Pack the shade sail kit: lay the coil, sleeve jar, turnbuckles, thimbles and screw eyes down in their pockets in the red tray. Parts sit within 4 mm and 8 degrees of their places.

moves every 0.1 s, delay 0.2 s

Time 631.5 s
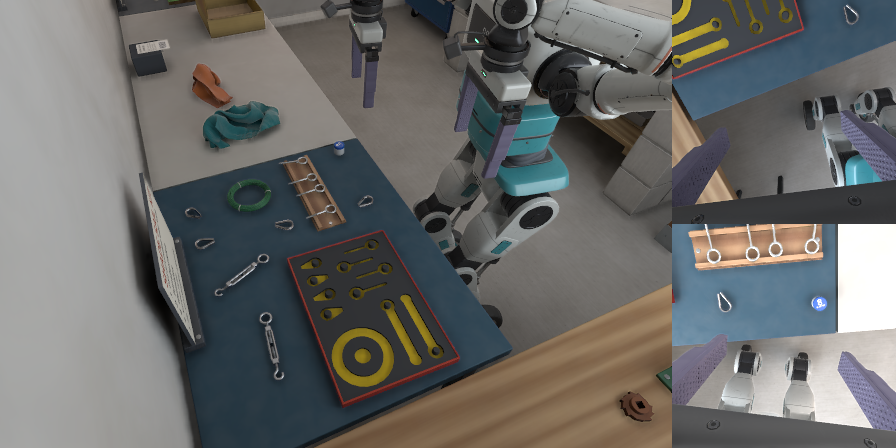C549 R518642482500600500483500599128e532587555 L567629407500600500483500599128e633574373

hold
B500500503
B500500512
B500500525
L501500499 B500500537
R501500499 B501500547
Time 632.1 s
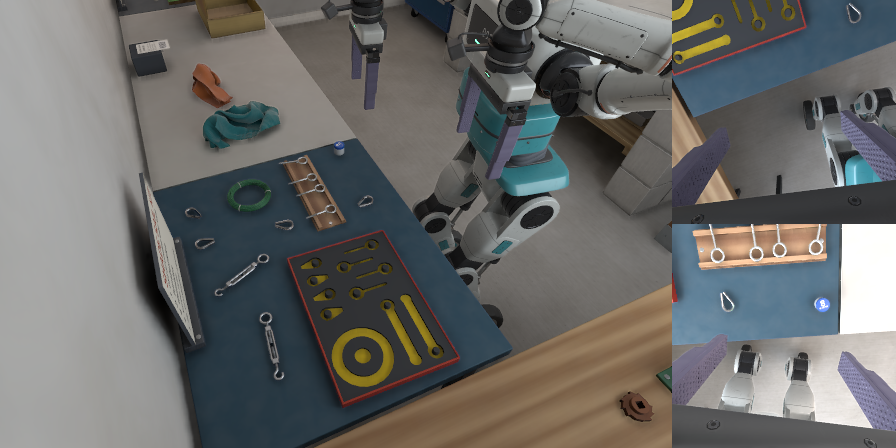C549 R518642478500600500480500598128e530587551 L571629405500600500479500598128e638574374

B501500556
R500500499 B500500564
L501500500 B500500569
B501500573
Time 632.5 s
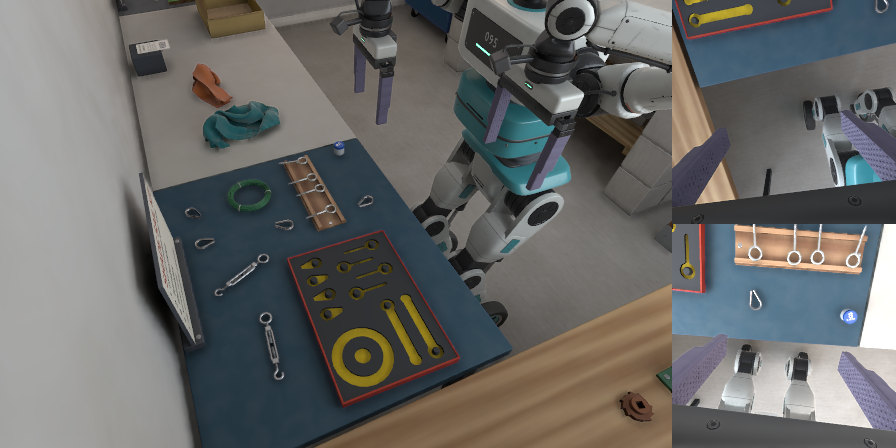C549 R523642460500600500463500593128e523587534 L587629396500600500463500593128e659574377

B501500575
B501500574
B500500571
B500500566
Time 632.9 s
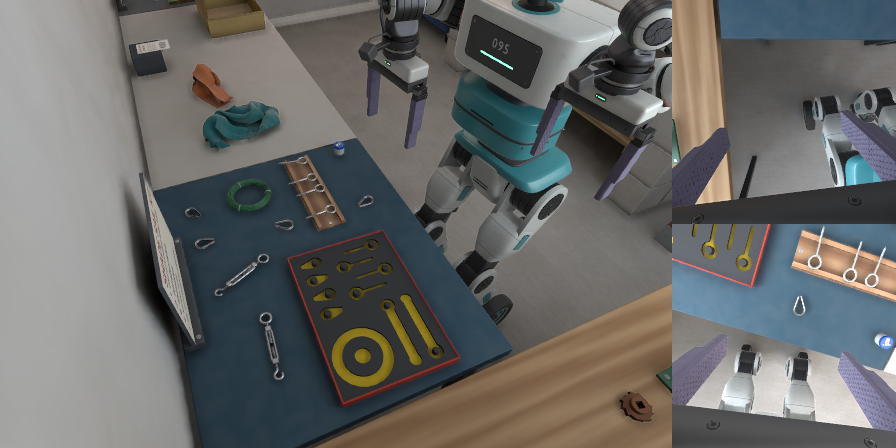C549 R535642437500600500443500582128e517587509 L612629390500600500443500582128e686574388

R500500500 L500500500 B500500560
B501500552
B501500542
B500500531
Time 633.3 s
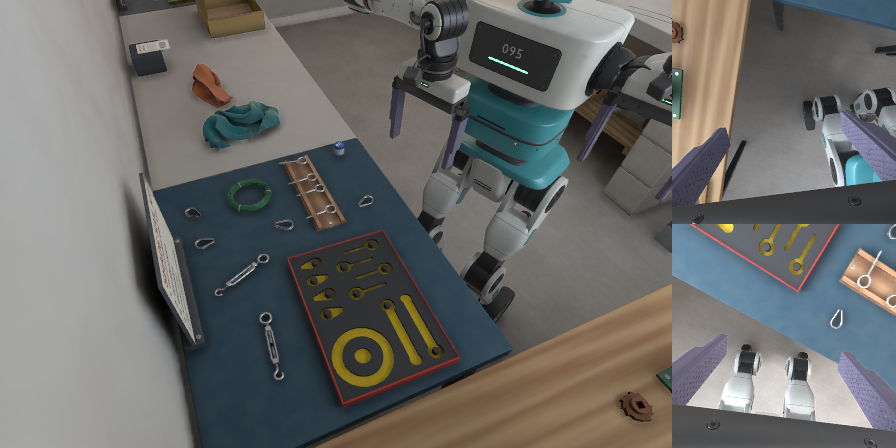C549 R550642420500600500427500569128e517587488 L634629389500600500427500569128e706574401

R499500501 L499500500 B500500519
B501500508
L498500500 B509500500
R499500500 B523500496
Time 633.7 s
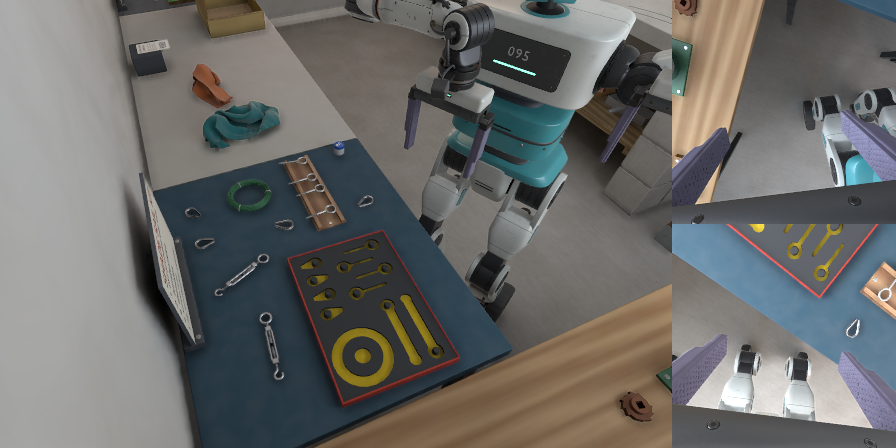C549 R553642416500600500424500565128e518587481 L639629390500600500424500565128e712574407

B538500494
B549500494
B553500494
B551500494
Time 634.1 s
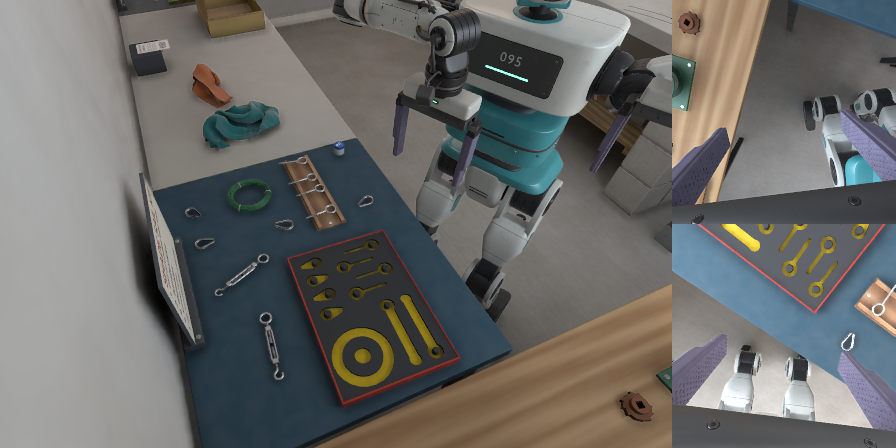C549 R540642404500600500425500566128e508587471 L625629376500600500425500566128e700574394

B543500494
B530499496
B514499498
hold
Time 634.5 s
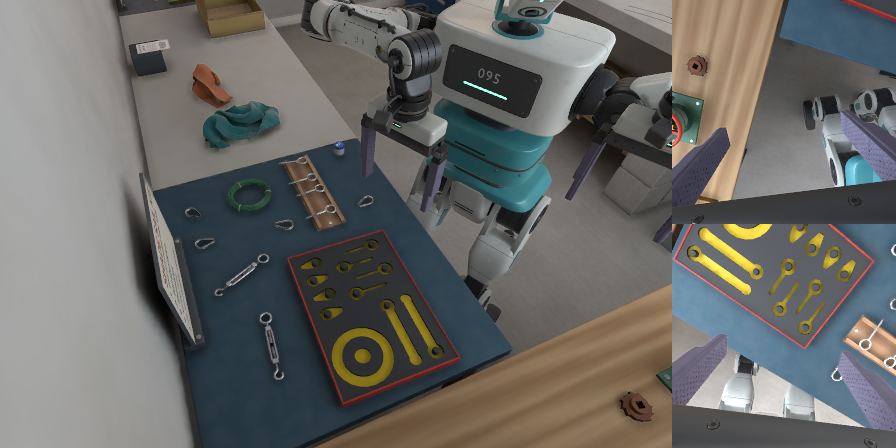C549 R527642392500600500426500568128e495587459 L613629363500600501426500567128e686574378

hold
hold
hold
hold
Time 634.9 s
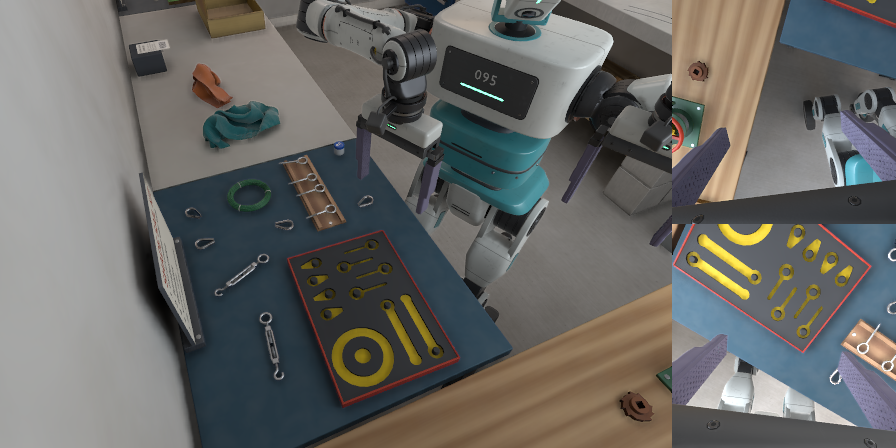C549 R528642393500600500426500568128e494587459 L613629363500600500426500567128e685574378

hold
R496503503500499499460
R491507507501498499460
R483512514502496498460
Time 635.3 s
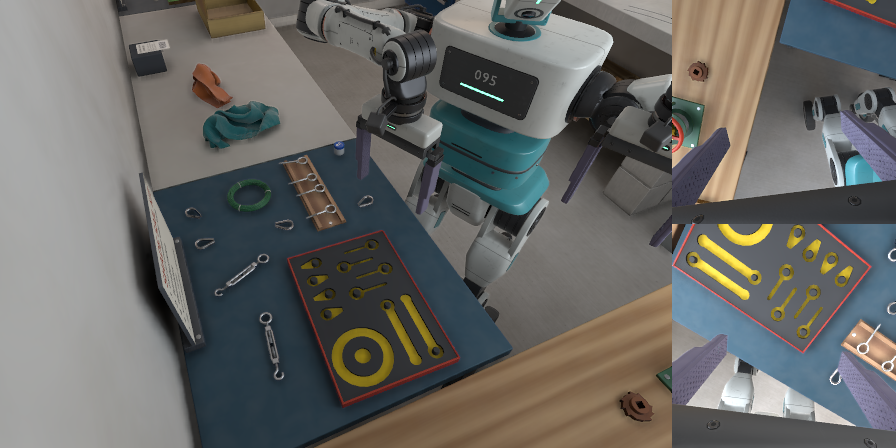C549 R526643393501600500426500567127e493588459 L613629363500600500426500567128e685574378

R476517521504493497460
R467523528505491497460
R462527532506490496463
R460528534506489496500e480518528
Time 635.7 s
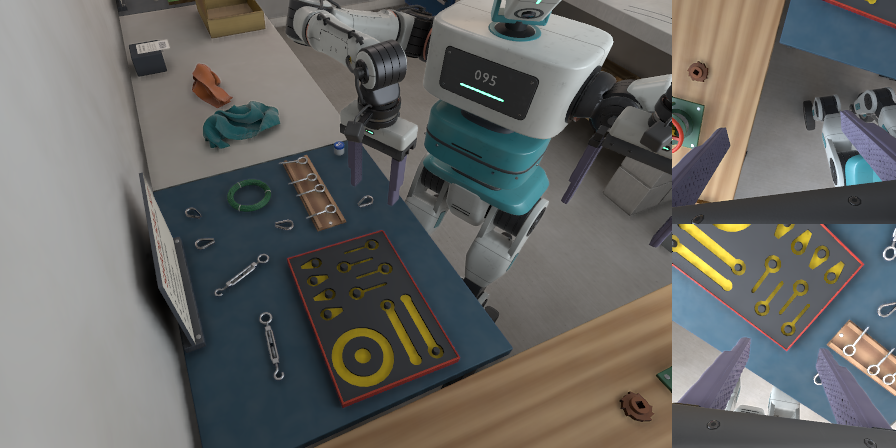C549 R514651404505600507418500558045e485594467 L612629363500600500426500567128e685574378

R460528534506489497500e483516529
R459528534507490497500e486516527
R459528534507490497500e489515523
R459528534507489497500
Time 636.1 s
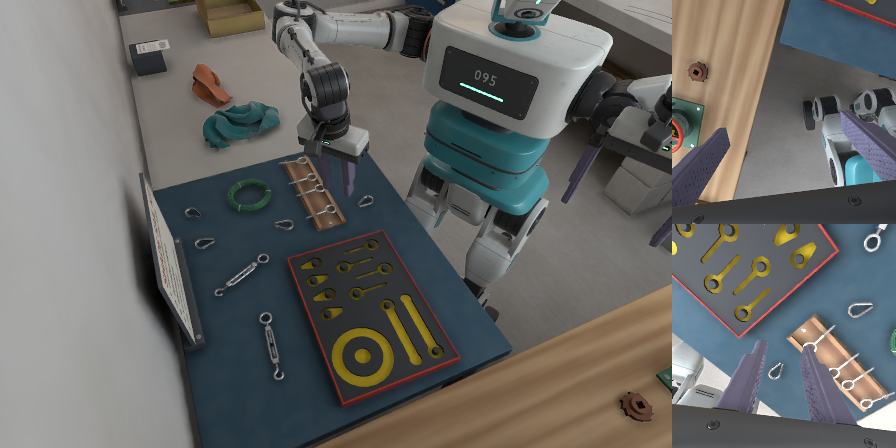C549 R498662417508598516411500546040e477602480 L612629363500600500426500567128e685574378

R458528535507489498500
R458528535507489498500
R458528534507489499500
R459528533507489499500e497510511
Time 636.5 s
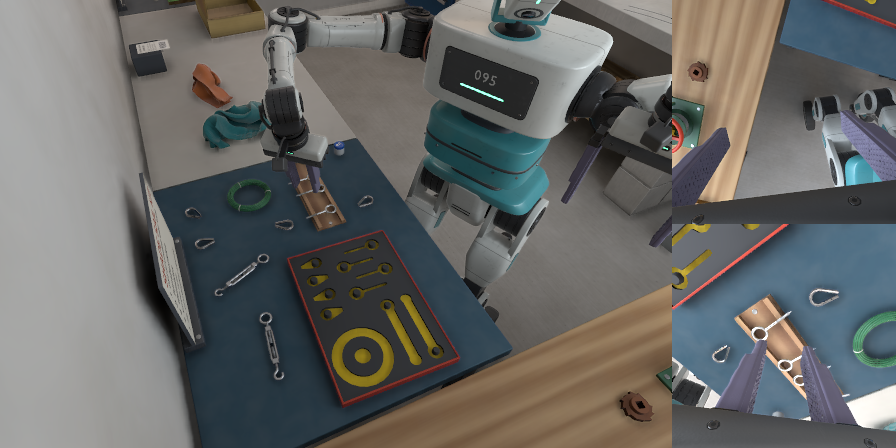C549 R477677435509595529404501528040e474609489 L612629363500600500426500567128e685574378

R460527532507489499500e498508509
R464524529506491500500e498509507
R471520524505492500500e499508504
R480516516503494500500
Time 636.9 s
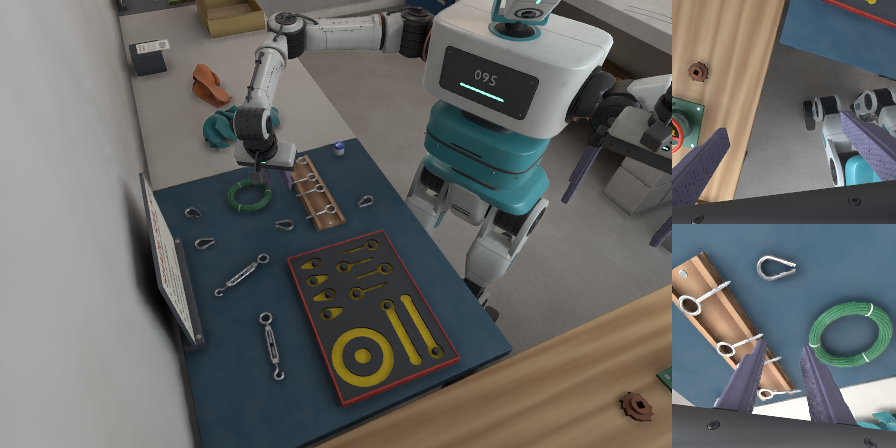C549 R461688448506592539401501514040e473614494 L612629363500600500426500567128e685573377

R488512509502497501500
R494506504501499501500
hold
hold
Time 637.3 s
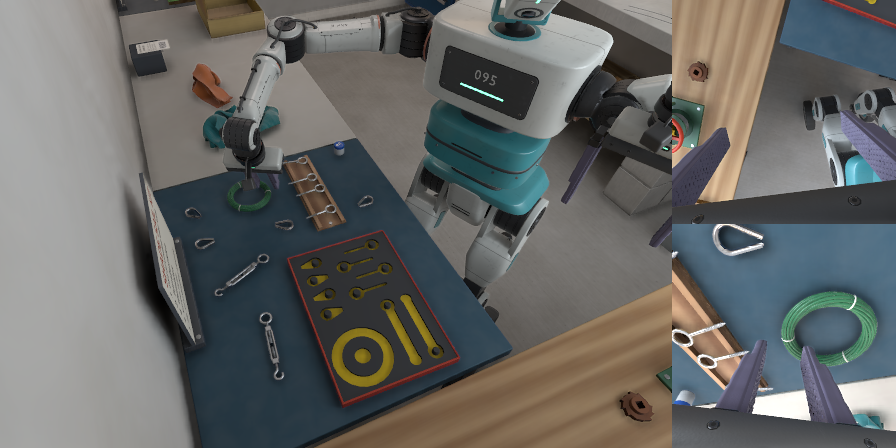C549 R456692452504591542400500509040e473616495 L612629363500600500426500567128e685574378

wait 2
R500504500
R500509500
R500515500
R500518500
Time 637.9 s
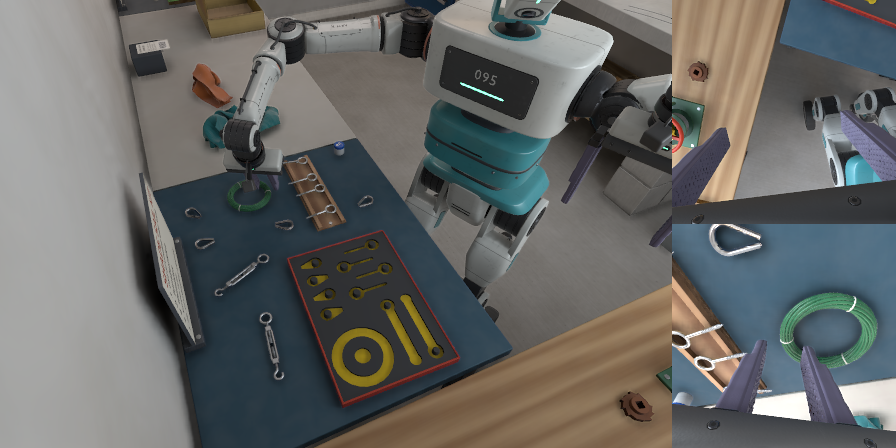C549 R456694452504591542400500510040e473617494 L612629363500600500426500567128e685574378

R500516500
R500511499
hold
R500501500
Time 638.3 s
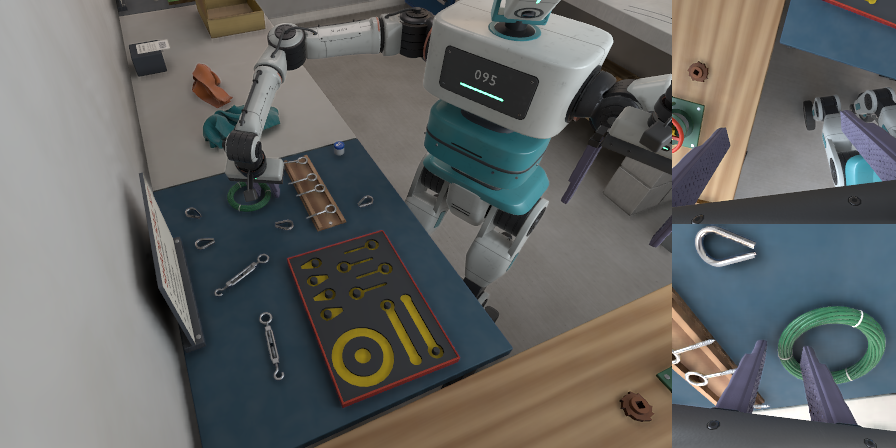C549 R456701452504591542400500510040e473620493 L612629363500600500426500567128e685574378

R500500500499500500460
hold
hold
hold
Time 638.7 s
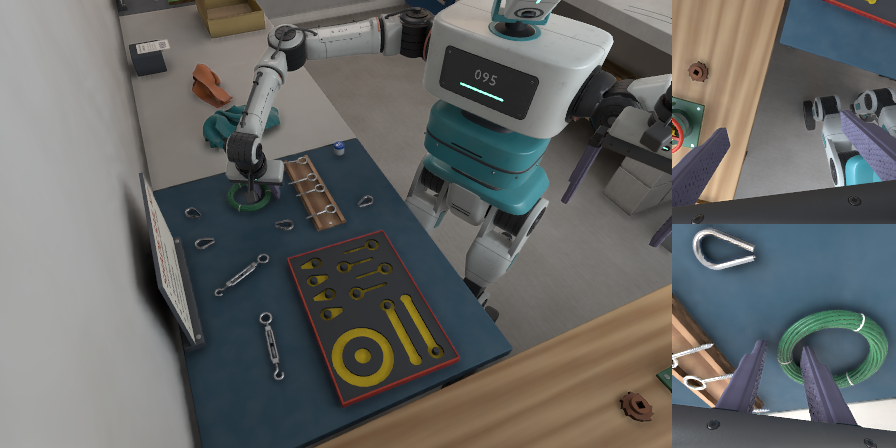C549 R456701452504591542400500510040e473620494 L612629363500600500426500567128e685574378

hold
hold
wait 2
R500493500
R500484500501499500500
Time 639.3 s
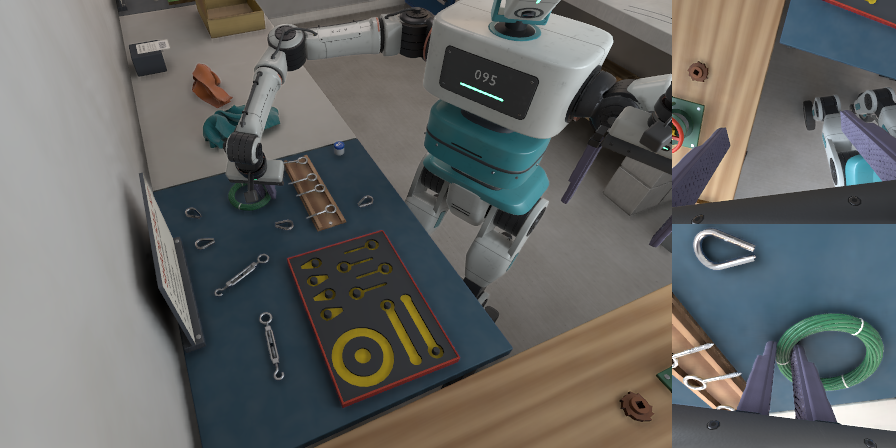C549 R456701452504591541400500510018e473620494 L612629363500600500426500567128e685574378

R502476495500496500500
R504473490500493500500e501485494 Le499500500
R508481480501485500500
R512491469501477500500
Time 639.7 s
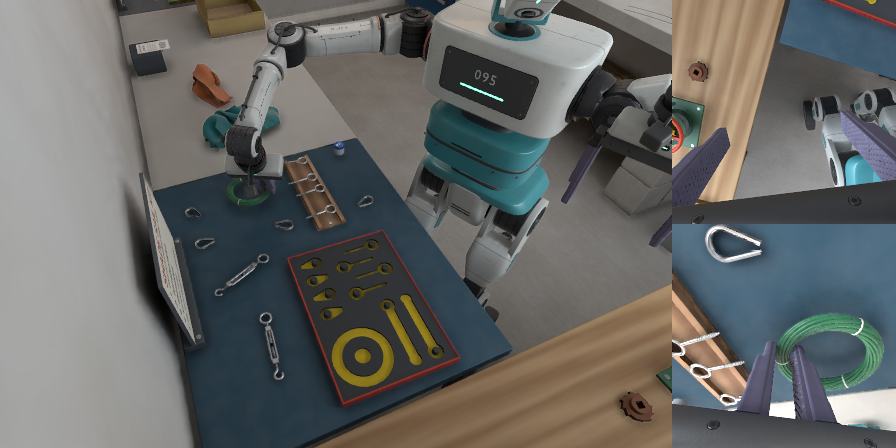C549 R457692450502591542400500504018e473616493 L612629363500600500426500567128e685574378

R516497458500470500500
R520499450499465500500
R522500446499462501500
R522500445500461500500e516495462
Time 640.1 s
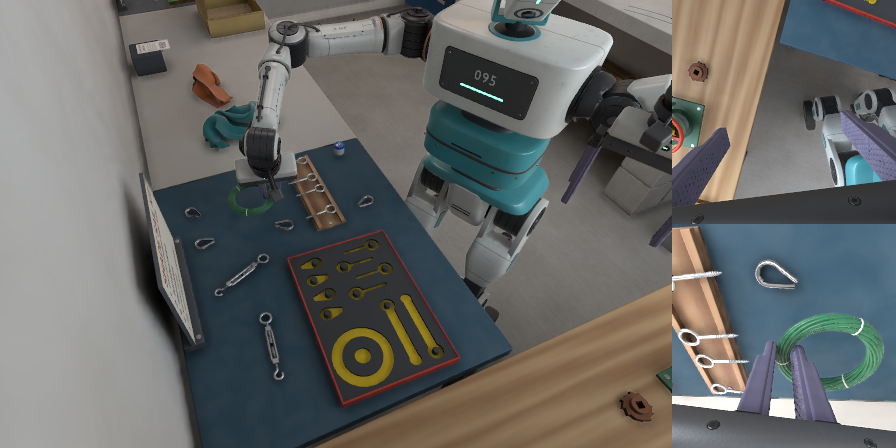C549 R464690432484591539408501460018e476614480 L612629363500600500426500567128e685574378

R522500444500461500500e517493466
R522500443499462500500
R523500443499462500500
R524500443499461500500
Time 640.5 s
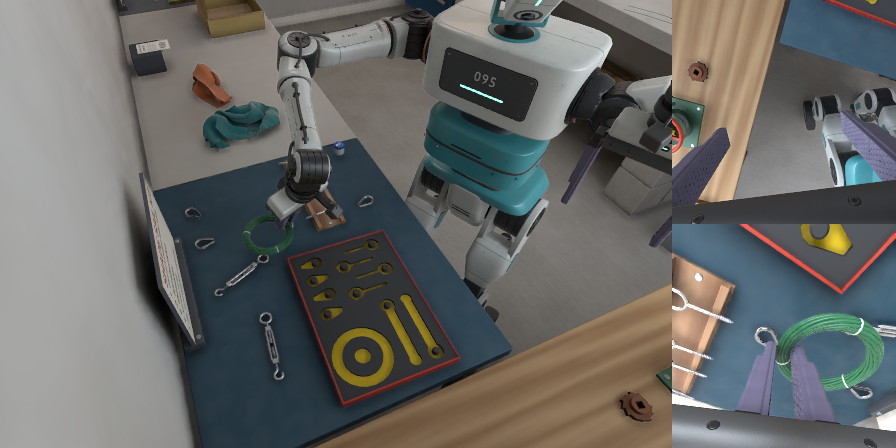C549 R472690410466590526441501419018e484612463 L612629363500600500426500567128e685574378

R525500443499461500500
R525500443499461500500e517500479
R526500443499461499500e517498481
R526500443499461499500
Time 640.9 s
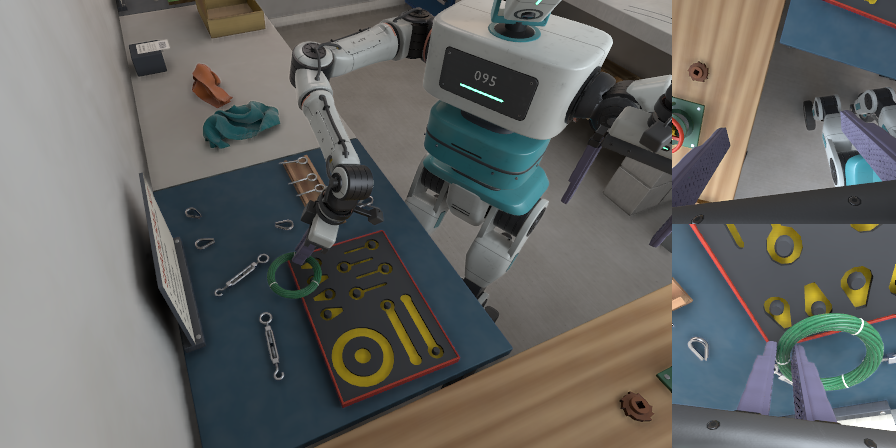C549 R483690385458591502497501400018e492613452 L612629363500600500426500567128e685574378

R527500443499461500500
R527500445499463500500
R523503453499468500500
R519506462498473500500
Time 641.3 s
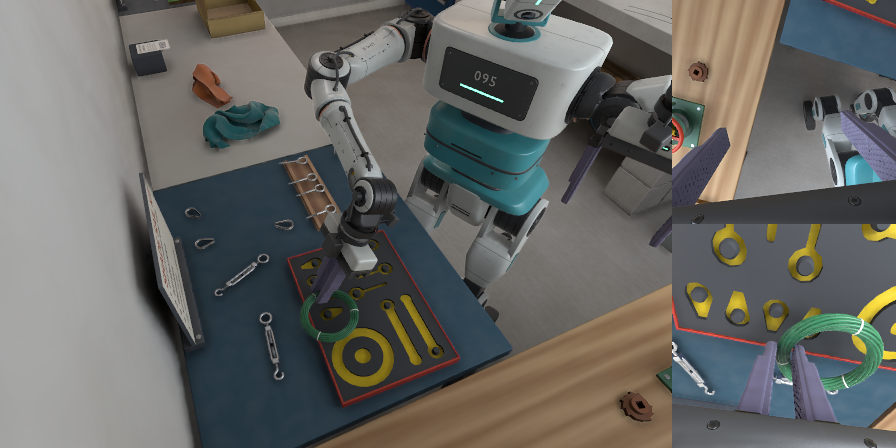C549 R497690356466591476560501420018e501615444 L612629363500600500426500567128e685574378

R513508474498481499500
R507508484499489499500
R502505493
hold
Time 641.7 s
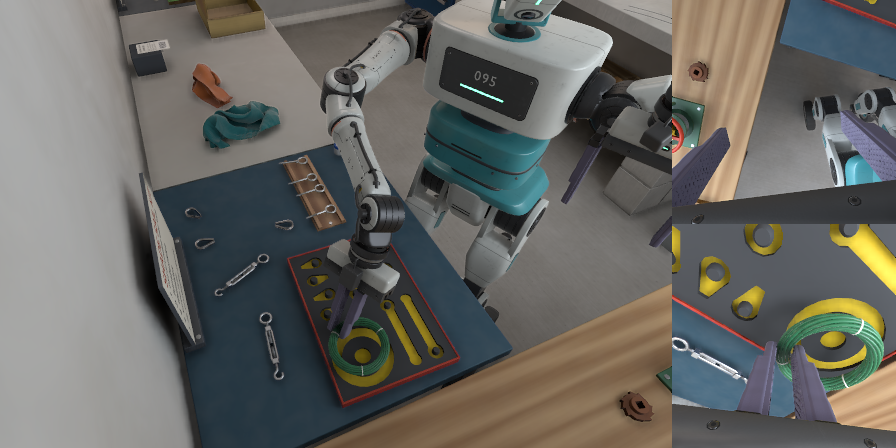C549 R503693344475591466581500442018e507620440 L612629363500600500426500567128e685574378

hold
R500499500500500500500
R500499500
R500501500
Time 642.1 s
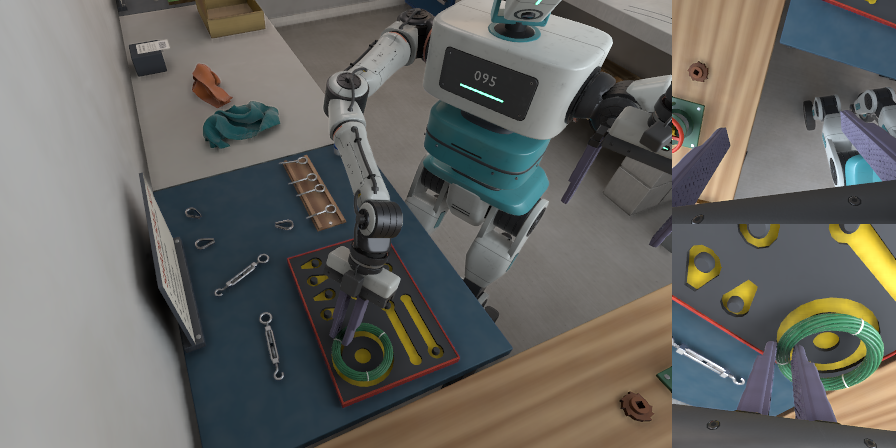C549 R503693343476591466582500442018e507620440 L612629363500600500426500567128e685574378

R501503501
R502506502e500500499
R501509501e501502499
R501509500e501504500
R500507500e501504499
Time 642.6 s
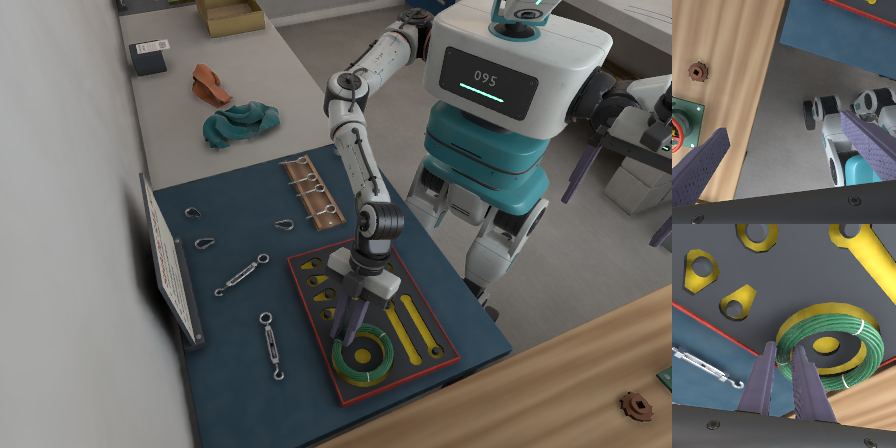C549 R504696344475591466581500442018e507621440 L612629363500600500426500567128e685574378

R500503500500500500510e500501501
R500501500500500500509
hold
R500501500
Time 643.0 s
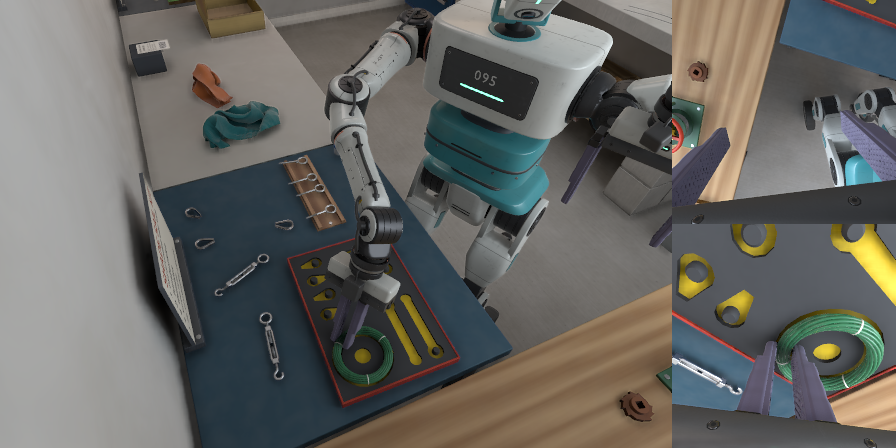C549 R504698344475591466581500442020e507622439 L612629363500600500426500567128e685574378

hold
hold
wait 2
R500494500
R500486501
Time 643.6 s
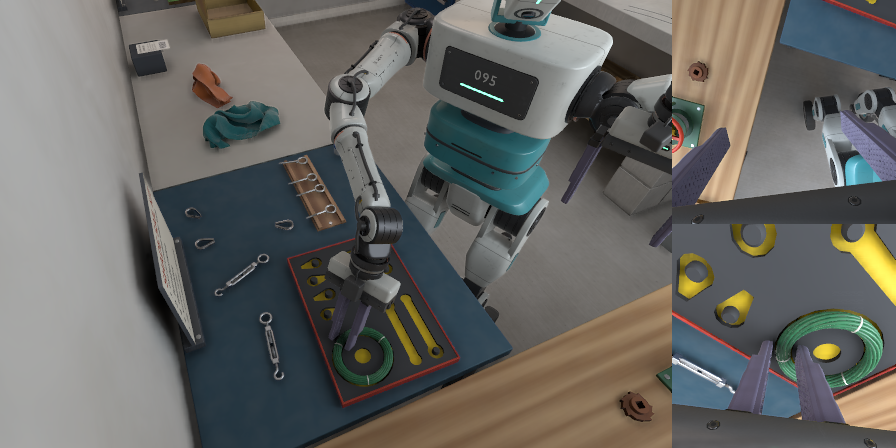C549 R504698344475591465581500442027e507622439 L612629363500600500426500567128e685574378

R500482505500503500500
R499484512500506500526
R498491523500512500500
R497497534500518500500
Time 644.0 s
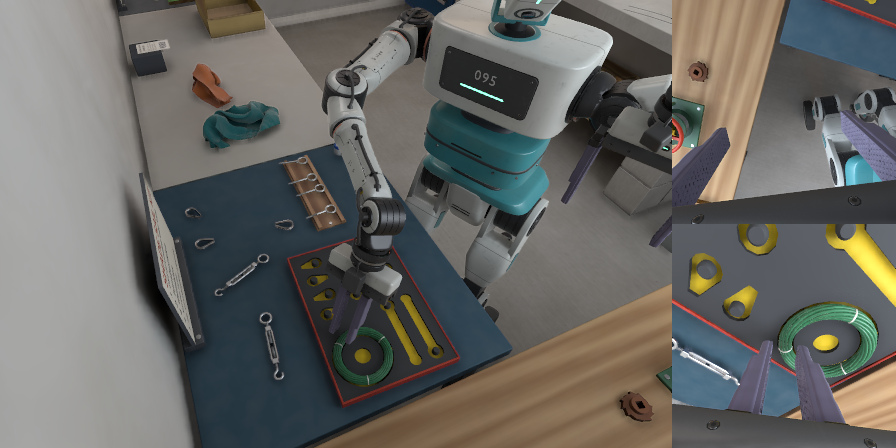C549 R504691348473590467577500437027e505618441 L612629363500600500426500567128e685574378

R497500546500524500500e482488515
R496500556501529499500e482487516
R497500561501532499500
R497501562501533500500
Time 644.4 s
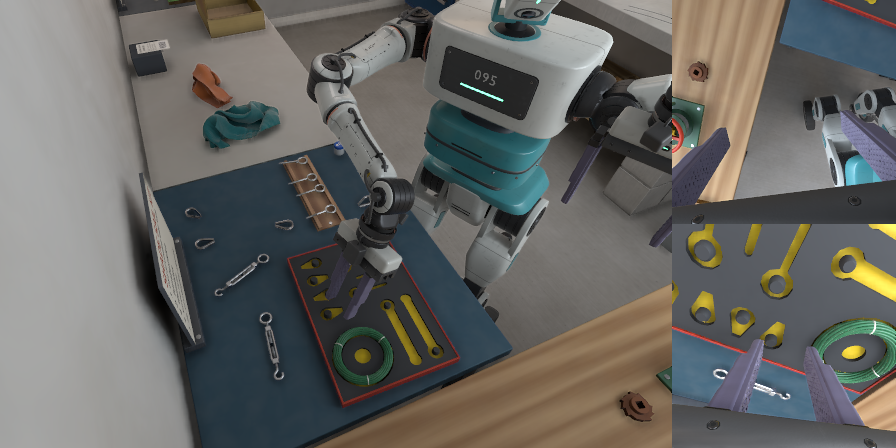C549 R503690366464591477553499415053e496613448 L612629363500600500426500567128e685574378

R497501562501533500500
R498500563501533500500
R499500563502533500500e486497518
R499501563502532499500
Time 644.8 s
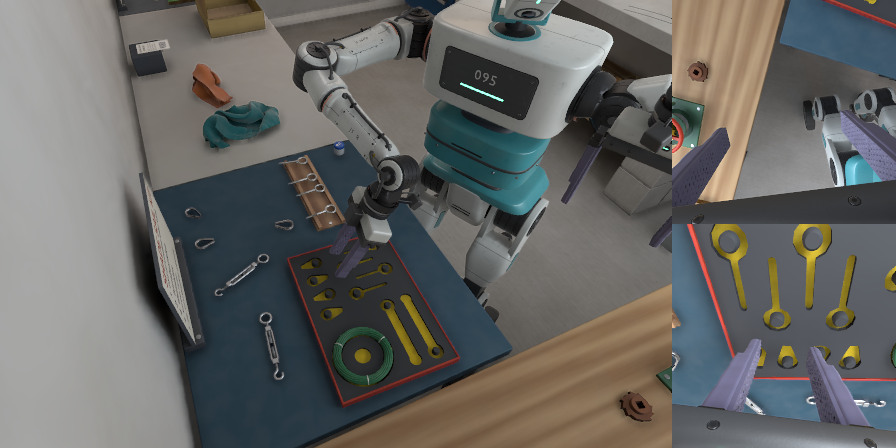C549 R502690393458591496506498400053e489611456 L612629363500600500426500567128e685574378

R499500563501532499500
R500500563501533500500
R501501563502533500500e485503527
R502501562502533499500e486493530
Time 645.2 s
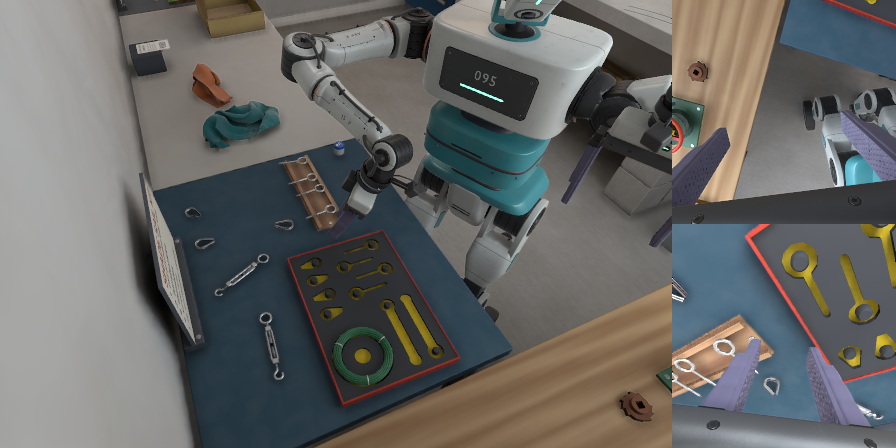C549 R501690424463591519452499412053e482612467 L612629363500600500426500567128e685574378

R502500562501533499500e486490536
R502500562501533500500e486495542
R502500561501533499500
R503500560502533499500
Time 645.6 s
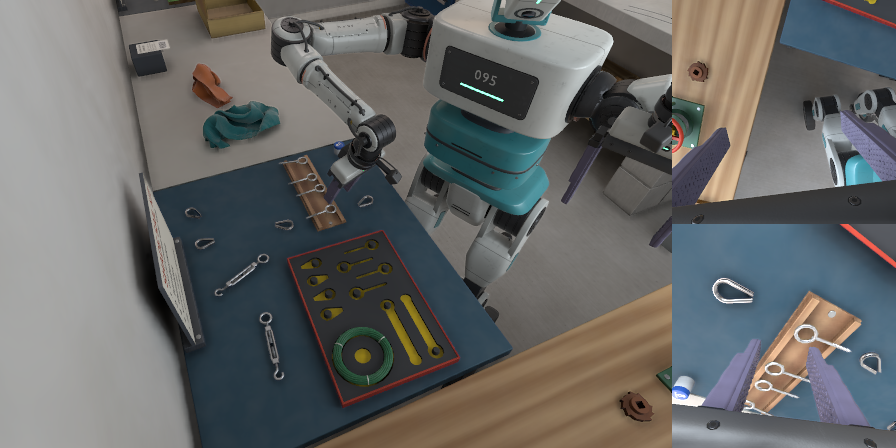C549 R502690448474591533420499440053e475609484 L612629363500600500426500567128e685574378

R503500560502533499500
R503500560501532499500
R503500559501532500500
R503500556501531500500
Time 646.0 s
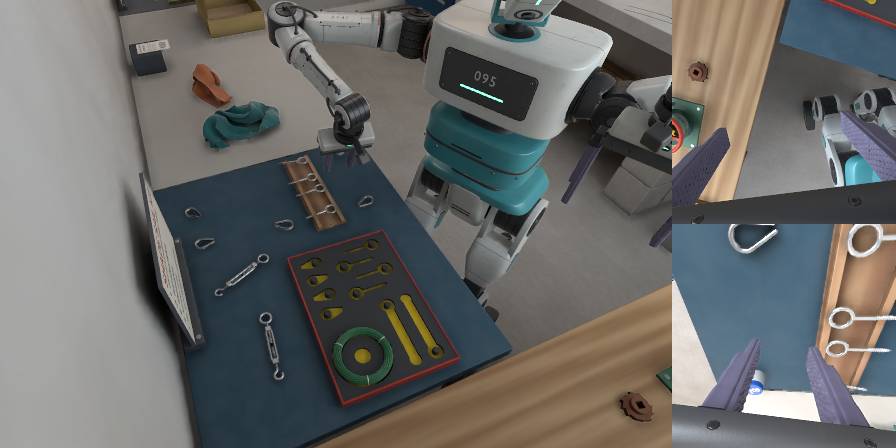C549 R503690475494591541401500486053e473612512 L612629363500600500426500567128e685574378

R503500547501527500500
R503500538501521500500
R502500526501514500500
R500500515501509500500
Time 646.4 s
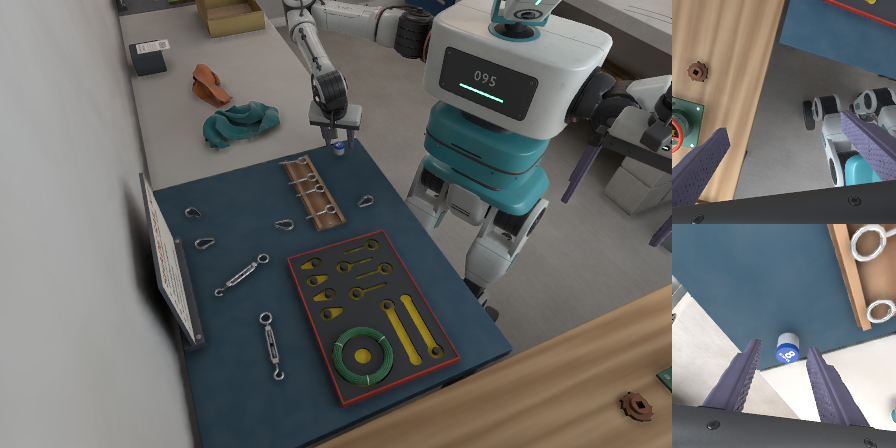C549 R505690496511591540404500527053e482616541 L612629363500600500426500567128e685574378

R499500507
hold
hold
hold
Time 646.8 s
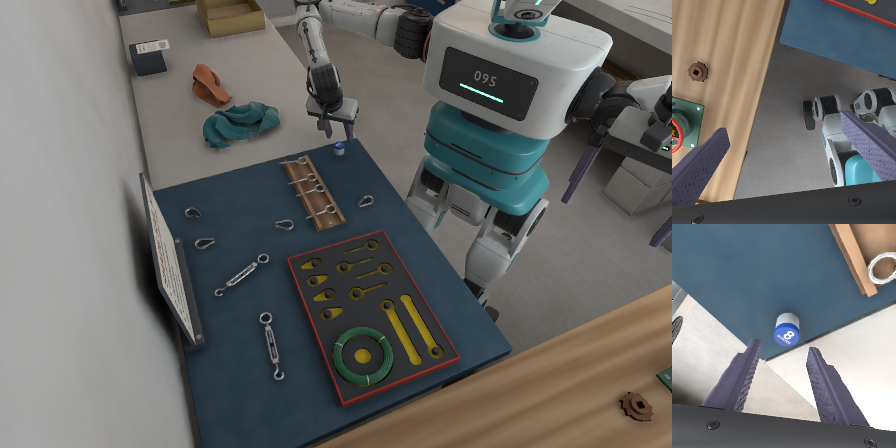C549 R505691500515591539406500535053e485617547 L612629363500600500426500567128e685574378

R500504500
R499509501
R499514501
R500518500
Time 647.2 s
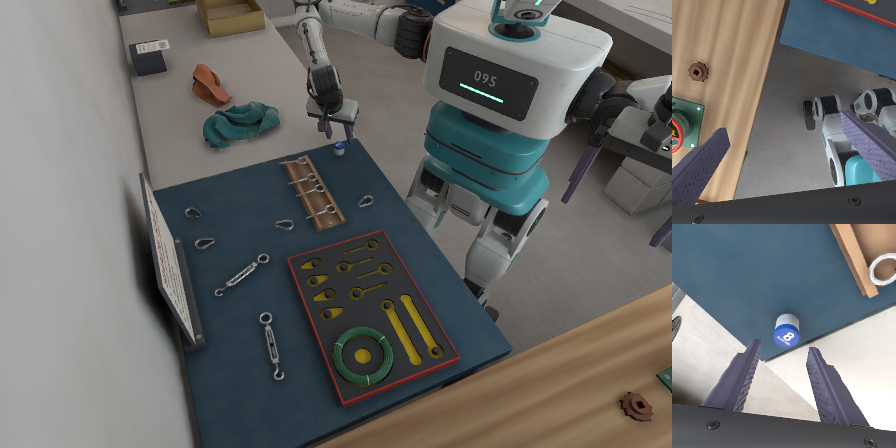C549 R505692501515591540406500535053e485617547 L612629363500600500426500567128e685574378

R500516499
R500510500
R500505500
hold
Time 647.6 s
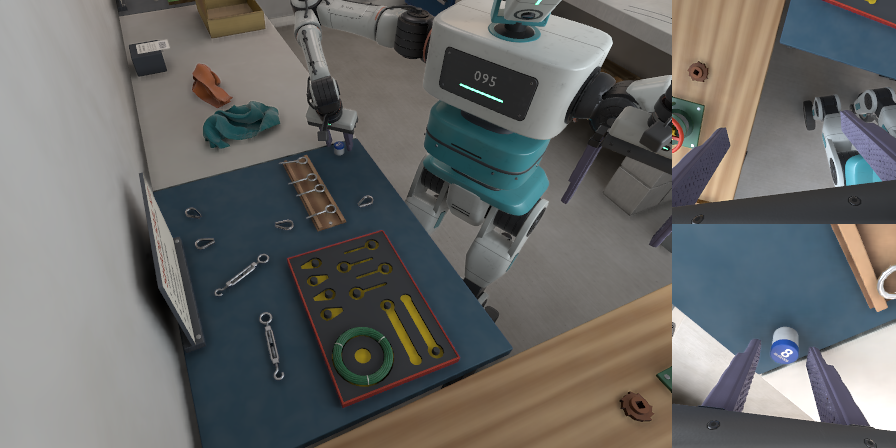C549 R505699501515590540406500535053e484618545 L612629363500600500426500567128e685574378

hold
R500499500500500500472
hold
R500500500
hold
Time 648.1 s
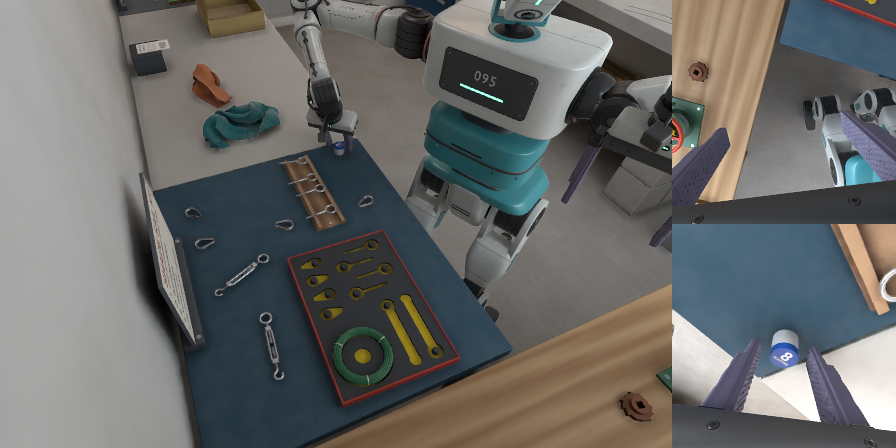C549 R505699501515591540406500535053e484618545 L612629363500600500426500567128e685574378

hold
hold
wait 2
R500493500
R500484499
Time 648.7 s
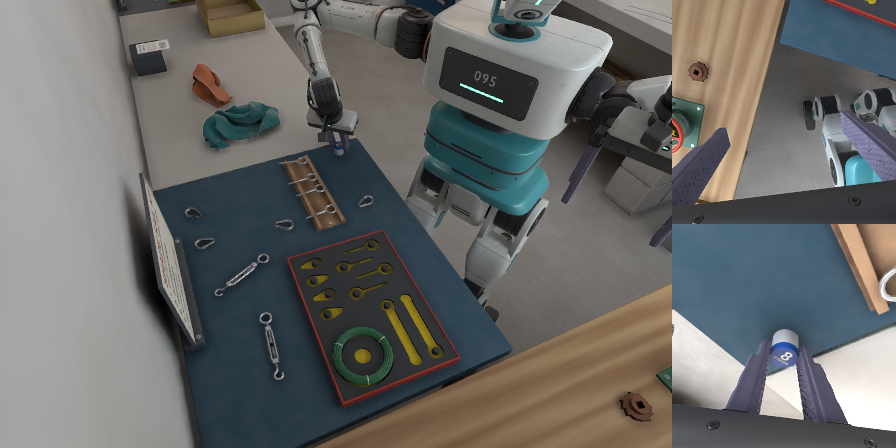C549 R505699501515591540406500535030e484618545 L612629363500600500426500567128e685574378

R500476494500497500500
R500473487500493500500
R500482475501486500500
R500493464501479500500e475489444
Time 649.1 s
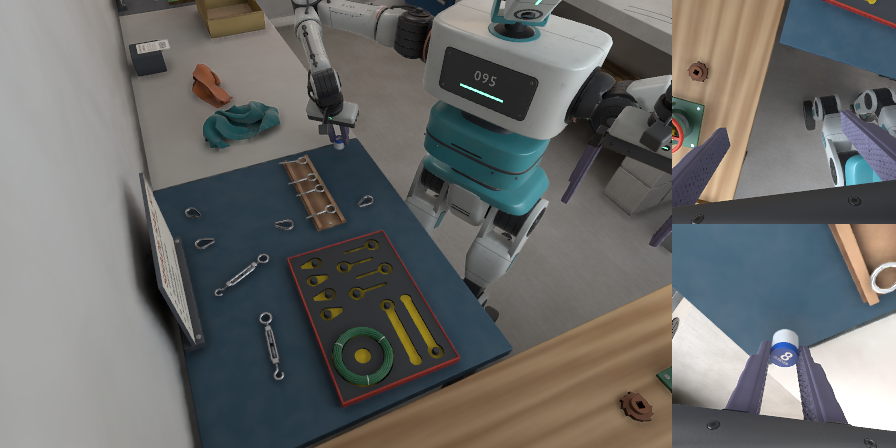C549 R505690498512591540404500530030e483616544 L612629363500600500426500567128e685574378

R500498452500473499500e476486431
R500500444499468499500
R501501440499466500500
R501501438499466500500
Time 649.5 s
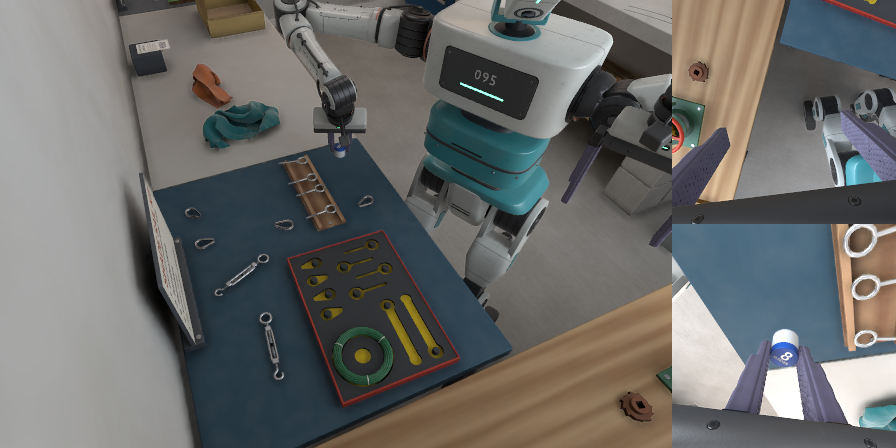C549 R504688478496590543401500490030e473611514 L612629363500600500426500567128e685573377

R501500437499465500500
R501500437499465500500
R501500437499465500500e516494448
R501500436499465499500e517492457
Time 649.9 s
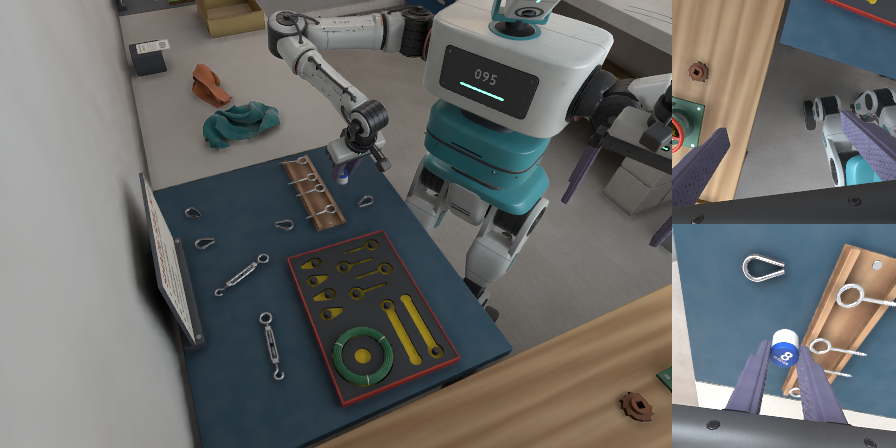C549 R505688446473590533424501435030e475610483 L612629363500600500426500567128e685573378

R501500436498465499500
R501500435498465500500
R502500435499465500500
R503500435499465500500
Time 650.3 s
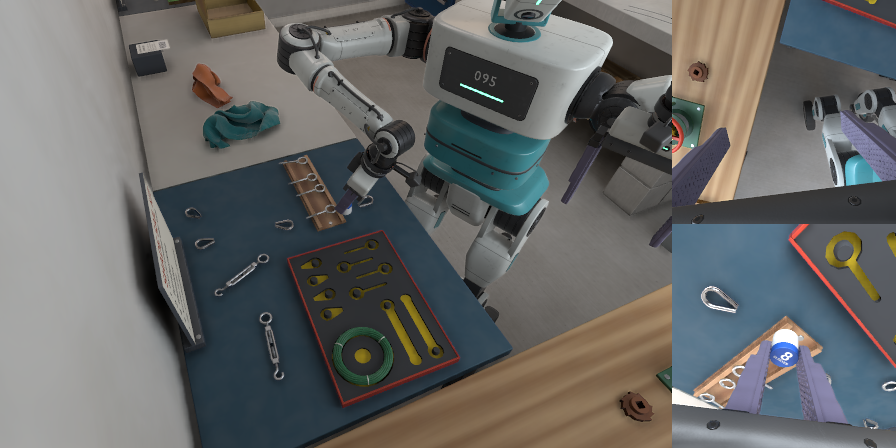C549 R506688418460591515467501406030e484608464 L612629363500600500426500567128e685574378

R503500434498465500500
R503500434498465500500e515497482
R503500435499465500500
R504499435499465500500
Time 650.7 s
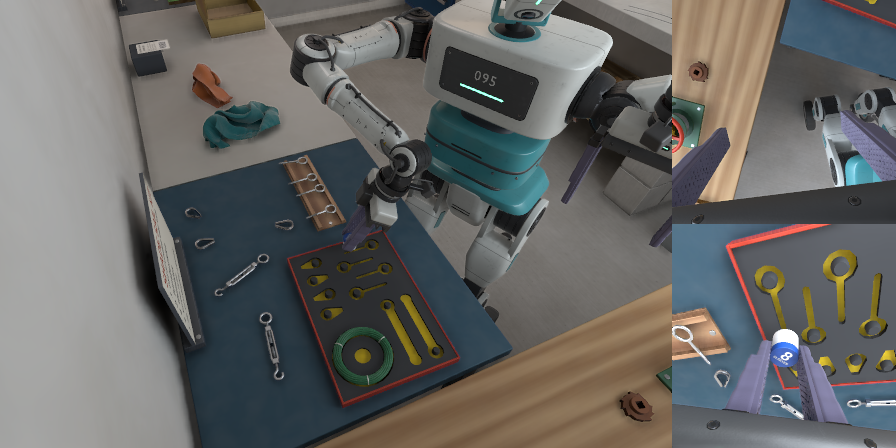C549 R508688393458591495513501401030e492608453 L612629363500600500426500567128e685574378

R505500435498465500500
R504499435498465500500
R504499435498465500500
R505500438498466500500
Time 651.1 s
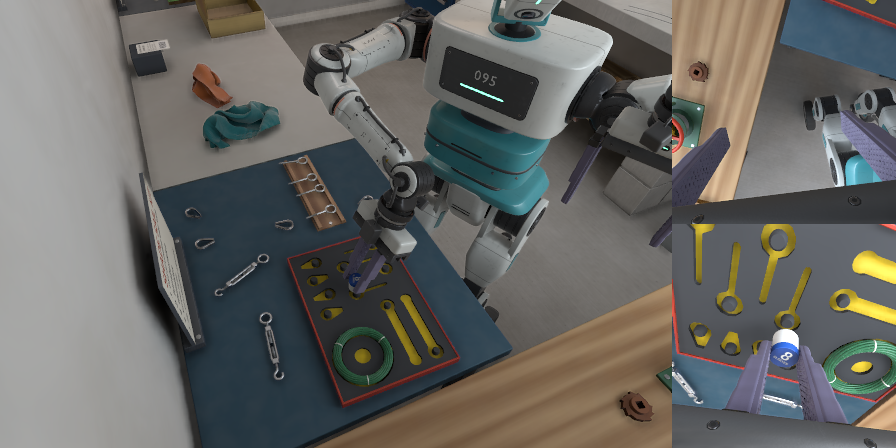C549 R511688361469591473567501425030e499611446 L612629363500600500426500567128e685574378

R504500446498470500500
R503500455499475500500
R501501469499483500500
R499503482498490501500
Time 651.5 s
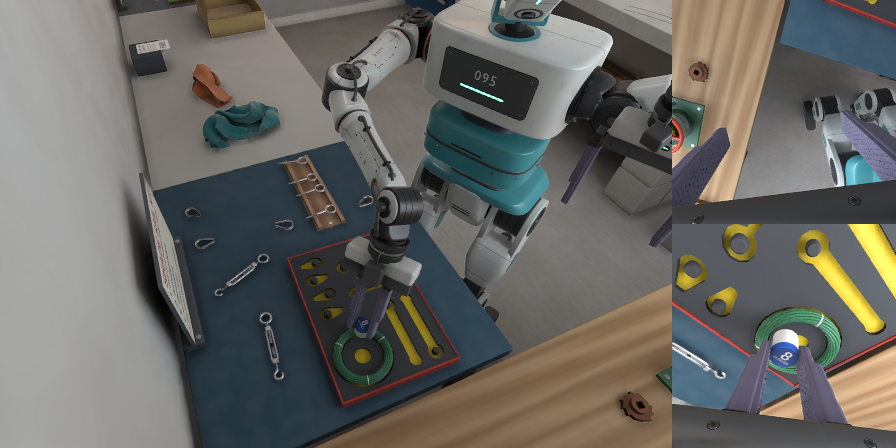C549 R514688339483591463591500459030e509617438 L612629363500600500426500567128e685574378

R498503492
R498501498500499500500
hold
R499500500
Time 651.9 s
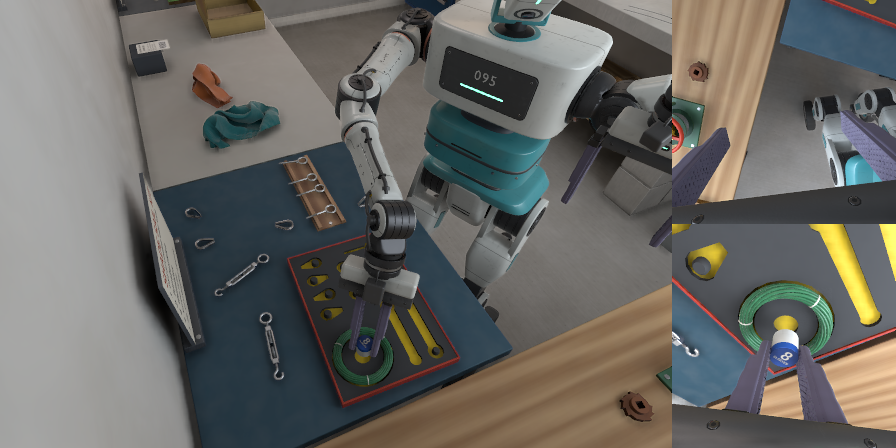C549 R514689335485591460594500465030e513619436 L612629363500600500426500567128e685574378

hold
hold
R500502500
R499505500
R499508500
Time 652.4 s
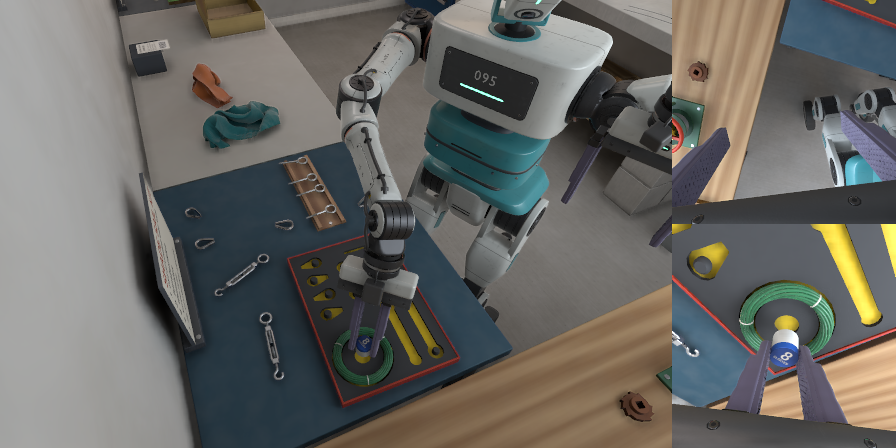C549 R514689335485591461594500465030e513620436 L612629363500600500426500567128e685574378

R500511500
R500512500
R500511500
R500508500e501502500
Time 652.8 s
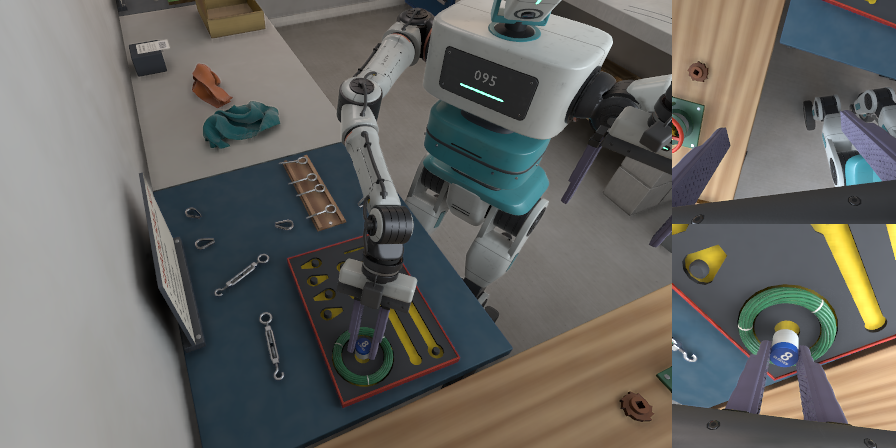C549 R513694335485591461594500465030e514622436 L612629363500600500426500567128e685574378

R500506500500500500512e501499501
hold
hold
hold
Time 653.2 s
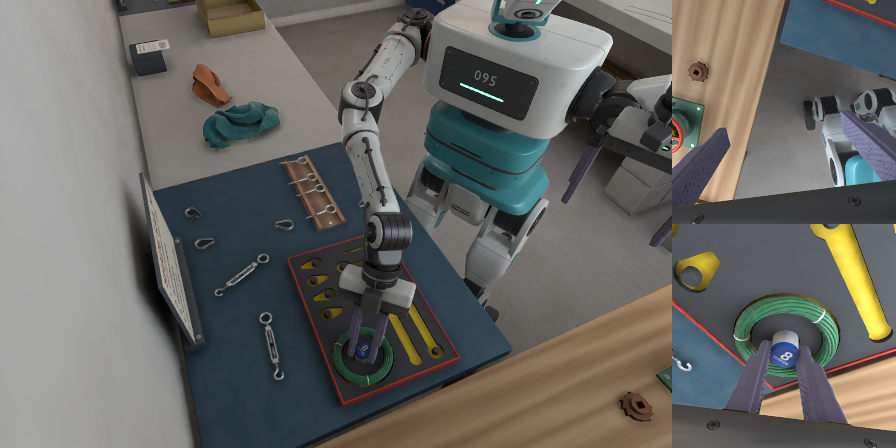C549 R514696335485591461594500465030e514623435 L612629363500600500426500567128e685573378

hold
hold
R500493500
R499485500
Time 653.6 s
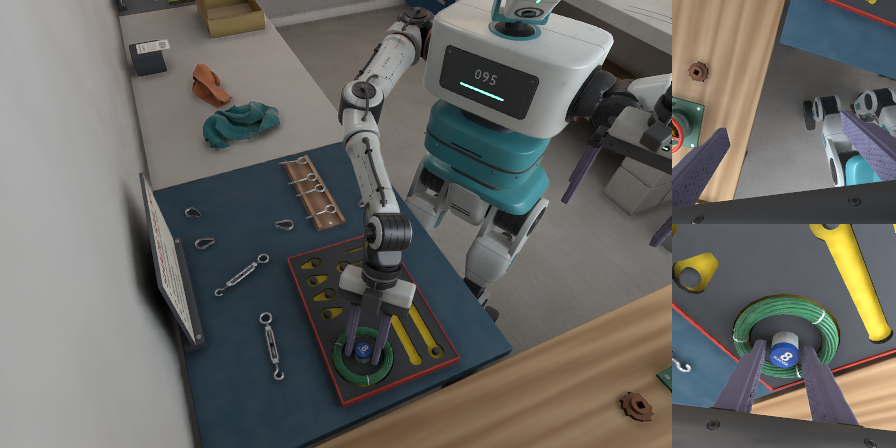C549 R514696335485591461594500465042e514623435 L612629363500600500426500567128e685574378

R496477503
R493474509501502500497
R485481517502504499500
R478492526504505498500
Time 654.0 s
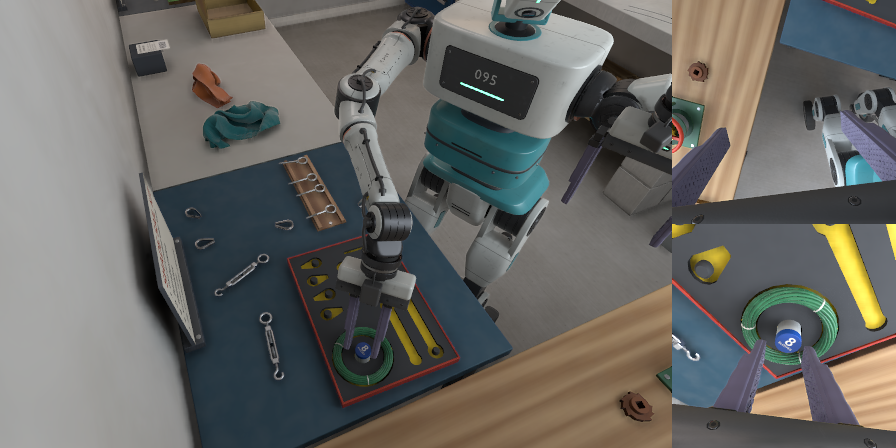C549 R512687337485591461593500464042e511618437 L612629363500600500426500567128e685574378

R470498534505506497500e471492521
R465500540506507497500e469492525
R463501544506508497500e469493528
R462502545506509497500
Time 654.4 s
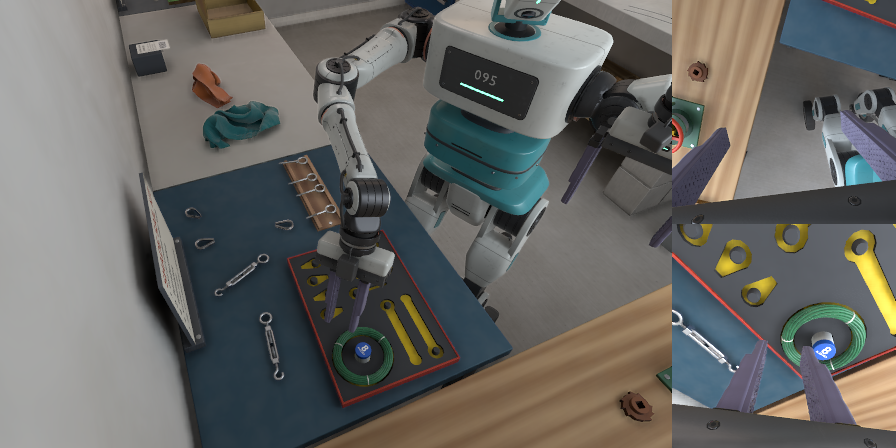C549 R499685351484594469589500455039e498614446 L612629363500600500426500567128e685574378

R461501545506509497500
R462500545506509496500
R463501545506508496500
R463501545506508496500e482497530
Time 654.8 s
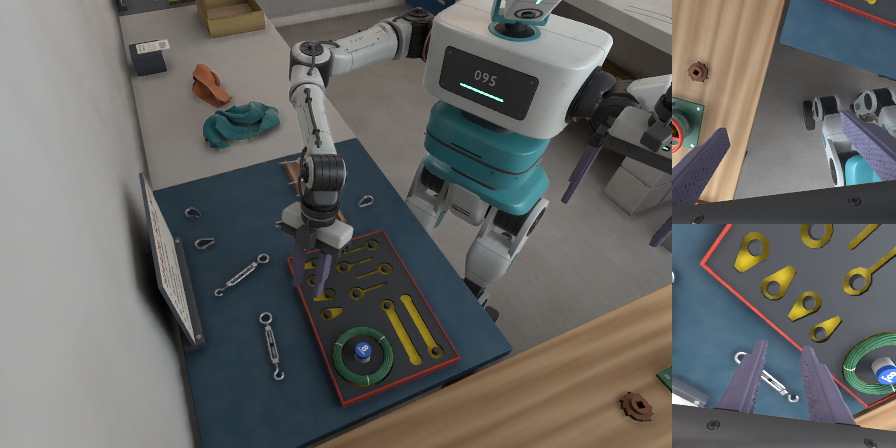C549 R482685372486597478582500443039e485613461 L612629363500600500426500567128e685574378

R462501544506509496500e485497529
R462501544506509496500e488497527
R463501545506508495500
R463499544505509495500
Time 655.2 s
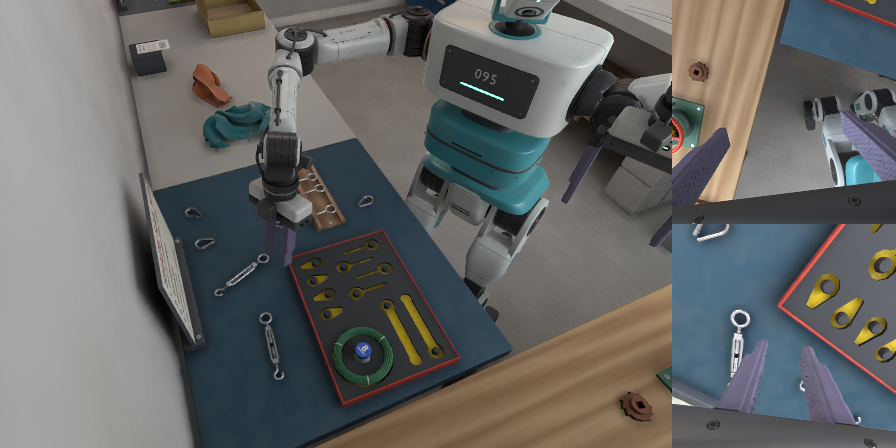C549 R464686394491599489573500432039e478612474 L612629363500600500426500567128e685574378

R463500543505509496500
R464501542505508496500
R469500536504507496500e496499516
R476500530503506497500e497497512
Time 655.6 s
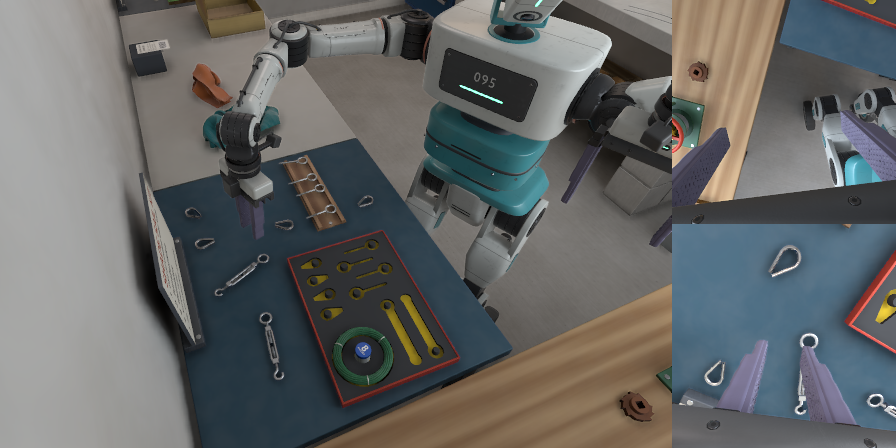C549 R449686411496600496565500424039e475613485 L612629363500600500426500567128e685574378

R484501520502504498500
R490501512502502499500
R495500505
hold
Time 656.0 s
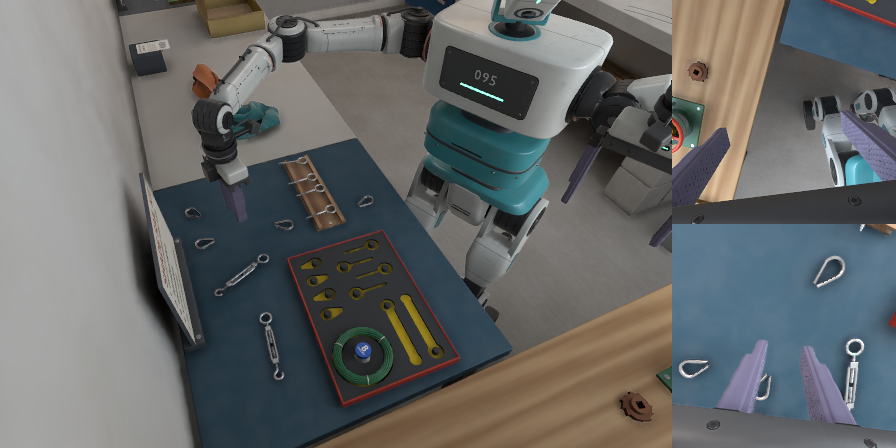C549 R441686421500600500560500420039e474613489 L612629363500600500426500567128e685574378

R500500500500500500500
hold
B500500501
B503500511
B508500529
R500500498 B513501544
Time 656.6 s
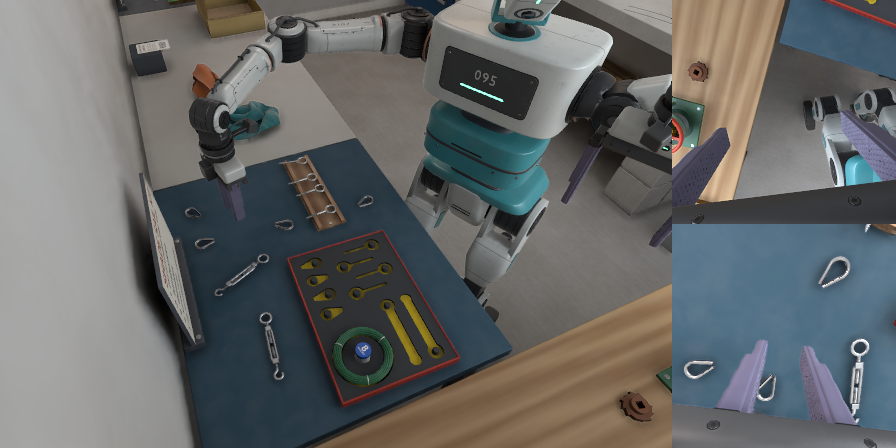C549 R441686419500600500561500421039e473613487 L614629363500600500425500567128e686574378

R501500497 L501501499 B515501550
B514500546
B510500532
R499500502 B504500513
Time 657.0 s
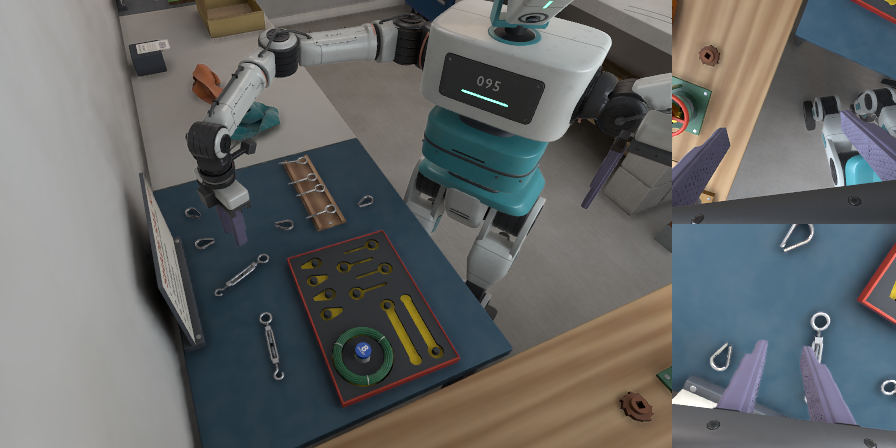C549 R447686391500600500571500430039e469613463 L625629361500600500417500555128e695574386

R498500502 L499499500
hold
hold
hold
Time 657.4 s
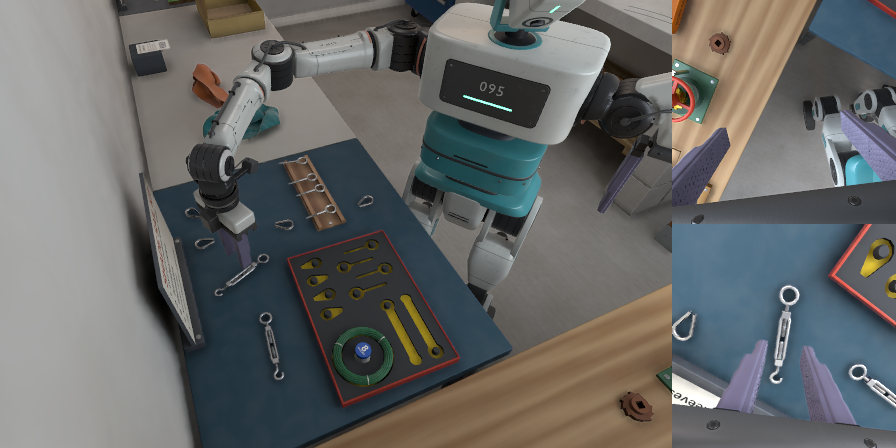C549 R448686388500600500573500431039e468613460 L627629361500600500415500553128e696574388

hold
hold
R501505500
R501511499
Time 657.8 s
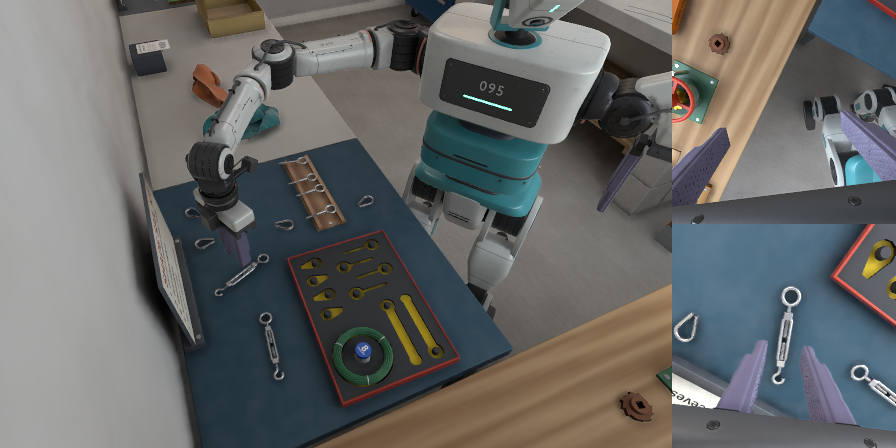C549 R448686388500600500573500432039e468613460 L627629361500600500415500553128e696574388

R500518499
R500523500
R501526500
R500525500
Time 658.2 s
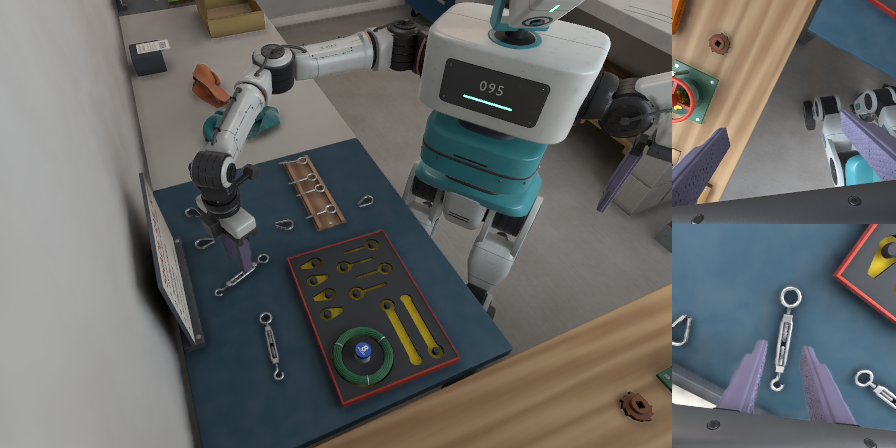C549 R448693388500600500573500432039e468616459 L627629361500600500415500553128e696574388

R500519500
R500513500
R500506500
hold
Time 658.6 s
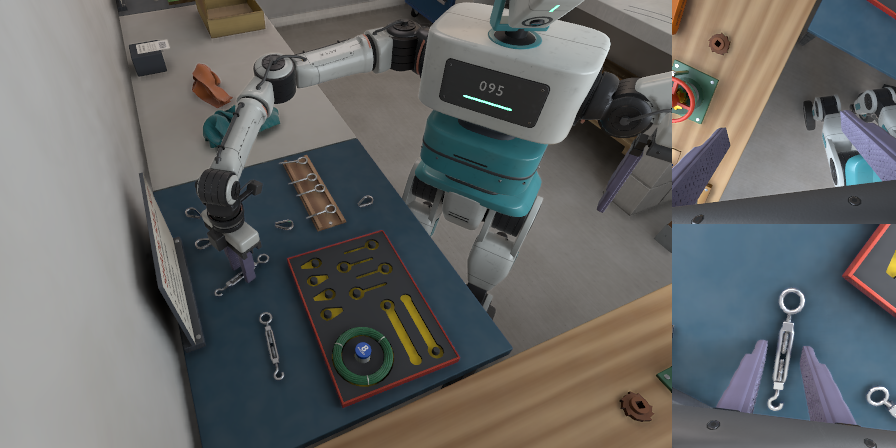C549 R448702388500600500573500432039e469621458 L627629361500600500415500553128e696574388

hold
R500500500500500500461
hold
hold
hold
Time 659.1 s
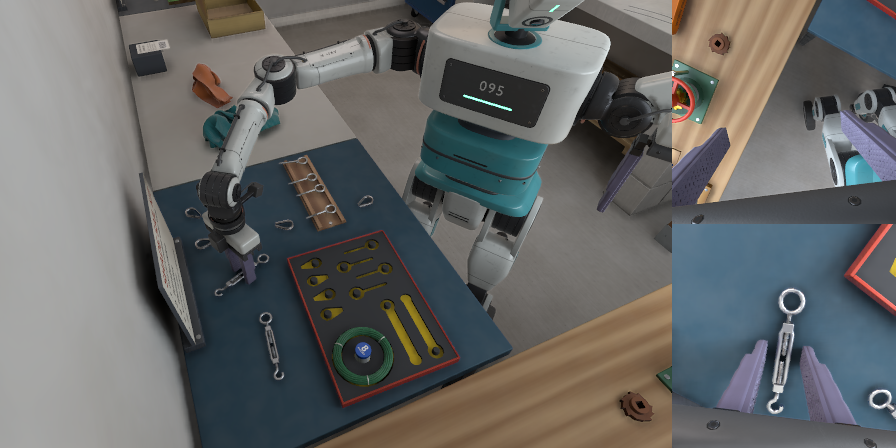C549 R448702388500600500573500432037e469621459 L627629361500600500415500553128e696574388

hold
hold
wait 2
R500493500
R500484500500501500500
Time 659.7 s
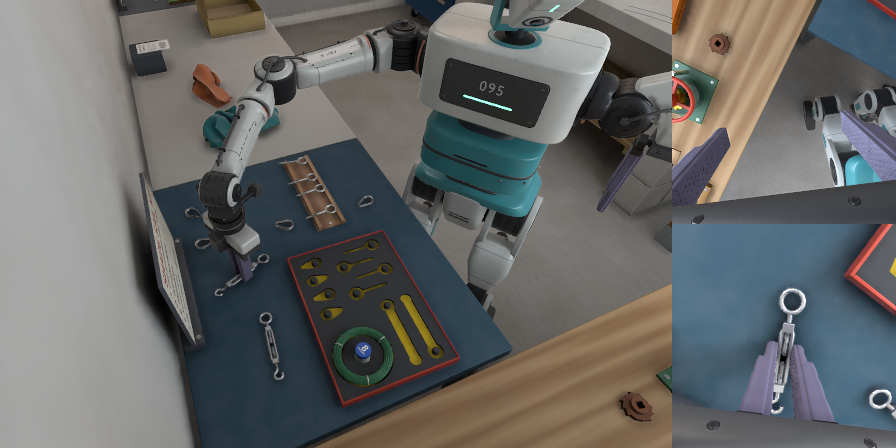C549 R448702388500600500573500432016e469621459 L627629361500600500415500553128e696574388

R505475498500503500500e498485501
R512472496500507500500
R523481492500514500500
R534492488500520500500
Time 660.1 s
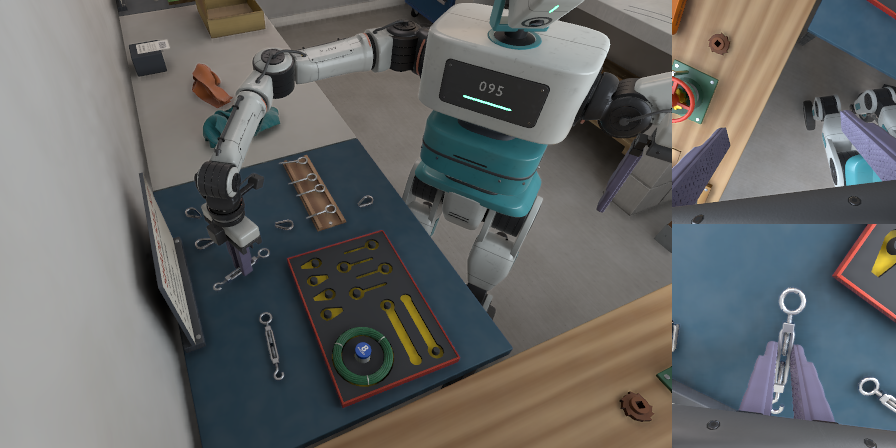C549 R451693387500600500569500428016e468616459 L627629361500600500415500553128e696574388

R545498484501526500500
R552499481500531499500e508496482
R556500480500533499500e510496481
R556500481500534499500e512498478
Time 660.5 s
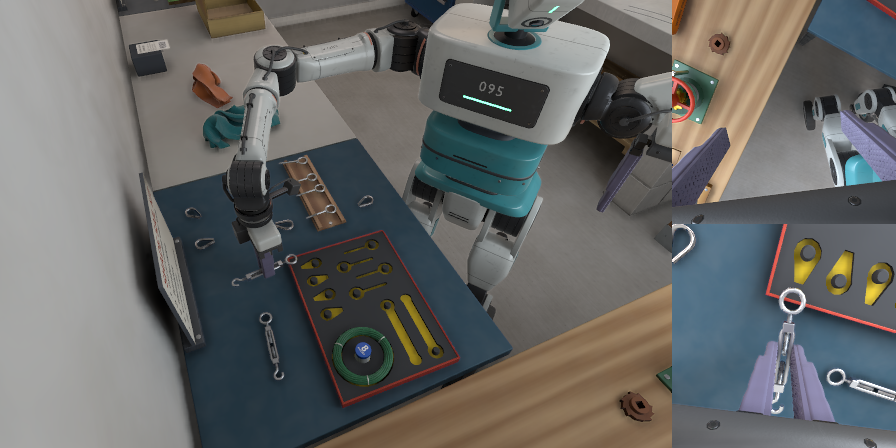C549 R473691379500600500531500405016e471614454 L627629361500600500415500553128e696574388

R556500481500534500500e515498475
R556500480500534500500e518498473
R557500480500534499500e521497472
R557500480500534499500
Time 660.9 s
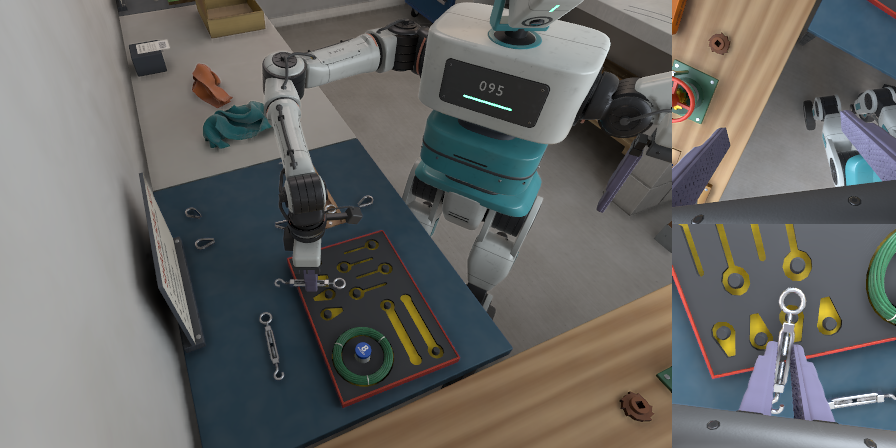C549 R495691371499600500486500401016e477613443 L627629361500600500415500553128e696574388

R556499480500535500500
R556499480500535500500
R556500481500534500500
R554501481499532500500e536499473
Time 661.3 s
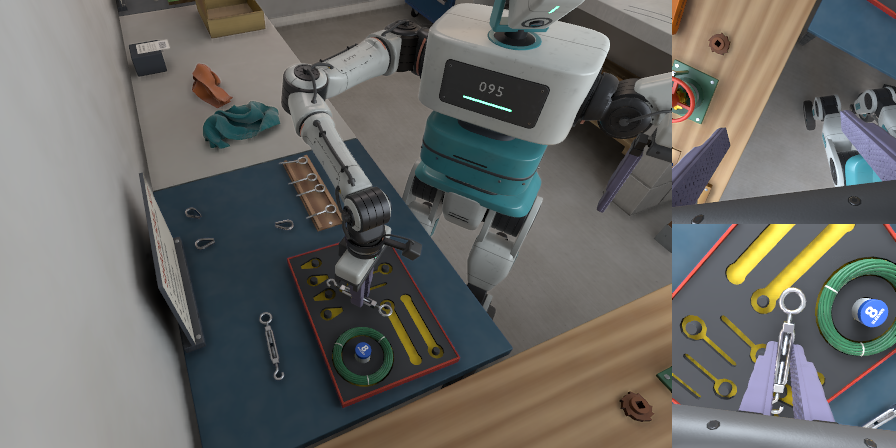C549 R523691361500600501433500426016e490613430 L627629361500600500415500553128e696574388

R547502483499529500500e534499478
R538503486499524499500e529501483
R526506491500516499500e520505490
R515506494500509500500
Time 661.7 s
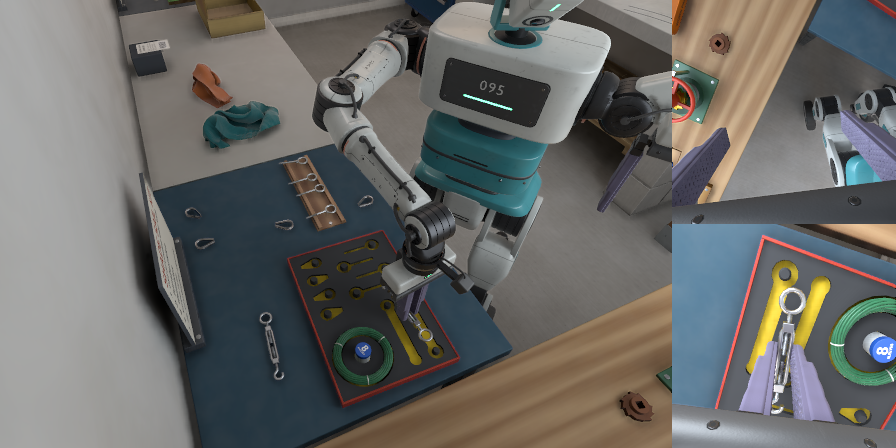C549 R543692354500600500409500458016e505613419 L627629361500600500415500553128e696574388

R507504498500504500500
hold
R500500500
R500500500499500500500
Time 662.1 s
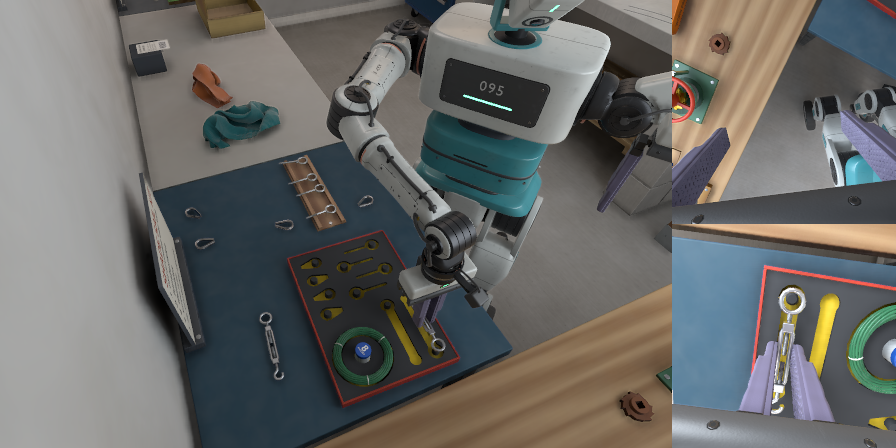C549 R545694353500600500407500464016e509615418 L627629361500600500415500553128e696574388

hold
hold
R499502499501501500500
R498505499
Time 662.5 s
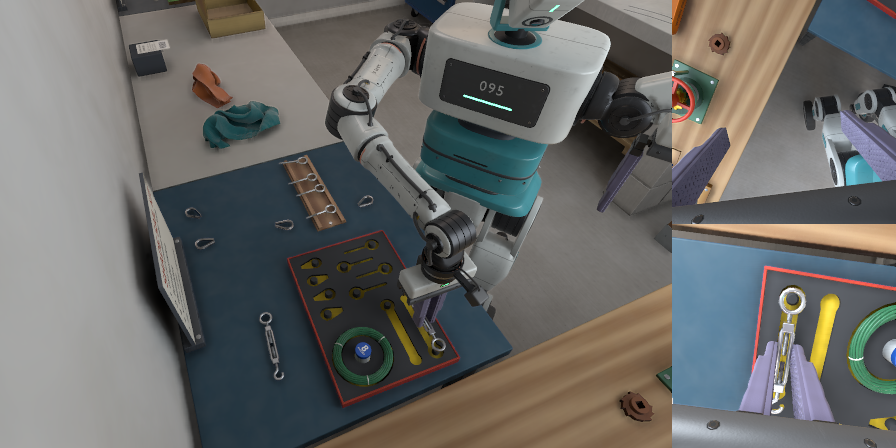C549 R545694353500600500407500464016e508615418 L627629361500600500415500553128e696574388

R499509500
R500511500
R500509500
R500506500499500500510
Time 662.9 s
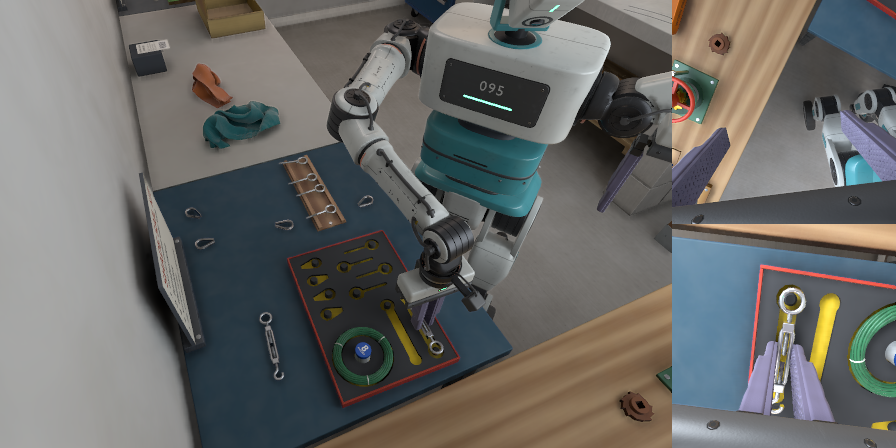C549 R545697353500600501406500465016e509617417 L627629361500600500415500553128e696574388

R500503500499500500509
R500501500
hold
hold
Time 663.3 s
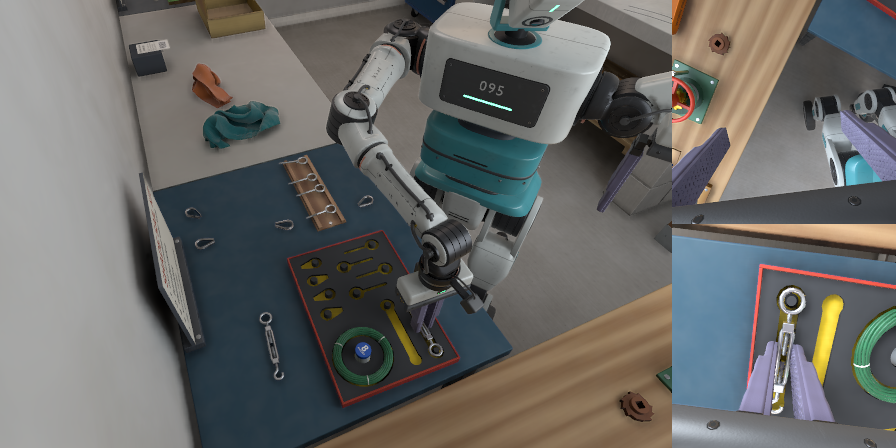C549 R545699353500600500406500465023e509618418 L627629361500600500415500553128e696574388

hold
hold
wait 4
R500493500
R499485500
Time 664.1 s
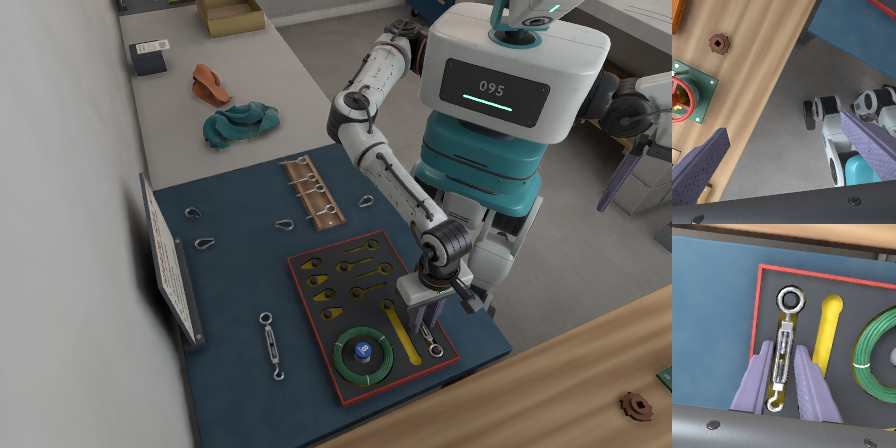C549 R545699353500600500406500465025e509618418 L627629361500600500415500553128e696574388

R494482499
R487484498498501499514
R475491497496501498500
R464497495495501498500e473497516
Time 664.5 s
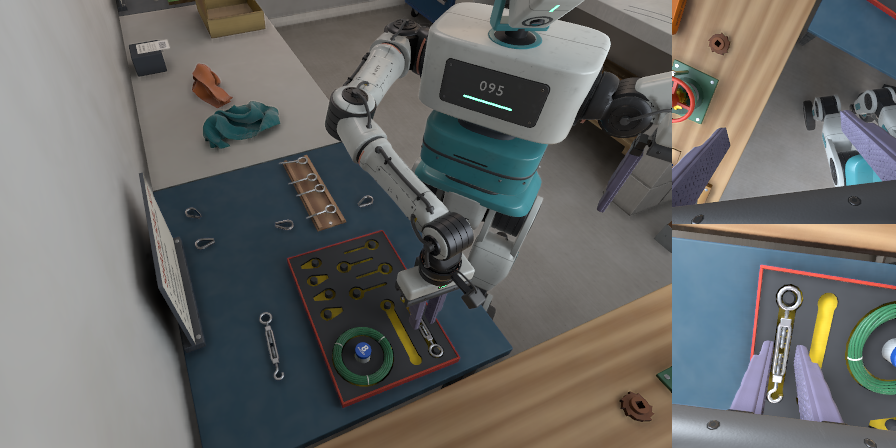C549 R543693353500600499406500465025e506614419 L627629361500600500415500553128e696574388

R453500493493501497500e469498519
R446500493491501497500
R441500493491501497500
R441500492491501496500
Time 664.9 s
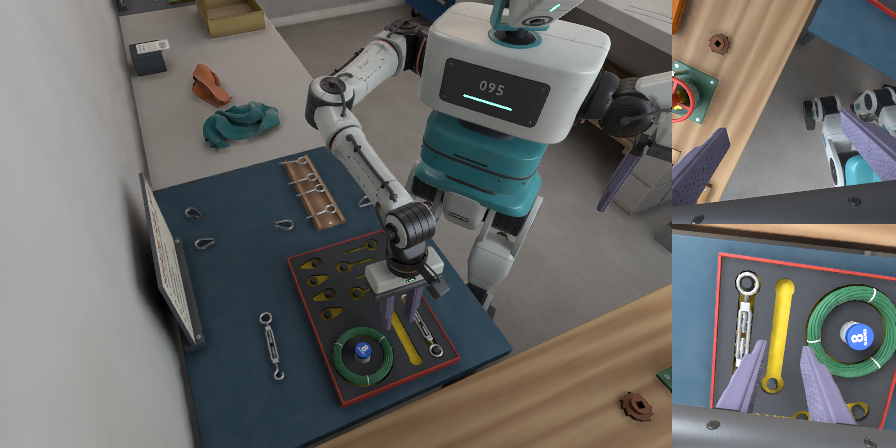C549 R525691350504599489406500466039e492614428 L627629361500600500415500553128e696574388

R441500492491501497500
R441499492491501497500e480505522
R441499492491502497500
R442499493491502498500
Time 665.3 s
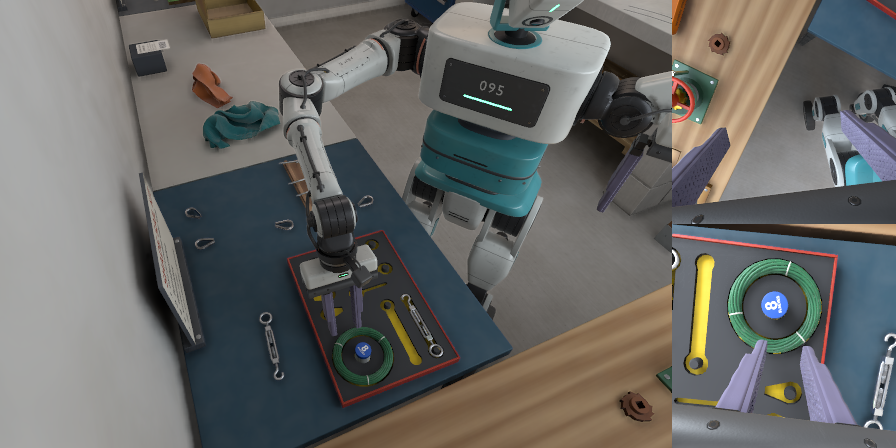C549 R496691347510596474405501468039e481617438 L627629361500600500415500553128e696574388

R450502494492501498500
R459504495493501498500
R472506496495501499500
R483507497497501500500
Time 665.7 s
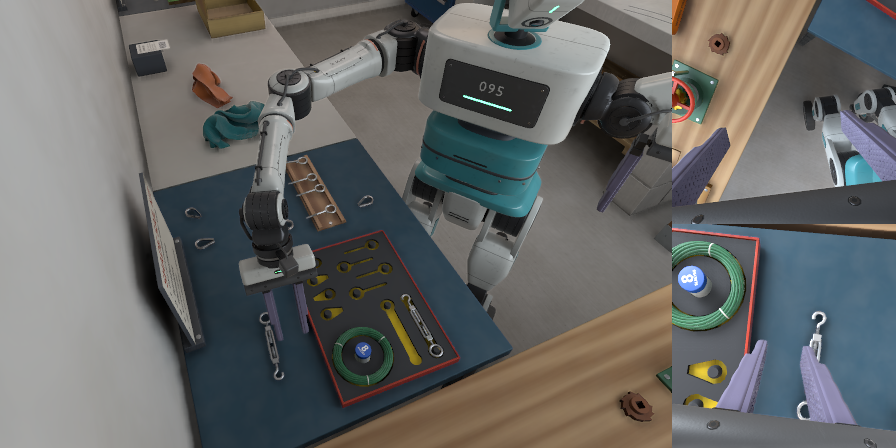C549 R473692344513592462405501470039e478622443 L627629361500600500415500553128e696574388

R493505498
hold
hold
hold
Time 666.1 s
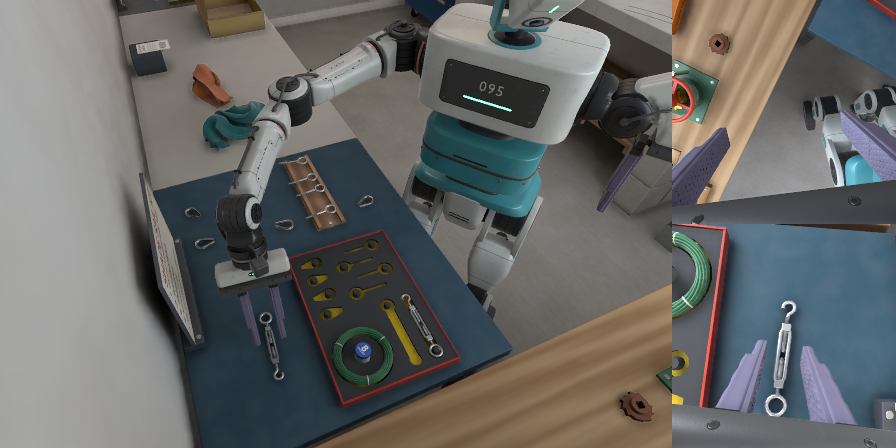C549 R469694343513591460405500470039e478624443 L627629361500600500415500553128e696574388

R501507499
R501515498
R501518498
R500517500499500500500
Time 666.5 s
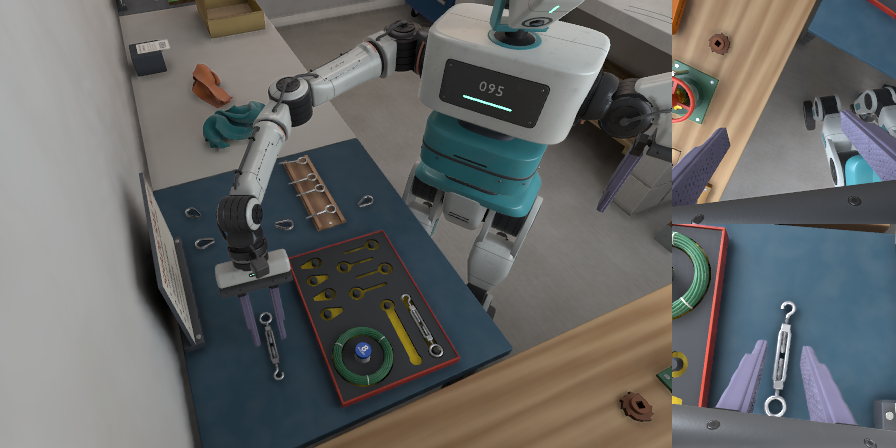C549 R469697343513591460405500470039e479626442 L627629361500600500415500553128e696574388

R500510500
hold
R500500500
R500500501500500500461
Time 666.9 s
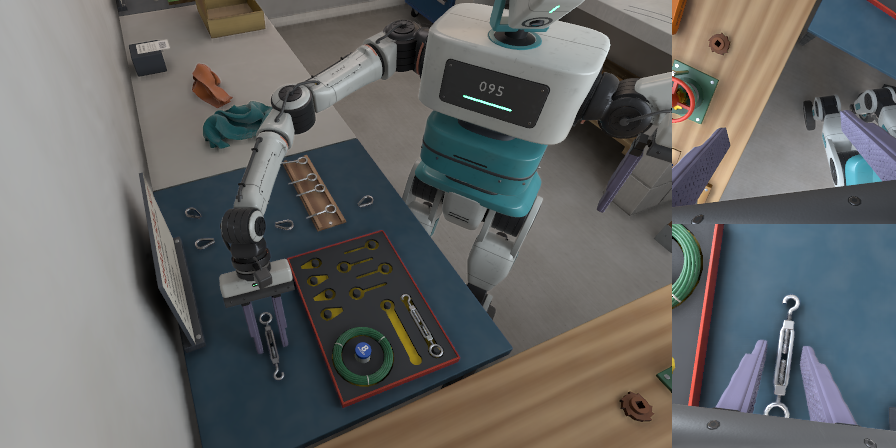C549 R469702343513590459405500470039e479629442 L627629361500600500415500553128e696574388

hold
hold
hold
hold
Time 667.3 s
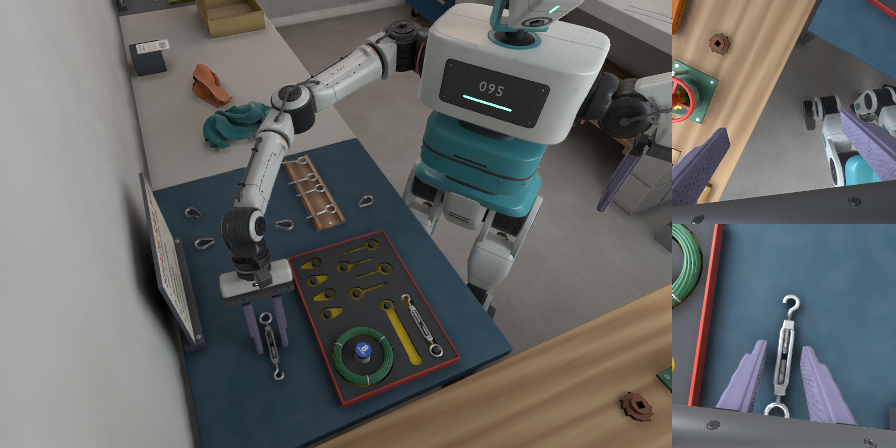C549 R469702343513590459405500470023e479629443 L627629361500600500415500553128e696574388

hold
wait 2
R500492500
R501483500e497489500
R506472500e495481501
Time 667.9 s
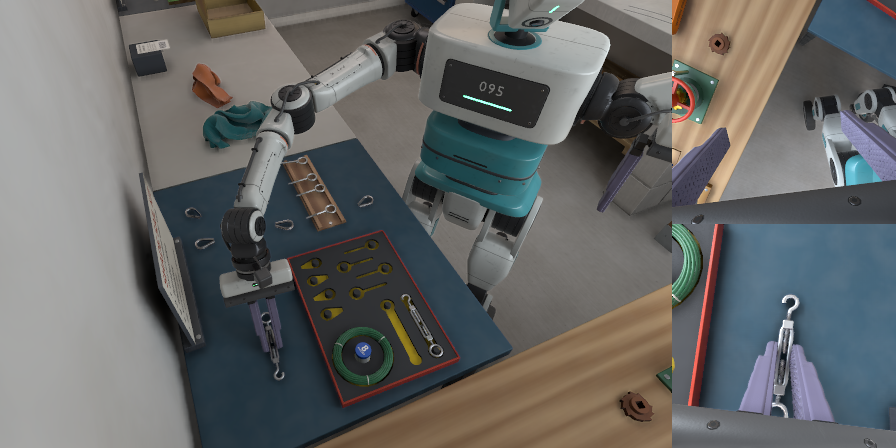C549 R469699343513590459404500470016e479628443 L627629361500600500415500553128e696574388

R514466501500499500500
R526473503
R538485504501499499500
R550495505501498499500
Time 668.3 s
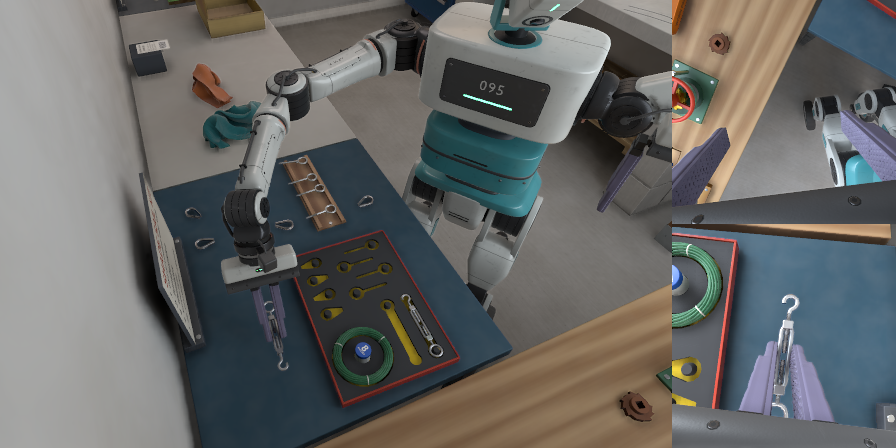C549 R476688344512590459405499470016e476620445 L627629361500600500415500553128e696574388

R557499506500498500500
R561500507500498500500e501492498
R562500507e504491493
R561501507500498499500e507495489
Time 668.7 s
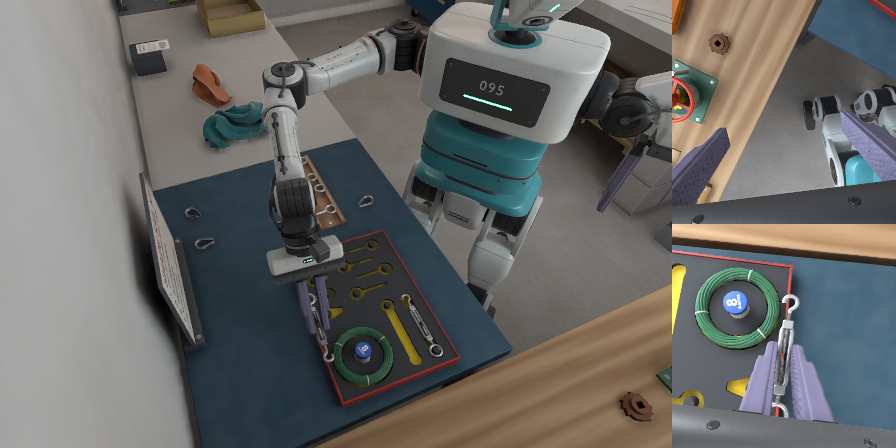C549 R503687346513591460406499467016e475617446 L627629361500600500415500553128e696574388

R559503506e510497486
R552507505e512498484
R543513505501499500500
R530513503
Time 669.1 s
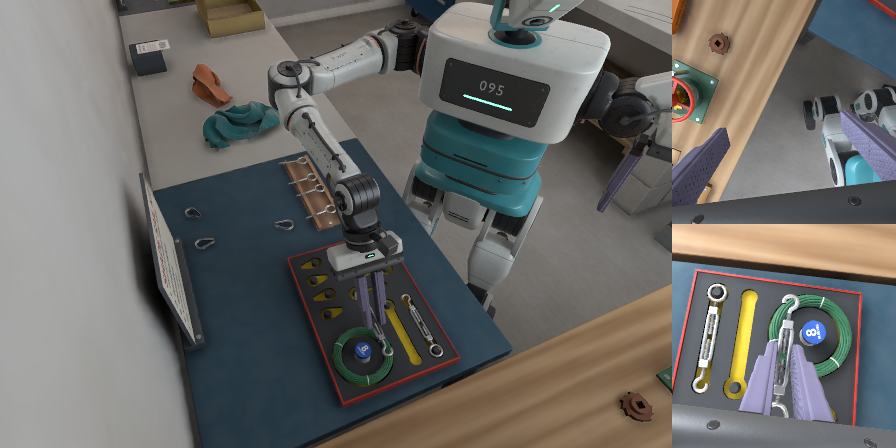C549 R525688349514590460406500466016e480615440 L627629361500600500415500553128e696574388

R517510502500499499500
R508505501
hold
hold
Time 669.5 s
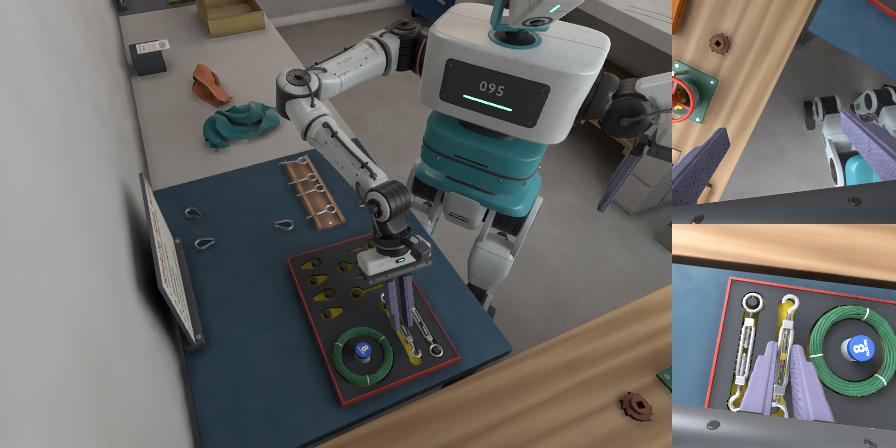C549 R535693350515591460406500465016e482617437 L627629361500600500415500553128e696574388

hold
R499503501
R499506501
R500508500
R500510499
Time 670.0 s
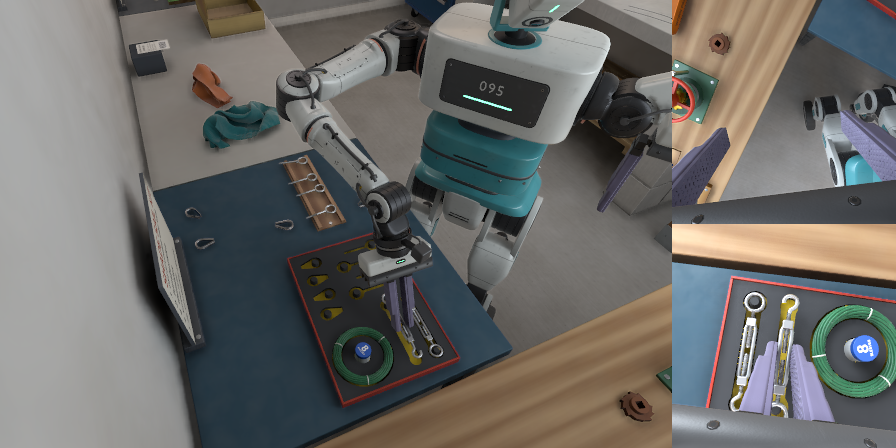C549 R535694350515591461406500465016e482618437 L627629361500600500415500553128e696574388

R500509500
R500506500500500500510
R500503500500500500509
hold
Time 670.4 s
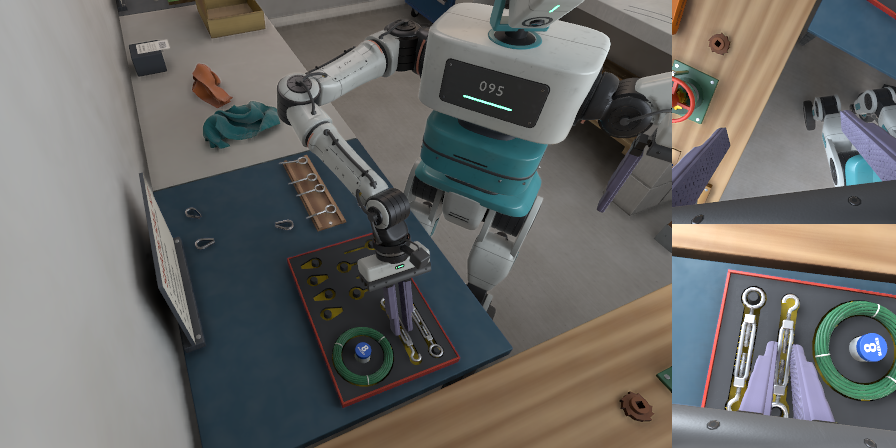C549 R535698350515591461406500465016e483620437 L627629361500600500415500553128e696574388

hold
hold
hold
hold
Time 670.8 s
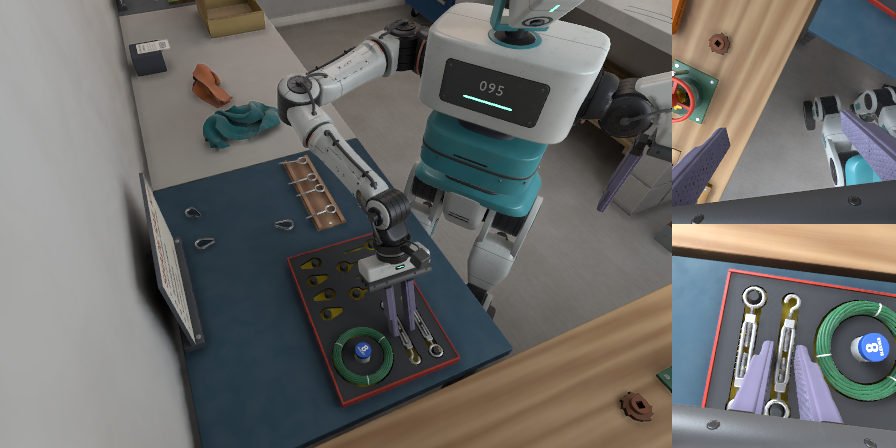C549 R535698350515591461407500465024e483620437 L627629361500600500415500553128e696574388

hold
R499494500
R498487500
R497483503500498500500
R494486508501496501524
R487492517503493501500
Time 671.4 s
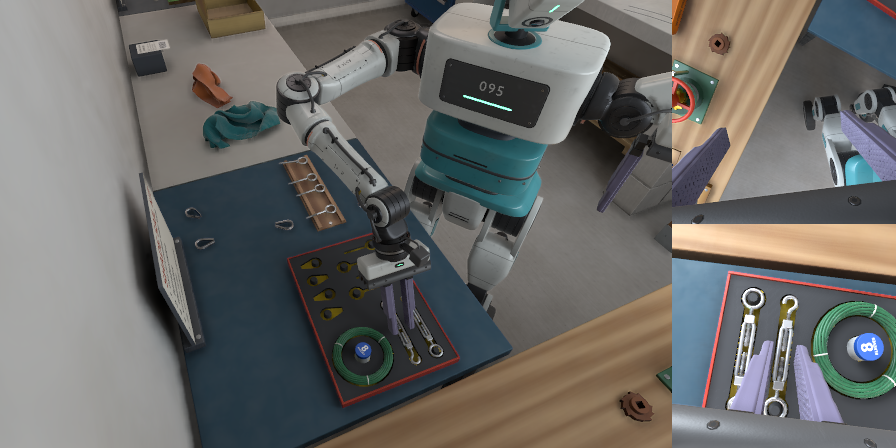C549 R534694350515591461407500464025e482618438 L627629361500600500415500553128e696574388

R481497525504489502500e485495519
R473500534505485503500e482494526 Le501499499
R467501541506482504500e480496531 Le500501499
R464502544506480504500e481498534
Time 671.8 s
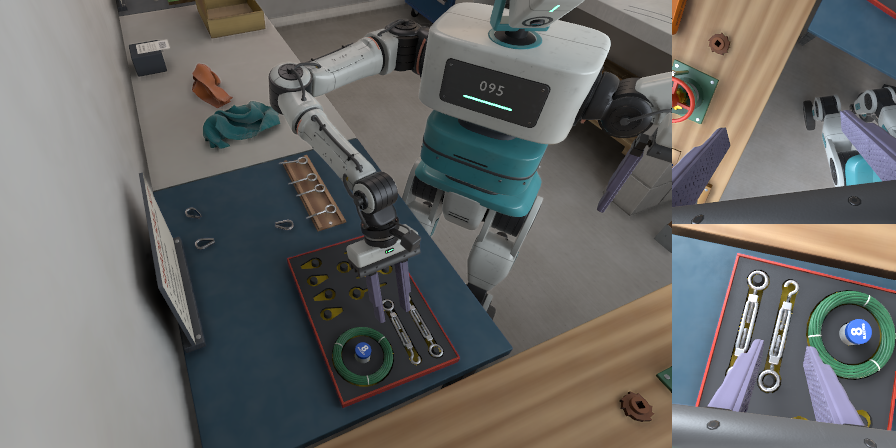C549 R525691361518593469414500449049e475615446 L627629361500600500415500553128e696573388

R463501545506479504500e483496535
R462501546506479505500
R462501546506479506500
R462500545505480507500
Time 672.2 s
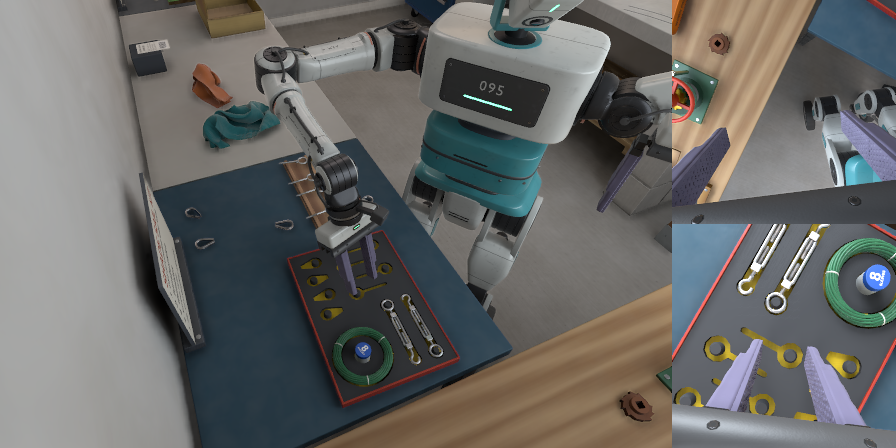C549 R511692379520596481431500428049e468614462 L627629361500600500415500553128e696575388

R462501545504480507500
R461501545504479507500e493496535
R461501544504479507500e495495535
R461500543503480508500e497496536
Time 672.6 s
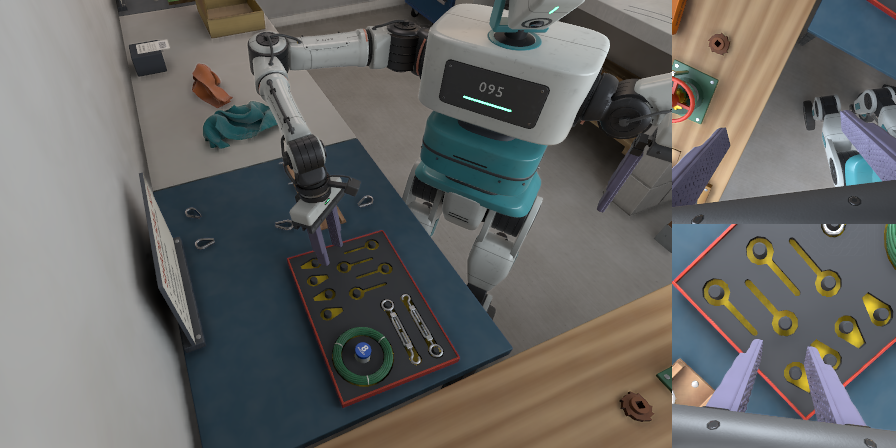C549 R492692402514599494461499408049e464614478 L627629361500600500415500553128e696574388

R462501542502481508500e499500536
R468502536502483506500e500502533
R474505529501486505500e502501526
R482507519501491504500
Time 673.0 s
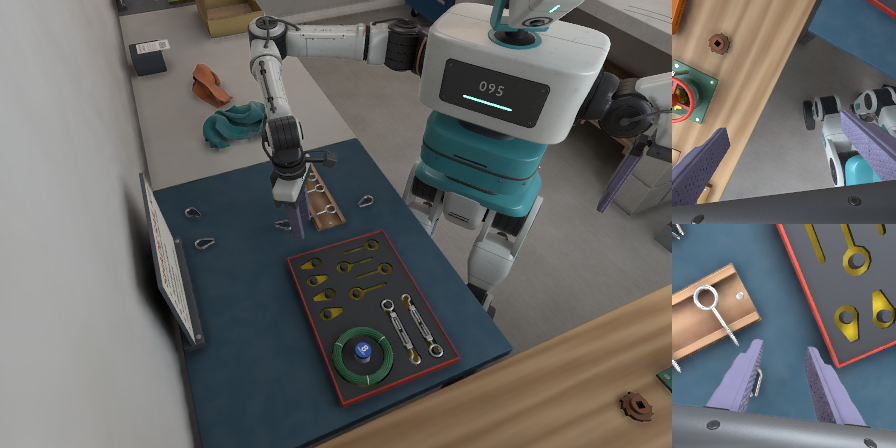C549 R476692420504600499489500401049e463613494 L627629361500600500416500553128e696574387

R490507511501495502500
R495504505
R498502501500499501500
hold
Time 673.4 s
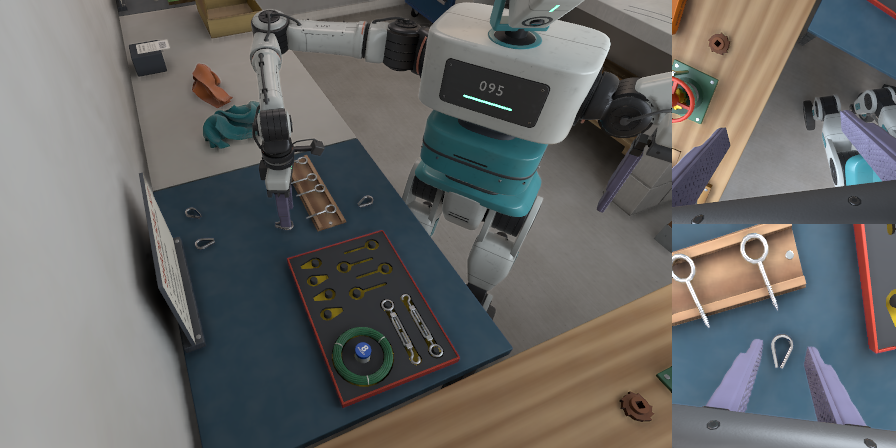C549 R471695426501600500498500400049e464614499 L627629361500600500415500553128e696574387

hold
R501507499500501500500
R502515499
R501518499
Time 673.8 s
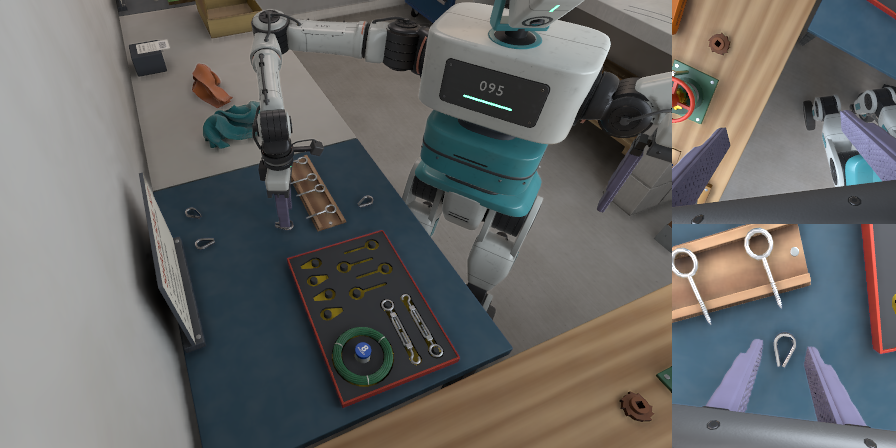C549 R471696426500600500499500400049e464614499 L627629361500600500415500553128e696574387

R500516500
R501510500
hold
hold
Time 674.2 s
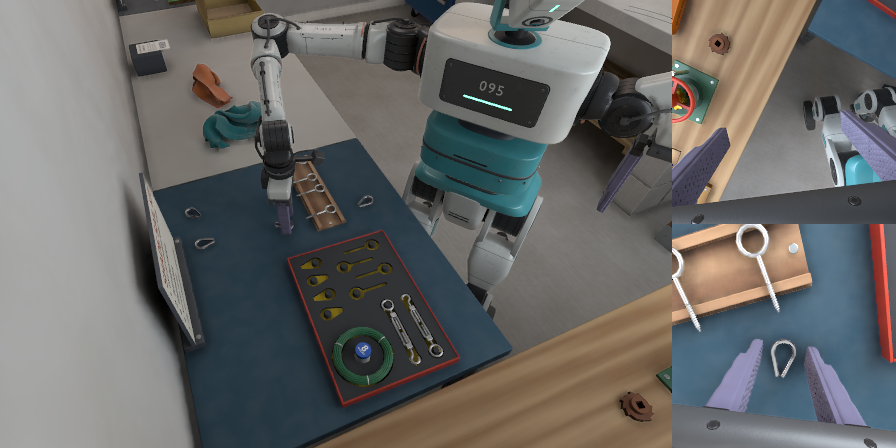C549 R471703425500600500498500400049e463616498 L627629361500600500415500553128e696574387

R499499500500500500460
R499499500500500500460
R500500500500500500460
hold
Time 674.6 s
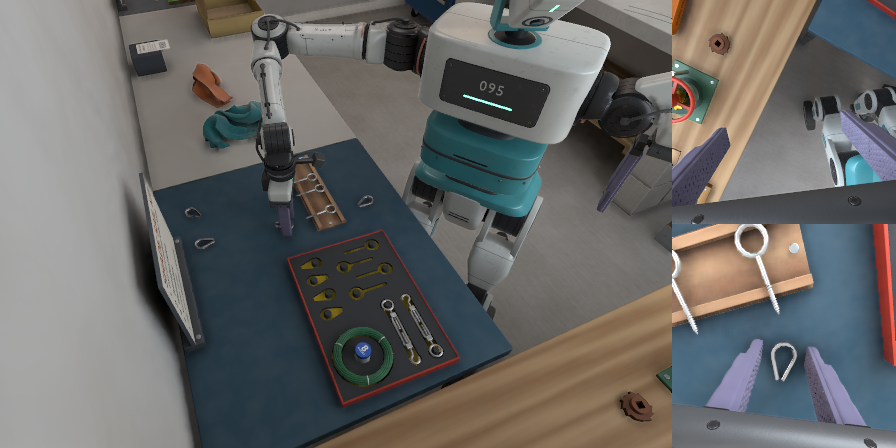C549 R471703425500600500498500400049e463616498 L627629361500600500415500553128e696574387

R500500500500500500465
hold
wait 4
R500492500
R501484499
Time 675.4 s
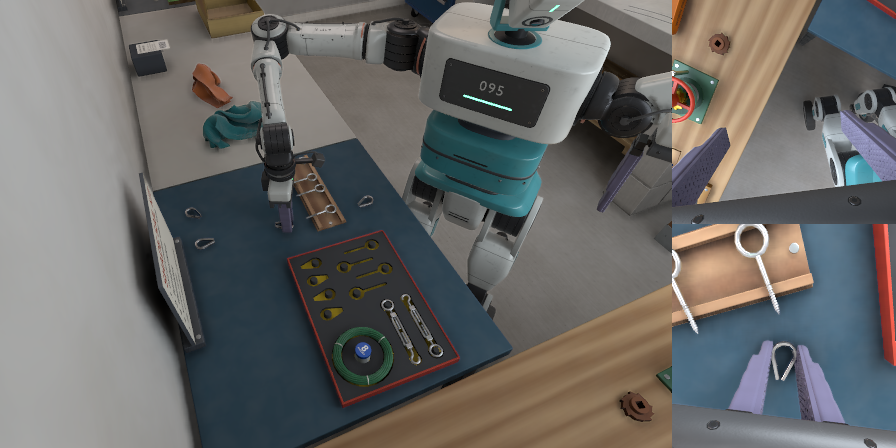C549 R471702425500600500498500400026e463616498 L627629361500600500415500553128e696574387

R503476495500499500500
R506474489500496500500
R512482478500492500500
R518492468501489500500e499493463
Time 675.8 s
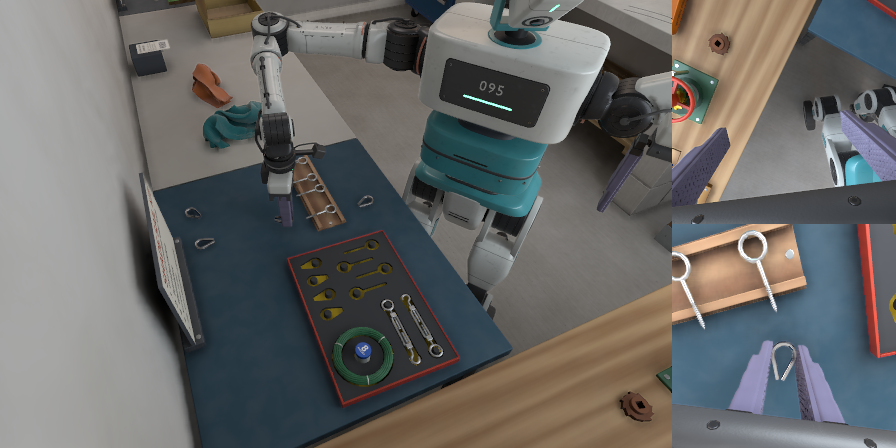C549 R473692422500600499503499400026e463614497 L627629361500600500415500553128e696574387

R524498458500486500500e501493453
R527500453500484500500
R525502457499485500500
R521504464499488500500
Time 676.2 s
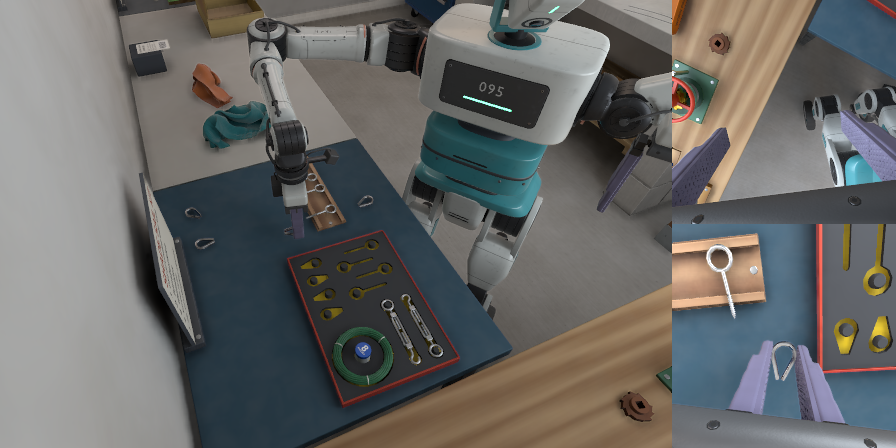C549 R484691403500600501525501403026e464611477 L627629361500600500415500553128e696574388

R514505475499492500500
R508507486499495500500
R503505494
R501502498
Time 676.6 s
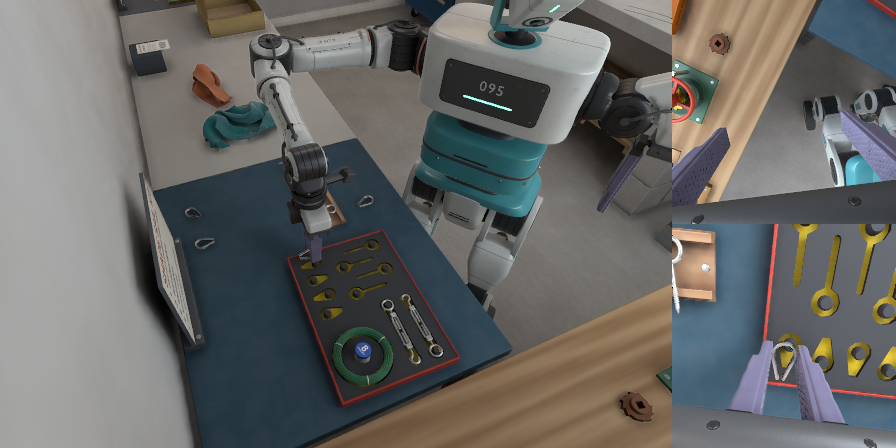C549 R489693394500600500535500406026e467613464 L627629361500600500415500553128e696574388

hold
hold
R500502501
R501505501
R501509500
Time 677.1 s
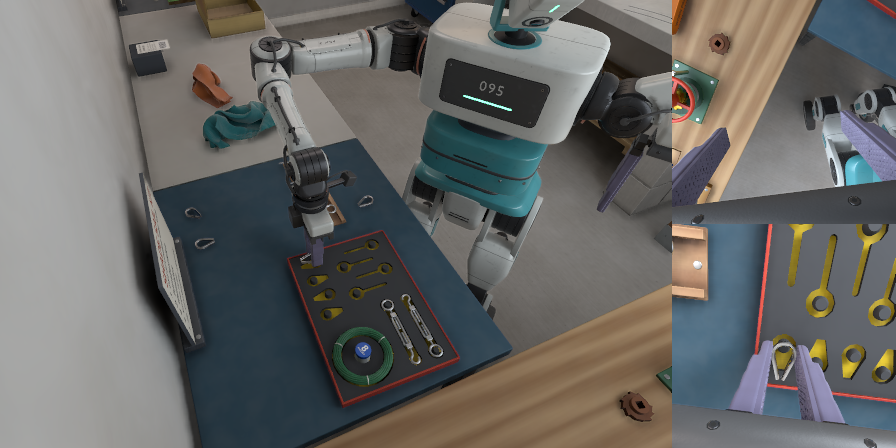C549 R489694393500600499535500406026e467613464 L627629361500600500415500553128e696574388

R500511500501499500500
R500509500
R500506500500500500510
R500503500499500500509
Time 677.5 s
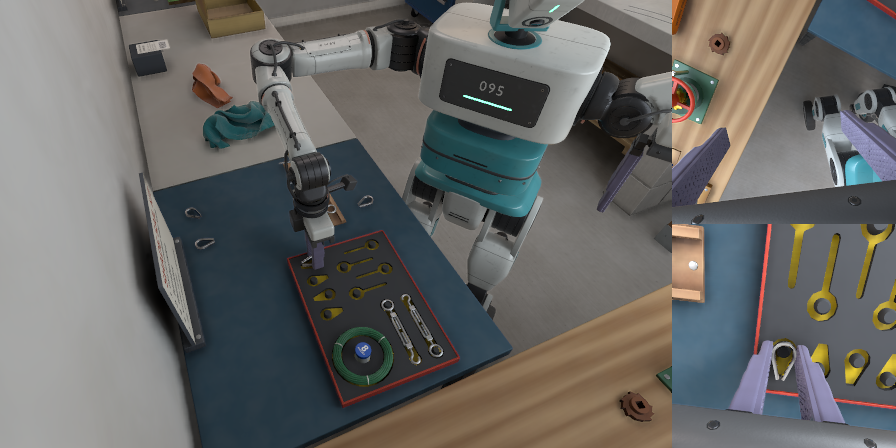C549 R489698393500600500536500407026e467615463 L627629361500600500415500553128e696574388

hold
hold
hold
hold
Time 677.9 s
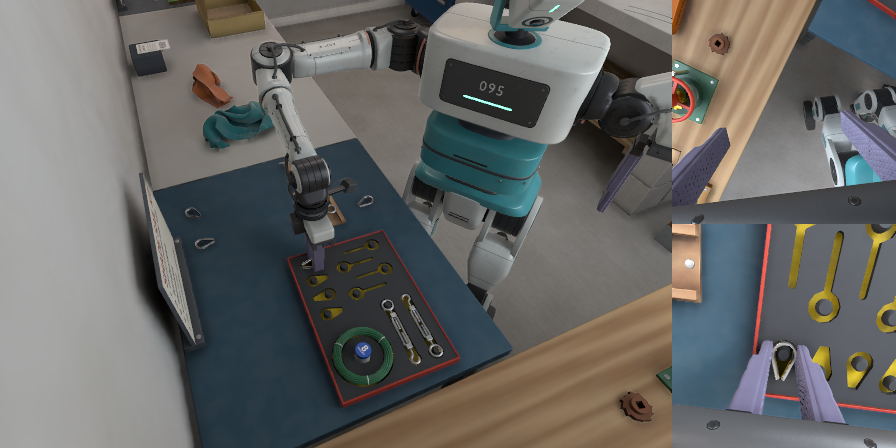C549 R489699393500600500536500407035e467616463 L627629361500600500415500553128e696574388

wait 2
R500493500
R499486501e500490501
R495483501
R489483502500500502514
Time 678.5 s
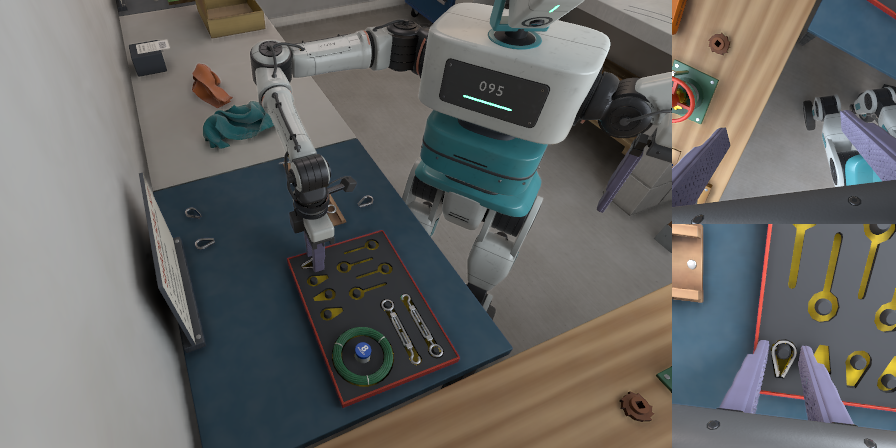C549 R489695393500600500536500407035e467614464 L627629361500600500415500553128e696574388

R479489505499501504500
R468497507498501505500
R456500510497500507500
R448500511497500508500
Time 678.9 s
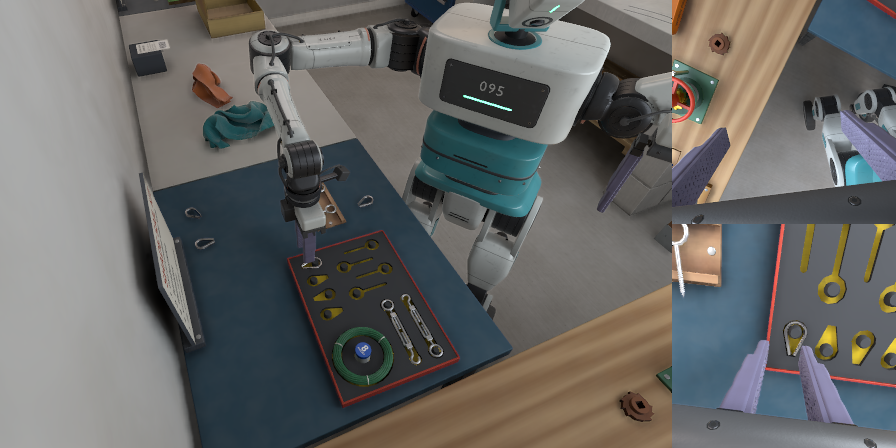C549 R478691396494600497535500406050e466612469 L627629361500600500415500553128e696574388

R444500512497500509500e496497523
R442500513496500510500
R441499513496501510500
R442499513497501510500
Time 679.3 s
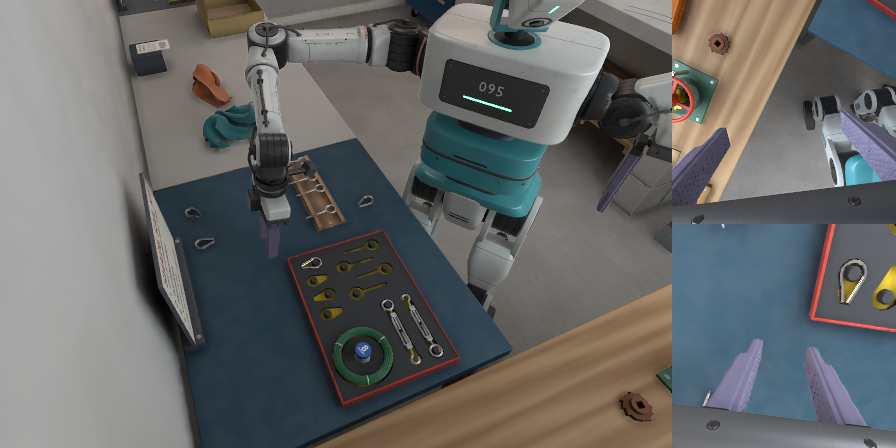C549 R456691401482598493535500406049e464611480 L627629361500600500415500553128e696574388

R443499513497500510500
R445499513496500510500
R453502511497501508500e500500513
R462504508498501507500
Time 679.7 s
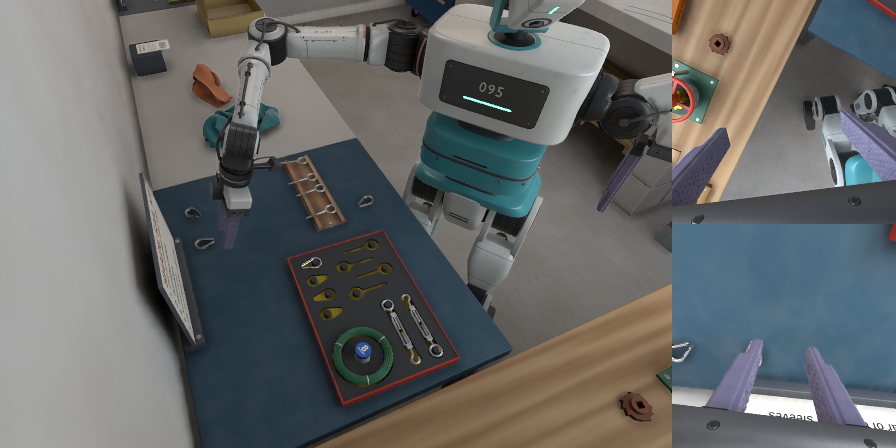C549 R428691408466593487534500406049e463613488 L627629361500600500415500553128e696574388

R474505505498500505500
R485507504499500503500
R493504502
hold
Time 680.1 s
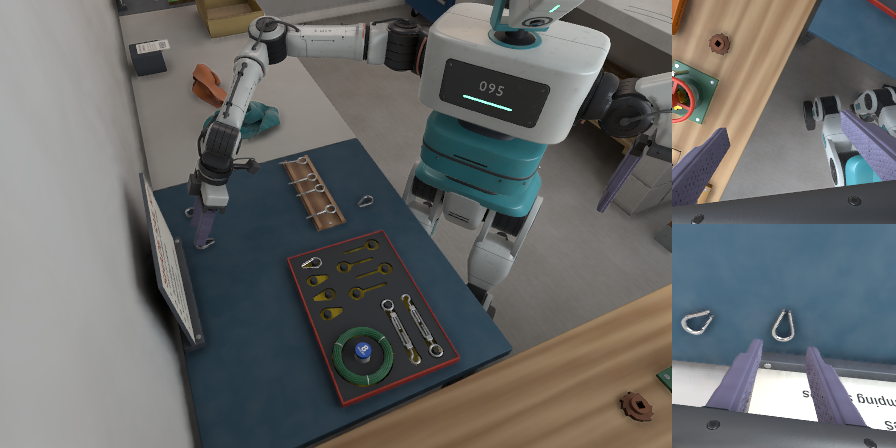C549 R418693410461591486534500406049e463614490 L627629361500600500415500553128e696574388

hold
R500500500
hold
R500502499
R501505499
R500510499
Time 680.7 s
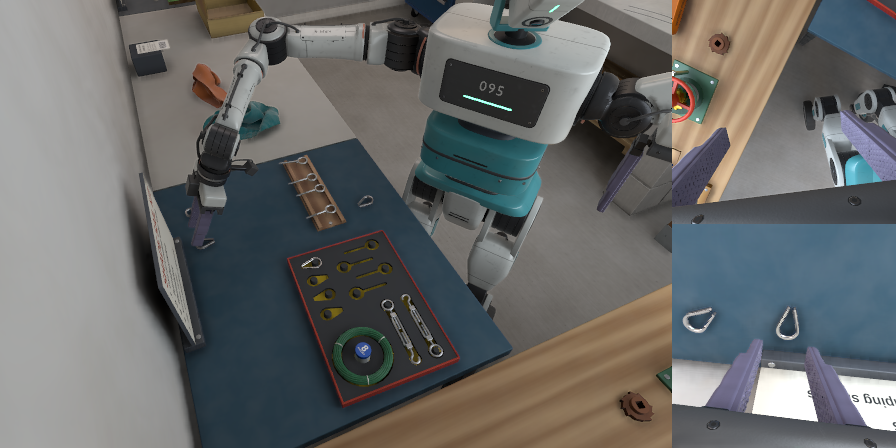C549 R417694410460591486534500406049e463614490 L627629361500600500415500553128e696574388

R500516500
R500517500
R500513500
R500507499
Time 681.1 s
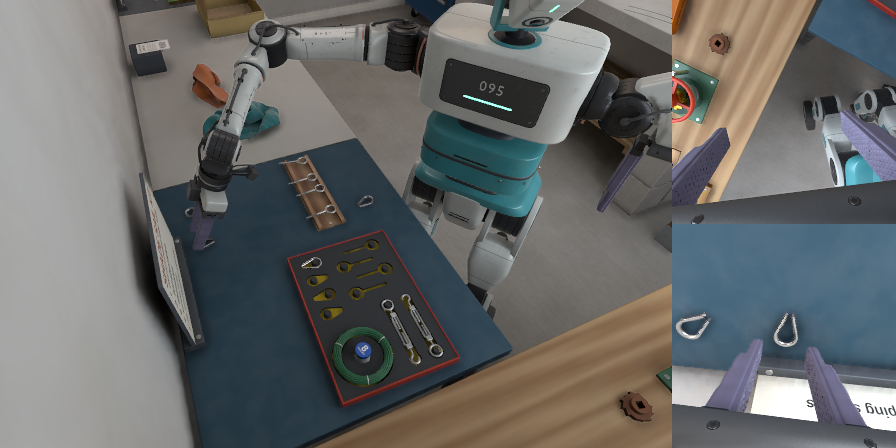C549 R417699410461591486534500406049e463617488 L627629361500600500415500553128e696574388

hold
hold
R500500500500500500460
R500500500500500500460
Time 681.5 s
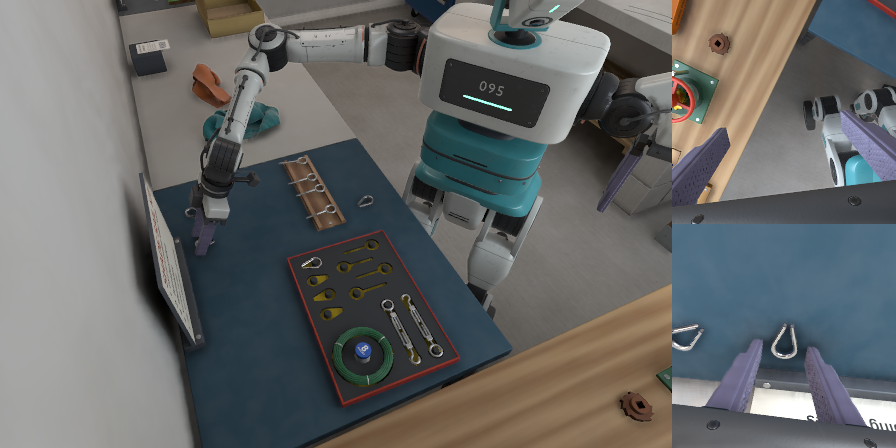C549 R417702409460591486534500406049e463617488 L627629361500600500415500553128e696574388

R500500500500500500460
hold
R500500501500500500464
hold
R500500500
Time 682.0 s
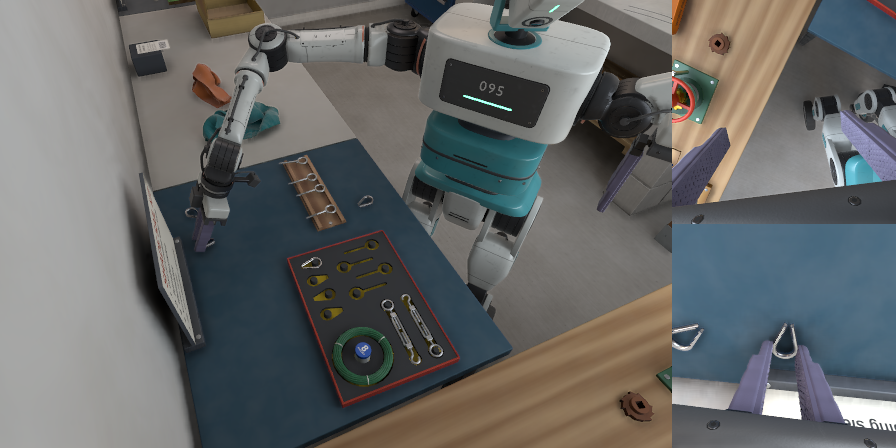C549 R417702410460591486534500406026e463617488 L627629361500600500415500553128e696574388

hold
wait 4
R500492500
R501483499
R505475497
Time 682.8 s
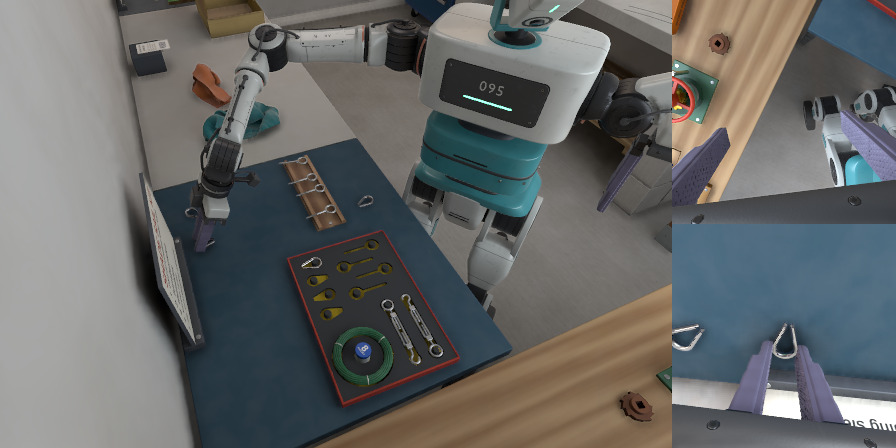C549 R417699409460591486534500406026e463617488 L627629361500600500415500553128e696574388

R511473493
R521482486
R532493479e501492486
R542499473
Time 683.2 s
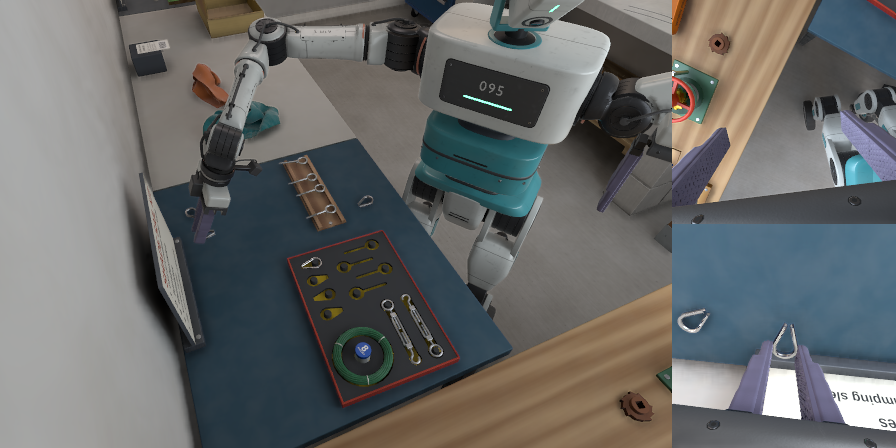C549 R423691406460591486534500406026e463614488 L627629361500600500415500553128e696574388

R548500469500499500500
R551500468
R552500468
R552500467e510496459
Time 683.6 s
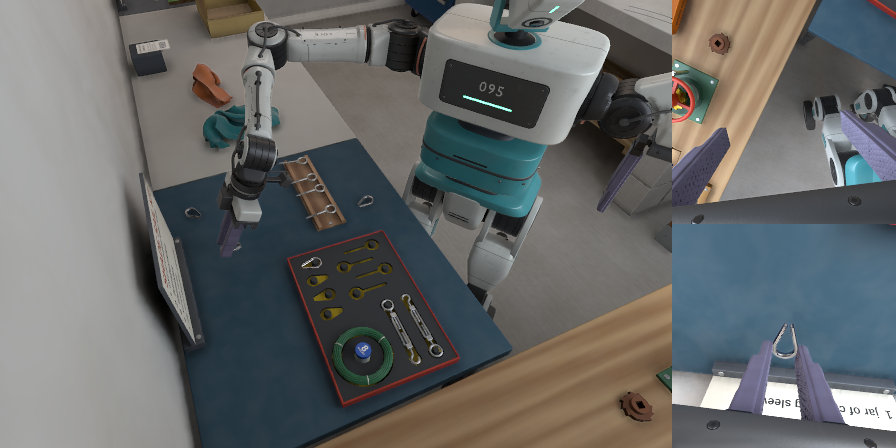C549 R446690391460591485535500406026e464612476 L627629361500600500415500553128e696574388

R551500467
R551500467
R551501468
R551500468500499499500
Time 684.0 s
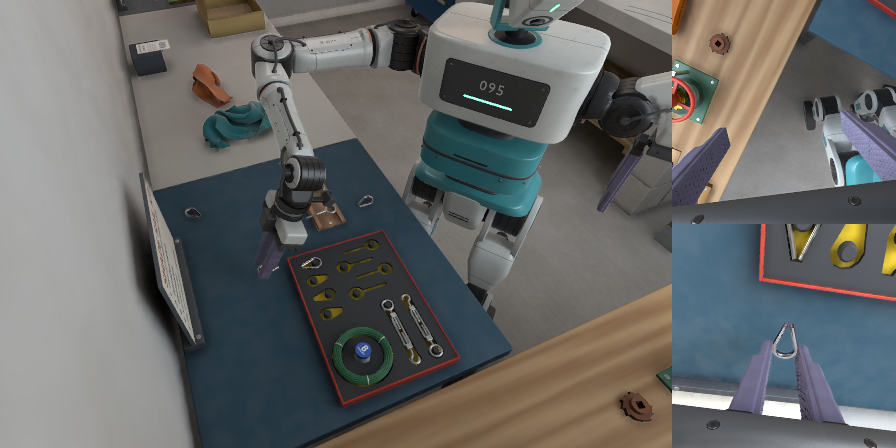C549 R466690378460591485535500406026e470612457 L627629361500600500415500553128e696574387

R550500468e526501459
R544502472e526501464
R535503477e523502472
R524506484
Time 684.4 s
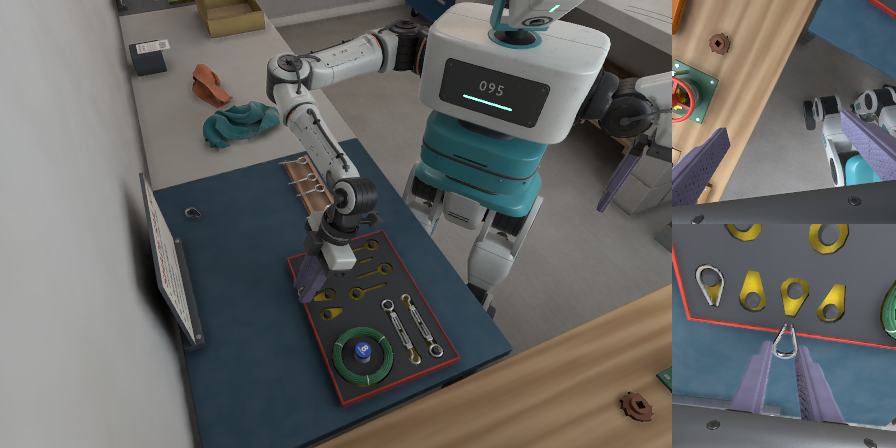C549 R490691363461591486535500406026e481613439 L627629361500600500415500553128e696574388

R515508491
R507505496
hold
hold
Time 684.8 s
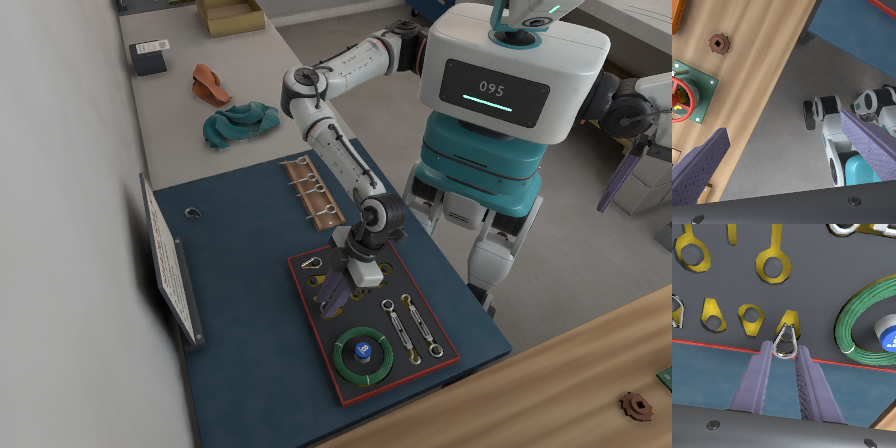C549 R495693359461591485535500406026e486614433 L627629361500600500415500553128e696574388

R499502500500501500500
R498504500
R499508500
R500510500
R500509500
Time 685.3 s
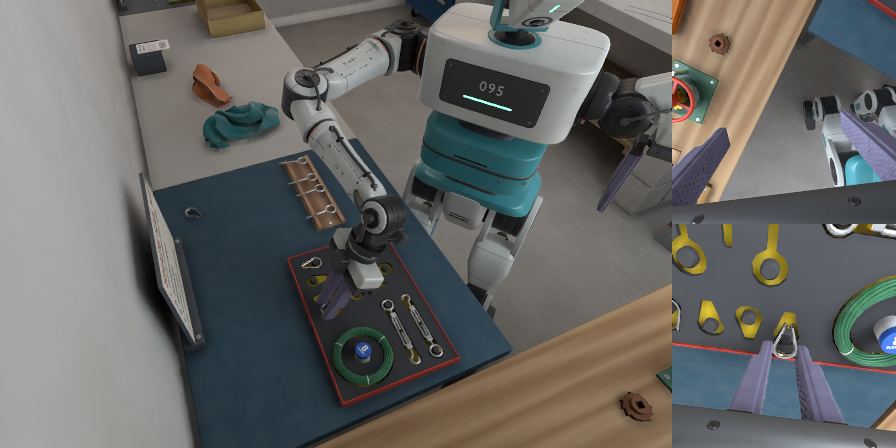C549 R495695359461591486535500406026e486616433 L627629361500600500415500553128e696574388

R500505500500501500510
R500502500500501500509
hold
hold
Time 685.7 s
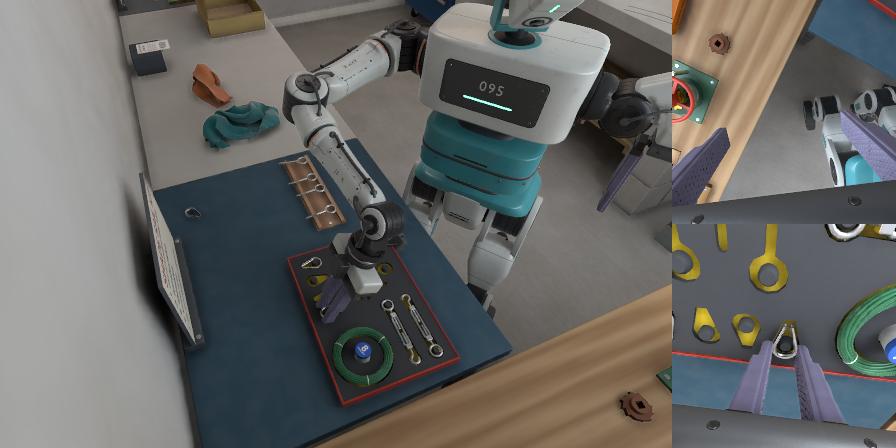C549 R495698359461591486534500406027e487617433 L627629361500600500415500553128e696574388

hold
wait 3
R500493500
R499486500
R497484503500503500500
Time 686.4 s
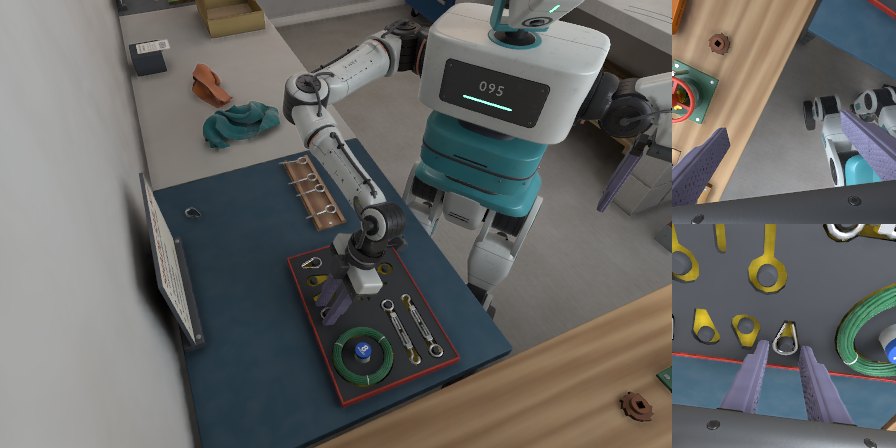C549 R495697359461591486534500406035e486617433 L627629361500600500415500553128e696574388

R493487507500507499532
R486493514501515497500
R478498521501522496500
R471501528501530495500
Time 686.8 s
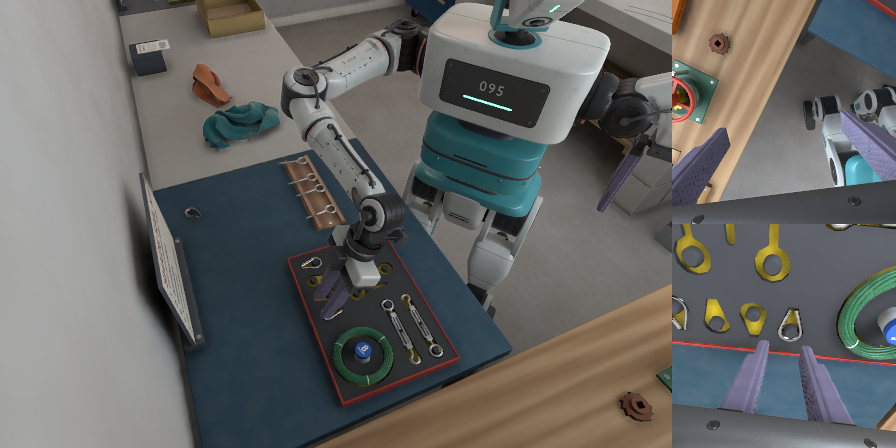C549 R491691363461592491522500402035e485614435 L627629361500600500415500553128e696574388

R467501532500536494500e486500517
R466501534499538493500
R465501534498538493500
R465502534497538494500
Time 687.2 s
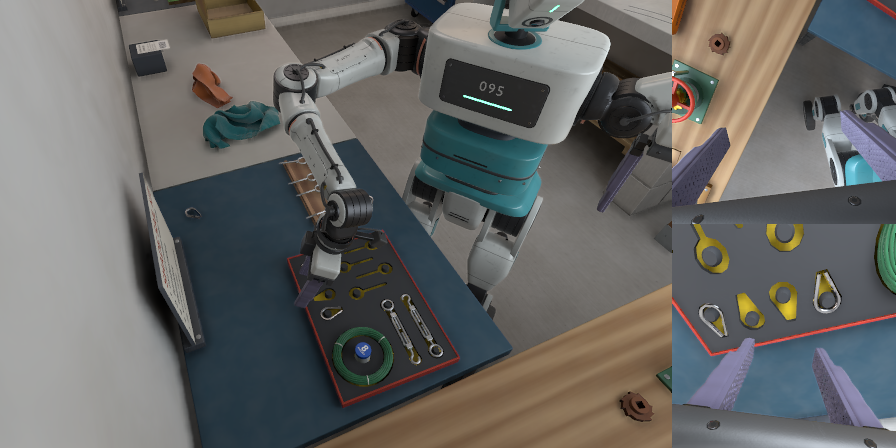C549 R479691374468595507478499403067e478615442 L627629361500600500415500553128e696574388

R466500533497539495500
R466500532496539495500e484501529
R465501531495538496500e485500532
R464501531494538497500e485501534
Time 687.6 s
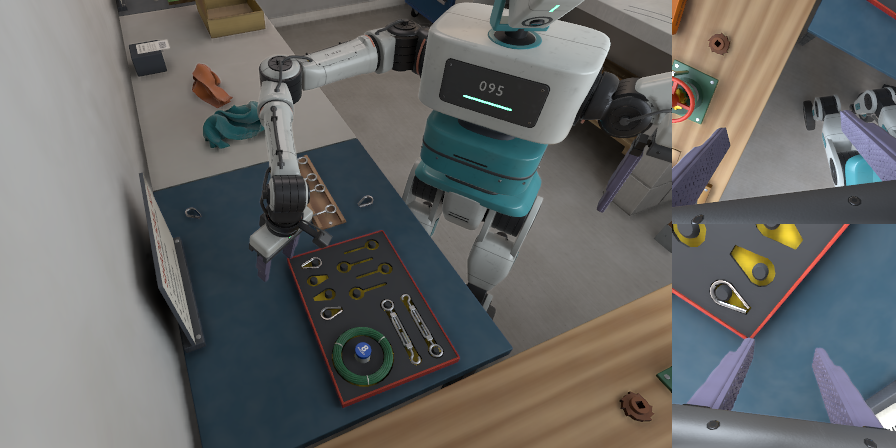C549 R464691389485598516426500432067e470617455 L627629361500600500415500553128e696574387

R465501530493539498500
R464499529493539499500
R463499529494538499500
R463501530494535500500
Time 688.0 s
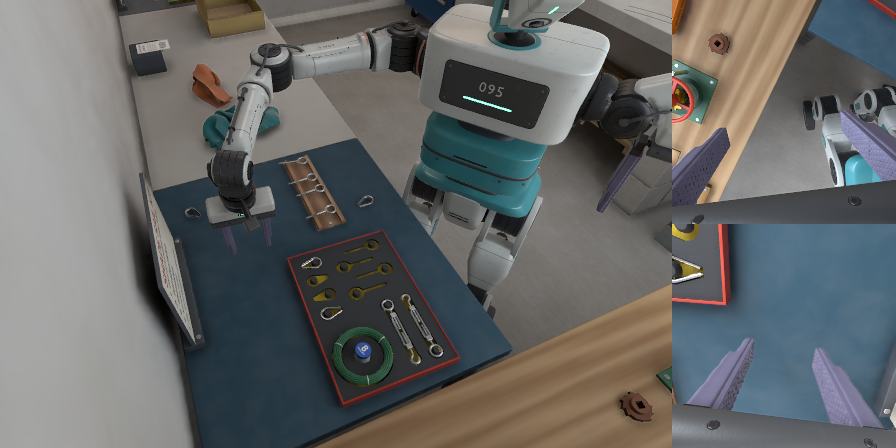C549 R448692403498599511401500486067e465618471 L627629361500600500415500553128e696574388

R462501530494531502500
R462500530496524502500e497498524
R462500530498517501500e500497519
R462500530499509501500e500498513
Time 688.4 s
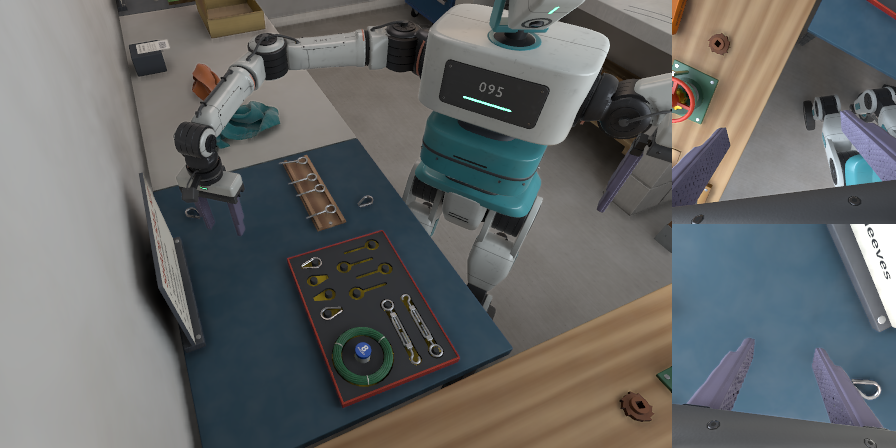C549 R429692419501600501409500541067e463618484 L627629361500600500415500553128e696574388

R464501530500503501500
R469502526
R475505521
R482506514
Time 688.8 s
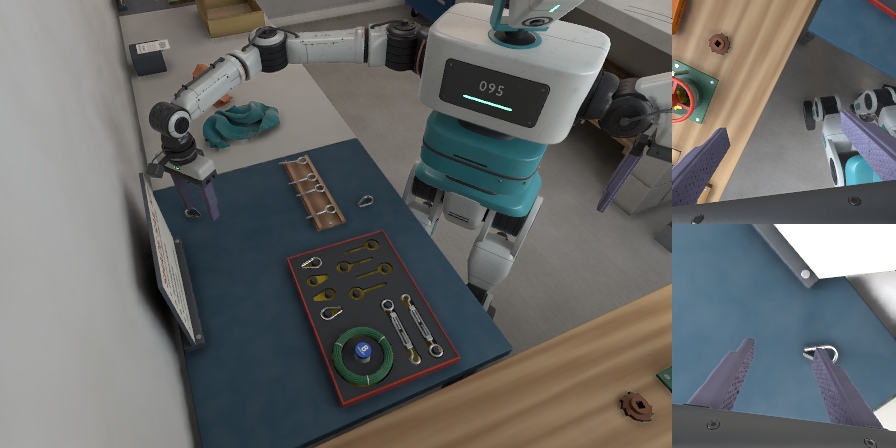C549 R414692431501600500413500548067e463618488 L627629361500600500415500553128e696574387

R489506508
R495505504
hold
hold
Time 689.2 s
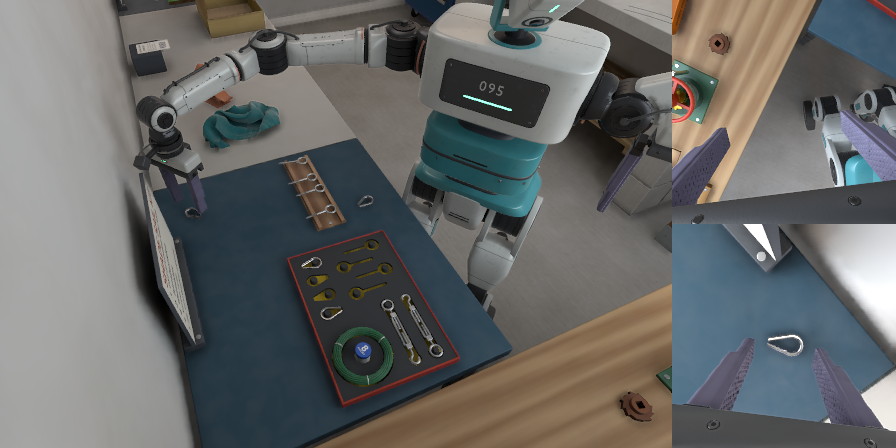C549 R408695436500600500412500548067e463620487 L627629361500600500415500553128e696574388

hold
R500507499
R501514498500501500500
R501517498
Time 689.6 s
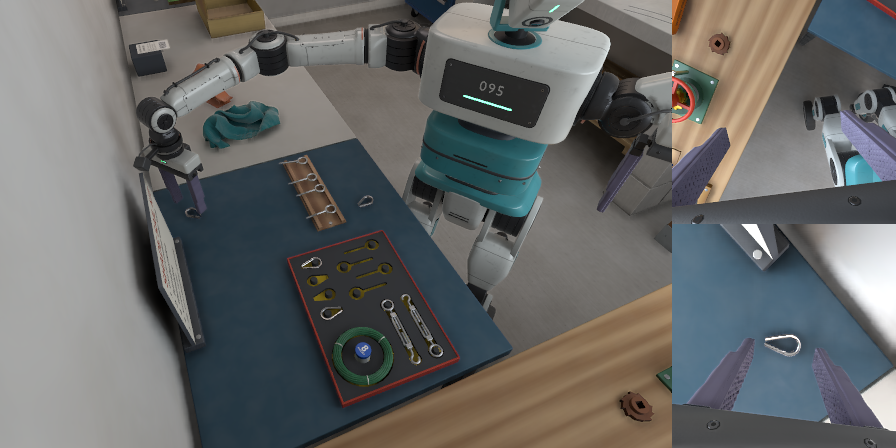C549 R408696436500600500412500548067e463620487 L627629361500600500415500553128e696574388

R501516499
R500510499
hold
hold
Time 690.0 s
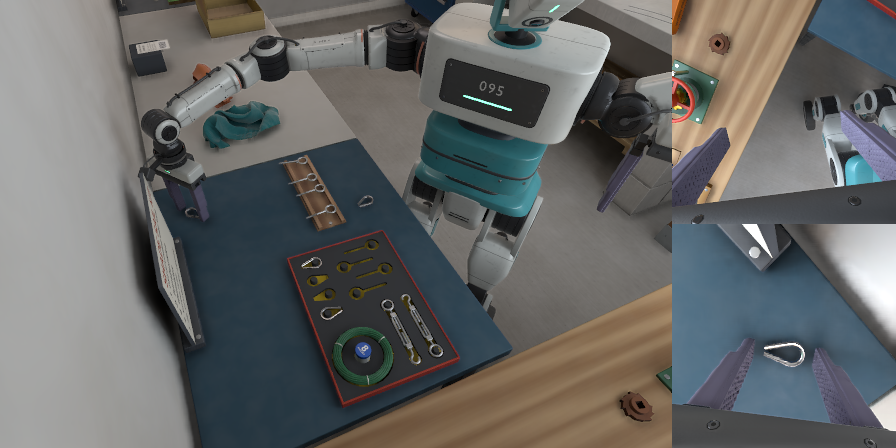C549 R409703435500600500413500549067e463623485 L627629361500600500415500553128e696574388

R500499501500500500460
R500500501500500500460
R500500500500500500460
R500500500500500500460
R500500500500500500490
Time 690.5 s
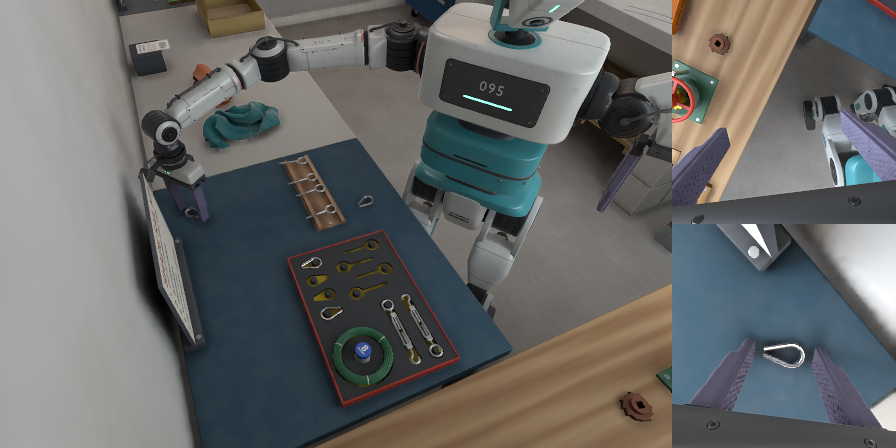C549 R409703435500600500413500549045e463623485 L627629361500600500415500553128e696574388

R500500500500500500490
R500500500500500500490
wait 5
R500493500
R501485500
R504477498500499500500
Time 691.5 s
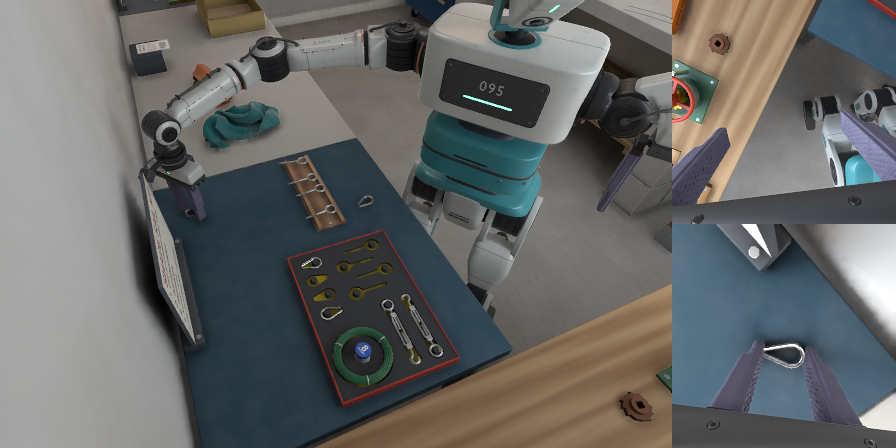C549 R409701435500600500413500549045e463622486 L627629361500600500415500553128e696574388

R509474494500497500500
R518480488500494500500
R528491482500492499500e500492506
R537498476500489499500
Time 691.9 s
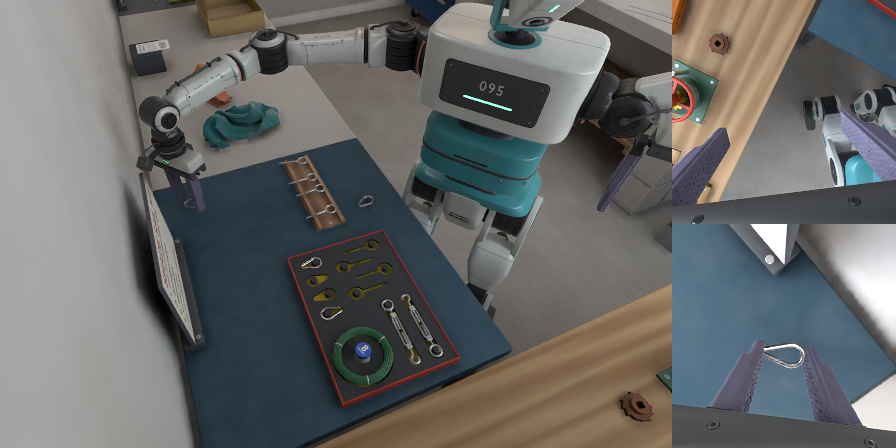C549 R413692432499600500410500544045e463619489 L627629361500600500415500553128e696574388

R544499471500487500500
R548500469500486499500
R549500469500485499500
R549500469500485499500
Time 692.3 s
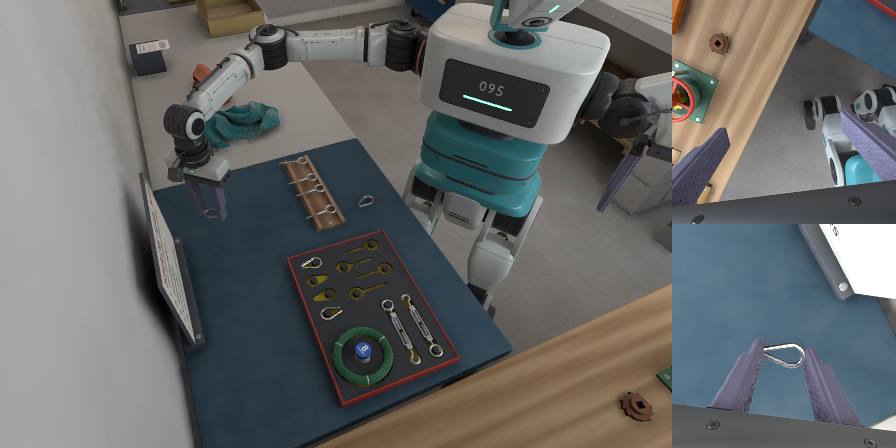C549 R434691419500600500403499524045e463618488 L627629361500600500415500553128e696574388

R548500469500485499500e501498483
R548500469500485499500e502498479
R549500468500486499500e503499475
R549501468500486499500e504499472
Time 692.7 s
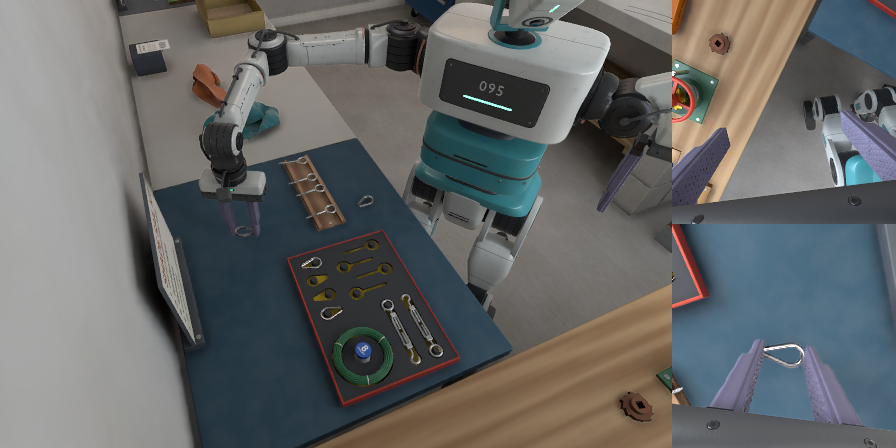C549 R453691406500600500400500503045e463618480 L627629361500600500415500553128e696574388

R548500469499485500500
R548499469499485500500
R546500470500486499500
R540502474500488499500
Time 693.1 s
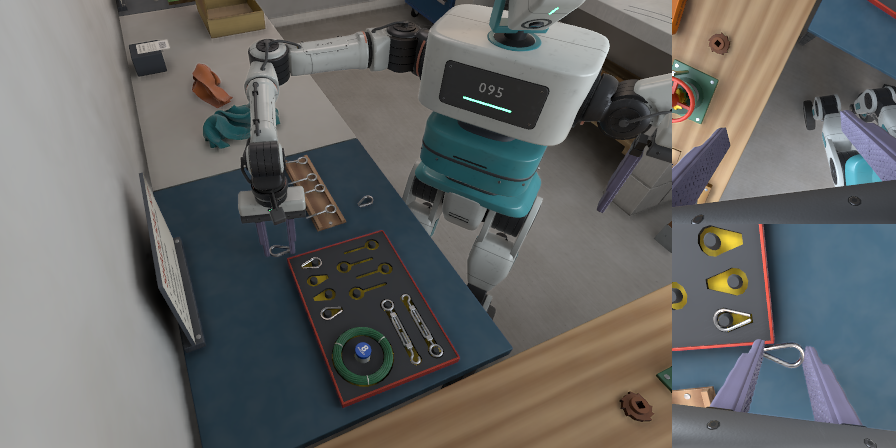C549 R475691392500600500402500481045e466618467 L627629361500600500415500553128e696574388

R532504479500490500500
R522506486500493500500
R513507492499496500500
R506505496
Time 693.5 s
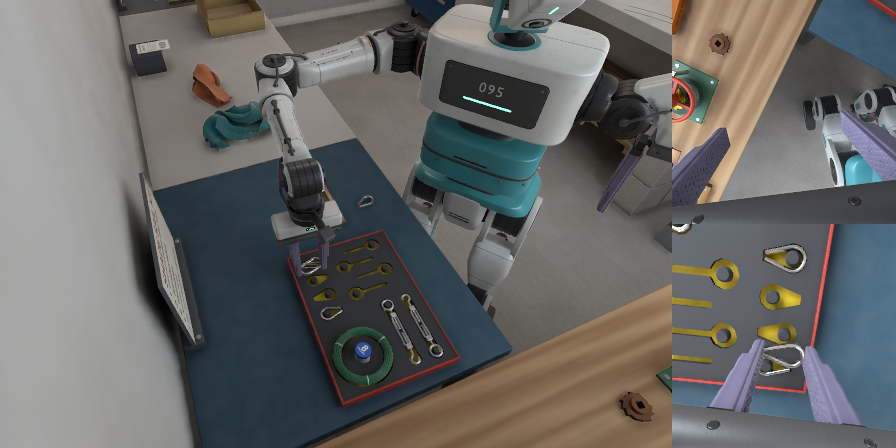C549 R490693382500600501406500465045e471619455 L627629361500600500415500553128e696574388

R501501499
hold
hold
R500502500
R500505500
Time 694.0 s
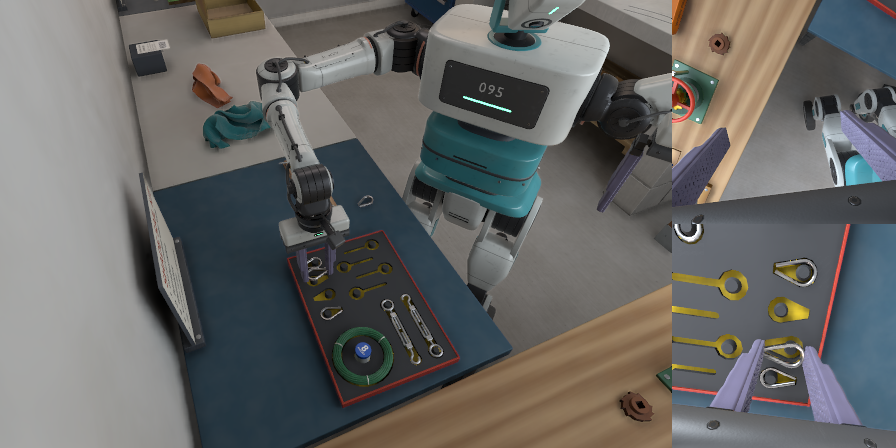C549 R491694382500600500406500465045e471620454 L627629361500600500415500553128e696574388

R500509500
R500511500e501500498
R500510500e501499498
R500506500500500500510e501502498
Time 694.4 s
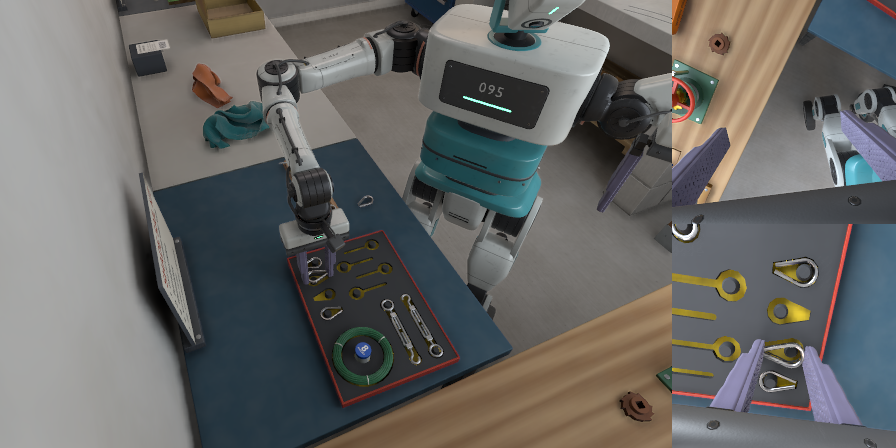C549 R491698382500600500406500465045e471621454 L627629361500600500415500553128e696574388

R500503501500500500509
R500501500
hold
hold
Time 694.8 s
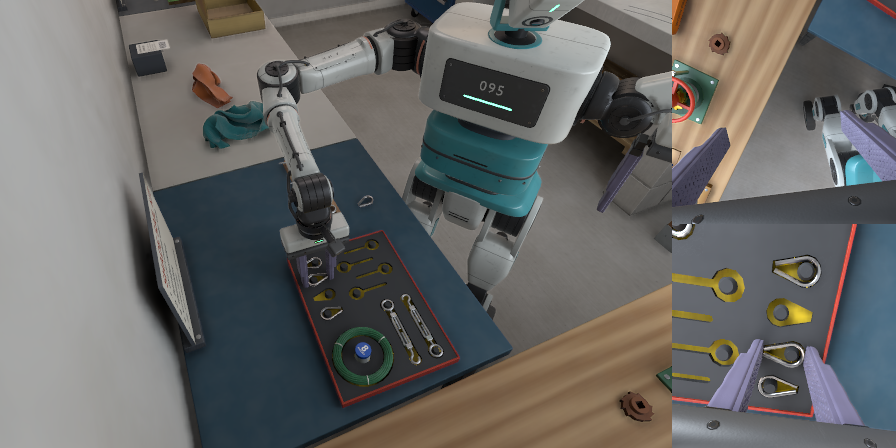C549 R491699382500600500406500465055e471621454 L627629361500600500415500553128e696574387

hold
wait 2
R500493500
R500486500
R502482504501503500500
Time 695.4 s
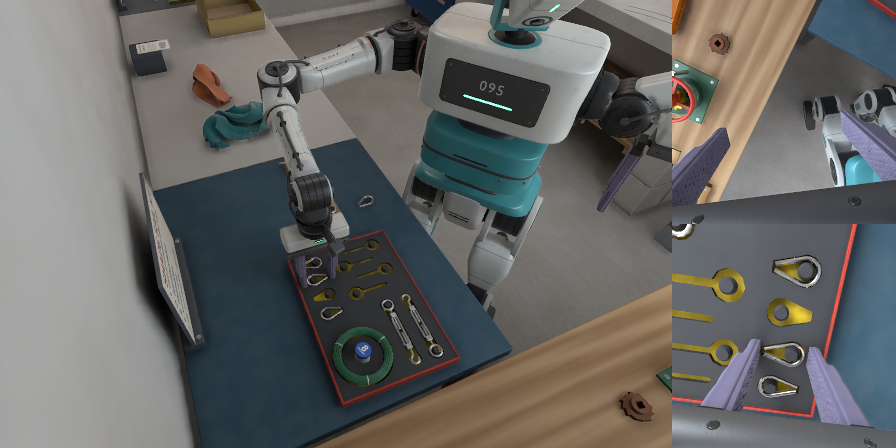C549 R491698382500600500406500465054e471621454 L627629361500600500415500553128e696574387

R505484511502506500495
R509490521502511501500
R514497531503516501500
R519500541505522500500
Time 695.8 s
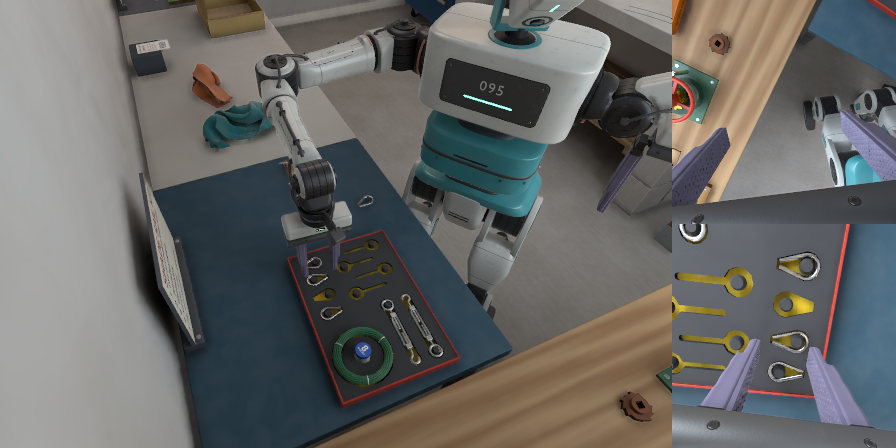C549 R494691389499600502403499477049e470618457 L627629361500600500415500553128e696574387

R523500549506526500500e491498523
R525500553506528499500e492497524
R526500554507529498500e492498526
R526500554507529498500
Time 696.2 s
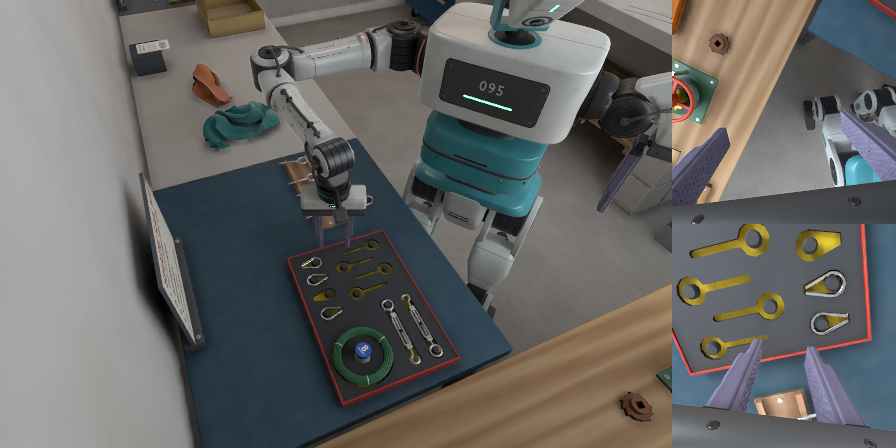C549 R503691407501600509401500511049e466618467 L627629361500600500415500553128e696574387

R527500554507529497500
R527499554506529496500
R526500551506528496500
R524502544505525496500
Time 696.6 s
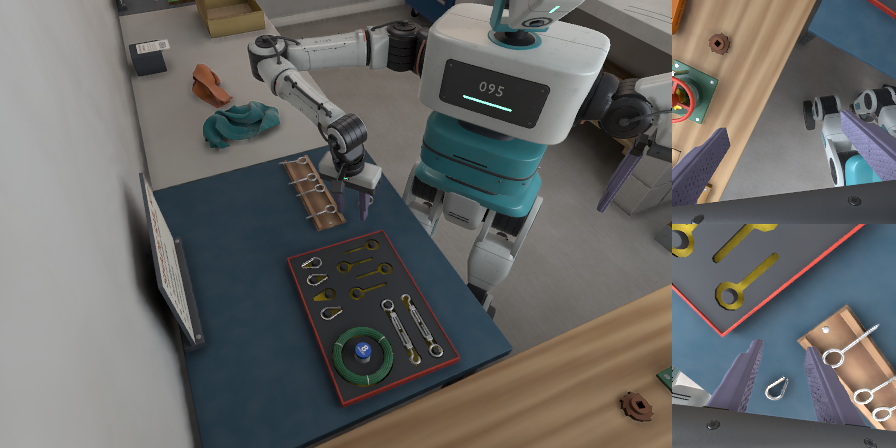C549 R516691434511598515418500558049e463618481 L627629361500600500415500553128e696574388

R519504535504520497500
R513506524503513497500
R508507515502508498500
R504505507
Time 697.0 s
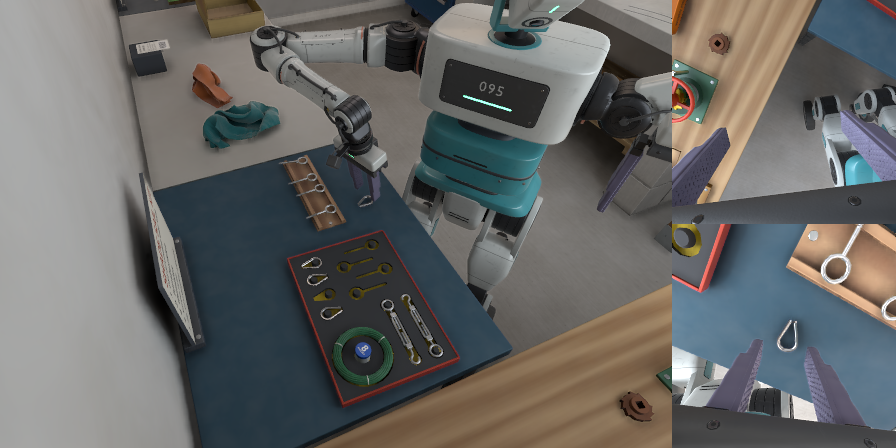C549 R523693448519597516436500577049e463620494 L627629361500600500415500553128e696574388

hold
hold
hold
R500503498
R500508497500501499500
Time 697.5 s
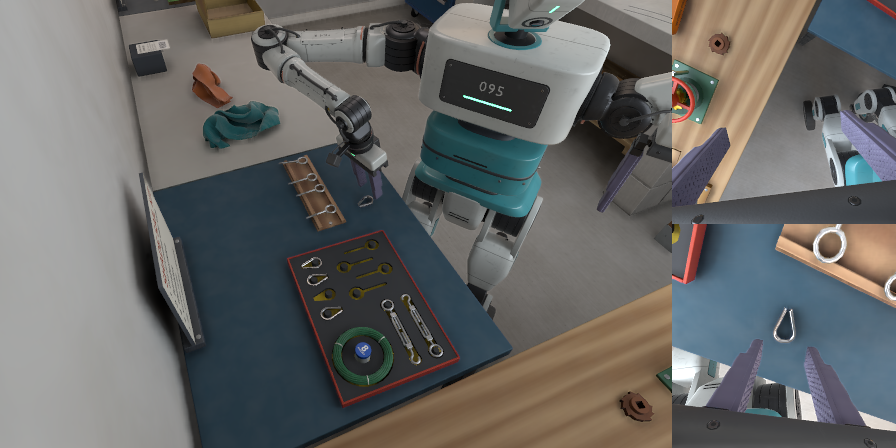C549 R524694449520597516438500578049e463621496 L627629361500600500415500553128e696574388

R500513498e501502497
R500517500
R500515500
R499510500
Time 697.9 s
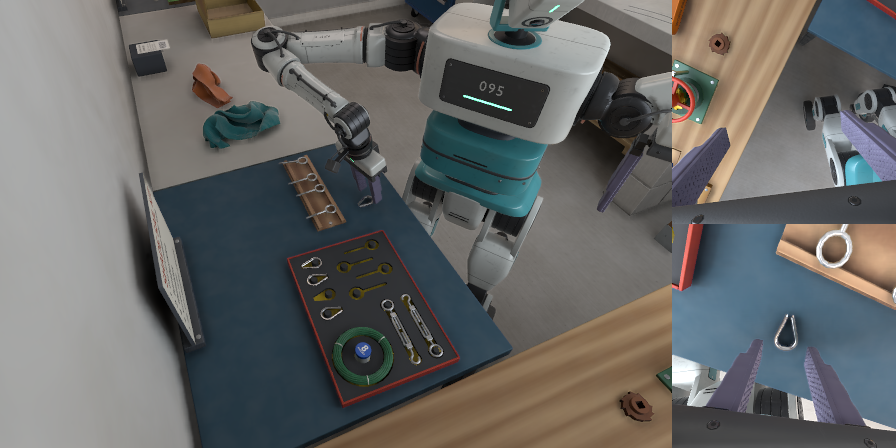C549 R524700448521596516439500579049e463622495 L627629361500600500415500553128e696574388

hold
R500501500
R500500500500500500460
R500500500500500500460
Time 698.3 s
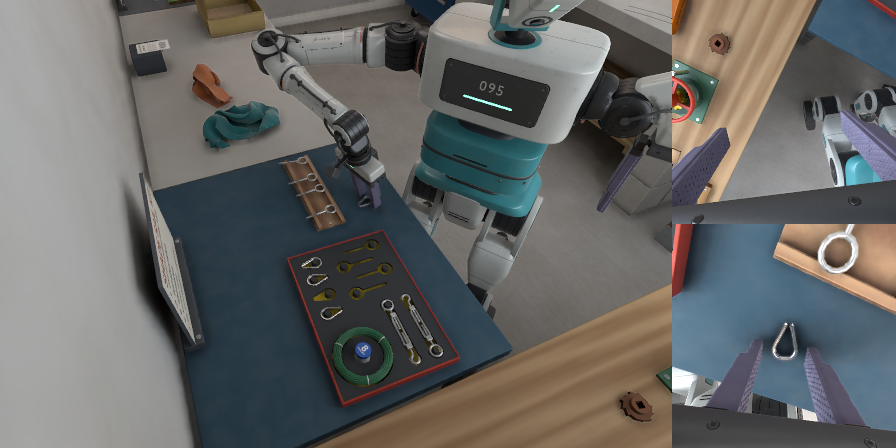C549 R524702448521596516439501579049e463623495 L627629361500600500415500553128e696574387

R500500500500500500460
R501500500500500500463
hold
R500500500
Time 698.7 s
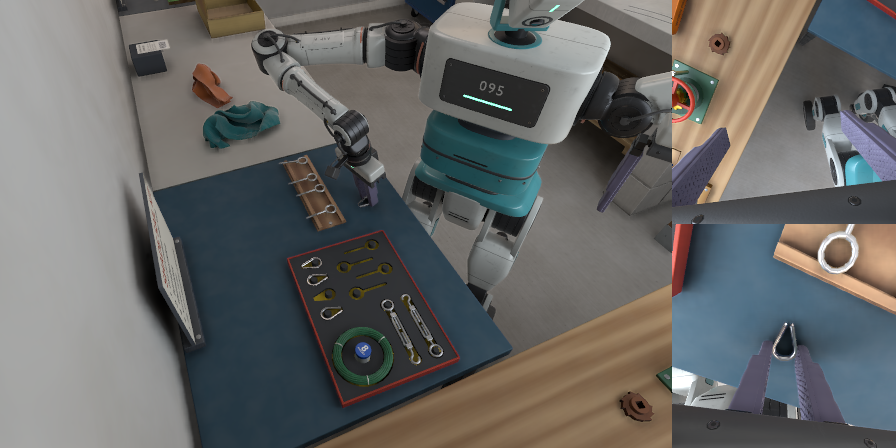C549 R524702448521596516439500579026e463623495 L627629361500600500415500553128e696574387

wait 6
R500492500
R500483499
R498476494
R495473488501501500500
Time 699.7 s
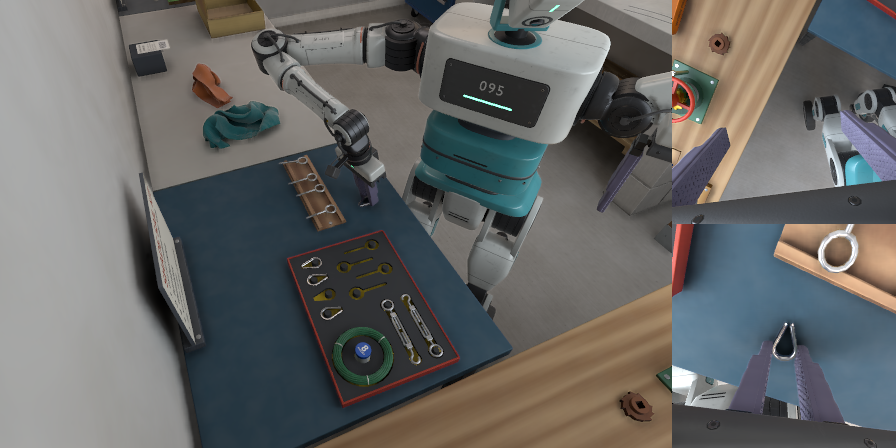C549 R524700448521597516439501579026e463622495 L627629361500600500415500553128e696574387

R491482476501503500500
R488493464500504500500
R485499452500505500500e500498468
R482500445500507500500e502498464
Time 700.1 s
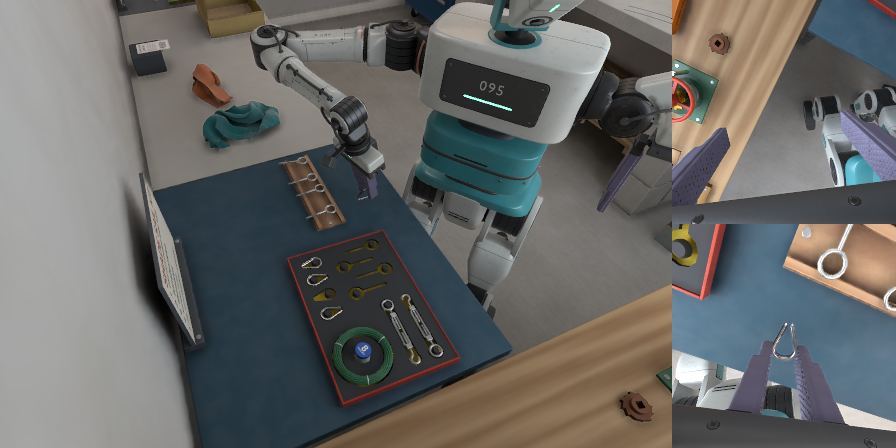C549 R520691437522596516442500581026e463620488 L627629361500600500415500553128e696574388

R480500442499507501500e505500462
R480500442499507501500e507500462
R480501442499507501500e509498462
R480501441499507501500
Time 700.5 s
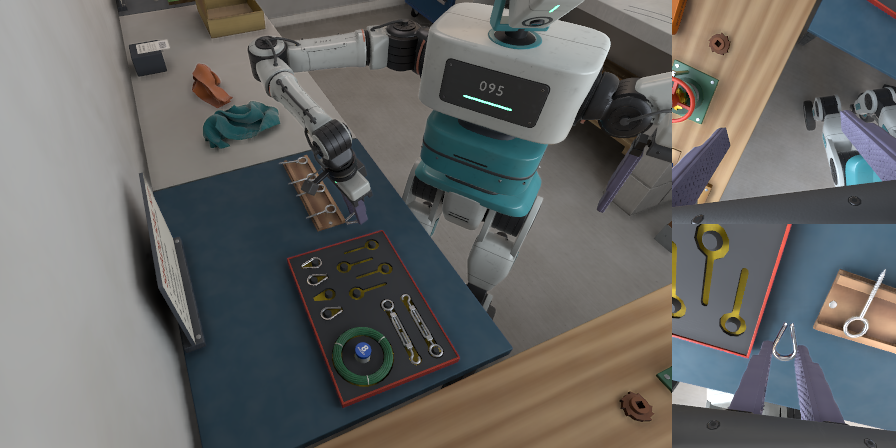C549 R513690415523596514449500586026e465619471 L627629361500600500415500553128e696574387

R480501441499507501500
R481501443499507501500
R483503451498506501500
R485505459498505501500
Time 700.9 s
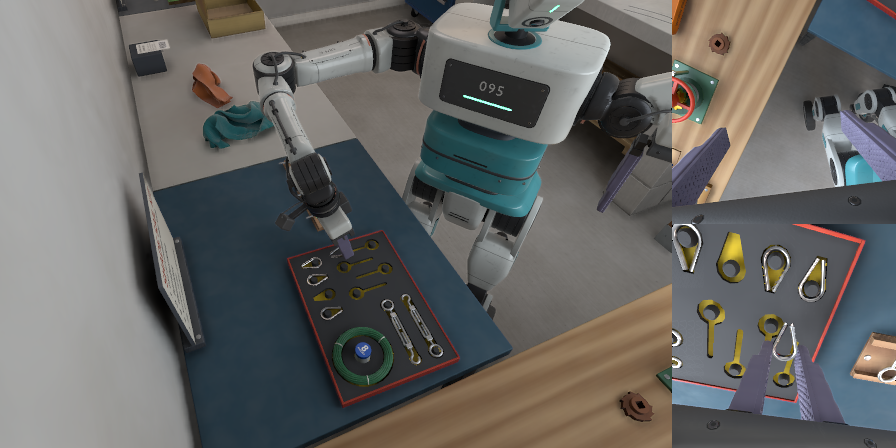C549 R503690387525596512460499591026e472620452 L627629361500600500415500553128e696574388

R489507472499503501500
R494508483
R496506492499501501500
hold
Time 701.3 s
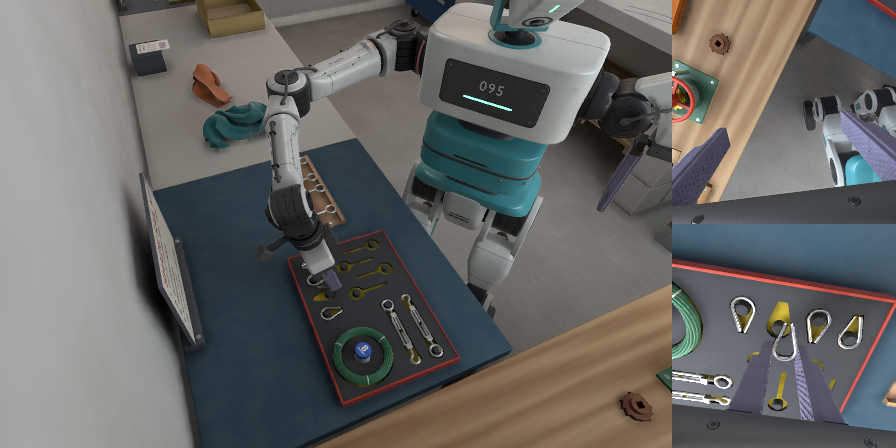C549 R499693373525596510464500593026e479622442 L627629361500600500415500553128e696574388

hold
hold
R500502500
R500505500
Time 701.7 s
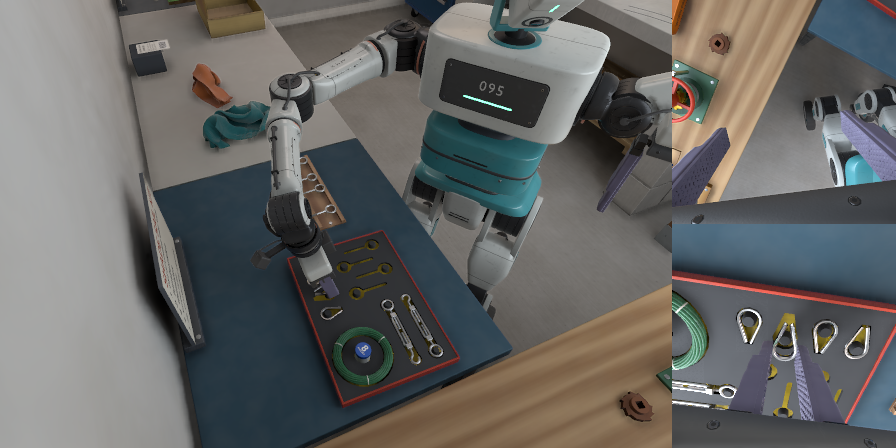C549 R498693373524597509465500594026e479622442 L627629361500600500415500553128e696574388

R501508500
R501510500
R500509500e501500498
R500507500500500500510
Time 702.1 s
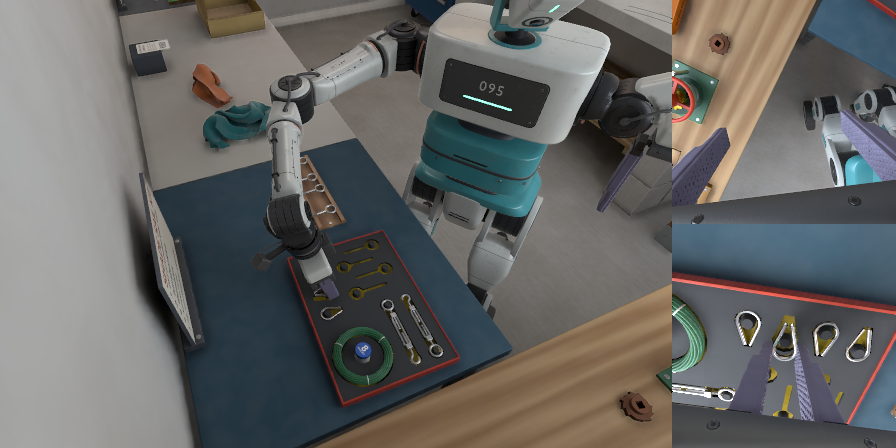C549 R499696373525597509465500594026e479624441 L627629361500600500415500553128e696574388

R500503500500500500509
hold
hold
hold
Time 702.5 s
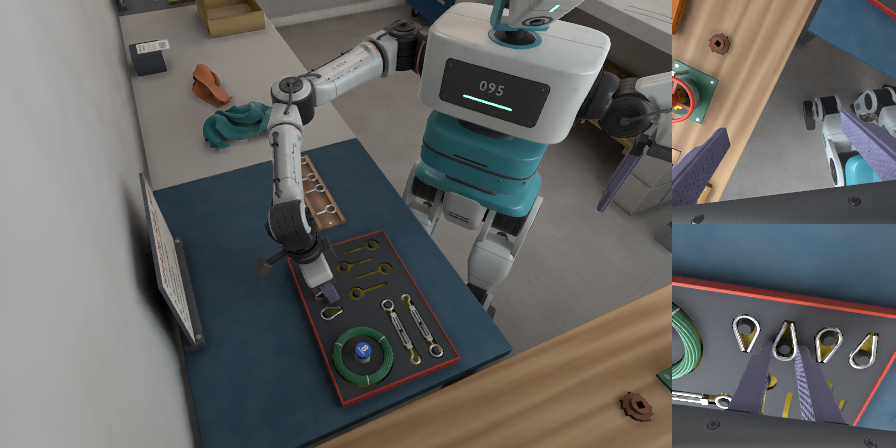C549 R499698373525597509465500594036e479623441 L627629361500600500415500553128e696574387

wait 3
R500493500
R500486501
R499484505500500501500
R498486511500500502492
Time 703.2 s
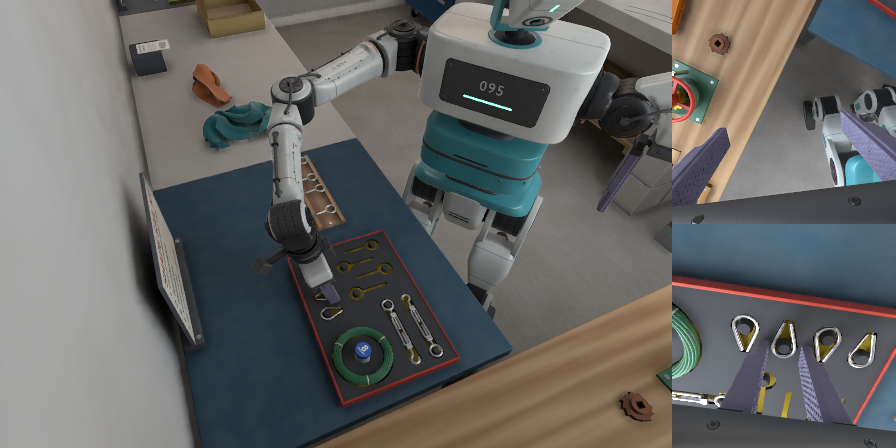C549 R499696373524597509465500594035e479622441 L627629361500600500415500553128e696574387

R497492522499499502500
R496498534498498503500
R494500545498497505500
R493500553498497506500
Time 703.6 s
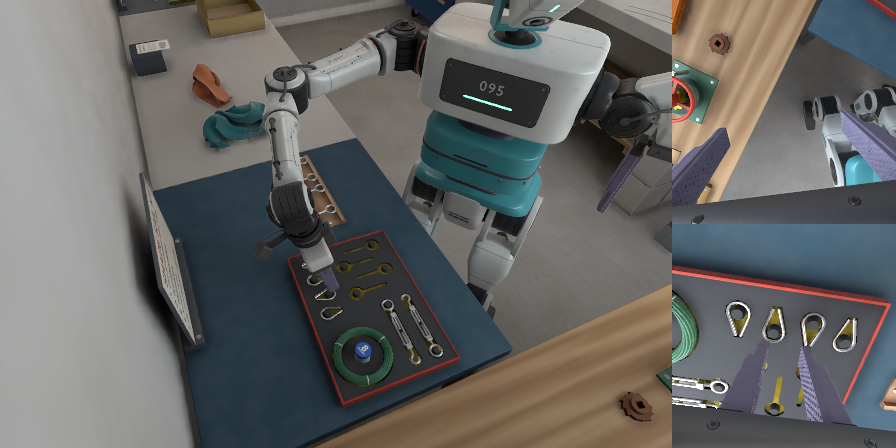C549 R497692383520598507463500593027e472620452 L627629361500600500415500553128e696574387

R494500557498497506500e481493554
R494500559498497506500e486493554
R493500558498496506500e491496555
R493501556498496506500e495498555
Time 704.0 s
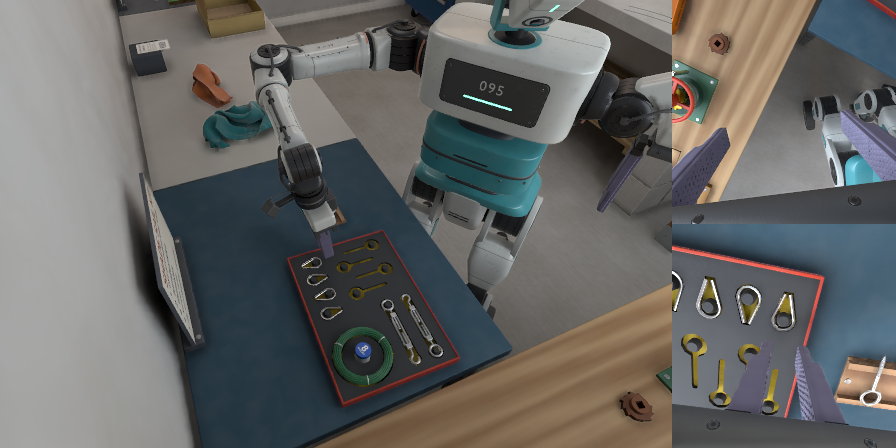C549 R495692404511599504460501592027e464617476 L627629361500600500415500553128e696574387

R494501549499497505500
R496501540499498504500
R497502528500498503500
R498503517
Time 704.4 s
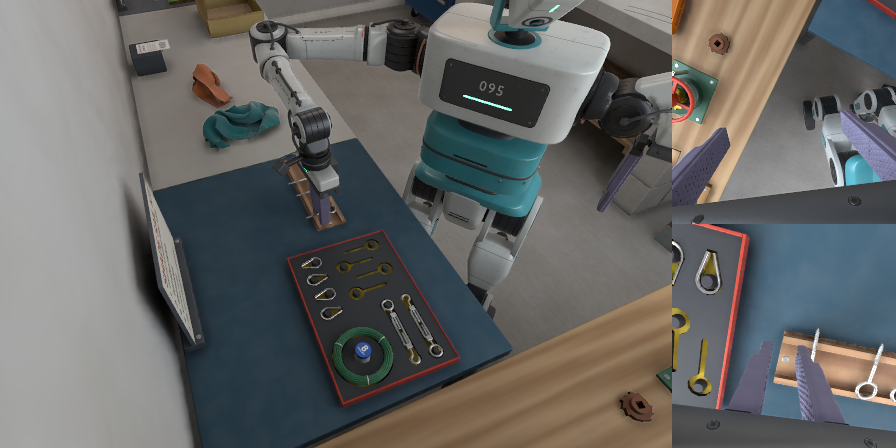C549 R492692429502600500455501589027e463617498 L627629361500600500415500553128e696574388

R499503507
R499502502500500500500
hold
hold
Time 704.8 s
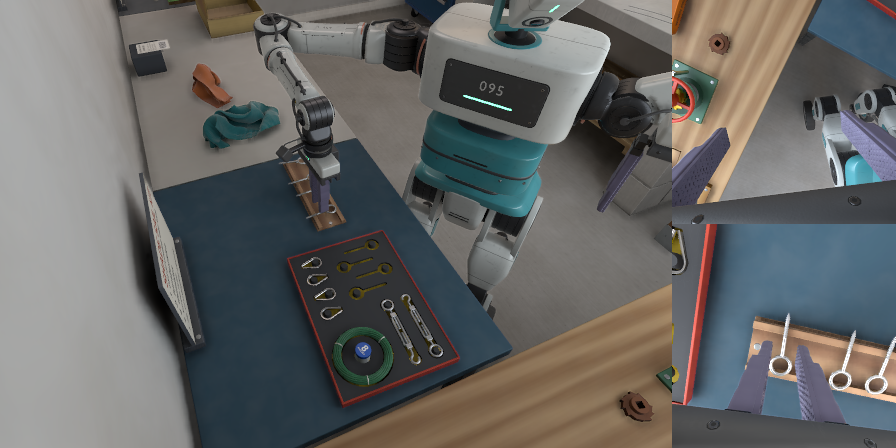C549 R491693433500600500454500589027e464617503 L627629361500600500415500553128e696574388

R500506499
R500513498
R500515499500501500500
R500514500
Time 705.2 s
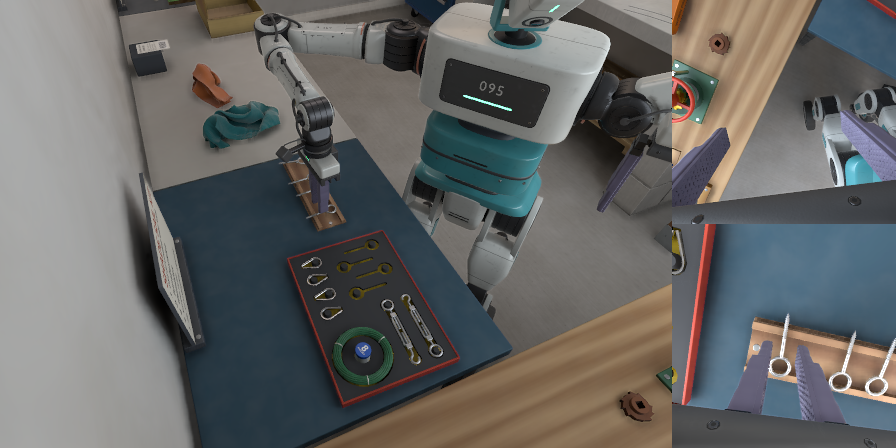C549 R491696433500600500454500589027e464618502 L627629361500600500415500553128e696574388

R500509500
hold
hold
R500500500500500500473
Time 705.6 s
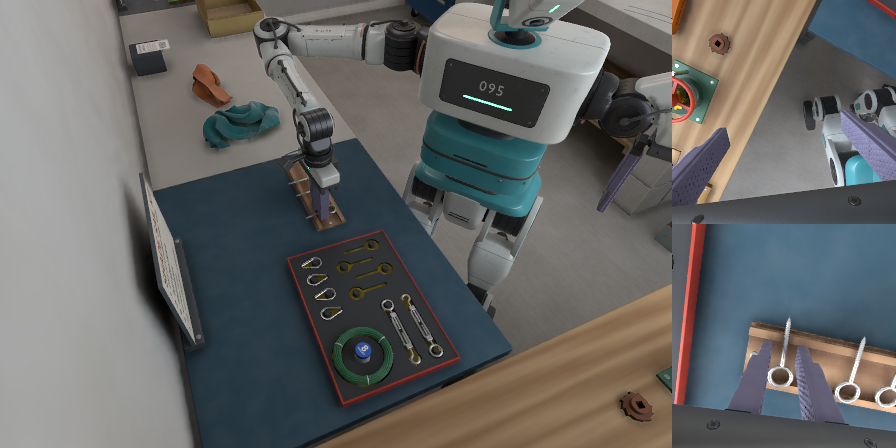C549 R491700433500600500455500589027e464619502 L627629361500600500415500553128e696574388

hold
hold
hold
hold
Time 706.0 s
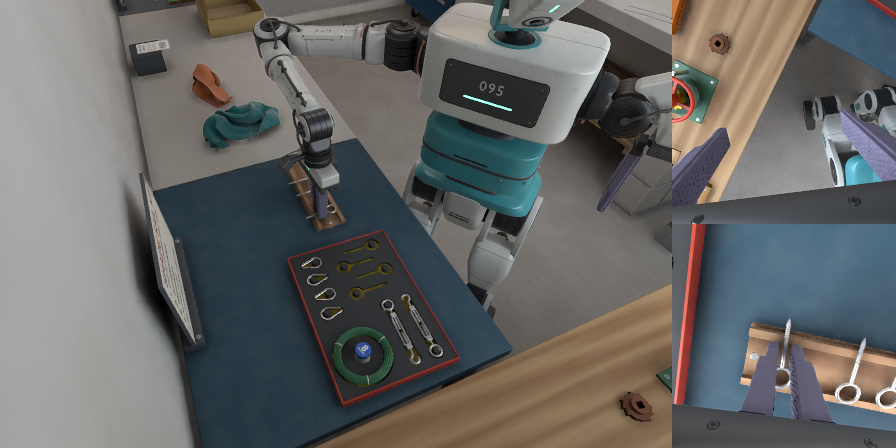C549 R491700433500600500455500589004e464619502 L627629361500600500415500553128e696574388

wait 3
R500493500
R501486500
R502482497
R505482492
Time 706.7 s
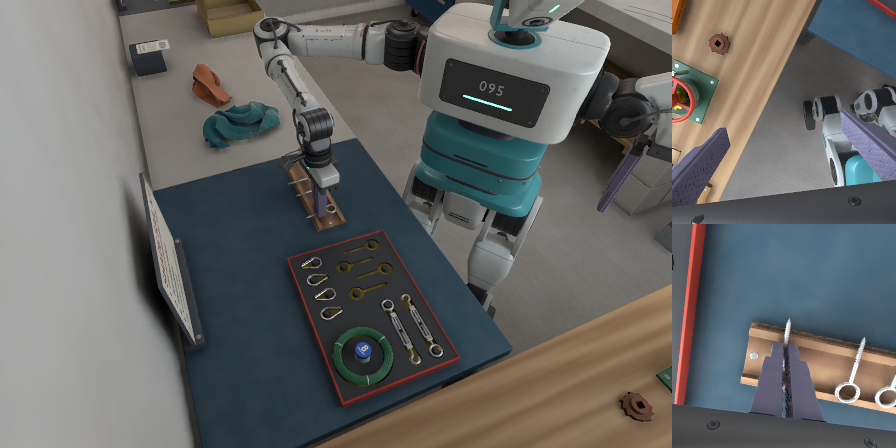C549 R491698433500600500455500589004e464618502 L627629361500600500415500553128e696574388

R511489484500501500500
R517496475500502500500e496496465
R523499466500502500500e498496452
R527500459500503500500
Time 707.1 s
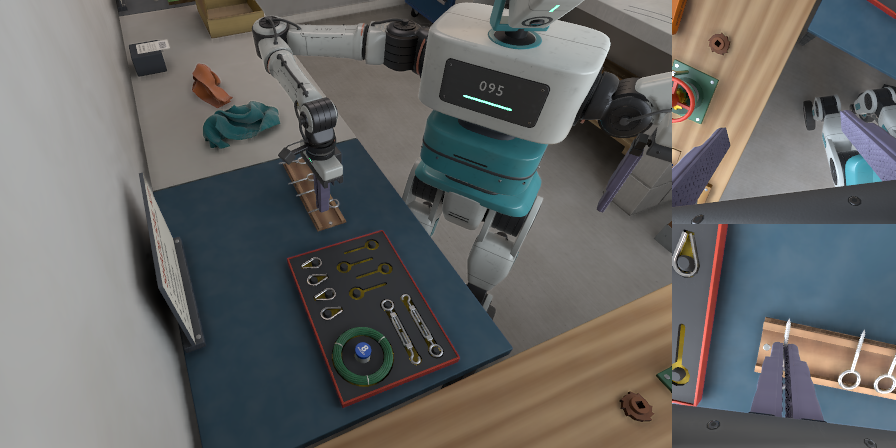C549 R495692428500600500456500590004e463617493 L627629361500600500415500553128e696574388

R530501456500503500500
R531500454499503500500
R531500454499503500500
R530500457499503499500e519499451
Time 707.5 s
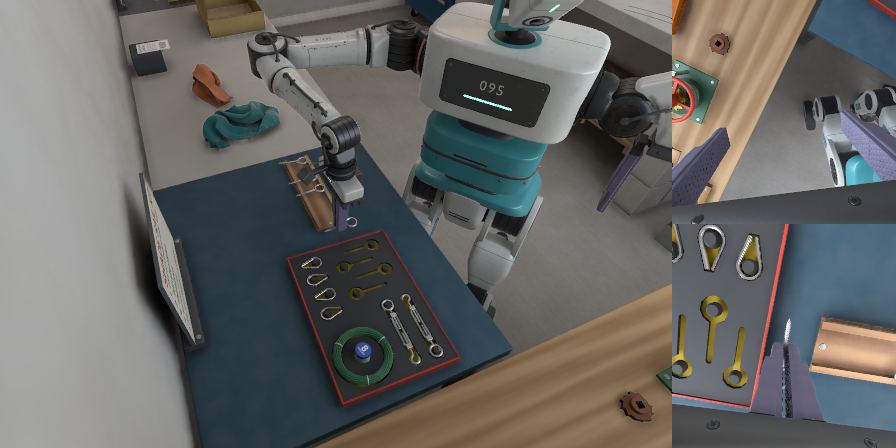C549 R509692407500600501460499592004e466617467 L627629361500600500415500553128e696574388

R525502463499503499500
R520504470
R514506480499501500500
R508506488
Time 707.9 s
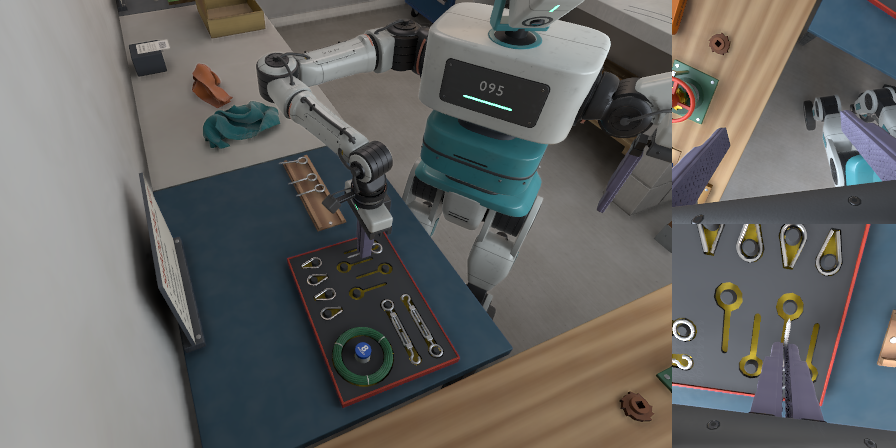C549 R519692391500600501464499593004e474618448 L627629361500600500415500553128e696574388

R503504495
R500502499
hold
hold
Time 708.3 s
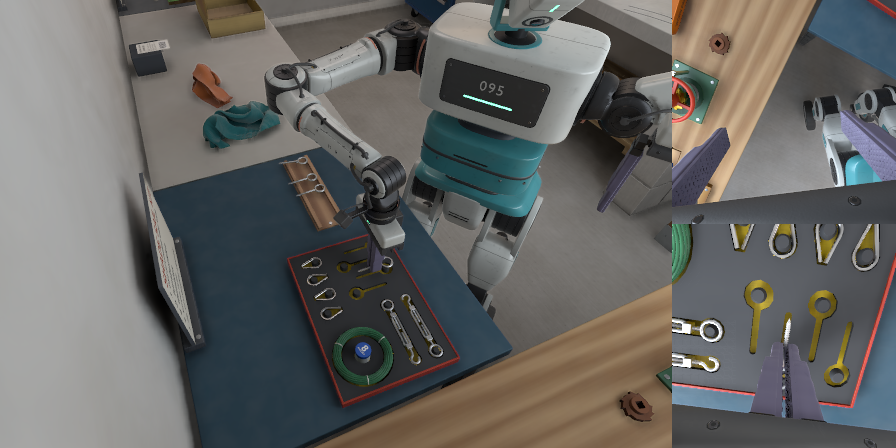C549 R523694387500600500464500593004e476619445 L627629361500600500415500553128e696574388

R500502500500501500500
R500504500
R499508500
R500510500
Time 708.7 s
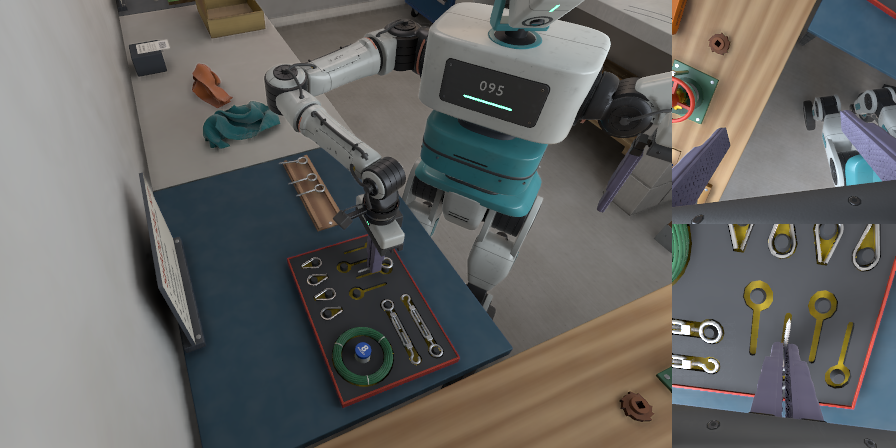C549 R523695387500600500465500594004e476619445 L627629361500600500415500553128e696574387

R500508500
R500505499500500500512
hold
hold
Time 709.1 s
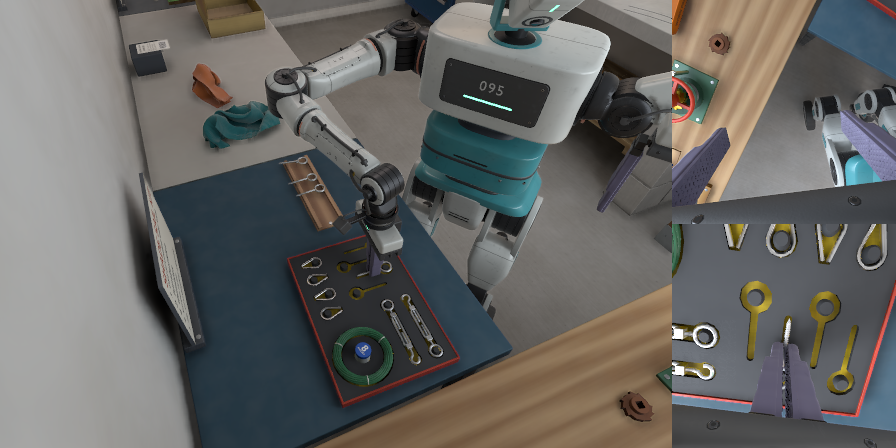C549 R522699386500600500465500594004e476621445 L627629361500600500415500553128e696574387

R500500500
hold
hold
hold
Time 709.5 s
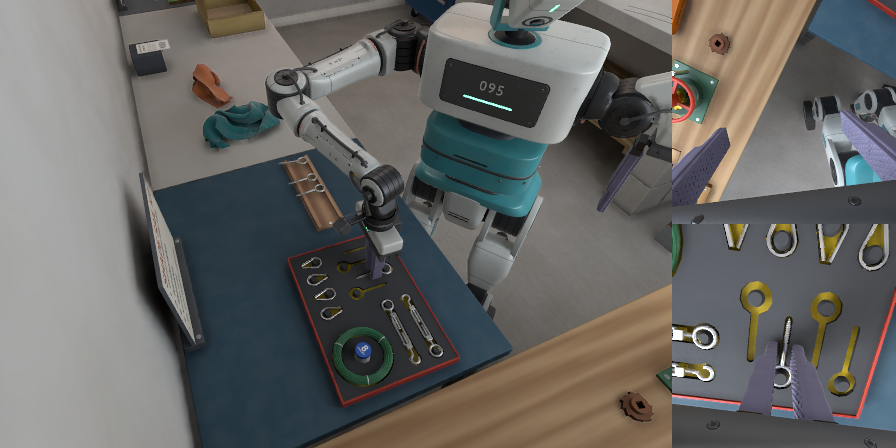C549 R522699386500600500465500594016e476621445 L627629361500600500415500553128e696574387

hold
R500492500
R500485501
R497483505
R493486511500500500511
R487492521500499500500
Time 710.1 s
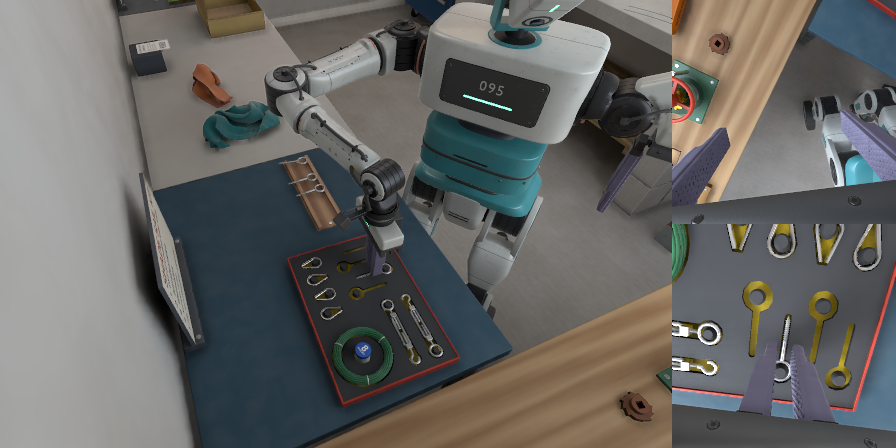C549 R521693388500600500465500594016e475619446 L627629361500600500415500553128e696574387

R482497531e482495532
R476500541500498500500e480494542
R472500548
R470500551501498500500
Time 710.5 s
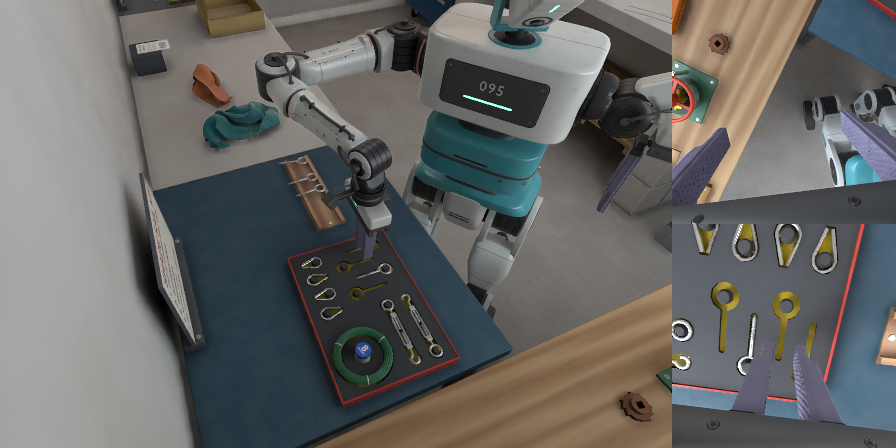C549 R513692403500600499463501593027e468617460 L627629361500600500415500553128e696574387

R469500552501498500500
R469501552501498500500
R470501552501498500500
R470500551501498500500
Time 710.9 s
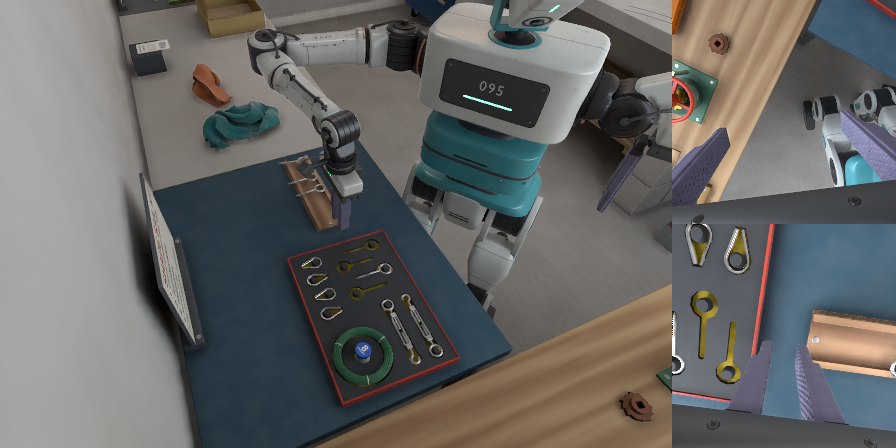C549 R499692426500600499460501592027e463617489 L627629361500600500415500553128e696574387

R470500550501498501500
R474500544501498501500
R479500536
R485502524501499500500
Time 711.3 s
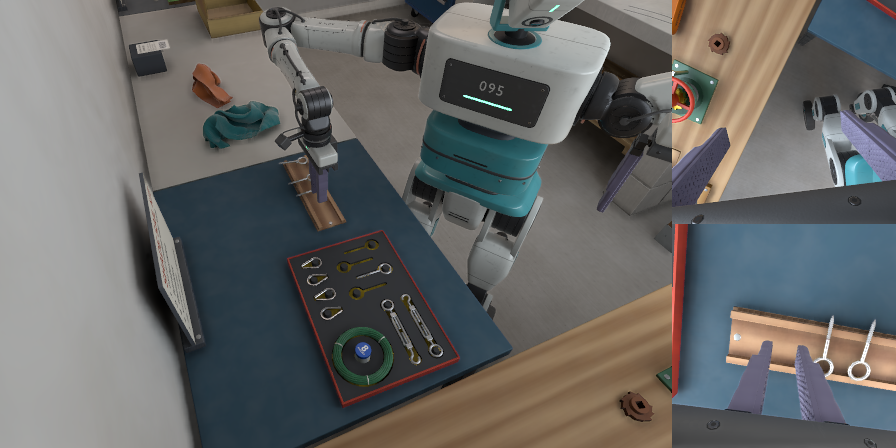C549 R487692447500600499458501591027e469617518 L627629361500600500415500553128e696574387

R492504514
R496503507
hold
hold
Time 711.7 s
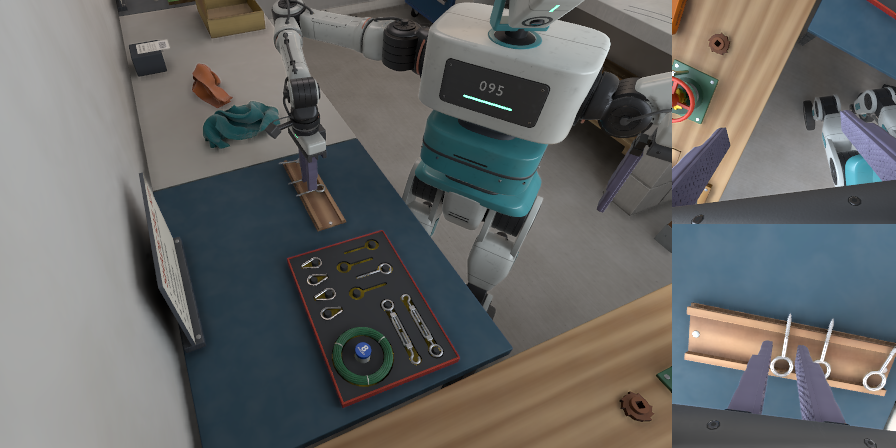C549 R484693453500600500457500590027e473617527 L627629361500600500415500553128e696574387

hold
R500507499
R500513498
R500515499
R500514500
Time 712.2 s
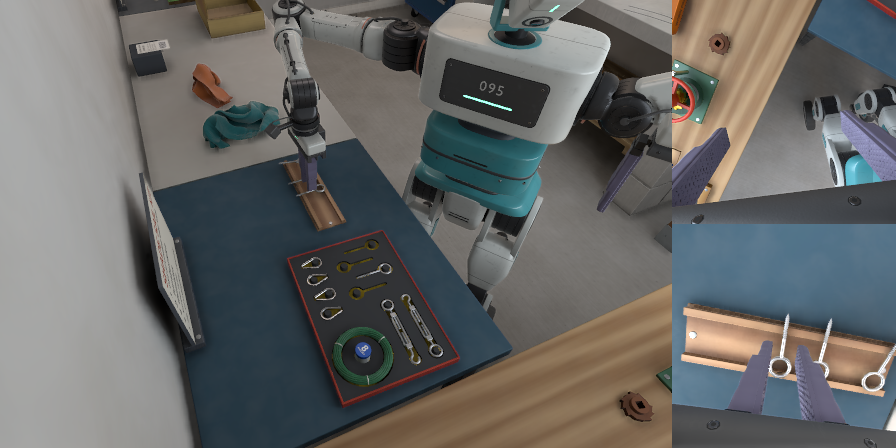C549 R484695453500600500457500590027e472617526 L627629361500600500415500553128e696574388

R500509500
hold
hold
R500500499500500500473
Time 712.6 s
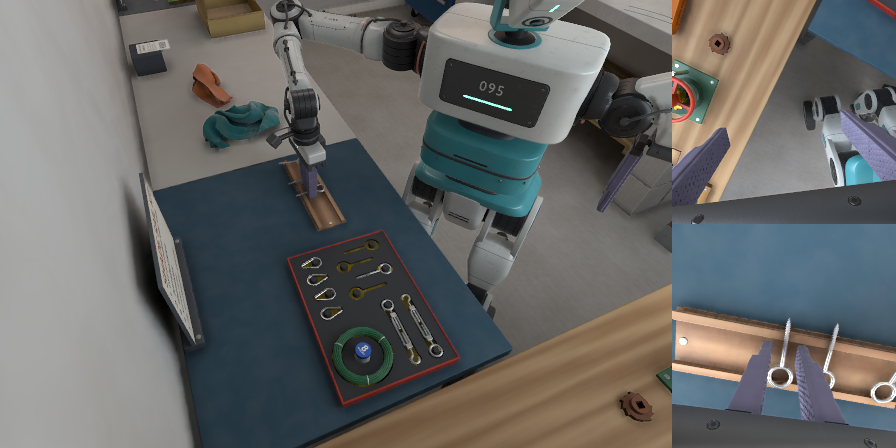C549 R484700453500600500457500590027e472618525 L627629361500600500415500553128e696574388

hold
R500500500
hold
hold
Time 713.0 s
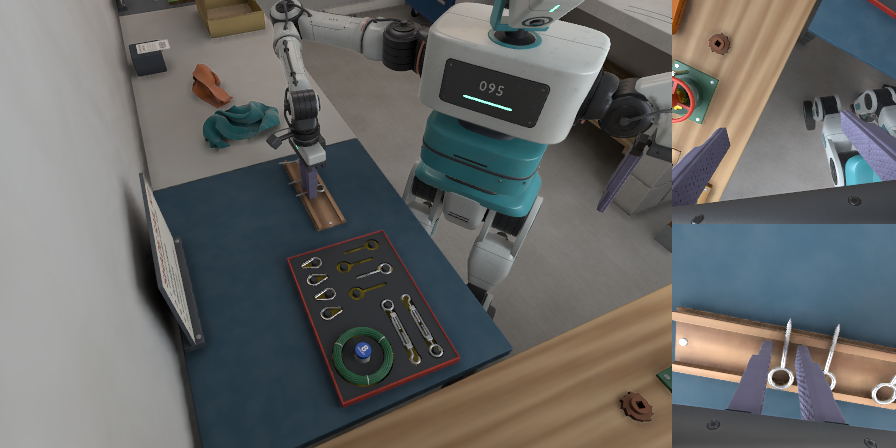C549 R484700452500600500457500590013e472618525 L627629361500600500415500553128e696574388

hold
hold
hold
R500493500
R500486499
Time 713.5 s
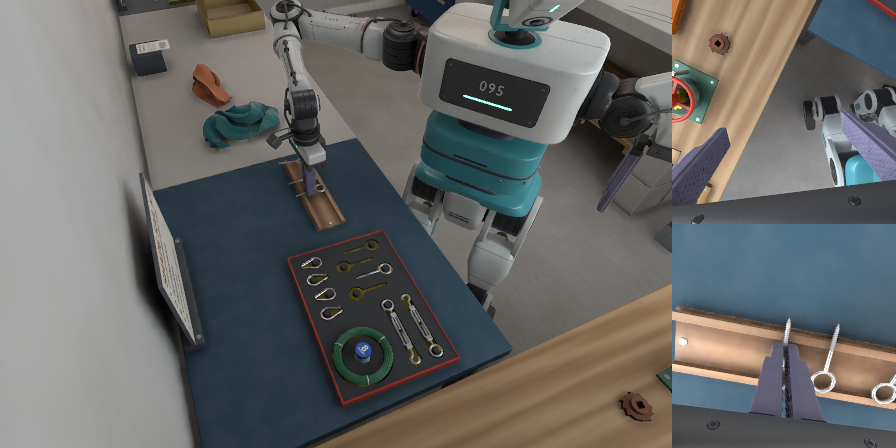C549 R484699452500600500457500590004e472618525 L627629361500600500415500553128e696574388

R502482496
R506482492500501500500
R512488483
R518496474500501500500
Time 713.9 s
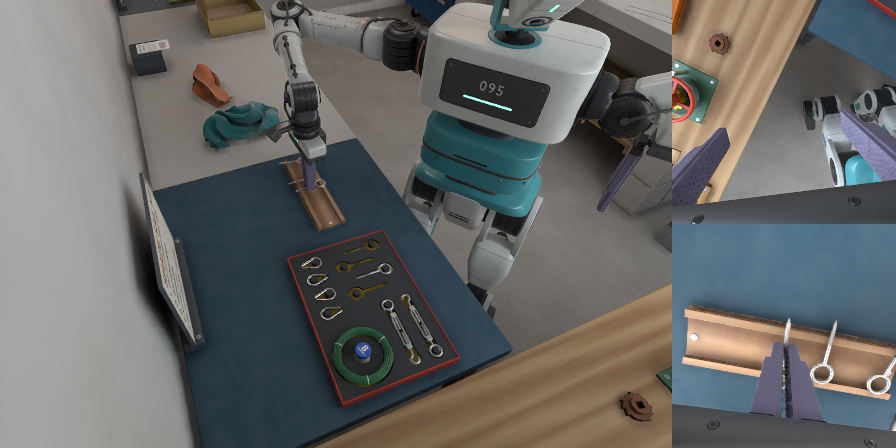C549 R485692450500600500457500591004e471617524 L627629361500600500415500553128e696574388

R524500464500502500500e482497451 Le500500500
R528501457500502500500
R530500454500502500500
R532500453499502499500
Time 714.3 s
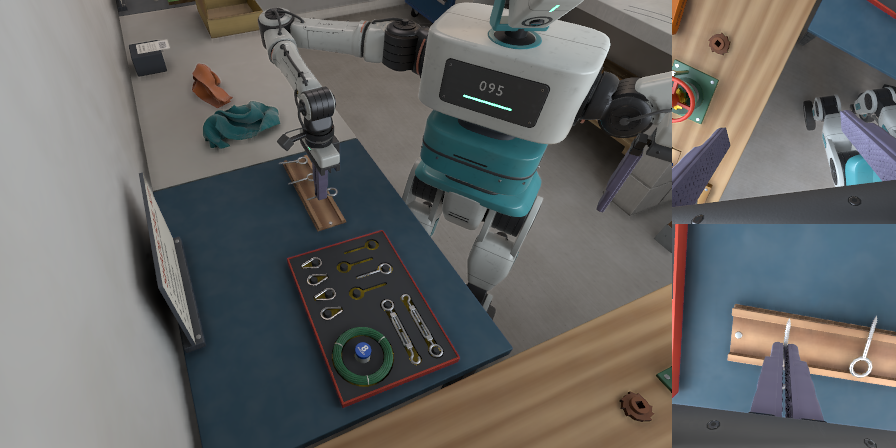C549 R495692435499600501460499592004e464616503 L627629361500600500415500553128e696574388

R532500453499502499500
R531501455499502499500e506499441
R527502461499502500500
R521503469
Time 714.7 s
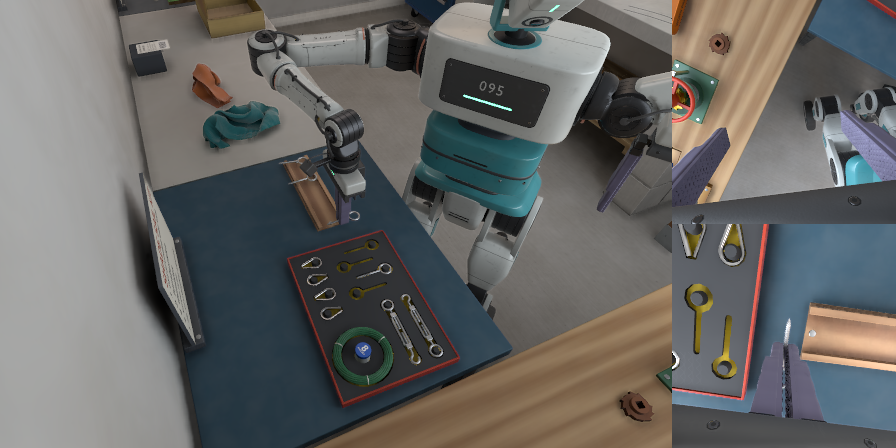C549 R510692412500600501463499593004e464617474 L627629361500600500415500553128e696574388

R514506479
R508507488
R503504495
hold
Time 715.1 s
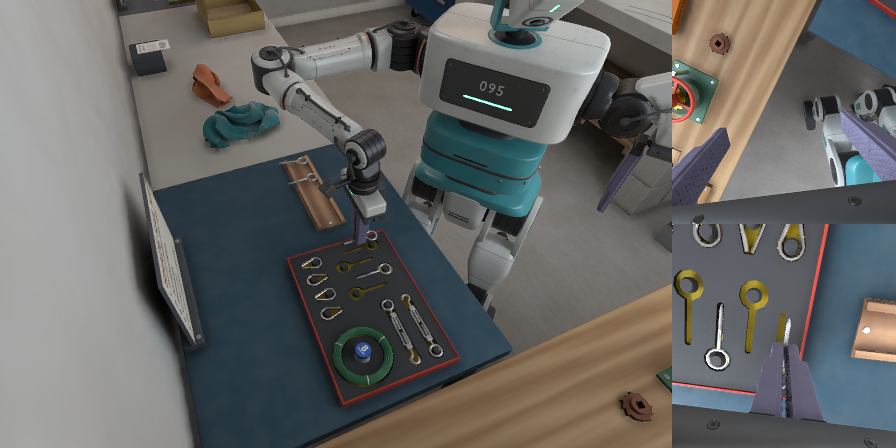C549 R516694405500600500464500593004e468618461 L627629361500600500415500553128e696574388

R500500500
R500500500500501500500
hold
hold
R500502500
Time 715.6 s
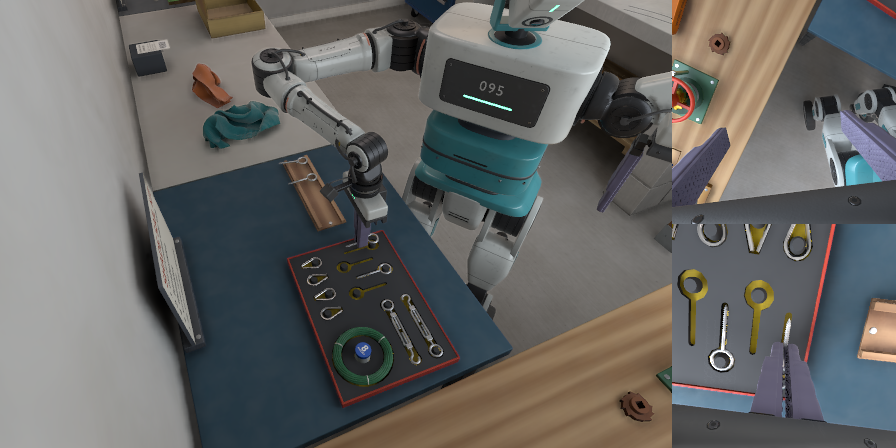C549 R516694404500600500465500594004e468618461 L627629361500600500415500553128e696574388

R499505500
R499508500
R500510500
R501508500
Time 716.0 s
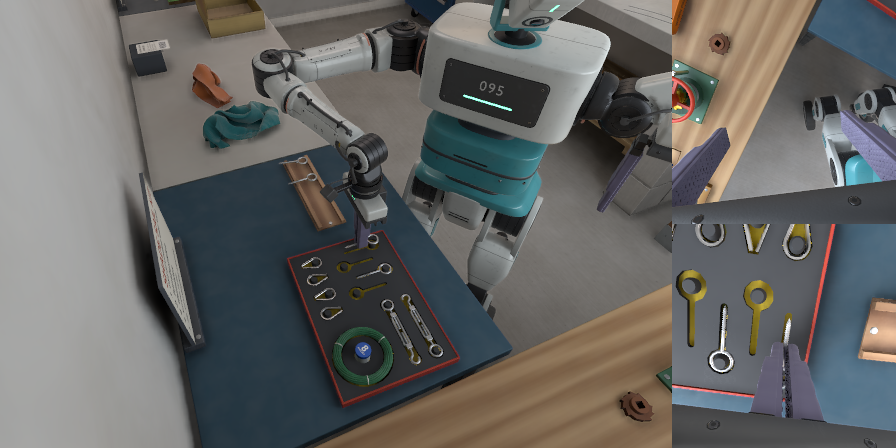C549 R516696404500600500465500593004e468619461 L627629361500600500415500553128e696574388

R500505500500500500512
hold
R500501500
hold
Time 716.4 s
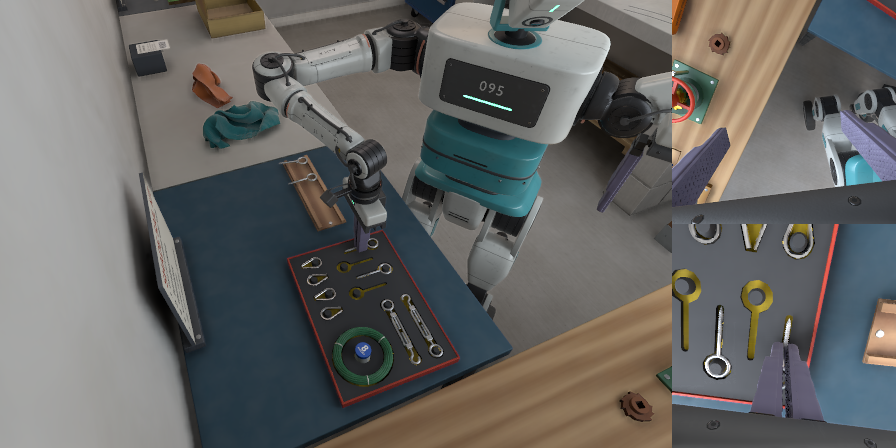C549 R516699404500600500464500593004e468621461 L627629361500600500415500553128e696574388

hold
hold
hold
hold
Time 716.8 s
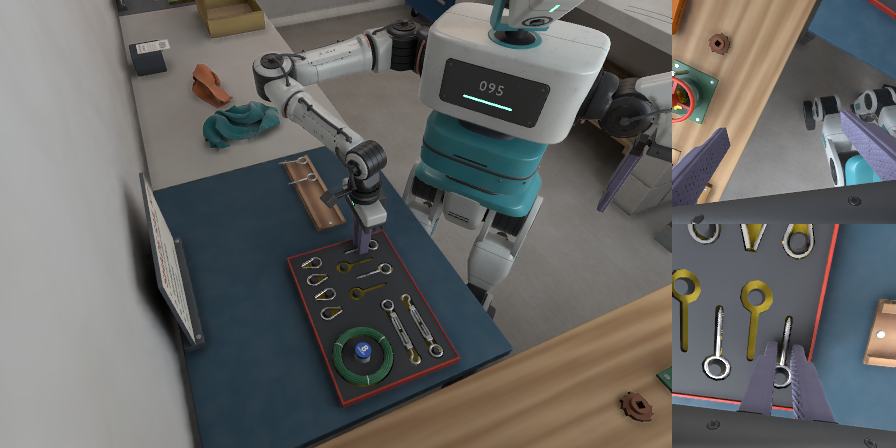C549 R516699404500600500465500593016e468621461 L627629361500600500415500553128e696574388

R500493500
R499486501
R497483504
R495484508500500500511
R489491517500499500500e493492520
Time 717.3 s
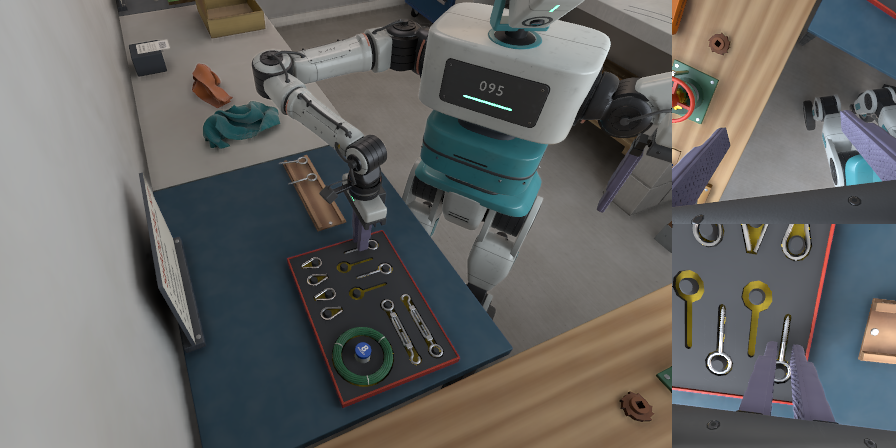C549 R515693405500600500465500594016e467619462 L627629361500600500415500553128e696574388

R483498527
R477500537
R472500543500499500500
R470500547
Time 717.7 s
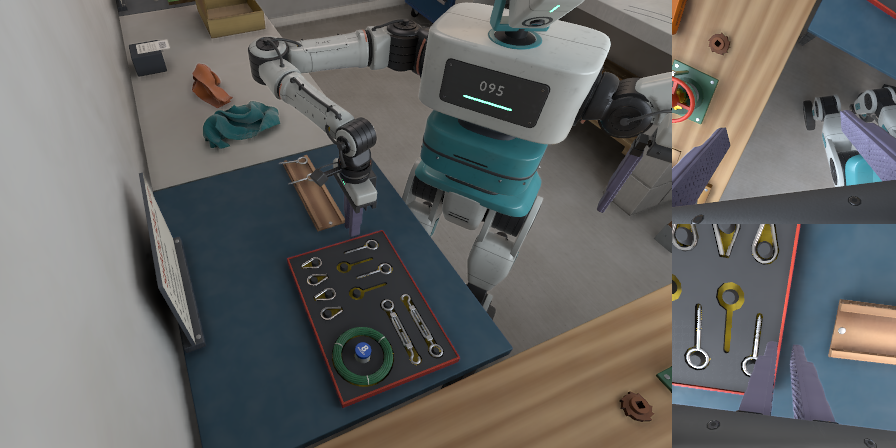C549 R507692419500600499464500593027e464617477 L627629361500600500415500553128e696574387

R469500548501499500500
R469500548501499500500
R469500548501499500500
R470500548
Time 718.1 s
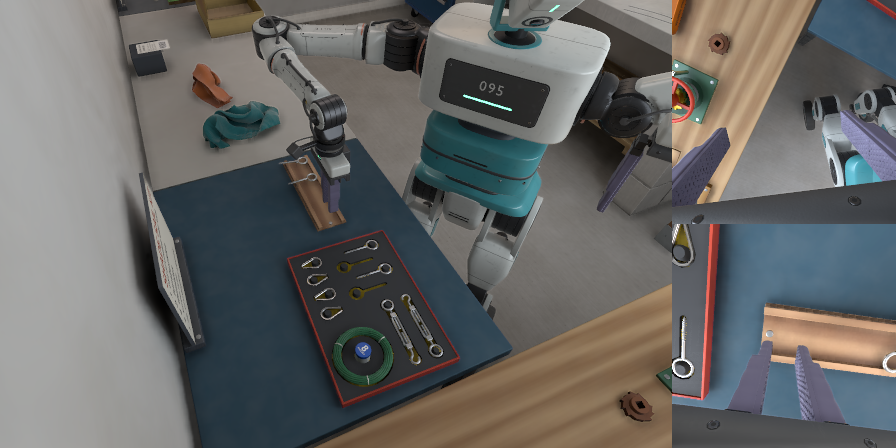C549 R495692437500600499462501593027e465617507 L627629361500600500415500553128e696574387

R471500546501499501500
R475500539
R479501532501499500500
R485503522
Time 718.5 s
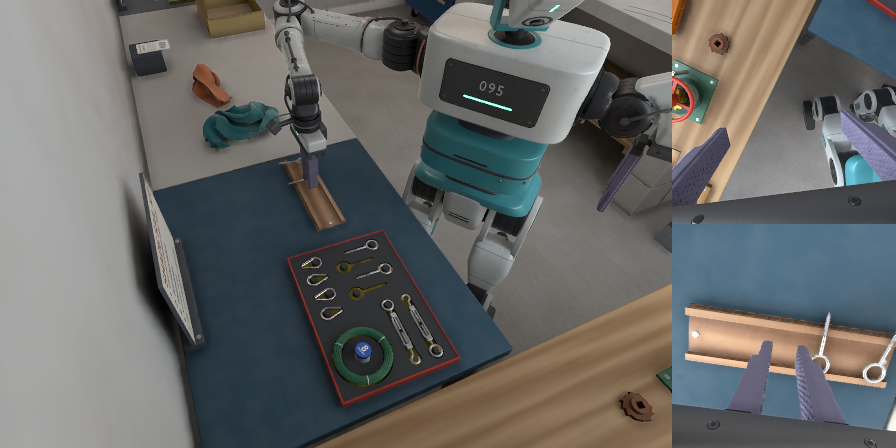C549 R481692459500600499460501592027e476617532 L627629361500600500415500553128e696574387

R491504513e509502512
R496502506e504504505 Le499500501
hold
R500500500
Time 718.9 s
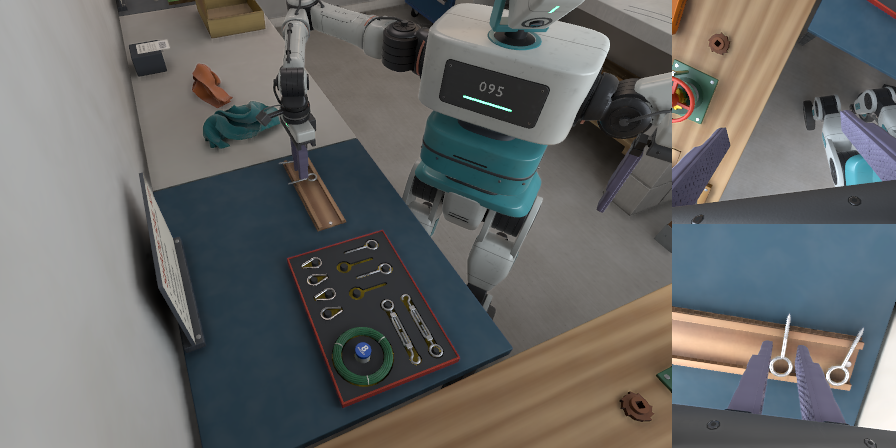C549 R478693464500600500460500592027e481617539 L627629361500600500415500553128e696574388

hold
R500501500
R501507499
R501513498
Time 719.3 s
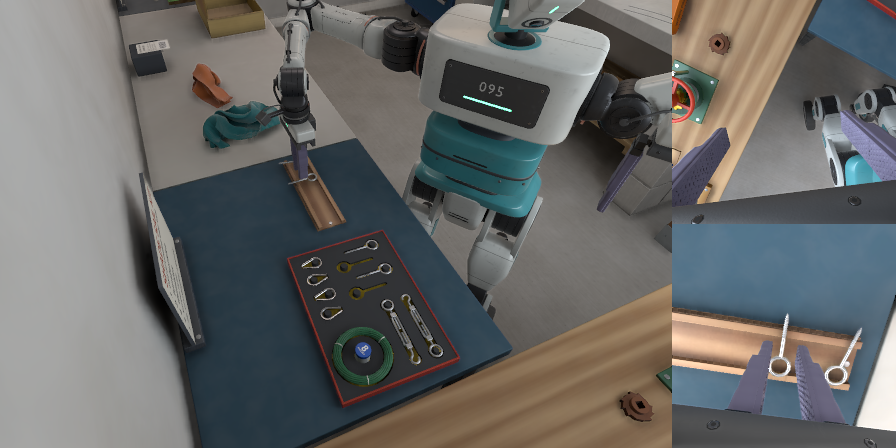C549 R478693464500600500460500592027e481617539 L627629361500600500415500553128e696574388

R500515499
R500514500
R500509500
hold
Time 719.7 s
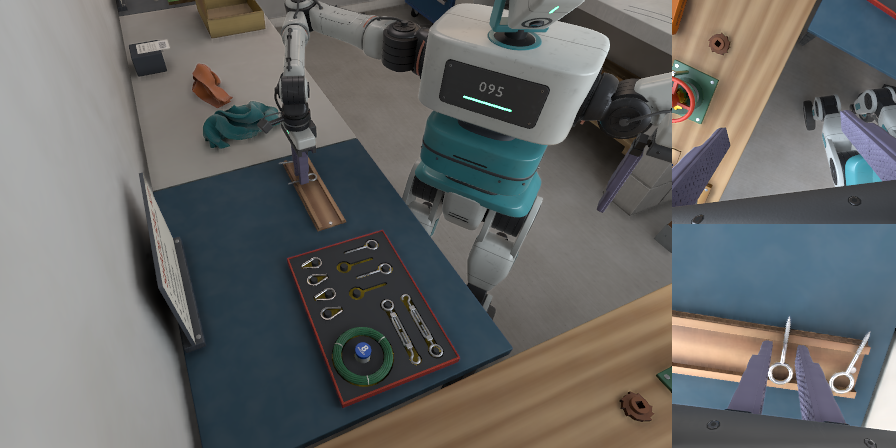C549 R478699464500600500460500592027e480617537 L627629361500600500415500553128e696574388

hold
R500500500500500501473
hold
hold
hold
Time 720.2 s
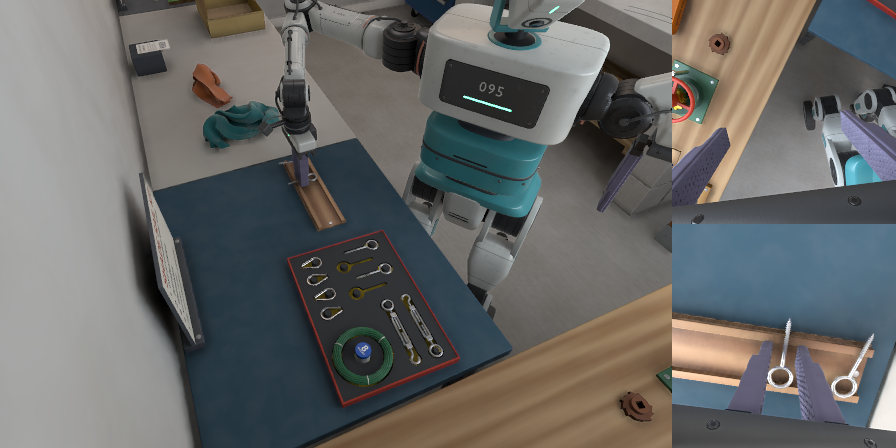C549 R478700464499600500460500592027e480617537 L627629361500600500415500553128e696574388

hold
hold
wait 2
R500492500
R500484499
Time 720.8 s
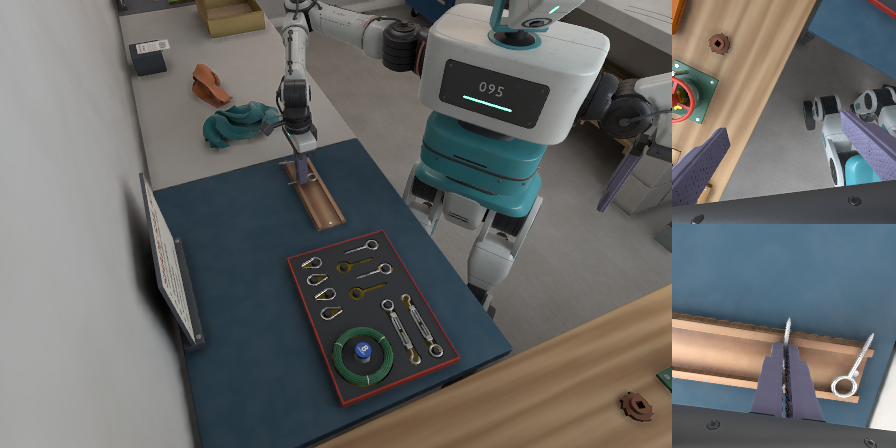C549 R478700464499600500460500592004e480617537 L627629361500600500415500553128e696574388

R501482497500496500500
R504484493500491499500
R507490486500483499500
R510497480500475500500
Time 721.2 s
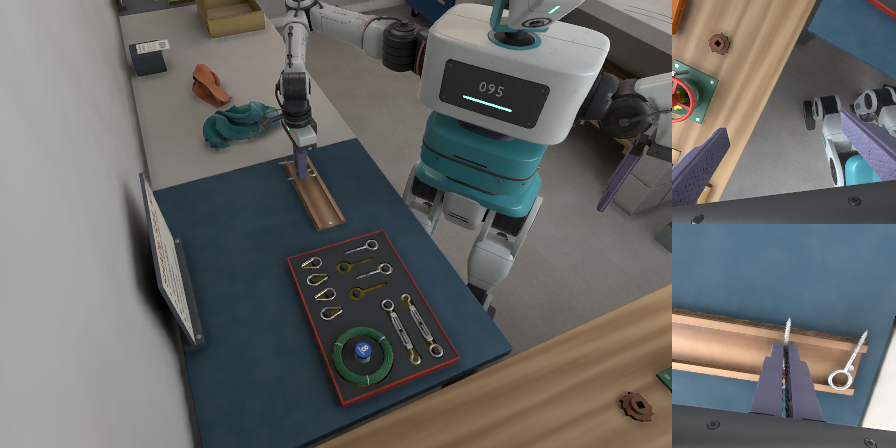C549 R478693463500600500456500590004e480617537 L627629361500600500415500553128e696574388

R513500474500467500500
R515500469500462500500
R516500467499460500500e480499462
R516500468499460500500e482498462
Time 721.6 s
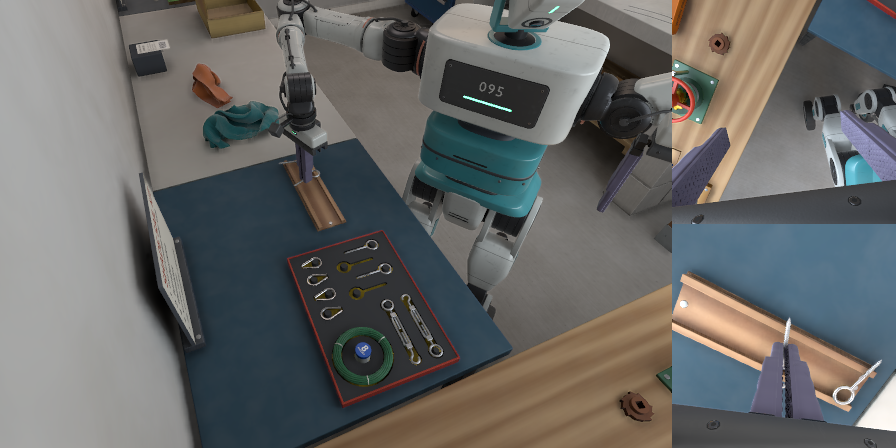C549 R483692453500600500423500563004e472618525 L627629361500600500415500553128e696574388

R516500468499460500500e485498460
R516500468500459500500e488499459
R516500468500459500500e490498458
R516500468499459500500e493498459
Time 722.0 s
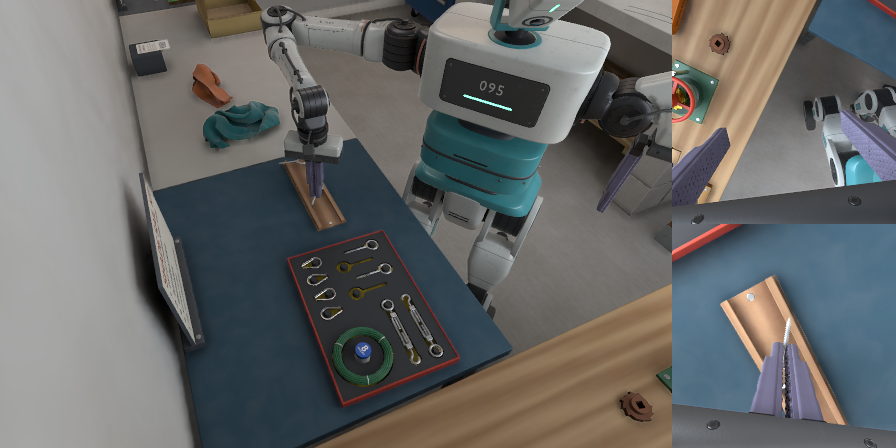C549 R491692438500600500400500506004e465617506 L627629361500600500415500553128e696574388

R516500467499459500500e497497460
R515500467500460500500
R515500468500460500500
R516500469499459499500
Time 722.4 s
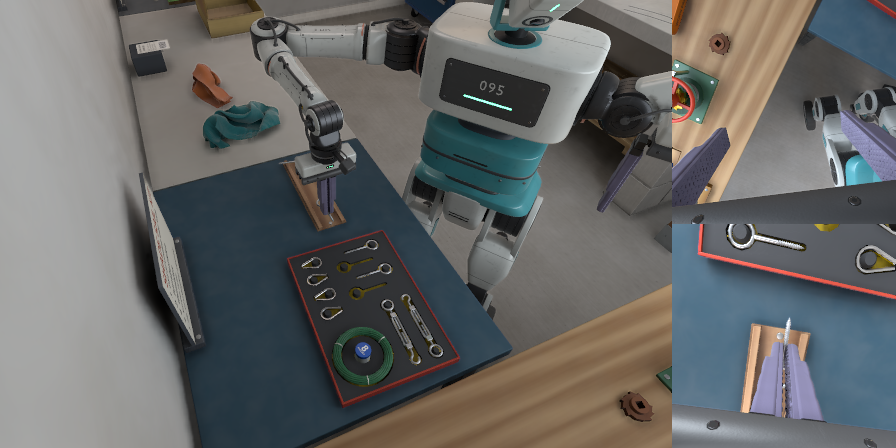C549 R498692424500600500416500445004e463616487 L627629361500600500415500553128e696574388

R516499468499459500500
R516499467499459500500
R516500468499459500500
R515501469499461500500e511497467
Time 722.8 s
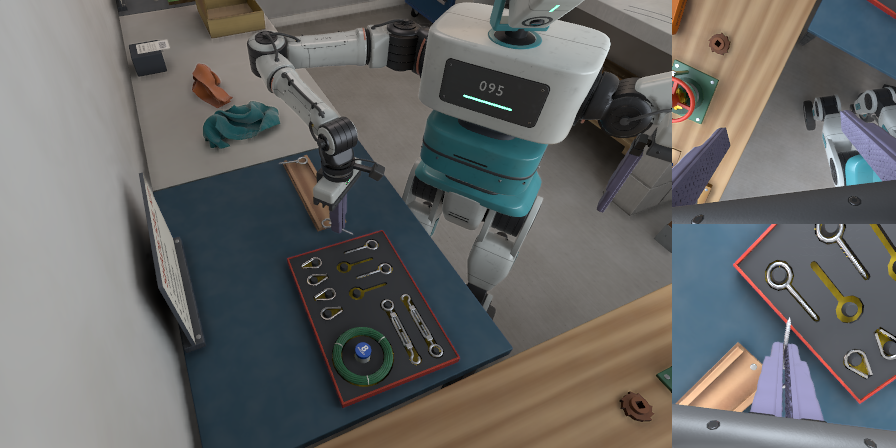C549 R505692409500600500465500406004e465616470 L627629361500600500415500553128e696574388

R513502473499465500500
R511503477499471500500
R508506484499480500500
R505507491500488500500
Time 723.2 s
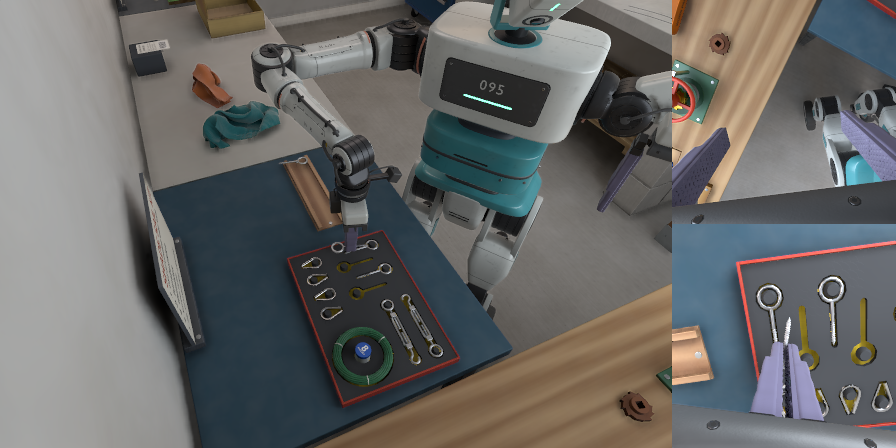C549 R511692397500600500521500402004e469616457 L627629361500600500415500553128e696573388

R502505497500495500500
hold
hold
hold
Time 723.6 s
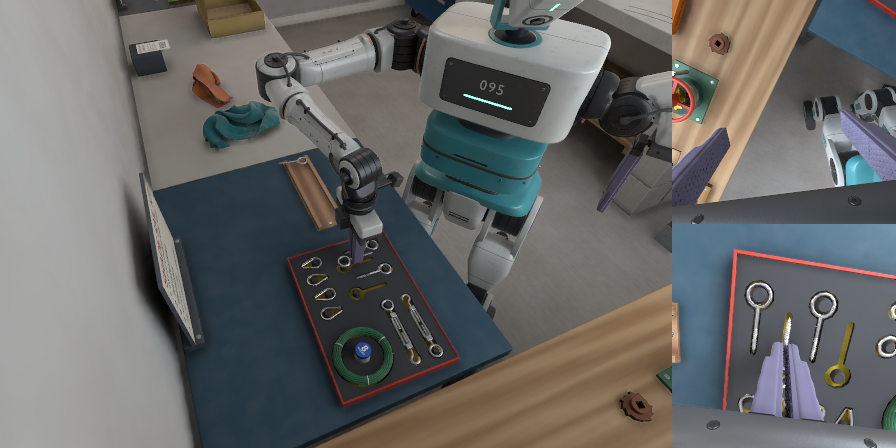C549 R513695393500600500536500407004e471617455 L627629361500600500415500553128e696574388

hold
R500502499
R500504499
R500507500
R500509500
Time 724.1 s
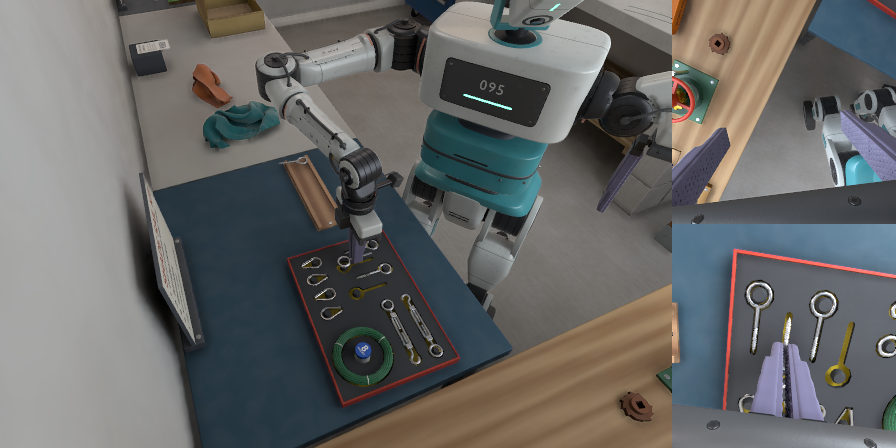C549 R513695393500600500535500407004e471618454 L627629361500600500415500553128e696574388

R500508500
R500506500500500500512
hold
hold
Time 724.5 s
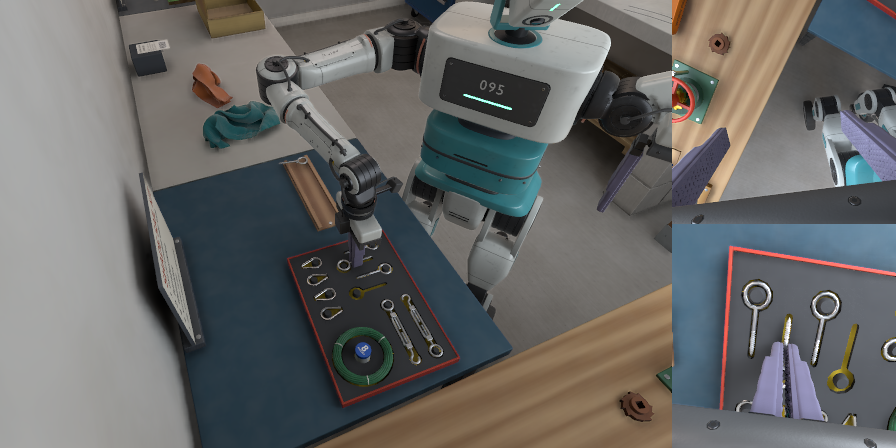C549 R513699393500600500535500406004e471619454 L627629361500600500415500553128e696574388

hold
hold
hold
hold
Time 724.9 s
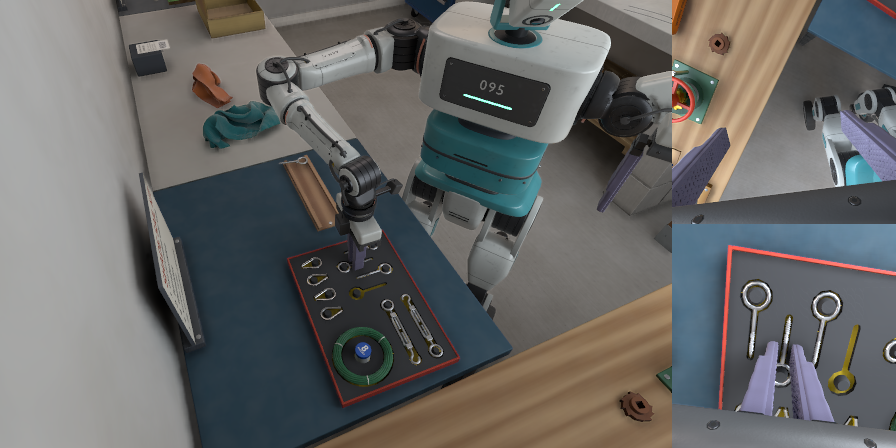C549 R513699393500600500535500406016e471620454 L627629361500600500415500553128e696574388

hold
R500493500
R500486501
R498483505
R495485511500500500511
R490491520500501500500
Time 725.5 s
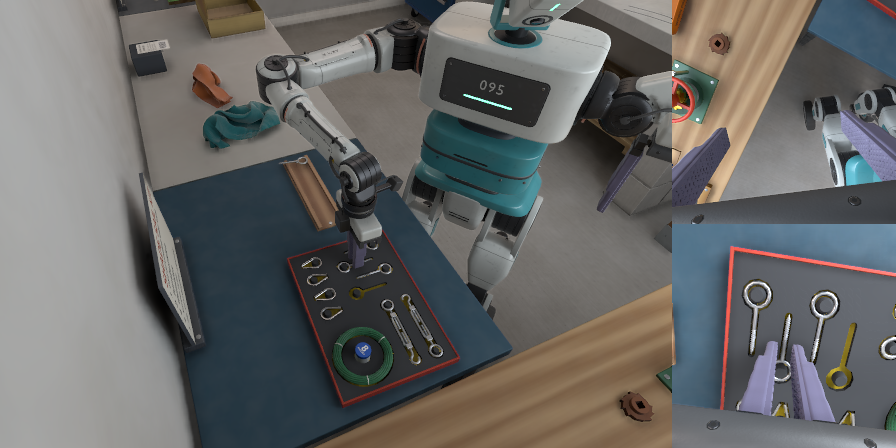C549 R512694394500600500535500406016e470617455 L627629361500600500415500553128e696574388

R485498530500502500500
R480500541500503500500e486496543 Le500501500
R477500549501503500500
R476500552501503500500
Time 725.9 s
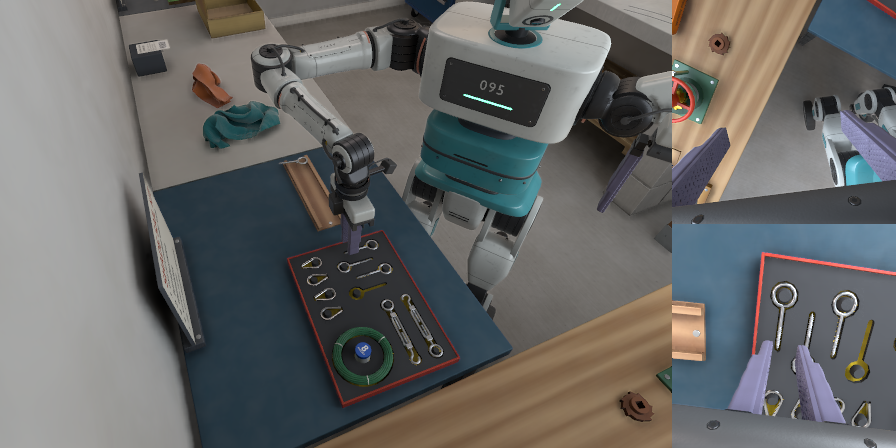C549 R506692407500600499533499406027e465616470 L627629361500600500415500553128e696574388

R475501553501503500500
R475501553501503500500
R475500553501503500500
R475500553501503500500
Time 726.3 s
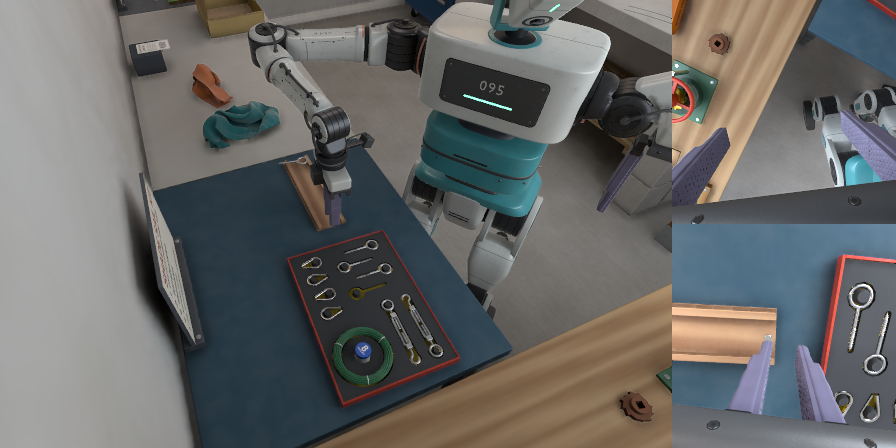C549 R496692427500600499529499404027e463616498 L627629361500600500415500553128e696574388

R474500553501503500500
R474500553501503500500
R475500553501504500500
R475500553501504500500e541504554
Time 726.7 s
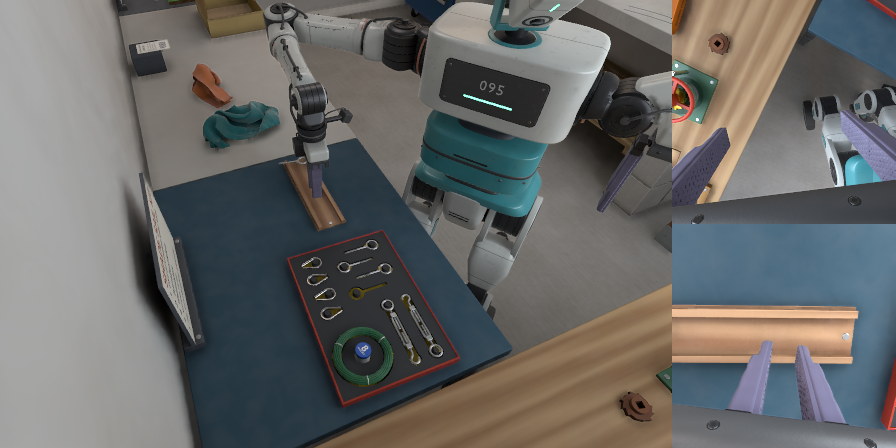C549 R484692454500600499524499403027e474617528 L627629361500600500415500553128e696574388

R476500551501503501500e541506545
R479500544501502501500e536503535
R483501536501502500500e529501525
R488502525
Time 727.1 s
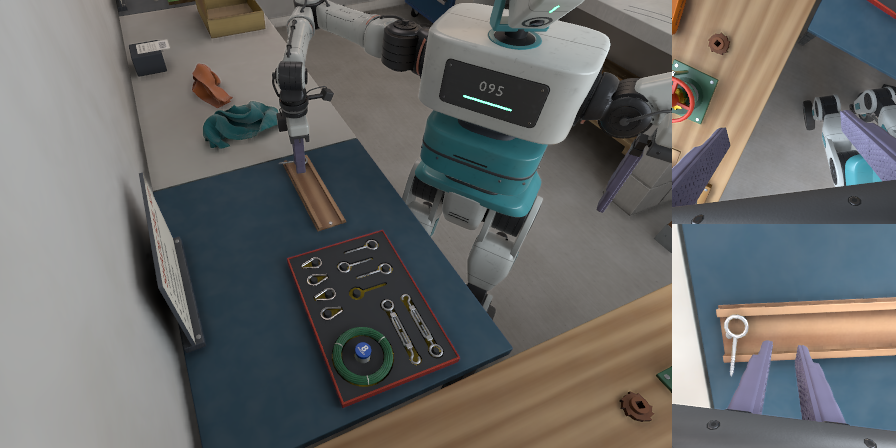C549 R474692476500600499519499402027e492618549 L627629361500600500415500553128e696574388

R493503515501501500500
R496502507
hold
hold
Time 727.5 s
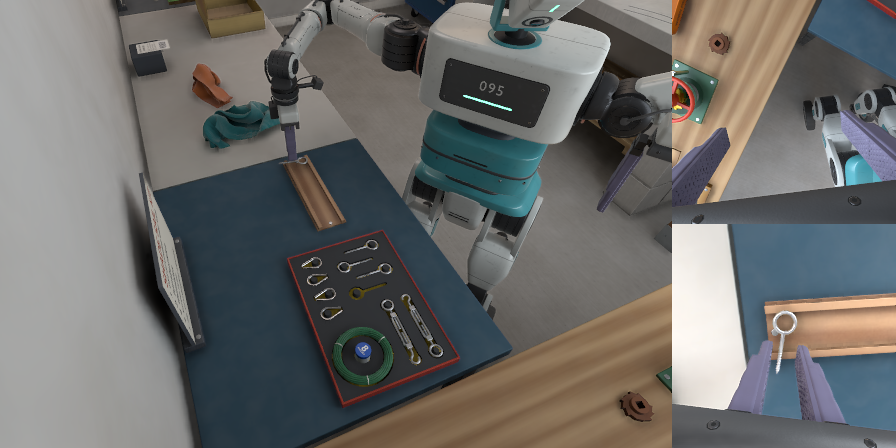C549 R470693483501600500518500402027e497618553 L627629361500600500415500553128e696574388

hold
R501507499
R502514498500500501500
R501516498
R500514499
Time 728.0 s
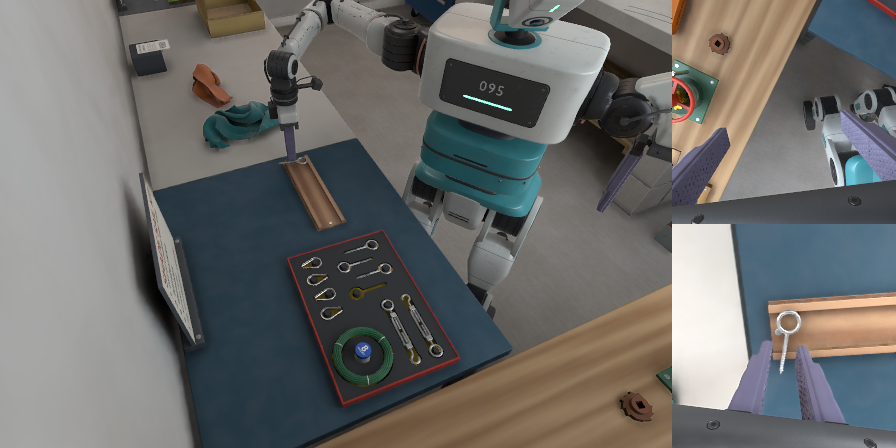C549 R470695483500600500518500402027e497618553 L627629361500600500415500553128e696574388

R499509500
hold
R500500500
R500500500500501500473
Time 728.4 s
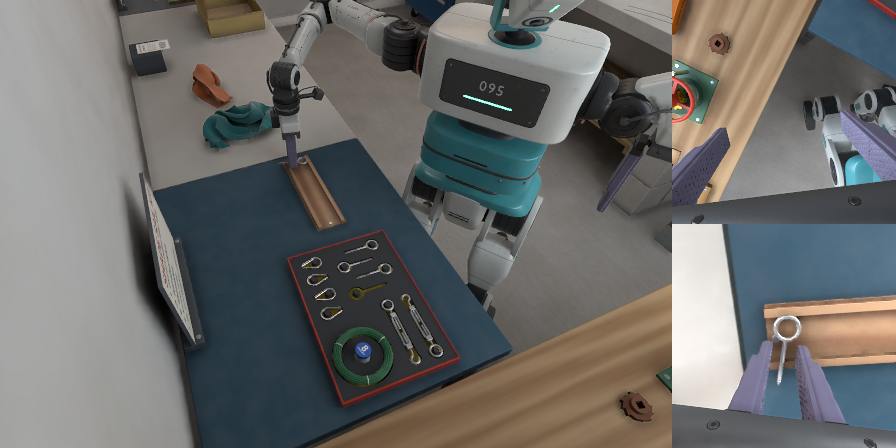C549 R470700483500600500518500402027e496617552 L627629361500600500415500553128e696574388

hold
hold
hold
hold
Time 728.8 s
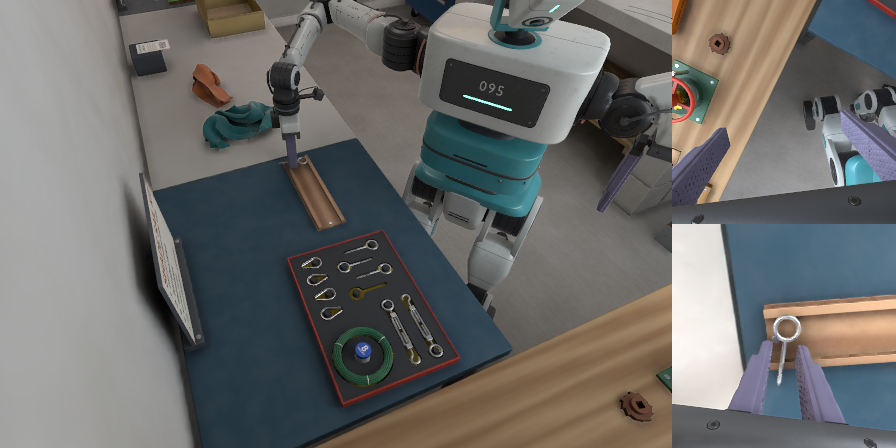C549 R470700483500600500517500401011e496617552 L627629361500600500415500553128e696574388

hold
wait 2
R500493500
R500485499
R502482496500503500500e501505501
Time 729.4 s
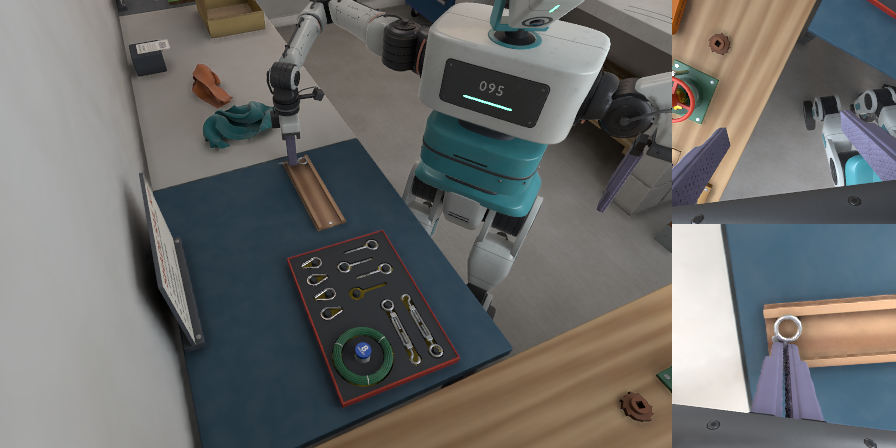C549 R470699483500600500517500401004e496617552 L627629361500600500415500553128e696574388

R505483490500508500500
R509489480500515500500
R513496471500523500500
R518500461500530499500
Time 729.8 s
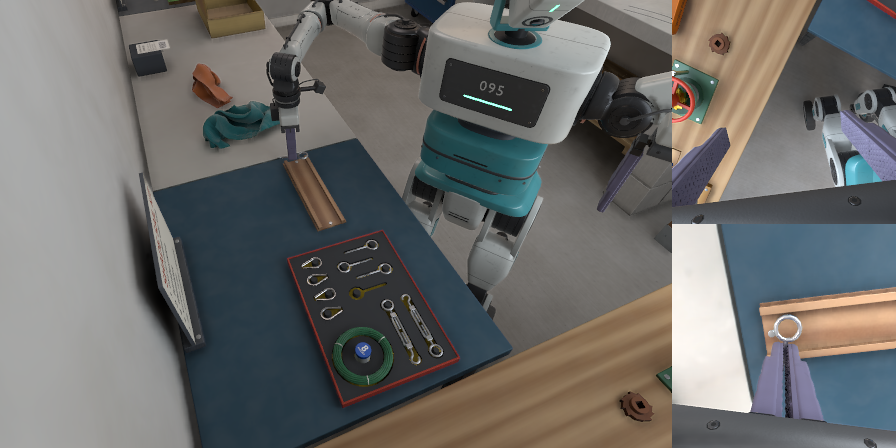C549 R472692480499600500508500400004e493619550 L627629361500600500415500553128e696574388

R521501454499536499500
R523501451500539500500
R523500451500540500500
R523500450499540500500
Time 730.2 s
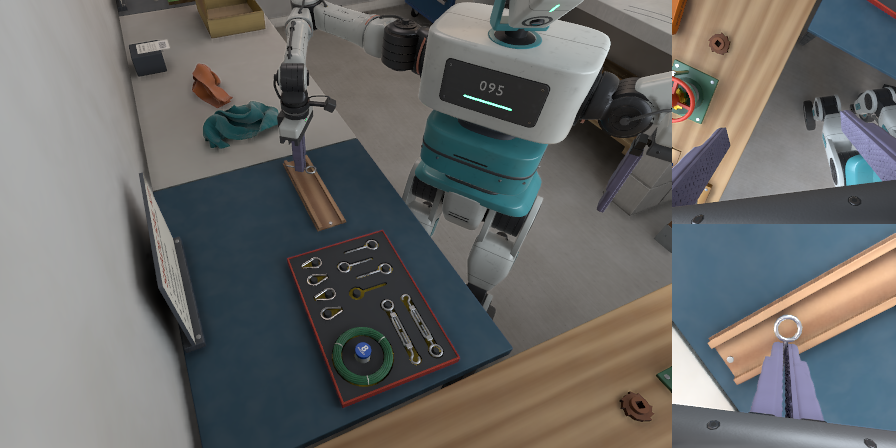C549 R480692462500600500461500408004e477617533 L627629361500600500415500553128e696574388

R523500450499540499500
R523499450499540499500e480495438 Le500500500
R523500450499540500500e487493436
R523500450499540500500
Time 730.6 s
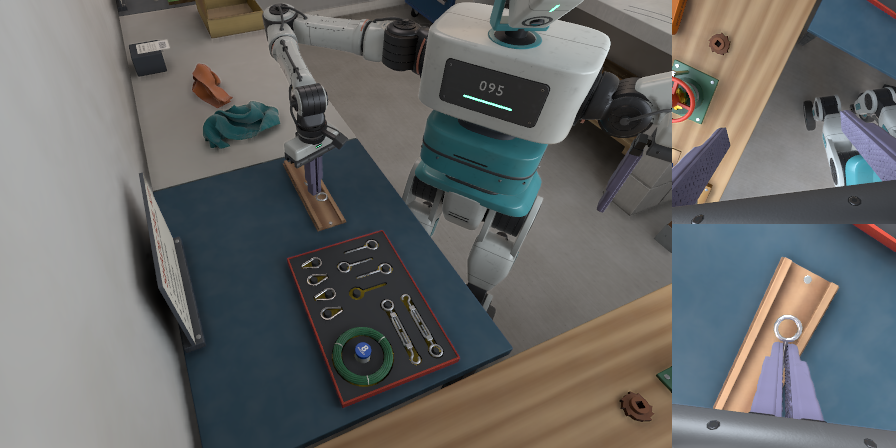C549 R490692439500600501415501447004e465616506 L627629361500600500415500553128e696574388

R524500451499540500500
R523500450499540500500
R523499450499540500500
R523500450499540499500
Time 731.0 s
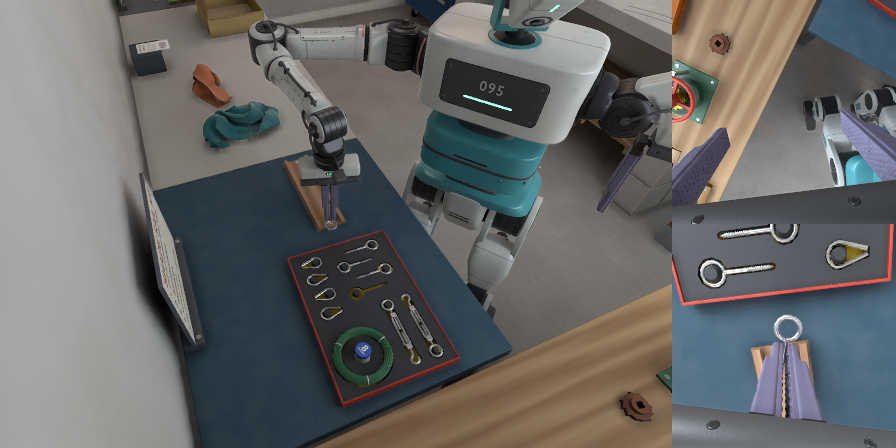C549 R502692414500600501401499513004e464615478 L627629361500600500415500553128e696574388

R523500450499540500500e516500450
R522500451499540500500e520497452
R521500452499538500500
R519501459499533500500
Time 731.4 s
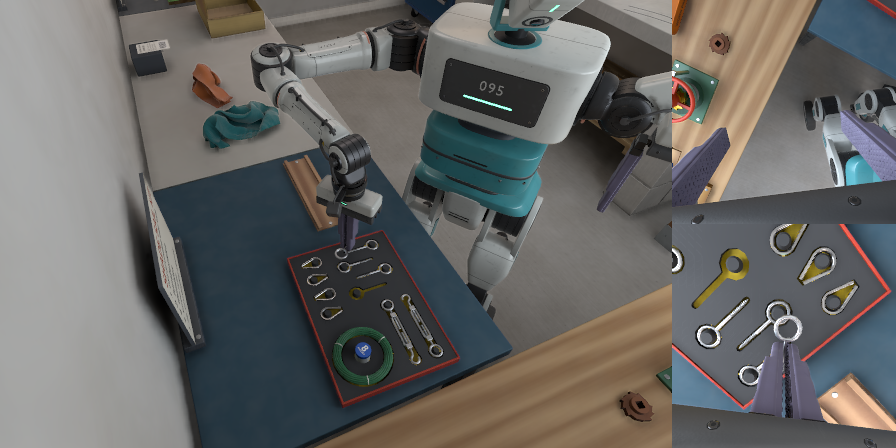C549 R512692392500600501427499568004e471615454 L627629361500600500415500553128e696574388

R516504467499527500500
R510506477499519500500
R505507486499511500500
R502505493499505500500
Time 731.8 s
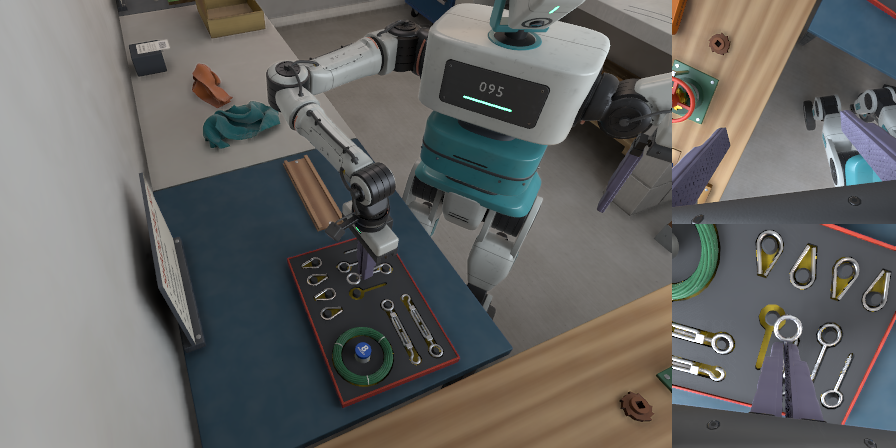C549 R519693378500600501458499591004e480617440 L627629361500600500415500553128e696574388

hold
hold
hold
R500501501
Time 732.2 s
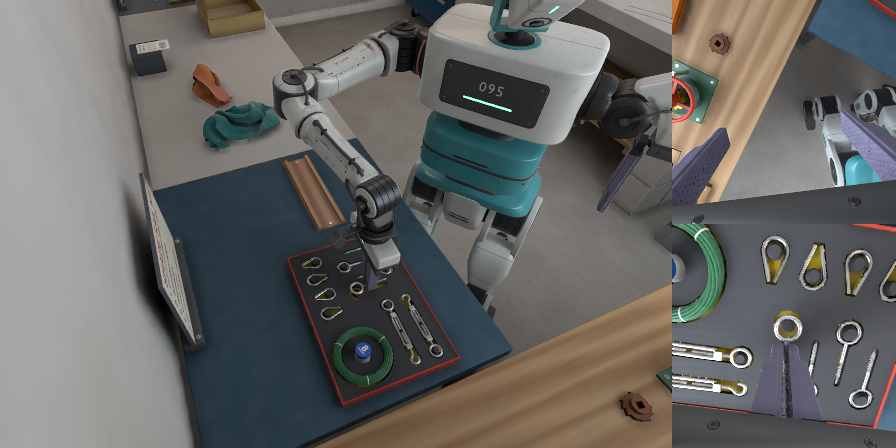C549 R519695375500600500465500594004e481618439 L627629361500600500415500553128e696574388

R500504501
R499507500
R499509500
R500508500
R500506500500500500512
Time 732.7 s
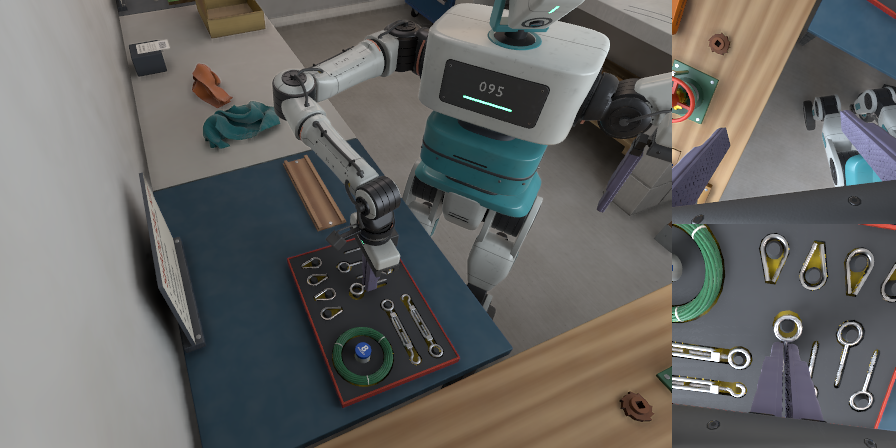C549 R519697375500600500465500594004e481619439 L627629361500600500415500553128e696574388

hold
hold
hold
hold
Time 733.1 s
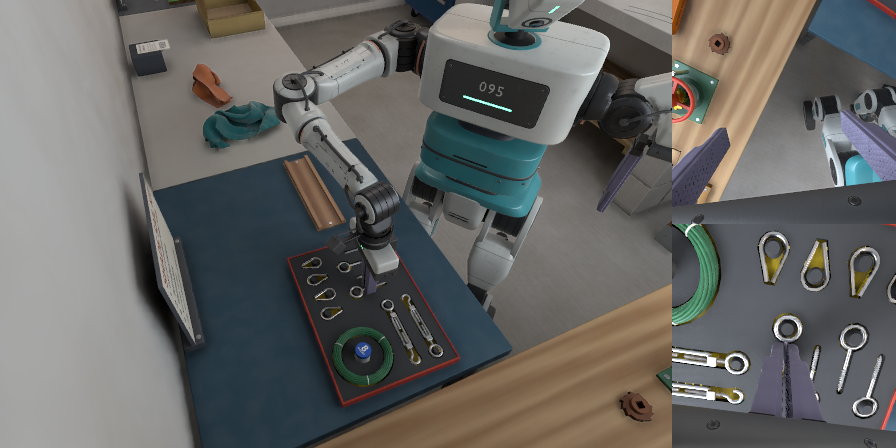C549 R519699375500600500465500594004e481620439 L627629361500600500415500553128e696574388

hold
hold
hold
R500494500
R500487500
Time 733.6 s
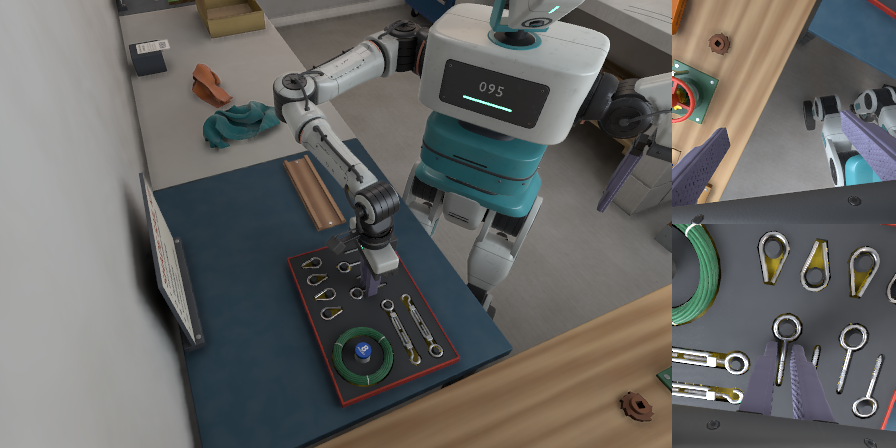C549 R519699375500600500465500594016e481620439 L627629361500600500415500553128e696574388

R500476500
R500466501e499482501
R500460504e498478503
R499459509500500500540e496477507
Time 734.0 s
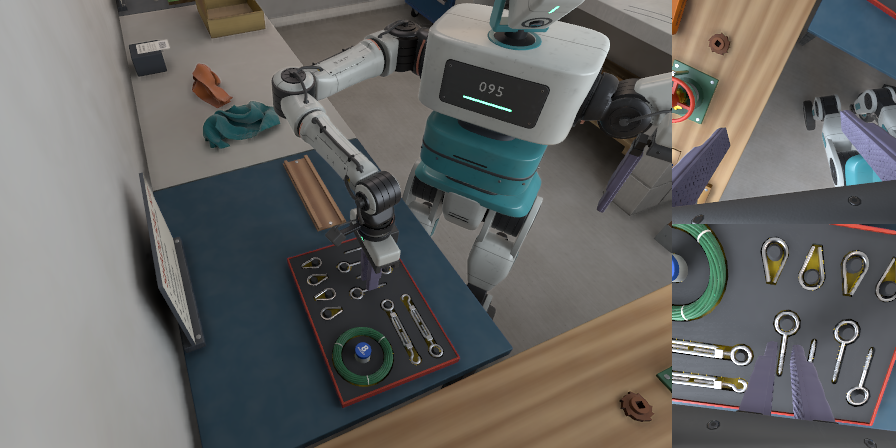C549 R519688376500600500465500594016e480615440 L627629361500600500415500553128e696574388

R498459518500500500540
R496458527500500500540
R495459537501500500540
R495461543501500500540
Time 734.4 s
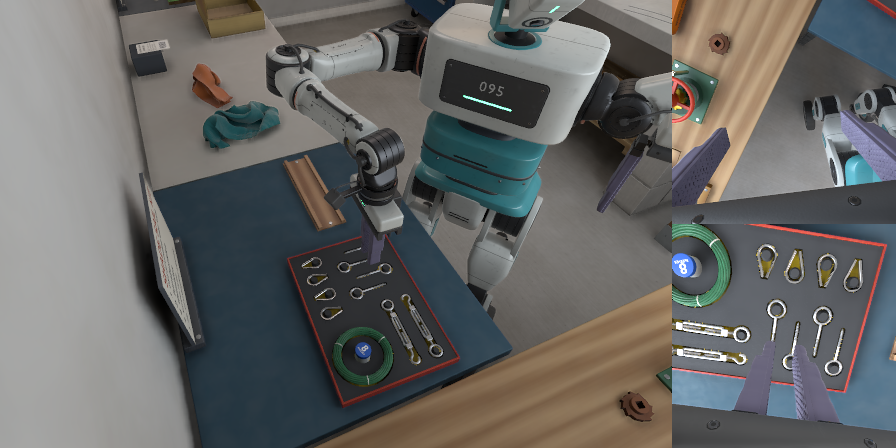C549 R518670383500600499465501594043e476606446 L627629361500600500415500553128e696574388

R495470546501500500540
R494480547501500500540
R494490547501500500532
R495497546e488499538
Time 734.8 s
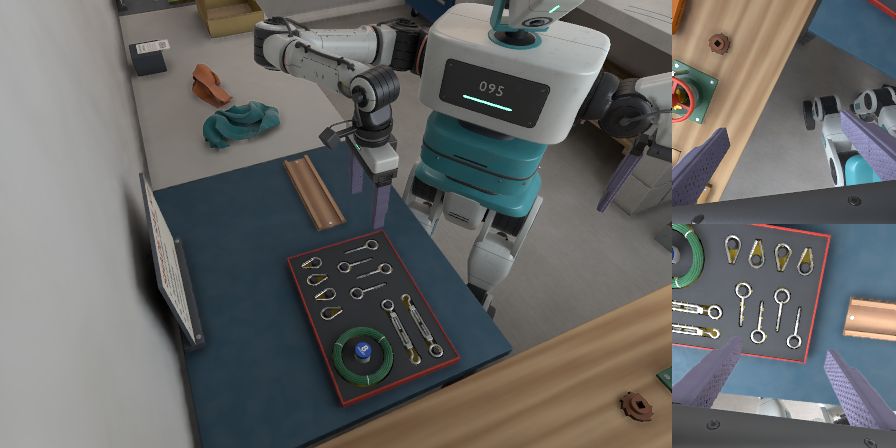C549 R516656403500600499465501594114e469600461 L627629361500600500415500553128e696574388

R495500547e490500540
R495501546
R495501541
R496501534
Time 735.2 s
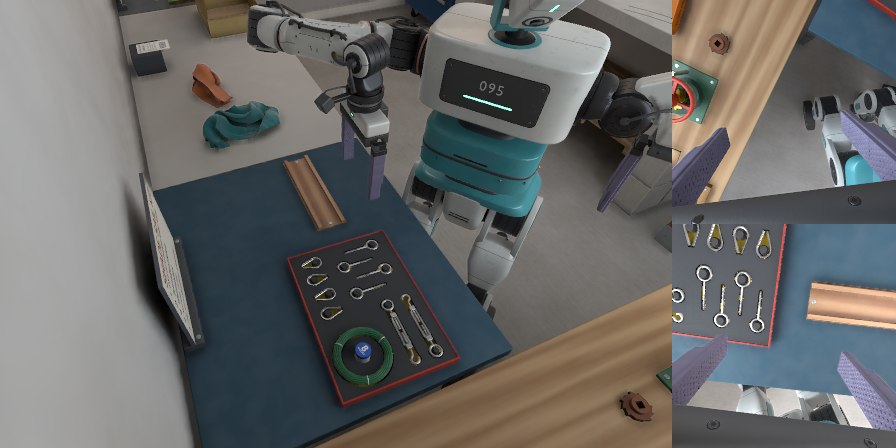C549 R514655424500600499465501594127e465601480 L627629361500600500415500553128e696574388

R497501523
R499500514
R500500506
hold
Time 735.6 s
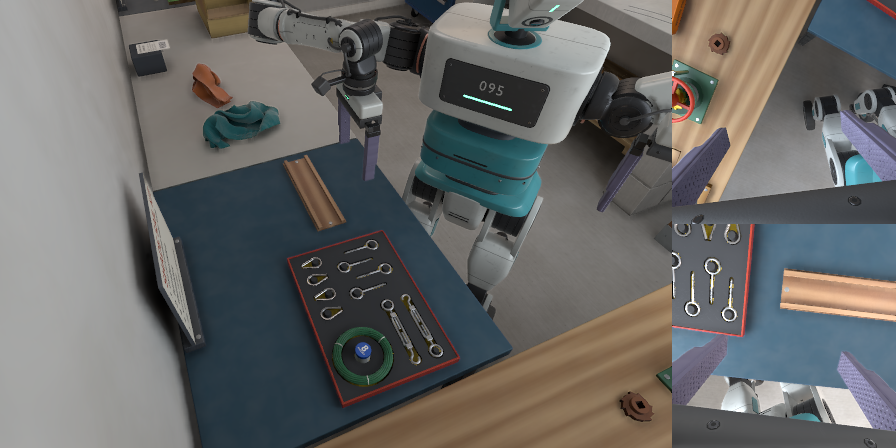C549 R513655435500600499465501594127e464603490 L627629361500600500415500553128e696574388

hold
hold
hold
hold
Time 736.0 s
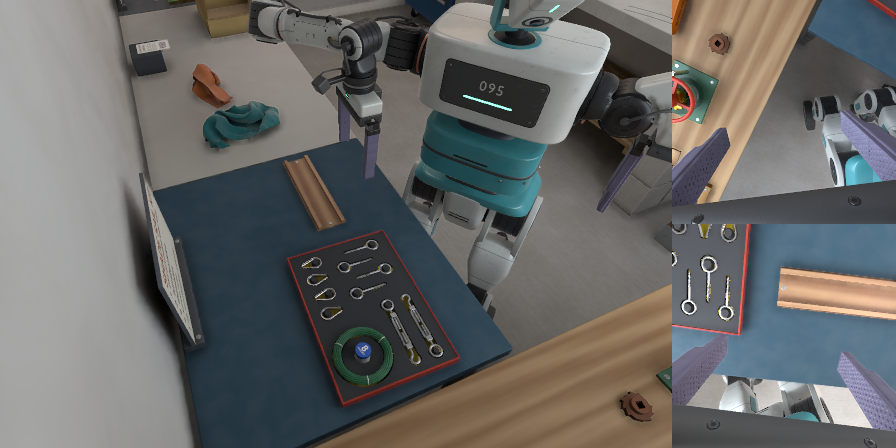C549 R513655435500600500465500594127e464603490 L627629361500600500415500553128e696574388

hold
hold
hold
hold
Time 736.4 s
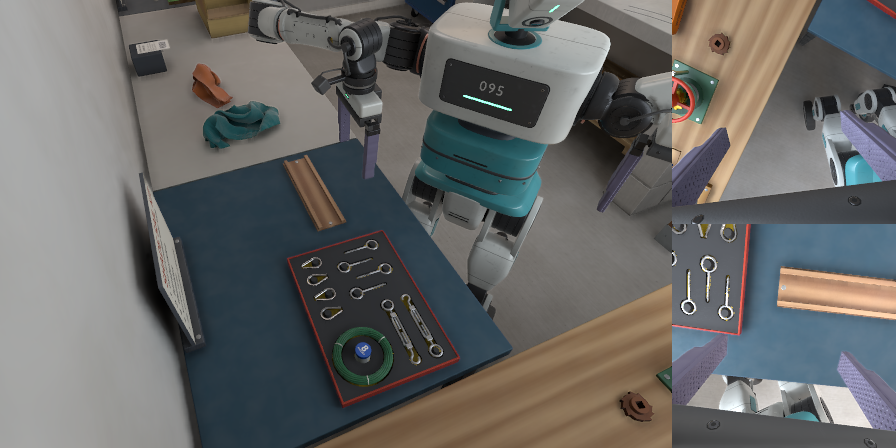C549 R513655435500600500465500594127e464603490 L627629361500600500415500553128e696574388

hold
hold
hold
hold
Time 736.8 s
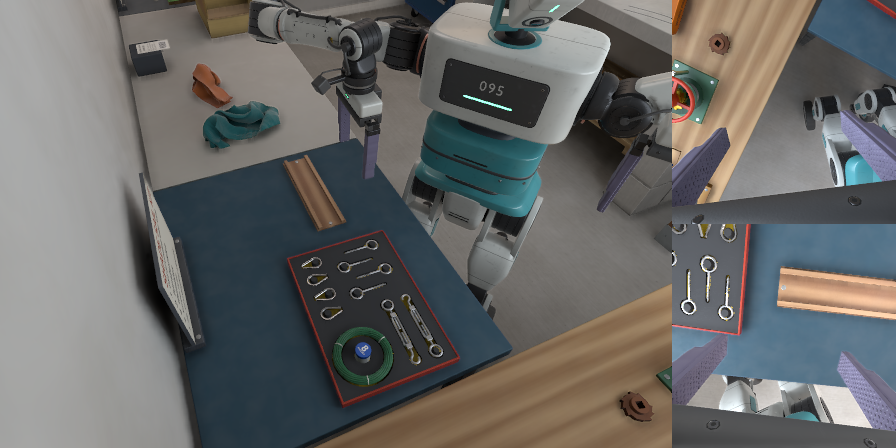C549 R513655435500600500465500594127e464603490 L627629361500600500415500553128e696574388

done
